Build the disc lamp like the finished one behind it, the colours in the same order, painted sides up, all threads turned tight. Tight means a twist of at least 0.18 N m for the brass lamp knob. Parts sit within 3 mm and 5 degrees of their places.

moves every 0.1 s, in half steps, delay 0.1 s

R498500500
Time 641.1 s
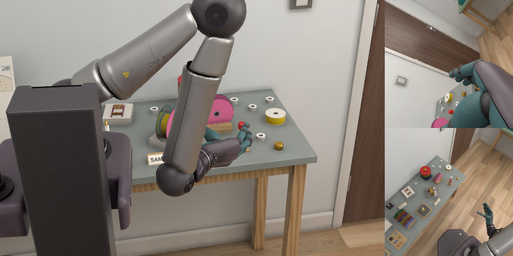C531 R513668533495495600597523506096t515488623i521606624m504606625r487607622l472604602e509584491

Rm500498500
Ri498500500m500481499r500489501l500498501
Ri496500500m500456485r500458494l502476507
Ri495500500m502444462r502436467l506446496
Rm502458456r503448447l507438468
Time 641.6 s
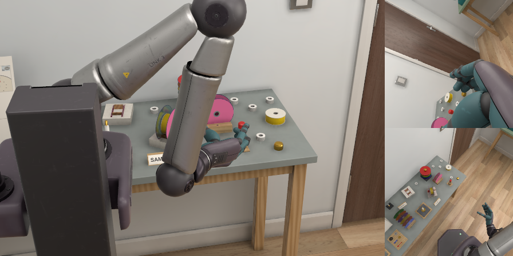C531 R513668533496495600597523506086t515488623i518605624m504573618r487578620l473590608e509584491

Ri498500500m502481468r502475456l504462454
Rr501496479l502488462
Rm500499494r500500495l500500484
Rm500500495r500501495l501500494
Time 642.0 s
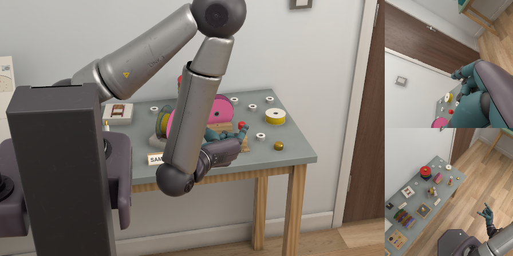C531 R513668533496495600597523506071t515488623i516605624m506543578r490539571l478539563e509584491

B501498500
B505491500
B510482500
B515472500
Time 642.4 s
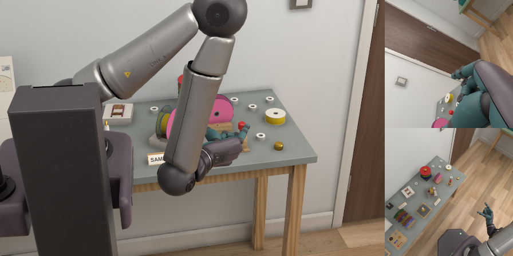C531 R515668534496495600597523506072t515488623i516605624m506543574r490540567l479539559e510584492

B520464500
B524457500
B527451500
B530446500
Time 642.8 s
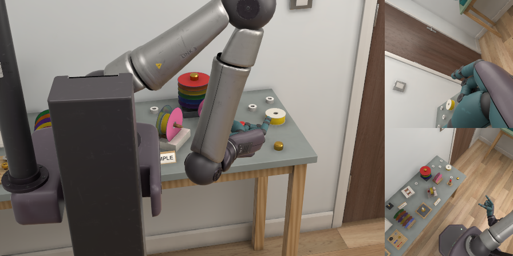C531 R530668544496495600597523505072t515488623i516605624m506543574r490540567l479539559e524584501

B532443500
B533440500
B534439500
B534439500
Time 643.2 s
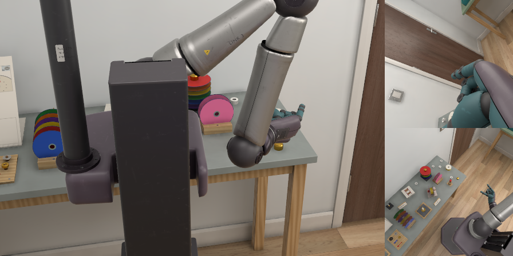C531 R557668562496495600597523506072t515488623i516605624m506543574r490540567l479539559e553584520

B533441500
B531444500
B528449500
B525455500
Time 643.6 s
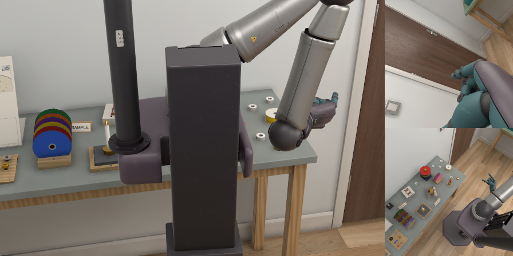C531 R578668575495495600597523506072t515488623i516605624m506543574r490540567l479539559e570584532

B521461500
B517468500
B513477500
B508486500
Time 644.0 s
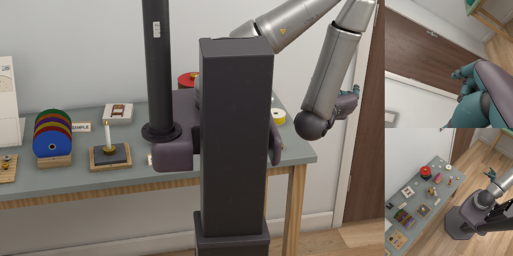C531 R594668586495495600597523506072t515488623i516605624m506543574r490540567l479539559e589584544

hold
hold
R496500499500498500500t500501500i500499500 B500500500
R488502513498492502500t500512501i500489501
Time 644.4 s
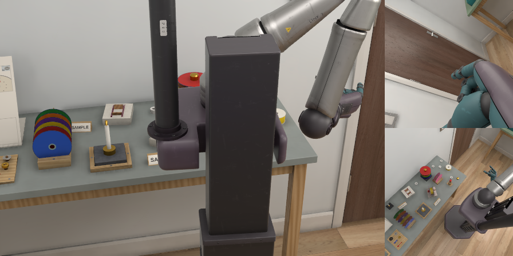C531 R594668586495495600597523506072t515488623i516605624m506543574r490540567l479539559e590584545

R478508531495484507500t500512501i500488501
R460512550494474511500t500515501i500485501
R444514564491466516500t500513500i500486500
R438516573492460518500t500513500i500486500
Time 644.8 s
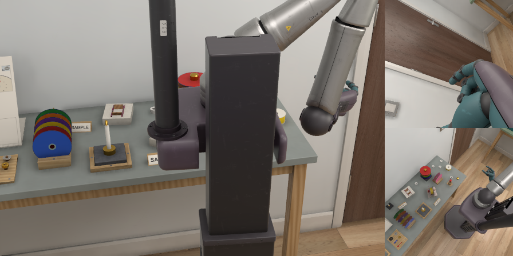C531 R589670593483497598594529517046t515505624i516588625m506543574r490540567l479539559e589582550

R435518578490458519500t500513500i500488500
R433518578490456519500t500512500i500488500
R431518577487456517500t500510500i500488500
R427516569487456517500t500509500i500489500
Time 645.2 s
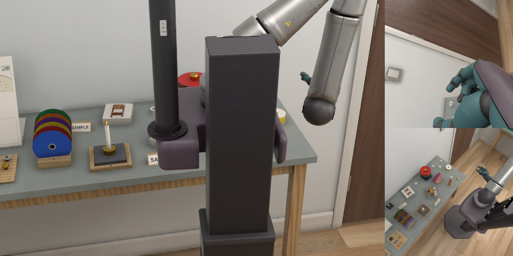C531 R577673606459499591583541538023t515519624i516572625m506543574r490540567l479539559e586580560

R422514564485456514500t500509500i500489500
R418510557484456512500t500510500i499496500
R415508552482456510500t500509500i500495500
R414506546481456508500t500507498i501491498r500500499
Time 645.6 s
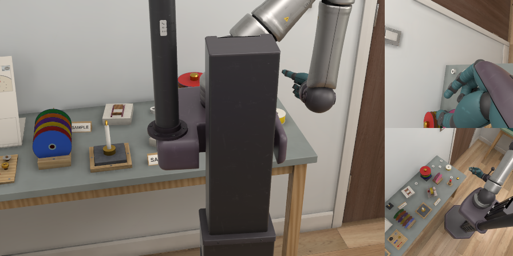C531 R564675615439502579569550552010t515529625i515564625m506543574r490540567l479539559e582577568

R411506544481456508500t500503500i500497500
R411504540481456506500t500509497i501491497m500500499l500500499
R410504536480456504500t499499501i499503501m500500501l500500501
R410502530480456500500t500498501m500500501l500500501
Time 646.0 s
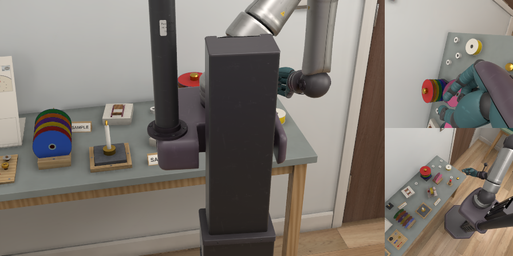C531 R546677623418507557549560563000t515537623i516555624m506543574r490540566l479539559e571571578

R409504524479456498500l500500501
R410502520478458495500
R409500516480458492500i500501500
R410500512479458490500
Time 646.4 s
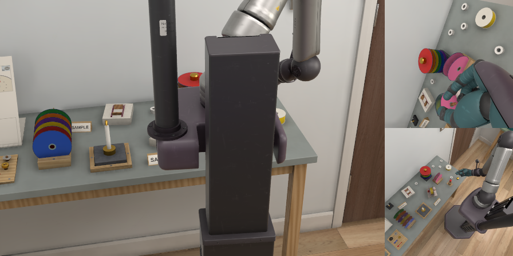C531 R532677626408513536536567565004t515533625i516560625m506543575r490540566l479539560e564568582

R412500509481456490500
R413502507481456488500
R415502506484458483500
R417502504485458481500
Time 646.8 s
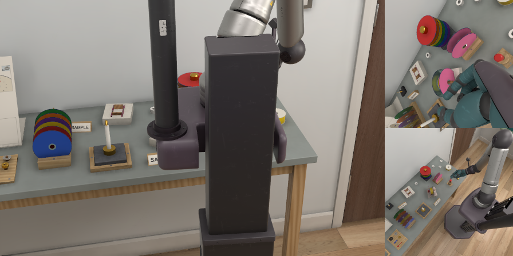C531 R515678627403523506522573565004t515533625i516560625m506543575r490540566l479539560e549562587

R416502502487458478500
R416502502489460478500
R417504504492460475500
R417506504496460474500
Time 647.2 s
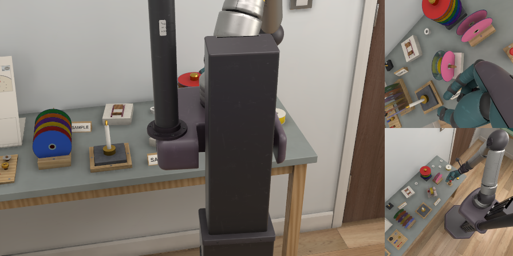C531 R503679627407534484516575564004t515533625i516560625m506543575r490540566l479539560e540559588

R417508506500460471500
R415510506502462471500
R414512509506464470500
R408516510512466471500
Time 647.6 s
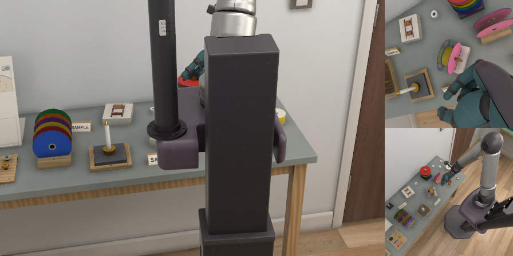C531 R489681627421548463514573567004t515533625i516560625m506543575r490540566l479539560e529557589

R403518513516466472500
R395522515521466473500
R389524516525468474500
R382528514527470476500
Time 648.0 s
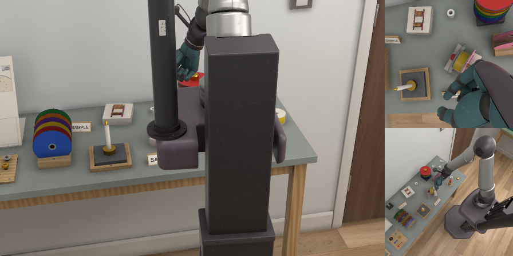C531 R472686629439564454510564576004t515533625i516560625m506543575r490540566l479539560e517558591

R375530511533472480500
R369532509534474486500
R366532503537478490500
R365532499536480494500
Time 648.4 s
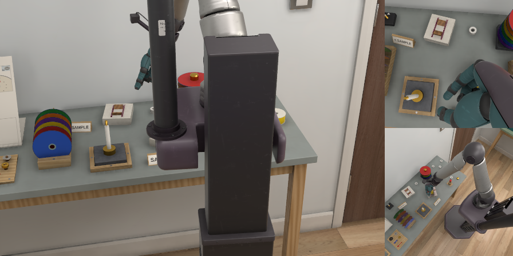C531 R451692632454579458503548588004t515533625i516560625m506543575r490540566l479539560e503561593

R365530493536482498500
R367530484535484502500
R368526478534484507500
R370524467533486511500e457560544
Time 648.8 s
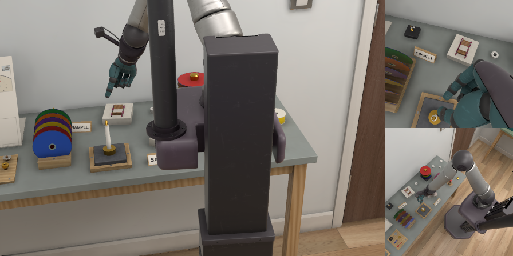C531 R425698631460587473492526596004t515533625i516560625m506543575r490540566l479539560e487569597

R372522461530488516500e456564542
R376520458528490516500e448568534
R385518460526490517500e439566520
R406514465523492513500e443554511
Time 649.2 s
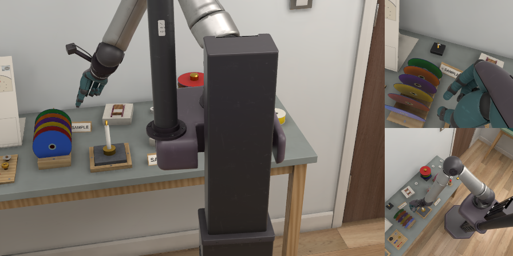C531 R405702626455588483484511598004t515533625i516560625m506543575r490540566l479539560e481577602

R433510474517494511500
R464506485510496506500
R486502493505498503500
hold
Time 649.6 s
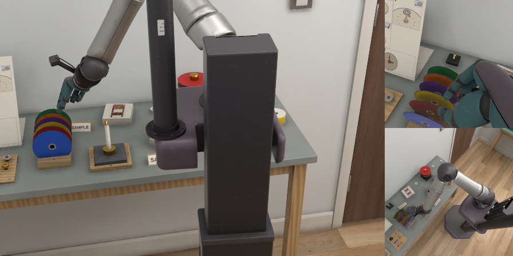C531 R394704622451586490480501598004t515533625i516560625m506543575r490540566l479539560e473585603

hold
R502498498
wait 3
R503496497
hold
hold
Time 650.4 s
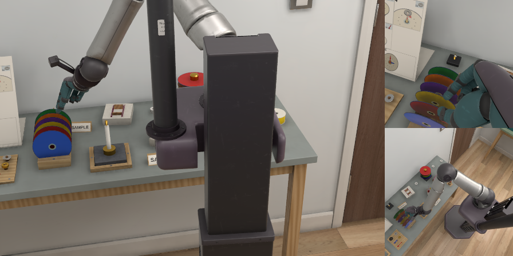C531 R393704622450586490480500598004t515533625i516560625m506543575r490540566l479539560e472585603

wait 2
R497506515
R489516535500500502500
R481530564
R475542579
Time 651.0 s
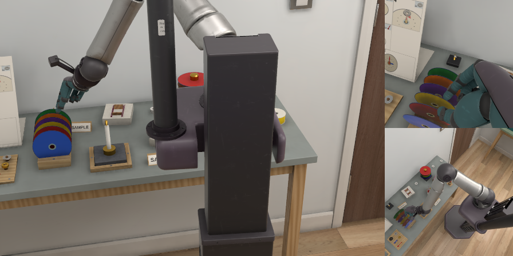C531 R393705624450586490480500598004t515533625i516560625m506543575r490540566l479539560e472587604

R477552579498500502500
R481558562
R490562537
R497562515500500502500
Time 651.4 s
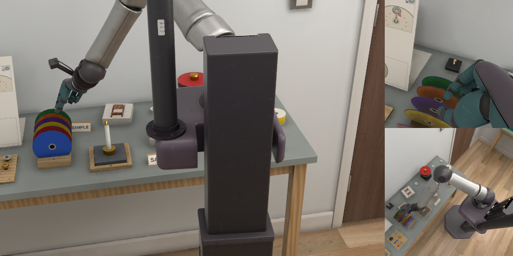C531 R388715638449585489480501598004t515533625i516560625m506543575r490540566l479539560e470600611

R501552504
R502538498t500506500i500496500
R502522498
Rt500506500i501495500
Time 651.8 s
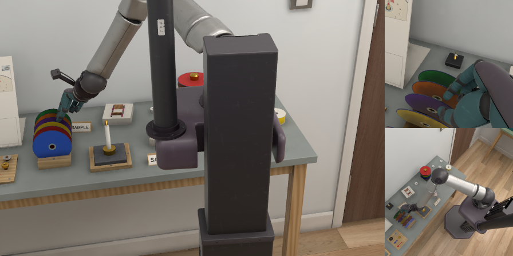C531 R387723639449585489480501598003t515534625i516560625m506543575r490540566l479539560e470606614

Rt500506500i501495500
Rt500505500i501495500
Rt500503500i500496500
Rt500505498i500496498m500500499l500500499
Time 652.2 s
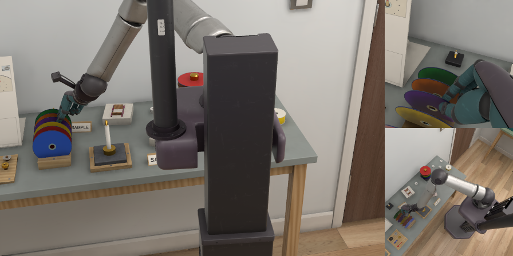C531 R387724639449585489480500598000t515540625i517554626m506543575r490540566l479539560e470608614

Rt500510496i501492496m500500497r500501498l501500498
Rt501513495i502489495r500500497l501500497
R502486500t501511496m500500497r500500497
R502466500m500500497r500500497l501500497
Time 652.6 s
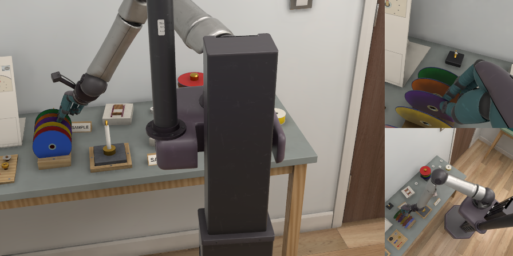C531 R387724639449585489480500598000t515542624i516554625m506543572r490540564l479539558e470608614

R502436500m500500497r500500497
R503412497m500500497r500500497l501501498
R503388497m500500497r500500497l500500498
R503374497
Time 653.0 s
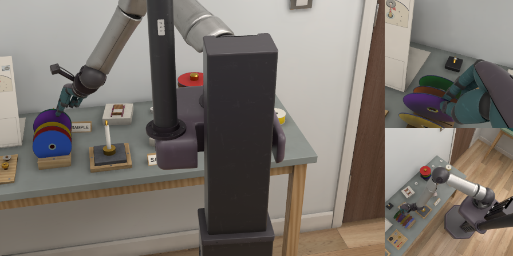C531 R387716639449585489480500598000t515542624i516554625m506544569r490540561l479539555e471600612

R505372497499504504500m500500497r500501497l500500498
R510384492496510509500
R516414488491520516500m500500497
R523450485488528521500r499501499l500501499
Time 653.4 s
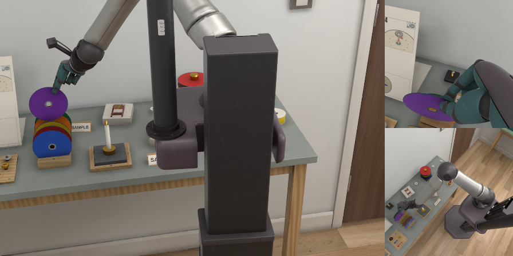C531 R388695639447584490482501598000t515542624i516554625m506544566r490540558l479539553e474583603

R527482484485532526500
R529500481483534526500m500501498r500501499l500501499
R529508481484536528500
R528510479484536528500
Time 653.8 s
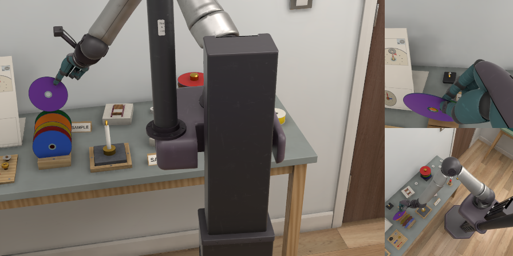C531 R391689637434575494500507600000t515542624i516554625m506544564r490541557l478540552e480580605

R528512479484536528500r500502499l500501499
R528512479484536528500
R528514477484536528500
R526514480484536528500
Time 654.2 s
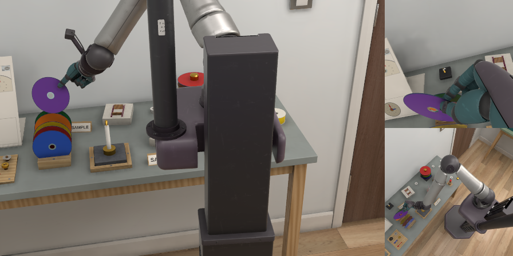C531 R395691634423563503519519596000t515542624i516554625m506545563r490543556l478541551e484584610

R526514478484534528500
R526512478484536528500
R528512477484536528500
R526512478484536528500
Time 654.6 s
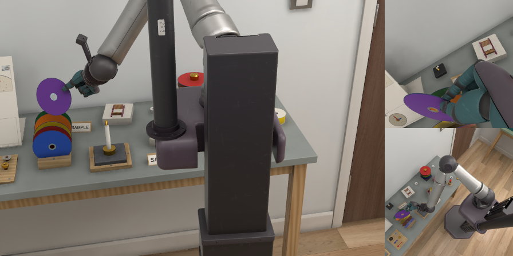C531 R400693631414549516536534587000t515542624i516554625m506545563r490543555l478542550e485592615

R526514478484536528500
R524512478484536528500e501548524
R526514478484536528500e499550523
R526514478484536528500
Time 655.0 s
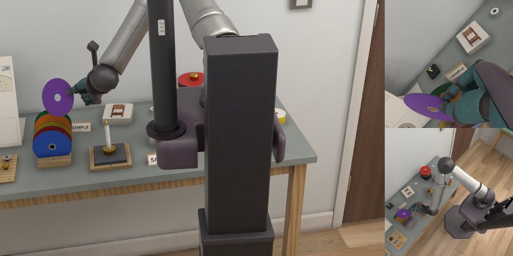C531 R403695628412538529545547576000t515542624i516554625m506545563r490543555l478542550e484597618

R524512478486536530500
R523512476486536530500
R523512476484536528500
R523514476484536528500
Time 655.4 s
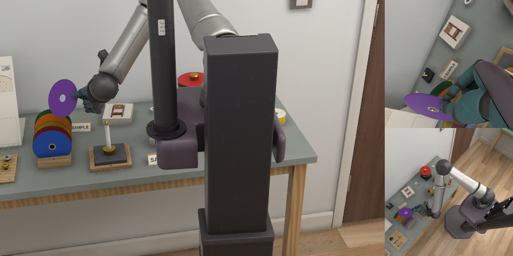C531 R407697625415527545551562560000t515542624i516554625m506545563r490543555l478542550e484605621

R522512479484536528500
R522512479484536528500
R522512479484536528500
R522514479484536528500
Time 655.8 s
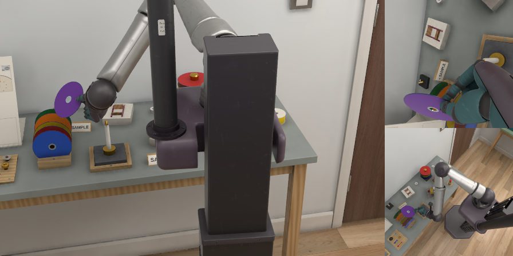C531 R411699622422518560551575542000t515542624i516554625m506545563r490543555l478542550e483613623

R522514479486534528500
R520512479486534528500
R522512479484536528500
R522512479484536528500
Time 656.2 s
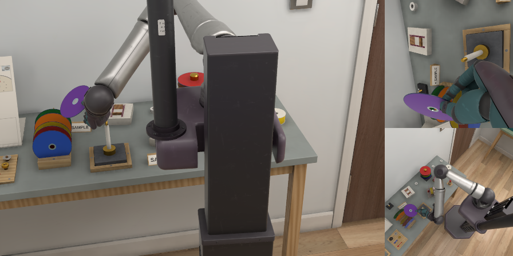C531 R415701620434513574544586524000t515542624i516554625m506545563r490543555l478542550e483621625

R522512479484536528500
R520512479484536528500
R520514479484536528500
R520514481484536528500
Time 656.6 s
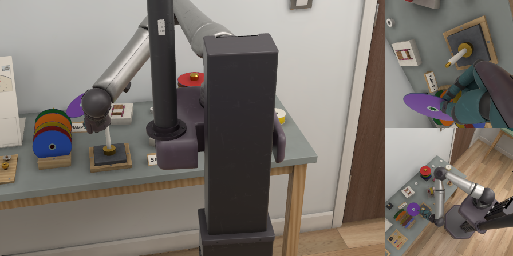C531 R419703617449511585532594507000t515542624i516554625m506545563r490543555l478542550e483629626

R520514481484536528500
R520514481484536528500
R520516479486536528500
R520516481486536528500
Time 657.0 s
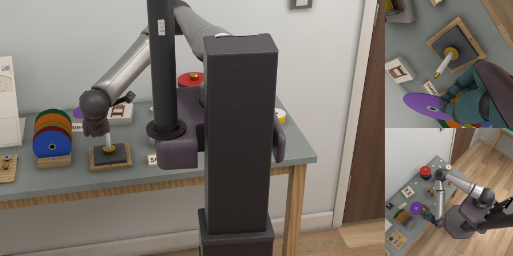C531 R423706614467513593516598492000t515542624i516554625m506545563r490543555l478542550e485636627

R520516481486534528500
R519514484485534526500
R517512484487530523500
R513510487490522519500
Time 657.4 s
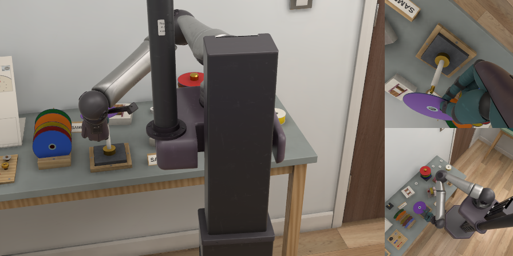C531 R427709611484518597497598481000t515542624i516554625m506545563r490543555l478542550e488644627

R510506492492514512500
hold
R503500497
hold
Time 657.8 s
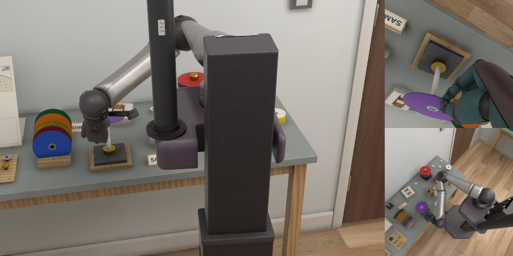C531 R429711610493522597487596477000t515542624i516554625m506545563r490543555l478542550e490648627

hold
hold
R502502498505502495500
R502506498508502490500
R502516498510502490500
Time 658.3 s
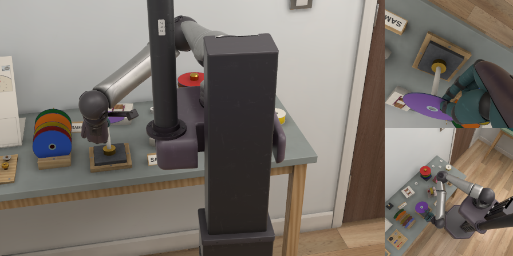C531 R429711610494521598488597478000t515542624i516554625m506545563r490543555l478542550e490648627

R504524499507500492500
R504532499503500495500
R504536499
R502540498
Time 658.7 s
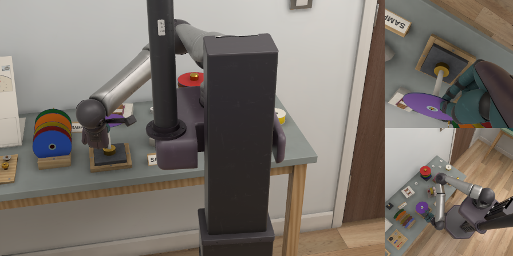C531 R429716610495518598492598482000t515542624i516554625m506545563r490543555l478542550e486650625

R502546498
R502560498
R502574498
R504580499
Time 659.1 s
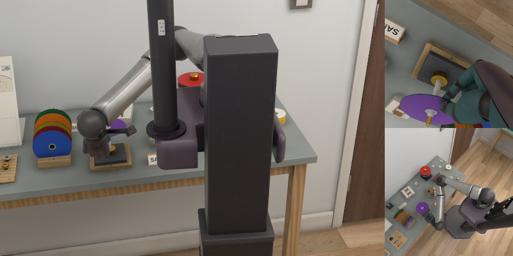C531 R429726610496518598493598482000t515542624i516554625m506545562r490543555l478542550e485656623

R502574500
R502556498
R502540498t502508497i502491497
R502520500t501503499i501497499
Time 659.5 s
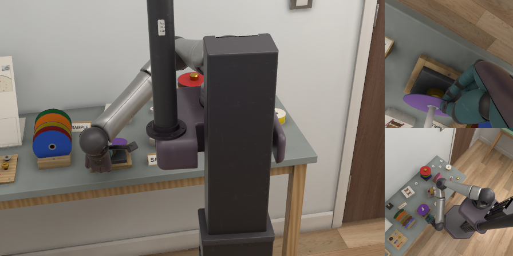C531 R429737610496518598493598482000t515542624i516553625m506545562r490543555l478542550e484660621

R504510499t500499500i500501500
Rt500497500i499503500
R502500498t500495500i499505500
Rt500492500i499508500m500499505r500498504l500499503
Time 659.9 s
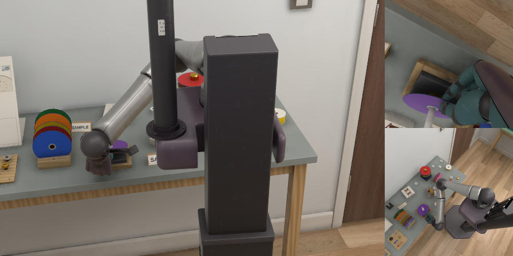C531 R429739610496518598493598482000t515539624i516556625m506545562r490543555l478542550e484662621

Ri499505500
Rt500496500m500499508r500498507l501498506
Rm500500505l501499503
Rm500501504r500500503
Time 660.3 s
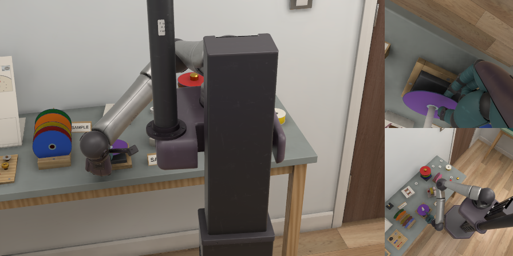C531 R429739610496518598493598482004t515533624i515561625m506543570r490541562l479540556e484662621

Rm500500502r500500502l500500502
Rm500500502r500500502
Rm500500502
Rm500500502r500500502l500500502
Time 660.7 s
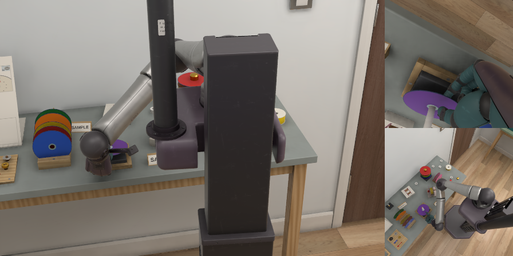C531 R429739610496518598493598482005t515533624i515561625m506544572r490541564l478539558e484662621

hold
hold
hold
hold
R503498485
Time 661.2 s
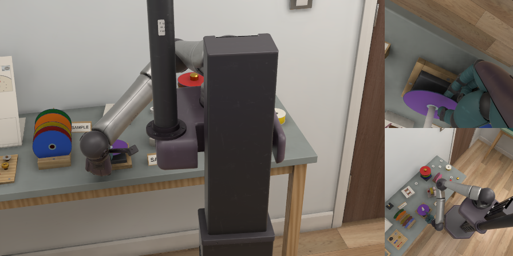C531 R429739610496518598493598482005t515533624i515561625m506544574r490541566l478539559e484662621

R505498468
R507492447
R507480439t500493500i500506500
R506444452t500486500i500513500
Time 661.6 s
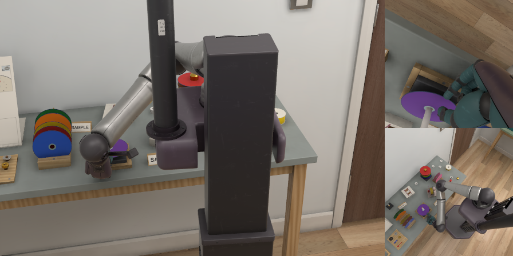C531 R429738604495518598493598482005t515533624i515561625m506544574r490541566l478539559e482663619

R505406478500498498500
R509380514498492490500
R517378541496486480500
R524398562494480473500
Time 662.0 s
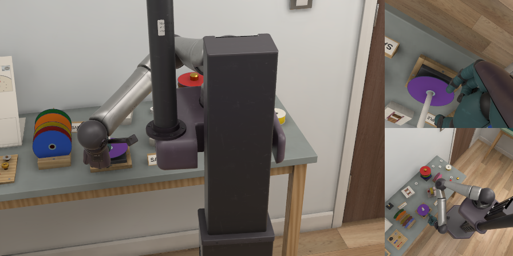C531 R430723602493519598496598480024t515520624i515574625m506544574r490541566l478539559e481659621

R527424576493476467500
R530452581490474463500
R529470586490474463500
R531484585490474463500
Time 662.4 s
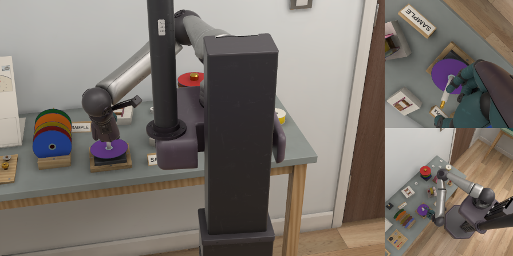C531 R434711614484527595518595476025t515519624i515574625m506544574r490541566l478539559e492644628

R529492586490472463500
R529494586490472463500
R529496586490472463500
R529494586490472463500
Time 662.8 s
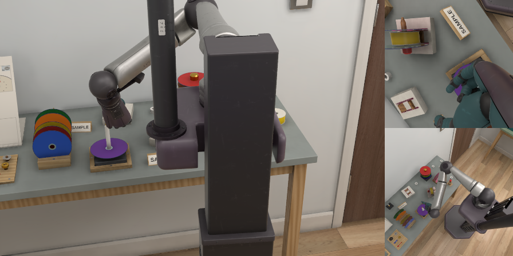C531 R439710631475538589545586476025t515519624i515574625m506544574r490541566l478539559e505631632

R529496586489472461500
R529494586489472461500
R527496586489474461500
R527494586490474463500e522472499
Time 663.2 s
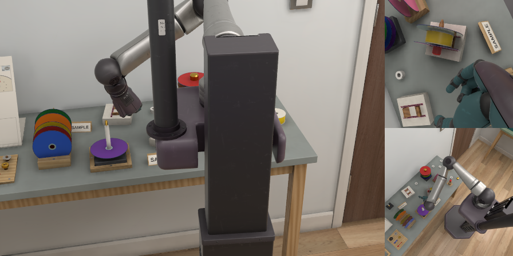C531 R444710646471550582567572480025t515519624i515574625m506544574r490541566l478539559e510624632

R527494586490472463500e518476498
R529494586490472463500e516480498
R527494586490472463500
R527496586490472463500
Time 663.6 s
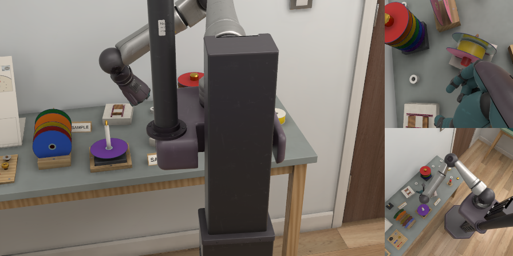C531 R448710661470561573583554489025t515519624i515574625m506544574r490541566l478539559e513620632

R527496586490472463500
R527496586489472461500
R525494587489472461500
R525498585489472461500
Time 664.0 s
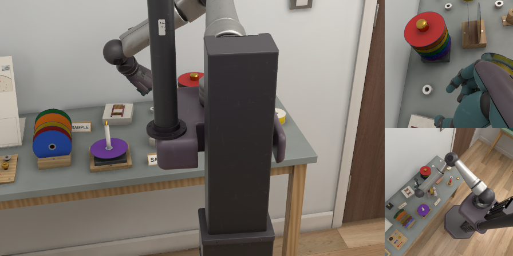C531 R452710674473571565593536499025t515519624i515574625m506544574r490541566l478539559e512618632

R525502585490472463500
R527512584490472463500
R527526584490474463500
R523552577491476467500
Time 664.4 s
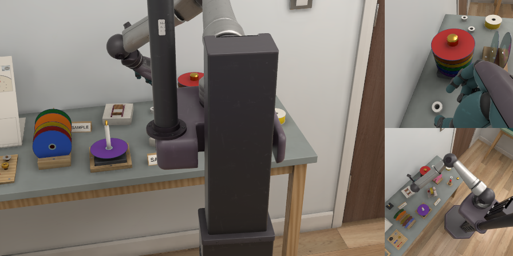C531 R456711689480580557598515514025t515519624i515574625m506544574r490541566l478539559e509618631

R519580566494480471500
R513604540496486482500e466590502
R508612519498492490500
R502596502
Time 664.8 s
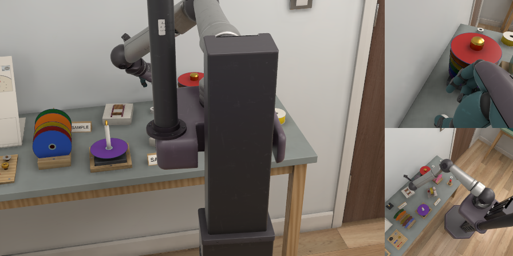C531 R459725699487585551597501524025t515519624i515574625m506544574r490541566l478539559e503628632

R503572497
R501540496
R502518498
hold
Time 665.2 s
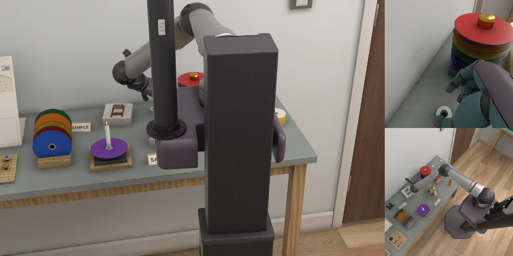C531 R459737699487585551597500525025t515519624i515574625m506544574r490541566l478539559e500639631

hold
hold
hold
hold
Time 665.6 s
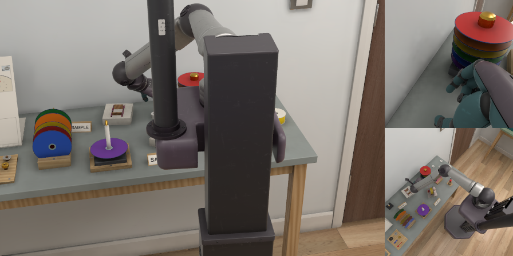C531 R459738699487585551597500525025t515519624i515574625m506544574r490541566l478539559e499640631

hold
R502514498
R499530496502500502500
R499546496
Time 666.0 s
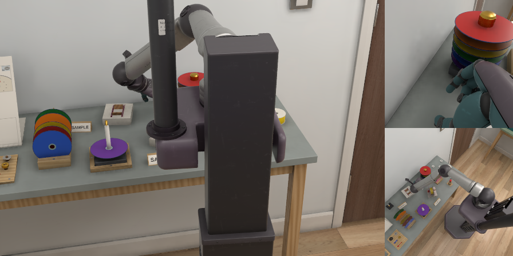C531 R459739699487585551597500525025t515519624i515574625m506544574r490541566l478539559e499640631

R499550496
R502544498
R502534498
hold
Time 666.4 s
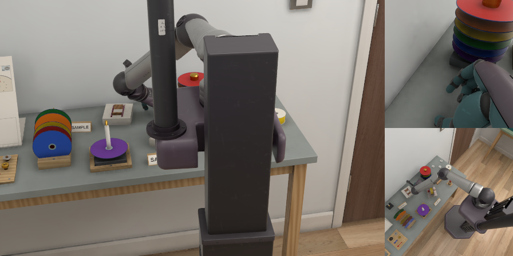C531 R459747699487585551597500525025t515519624i515574625m506544574r490541566l478539559e497647629

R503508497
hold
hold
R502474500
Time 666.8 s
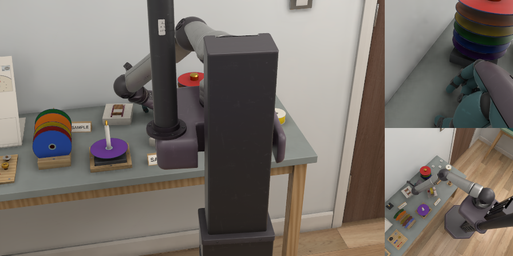C531 R459749699486585552597500525025t515519624i515574625m506544574r490541566l478539559e496649629

R500448500500496500500
R496422509500484498500
R493414516499472496500
R489412523499462496500
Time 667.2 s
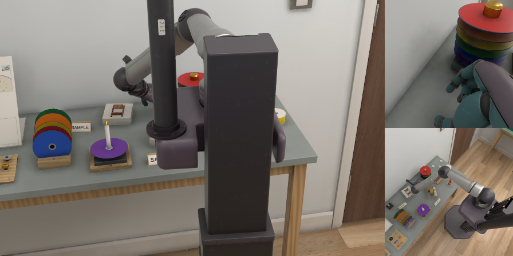C531 R458741700484585551596500530025t515519624i515574625m506544574r490541566l478539559e498643630

R489416523499456496500
R490424521499454496500
R494432518499452496500
R495442515499452496500
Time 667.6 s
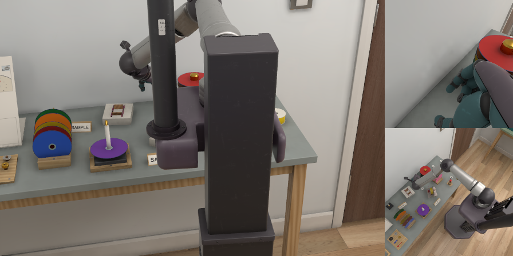C531 R455727704474586545585498553025t515519624i515574625m506544574r490541566l478539559e505629632

R496448511499452496500e547452500
R498456509499454496500e549458497
R501460504499454496500
R502466502499454496500
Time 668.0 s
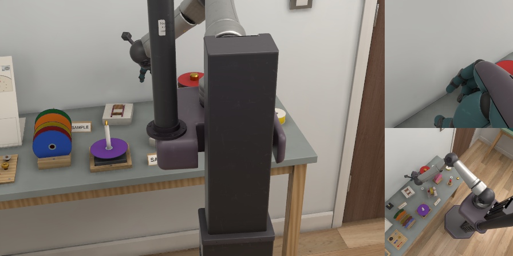C531 R454719706465587536567496574025t515519624i515574625m506544574r490541566l478539559e513620632

R504472499499452496500
R505478497499452496500
R507482494499454496500
R510486492499454496500
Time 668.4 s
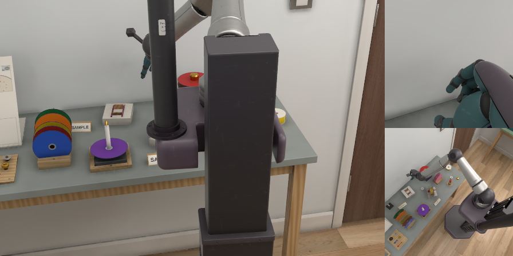C531 R454714705459588523540495591025t515519624i515574625m506544574r490541566l478539559e522612631

R512490491499454496500
R512494489499452496500
R512496487499452496500
R511500483499454496500
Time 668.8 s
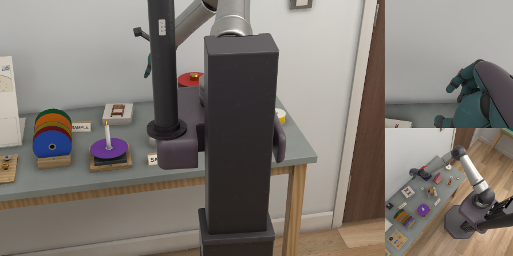C531 R456713703456589511513495599025t515519624i515574625m506544574r490541566l478539559e528609629

R511502483499454496500
R510506481500454498500
R512510479499454496500
R511514475499454496500
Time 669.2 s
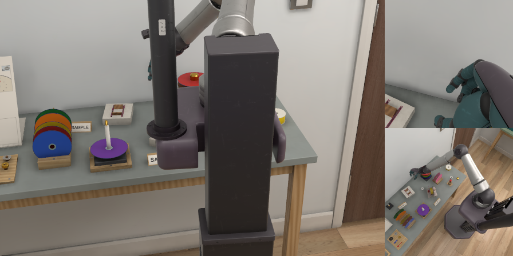C531 R457714700457590500489495599025t515519624i515574625m506544574r490541566l478539559e531609629

R512518471499454496500
R512524469499452496500
R511528465499452496500
R511536459499452496500
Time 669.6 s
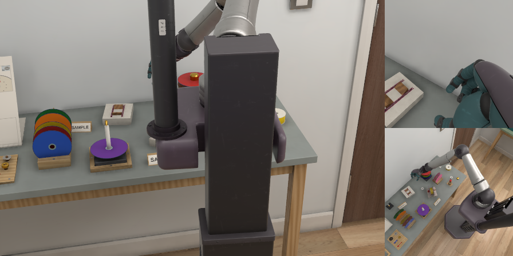C531 R459718695462592486459496591025t515519624i515574625m506544574r490541566l478539559e534612629

R512544452499454496500
R510554444499454496500
R509560441499454496500
R509564439499456496500
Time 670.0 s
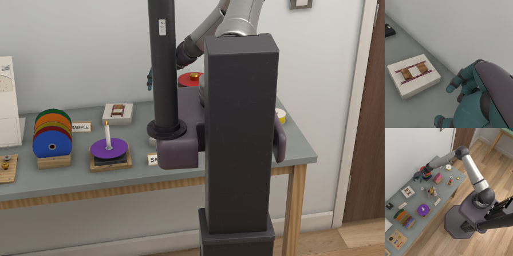C531 R461727686470592476435498576025t515519624i515574625m506544574r490541566l478539559e537619630

R510562443499458496500
R508550451500466498500
R506536464500476498500
R503520479500486500500
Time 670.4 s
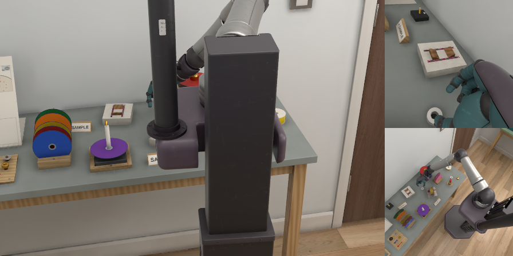C531 R462736678477593471421500562025t515519624i515574625m506544574r490541566l478539559e537625631

hold
R501502496500498500500
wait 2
R500514498
R500530498
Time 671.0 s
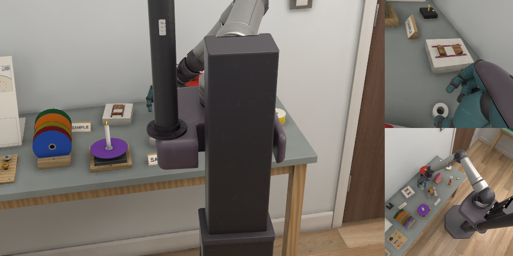C531 R463738676478593469419500558025t515519624i515574625m506544574r490541566l478539559e537627631

R499546496
R499550496
R500544498e482538504
R502534498e488526501
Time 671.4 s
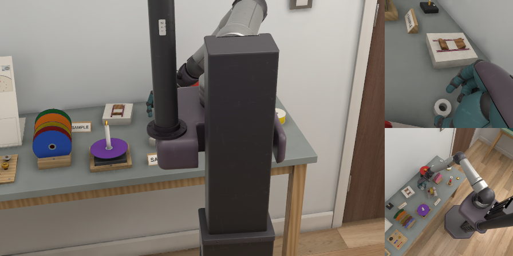C531 R463744676478593469419500558025t515519624i515574625m506544574r490541566l478539559e536633631

R502518498e490516502
Re496508501
hold
hold
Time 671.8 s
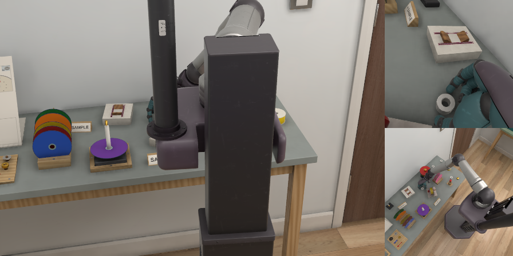C531 R463749675478593469419500558025t515519624i515574625m506544574r490541566l478539559e535636631

hold
hold
Rt500506500i499495500
hold
Ri500495500
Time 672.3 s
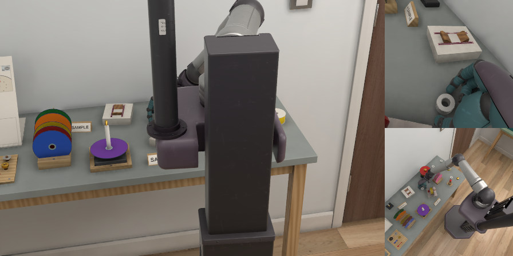C531 R463749675478593469419500558024t515520624i515574625m506544574r490541566l478539559e535636631

Rt500504500i500495500
Rt500504500i500495500
Rt500504500i500495500
Ri501496499
Rt501509497i502490497m500500498r500500498l501500498
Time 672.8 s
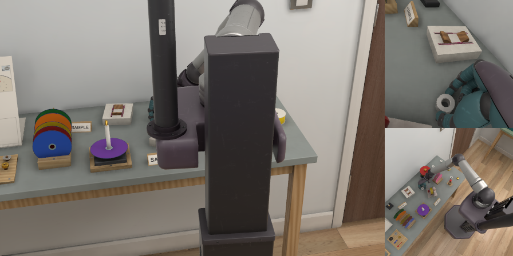C531 R463749675478593469419500558015t515526625i515568626m506544574r490541566l478539559e535636631

Rt501516495i502484495m500500497r500500497
Rt501517495i502484495m500500497l501501497
R500488498i502484495m500500497r500500497
R500466498m500500497r499500497l500500498
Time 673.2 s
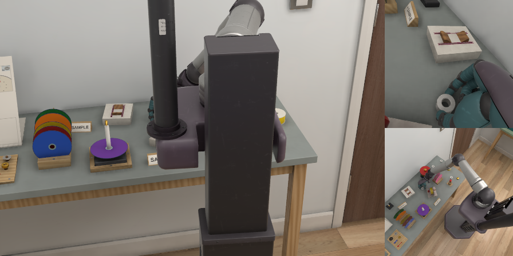C531 R463749675478593469419500558013t515527624i515566625m507544571r491541563l479540557e535636631

R502436500m500500497l500500498
R502408500m500500497r500500497l500500498
R502388498
R499374494500502500500t502517495m500500497r500501497l500501498
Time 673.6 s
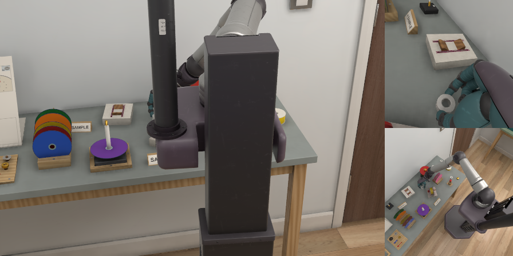C531 R463740676478593470419500558013t515527624i515566625m507544568r490541560l479540554e536629631

R493372485500506500500
R483376471500510500500m500500497r500501498l500501498
R468392450500518500500
R455412426500526500500m500501498r500501498
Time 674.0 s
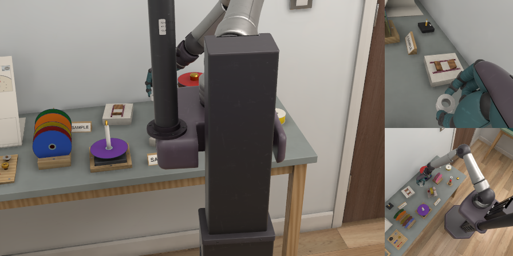C531 R461719674477593471421500561013t515527624i515566625m507544565r490541557l478541552e538609628

R443438408498534500500
R436464397498538500500
R433484392498540500500
R432496388500540500500
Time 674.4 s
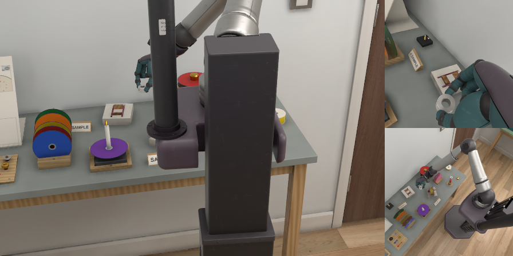C531 R451707658471593476435500576013t515527624i515566625m507545563r490542556l478541551e538595622

R432500386500542500500
R432502386500542500500
R433508390500540500500
R436514397502538500500e430558534
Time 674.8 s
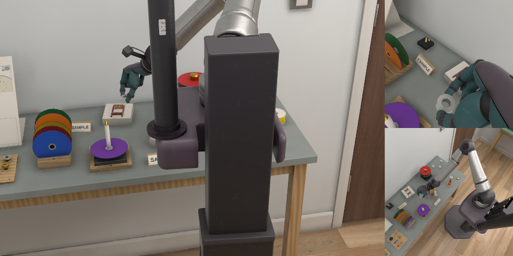C531 R440707641467593482453500588013t515527624i515566625m507545563r490542556l478541551e536598624

R446516412502534500500e425560531
R460516431500526500500
R476510456500516500500
R489506478500508500500
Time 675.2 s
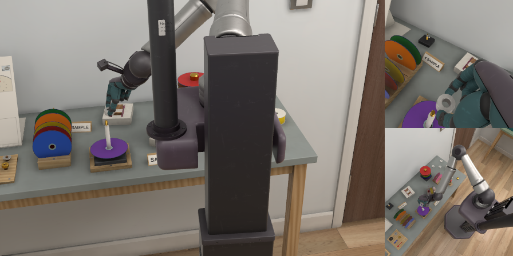C531 R430709626464593489472500596013t515527624i515566625m507545563r490542556l478541551e524608629

hold
hold
hold
R502512498
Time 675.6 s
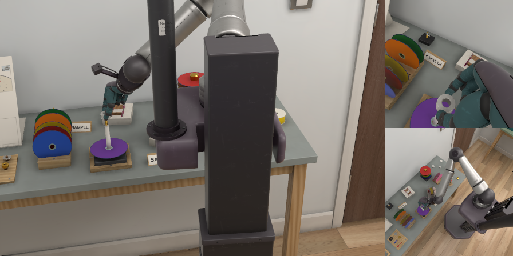C531 R428710623464593491475500597013t515527624i515566625m507545563r490542556l478541551e521610630

R502526498498500500500
R502538498
R502542498
R503548497500500502500
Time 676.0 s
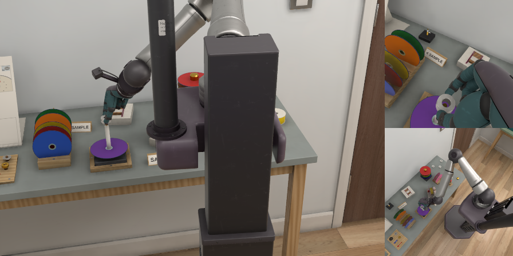C531 R428715623464593490475501597013t515527624i515566625m507545563r490542556l478541551e520613631

R502552498e496558509
R504564499e496564509
R503576497e492572508
R502576498e491568506
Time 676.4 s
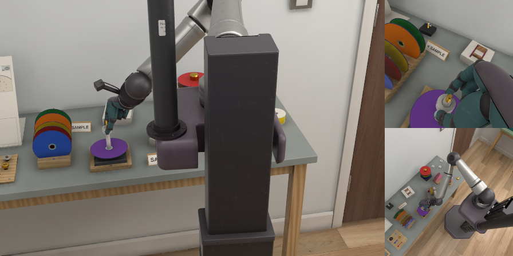C531 R428725623463592490475501597013t515527624i515566625m507545563r490542556l478541551e519622632

R502568498e493564504
R502550498
R503534497t501512497i502487497
R502518500t500504499i500496499
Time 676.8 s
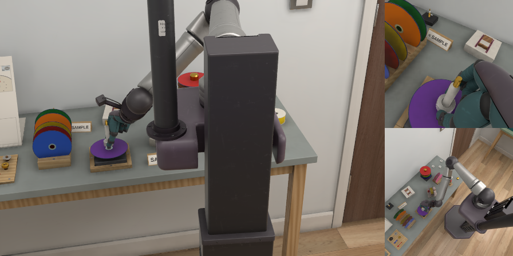C531 R428736623463592490476501597013t515527624i515566625m507545563r490542556l478541551e518633633

R502508500t500499500i500501500
R502502498t500497500i500503500
Rt500495500i500505500
Rt500494500i500506500m500499505r500500503l500499502
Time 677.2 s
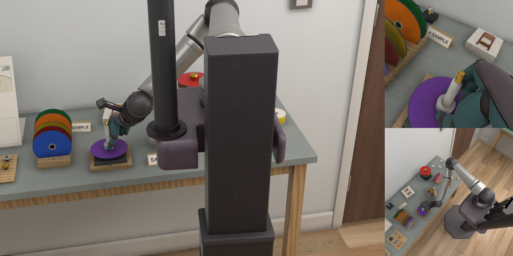C531 R428738623463592490475501597017t515525624i515569625m507545563r490542556l478541551e517635633

Rm500498507r500499503l501498506
R502498500m500499509r500498507
Rr500500504l500499502
R508488500m500501504r500499503l500500502
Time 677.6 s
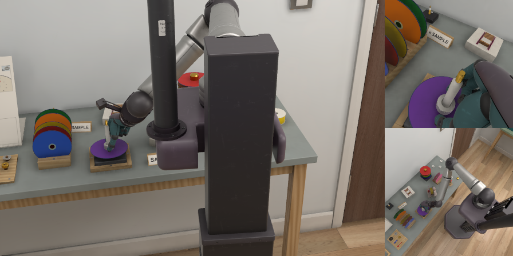C531 R428738623463592490475501597024t515520624i515574625m507543571r490541561l479539557e517635633

R519470504r500500502l500500502
R532444505t500512500i500488500m499500502r500499504l501500503
R541418507t500511500e546422494
R532396505t500511500i501488500e543404489
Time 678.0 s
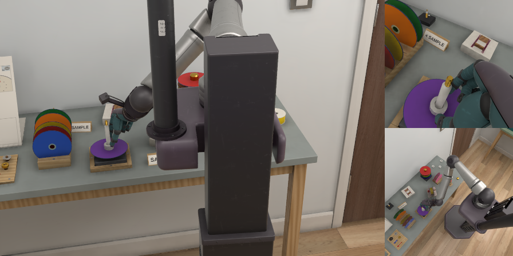C531 R431732624463592490476501597017t515525624i515569626m506543574r490540565l479539559e520631633

R513382501t501502500i501496499e529390483
R481382496498500502500t501507498i501491497m500500498r500500498l500500498e500396480
R446392489499502504500t500499500i500498500m501500500r499500500l500499500e474416483
R417418486500502508500t500505499i500494499m500500499r500500499l500500499
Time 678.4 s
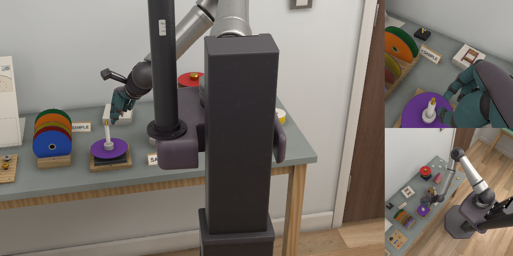C531 R432713625462592490476501597003t516533623i516558624m506543573r490540565l479539559e525614631

R394450483498504511500t501509497i502490497m500500497r500500497l500500498
R383480481498504511500t500499500i500501500m500500501r500500501l500500501
R376500478498506511500t500503499i500498499m500500499r500501500l501500500e398542504
R380516477498506511500t499496502i499505502m500500502r500500502l500500502e400558502
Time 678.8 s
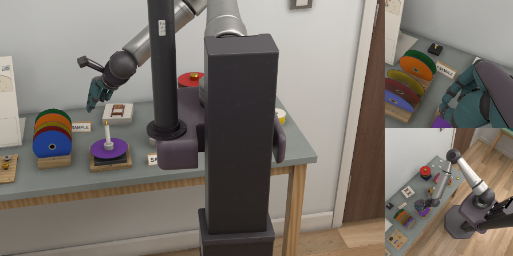C531 R414705622457590490478500598000t516536622i517554623m506543573r490540564l479539558e513609630

R391532479498504511500t500504499i500497499m500500499r500501499l500500499e407570498
R412542483498504509500t501509497i502492497m500500497r500500497l500500497
R436540488500502508500t500497502i499506502m500500501r500500501l500500501
R461528492
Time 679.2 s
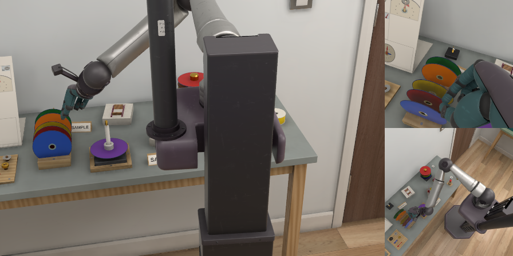C531 R395710619452587490481501598000t516540622i517552622m506543571r490540563l479539557e497619630

R483514496m500500502r500500502l500500502
Rm500500501r500500501
Rt500499500
hold
hold
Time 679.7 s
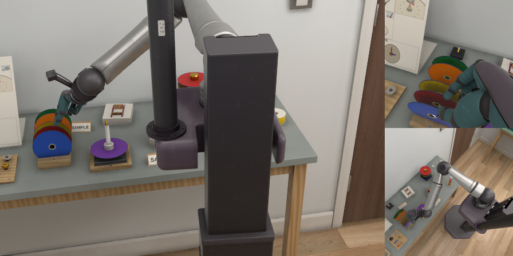C531 R391713618451586490481500598004t515533625i516561626m506543574r490540566l478539559e493624629

R503514497
R503530497
R503546497
R502548498
R502542498500502500500
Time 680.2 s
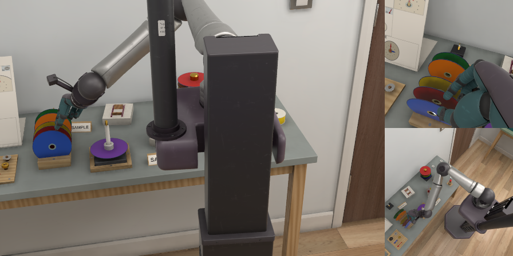C531 R391718618451586490481500598005t515533625i516561626m506543574r490540566l478539559e491628629

R502532498t500506500i501494500
R502518500
R502508500t500506500i501493500
Rt500506499i501494499
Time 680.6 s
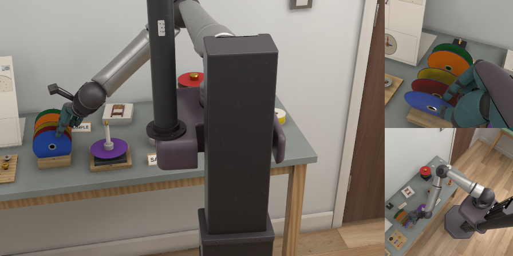C531 R391724618451586491481500598000t515536625i516557626m506543574r490540566l478539559e490631629

Rt500503499i500497499
Rt500507498i501493498m500500499r500500499
Rt501511496i502489496m500500497r500500497l501500497
Rt501512496i502487495
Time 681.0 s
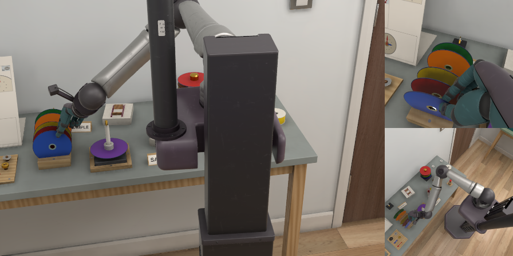C531 R391724618451586491482500598000t515540624i517553626m506543574r490540566l478539559e490631629

Rm500500497r500500497
R502486498m500500497r500500497l501501497e507496503
R503466497i502489496m500500497e509482502
R504438499m500500497r500500497e515462503
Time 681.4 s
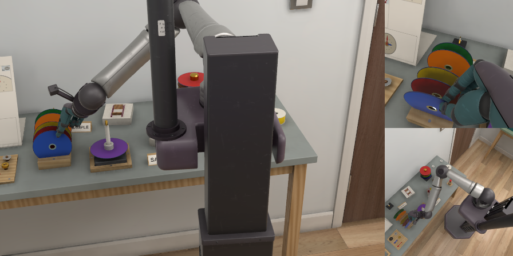C531 R391724618451586491481500598000t515541624i517552625m506543570r490540562l479539556e490631629

R502412500m500500497r500500497l500500498
R502388500
R502372498m500500497r500501497l500500498
R506372499496502501500e531410491
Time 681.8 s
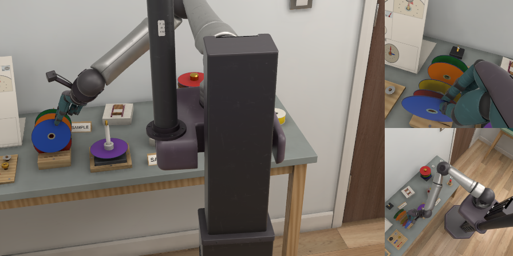C531 R391711618450586491482500598000t515541624i517552626m506543567r491540559l479540553e493622629

R514384499489508505500e541426493
R525414503481516506500m500501498r499501499l500501499e551454501
R535454502474522510500e553484507
R542490503468526511500
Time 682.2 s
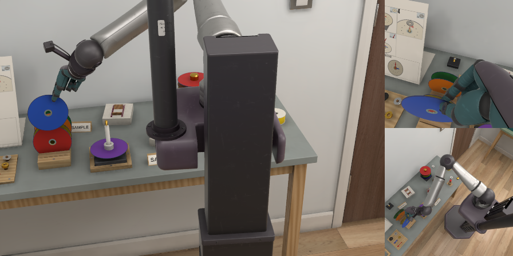C531 R393691618448585488486505599000t515541624i517552626m506544564r490541557l479540552e499609628

R546510504464528512500t502511496m500501499r500502499l500501499
R546518504464528512500
R548520504464530512500
R548522504464530512500
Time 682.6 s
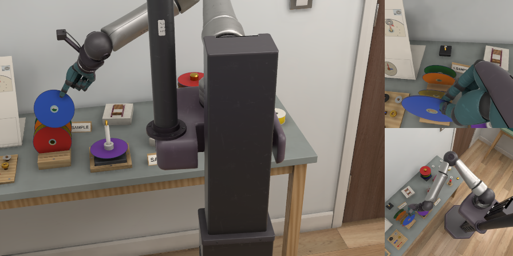C531 R401691619439577480502527596000t515541624i517552626m506545562r490543556l478542550e511612630

R548522504464530512500
R546522504464528514500
R546522502464528514500e567544506
R546520502464530512500e566548504
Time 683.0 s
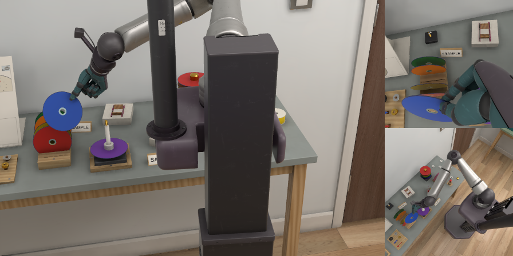C531 R407694620431569476515545588000t515541624i517552626m506545562r490543556l478542550e519617632

R548520502464530512500
R546520502464530512500
R548522502464528512500
R545522500464528512500
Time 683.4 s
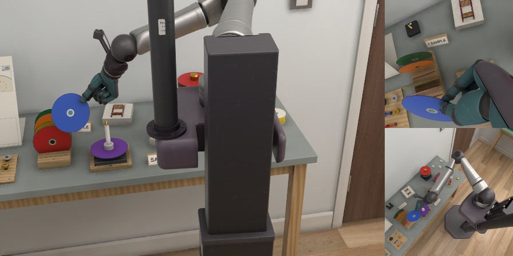C531 R415698621421556476526566570000t515541624i517552626m506545562r490543556l478542550e533627632

R546522502464530512500
R545522500464530512500
R547522500464530512500
R547522500464528512500e566548475
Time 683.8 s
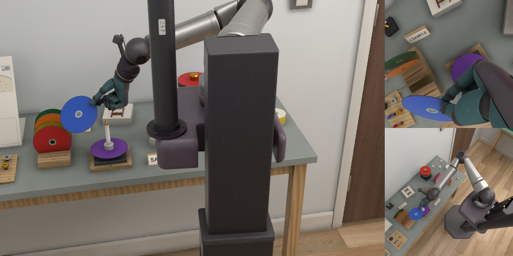C531 R423702621413546480531581549000t515541624i517552626m506545562r490543556l478542550e545634629

R545520500464528512500e570548472
R545520500464528512500
R545520500464530512500
R545522500464530512500
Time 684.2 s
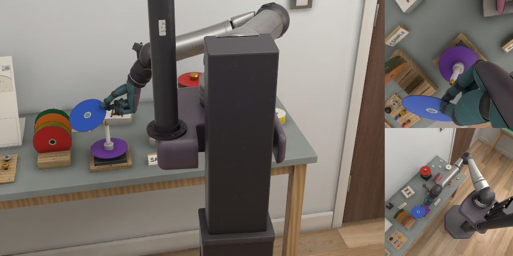C531 R429705622408536485531591528000t515541624i517552626m506545562r490543556l478542550e553640625

R543522499466530512500
R540520497466528512500
R538518498470524511500
R533516499474522510500
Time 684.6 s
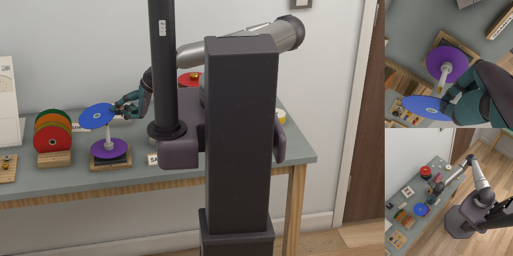C531 R436708622404528495528596503000t515541624i517552626m506545562r490543556l478542550e564646619

R529514500477518509500e537532465
R520508500483514506500
hold
R505502497
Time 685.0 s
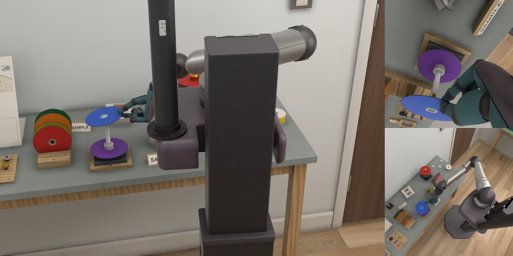C531 R441710623403522503522597486000t515541624i517552626m506545562r490543556l478542550e570651613

hold
hold
hold
R500508498504504501500
R500516498507508503500
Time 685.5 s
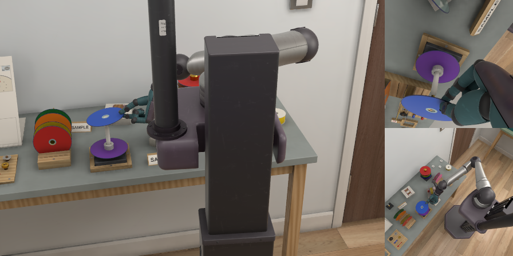C531 R442711623403522504521596484000t515541624i517552626m506545562r490543556l478542550e571652613

R499526496
R502532498504504501500
R502538498
R502540498
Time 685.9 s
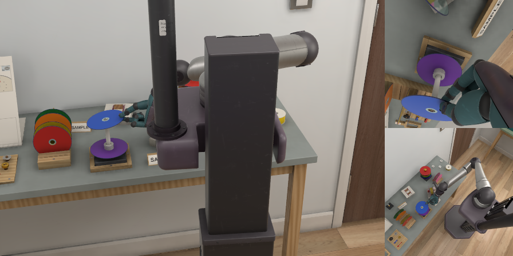C531 R442715623403521508520597486000t515541624i517552626m506545562r490543556l478542550e571655612

R499548496
R500556498
R502564498e484520503
R502564498e480506513
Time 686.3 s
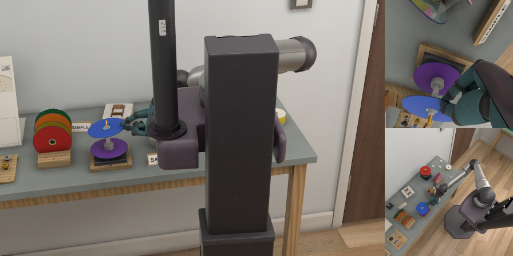C531 R442723623403521508520597486000t515541624i517552626m506545562r490543556l478542550e570659611

R502554498e482504512
R500540500t502508498i501491497
R500522500t501503499i501497499
R502510498t500499500i500501500
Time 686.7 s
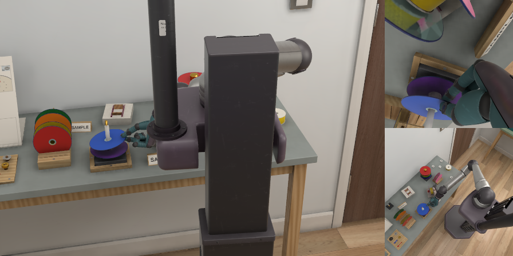C531 R442733623403521508520597486000t515541624i517552626m506545562r490543556l478542550e567660613

Rt500497500i500503500
Rt500495500i499505500
R500500500t500492500i499508499m500499505r500498504l501498502
Rt500495500i499506500m500499504l500498505
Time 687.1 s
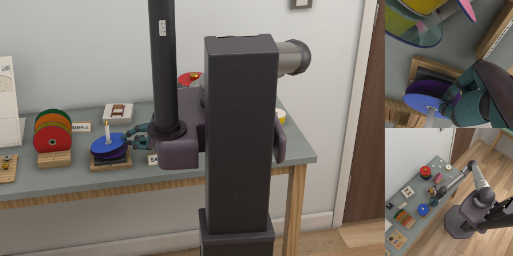C531 R442734623403521508520597486000t515537624i516556626m506545562r490543556l478542550e567661613

Rm500499508r500498507l500499504
Rm500500504r500500504l500499506
Rm500501504r500500502
R503498497m500500502r500500502l501499504
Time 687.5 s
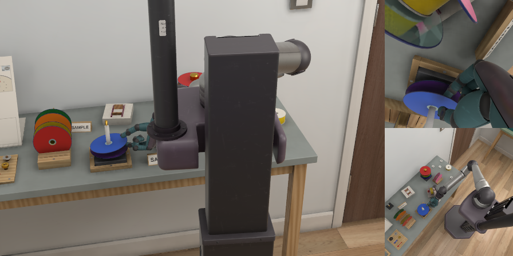C531 R442734623403521508520597486005t515533624i516561626m507544570r490541562l478540555e566661613

R516498497m500500502
R530498497m500500502r500500502
R551494497m500500502r500500502
R561482497t500494500i499505500e543452482
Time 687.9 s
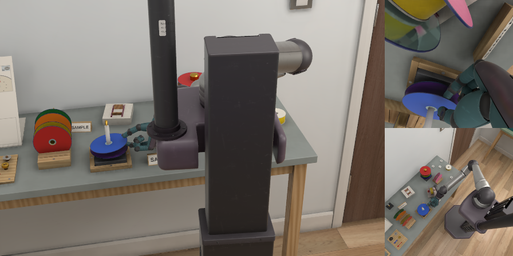C531 R444734623403521508520597486005t515533624i516561626m507544572r490541564l479539559e568660612

R551446497t500486500i499514500e544438484
R533406501m500499501e537422490
R525380511503498495500e532402495
R534376523506498490500e529388492
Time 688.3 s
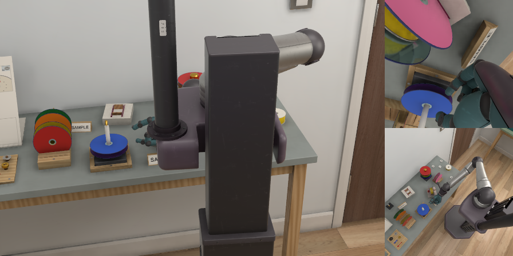C531 R452727623403521508520597486021t515522624i515572626m507544574r490541565l479539559e575650610

R554392541511498483500
R572414556516498478500
R589442570519496473500
R597466577520496469500e525428466
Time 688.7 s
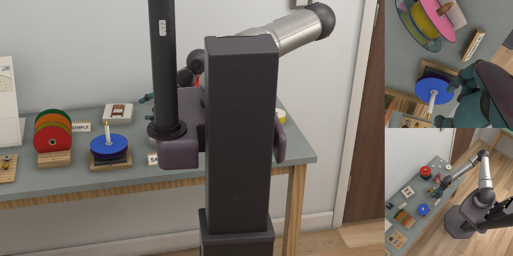C531 R461708629405529509528595492025t515519624i515575626m507543574r490541566l479539559e580630607

R603482584520496469500e518440469
R603490584519498467500e513448475
R605494583521498467500
R605496583521498467500
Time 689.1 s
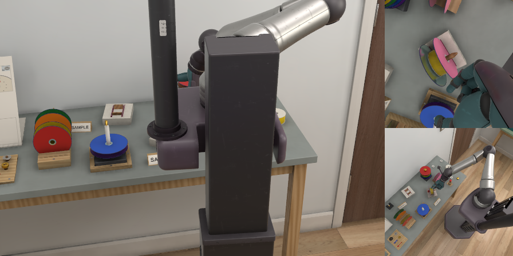C531 R480704645412547511548588505025t515519624i515575626m507543574r490541566l479539559e584616601

R604496581521496467500
R604496581521496467500
R602494582521498467500
R603494584521498467500
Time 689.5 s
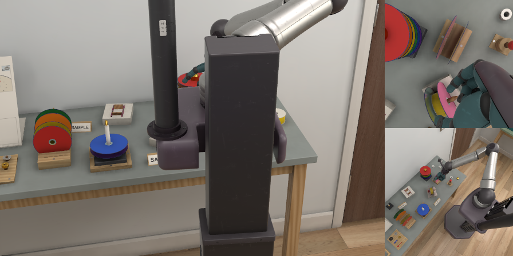C531 R496704658421560515562577515025t515519624i515575626m507543574r490541566l479539559e584611599

R602496582521498467500e494480499
R602496582522498469500
R602498582522498469500
R602502582521498467500
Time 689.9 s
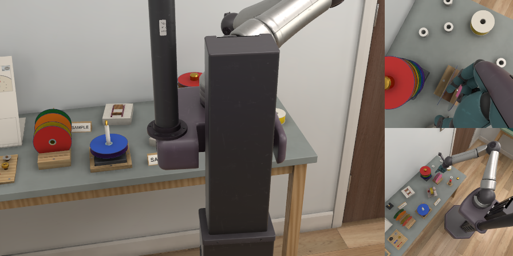C531 R514704673434571522575562525025t515519624i515575626m507543574r490541566l479539559e583607598

R600512580521496467500
R599522578521498467500
R597536577520498469500e491532525
R594548573520498469500e492548528
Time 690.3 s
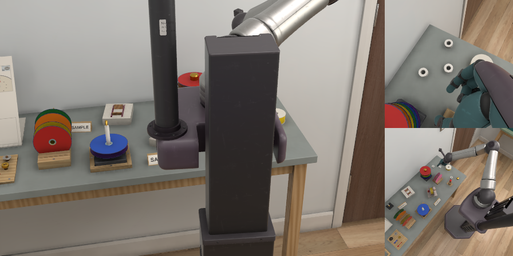C531 R532706687448580530584543533025t515519624i515575626m507543574r490541566l479539559e581606601

R587564571518498471500e491564533
R582574566519498473500e489576535
R577584563517498474500
R575588559517498476500
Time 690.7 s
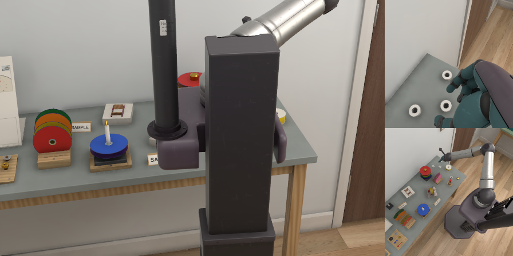C531 R549716701461584539589524538025t515519624i515575626m507543574r490541566l479539559e579615606

R570588556517498476500
R565584551516498478500
R552568542512500481500
R537550529510500488500
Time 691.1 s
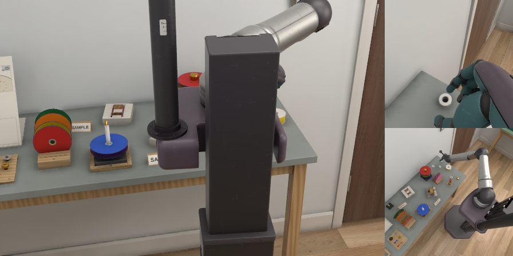C531 R563733712474585546591506541025t515519624i515575626m507543574r490541566l479539559e575633612

R520528516507500492500
hold
R502504500
hold
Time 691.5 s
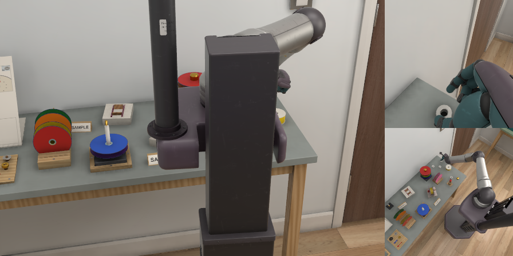C531 R567738716477584549591500542025t515519624i515575626m507543574r490541566l479539559e574638613

hold
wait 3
R496498499
hold
hold
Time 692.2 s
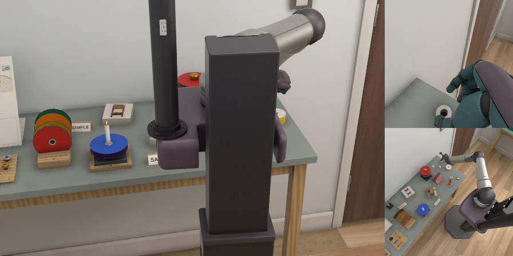C531 R567738716478584549591500541025t515519624i515575626m507543574r490541566l479539559e574638613

hold
hold
R499514496
R499530496500502500500e496530499
R497546497
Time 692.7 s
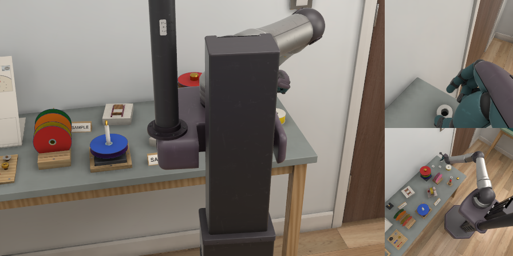C531 R567738716478584549591500541025t515519624i515575626m507543574r490541566l479539559e574638613

R498548498
R498542498
R500532498
R499520496
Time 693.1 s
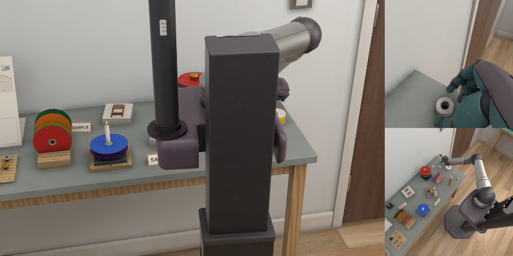C531 R567746716478584549591500541025t515519624i515575626m507543574r490541566l479539559e572645613

hold
hold
R500498498
hold
hold
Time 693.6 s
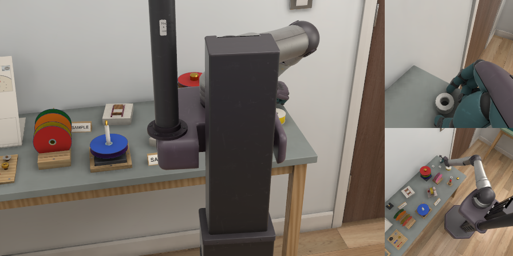C531 R567749715478584549591500541025t515519624i515575626m507543574r490541566l479539559e571648614

Rt500506500i500493500
hold
Ri500493500
Rt500504500i500493500
Rt500504500i501493500
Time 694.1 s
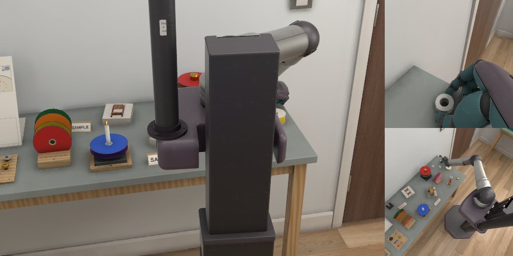C531 R567749716478584549591500541016t515524624i515568626m507543574r490541566l479539559e571648614

Rt500500499i500497499
Rt500507498i501492497m500500499
Rt501514496i502486495m500500497r500500497l500500498
Rt502519496i503483495l501500497
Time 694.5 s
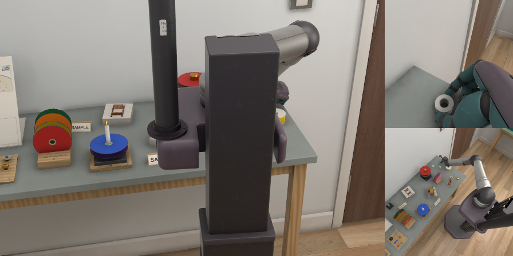C531 R567749716478584549591500541015t515524624i515565625m507543574r490541565l479539559e571647614

Rm500500497
R500486498m500500497r500500497l501501497
R500462498t502516496m500500497
R488436490500496500500m500500497r500500497l500500498
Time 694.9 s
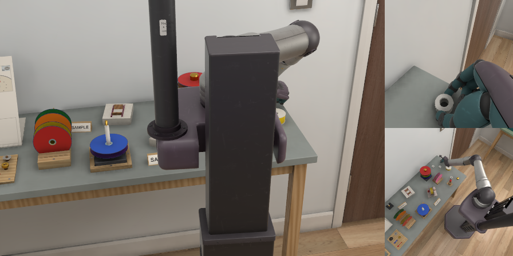C531 R567748716478584549591500541013t515526624i516565625m507543570r490541562l480539556e571647614

R466416477500490500500m500500497r500500497l500500498e531430483
R442408462500482500500
R428406451500478500500m500500497r499501497l500501498
R418408444500476500500
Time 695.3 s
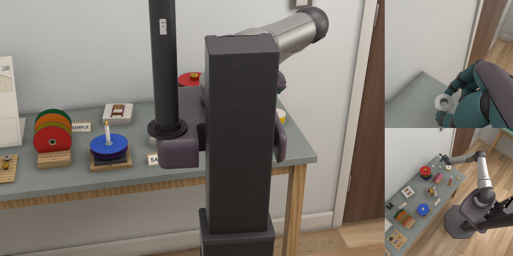C531 R561734712475584548589500546013t515526624i516565625m507543566r491541559l479539553e576636611

R413412441500474500500
R410416438500474500500m500501498r500501499l500501499e515424474
R408418438500472500500e512428473
R404426435500470500500e507436476
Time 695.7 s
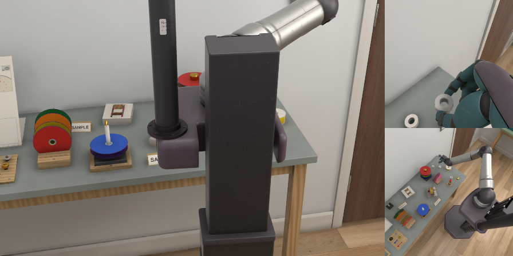C531 R546720701468584544581500559014t515526624i516565625m507544564r490542557l478541552e580622607

R401434434500470500500e503442479
R397448431500470502500
R394460429500468502500
R389472426498466502500
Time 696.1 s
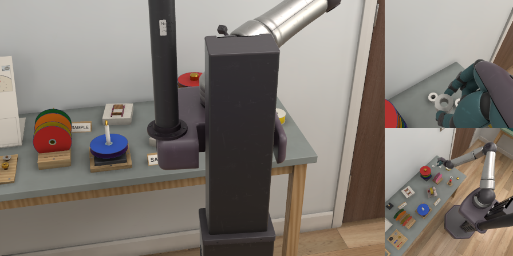C531 R529709690461584538569499572014t515526624i516565625m507544563r490542557l478541551e581612603

R387484425498466500500e493486504
R387492425500466500500e492502510
R387496425500466500500e491510514
R387498427500466500500
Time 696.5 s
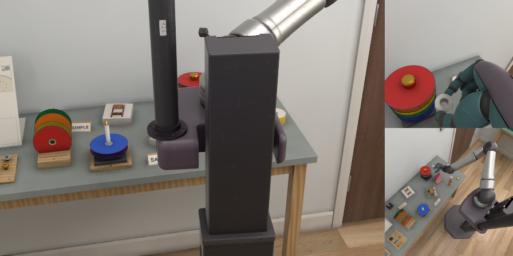C531 R509706677454584529554500584014t515526624i516565625m507544563r490542557l478541551e579608603

R385498425500466500500
R387500425500466500500
R387500425500468502500e467516536
R387500425500468502500e464520539
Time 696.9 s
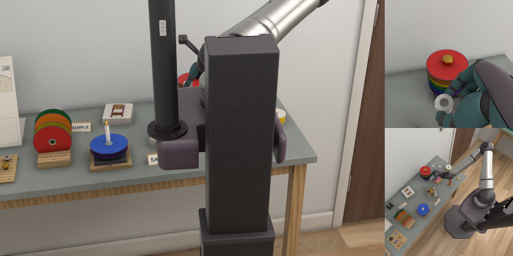C531 R490706664450584519536500593014t515526624i516565625m507544563r490542557l478541551e575610608

R387500425500466502500e458524540
R387500427500466500500e448520544
R387502425500466500500e443518547
R387504425500466500500e431522548
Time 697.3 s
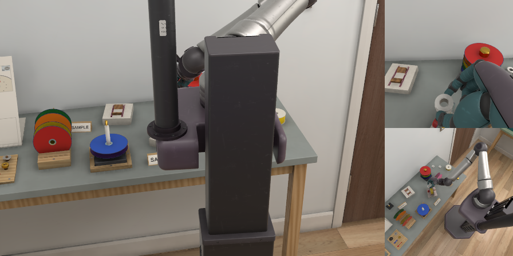C531 R470706651447584509517500599014t515526624i516565625m507544563r490542557l478541551e568613614

R387506425500466500500e429522549
R387508425498466500500e422526546
R387508427500468500500e416526545
R390510428500468500500t503517495r500501499l500501499e411528540
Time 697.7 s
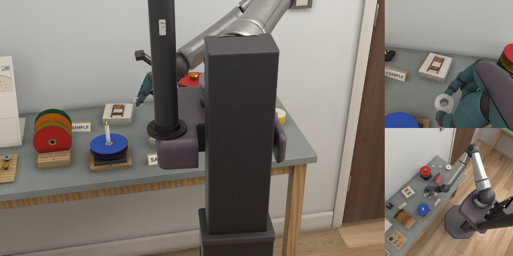C531 R450708638446584498497500600014t515526624i516565625m507544563r490542557l478541551e556617623

R394512429500468502500
R408510438500472502500
R430506452500480502500
R454502467500486500500
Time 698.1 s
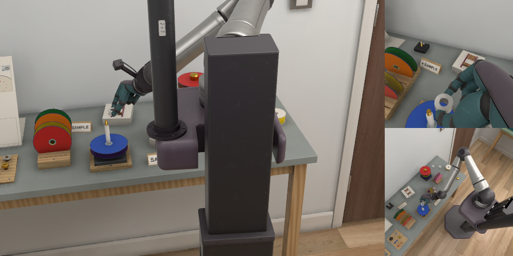C531 R431710626447584488478500598014t517526624i516566626m507544563r490543556l478542551e538622630

R478500482
Rt500516496
hold
hold
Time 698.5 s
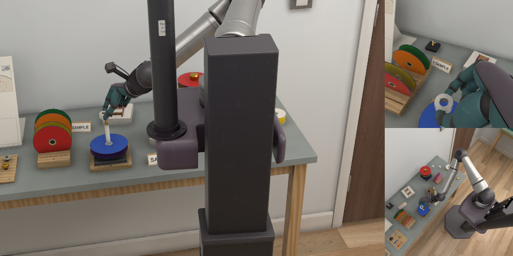C531 R428710624448584486475500597014t516526624i516565626m507544563r490543556l478542551e535622631

hold
hold
R504498499
hold
hold
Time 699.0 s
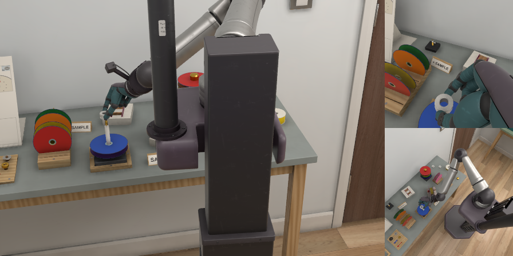C531 R429710624448584486475500597014t516526624i516565626m507544563r490543556l478542551e535622631

hold
hold
R503514497500502498500
R504530499499502496500
R504544499e495540505
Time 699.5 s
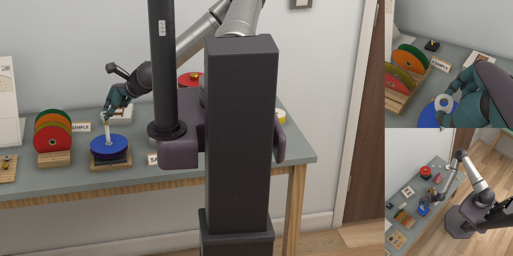C531 R429711624448584486475500597014t516526624i516565626m507544563r490543556l478542551e535622631

R503550497
R503556497
R503562497
R502570498
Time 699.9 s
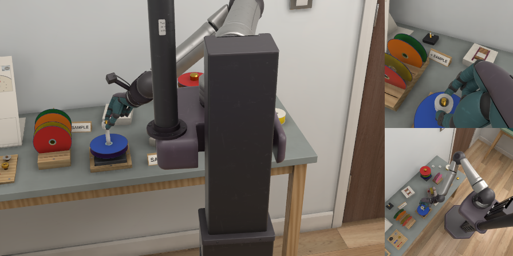C531 R429722624449585486476501597014t516526624i516566626m507544563r490543556l478542551e534632632

R502570498
R502560498
R502542498t501512497i501487497
R503524497t500504499i500496499e503526497
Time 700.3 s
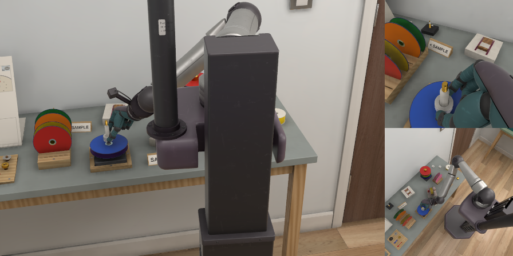C531 R429732624449585486476501597014t516526624i516566626m507544563r490543556l478542551e533640632

Rt500499500i500501500
Rt500497500i501503500
Rt500495500i501504500
Rt499492500i500508499m500499505r500498504l500498503
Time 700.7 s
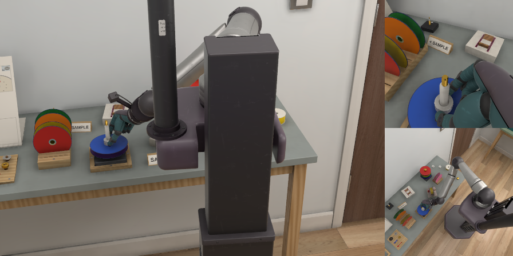C531 R429734624449585486476501597017t516524624i515569626m507544563r490543556l478542551e533643631

Rt499495500i499506499m500500506r500499504
Rt499498500m499501507r500498507l501498506
Rm499500506l501500504
R508488500i500499500m500499505r500500504l501500502
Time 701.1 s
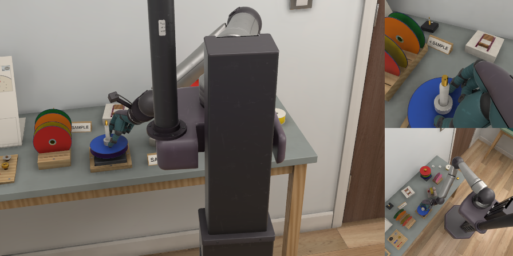C531 R429734624449585486476501597026t515519624i515575625m506545570r490541561l478540555e533643631

R521468503r500500502l500500502
R532436507t500512500i500489500m500500502r500500503l500499503
R539406510
R520388514t500511500i500489500e527390492
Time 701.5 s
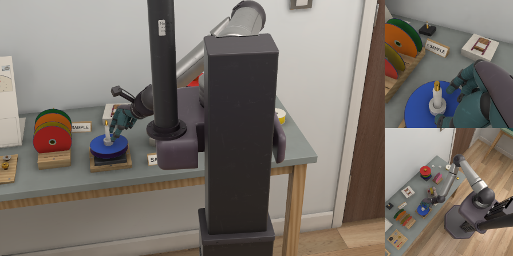C531 R433725625449585486476501597013t515527624i515567625m506543574r490540566l478539559e538634631

R486382521t501502499i501497499e496386493
R444398533500502500500t501507498i501492498m500500498r500500498l501500498
R410426547t500500499i500499500m500501500r500499500l501500500
R388458558500504502500t500506499i500494499m500500498r500500499l500500499
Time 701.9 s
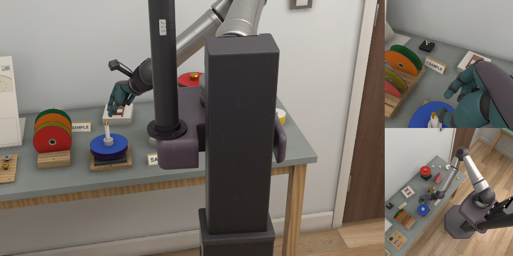C531 R429709629449585487476501597004t516533623i516560624m506544573r490540565l479539559e537620630

R378480562500504502500t501510497i502490497m500500497r500500497l500500498e395490509
R377494564500504502500t500500501i500501501m500500501r500500501l500500501e395510507
R377504564500504502500t500499501i500501501m500500502r500500501l500500501e394520503
R380516561502504502500t499492503i498508503r500500502l500500502e393532499
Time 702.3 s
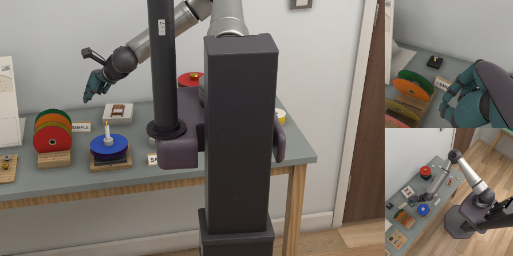C531 R408706640448585488478501598000t516538622i517557624m506544572r490540565l479539558e519615631

R388528560502504502500t500502499i500497499m500499500l500501500
R406536549t499498501i499502501m500500501l500500501
R431534538
R458526524502504500500
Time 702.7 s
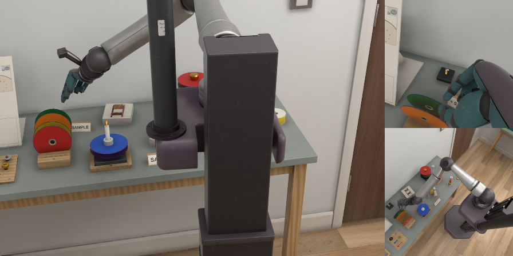C531 R388711651447584489480501598003t515534624i516560625m506543574r490540566l478539560e498622630

R480512513t500499500i500501500
hold
R502500500
hold
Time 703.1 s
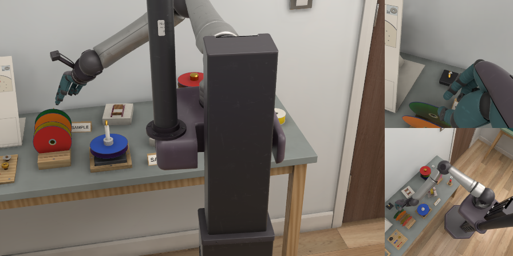C531 R385713653448585490481500598004t515533624i516561625m506544575r490540566l478539560e495624630

hold
R504516499500498502500
R504532499
R504546499
R503548497e494546501
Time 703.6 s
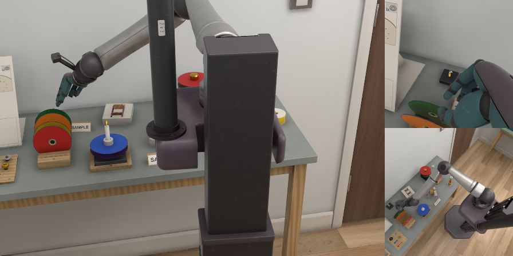C531 R385715653447584490481500598004t515533624i516561625m506544575r490540566l478539560e495626630

R502542498e496540501
R502532498t500504500i500495500e498532498
R502520498e496522499
Rt500504500i501495500
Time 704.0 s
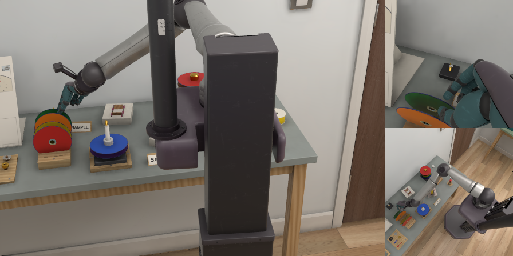C531 R385723653447584490480500598003t515534624i516560626m506544575r490540566l478539560e495633630

Rt500504500i501495500
Rt500504500i501495500
Rt500504500
Rt500504500i500498499
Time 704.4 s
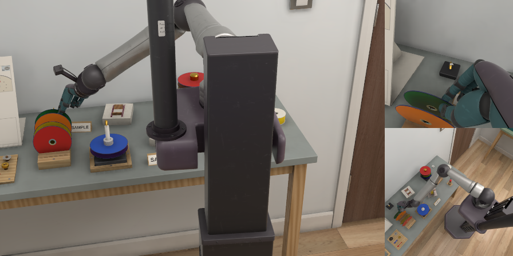C531 R385725653447584490481500598000t515539624i517554626m506544575r490540566l478539560e494634630

Rt500502499i500495498m500500499
Rt500506497i501491497m500500498r500500499l501500498
R503486497t501510496i502487496m500500497r500500497
R503464497t501511496m500500497l501500497
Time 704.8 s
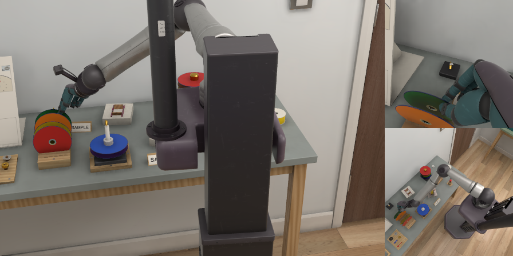C531 R385725653447584490481500598000t515540624i516552626m506544574r490540566l479539560e494634630

R502436500i502488495m500500497r500500497l501500497
R502410500m500500497r500500497
R502390498i502489496m500500497l500500497e513414495
R502374498t502511496m500500497r500500497e516404490
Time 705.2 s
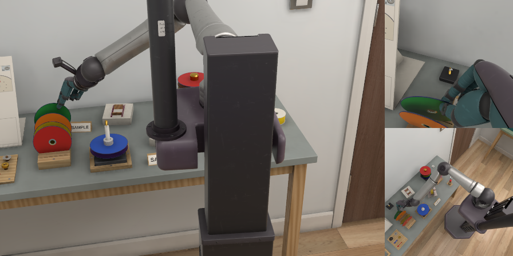C531 R385716653447584490481500598000t515540624i517551625m506544570r491540562l480539556e495627630

R507370496496502501500e522404487
R517378492488508503500m500500497r500501497l500501498e528410486
R528408486480514504500
R538446479471522508500
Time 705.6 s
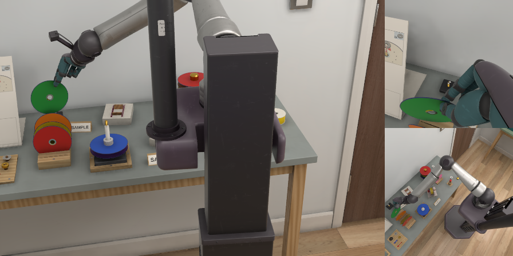C531 R386695652446584489482502598000t515541624i517551626m506544567r491540559l479539554e499611628

R546482477468526511500m500500497r499501499l500501499
R550502477464528512500
R552510476464528512500
R552512474461528511500m500501499r500501499l500501499
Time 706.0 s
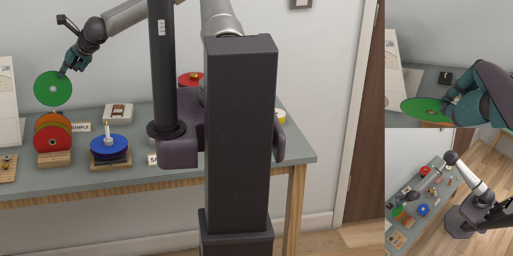C531 R393689649440578483496519598000t515541624i517551626m506544563r490541557l479541552e507606628

R552512474461528511500
R552510474463528510500e551518507
R551510472464528512500
R551512472464528512500
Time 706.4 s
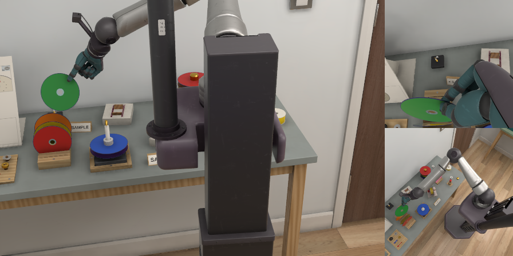C531 R401691645431569477510540591000t515541624i517551626m506545562r490542556l478542551e515607629

R551512472464528512500
R551512472464528512500
R551514472461528511500
R551514472461528511500
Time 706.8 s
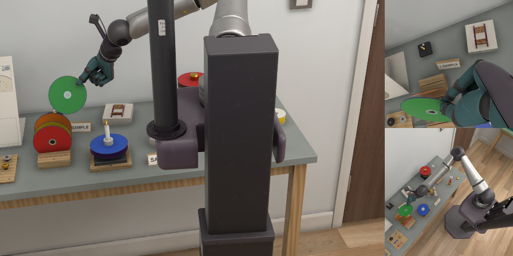C531 R409693640423559476521560577000t515541624i517551626m506545562r490542556l478542551e525610630

R551514472463528510500
R551516472464528512500
R551518472464530512500
R551518472464528512500e566540492
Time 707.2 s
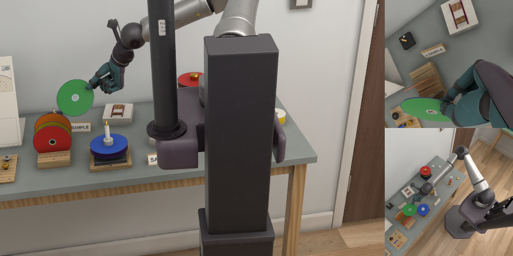C531 R417695636415548478528577558000t515541624i517551626m506545562r490542556l478542551e535614629

R551520470464528512500e561540489
R551520470464528512500e564540486
R549524471463528510500e562540484
R549526471461528511500e559544481
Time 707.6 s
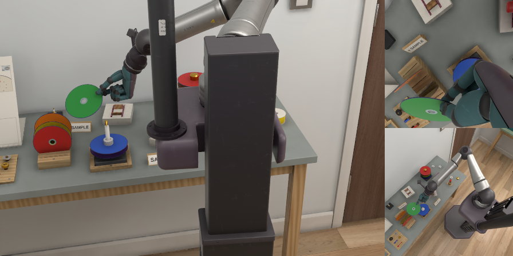C531 R425698631409537484530589535000t515541624i517551626m506545562r490542556l478542551e546620628

R549532471461528511500
R551538470464528512500
R549540471464528512500
R547542471466528512500
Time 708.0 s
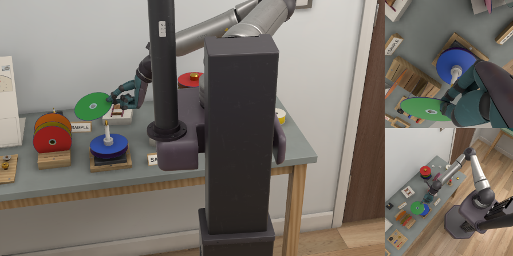C531 R435704627404528494527596506000t515541624i517551626m506545562r490542556l478542551e559630623

R539538475469524509500
R531530481477518507500
R519518485485512505500
R510508492t503510497r500501499
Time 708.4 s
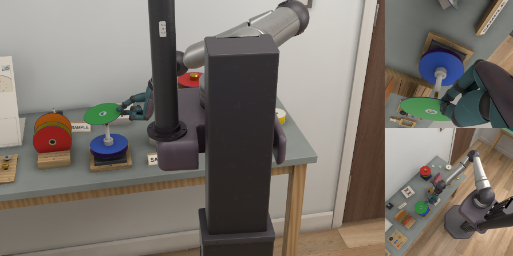C531 R441709624403522502522597487000t515541624i517551626m506545562r490542556l478542551e565635619

R505502495
R502500498
hold
hold
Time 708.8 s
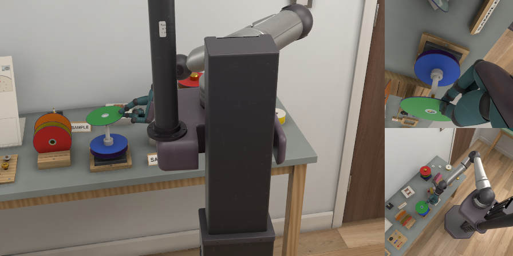C531 R442711623402521504520596483000t515540624i517551626m506545562r490543556l478542551e567637618

hold
hold
R500500498
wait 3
R502510498499502496500
R502522498499504494500
R502534498e491520504
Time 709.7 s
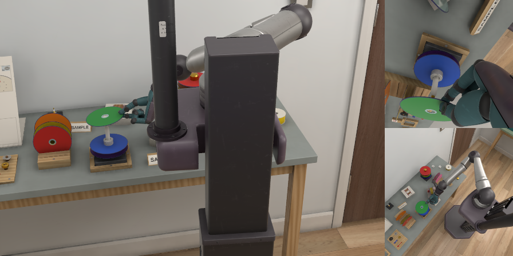C531 R442712623403522504521596483000t515540624i517551626m506545562r490543556l478542551e566637619

R502540498
R502542498
R502546498
R502554498
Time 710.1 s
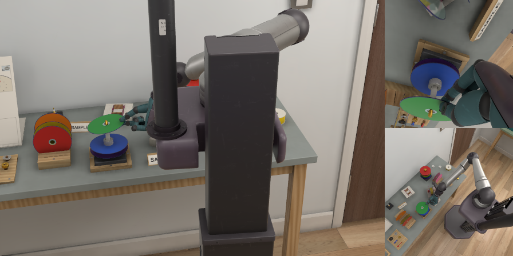C531 R442720623403524505522596482000t515540624i517551626m506545562r490543556l478542551e564642619

R502560498
R502554498
R500540498t502508497i501491497
R502524498t501503499i501497499
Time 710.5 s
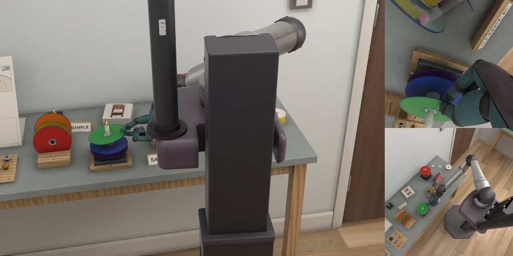C531 R442728623403524505522596482000t515540624i517551626m506545562r490543556l478542551e563647619

Rt500499500i500501500
Rt500497500i500504500
R500500498t500496500i499506500
Rt500493500i498514500m500499505r500498504l500498504
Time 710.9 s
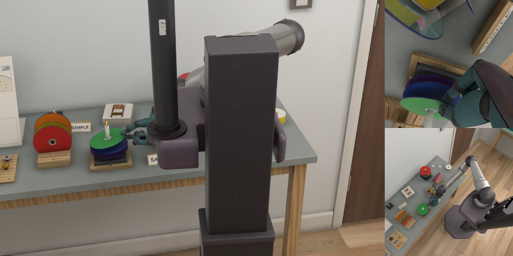C531 R442731623403524505522596482000t515536624i517551626m506545562r490543556l478542551e562648619

Rt501493500i498516499m500499506r500499503l500499503
Rt500498500i499508499m500500507r500498507l501498506
Ri500501500m500498505r500499504l500500503
Rm500498504l500500503
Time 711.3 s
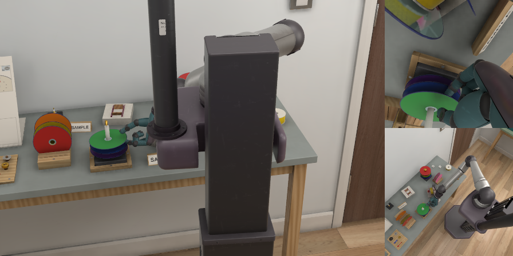C531 R442731623403524505522596482008t515531624i515564625m506544569r490541561l478540556e562649619

Ri500497500m500499503r500500502l500500502
hold
Rm500501502r500500502
Rr500500502l501500501
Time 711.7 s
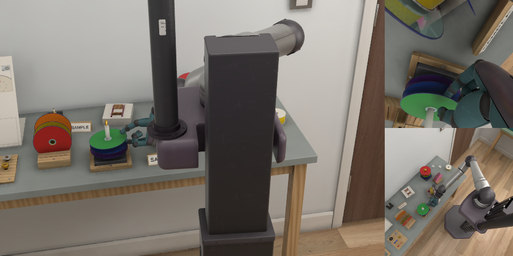C531 R442731623403524505522596482004t515533624i515561626m507543573r490540564l478540558e562649619

R508498498
R522498499
R540496497r500500501l500499501
R556492496e544476476
R558468495502500500500t500488500i499511500
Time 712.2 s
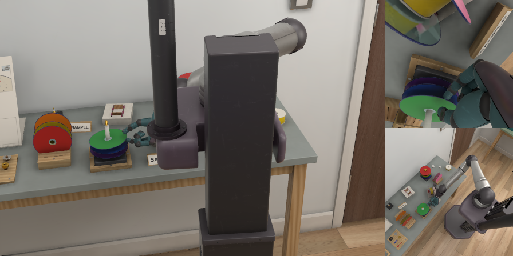C531 R445730623403524506522596482005t515533624i515561626m507543574r490540565l479539559e564647618

R547428498t500486500i499514500
R540396503507496494500
R545382510512490489500
R561394517521486483500i500501500e540390460
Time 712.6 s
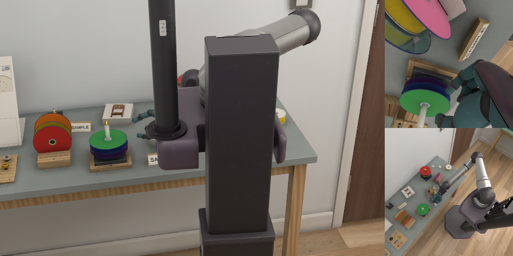C531 R453721623403525506523596483023t515520624i515573626m507543574r490540566l479539560e572637614

R578418520526482480500
R589444523530480477500
R594468526532478477500
R594482528533478474500
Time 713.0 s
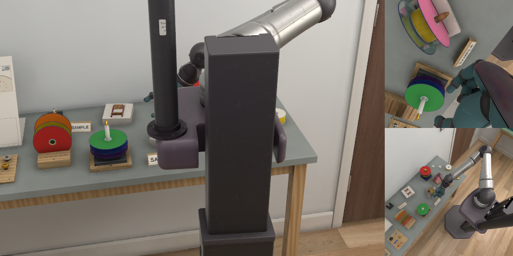C531 R468705627407537500537593502025t515518624i515575626m507543574r490540566l479539560e581615604

R594490526533478474500
R594494526533478474500
R594496526531478475500e521452448
R596496526531478475500e521456446
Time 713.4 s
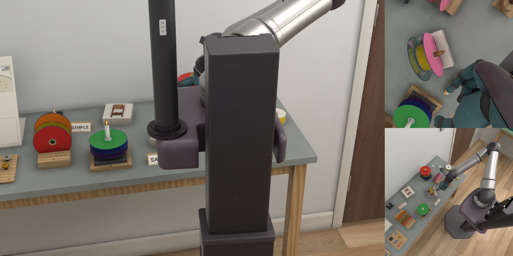C531 R482704631413549497547585523025t515518624i515575626m507543574r490540566l479539560e584607598

R596496526531478475500e519458447
R593496524533478474500e513458450
R593496524533478474500e512462450
R593496524533478474500e513468450
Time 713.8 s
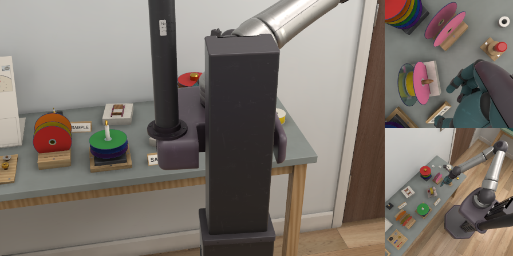C531 R501704636423564497555569547025t515518624i515575626m507543574r490540566l479539560e587598587

R593496524533480474500e517476447
R593496524533480474500e519486447
R593496522533480474500e522496444
R593496524533478474500e528504441
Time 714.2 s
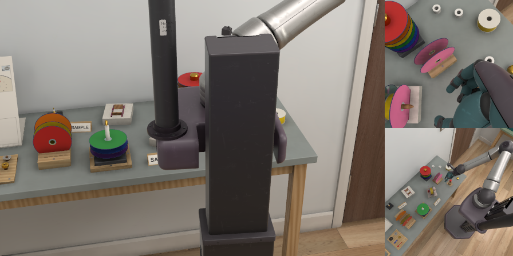C531 R516704640432574500557552564025t515518624i515575626m507543574r490540566l479539560e589595580

R593496522533478474500e529516438
R593502522531480475500e535530435
R593506522531480475500e538546432
R593522522533480474500
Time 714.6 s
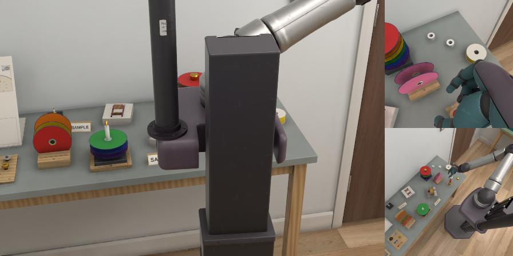C531 R532704645444582507554530579025t515518624i515575626m507543574r490540566l479539560e594597570

R591542523533478474500
R578570518528482477500
R556598512521488483500
R532616507512494489500
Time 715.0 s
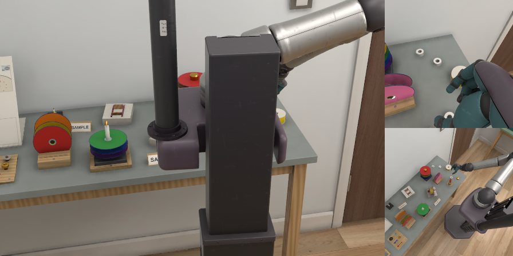C531 R548711650455588517546507589025t515518624i515575626m507543574r490540566l479539560e602611558

R513622503
R502608500e503624487
R498584498e497598488
R498554498500500500500
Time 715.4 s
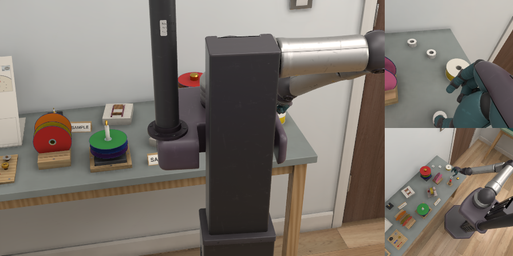C531 R553730651458589520543500590025t515518624i515575626m507543574r490540566l479539560e605635555

R498528498
hold
hold
hold
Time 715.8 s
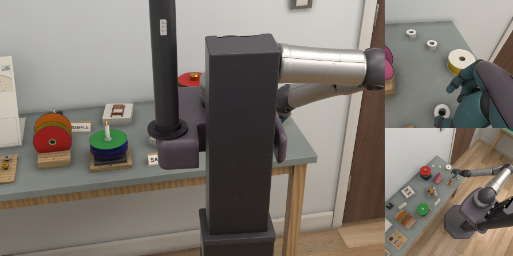C531 R553738651458589520543500590025t515518624i515575626m507543574r490540566l479539560e604643554

hold
hold
hold
R498496500
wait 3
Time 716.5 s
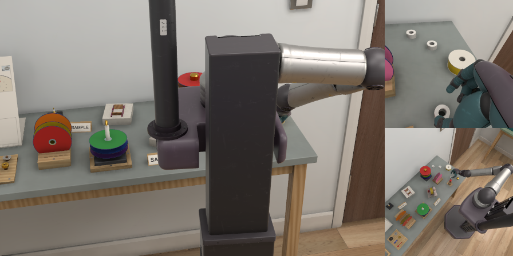C531 R552737651458589520543500590025t515518624i515575626m507543574r490540566l479539560e604643554

R497516497
R495532497
R495548497
R497552497
R499546496
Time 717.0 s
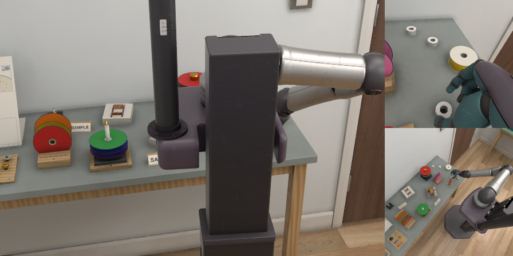C531 R552742651458588520543500590025t515518624i515575626m507543574r490540566l479539560e604647554

R500536498502500498500
R498520498
hold
hold
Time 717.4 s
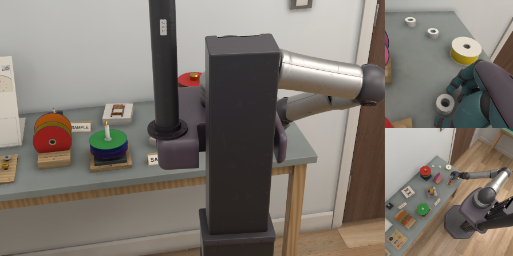C531 R552749651458589520543500590025t515518624i515575626m507543574r490540566l479539560e602654553

hold
Rt500506500i500494500
hold
Ri500493500
Rt500504500i500493500
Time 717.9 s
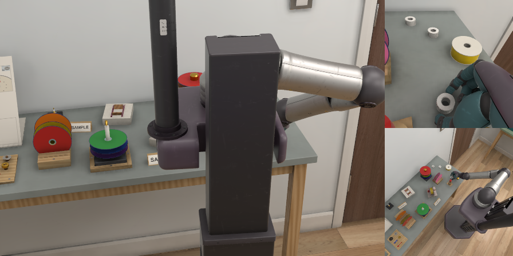C531 R552749651459589520543500590019t515522624i515571626m507543574r490540566l479539560e602654553

Rt500504500i500493500
Rt500499500i500497499
Rt501506499i502492498r500500499l500501499
Rt501513497i502487496m500500497r500500497l501500497
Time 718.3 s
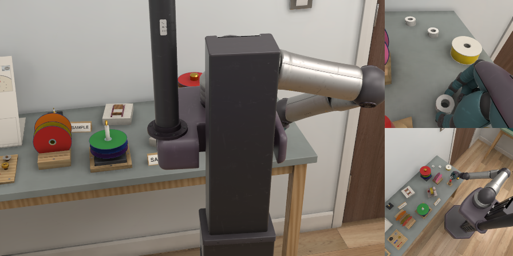C531 R552749651459589520543499590015t515524625i515566626m507543574r490540566l479539560e602654553

R500496498t502519495i503484495
R500474500i502484495m500500497r500500497l501500497
R500448500t502519495i503483495m500500497r500500497l501500497
R500412500m500500497e515420503
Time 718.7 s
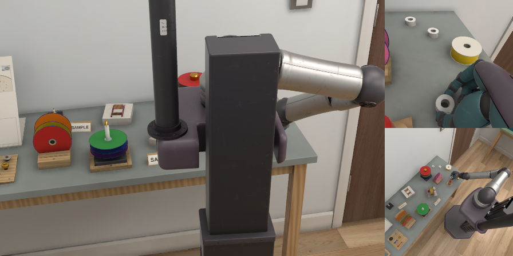C531 R552748651459589520543500590013t515525624i516565626m507543571r491540563l479539557e603653553

R498388498m500500497r500500497l500500498e515394503
R493370497i502482494m500500497r499500497l500500498
R483364498500498500500
R463370498500492500500t502518495m500500497r500501498l500501498
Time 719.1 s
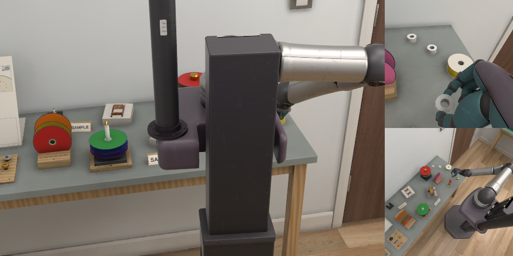C531 R552731651459589521543499590013t515526624i517565626m507543567r490540559l479539554e605637554

R436384498500488500500e484380530
R405410496500482502500e480418541
R384438495500478502500m500501498r499501499l500501499e481454553
R368464495500474500500e483486569
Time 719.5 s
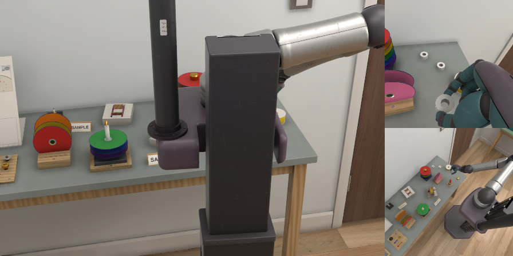C531 R543711650458589518538499592013t515526624i516565626m507543565r491541558l479540552e603616558

R362484496500474500500e482508584
R359494494500474500500i502482494m500501499r500501499l500501499e478522593
R360498496500474502500e471528599
R359498494500472500500e463530602
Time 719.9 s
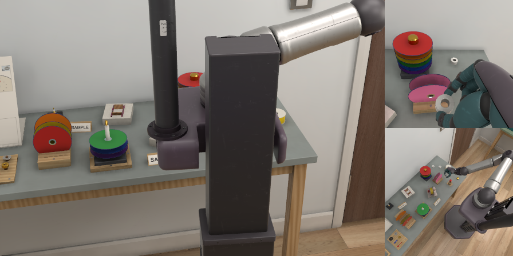C531 R520706649455589511524499597014t515526624i516565626m507545563r490542557l478541551e600615572

R359500494500472500500e454528606
R359500494500472500500e444526609
R359500494500474500500e436526608
R359498494500474500500e427524606
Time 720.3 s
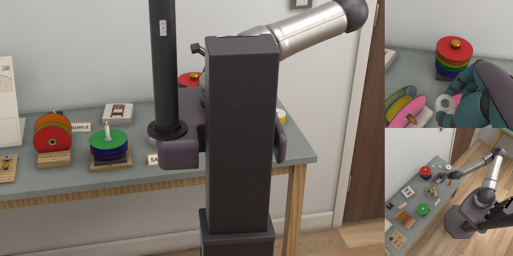C531 R496706649454589504508500600014t515526624i516565626m507545562r490542556l478542551e592620590

R359498492500474500500
R360498488500474502500
R360500480500474502500e405514591
R364504469500472502500e405520580
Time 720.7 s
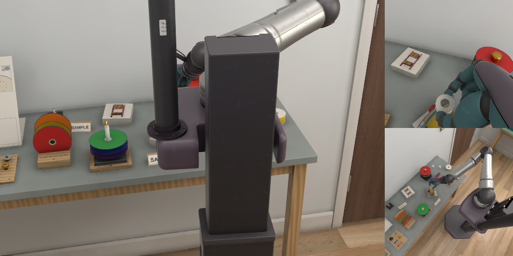C531 R472706648454589496492500600014t515526624i516565626m507545562r490542556l478542551e579623608

R369506455500472500500e403526571
R376508441500472500500e407528562
R384510427500474500500e405534554
R394510419502474500500e412534546
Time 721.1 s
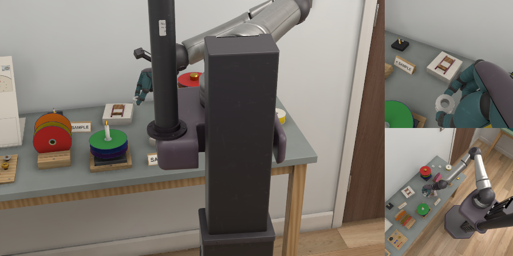C531 R449708641455589489476500597014t515526624i516565626m507545562r490542556l478542551e562627621

R406514418502476500500t503518495r500501499
R425510431500482502500
R446508449500486502500
R471504470
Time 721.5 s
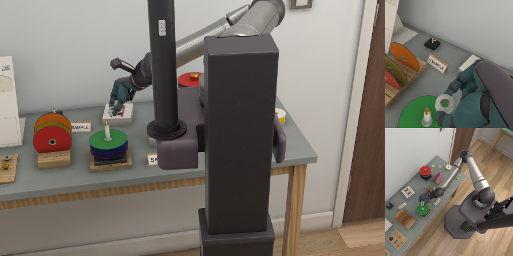C531 R432710627457589483462500593014t516526624i516565626m507545562r490543556l478542551e547632628

R488500484500496500500
hold
R502498498
hold
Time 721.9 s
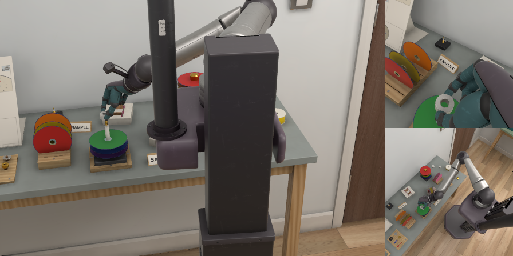C531 R428710623458589481459500591014t516526624i516565626m507545562r490543555l478542551e543634629

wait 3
R504498499
hold
R503500497
R503500497
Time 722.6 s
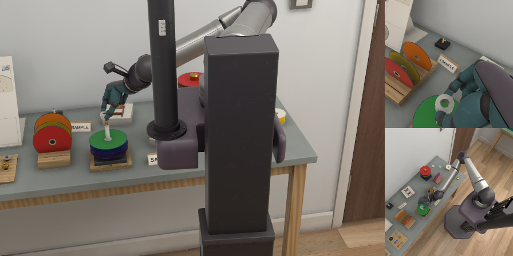C531 R428710624458589481459500591014t516526624i516565626m507545562r490543555l478542551e543633629

hold
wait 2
R500512500500500498500
R500526502e498524500
R500538500
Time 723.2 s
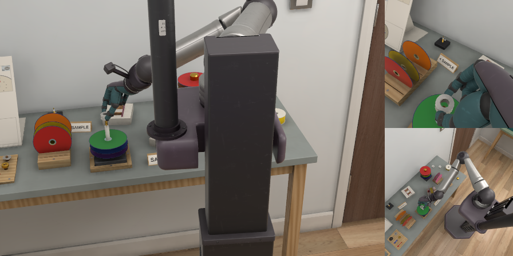C531 R428711624458589481459500591014t516526624i516565626m507545562r490543555l478542551e543634629

R502542500
R502544500
R502548498
R502552498
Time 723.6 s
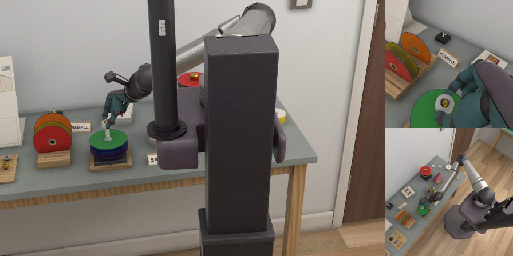C531 R428720624458589481459500591014t516526624i516565626m507545562r490543555l478542551e543641629

R502552498
R502544498e501540494
R502532498t501513497i502487496e501534494
R502520500t500505499i500495499
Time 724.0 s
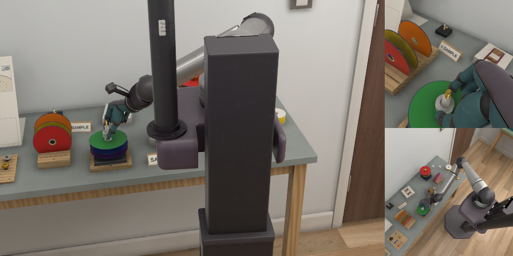C531 R428727624458589481459500591014t516526624i516565626m507545562r490543555l478542551e542647629

Rt500499500i500501500
R502502500t500497500i500503500
Rt500495500i500505500
Rt500492500i500509500m500499505r500498504l500499504
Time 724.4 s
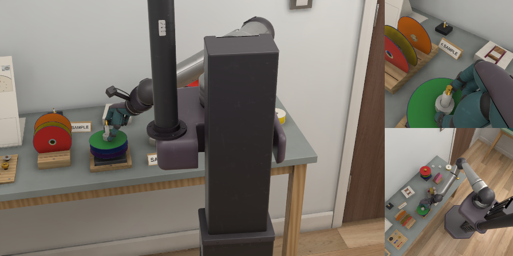C531 R428730624458589481459500591018t516523624i515567626m507545562r490543555l478542551e542650628

Rt499496500i500507500m500498507r500499503l500499503
Rt499499500m500499508r500498507l501498506
Ri500500499m499500506r500499504l500500503
R508488500m499500505l500500503
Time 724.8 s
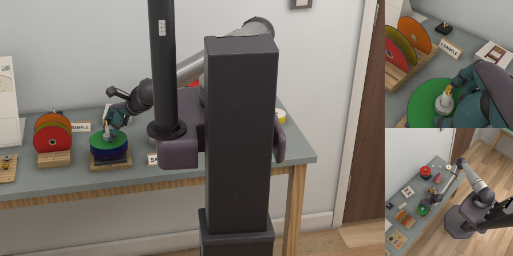C531 R428730624458589481459500591025t515519624i515575626m507544571r490541562l478540556e542650628

R520468506r500500502l500500502
R531438512t500512500i500489500m500500502r500500504l501499503
R536410515e536408498
R513396513500502500500t500512500i500489500e517404502
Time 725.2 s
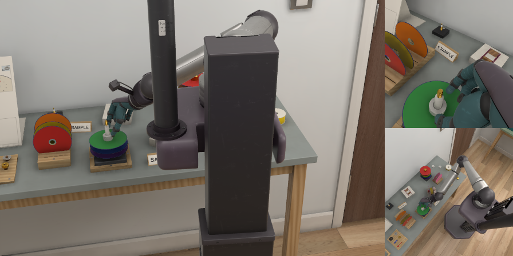C531 R431723625458589481459500591017t515524625i515570625m506543574r490540565l478540559e545645628

R470400511498506502500t500503499i500497499
R424422509499512504500t501508498i501493498m500500498r500500498l500500498
R390452510499516504500t500501500i500499500m500500501r500499500l500499500e396498529
R373478510499518504500t501506499i501493499m500500499r500500499l500500499e377526525
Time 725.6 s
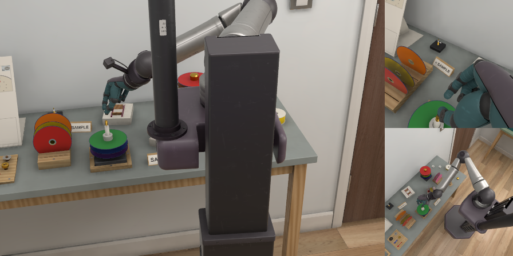C531 R426708628456588483463500593003t516534623i516560624m506544573r490540565l479539559e543631629

R365496511499520506500t501510497i502490497m500500497r500500497l501500498e369542519
R369512511499520506500t500501500i500501500m500500501r500500501l500500501e367546509
R377524509499520506500t500504499i500498499m500500499r500500499l501500500e373548499
R397532506499516504500t499495502i499505502m500500502r500500502l500500502e394548493
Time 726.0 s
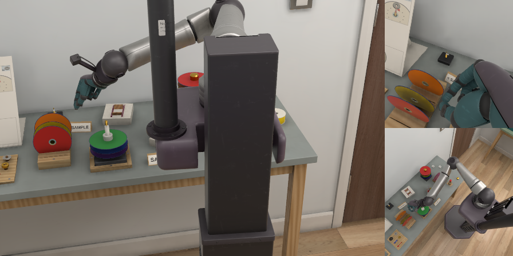C531 R403707630452587487474500597000t516539622i517556623m506543573r490540564l479539558e521636633

R423532505499512504500t500502500i500497500m500500499r500501499l500501499
R454526504t499494502i499505502m500500502r500500502l500500501
Rm500500501
hold
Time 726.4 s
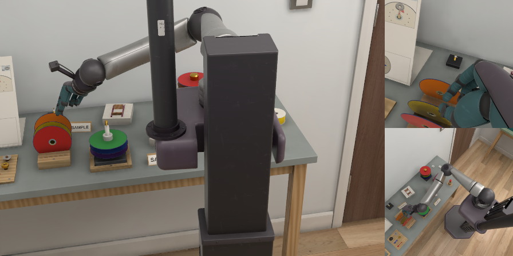C531 R389713632450586489480501598000t515537624i516558625m506543574r490540565l479539559e506643632

hold
R502498498t500499500
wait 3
R504514499502502502500
R504530499
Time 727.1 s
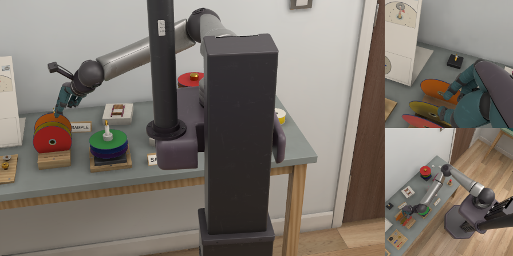C531 R389713632449586490480500598004t515533624i516560625m506543574r490540566l479539560e505644631

R504546499
R502548500
R502542500
R502532498t500505500i500496500e497526495
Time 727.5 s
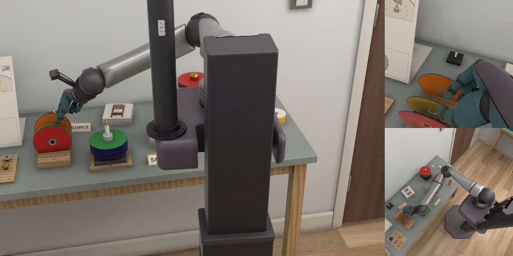C531 R389719632449585491481500598004t515533624i516560625m506543574r490540566l479539560e504648631

R502518498
Rt500505500i500496500
Rt500505500i501495500
Rt500505500
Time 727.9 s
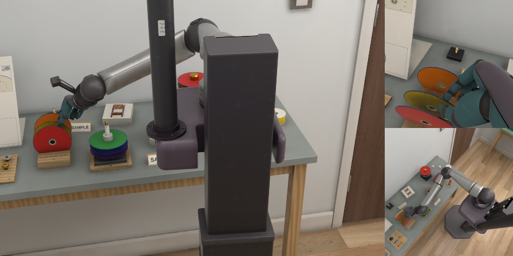C531 R389724632449585491481499598000t515538625i516557625m506543574r490540566l479539560e504651630

Ri501495500
Rt500503499i500497499
R502500498t501507497i501493497m500500498r500500498l500500499
Rt501511495i502490495m500500497r500500497l501500497
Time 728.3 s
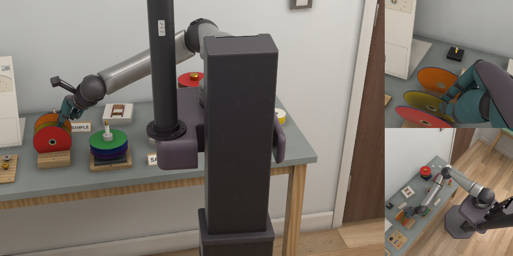C531 R389724632449585491481499598000t515541625i517554626m506543574r490540566l479539560e504651630

Rt501512496i502490496m500500497
R502494498t501511496m500500497r500500497
R502474498i501490496m500500497r500500497l500500497
R502450498m500500497
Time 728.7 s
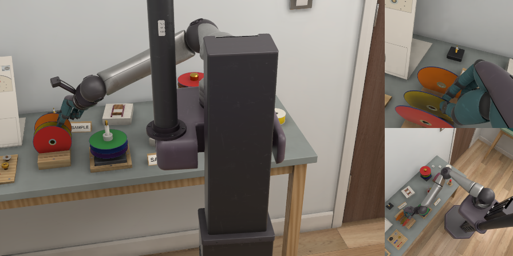C531 R389724632449585491481499598000t515542624i517554625m506544571r491540563l479539557e504651630

R502422500i502489496m500500497r500500497e506454509
R504400499m500500497r500500497l500501498e510442510
R504382499e512430510
R503370497498500500500m500500497r499501498l500501498e512422508
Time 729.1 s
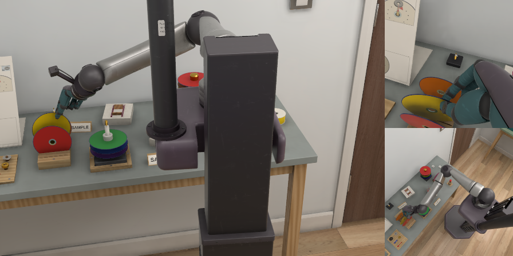C531 R389713632449585491481499598000t515542624i517554625m506544567r491540560l479539554e505644631

R512376497492506502500e518430506
R520392496485512505500
R532428495477518507500m500501498r500501499l500501499
R542464495470524511500
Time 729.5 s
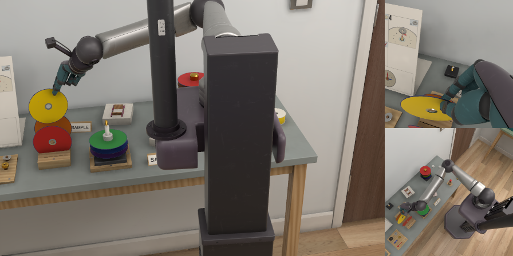C531 R390693632448584489484503599000t515542624i517553625m506544564r490541558l479540552e508632633

R545494492466528512500
R550508493464530512500r500501499l500501499e549538501
R548510494464528512500
R549512491462528513500
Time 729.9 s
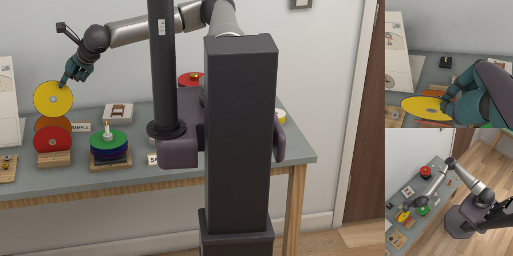C531 R397689631440578483499521598000t515542624i517553625m506545563r490541557l478541551e516633633

R547512492464528512500
R549514491464528512500
R547512492464528512500e553544490
R549512491464530512500e555546488
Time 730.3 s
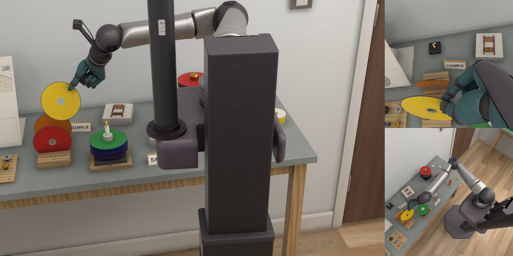C531 R405691629431569477513542590000t515542624i517553625m506545563r490542556l478542551e525640633

R547512492464530512500e556546485
R549514489463528510500t502509497r500501499e558544483
R547514490464528512500
R547516490462528513500
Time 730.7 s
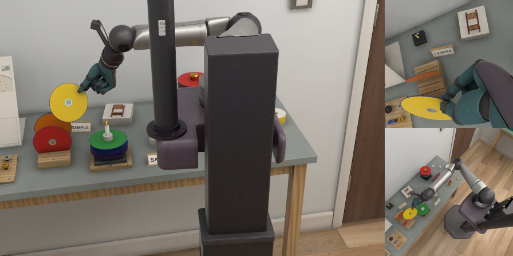C531 R412693628423559476523562575000t515542624i517553625m506545563r490542556l478542551e535648630

R547516490464530512500
R549516489464528512500
R549518489464528512500
R549520489464528512500e557552461
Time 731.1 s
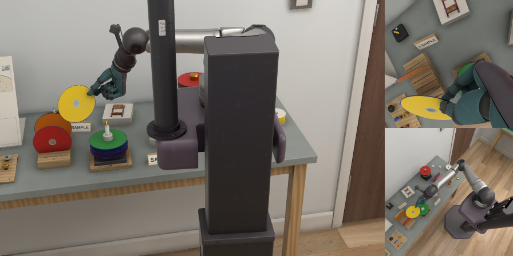C531 R421696627414546479530580552000t516542624i518553625m506545563r490543556l478542551e547657624

R546522488464528512500e554554457
R546522488464528512500e554536459
R546524488464528512500e558506467
R547528490463530510500e560482474
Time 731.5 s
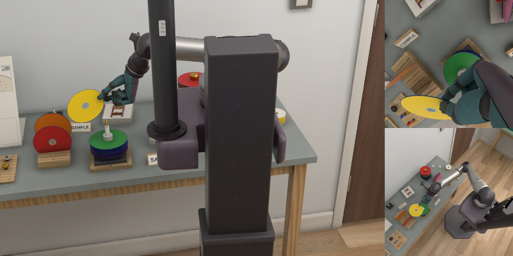C531 R427699625408537484531590531000t516542624i518553625m506545563r490543556l478542551e554664619

R547534490463530510500e558482473
R546538488464528512500e555480471
R544540488464528512500e553484470
R541540489466526512500e547486471
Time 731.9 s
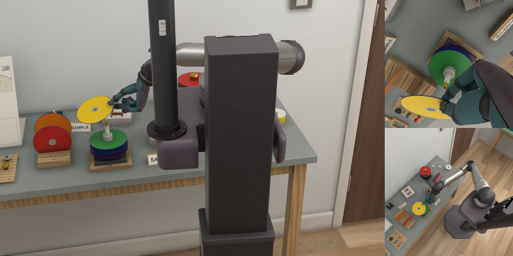C531 R435704624404528494528596506000t516542624i518553625m506545563r490543556l478542551e564662614

R533534491473520508500e535498474
R525526492481514506500e525506476
R515514495488508503500
hold
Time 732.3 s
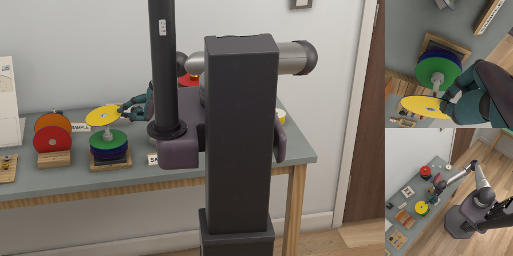C531 R441710623403523502522596486000t516542624i518553625m506545563r490543556l478542551e571661609

hold
R500500498500500500500t503510497
hold
hold
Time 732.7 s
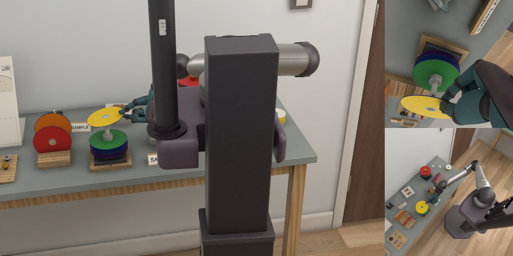C531 R442711623403522503521596483000t516542624i518553625m506545563r490543556l478542551e572661608

hold
R501508496503500503500e503502497
R501520496504500507500e505498497
R503530495e504492501
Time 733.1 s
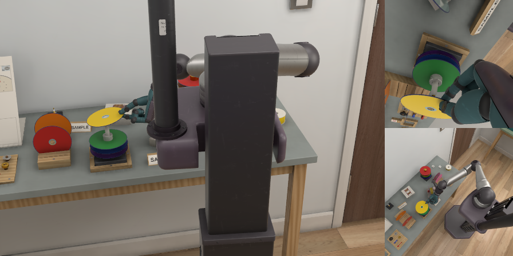C531 R442711623402522504521596483000t516542624i518553625m506545563r490543556l478542551e572661608

R502534498e497494505
R502536500e495502503
R500536500e492496508
R502538498e489486515
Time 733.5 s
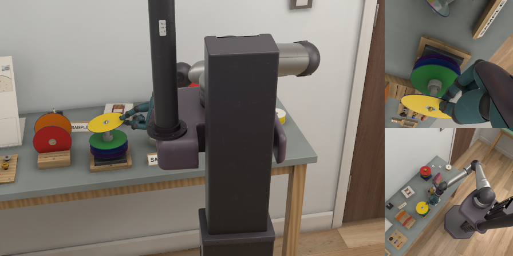C531 R442717623402519504518597484000t516542624i518553625m506545563r490543556l478542551e572661609

R502540498e489488515
R502538498e492500508
R502530498t502507497i501492497e494510501
R500518498t500503499i500497499
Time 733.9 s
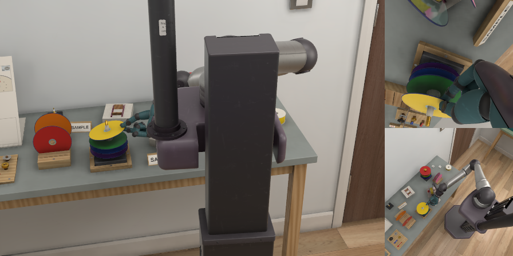C531 R442723623402519504518597484000t516542624i518553625m506545563r490543556l478542551e570659610

Rt500499500i500501500
R500502498t500497500i500503500
Rt500495500i500505500
Rt500492500i499508500m500499505r500498504l500498504
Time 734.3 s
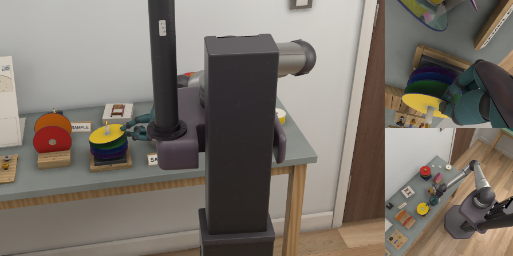C531 R442726623402519504518597484000t516540624i518555625m506545563r490543556l478542551e570661610

Ri499505500m500499504r500499503l500499503
Rt499496500i499502500m500499508r500498507l501498506
Ri499500500r500499504
Rm500501504l500500503
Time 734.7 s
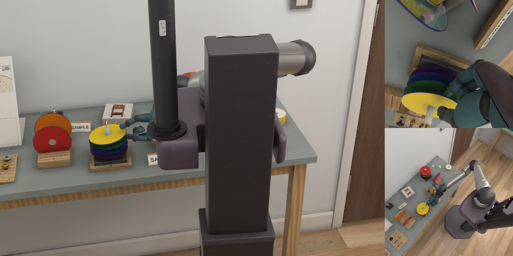C531 R442726623402519504518597484005t516533624i517561625m506543567r490541560l478540554e570661610

R510500498m500500502r500500502l500500502
R522500497m500500502r500500502l500500502
R542494497m500500502
R559486497m500500502r500500502
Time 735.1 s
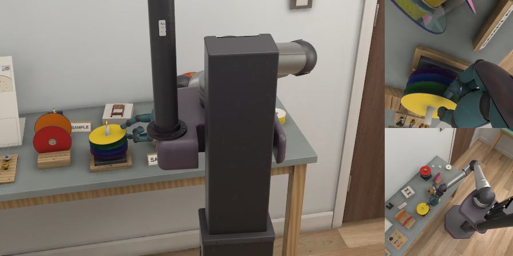C531 R444726623402519504518597484005t515533624i516561625m506543573r490540564l478540558e572659609

R559458499t500488500i499512500r500500502e552460466
R544420505502498498500t500486500i499513500l501499501e544442478
R534390517507496494500e533420491
R537380537514492489500i500505500e526406496
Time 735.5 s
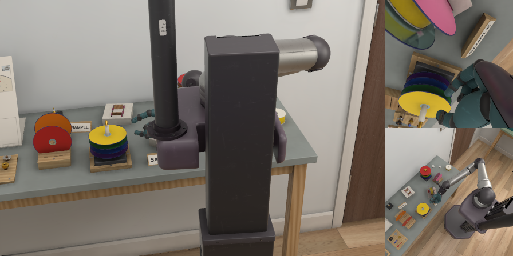C531 R452720623402519504518597484017t515524625i515570626m506543574r490540566l478539559e579654605

R551394556520490481500e520400496
R566420576525486476500
R577448589530484471500
R581472597532482470500
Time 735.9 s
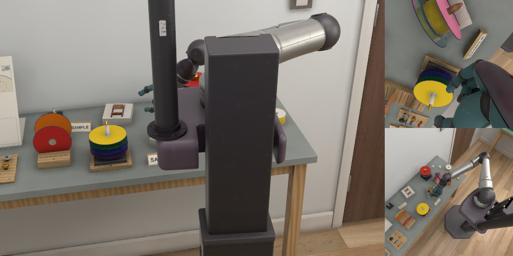C531 R462701633405531501531595498025t515519624i515575626m506543574r490540566l479539560e583634604

R583484596532482468500
R583492596532482468500
R585494596534482468500
R585494596534482468500
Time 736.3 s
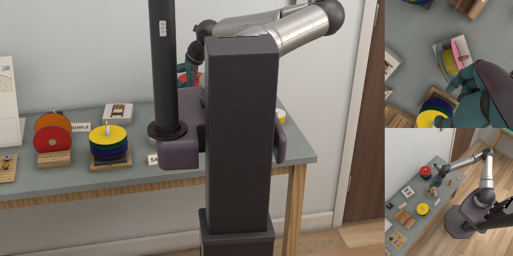C531 R475699648411546498545588517025t515519624i515575626m506543574r490540566l479539560e584626603

R585494596534484468500e498470498
R582494594534484468500
R582496594534484468500
R582498594534482468500
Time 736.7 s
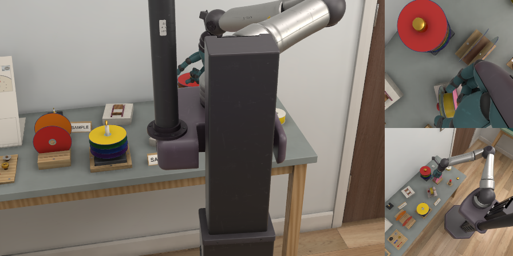C531 R490699665421562500557573539025t515519624i515575626m506543574r490540566l479539560e583621602

R582504594532482468500
R582512592532482468500
R580526591532484470500
R578542591534484470500e489524517
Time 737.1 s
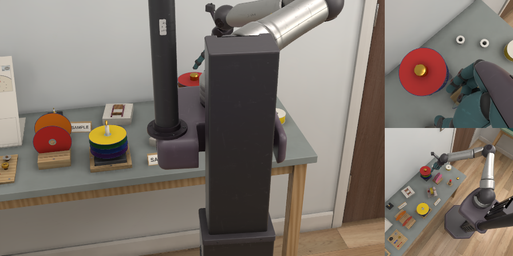C531 R505700682434575505563552557025t515519624i515575626m506543574r490540566l479539560e582617603

R574562586532486470500e490540519
R571580579531486473500e487556523
R565592572527486476500e483566526
R560600567525488476500e483578524
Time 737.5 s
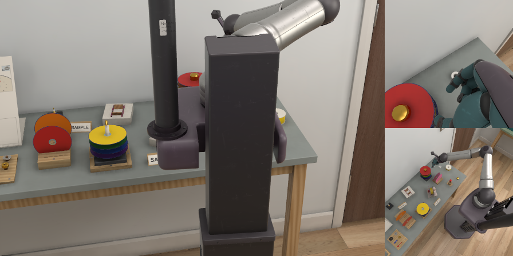C531 R518710698447584514564529571025t515519624i515575626m506543574r490540566l479539560e580623606

R555604562524488478500
R549604557522490481500
R544594550519492484500
R533574538515494486500e479576509
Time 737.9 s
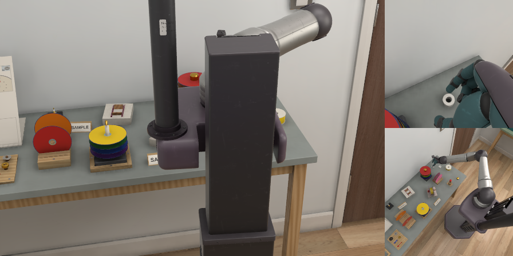C531 R529727710457587522561510579025t515519624i515575626m506543574r490540566l479539560e577636610

R522548524510496490500e486556503
R510524510e494534499
Re498516498
R498500498502500500500
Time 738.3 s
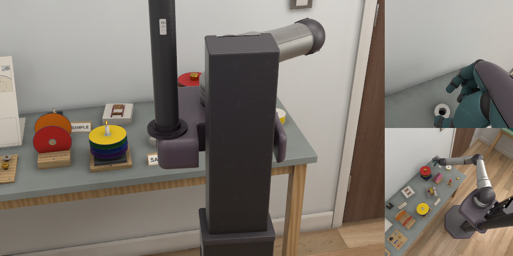C531 R534738715462589527558501581025t515519624i515575626m506543574r490540566l479539560e574646611

hold
hold
R500500498
R500502498
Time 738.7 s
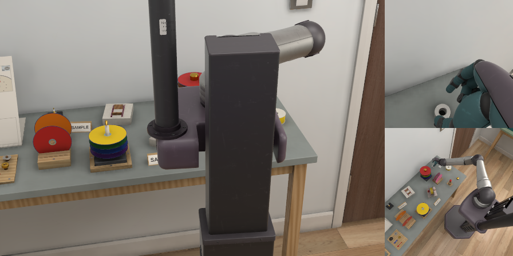C531 R534738715462588527558500581025t515519624i515575626m506543574r490540566l479539560e575647611

R500514498
R498530498500500502500
R498544498
R498550498
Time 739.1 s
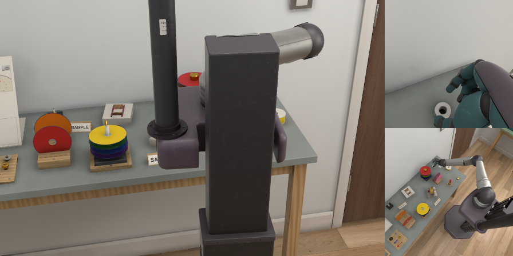C531 R534741715462588527558500581025t515519624i515575626m506543574r490540566l479539560e574648611

R500544498
R500534498
R500518498
R500508498
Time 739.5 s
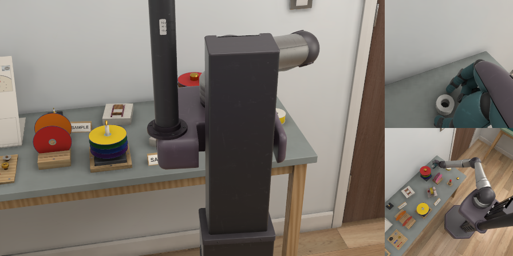C531 R534748716461588527558501581025t515519624i515575626m506543574r490540566l479539560e571654611

hold
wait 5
R498496498
hold
hold
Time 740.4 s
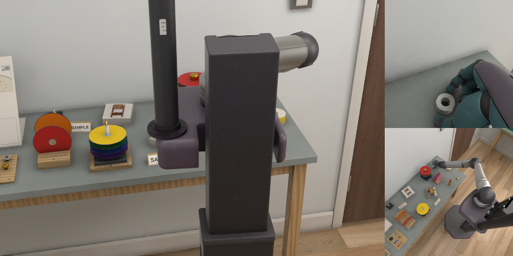C531 R533749716461588527558500581025t515519624i515575626m506543574r490540566l479539560e571655611

hold
Rt500506500i500495500
hold
Ri500495500
Rt500504500i500495500
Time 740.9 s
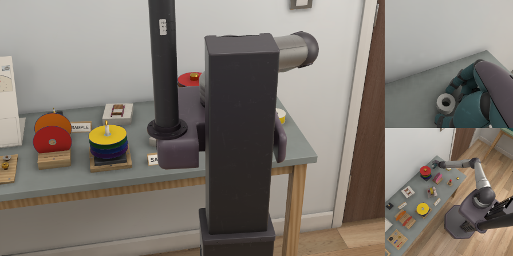C531 R533749716461588527558500581019t515523624i515571626m506543574r490540566l479539560e571655612

Rt500504500i500495500
Rt500504500i500494500
Rt500502499i500496499
Rt501509498i501490497m500500498r500500498l500501498
Rt501516496i502485495m500500497r500500497l500500497
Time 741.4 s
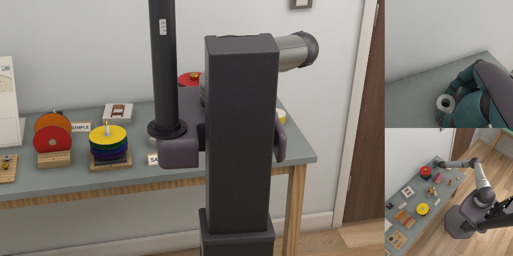C531 R533749716461588527558500581015t515525624i515567626m506543574r490540566l479539560e571655612

Rt501518495i502484495m500500497
R500496498t501519495i502484495m500500497r500500497l501500497
R500476498t502518495m500500497r500500497
R500448498m500500497l501501498
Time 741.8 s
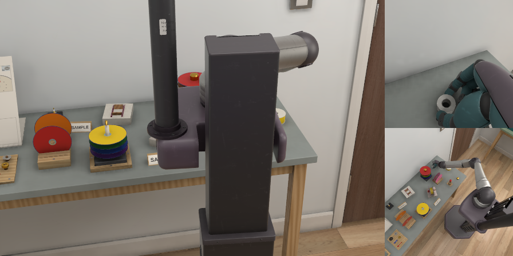C531 R533749716461588527558500581013t515527624i515566625m507544571r490540563l479539557e571655612

R500412498m500500497r500500497l500500498e524436497
R499388496e528422496
R497372495m500500497r499500497l500500498
R490366490500498500500
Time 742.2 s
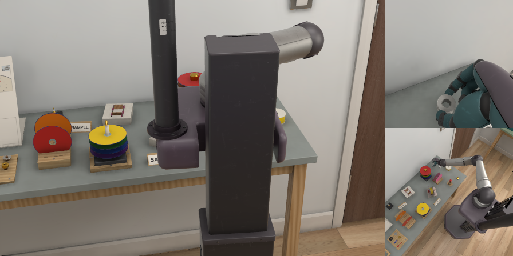C531 R533737716461588528559500581013t515527624i515566625m507544567r491540560l479539554e575646611

R474370477500496500500m500500497r500501498l500501498e518400488
R458382460500492500500e516408482
R434408441500486500500e518430478
R418434426500484500500m500501499r499501499l500501499e511448483
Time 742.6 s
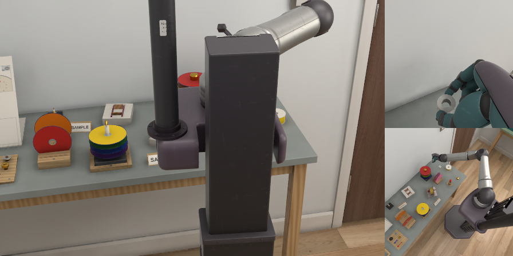C531 R530715713461588527557500582013t515527624i515566625m507544564r490541557l479540552e578629609

R404462417500480500500e508472488
R399480412500480500500e507492492
R398494410500480500500r500502499l500501500e500504500
R398498408500480500500e498506502
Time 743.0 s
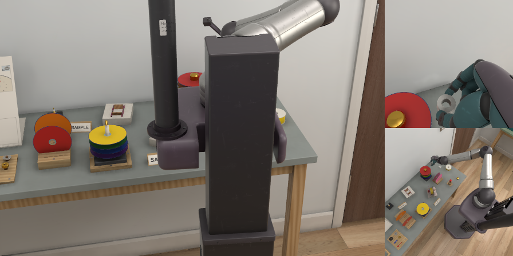C531 R515706699459588523548500588013t515527624i515566625m507545563r490541556l478541551e581622606

R396500408500480500500e492510510
R396498408498480500500e490514512
R396498408498480500500
R396500410500480500500
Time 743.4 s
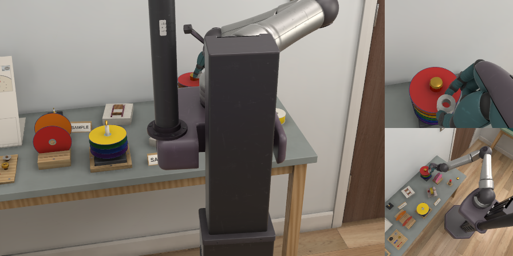C531 R497706684457588518538500593013t515527624i515566625m507545563r490543556l478542551e580624607

R396498410500480500500e474516528
R396500408500480502500e466524532
R396500408500480502500e463526535
R398500408500480500500e453526539
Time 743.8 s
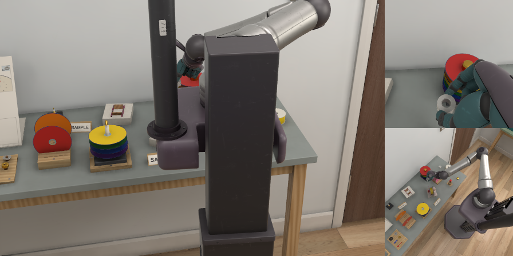C531 R479706668455588513527500596013t515527624i515566625m507545563r490543556l478542551e575627611

R398500410500478500500
R396502408498480500500
R396504408498480500500e427526549
R396506408500480500500e418534547
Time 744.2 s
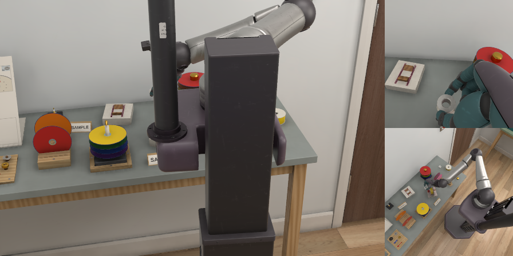C531 R459707651453588506514500599013t515527624i515566625m507545563r490543556l478542551e563632621

R398508410500480500500e413538544
R400510409500480500500e409536541
R402512411500480500500e403538536
R408510418500482502500e404532529
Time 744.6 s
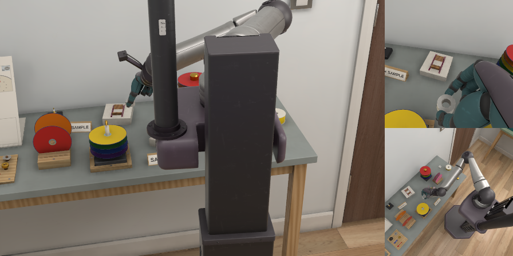C531 R444708637453588501503500600013t515527624i515566625m507545563r490543556l478542551e551637626

R426510432500486502500e419524522
R446508451500490500500t501518495e438520514
R471504472500494500500e467510507
hold
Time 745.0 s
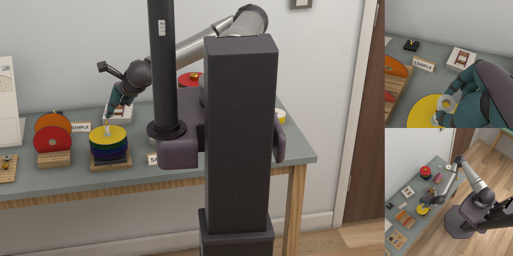C531 R430710625453588497494500600013t515527624i515566625m507545563r490543556l478542551e537642631

hold
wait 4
R504498499
hold
hold
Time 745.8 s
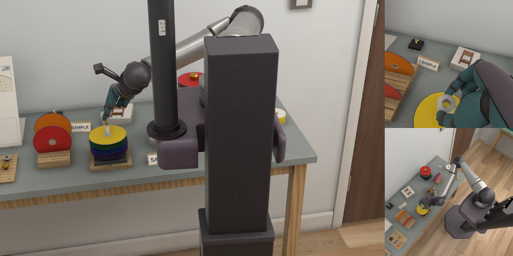C531 R428710623453588496493500600013t514527624i515566625m507545563r490543556l478542551e535642631

hold
R502514498498500502500
R500530498
R502542498498500502500
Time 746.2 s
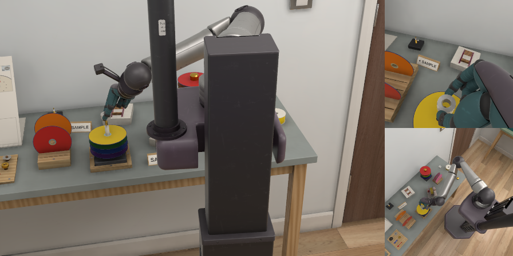C531 R428711623452588496493501600013t514527624i515566625m507545563r490543556l478542551e535642631

R502546498e501534496
R502546498
R502548500
R502542498
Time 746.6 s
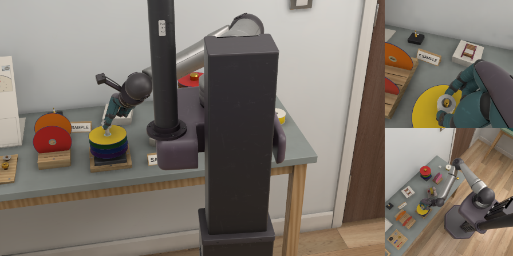C531 R428719623452587495493501600013t514527624i515566625m507545563r490543556l478542551e535648630

R502534498t501513497i502488497
R502520498t500505499i501496499
Rt500499500i500501500
Rt500497500i500503500
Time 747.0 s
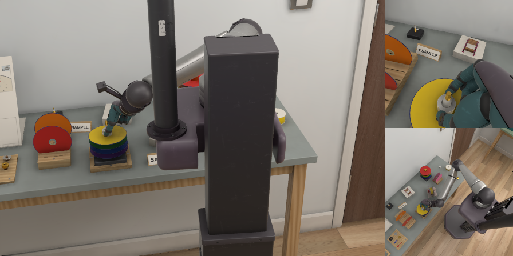C531 R428725623452587495493501600015t514526624i515567625m507545563r490543556l478542551e534652630

R502500500t500495500i500504500
Rt501493500i500507500m500499505r500498504l501498503
Rt501495500i500505500m500498507r500499504l500499503
Rm500498507r500498507l500499504
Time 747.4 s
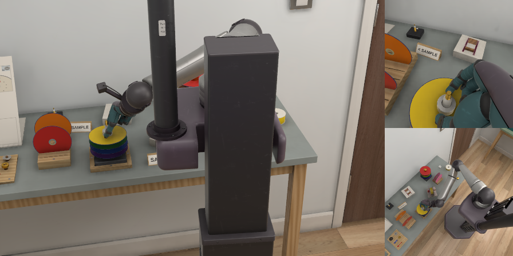C531 R428725623452587496493501600024t515520624i515574625m507543567r490542559l478541553e534652630

Rm499500506r500500504l500499502
R508488498m499501504r500500504l501498504
R518472500m500501503r500500502e524484499
R531446501t500512500i500488500r500499503l501499504e541464499
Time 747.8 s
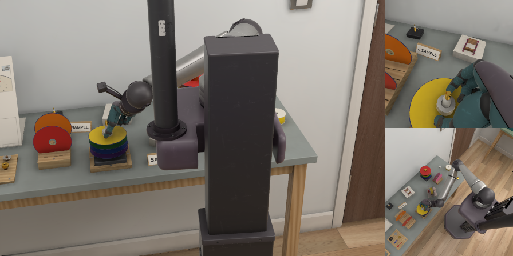C531 R428725623452587496493501600025t515519624i515574625m506543573r490541563l478539557e534651630

R541422501e553442499
R522414507500498500500t500512500i501489500m500500501e535432502
R480422519498496502500t500503499i500496499e497444507
R434444533498494502500t500507498i501491498m500500498r500500498l500501498e456462514
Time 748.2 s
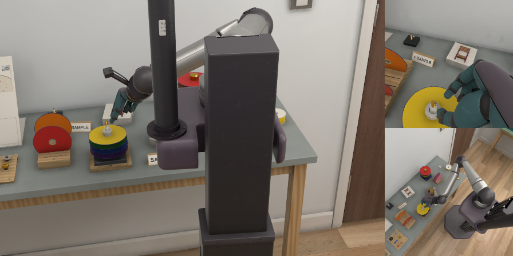C531 R433712625452587495492501600007t515531624i516562626m507543574r490540566l479539560e541643629

R403466542501492504500t500500499i500498500m499500500r500500501l500501500e432482517
R390484549501492504500t500506498i501493498m500500499r500500499l500501499e420494516
R388494549501492504500t500499501i500503501m500500501r500500501l500500501e417504512
R388500549501492504500t500501500i500498499e416508508
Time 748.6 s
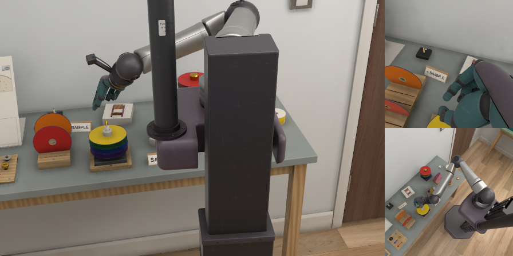C531 R414707633450586493487501599000t515535623i516556624m506543573r490540565l479540559e528639632

R388506549501492504500t501506499i501493498m500500498r500500498l500500498e415512505
R394514548501492504500t500500501i499500500m500500501r500500501l501500500e412518499
R401524544501494504500t500504499i500497499m500500499r500500499l500500499
R418528537501494504500t499495502i499508502m500500502r500500501l500500501
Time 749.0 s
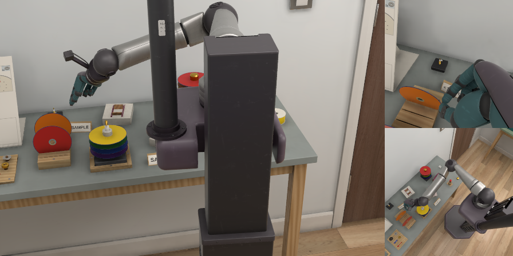C531 R398708641449586490483501599000t516537623i517554624m506543573r490540565l479539558e517640633

R439526528501496504500r500500501l500500501
R463520518
R483510508
hold
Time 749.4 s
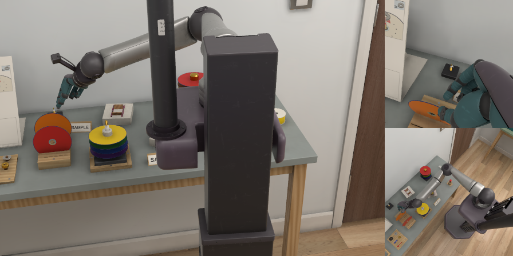C531 R387713645448585489481501598004t515533624i516560625m506543575r490540566l479539559e506643632

hold
hold
R502516498
R503532497
R503548497502500500500e494538493
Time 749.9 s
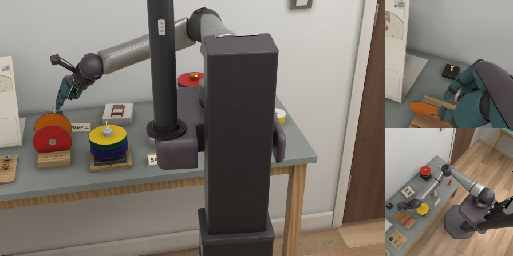C531 R387714646448585489481501598004t515533625i516560625m506543575r490540566l479539559e505644631

R504550499
R502544500
R502532498t500506500i500497501
R502518498
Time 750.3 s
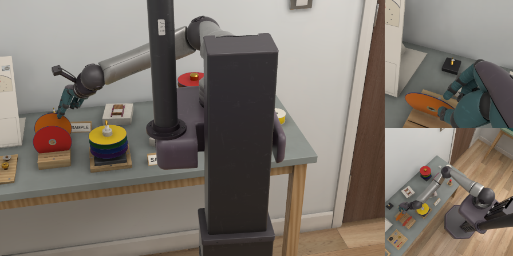C531 R387723646448585490481500598004t515533625i516560625m506543575r490540566l479539559e504650630

R502508498500502502500t500506500i500495500
Rt500506500i501493500
Rt500505500i501493500
R502498500500500500500t500503499i500496499
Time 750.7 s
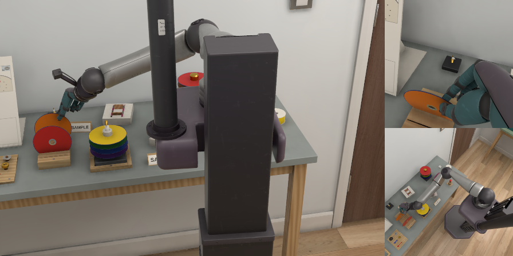C531 R387724646448585490481500598000t515540625i516555626m506543575r490540566l479539559e504651630

R503498497t501508497i501493497m500500498r500500499l500500499
Rt501512496i502489496m500500497r500500497l500500497
Rt501513495i502488495m500500497l501500497
R502486500t501512496m500500497r500500497
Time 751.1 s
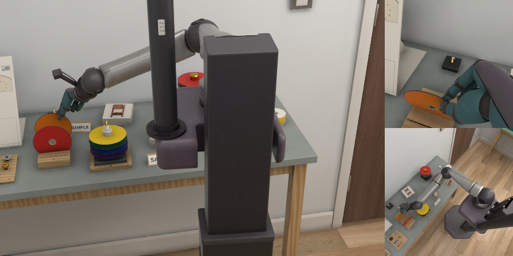C531 R387725646448585490481500598000t515542624i516554626m506543572r490540564l479539558e504651630

R502464500m500500497r500500497l501501498
R502436500m500500497l500500498
R502410498m500500497r500500497l500500498e508448510
R502390498m500500497r500500497l500500498e508434510
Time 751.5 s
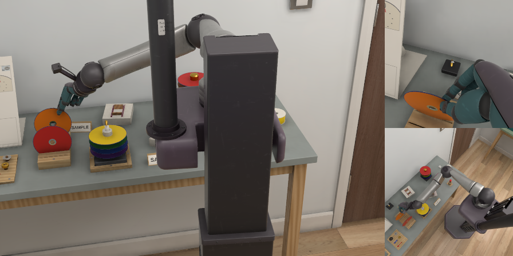C531 R387718646448585490481500598000t515542624i516553625m506544569r490540561l479540555e504648631

R502374498e514426509
R507370496496502501500i502488496m500500497r500501497l500501498e516424509
R515380493490506502500
R528408490481514506500
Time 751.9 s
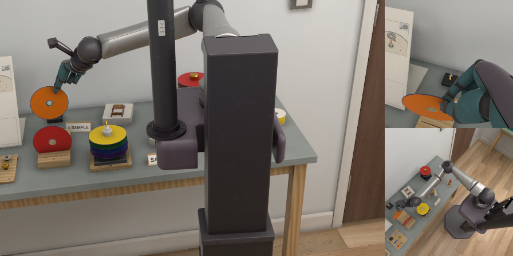C531 R387695645447584489483502599000t515543624i516554626m507544565r490541558l479540552e508633633

R538446485473522508500t502511496m500501498r499501499l500501499
R545480482468526511500
R549502481464528512500e546526504
R551510481464528512500r500501499e549534501
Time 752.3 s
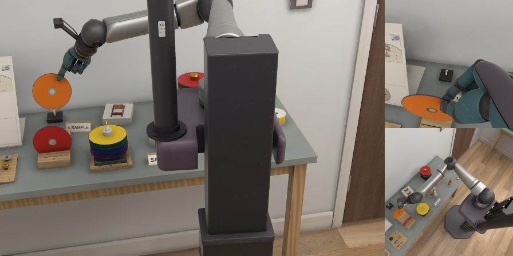C531 R394689643440578483496518598000t515542624i516553626m507545563r490542557l478541552e515631633

R551512481462528513500e551540499
R551512481464528512500
R551512481464528512500
R551512481463528510500
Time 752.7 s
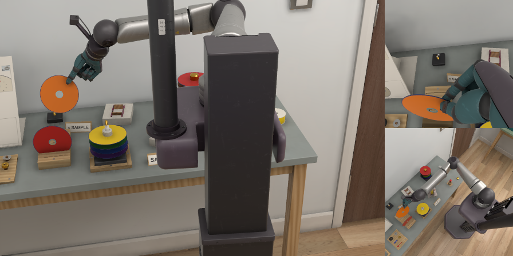C531 R401690640433571478509537592000t515542624i516553626m507545563r490542556l478541551e522636633

R551512479463528510500
R549512479464528512500
R549512479464530512500e552544486
R551512479462530513500
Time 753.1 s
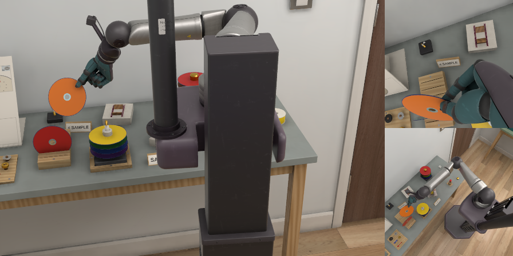C531 R409692637424561476520557580000t515542624i516553626m507545563r490542556l478541551e531642632

R551514479463528510500
R550514477464528512500
R548516477464528512500
R548516477464528512500
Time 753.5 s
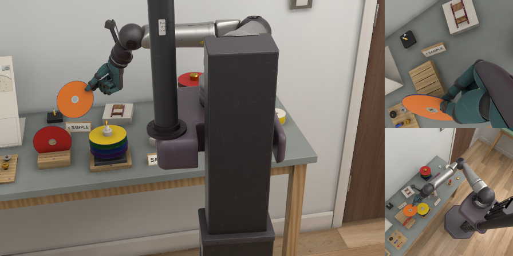C531 R417694633416550478528574561000t515542624i516553626m507545563r490542556l478541551e540649629

R551518479464528512500e556548467
R550520477464528512500e557556461
R550522477462528513500
R548524477461528511500
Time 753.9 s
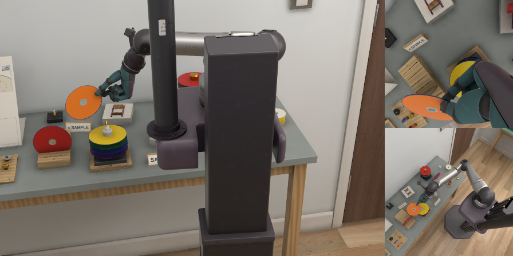C531 R425697630410539483531587538000t515542624i516553626m507545563r490542556l478541551e550657623

R548526477463528510500e557524461
R548530475463528510500e559498469
R548536475464528512500e561484470
R548540477464528512500e558488467
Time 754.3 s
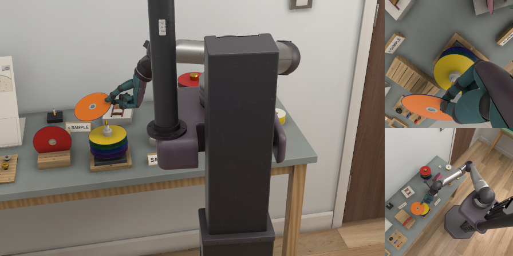C531 R433702626405530491529595512000t515542624i516553626m507545563r490542556l478541551e560663616

R546542477466526512500e553494464
R541538481469524509500e544496468
R531530483477518507500e532494477
R520518489485512505500e520490487
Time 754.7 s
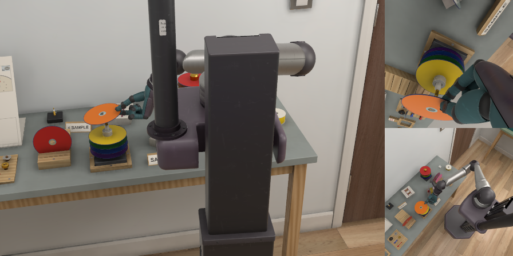C531 R440709623403523501523597489000t515542624i516553626m507545563r490542556l478541551e569661610

Re509494494
R503504497
hold
hold
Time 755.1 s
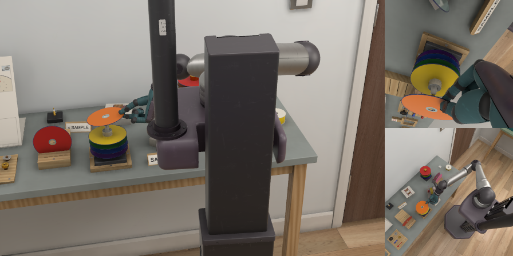C531 R442711623402521504521596483000t515542624i516553626m507545563r490542556l478541551e572660609

hold
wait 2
R500506498504502499500e499496504
R500516498506506501500e497490507
R500526498e496484511
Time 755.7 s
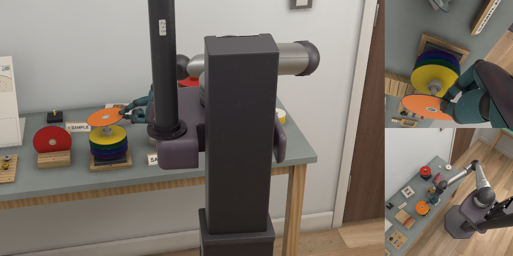C531 R442711623402522504521597484000t515542624i516553626m507545563r490542556l478541551e572660609

R502532498e495490507
R502536498
R502536498
R500534498t503512496r500501499
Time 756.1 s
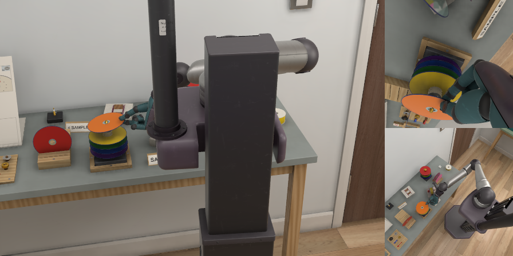C531 R442717623402521507520597486000t515542624i516553626m507545563r490542556l478541551e571659610

R500528500t502509497i501491497r500501500
R500518498t501503499i501497499r499500500
Rt500499500i500501500r500499500
R502502498t500497500i500503500
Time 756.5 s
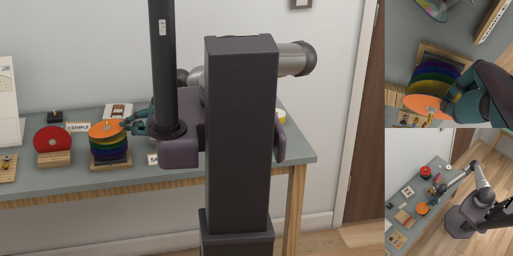C531 R441721623402521507520597486000t515542624i516554626m507545563r490543556l478541551e570661610

Rt500495500i499505500
Rt500491499i499508499m500500502r500499504l500499501
Rt500493500i499505500m500499507l501498505
Rm500499505r500499508l500499504
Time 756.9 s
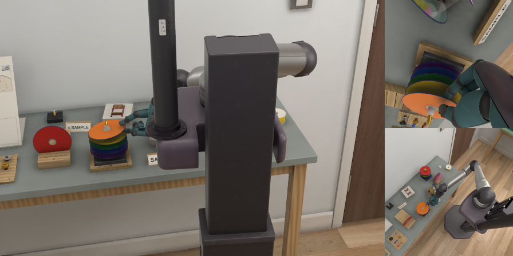C531 R442722623402521507520597486002t515535624i516560625m507545564r490541558l478541552e570661610

Rm500497505l500499503
Rm500499504l500500502
R508500498r500500502
R522500497l501500502
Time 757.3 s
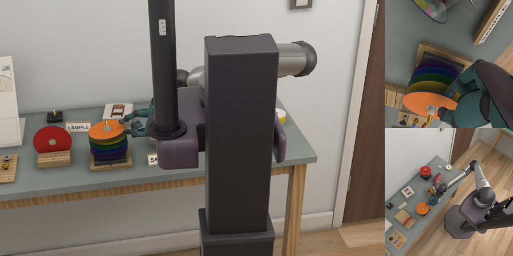C531 R442722623402521507520597486005t515532624i515562626m507542571r490540565l478540556e570661610

R540496497m500501502r500500501
R558490495l500500502e548476467
R559464499502500500500t501489500i500511499e550460468
R548424504502500498500t501486500i500513499e542442478
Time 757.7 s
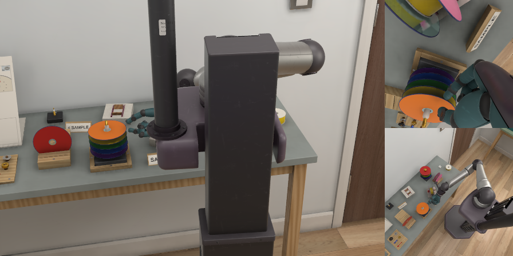C531 R449721622403521507520597486005t515532624i515562626m507543573r490540566l479540558e575659607

R543396517502504489500t500488500
R551392534502506479500
R569410552503510469500
R585436567504514462500e514394497
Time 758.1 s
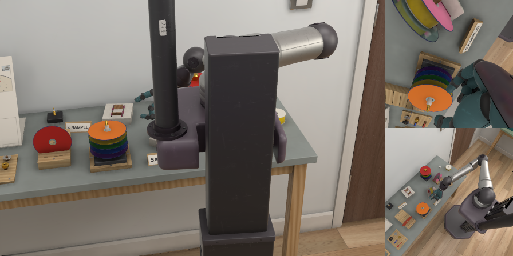C531 R457705627405529509527595486025t515519624i515574625m507543574r490540566l478540559e582646604

R592460574503516460500e507404494
R597478577505516458500e499416496
R597488579505516456500e490420502
R597492579505516456500
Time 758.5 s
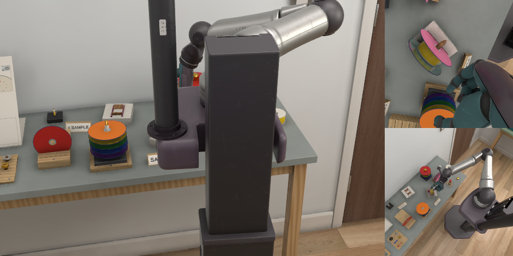C531 R474699640415550518548586485025t515519624i515575625m507543574r490540566l478540559e583628604

R598494581505516456500
R598494581505516456500
R598494581504518454500
R595494579504518454500e465454520
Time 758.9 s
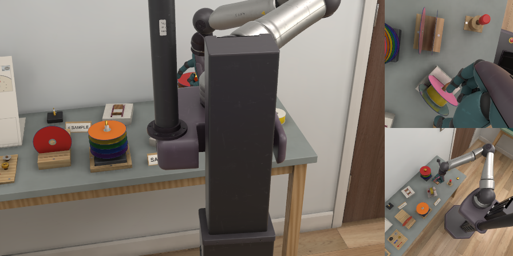C531 R491699654433569527567572481025t515519624i515575625m507543574r490540566l478540559e580616605

R595496579504518454500
R595498579505516456500
R595506579507516456500
R593516580507516456500
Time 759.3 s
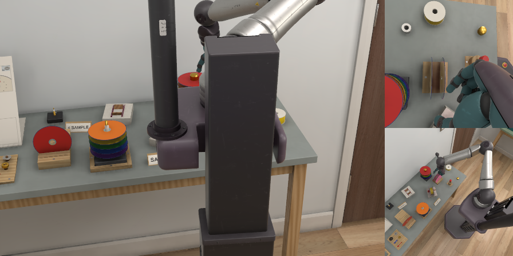C531 R509699669457583534582552475025t515519624i515575625m507543574r490540566l478540559e574608608

R593532578505516456500
R588548575505516456500
R583566570503516460500e448548551
R578582565504514462500e450568550
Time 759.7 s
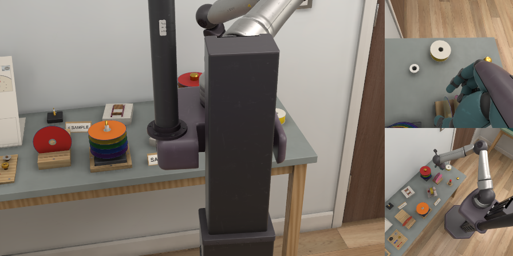C531 R527707684486591540590528467025t515519624i515575625m507543574r490540566l478540559e563610617

R573594560505512466500
R567602555503512469500
R560604550504510470500
R557602547504510472500
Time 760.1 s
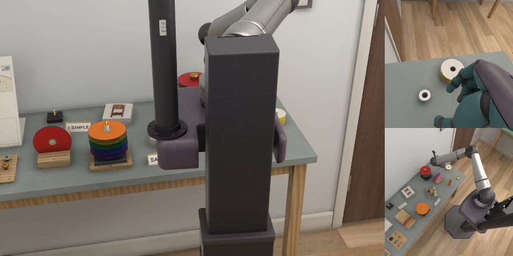C531 R539721694504591541591513462025t515519624i515575625m507543574r490540566l478540559e557620623

R550590540503508475500
R539572530504506481500
R525548519501504487500
hold
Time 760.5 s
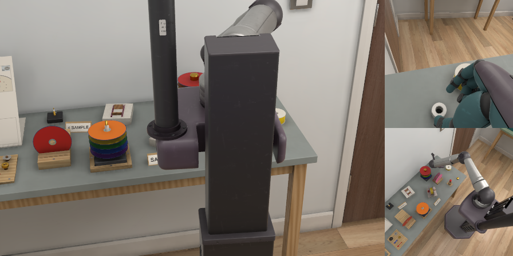C531 R548736701518589542591501458025t515519624i515575625m507543574r490540566l478540559e547635628

hold
hold
hold
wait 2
R500500498
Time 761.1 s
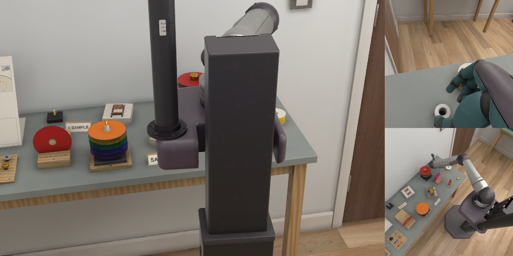C531 R549738701520588542590500457025t515519624i515575625m507543574r490540566l478540559e545639629

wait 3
R500514498502500500500
R500532498
R499546496
R500550498
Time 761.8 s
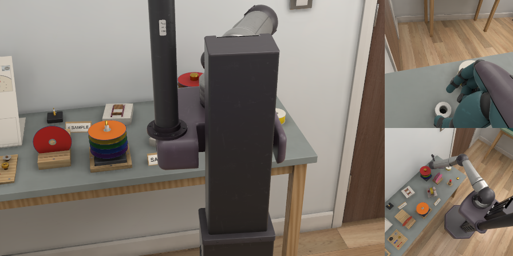C531 R549741701520588542590500457025t515519624i515575625m507543574r490540566l478540559e544641629

R500544498
R502534498
hold
hold
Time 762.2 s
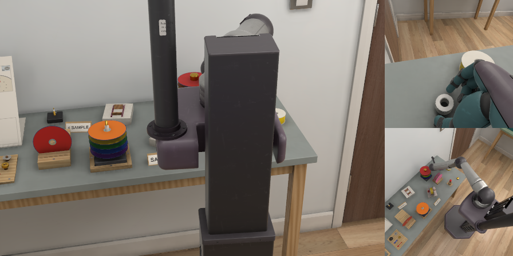C531 R549749701520588543590500457025t515519624i515575625m507543574r490540566l478540559e541647629

R500500498
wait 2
Rt500506500i500496501
R500498498500502500500
Rt500506500i500496500
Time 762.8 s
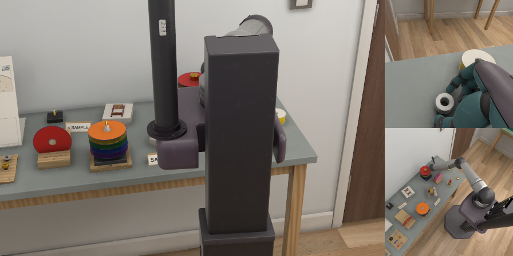C531 R549749701520588543590500457022t515521625i515573626m507543574r490540566l478540559e541648629

Rt500505500i500494500
Rt500504500i500494500
Rt500504500i500495500
Rt500503499i500496499
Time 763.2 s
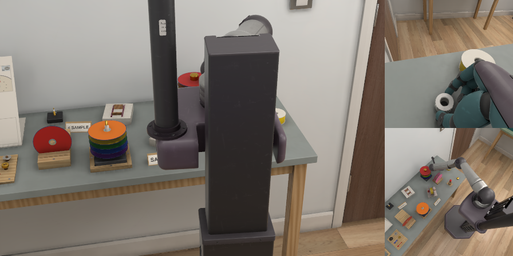C531 R548749701521588542590500456015t515526625i515568626m507543574r490540566l478540559e541648629

R502500498t501510497i501490497m500500498r500500498l501500499
Rt501516495i502484495m500500497r500500497l501500497
Rt501518495i502483495m500500497
R502484500m500500497r500500497
R500462500m500500497r500500497l500500498
R500428500m500500497l500501498
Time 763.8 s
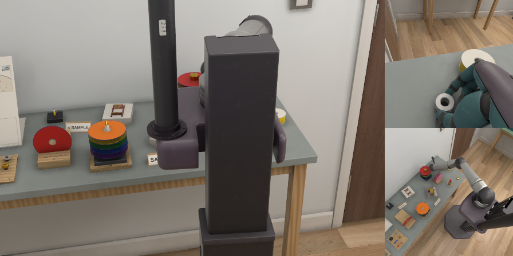C531 R549749701521588542590500456013t515527624i515566625m507543570r490540563l479540556e541648629

R500398498m500500497r500500497l500501498
R499374496500498500500
R494364493500496500500m500500497r500501497l500501498
R480366484500492500500e535398482
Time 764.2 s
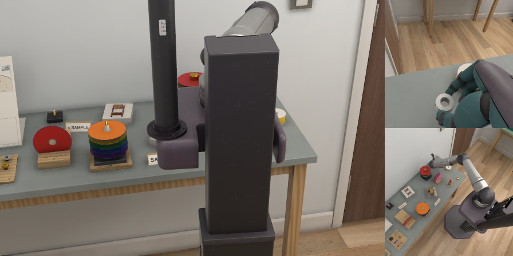C531 R548734701521588543590500457013t515527624i515566625m507544567r490540559l479541554e546636629

R461374470500484500500e530400479
R437396455500474500500i503483495m500501498r500501498l500501498
R415424441500464500500
R400454430500456500500
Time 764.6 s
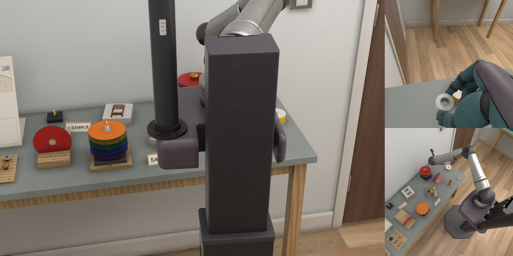C531 R541710696516588545594500467013t515527624i515566625m507544564r490542557l478542551e552614624

R391476424500452500500r499502499
R386490421500452500500e487466495
R386498421500452500500
R387500423500452500500
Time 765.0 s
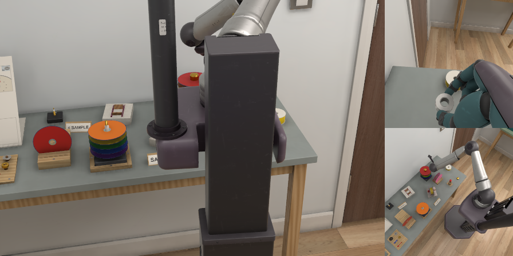C531 R524706685505588547600500491013t515527624i515566625m507545563r490543555l478542551e550607623

R387500423498452500500
R387498423498452500500
R387498423500450500500e461494511
R387500423500450500500
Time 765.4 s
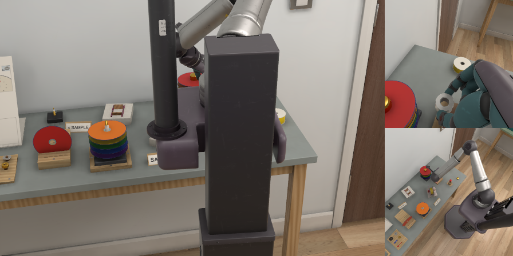C531 R502706671490588546597500523013t515527624i515566625m507545563r490543555l478542551e543604624

R387500423500452502500
R387498425500452502500
R387498425500452500500e446504516
R389500424500450500500
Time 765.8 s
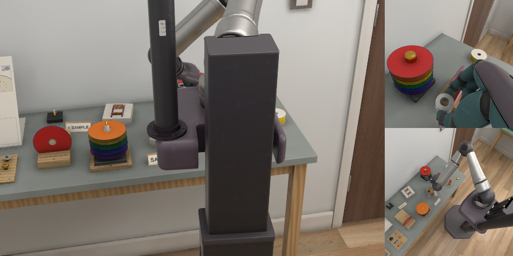C531 R484706659478588542589500546013t515527624i515566625m507545563r490543555l478542551e536604626

R389502422500450500500
R387504425500452500500
R387504425500452500500
R387506425500452500500e426518508
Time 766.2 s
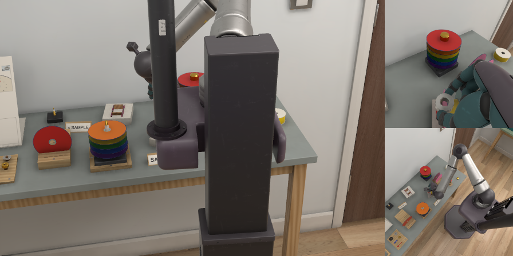C531 R464707646467588534571500570013t515527624i515566625m507545563r490543555l478542551e525605628

R387508425498450502500e431522505
R389512426498452502500e429524503
R392512430500454502500e426520500
R406510437500460500500e432518497
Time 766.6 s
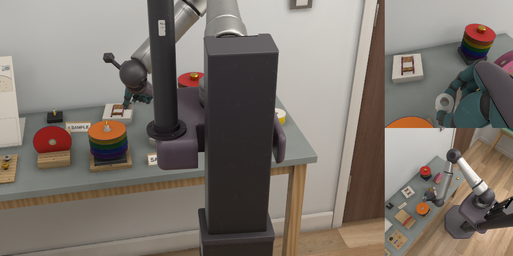C531 R444708633459588523548500588013t515527624i515566625m507545563r490543555l478542551e512608629

R428508451500468500500e450514497
R454504467500478500500
R478502482
Rt503518495
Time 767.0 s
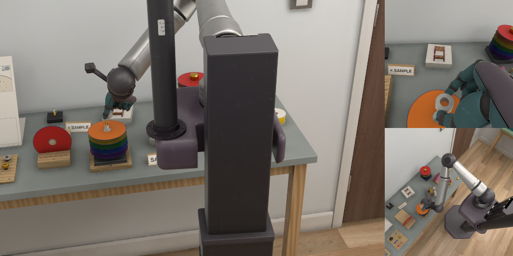C531 R429710624455588514530500596013t515527624i515566625m507545563r490543555l478542551e502611629

hold
hold
hold
hold
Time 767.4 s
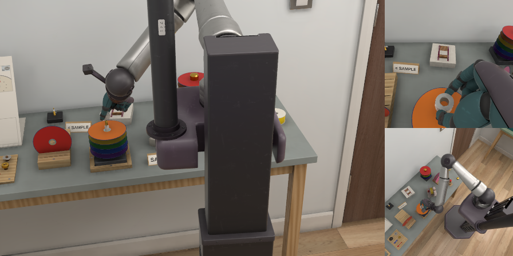C531 R428710623455588513528500596013t516527624i515566625m507545563r490543555l478542551e501611629

R504496499
hold
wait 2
R503514497
R505528497500498498500
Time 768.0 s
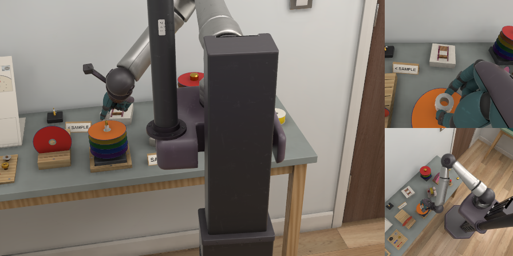C531 R428710623455588513528500596013t516527624i515566625m507545563r490543555l478542551e501611629

R505542497
R503544497
R502540500
R504534499t501513497i502487497
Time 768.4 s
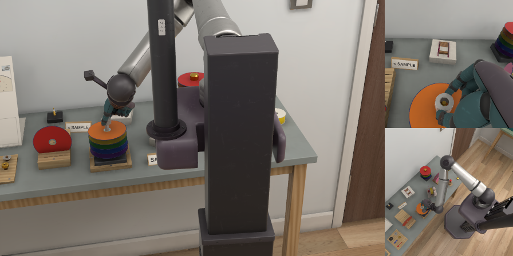C531 R429716623456589513527500596013t516527624i515566625m507545563r490543555l478542551e500615629

R502522500t500504499i500496499
Rt500499500i500501500
Rt500497500i500503500
Rt500495500i500505500
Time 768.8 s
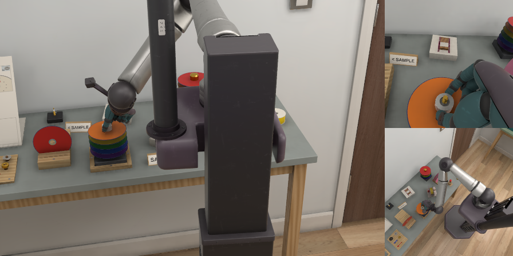C531 R429721623456589512527500596015t516526624i515568626m507545563r490543555l478542551e498619630

Rt500493500i500507500m500499505r500498504l500498503
Ri500505500m500500506l501497505
Rt500497500i500502500m499500506r500498507l500499503
Rm499500506r500500504l501499505
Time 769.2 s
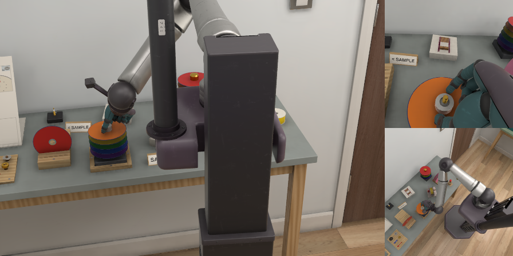C531 R429721623456589513527500596024t515520624i515575626m507544567r490542558l478540553e498619630

R509490496m499499505r500500502
R519474494r500500502l501499504
R523450491500498502500t500512500i500487500m500500502r500499504e535462500
R516428490498494502500
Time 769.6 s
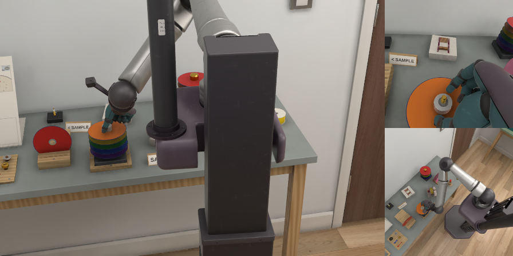C531 R430720623456589513527500596025t515519624i515575626m506543573r490541563l479539558e499617630

R489424494498486502500t499512500i500490500
R447434500500476502500t500504500i501495499
R409452506501470504500t500503500i500498500
R387470509501466504500t501502499i501494499r500500499e472490492
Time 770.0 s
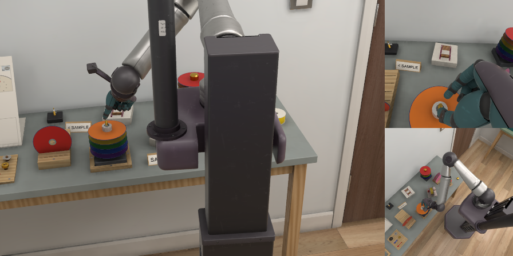C531 R426707622454588508518500598006t515532624i516562625m506543574r490540566l479539559e503606628

R384486511499464506500t500499500i500499500r501500500
R382502512499464506500t499500500r501500500
R388518511499466506500t499500500r500500501
R397536508501468504500t500501500r499500500
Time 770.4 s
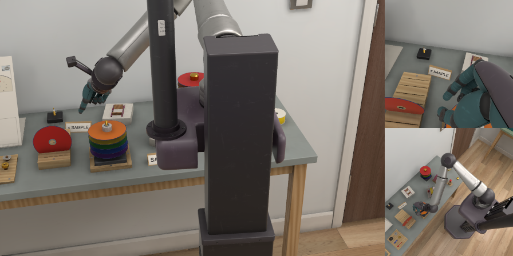C531 R409705623451587499500501600005t515532624i516560625m506543574r491540566l479539559e499607627

R418542508501474504500
R442538507501480504500e472544502
R466526503e484538503
R485514499500494502500e492522502
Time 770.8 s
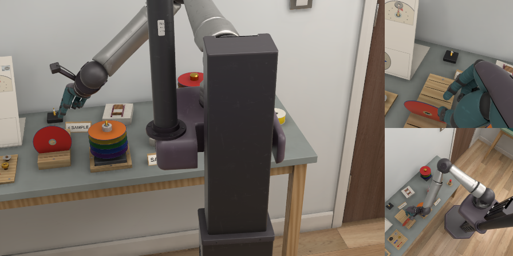C531 R393711625450586491483501599004t515533624i516560625m506544574r490540566l479539559e491614627

hold
R500500498
hold
R502498500
R504502499
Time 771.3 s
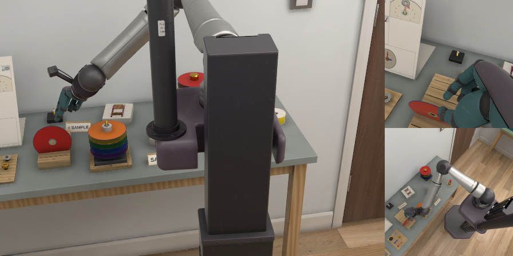C531 R390713625450586490481501598004t515533624i516560625m506544574r490540566l479539559e490616627

R502514500
R502530500502502500500
R502544500
R503548497
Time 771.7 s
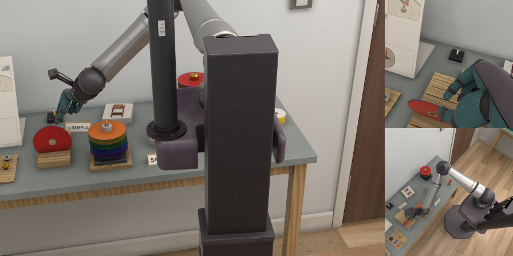C531 R390716625450586490481500598004t515533624i516560625m506544574r490540566l479539559e489618627

R504542499
R502532498t500504500i500495500
R502518498
Rt500504500i500495500
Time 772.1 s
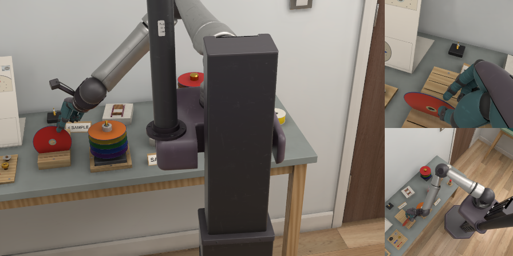C531 R390723625450586491481500598001t515535624i516558626m506544574r490540566l479539559e488624627

Rt500504500i501495500
Rt500504500i501495500
Rt500504500
Ri500498499
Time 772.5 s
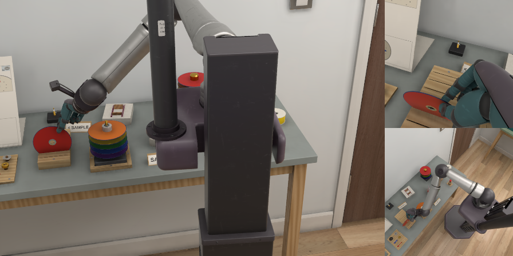C531 R390724625450586491481500598000t515539624i517553626m506544574r490540566l479539559e487625627

Rt500503499i500494498
R502500498t501508497i502491497m500500497r500500497l500500498
R502488498t501512495i502489495
R502466498i502490496m500500497r500500497l501500497e511478502
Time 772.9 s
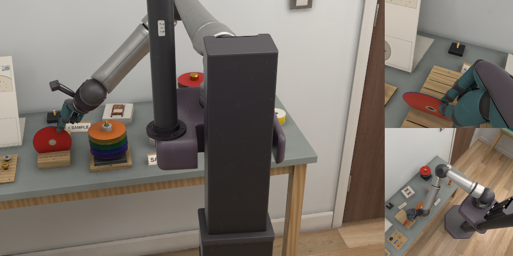C531 R390724625450586491482500598000t515539624i517550625m506544573r490540565l479539558e487625627

R502436498m500500497r500500497
R503408497i501492497m500500497l501501498
R502390498m500500497r500500497l501501498
R502374500t502512496i501493497m500500497r500500497l500500498e525402484
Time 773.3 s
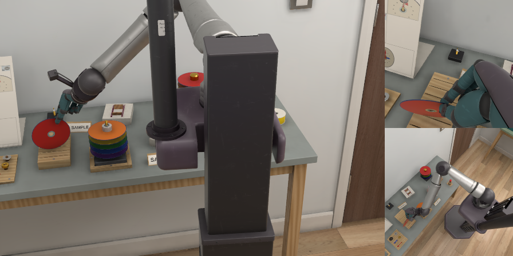C531 R390713625450586491482500598000t514538624i517549625m506544569r490540561l479540555e489618627

R506372499496502501500m500500497l500500498
R516382498488508503500m500500497r500501497l500500498
R526414498481514506500
R536454498474522510500m500501497l500501498
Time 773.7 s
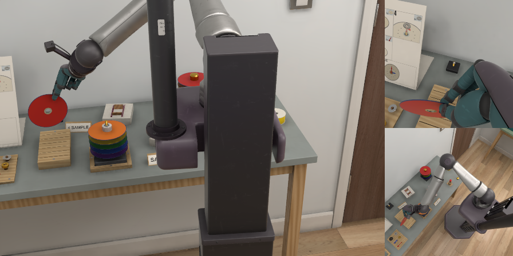C531 R392693625448585489484503599000t515538624i517549625m506544565r490540558l479540553e494602624

R543490499468526511500
R547510500464528512500t503513496i501494498r500501499
R547518498462528513500e556528520
R547522498462530513500
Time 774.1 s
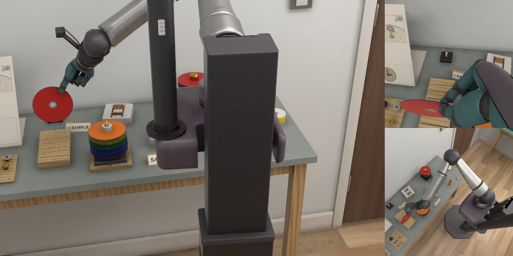C531 R398690625441579482498521598000t515539624i518549625m506545563r490541557l478541551e503598625

R546522496464530512500i501492497r500501499l500501500
R547522498464530512500
R549522497464528512500
R549520497464528512500
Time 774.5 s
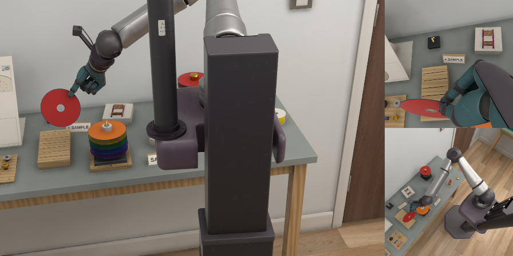C531 R406694625431568476514545588000t515539624i518550625m506545563r490542556l478542551e515605628

R548520495464528512500
R546520496464530512500
R546522496464530512500e561544507
R546522496464528512500
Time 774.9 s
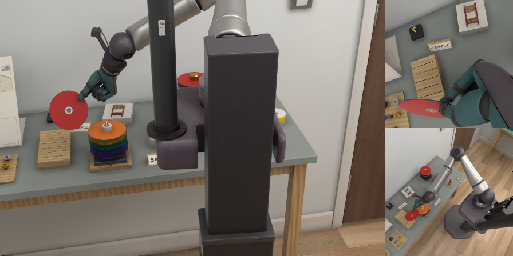C531 R413697624423559476524562575000t515539624i518550625m506545563r490542556l478542551e522608630

R548522495464528512500
R548520495464528512500
R546522496464530512500
R546522494464528512500
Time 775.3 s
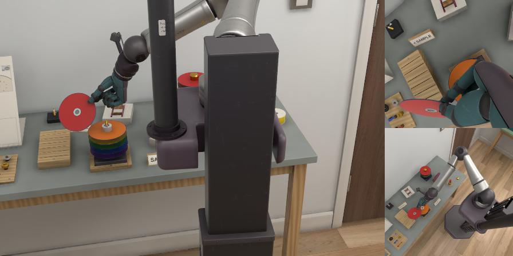C531 R421701624414547479530580552000t515539624i518550625m506545563r490542556l478542551e536617630

R546522494464528512500
R546522494464528512500
R546520494464530512500
R546522494464530512500t504512496r499501500e565546479
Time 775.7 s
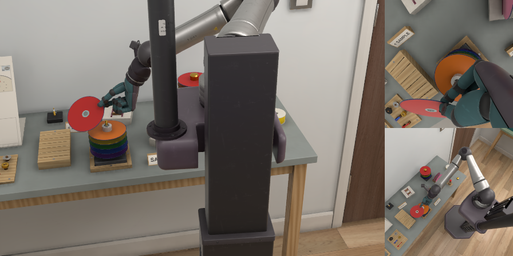C531 R428704624409537484531590531000t515539624i518550625m506545563r490542556l478542551e544622628

R546522494464530512500
R546522494464528512500
R544518494466526512500
R539518493470524511500
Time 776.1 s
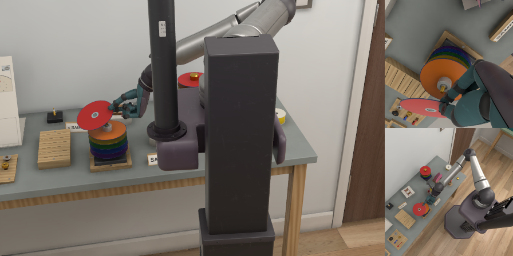C531 R435708623404528493528596506000t516539624i518550625m506545563r490543556l478542551e555629625

R534514495474522510500
R527514494477520507500
R521510495483514506500
hold
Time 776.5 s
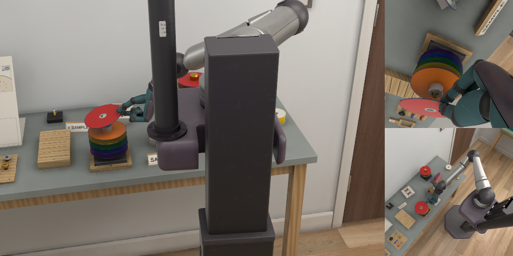C531 R441710623403523502522597487000t516539624i518550625m506545563r489543556l478542551e564634620

hold
R502498498498500500500
hold
Rt504513495i501493497
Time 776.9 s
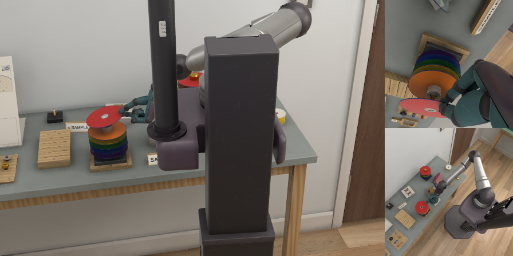C531 R442711623402522503521596483000t516539624i518550625m506545563r489543556l478542551e566636619

hold
R500500498502500500500
R503506497506500501500
R505514495510500500500
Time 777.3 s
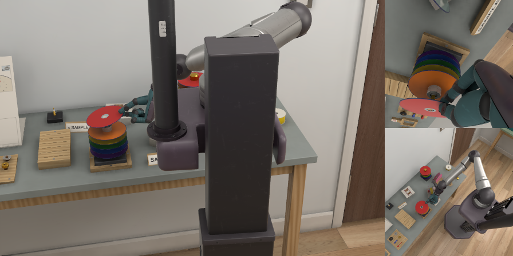C531 R442711623402522503521596484000t516539624i518550625m506545563r489543556l478542551e566636619

R505524495510500500500
R503530495
R502530498
R502528500
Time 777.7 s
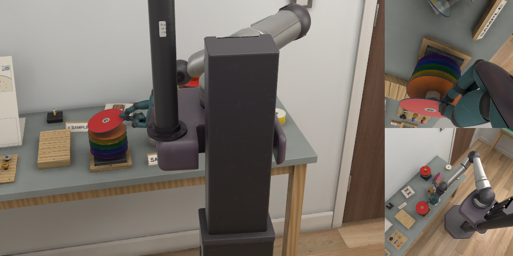C531 R442715623402522504521597488000t516539624i518550625m506545563r489543556l478542551e565637619

R502520498
Rt503510497i500495498
Rt501503499i500498500
Rt500499500i500501501
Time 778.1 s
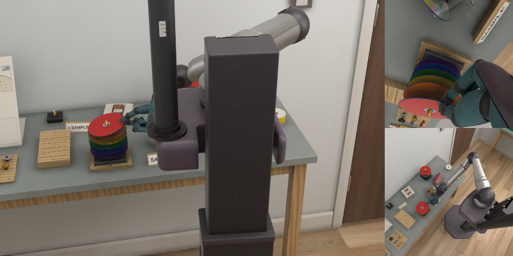C531 R442718623402522505521597488000t516539624i517550625m506545563r489543556l478542551e565640619

Rt500497500i500503501
R500500500t501496500i500505501
Rt500490500i498514501m500499505r500498503l501498503
Rt499494500i498510500m500498507r500499503l500499503
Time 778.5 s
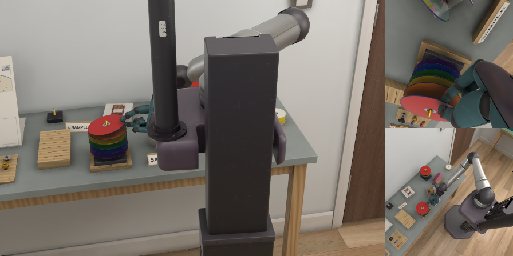C531 R442718623402522505521597488000t516535624i517554626m506545563r489543556l478542551e565640619

Rt499499500i498506499m500499508r500498506l501498505
Ri499500499r500500504l500499503
Rt500503500m500501504
Rm500500502r500500502l500500502
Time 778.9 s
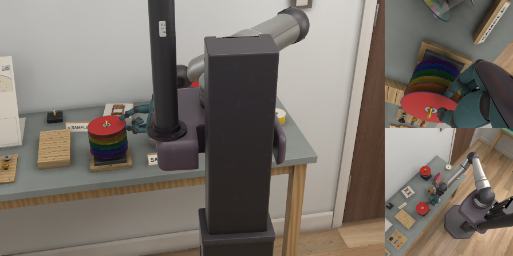C531 R442718623402522505521597488006t515532624i515562626m506543571r490541562l478540556e565640619

Rm500500502r500500502
Rr500500502
Rm500500501r500500502l501500502
hold
Rr500499501
Rr500499501
R507498496
R518498496
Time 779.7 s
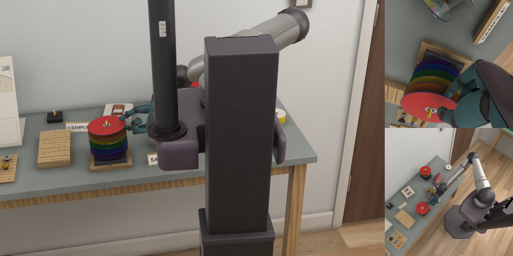C531 R442718623402522505521597488005t515533624i515561626m506543574r490540566l479539559e565640619

R532498497
R542500497
R544498496
R544500496
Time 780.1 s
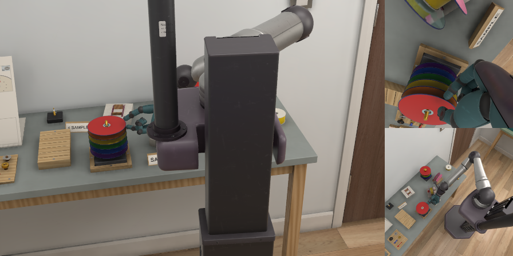C531 R447718623402522505521597488005t515533624i515561625m506543574r490540566l479539560e568637617

R534498497e526490480
Re517498486
hold
hold
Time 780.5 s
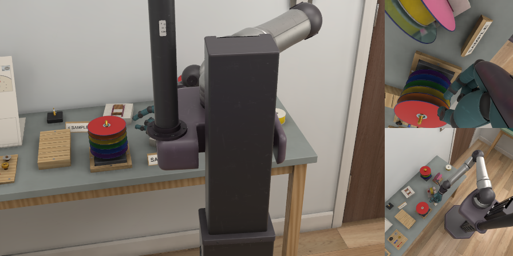C531 R453718622402522505521597488005t515533624i515561625m506543574r490540566l479539560e572635614

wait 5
R500500498
hold
hold
Rt500499500i500502500m500500501
Rt500489502i500513502m499501510
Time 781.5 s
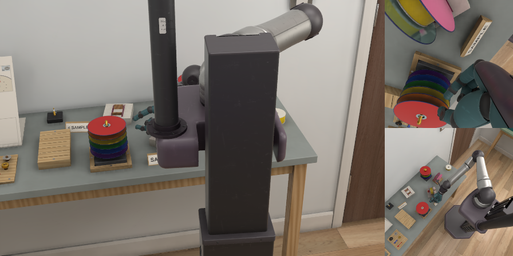C531 R453718622402522505521597488005t515533624i515561625m506543574r490540566l479539560e572635614

Rt499474502i503528502m498515535
Rt500462500i505535500m499537547
Rt500465497i505529498m499558539
Ri506519496m502545517
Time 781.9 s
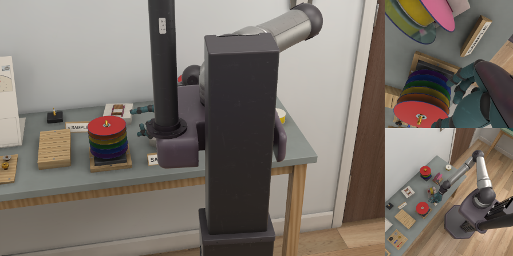C531 R453718622402522505521597488062t515503627i519593627m504565617r490540566l479539560e572635614

Rm502529502
Ri503504499m501512499
hold
Rm500502500
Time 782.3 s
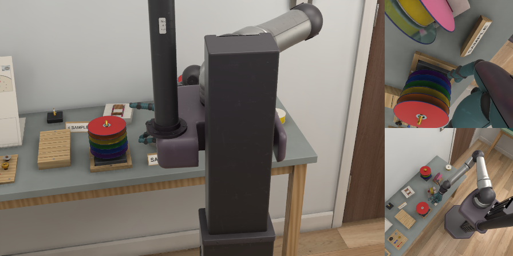C531 R453718622402522505521597488096t515488623i524604625m506605625r490540566l479539560e572635614

hold
R510492500500500498500t500516502i500488501m500488500
R527478502500500492500i500488501
R553458507502498481500t500514501i500487500m500488500
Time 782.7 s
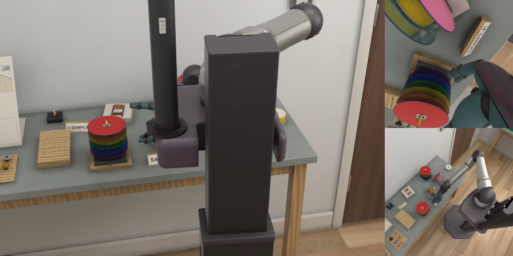C531 R453718622403522504522597488089t515496625i524598626m506600625r490540566l479539560e573635614

R577440507502496473500t500509500i500490500m500488500
R596432509503494467500t500509499i500488500m500488500
R607430511502494463500t500511500i500488500m500488500e536390441
R613436512503494460500t500510500i500489500m500488500
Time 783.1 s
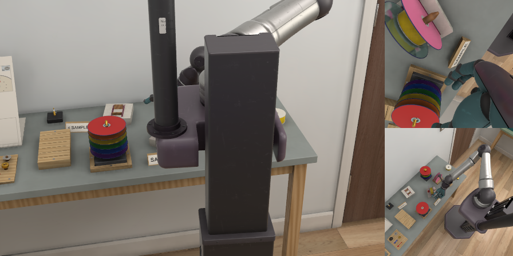C531 R467709624407538503537592490060t515510625i524584626m506585625r490540566l479539560e576619609

R618442513503494458500t500502500i500499500m500498500
R622454514503494456500t501507499i500497500m500496499r500500498l500500498
R624464515502494454500t500503500i500498500m500497500r501500500l500499500
R624474515502494454500t500502500m500497500r501500500
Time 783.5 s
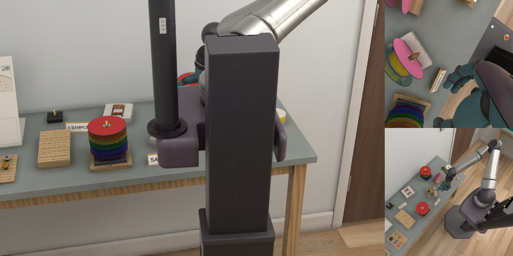C531 R488700627419559501559580493045t515517624i524578626m506578625r490540565l478539559e581601598

R626484515502494454500t499500500m500498500r500500501
R626490515502494454500
R626496515504492454500
R626504515504492454500e482460484
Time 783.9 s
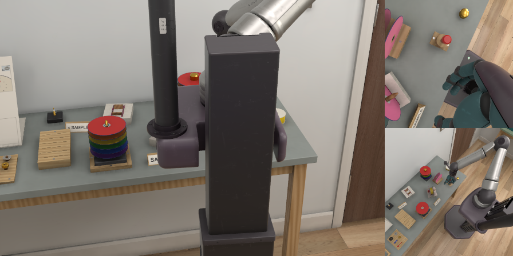C531 R510699630438579499579562497041t515519624i524575626m506575625r490540566l478538559e580589590

R624516515504494454500e483474498
R620532514503494456500e484492512
R614548514503494456500e484508528
R605564512503494460500e489528541
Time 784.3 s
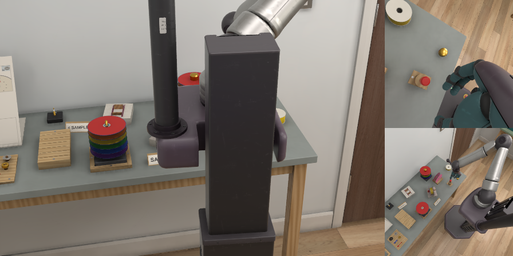C531 R532702632461592499592539501041t515519624i524575626m506575625r490540566l478538559e577583589

R595580512502496463500e492546555
R586592510503496467500e497564560
R580602509503496469500e499576562
R573604506504496470500e499586560
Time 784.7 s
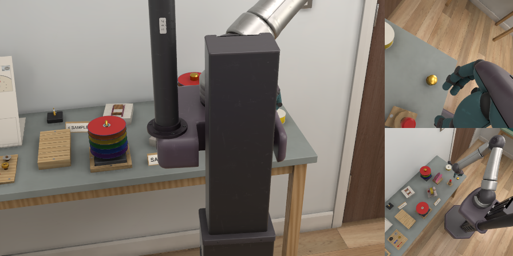C531 R550716635481598499598519505041t515519624i524575626m506575625r490540566l478538559e576590596

R569602505502496473500e496588556
R557590506501496477500e496582546
R544570505502498483500
R527544502502498489500
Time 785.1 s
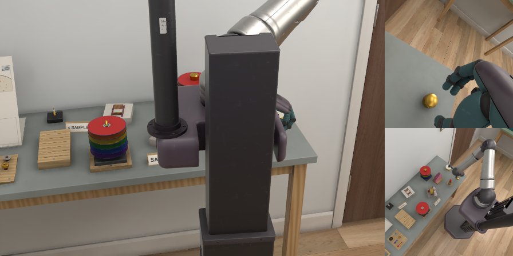C531 R562733636496600499600504507041t515519624i524575626m506575625r490540566l478538559e575604605

R514522499
hold
hold
hold
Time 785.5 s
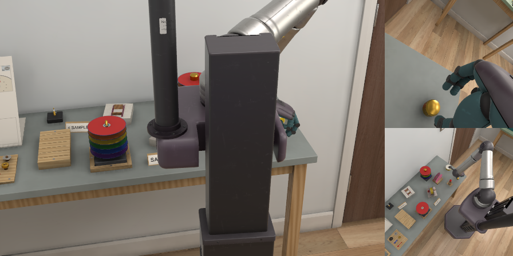C531 R565737636499600500600501508041t515519624i524575626m506575625r490540566l478538559e575609608

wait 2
R498514498502500498500
R498532498
R498546498
R500550498
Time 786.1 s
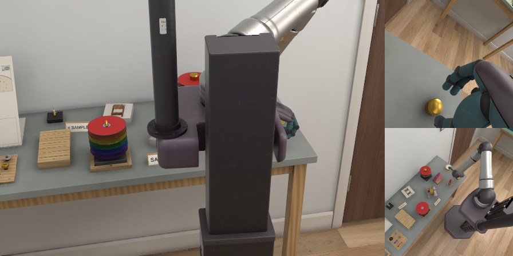C531 R565740637500600500600500508041t515519624i524575626m506575625r490540566l478538559e575611609

R502544498
R500534498
R500520498
hold
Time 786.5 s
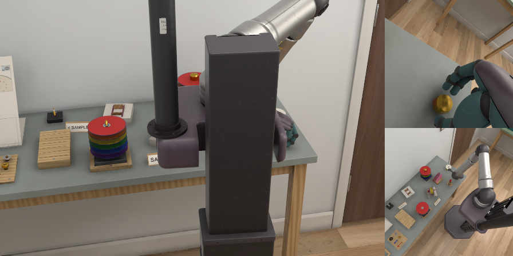C531 R565748637500600500600500508041t515519624i524575626m506575625r490540566l478538559e574618611

hold
hold
Rt500504500i500494500m500496500
hold
Rt500504500i500494500m500496500
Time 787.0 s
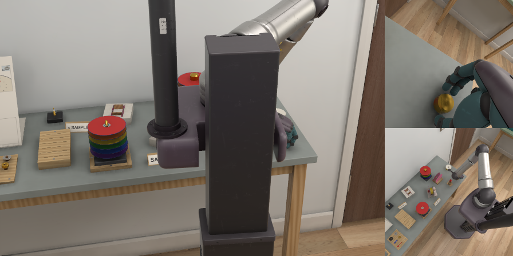C531 R565748636500600500600500508037t515520624i524572626m506573625r490540566l478538559e574620612

Rt500504500i500494500m500496500
Rt500504500i500494500m500496500
Rt500504500i500494500m500496500
Rt500504500m500496500
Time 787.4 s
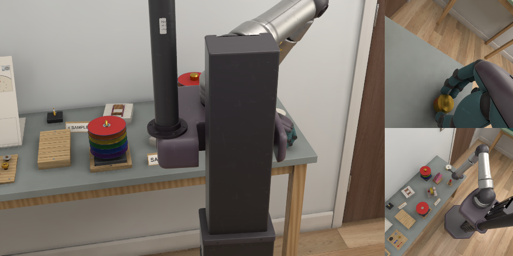C531 R565748636500600500600500508027t515525624i524565626m506567625r490540566l478538559e574620612

Rt500499500i500499499m500496500
Rm500496500
Rt501504499i499496499m500499500
Rt501512498i499493499m500498499r500500498l501501499
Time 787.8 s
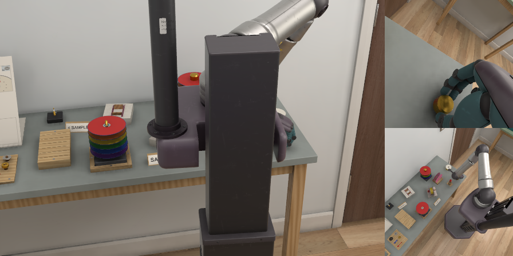C531 R565748636500600500600500508026t514523625i524565625m506564625r490540566l478538559e574619612

Rt501516496i499492498m500497498r500500497l501501497
R500496498t501515497m500496498
R498474498t502514497i499492498m500495498r500500497l501500497
R494448499r500500497e505458487
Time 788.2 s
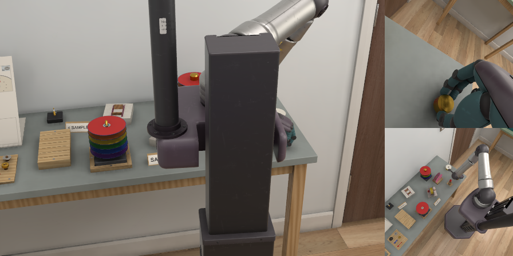C531 R565748636500600500600500508023t514526624i524564626m506565625r490540563l479539557e574619612

R475418497500492500500i498491498l500500498
R454400494500484500500t502514496r500500497l500500498
R430392491500474498500t502516496i498490497m500494498l500500498
R414392490500470498500t503518495i498489496m500493497r500501497l500501498e463410492
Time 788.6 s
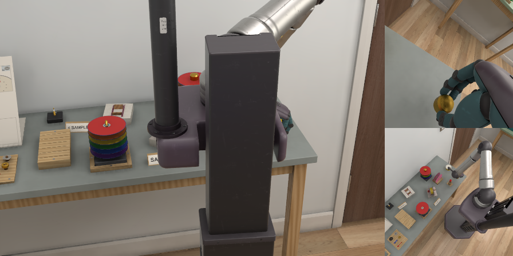C531 R560735636500600501599500513023t514526624i524564626m506565625r490540560l479539554e573610610

R408394490500466500500l500501498e461414488
R405396488500466500500e458416485
R401402487500464500500r500501499l500501499e452420488
R395410486500460500500e449430491
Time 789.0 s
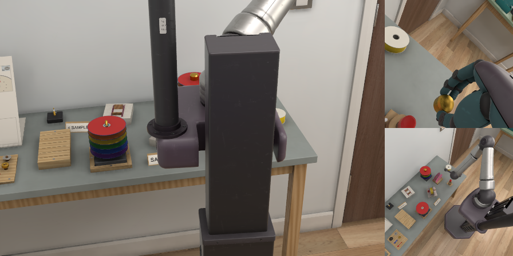C531 R544716635501600501595499532023t514526624i524564626m506564625r490541557l479540552e567594608

R384422487500458500500e444442498
R378436486498454500500r499501499l500501499e440456505
R372454485498454500500e436474518
R370468486500452500500e434488527
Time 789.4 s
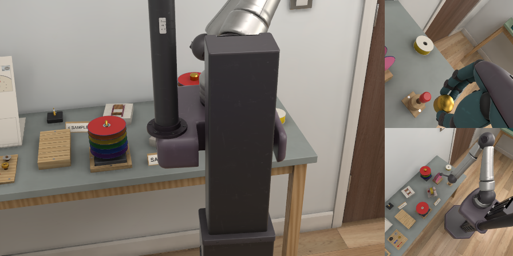C531 R522703632501600500582499558023t514526624i524564626m506564625r490542556l478542551e554582608

R368482486500452502500e430504536
R368492486500452502500e427512541
R368496486500452502500e423518542
R367498484500452500500e421522540
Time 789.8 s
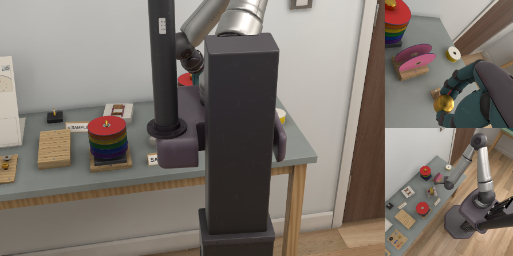C531 R499701630500600501562499579023t514526624i524564626m506564625r490542556l478542551e542584615

R367500484500452500500e420522536
R369500484500450500500e421522532
R370504486500450502500e420524528
R370506486500452502500e421526524
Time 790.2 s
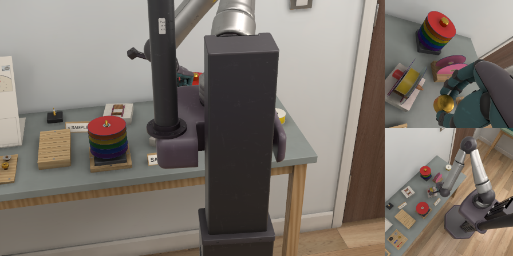C531 R479701628501600501540499592023t514526624i524564626m506564625r490542556l478542551e531587619

R370510486500452502500e421530522
R369514484500452500500e420532518
R370520486500452500500e420536516
R370526486500452500500e419542514
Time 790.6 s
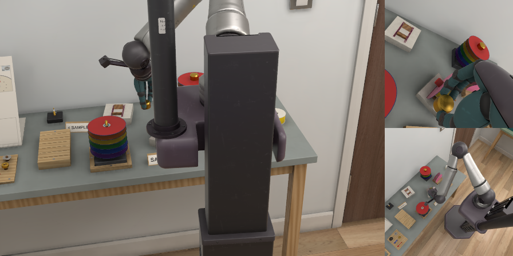C531 R456703626500600501512499599023t514526624i524564626m506564625r490542556l478542551e517591623

R374530487500454502500
R382530487500456502500
R405524488500464502500
R430518491500472502500
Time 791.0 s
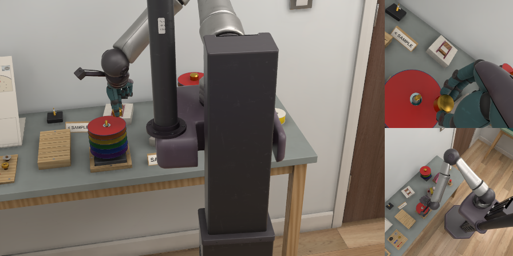C531 R434708624500600500485500599023t514526624i524564626m506564625r490542556l478542551e503598625

R464508494
hold
hold
R502498498
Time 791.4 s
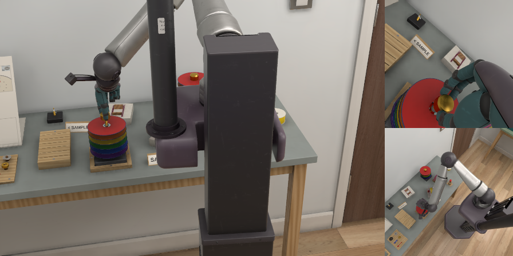C531 R427710623500600501476499597023t514526624i524564626m506564625r490542556l478542551e498601625

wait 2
R502500500
R504506499
R504510499498498500500i498488496m500494498r500501499
R503512497
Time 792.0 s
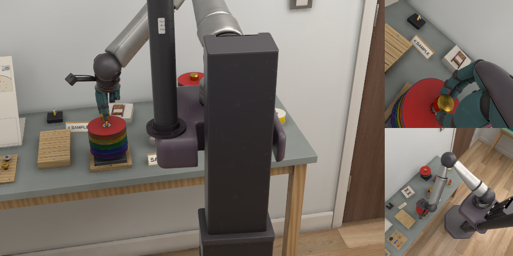C531 R427711623500600500476499597023t514526624i524563626m506564625r490542556l478542551e498601625

R504512499
R504512499
R504512499
R503514497e499518506
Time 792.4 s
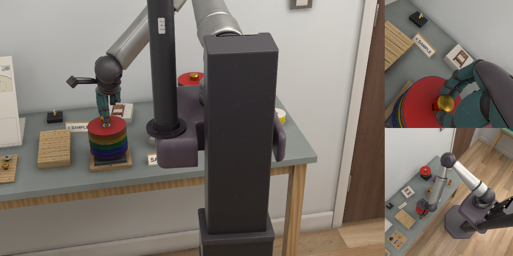C531 R428714623500600500475500597023t514526624i524563626m506565625r490543556l478542551e497603626

R502512498
R502508498
hold
R502498498
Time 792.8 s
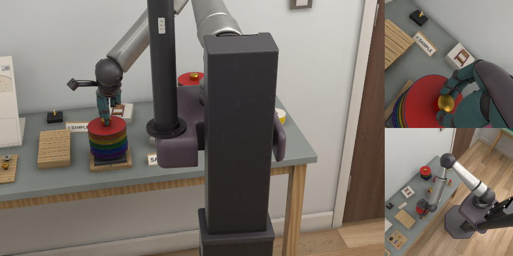C531 R428715624499600500475500597022t514527624i524563625m506565625r490543556l478542551e497605626

hold
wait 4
R501498496500544500500
R502498498500586500500
R501498496500620500500
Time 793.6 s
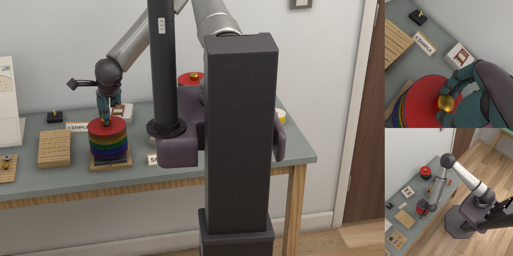C531 R428715624499600500480500598023t514526624i524563625m506565625r490543556l478542551e496606626

R501498496500630500500e430560491
R501498496500632500500
R501498496500632498500
R501498496498632498500
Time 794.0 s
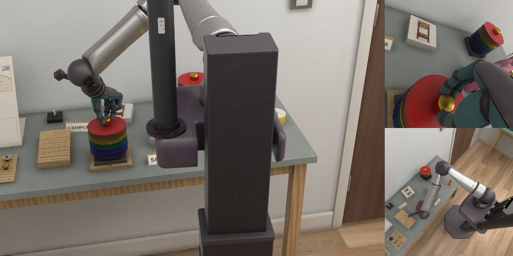C531 R428715624499600500550500586022t513527624i524563625m506565625r490543556l478542551e485614625

R501498496498634498500
R501498496498634500500t505517496e478540495
R501498496500634500500
R499498496500632500500
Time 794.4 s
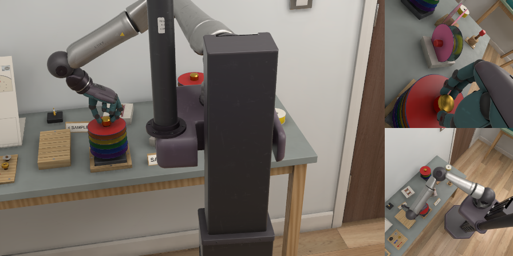C531 R428715624500600500597500526023t514527624i524563625m506565625r490543556l478542551e479623624

R500498498498632500500
R502498498498632500500
R502498498498632500500
R502498498500632500500
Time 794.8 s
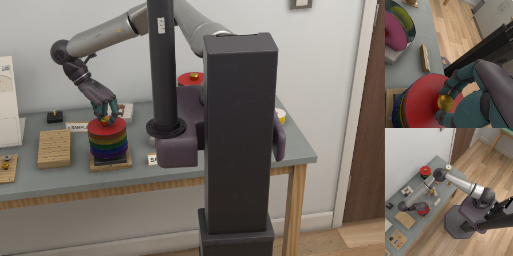C531 R428715623500600500587500450023t515527624i524564626m506565625r490543556l478542551e482629625

R502498498500632500500
R502498498498632500500e609514531
R502498500498632500500
R502498500498632500500
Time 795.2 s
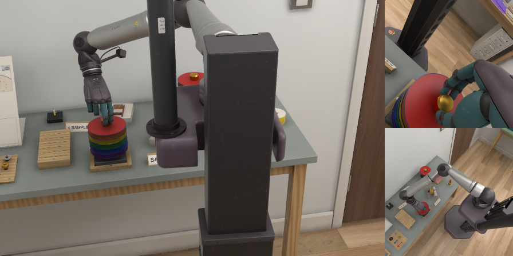C531 R428715623500600500526500403023t516527625i524564626m506564625r490543556l478542551e497632630

R502498500500630500500
R502498500500630502500
R502498498498624502500t502513497i498490497m500496499
R502498498498592502500t501505499i500497499m500499500
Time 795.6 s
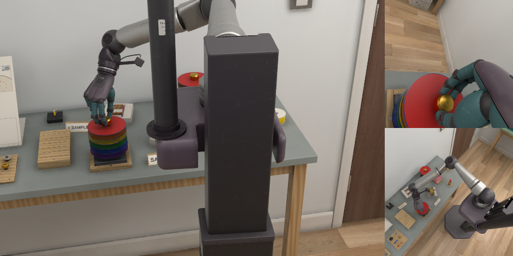C531 R428715623501600500451500413023t515527625i524564625m506564625r490543556l478542551e517629633

R502498498498552502500t500499500i500501500m500501500
Rt501497500i500504500m500503500
Rt501495500i500505500m500505500
Rt501494500i500509500m500507500r500498504l500498504
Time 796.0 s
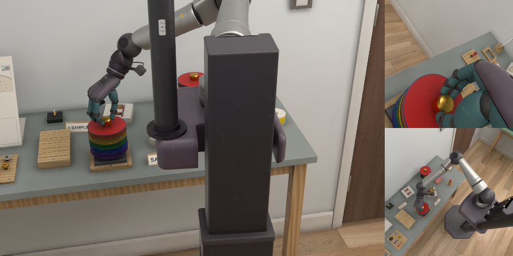C531 R427715623500600499420499440027t514524625i524565626m506566625r490543556l478542551e525623632

Rt500497500i500506500r500499503l500499503
Rr500498507l501498506
Rt500501500i499500500r500499504l501500503
Rl500500503
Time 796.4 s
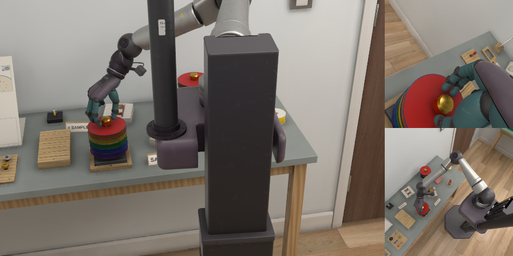C531 R427715623499600499420499440038t515520625i524573626m506573625r490541560l478540554e526623632

Rr500500502l500500502
R504498499r500500502
Rr500500502
Rr500500502l501500501
Rr500500502
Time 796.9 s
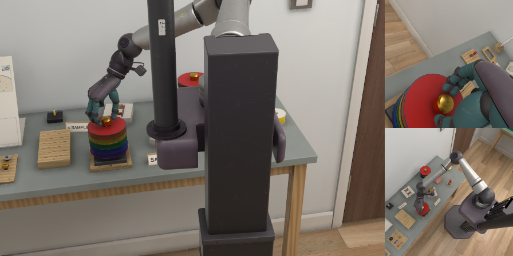C531 R428715623499600499420499440037t515520625i523573626m506573625r490540564l478540558e526623632

hold
Rl500499501
hold
R502498498500478500500
R502498498502436500500
R502500498502396500500
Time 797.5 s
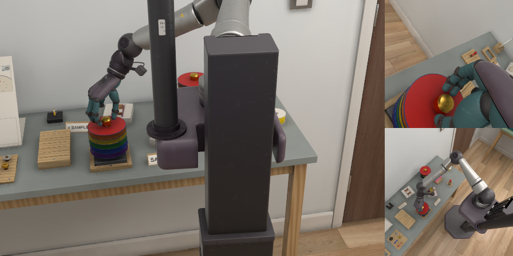C531 R428715623500600499424499435037t515520625i523573626m506573625r490540566l478539560e524626633

R502500500500376502500
R502498498500368502500
R502496498500368500500
R502496498500366500500
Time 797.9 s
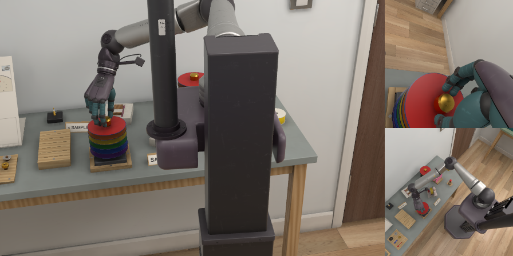C531 R428715623499600500475500403037t515520625i523573626m506573625r490540566l478539560e512632633

R502498498500368500500
R502498498500368500500
R502498498502368500500
R502496500502366500500
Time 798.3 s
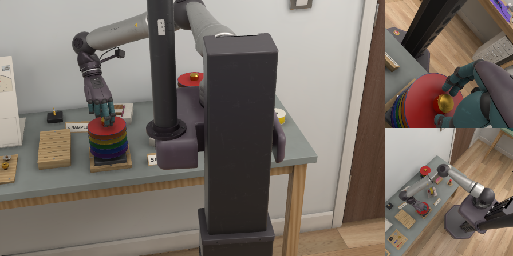C531 R428715623498600499551500414037t515520625i523573626m506573625r490540566l478539560e492633629

R502496500502366500500
R502496500502368500500
R502498500502368502500
R502498500502368502500
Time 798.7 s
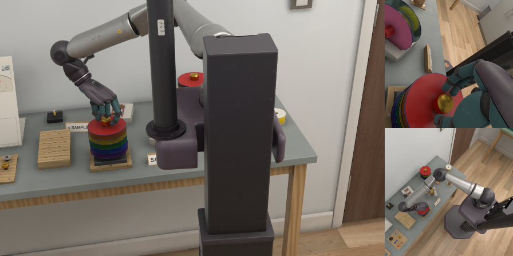C531 R428715623499600498597501475037t515520625i523573626m506573625r490540566l478539560e481628625

R502498498502368502500
R503496497502368502500
R503498497502368502500e528446504
R503498497502368500500
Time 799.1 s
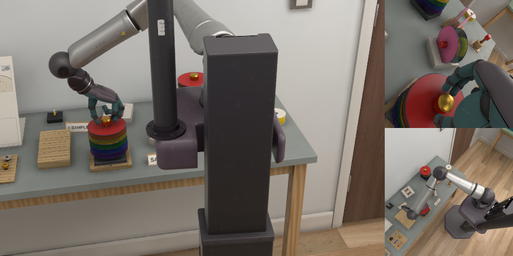C531 R428715623499600499581502559037t515520625i523573626m506573625r490540566l478539560e482616624

R502498498502370500500
R502498498500370502500t500506500i500494500m500495500e562448511
R502498498500370502500
R503498495500392502500t500506500i500494500m500495500
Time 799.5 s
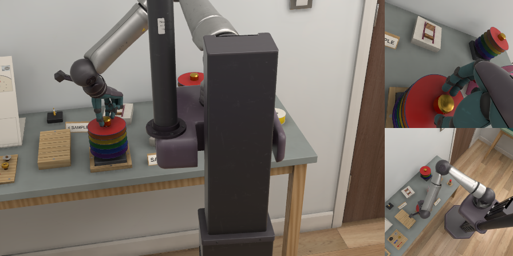C531 R428715624500600498515502599032t515523625i524570626m506571625r490540566l478539560e491607625

R503498495500432502500t500502500i500494500m500495500
R502498498500492502500t500500499i500494500m500495500e509502502
R500498500500554500500i500499499m500495500e469526499
R500498498500600500500t500508498i499496498m500498499r500500499
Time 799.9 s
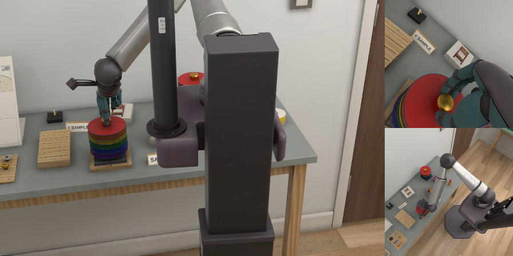C531 R428715623500600499479501598026t516525625i524566626m506566626r490540566l478539560e496604626

R502498498500624498500t501516497i499494498m500496498r500500497l501500497
R503498495500632498500t502521495i499492498m499494497
R503498497500634498500t503519495m499492496r500500497e445562492
R503498497500636498500i499491498r500500497l501501497
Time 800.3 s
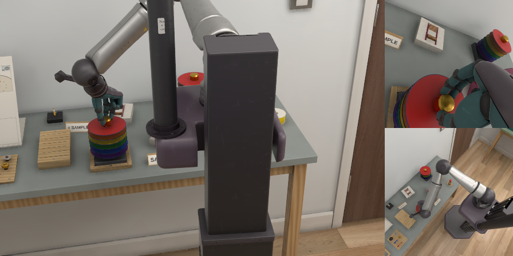C531 R427715623499600499540502592023t514527624i524565625m506566626r490540564l479539557e486611624

R505498497500634498500
R503498497498634498500r500500497
R503498497498632498500t503518495m500492497r500500497l500500498
R503498497498632498500
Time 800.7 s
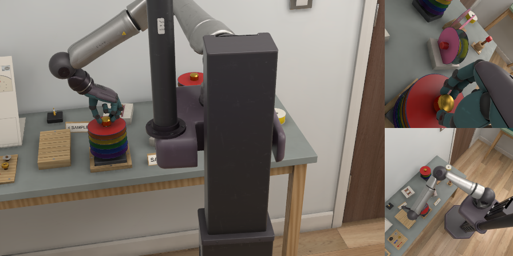C531 R428715624499600499597501526022t515528624i524564626m506566625r490540560l479540555e480624624

R503498497500630498500t503518495r500501497l500500498
R503498495500632498500
R503498497498632498500
R503498497498632500500r499501499l500501499e568532528
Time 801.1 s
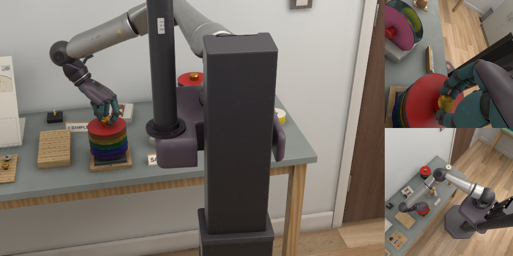C531 R428715623499600500587500450022t515527624i524564626m506565625r490541557l479540552e484630626

R502498498498630500500
R502498498500632500500
R502498498500632500500r500502499l500501499
R502498498498632500500
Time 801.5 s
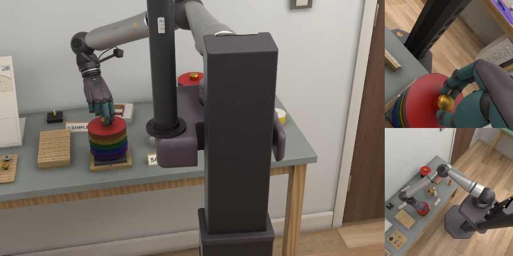C531 R428715623499600500536500407022t515527624i524564626m506565625r490542557l478541552e495633630

R502498498498632500500
R502498498498632500500
R502498498498632500500
R502496498498610500500t501509498i499495499m500496499
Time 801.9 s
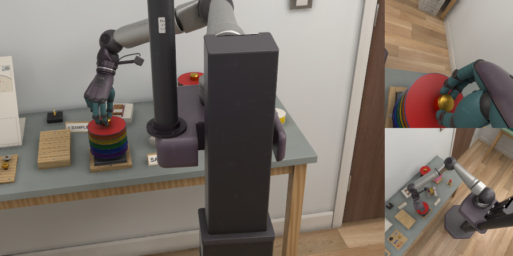C531 R428715623500600500451500413022t515527624i524564626m506565625r490543556l478542551e520629633

R502496498498570502500t501500500i500500501m500499500
R502498498500532502500t500498500i500502500m500502500
Rt501496500i500504500m500504500
R502498500500502500500t501494500i500509499m500507500r500499502l500499501
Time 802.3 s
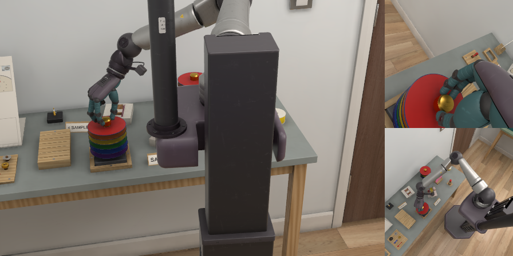C531 R428715623500600499421499439025t515525625i525565626m506566625r490543556l478542551e526624632

Ri499508499m500505500r500497504l501497503
Rt500497500i499504500r500499505l501498505
Ri499501500r500499503
R502498498500498500500t500501500r500500502l500500502
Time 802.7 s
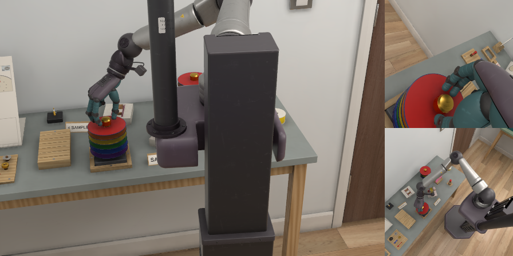C531 R428715623500600499420499440038t515520625i524574626m506572625r490541560l479539555e526624632

R502500498500486500500r500500502l500501503
R499502496500466502500r500500502
R500502498500432502500r500500502
R502500498500402502500r500500502l500500501
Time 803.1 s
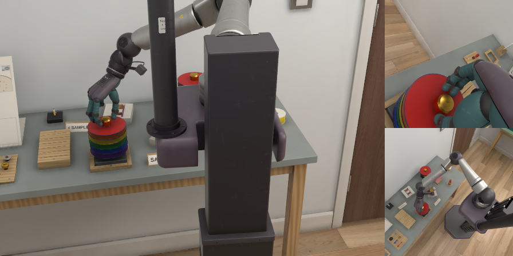C531 R428715623500600499425499434037t516521625i523573626m506572625r490541562l478540557e525626633

R502498498500382500500r500500502
R502498498500374500500r500500502l500499501
R502498498500372500500
R502498498500372500500r500499501
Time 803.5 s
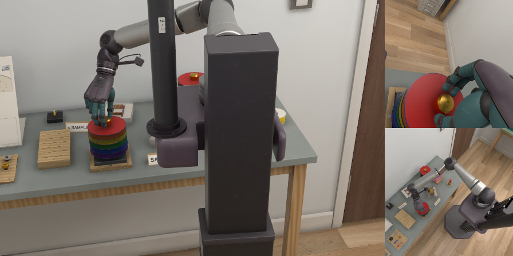C531 R428715623499600499478499403037t516521625i523573626m506572625r490541565l478540558e511633633

R502498498502372500500r500499501l501500501
R502496498502372500500
R502496500502372500500
R502496500502372500500
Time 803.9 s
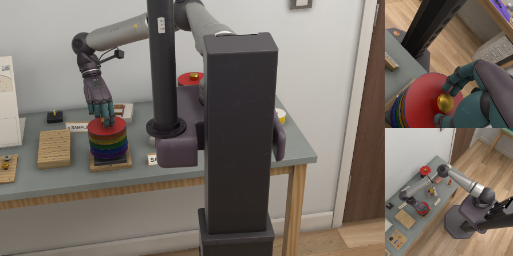C531 R428715623499600499551500414037t516521625i523573626m506572625r490540566l479539560e491633629

R502498500502372500500
R502498500502372500500
R502498500502372500500
R502498498502372502500e486462491
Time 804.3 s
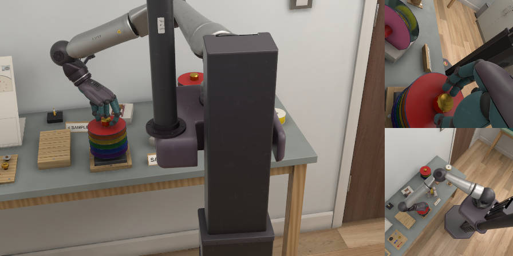C531 R428715623499600499596500472037t516521625i523573626m506572625r490540566l479539560e481629625

R502498498500372502500
R502498498500372502500
R502496500502372500500
R502498498502374500500
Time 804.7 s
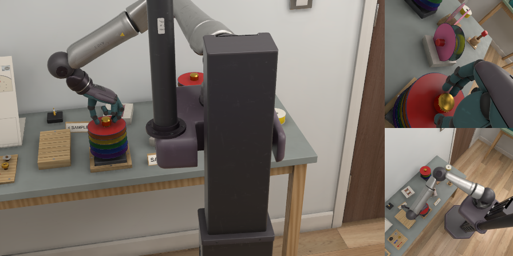C531 R427715623499600499589501546037t516521625i523573626m506572625r490540566l479539560e480621624

R503498497502374500500
R503498497500374502500t499506500i500495500m500495500e558450512
R503498495500374502500
R503498495500380502500i500494500m500495500
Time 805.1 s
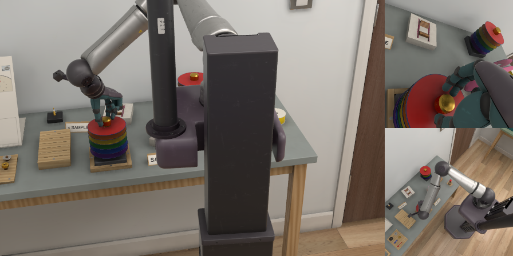C531 R427715624500600499533501594035t515522625i523572626m506572625r490540566l479539560e486611625

R503498495500414500500t500502500i500494500m500495500
R503498497500460500500t500499500i500494500m500495500
R500498498500526500500t500502500i500499500m500499500e488514501
R500498498500578502500t501509498i500497499m500498499r500500499l500500499
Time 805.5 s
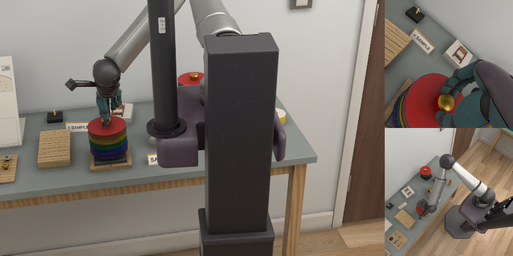C531 R428715623501600499478501598026t515526625i524566626m506566626r490540566l479539560e495605626

R500498498500614500500t501516496i499494498m500495498r500500497l500500497
R502498498500630500500t502519494i499492497m500492496
R503498497500634498500t503517495r500500497l501500497e439562491
R503498497500636498500t503518495i499492498m500490497r500500497l501501498
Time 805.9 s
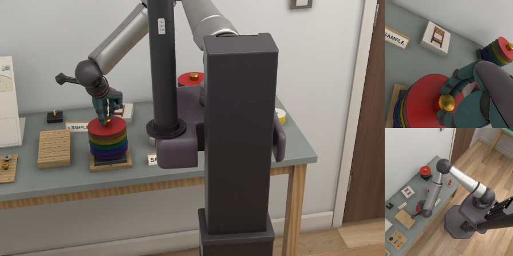C531 R427715623500600499531501595023t514528624i524565625m506566625r490540564l479539557e487611625

R503498497500636498500m500490497l501501498
R503496497500634498500t503517495i498491498r500500497l500500498
R503498497500632498500l500500498
R503498495500632498500r500501497l500500498e489538498
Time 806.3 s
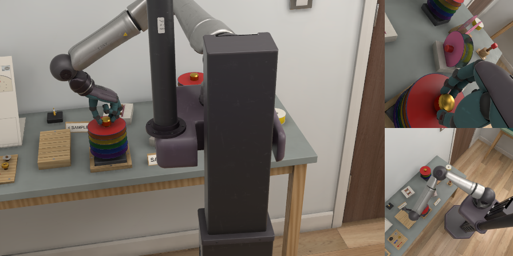C531 R428715623499600499594501535023t515528624i524565625m507566625r490540560l479540554e479623624

R503498495498632498500
R501498496498632500500t502516496i499492498m499492497r500501498l500501498
R502498498498630500500t501514496i499493498m499493497r500501498
R502498498500630500500t501513497i499494498
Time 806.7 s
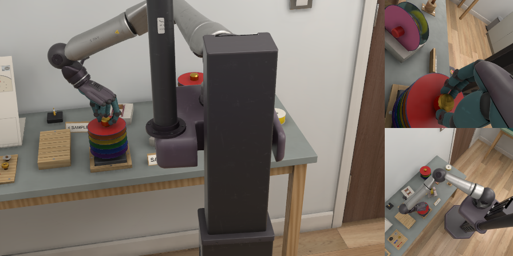C531 R428715623500600499595500467023t516528624i524565626m507566625r490541558l479540553e480628624

R502498498500632498500m500494498r499501499l500501499
R502498498500632498500t500513497r499501499
R502496498498632500500
R502496498498632500500
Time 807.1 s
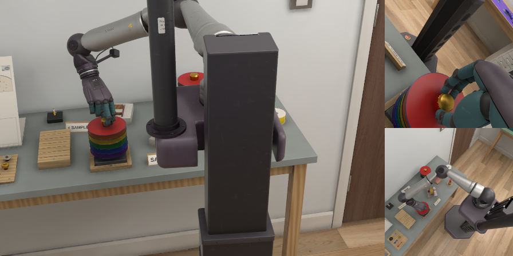C531 R428716623500600500544500410023t516528624i524565625m506566625r490542556l478542551e492631629

R502496498498632500500
R502498498500632500500e623484512
R502498498500632500500
R502496498500626500500t500510498i499495499m500495498r500501500
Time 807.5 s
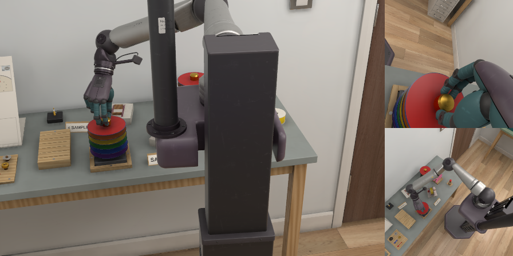C531 R428715623500600500468500405023t516527625i524565625m506566625r490542556l478542551e512630633

R500496498498590502500t500503500i500499500m500498500
R500496498498550502500t500499500i500501500m500501500r500499500
Rt501497500i500504500m500503500r500499500
Rt501496500i500506500m500506500
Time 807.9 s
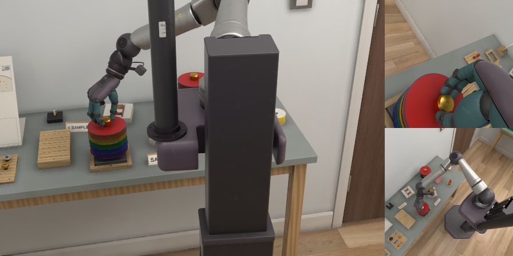C531 R428715623500600499421500438025t515525625i524565625m506566626r490542556l478542551e525623632

Rt501495499i500506500m500506500r500500503l501498502
Rr500499503l500499503
Rt500498500r500499507l501498506
Rt499500500l500499504
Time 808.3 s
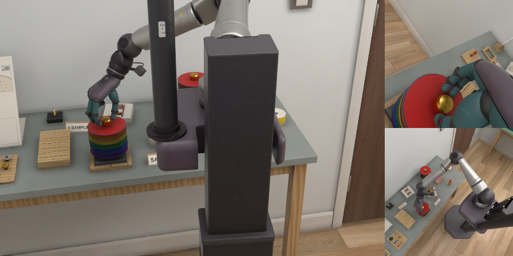C531 R427715623500600499420499440037t516521624i524572625m506572626r490541558l478541553e525623632

R502500498500478500500
R502500498500436500500r500500502l500500502
R502500498500398502500r500500502
R502498500500376502500r500500502
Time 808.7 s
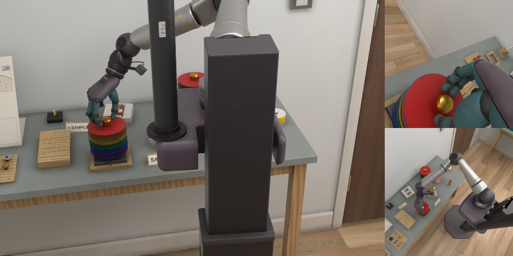C531 R428715623500600499428500430037t515520624i524572625m506573626r490540564l478539557e523625633

R502498498500370502500r500500502l501500501
R503498497500368500500
R503498497500368500500l500500501
R503498497502366500500
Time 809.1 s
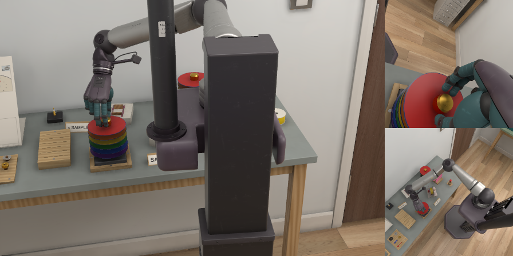C531 R427715623499600499494499400037t515520624i524572625m506573626r490540566l479539559e506633632

R502498498502366500500
R502496498502368500500
R502496500502368498500
R502498500502368500500
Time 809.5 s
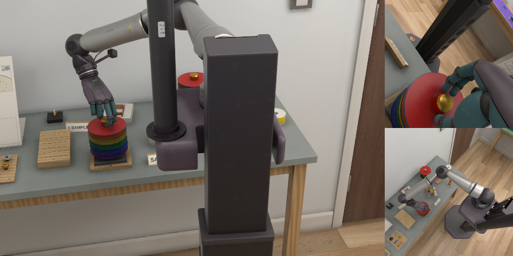C531 R428715623498600499567500425037t515520624i524572625m506573626r490540566l478539559e488632628

R502498500502368500500
R502498500502368500500
R502496500502368500500
R502496498502368500500
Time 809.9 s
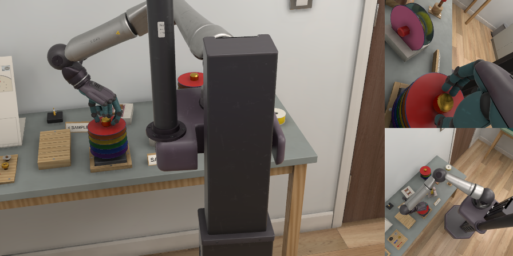C531 R428715623499600499600501494037t515520624i524572625m506573626r490540566l478539559e479626624

R502498498502368502500
R502498498500368502500
R502498498500368502500e541450507
R503498497500370500500
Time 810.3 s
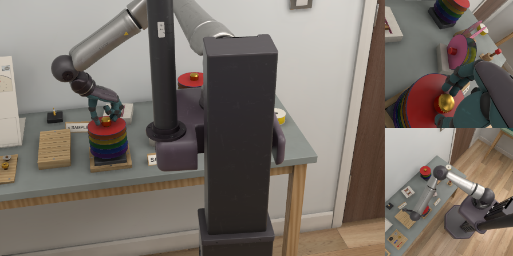C531 R427715623499600499568501573037t515520624i524572625m506573626r490540566l478539559e483614623

R503498497502370500500t500505500i500495500m500494500
R503498497502370502500
R503498495500392502500t500505500i500495500m500494500e570458509
R503498495500430502500t500504500i500495500m500494500
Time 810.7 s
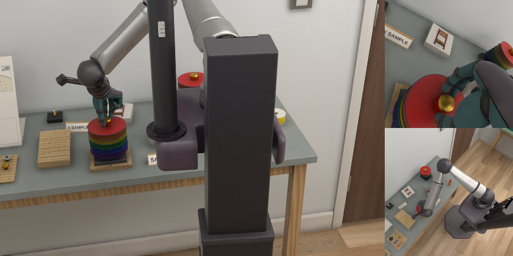C531 R427715623500600499506501600030t515524624i524569625m506569626r490540566l478539559e490608624

R502498498500492500500t500504500i500495500m500499500
R500498498500554500500t500500499i499499500m500498499
R500498498500600500500t500506498i499497499m500496498r500500499e437542493
R502498498500624500500t502513497i499495498m500492497r500500497l501500498
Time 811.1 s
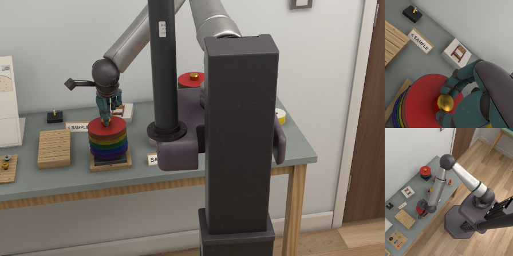C531 R428715623500600499488501599026t514526625i524566626m506567626r490540566l478539559e494605625

R503498497500632498500t502518496i499493498m499490496
R503498497500634498500m499490496r500500497l501501497
R503498497500634498500t502514497m499491497r500500497
R503498497500632498500t502511497i499495499l501500498e469560497
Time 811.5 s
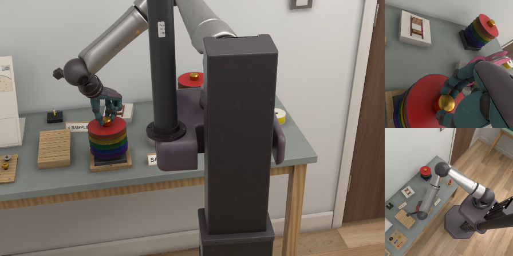C531 R427715623500600499559501581023t515528624i524565625m506566626r490540563l479540557e483614623

R503498495500632498500t501513496i499494498r500500497l500500498
R503498495500632498500t501515496i499493498m500490496l500500498
R501498496500632498500t500516496i499492498r500500497l500500498
R501498496498630500500t500513497i499493499m500491497r500501497l500501498
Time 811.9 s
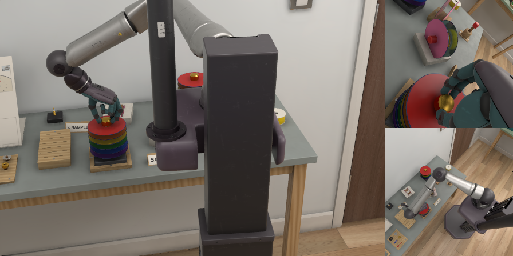C531 R428715623500600499599500515023t516528624i524565625m506566626r490540560l479540554e479624623

R502498498498630500500t500510497i499495498m500492497l500501498
R502498498498630500500l500501498
R502498498500632498500t500512497i499494498m499491497r500501499
R501498496500632498500t499511497i499495499m499492497
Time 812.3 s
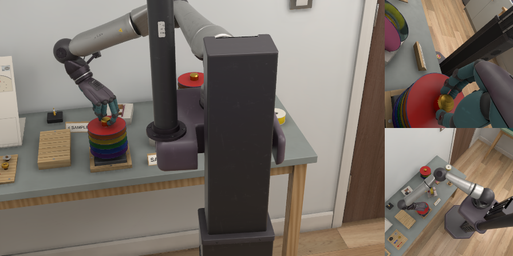C531 R428715623499600499581500442023t516527624i524565625m507566626r490541557l478541552e484630626

R502498498500632498500r499501499
R502498498500632500500r499501499e617512529
R502498498500632500500
R502498498498632500500
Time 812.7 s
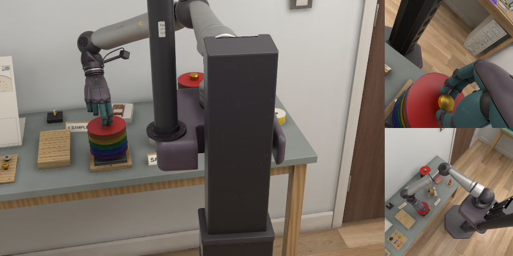C531 R428715623500600500516500401023t516527624i524565625m506566626r490542556l478541551e499632631

R502498498498632500500
R500498498500632500500
R500496498500610502500t500506499i500498500m500496499
R500496500500570502500t500501500i500501500m500501500
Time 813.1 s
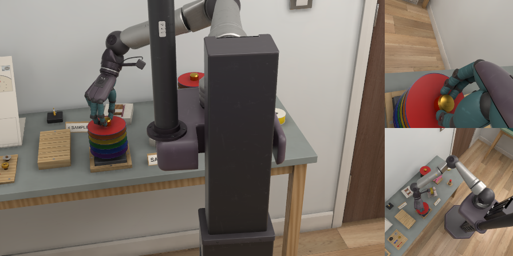C531 R428716623501600500442500419023t515527624i524565625m506565625r490542556l478541551e520629633

R500496500498532502500t500498500i500503500m500502500
R500498500500510502500t500496500i500505500m500504500
Rt500495500i500507500m500507500r500499502l500499502
Rt500495500i500505500m500506500r501497503l500499504
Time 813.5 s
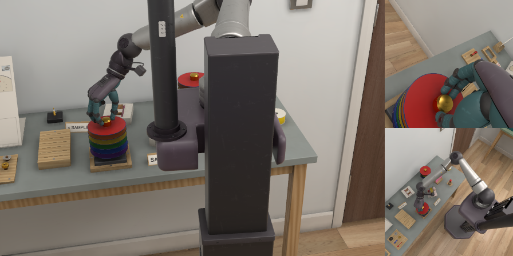C531 R428715623500600499420499440029t515524624i524567625m506568626r490542556l478541551e526624632

R502498498500500500500t500498500r500499506l500499503
Rr500499504l501499505
R502498498500498500500r500500503l501499504
R503500497500484500500m500499500r500500502l501499504
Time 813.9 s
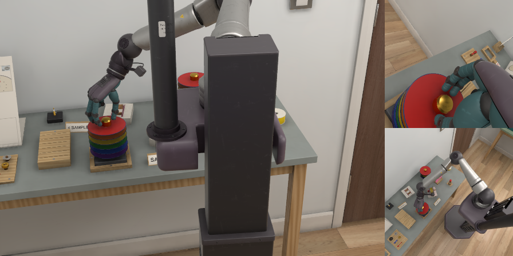C531 R427715623500600499420499441038t515520624i524572625m506573626r490540561l478540555e526624632

R503502497500466500500r500500502
R504502499500432500500r500500502
R502500500500402502500r500500502l500500501
R502500498500382502500r500500502
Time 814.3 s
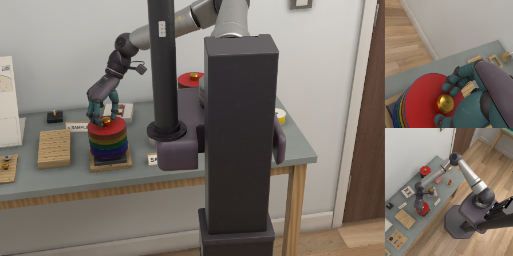C531 R428716623500600499431500427037t515520624i524572625m506573626r490540564l479539559e523628633

R502498498500374500500
R502498498500372500500
R502496498500372500500
R502496498500372500500
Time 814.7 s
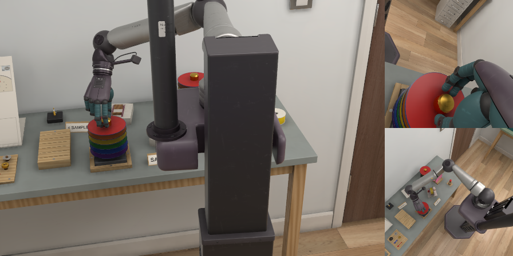C531 R428716623499600500496499400037t515520624i524572625m506572626r490540566l479539560e506634632

R502498498502372500500
R502498498502372500500
R502498500502372500500
R502496500502372500500
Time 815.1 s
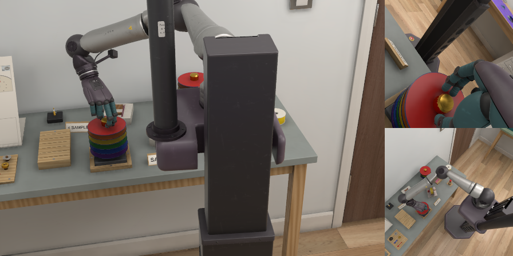C531 R428716623499600499572500431037t515520624i524572625m506572626r490540566l479539560e485632627

R502496500504372499500
R502496498504372499500
R502498498502372500500
R502498498502372500500
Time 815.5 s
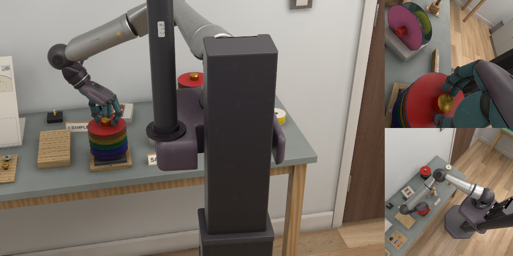C531 R428716623499600500600501490037t515520624i524572625m506572626r490540566l479539560e480627624

R502498500502372500500
R502498498500374500500
R503498497500374500500
R503498497500374500500e547448508
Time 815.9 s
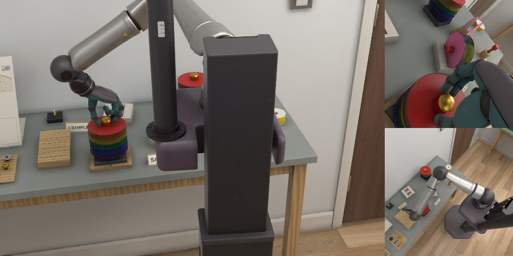C531 R428716623500600500579500562037t515520624i524572625m506572626r490540566l479539560e480618623

R503498497502374502500t500505500i500495500m500494500
R503498497502374502500
R501498496500380502500i500495500m500494499e572454511
R503498495500412500500t500504500i500495500m500494499
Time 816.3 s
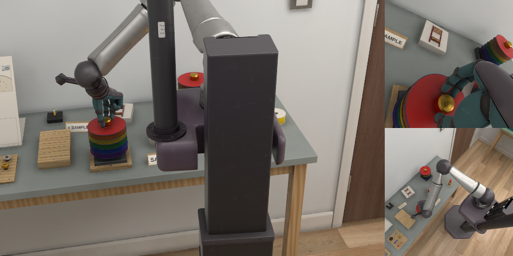C531 R428716623500600500506500600028t515524624i524568625m506567626r490540566l479539560e492607625

R503498497500458500500t500504500i500495500m500497500
R502498498500526500500t500501500i500497500m501500500
R500498498500580500500t500505499i499497499m500497499l500500499e450534495
R500498498500616500500t500512497i498495498m500494497r500500497l501500497
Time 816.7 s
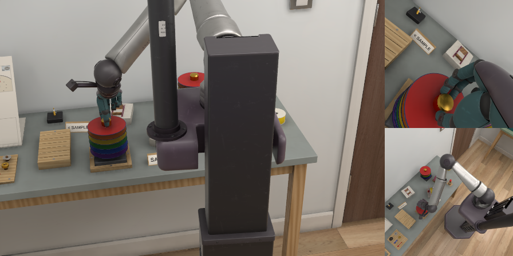C531 R428716623500600500482500598025t515526625i525566626m506566626r490540566l479539560e495605625

R502498498500628500500t502517495i498493497m499491496
R503498497500632500500i499493498r500500497
R503498497500634498500t503517495i499492498m500490496r500500497l501500497e449562493
R503498497500634498500m500490497
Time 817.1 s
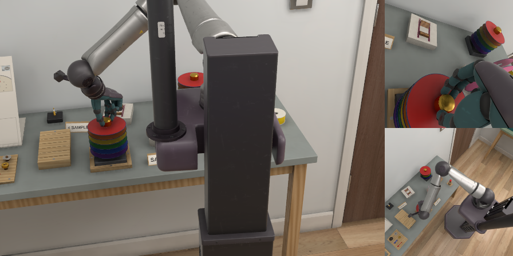C531 R427716623499600500550501587023t515528624i524565625m506566625r490540563l479539557e484613624

R503498497500632498500r500500497
R503496497500632498500r500500497l500500498
R503498497500632498500
R502498498500632500500
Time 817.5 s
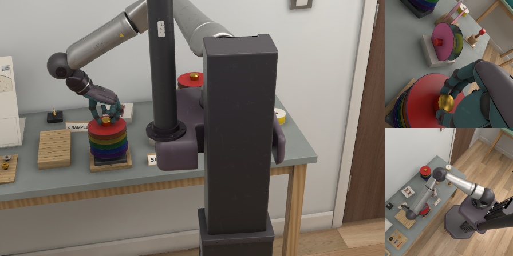C531 R428716623500600500597500525023t516527624i524565625m506565625r490540560l479539554e479623623

R502498498500630500500t500514496i499493498m500491496r500501498l500501498
R502496498498630500500t500513497m500492497
R502498498498630500500t500511497i499494498m500493497e561536527
R502498498500632500500i499495499r499501499l500501499
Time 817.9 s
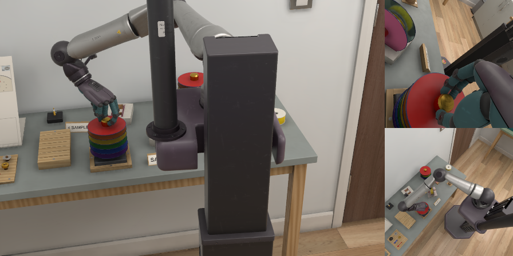C531 R428716623500600500586500450023t516527624i524565625m507565625r490540557l479540552e482630625

R502498498500632500500
R502496498500632500500r500502499
R502496498498632500500
R502496498498632500500
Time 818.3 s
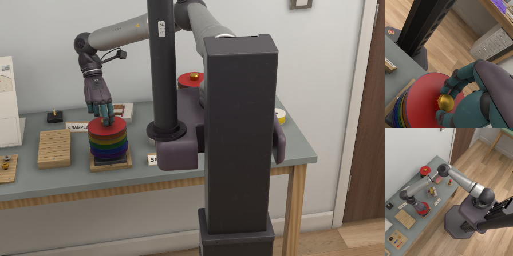C531 R428716623500600500526500403023t516527624i524565625m507565625r490541556l478541551e497634631

R502496498498632500500
R502496498500632500500
R502496498500624500500t500509498i499496499m499495498l500501500
R502496498500590502500t500503500i500499500m500498500l500501500
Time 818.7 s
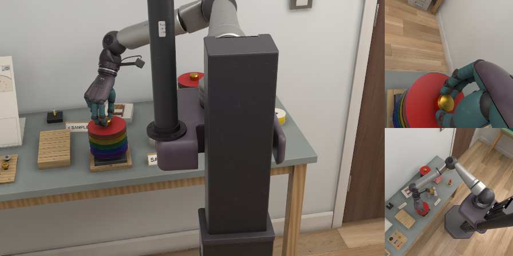C531 R428716623501600500450500413023t516527624i524565625m507565625r490542556l478541551e518631633

R502496500498552502500t500499500i500501500m500501500l500499500
Rt501497500i500504500m501503500l500499500
Rt501495500i500506500m500505500
Rt501494500i500507500m500507500r500500503l501499503
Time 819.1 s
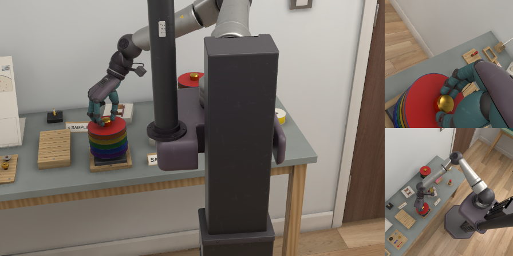C531 R428716623500600499420499440027t515524624i524566625m507567626r490542556l478541551e526625632

Rt500497500m500505500r500499504
Ri499502500r500498507l501499506
Rt499501500r499499504
R502500498502476502500r499500504l500499503
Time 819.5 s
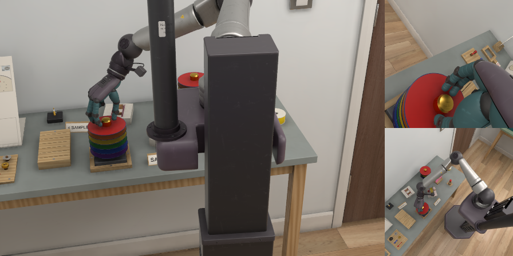C531 R428716623500600499419499441038t516520624i524573625m507573626r491541560l479540554e526625632

R502500498502432502500r500500502l500500502
R502500498500392502500r500500502l500500502
R502498498500370500500r500500502
R502498498500364500500
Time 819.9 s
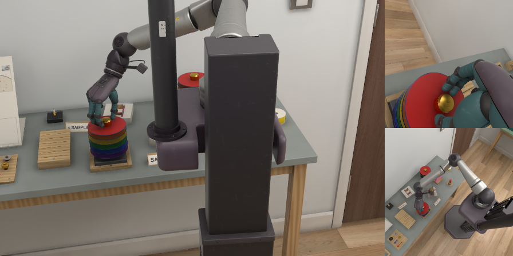C531 R428716623499600500441500419037t515521624i523572625m507573626r490541564l479539558e521630633

R502496498500362500500r500499501
R502498498500362500500
R502496498500362500500
R502498498500362500500
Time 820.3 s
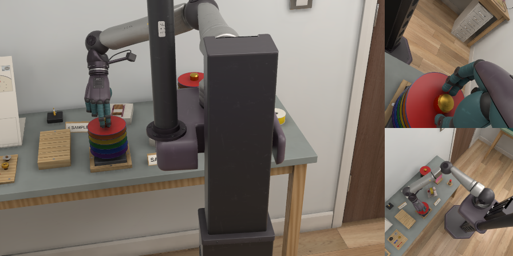C531 R428716623499600499518500402037t515521624i523572625m507573626r490540566l478539559e500634631

R502496498500362500500
R502498498500360500500
R502496500502360500500
R502498500502362502500
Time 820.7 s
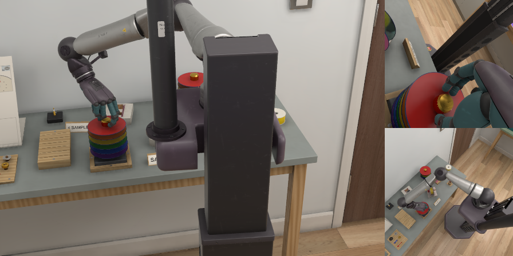C531 R428716623499600498584500445037t515521624i523572625m507573626r490540566l478539559e484632626

R502496500502362502500
R502498498502362502500
R502498498502362500500e507450496
R502498498502364500500
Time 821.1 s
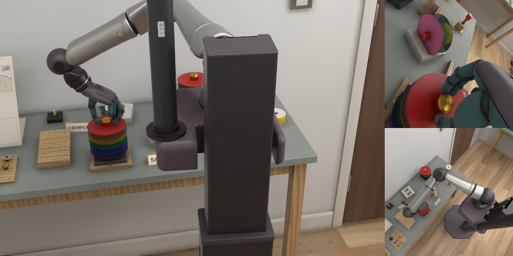C531 R428716623499600498597501524037t515521624i523572625m507573626r490540566l478539559e480624624

R502496498500364500500
R502496498500364502500t500505500i500495500m499494500
R502498498500364502500e564444512
R503498495500386502500t500505500i500495500m500494500
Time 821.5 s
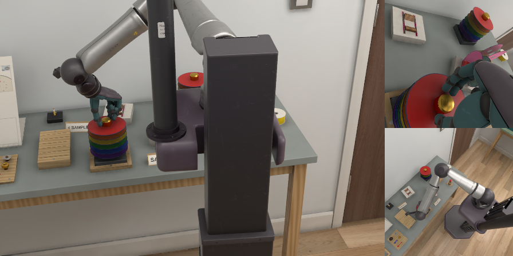C531 R428716623500600498549502587035t515522624i523572626m507572626r490540566l478539559e485614624

R503498495500428502500t500504500i500495500m500494500
R503498497500488500500t500499500i500495500m500494500
R502498500500552500500t500501499i500499499m500499499
R500500498500596500500t500508498i500497499m500497498r500500499e447546493
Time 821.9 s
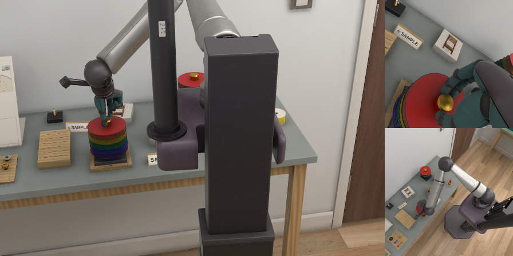C531 R428716623501600498501502600026t515525625i524566626m506566626r490540566l478539559e492608626

R501500496500618500500t501516496i499495498m500495497r500500497l501500497
R503498495500624498500t502518495i499493498m500492497
R503498497500626498500t503516496m500491497r500500497
R503498497499626496500t503513497r500500497l501500498
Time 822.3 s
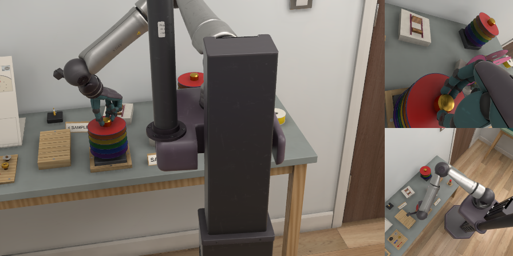C531 R428716623499600498559502581023t514528624i524565625m506566625r490540564l479539557e484616624

R503498497500624498500t503515496i499493498m499491497l501500498
R503498497500624498500t502516496i499492498r500500497l500500498e481536496
R502498498500624498500t501511498i499495499m499494498r500500497l500500498
R502498498500624498500l500500498
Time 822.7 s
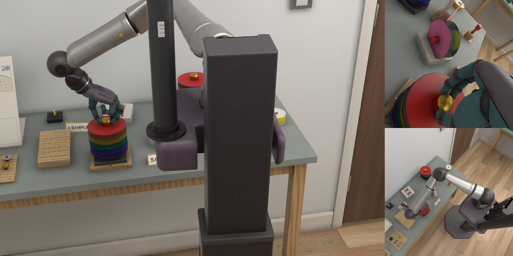C531 R428716623499600498598501520023t516527624i524565625m506565625r490540561l479539555e479624624

R502498498500624498500r500501498l500501498
R503498497500624500500r500501498
R502498498500624500500
R503498497498626500500
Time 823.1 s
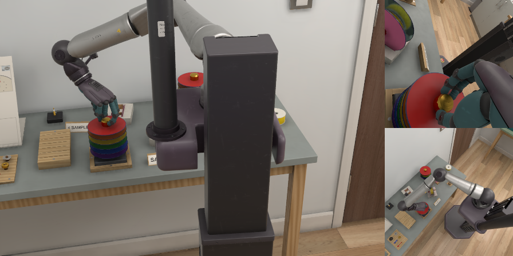C531 R428716623500600499586500448023t516527624i524566625m506566626r490540558l479540552e482629625

R502498498498626498500t501511497r499501499l500501499
R502498498498604498500t500506499i499497499m500497499r500501500e582516527
R502498498500566498500t501500500i500501500m500500501r500500501l500500501
R502498498500530500500t500498500i500502500m500502500r500499501l500499501
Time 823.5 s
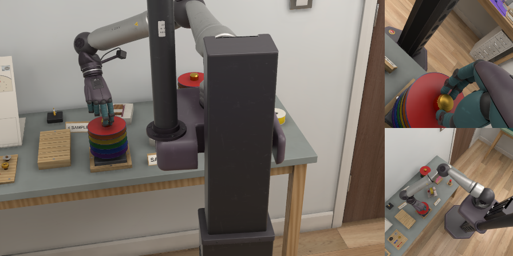C531 R428716623499600499530499405024t515527624i524566625m506565626r490541557l478541551e496632630

Rt500496500i500504500m500504500
Rt500494500i500506500m500507499r500500502l500500501
Rr500500502l500500503
Rt500498500r500501505l501499503
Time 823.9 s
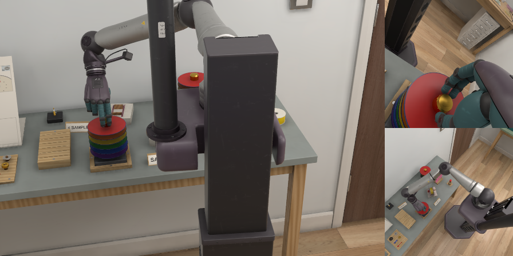C531 R428716623500600499517499402032t515523625i524570625m506570626r490540558l478540552e499633631

Rr500500504l500500502
R502498498500494500500l500500502
R502498498500460502500r500500502l500500502
R502498498500420502500r500500502
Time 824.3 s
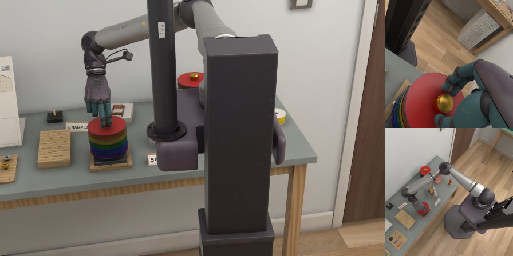C531 R428716623499600499518499402037t515521625i524573625m506573625r490540563l478540556e499633631

R502500498500390502500r500500502l500500502
R502498498502378500500r500500502
R502498498502374500500l501500502
R502496500502374500500
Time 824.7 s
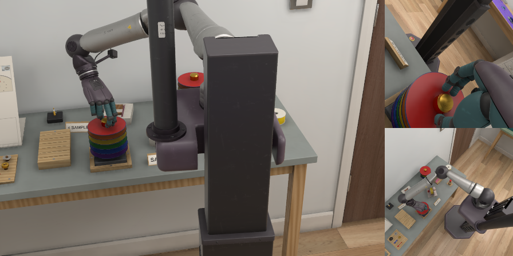C531 R428716623499600499573500431037t515521625i524573625m506573625r490540565l478540558e485631626

R502496500502374500500
R502496498502374502500l500499501
R503498497502376502500
R503498497500376500500
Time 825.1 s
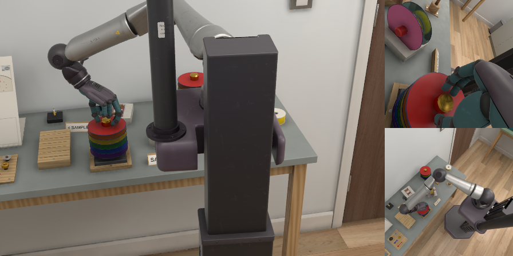C531 R428716623499600499600501499037t515521625i524573625m506573625r490540566l479539560e479624623

R502498500500376500500
R502498500502376500500
R502498498502376502500e532452505
R503498497500376502500t500506500i500495500m500495500
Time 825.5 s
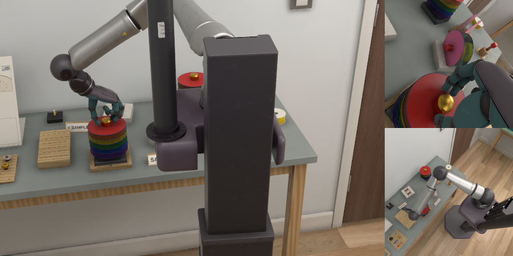C531 R428716623499600498580501560037t515521625i524573625m506573625r490540566l478539560e480618623

R501498496500376502500
R503498497500382502500i500495500m500495500
R503498495502414502500i500495500m500495500
R503498497500460500500t500499500i500495500m500495500
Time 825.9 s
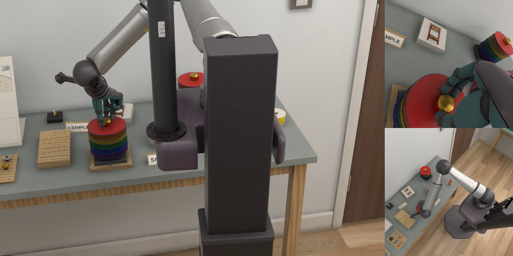C531 R427716623500600498519502598028t515525625i524568625m506569625r490540566l478539560e488609624

R502498498500526500500i500499500m500495500e488516501
R500498498500582500500t500507499i499496499m500498499l500500499
R501498496500616500500t501521494i498491497m500493496r500500498l501500498
R501498496500630498500t503532488i498485495m500487493r500500497l501500497
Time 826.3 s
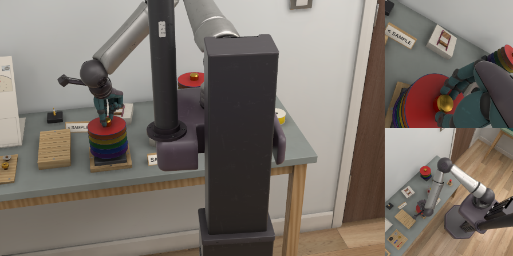C531 R428716623500600499519501598026t515525625i524566626m506565626r490540566l478539560e489609624

R503498497500634498500t505533486i498484494m500484492
R503498497500634498500t505532487i498483494m499483493r500500497l501500497e467562497
R503496497500632498500i497483494r500500497
R503496497498630498500l501501497
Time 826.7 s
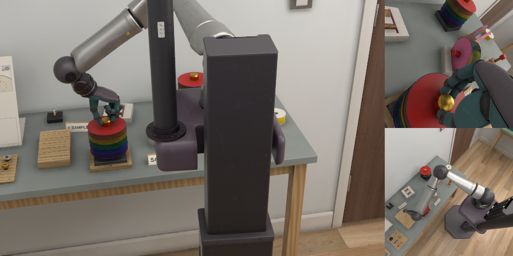C531 R428716623499600499582501557021t514529624i525564625m506566625r490540563l479539557e480618623

R503496497498628498500r500500497
R503496497498622498500l500500498
R503496497500606498500r500501497l500500498
R502498498500588498500
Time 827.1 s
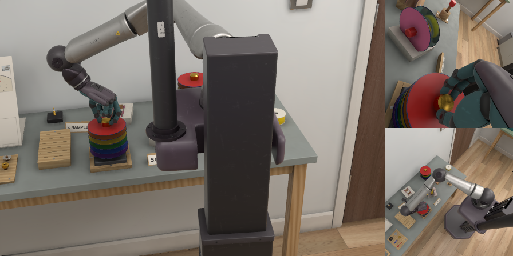C531 R428716623499600499599501484021t515528624i524564625m505565625r491540559l480540554e480627624

R502496498500576500500
R502498498500570500500r499501498l500501499
R501496496500570500500
R501496496498570500500
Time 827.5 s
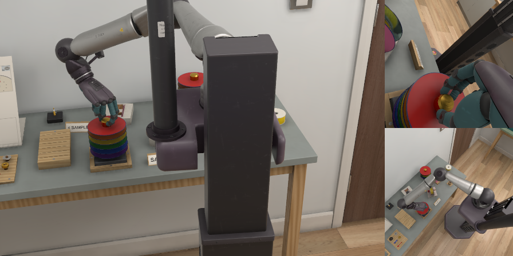C531 R428716623500600499579500439021t515528624i524564625m505565625r490541557l479540552e484631626

R501496496498570500500
R503498497498568500500r500502499l500501499
R502498498500568500500
R502496498500566500500
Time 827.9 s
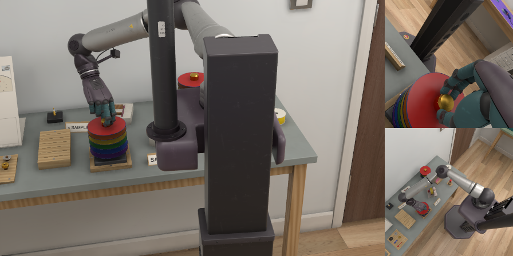C531 R428716623499600499543499410021t515528624i524564625m505565625r490543556l478541551e494632630

R501496496500548500500
hold
hold
hold
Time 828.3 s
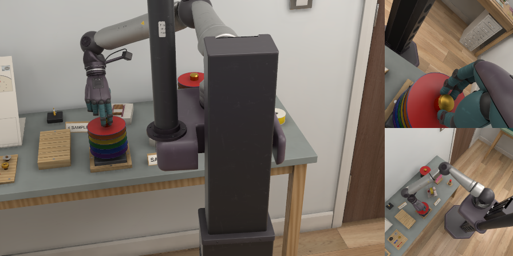C531 R428716623500600499519499402021t513528624i524564625m505565625r490543556l478542551e499632631

hold
R502498498498520500500
R502498498498542500500t507532487
R503498497500560500500
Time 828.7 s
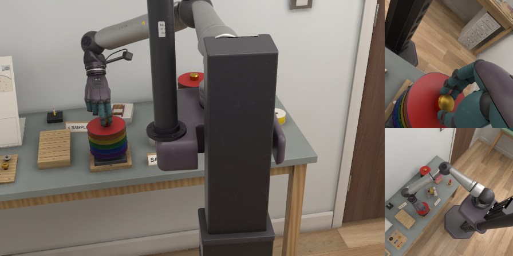C531 R428716623500600499516499401021t513528624i524563625m505565625r490543556l478542551e499632631

R503498497500564500500
R502498498500566500500e569500507
R502496498500562500500t509533486
R502496498500546500500
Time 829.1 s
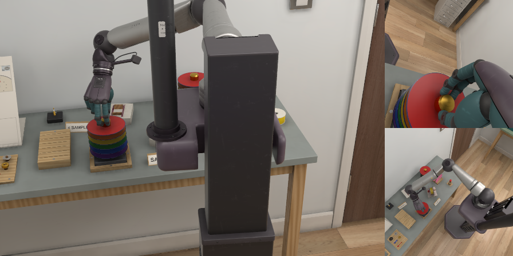C531 R428716623500600499480499402021t512528624i525563625m505565625r490543556l478542551e509632633

hold
Rt512532487m500483492
hold
Rt514533486
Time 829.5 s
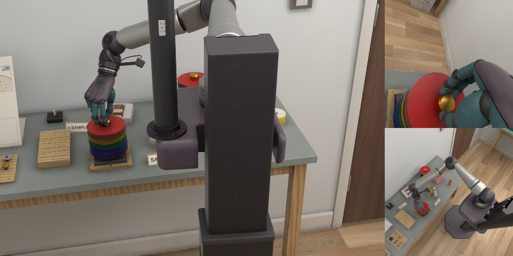C531 R428716623500600499462499408020t510529624i525563625m505565625r490543556l478542551e515631633

hold
R502496498500504502500t507517495i498492497m500491496
R502498498500510502500t499500500i500499500m500499500
R502498498500512502500t499498500i500502500m500502500
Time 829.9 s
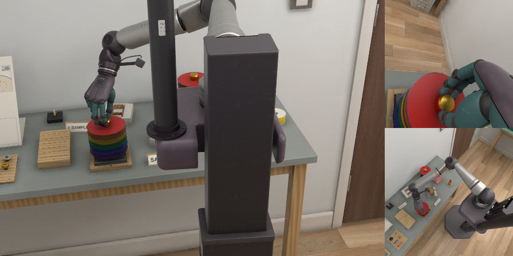C531 R428716623500600499461499408021t511528624i525563625m505565625r490543556l478542551e515631633

Rt500496500i500504500m500504500
R502498500500504500500t502493500i500509500m500509500r500499502l500499501
R502498500t504493500i499509500m501506500r500496504l500498505
Rt504496500i499506500r500499505l500499504
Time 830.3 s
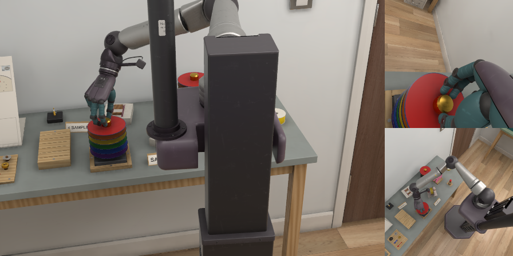C531 R428716623499600499457499410030t510523624i525567625m505570625r490543556l478541551e517631633

Rt503500500r500499503l501498504
R502494498t502496500i499505500m500505500r500500506l501499504
R502474498l501499504
R503450497500498500500l500501503
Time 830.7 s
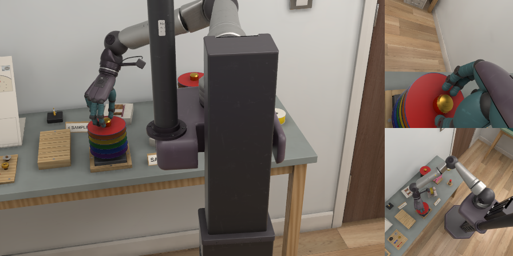C531 R428716623499600499456499410040t515519624i524574625m506574625r490541561l479539556e517631633

R514426489500488500500r500500502l500500501
R525418476500476500500l500500501
R535430464500464500500
R542450458500458500500
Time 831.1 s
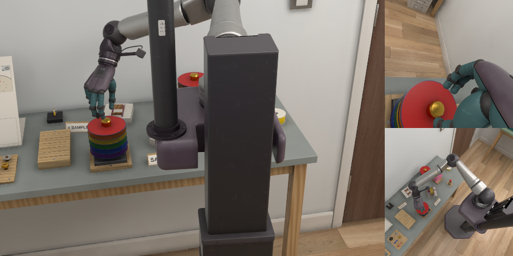C531 R429705622499600499462499408048t515515624i524578625m506578625r490540566l478539559e518625633

R545466455500454500500
R545470455500452500500
R545472455500452500500
R545472455500452498500
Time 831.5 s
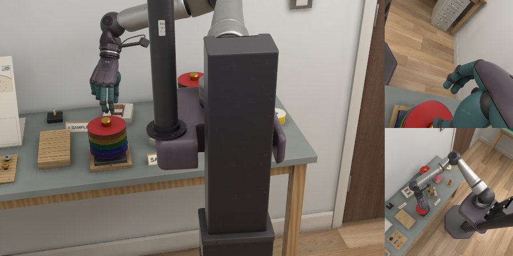C531 R436698615499600499487499401048t515515624i524578625m506578625r490540566l478539560e520620632

R545472453500452498500
R547470453500452498500
R547472453500452500500
R547472455500452500500
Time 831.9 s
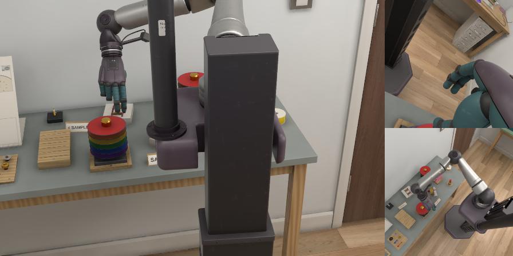C531 R444693607500600499516499401048t515515624i524578625m506578625r490540566l478539560e520616631

R543474456500454500500
R540474458500458498500
R533478466500466498500
R527484476500474498500
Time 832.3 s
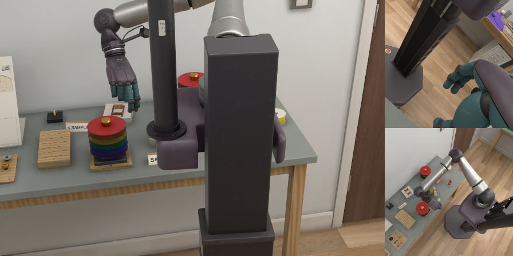C531 R452688599500600499545499410048t515515624i524578625m506578625r490540566l478539560e520611630

R517490486
R508496492
hold
hold
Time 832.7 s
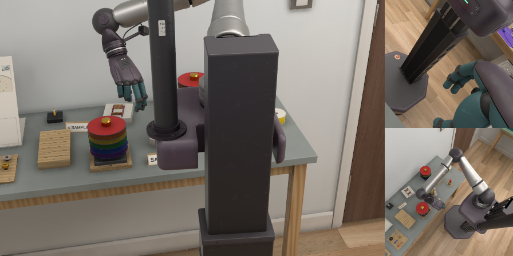C531 R454687597501600499552499415048t515515624i524578625m506578625r490540566l478539560e520610630

hold
hold
hold
hold
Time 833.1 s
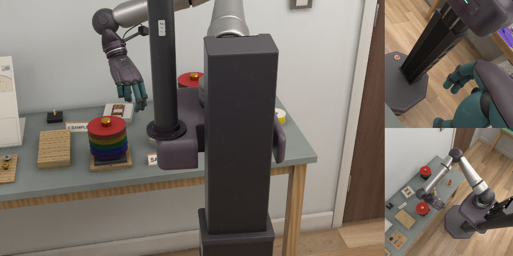C531 R454687597501600499552499415048t515515624i524578625m506578625r490540566l478539560e519611630

hold
hold
hold
hold
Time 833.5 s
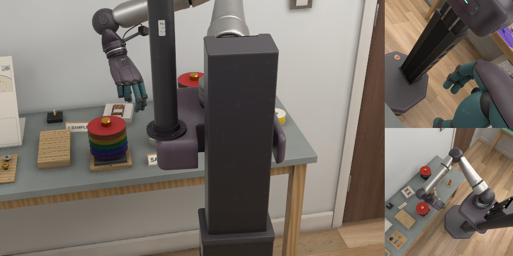C531 R454687597501600499552499415048t515515624i524578625m506578625r490540566l478539560e519611630

done
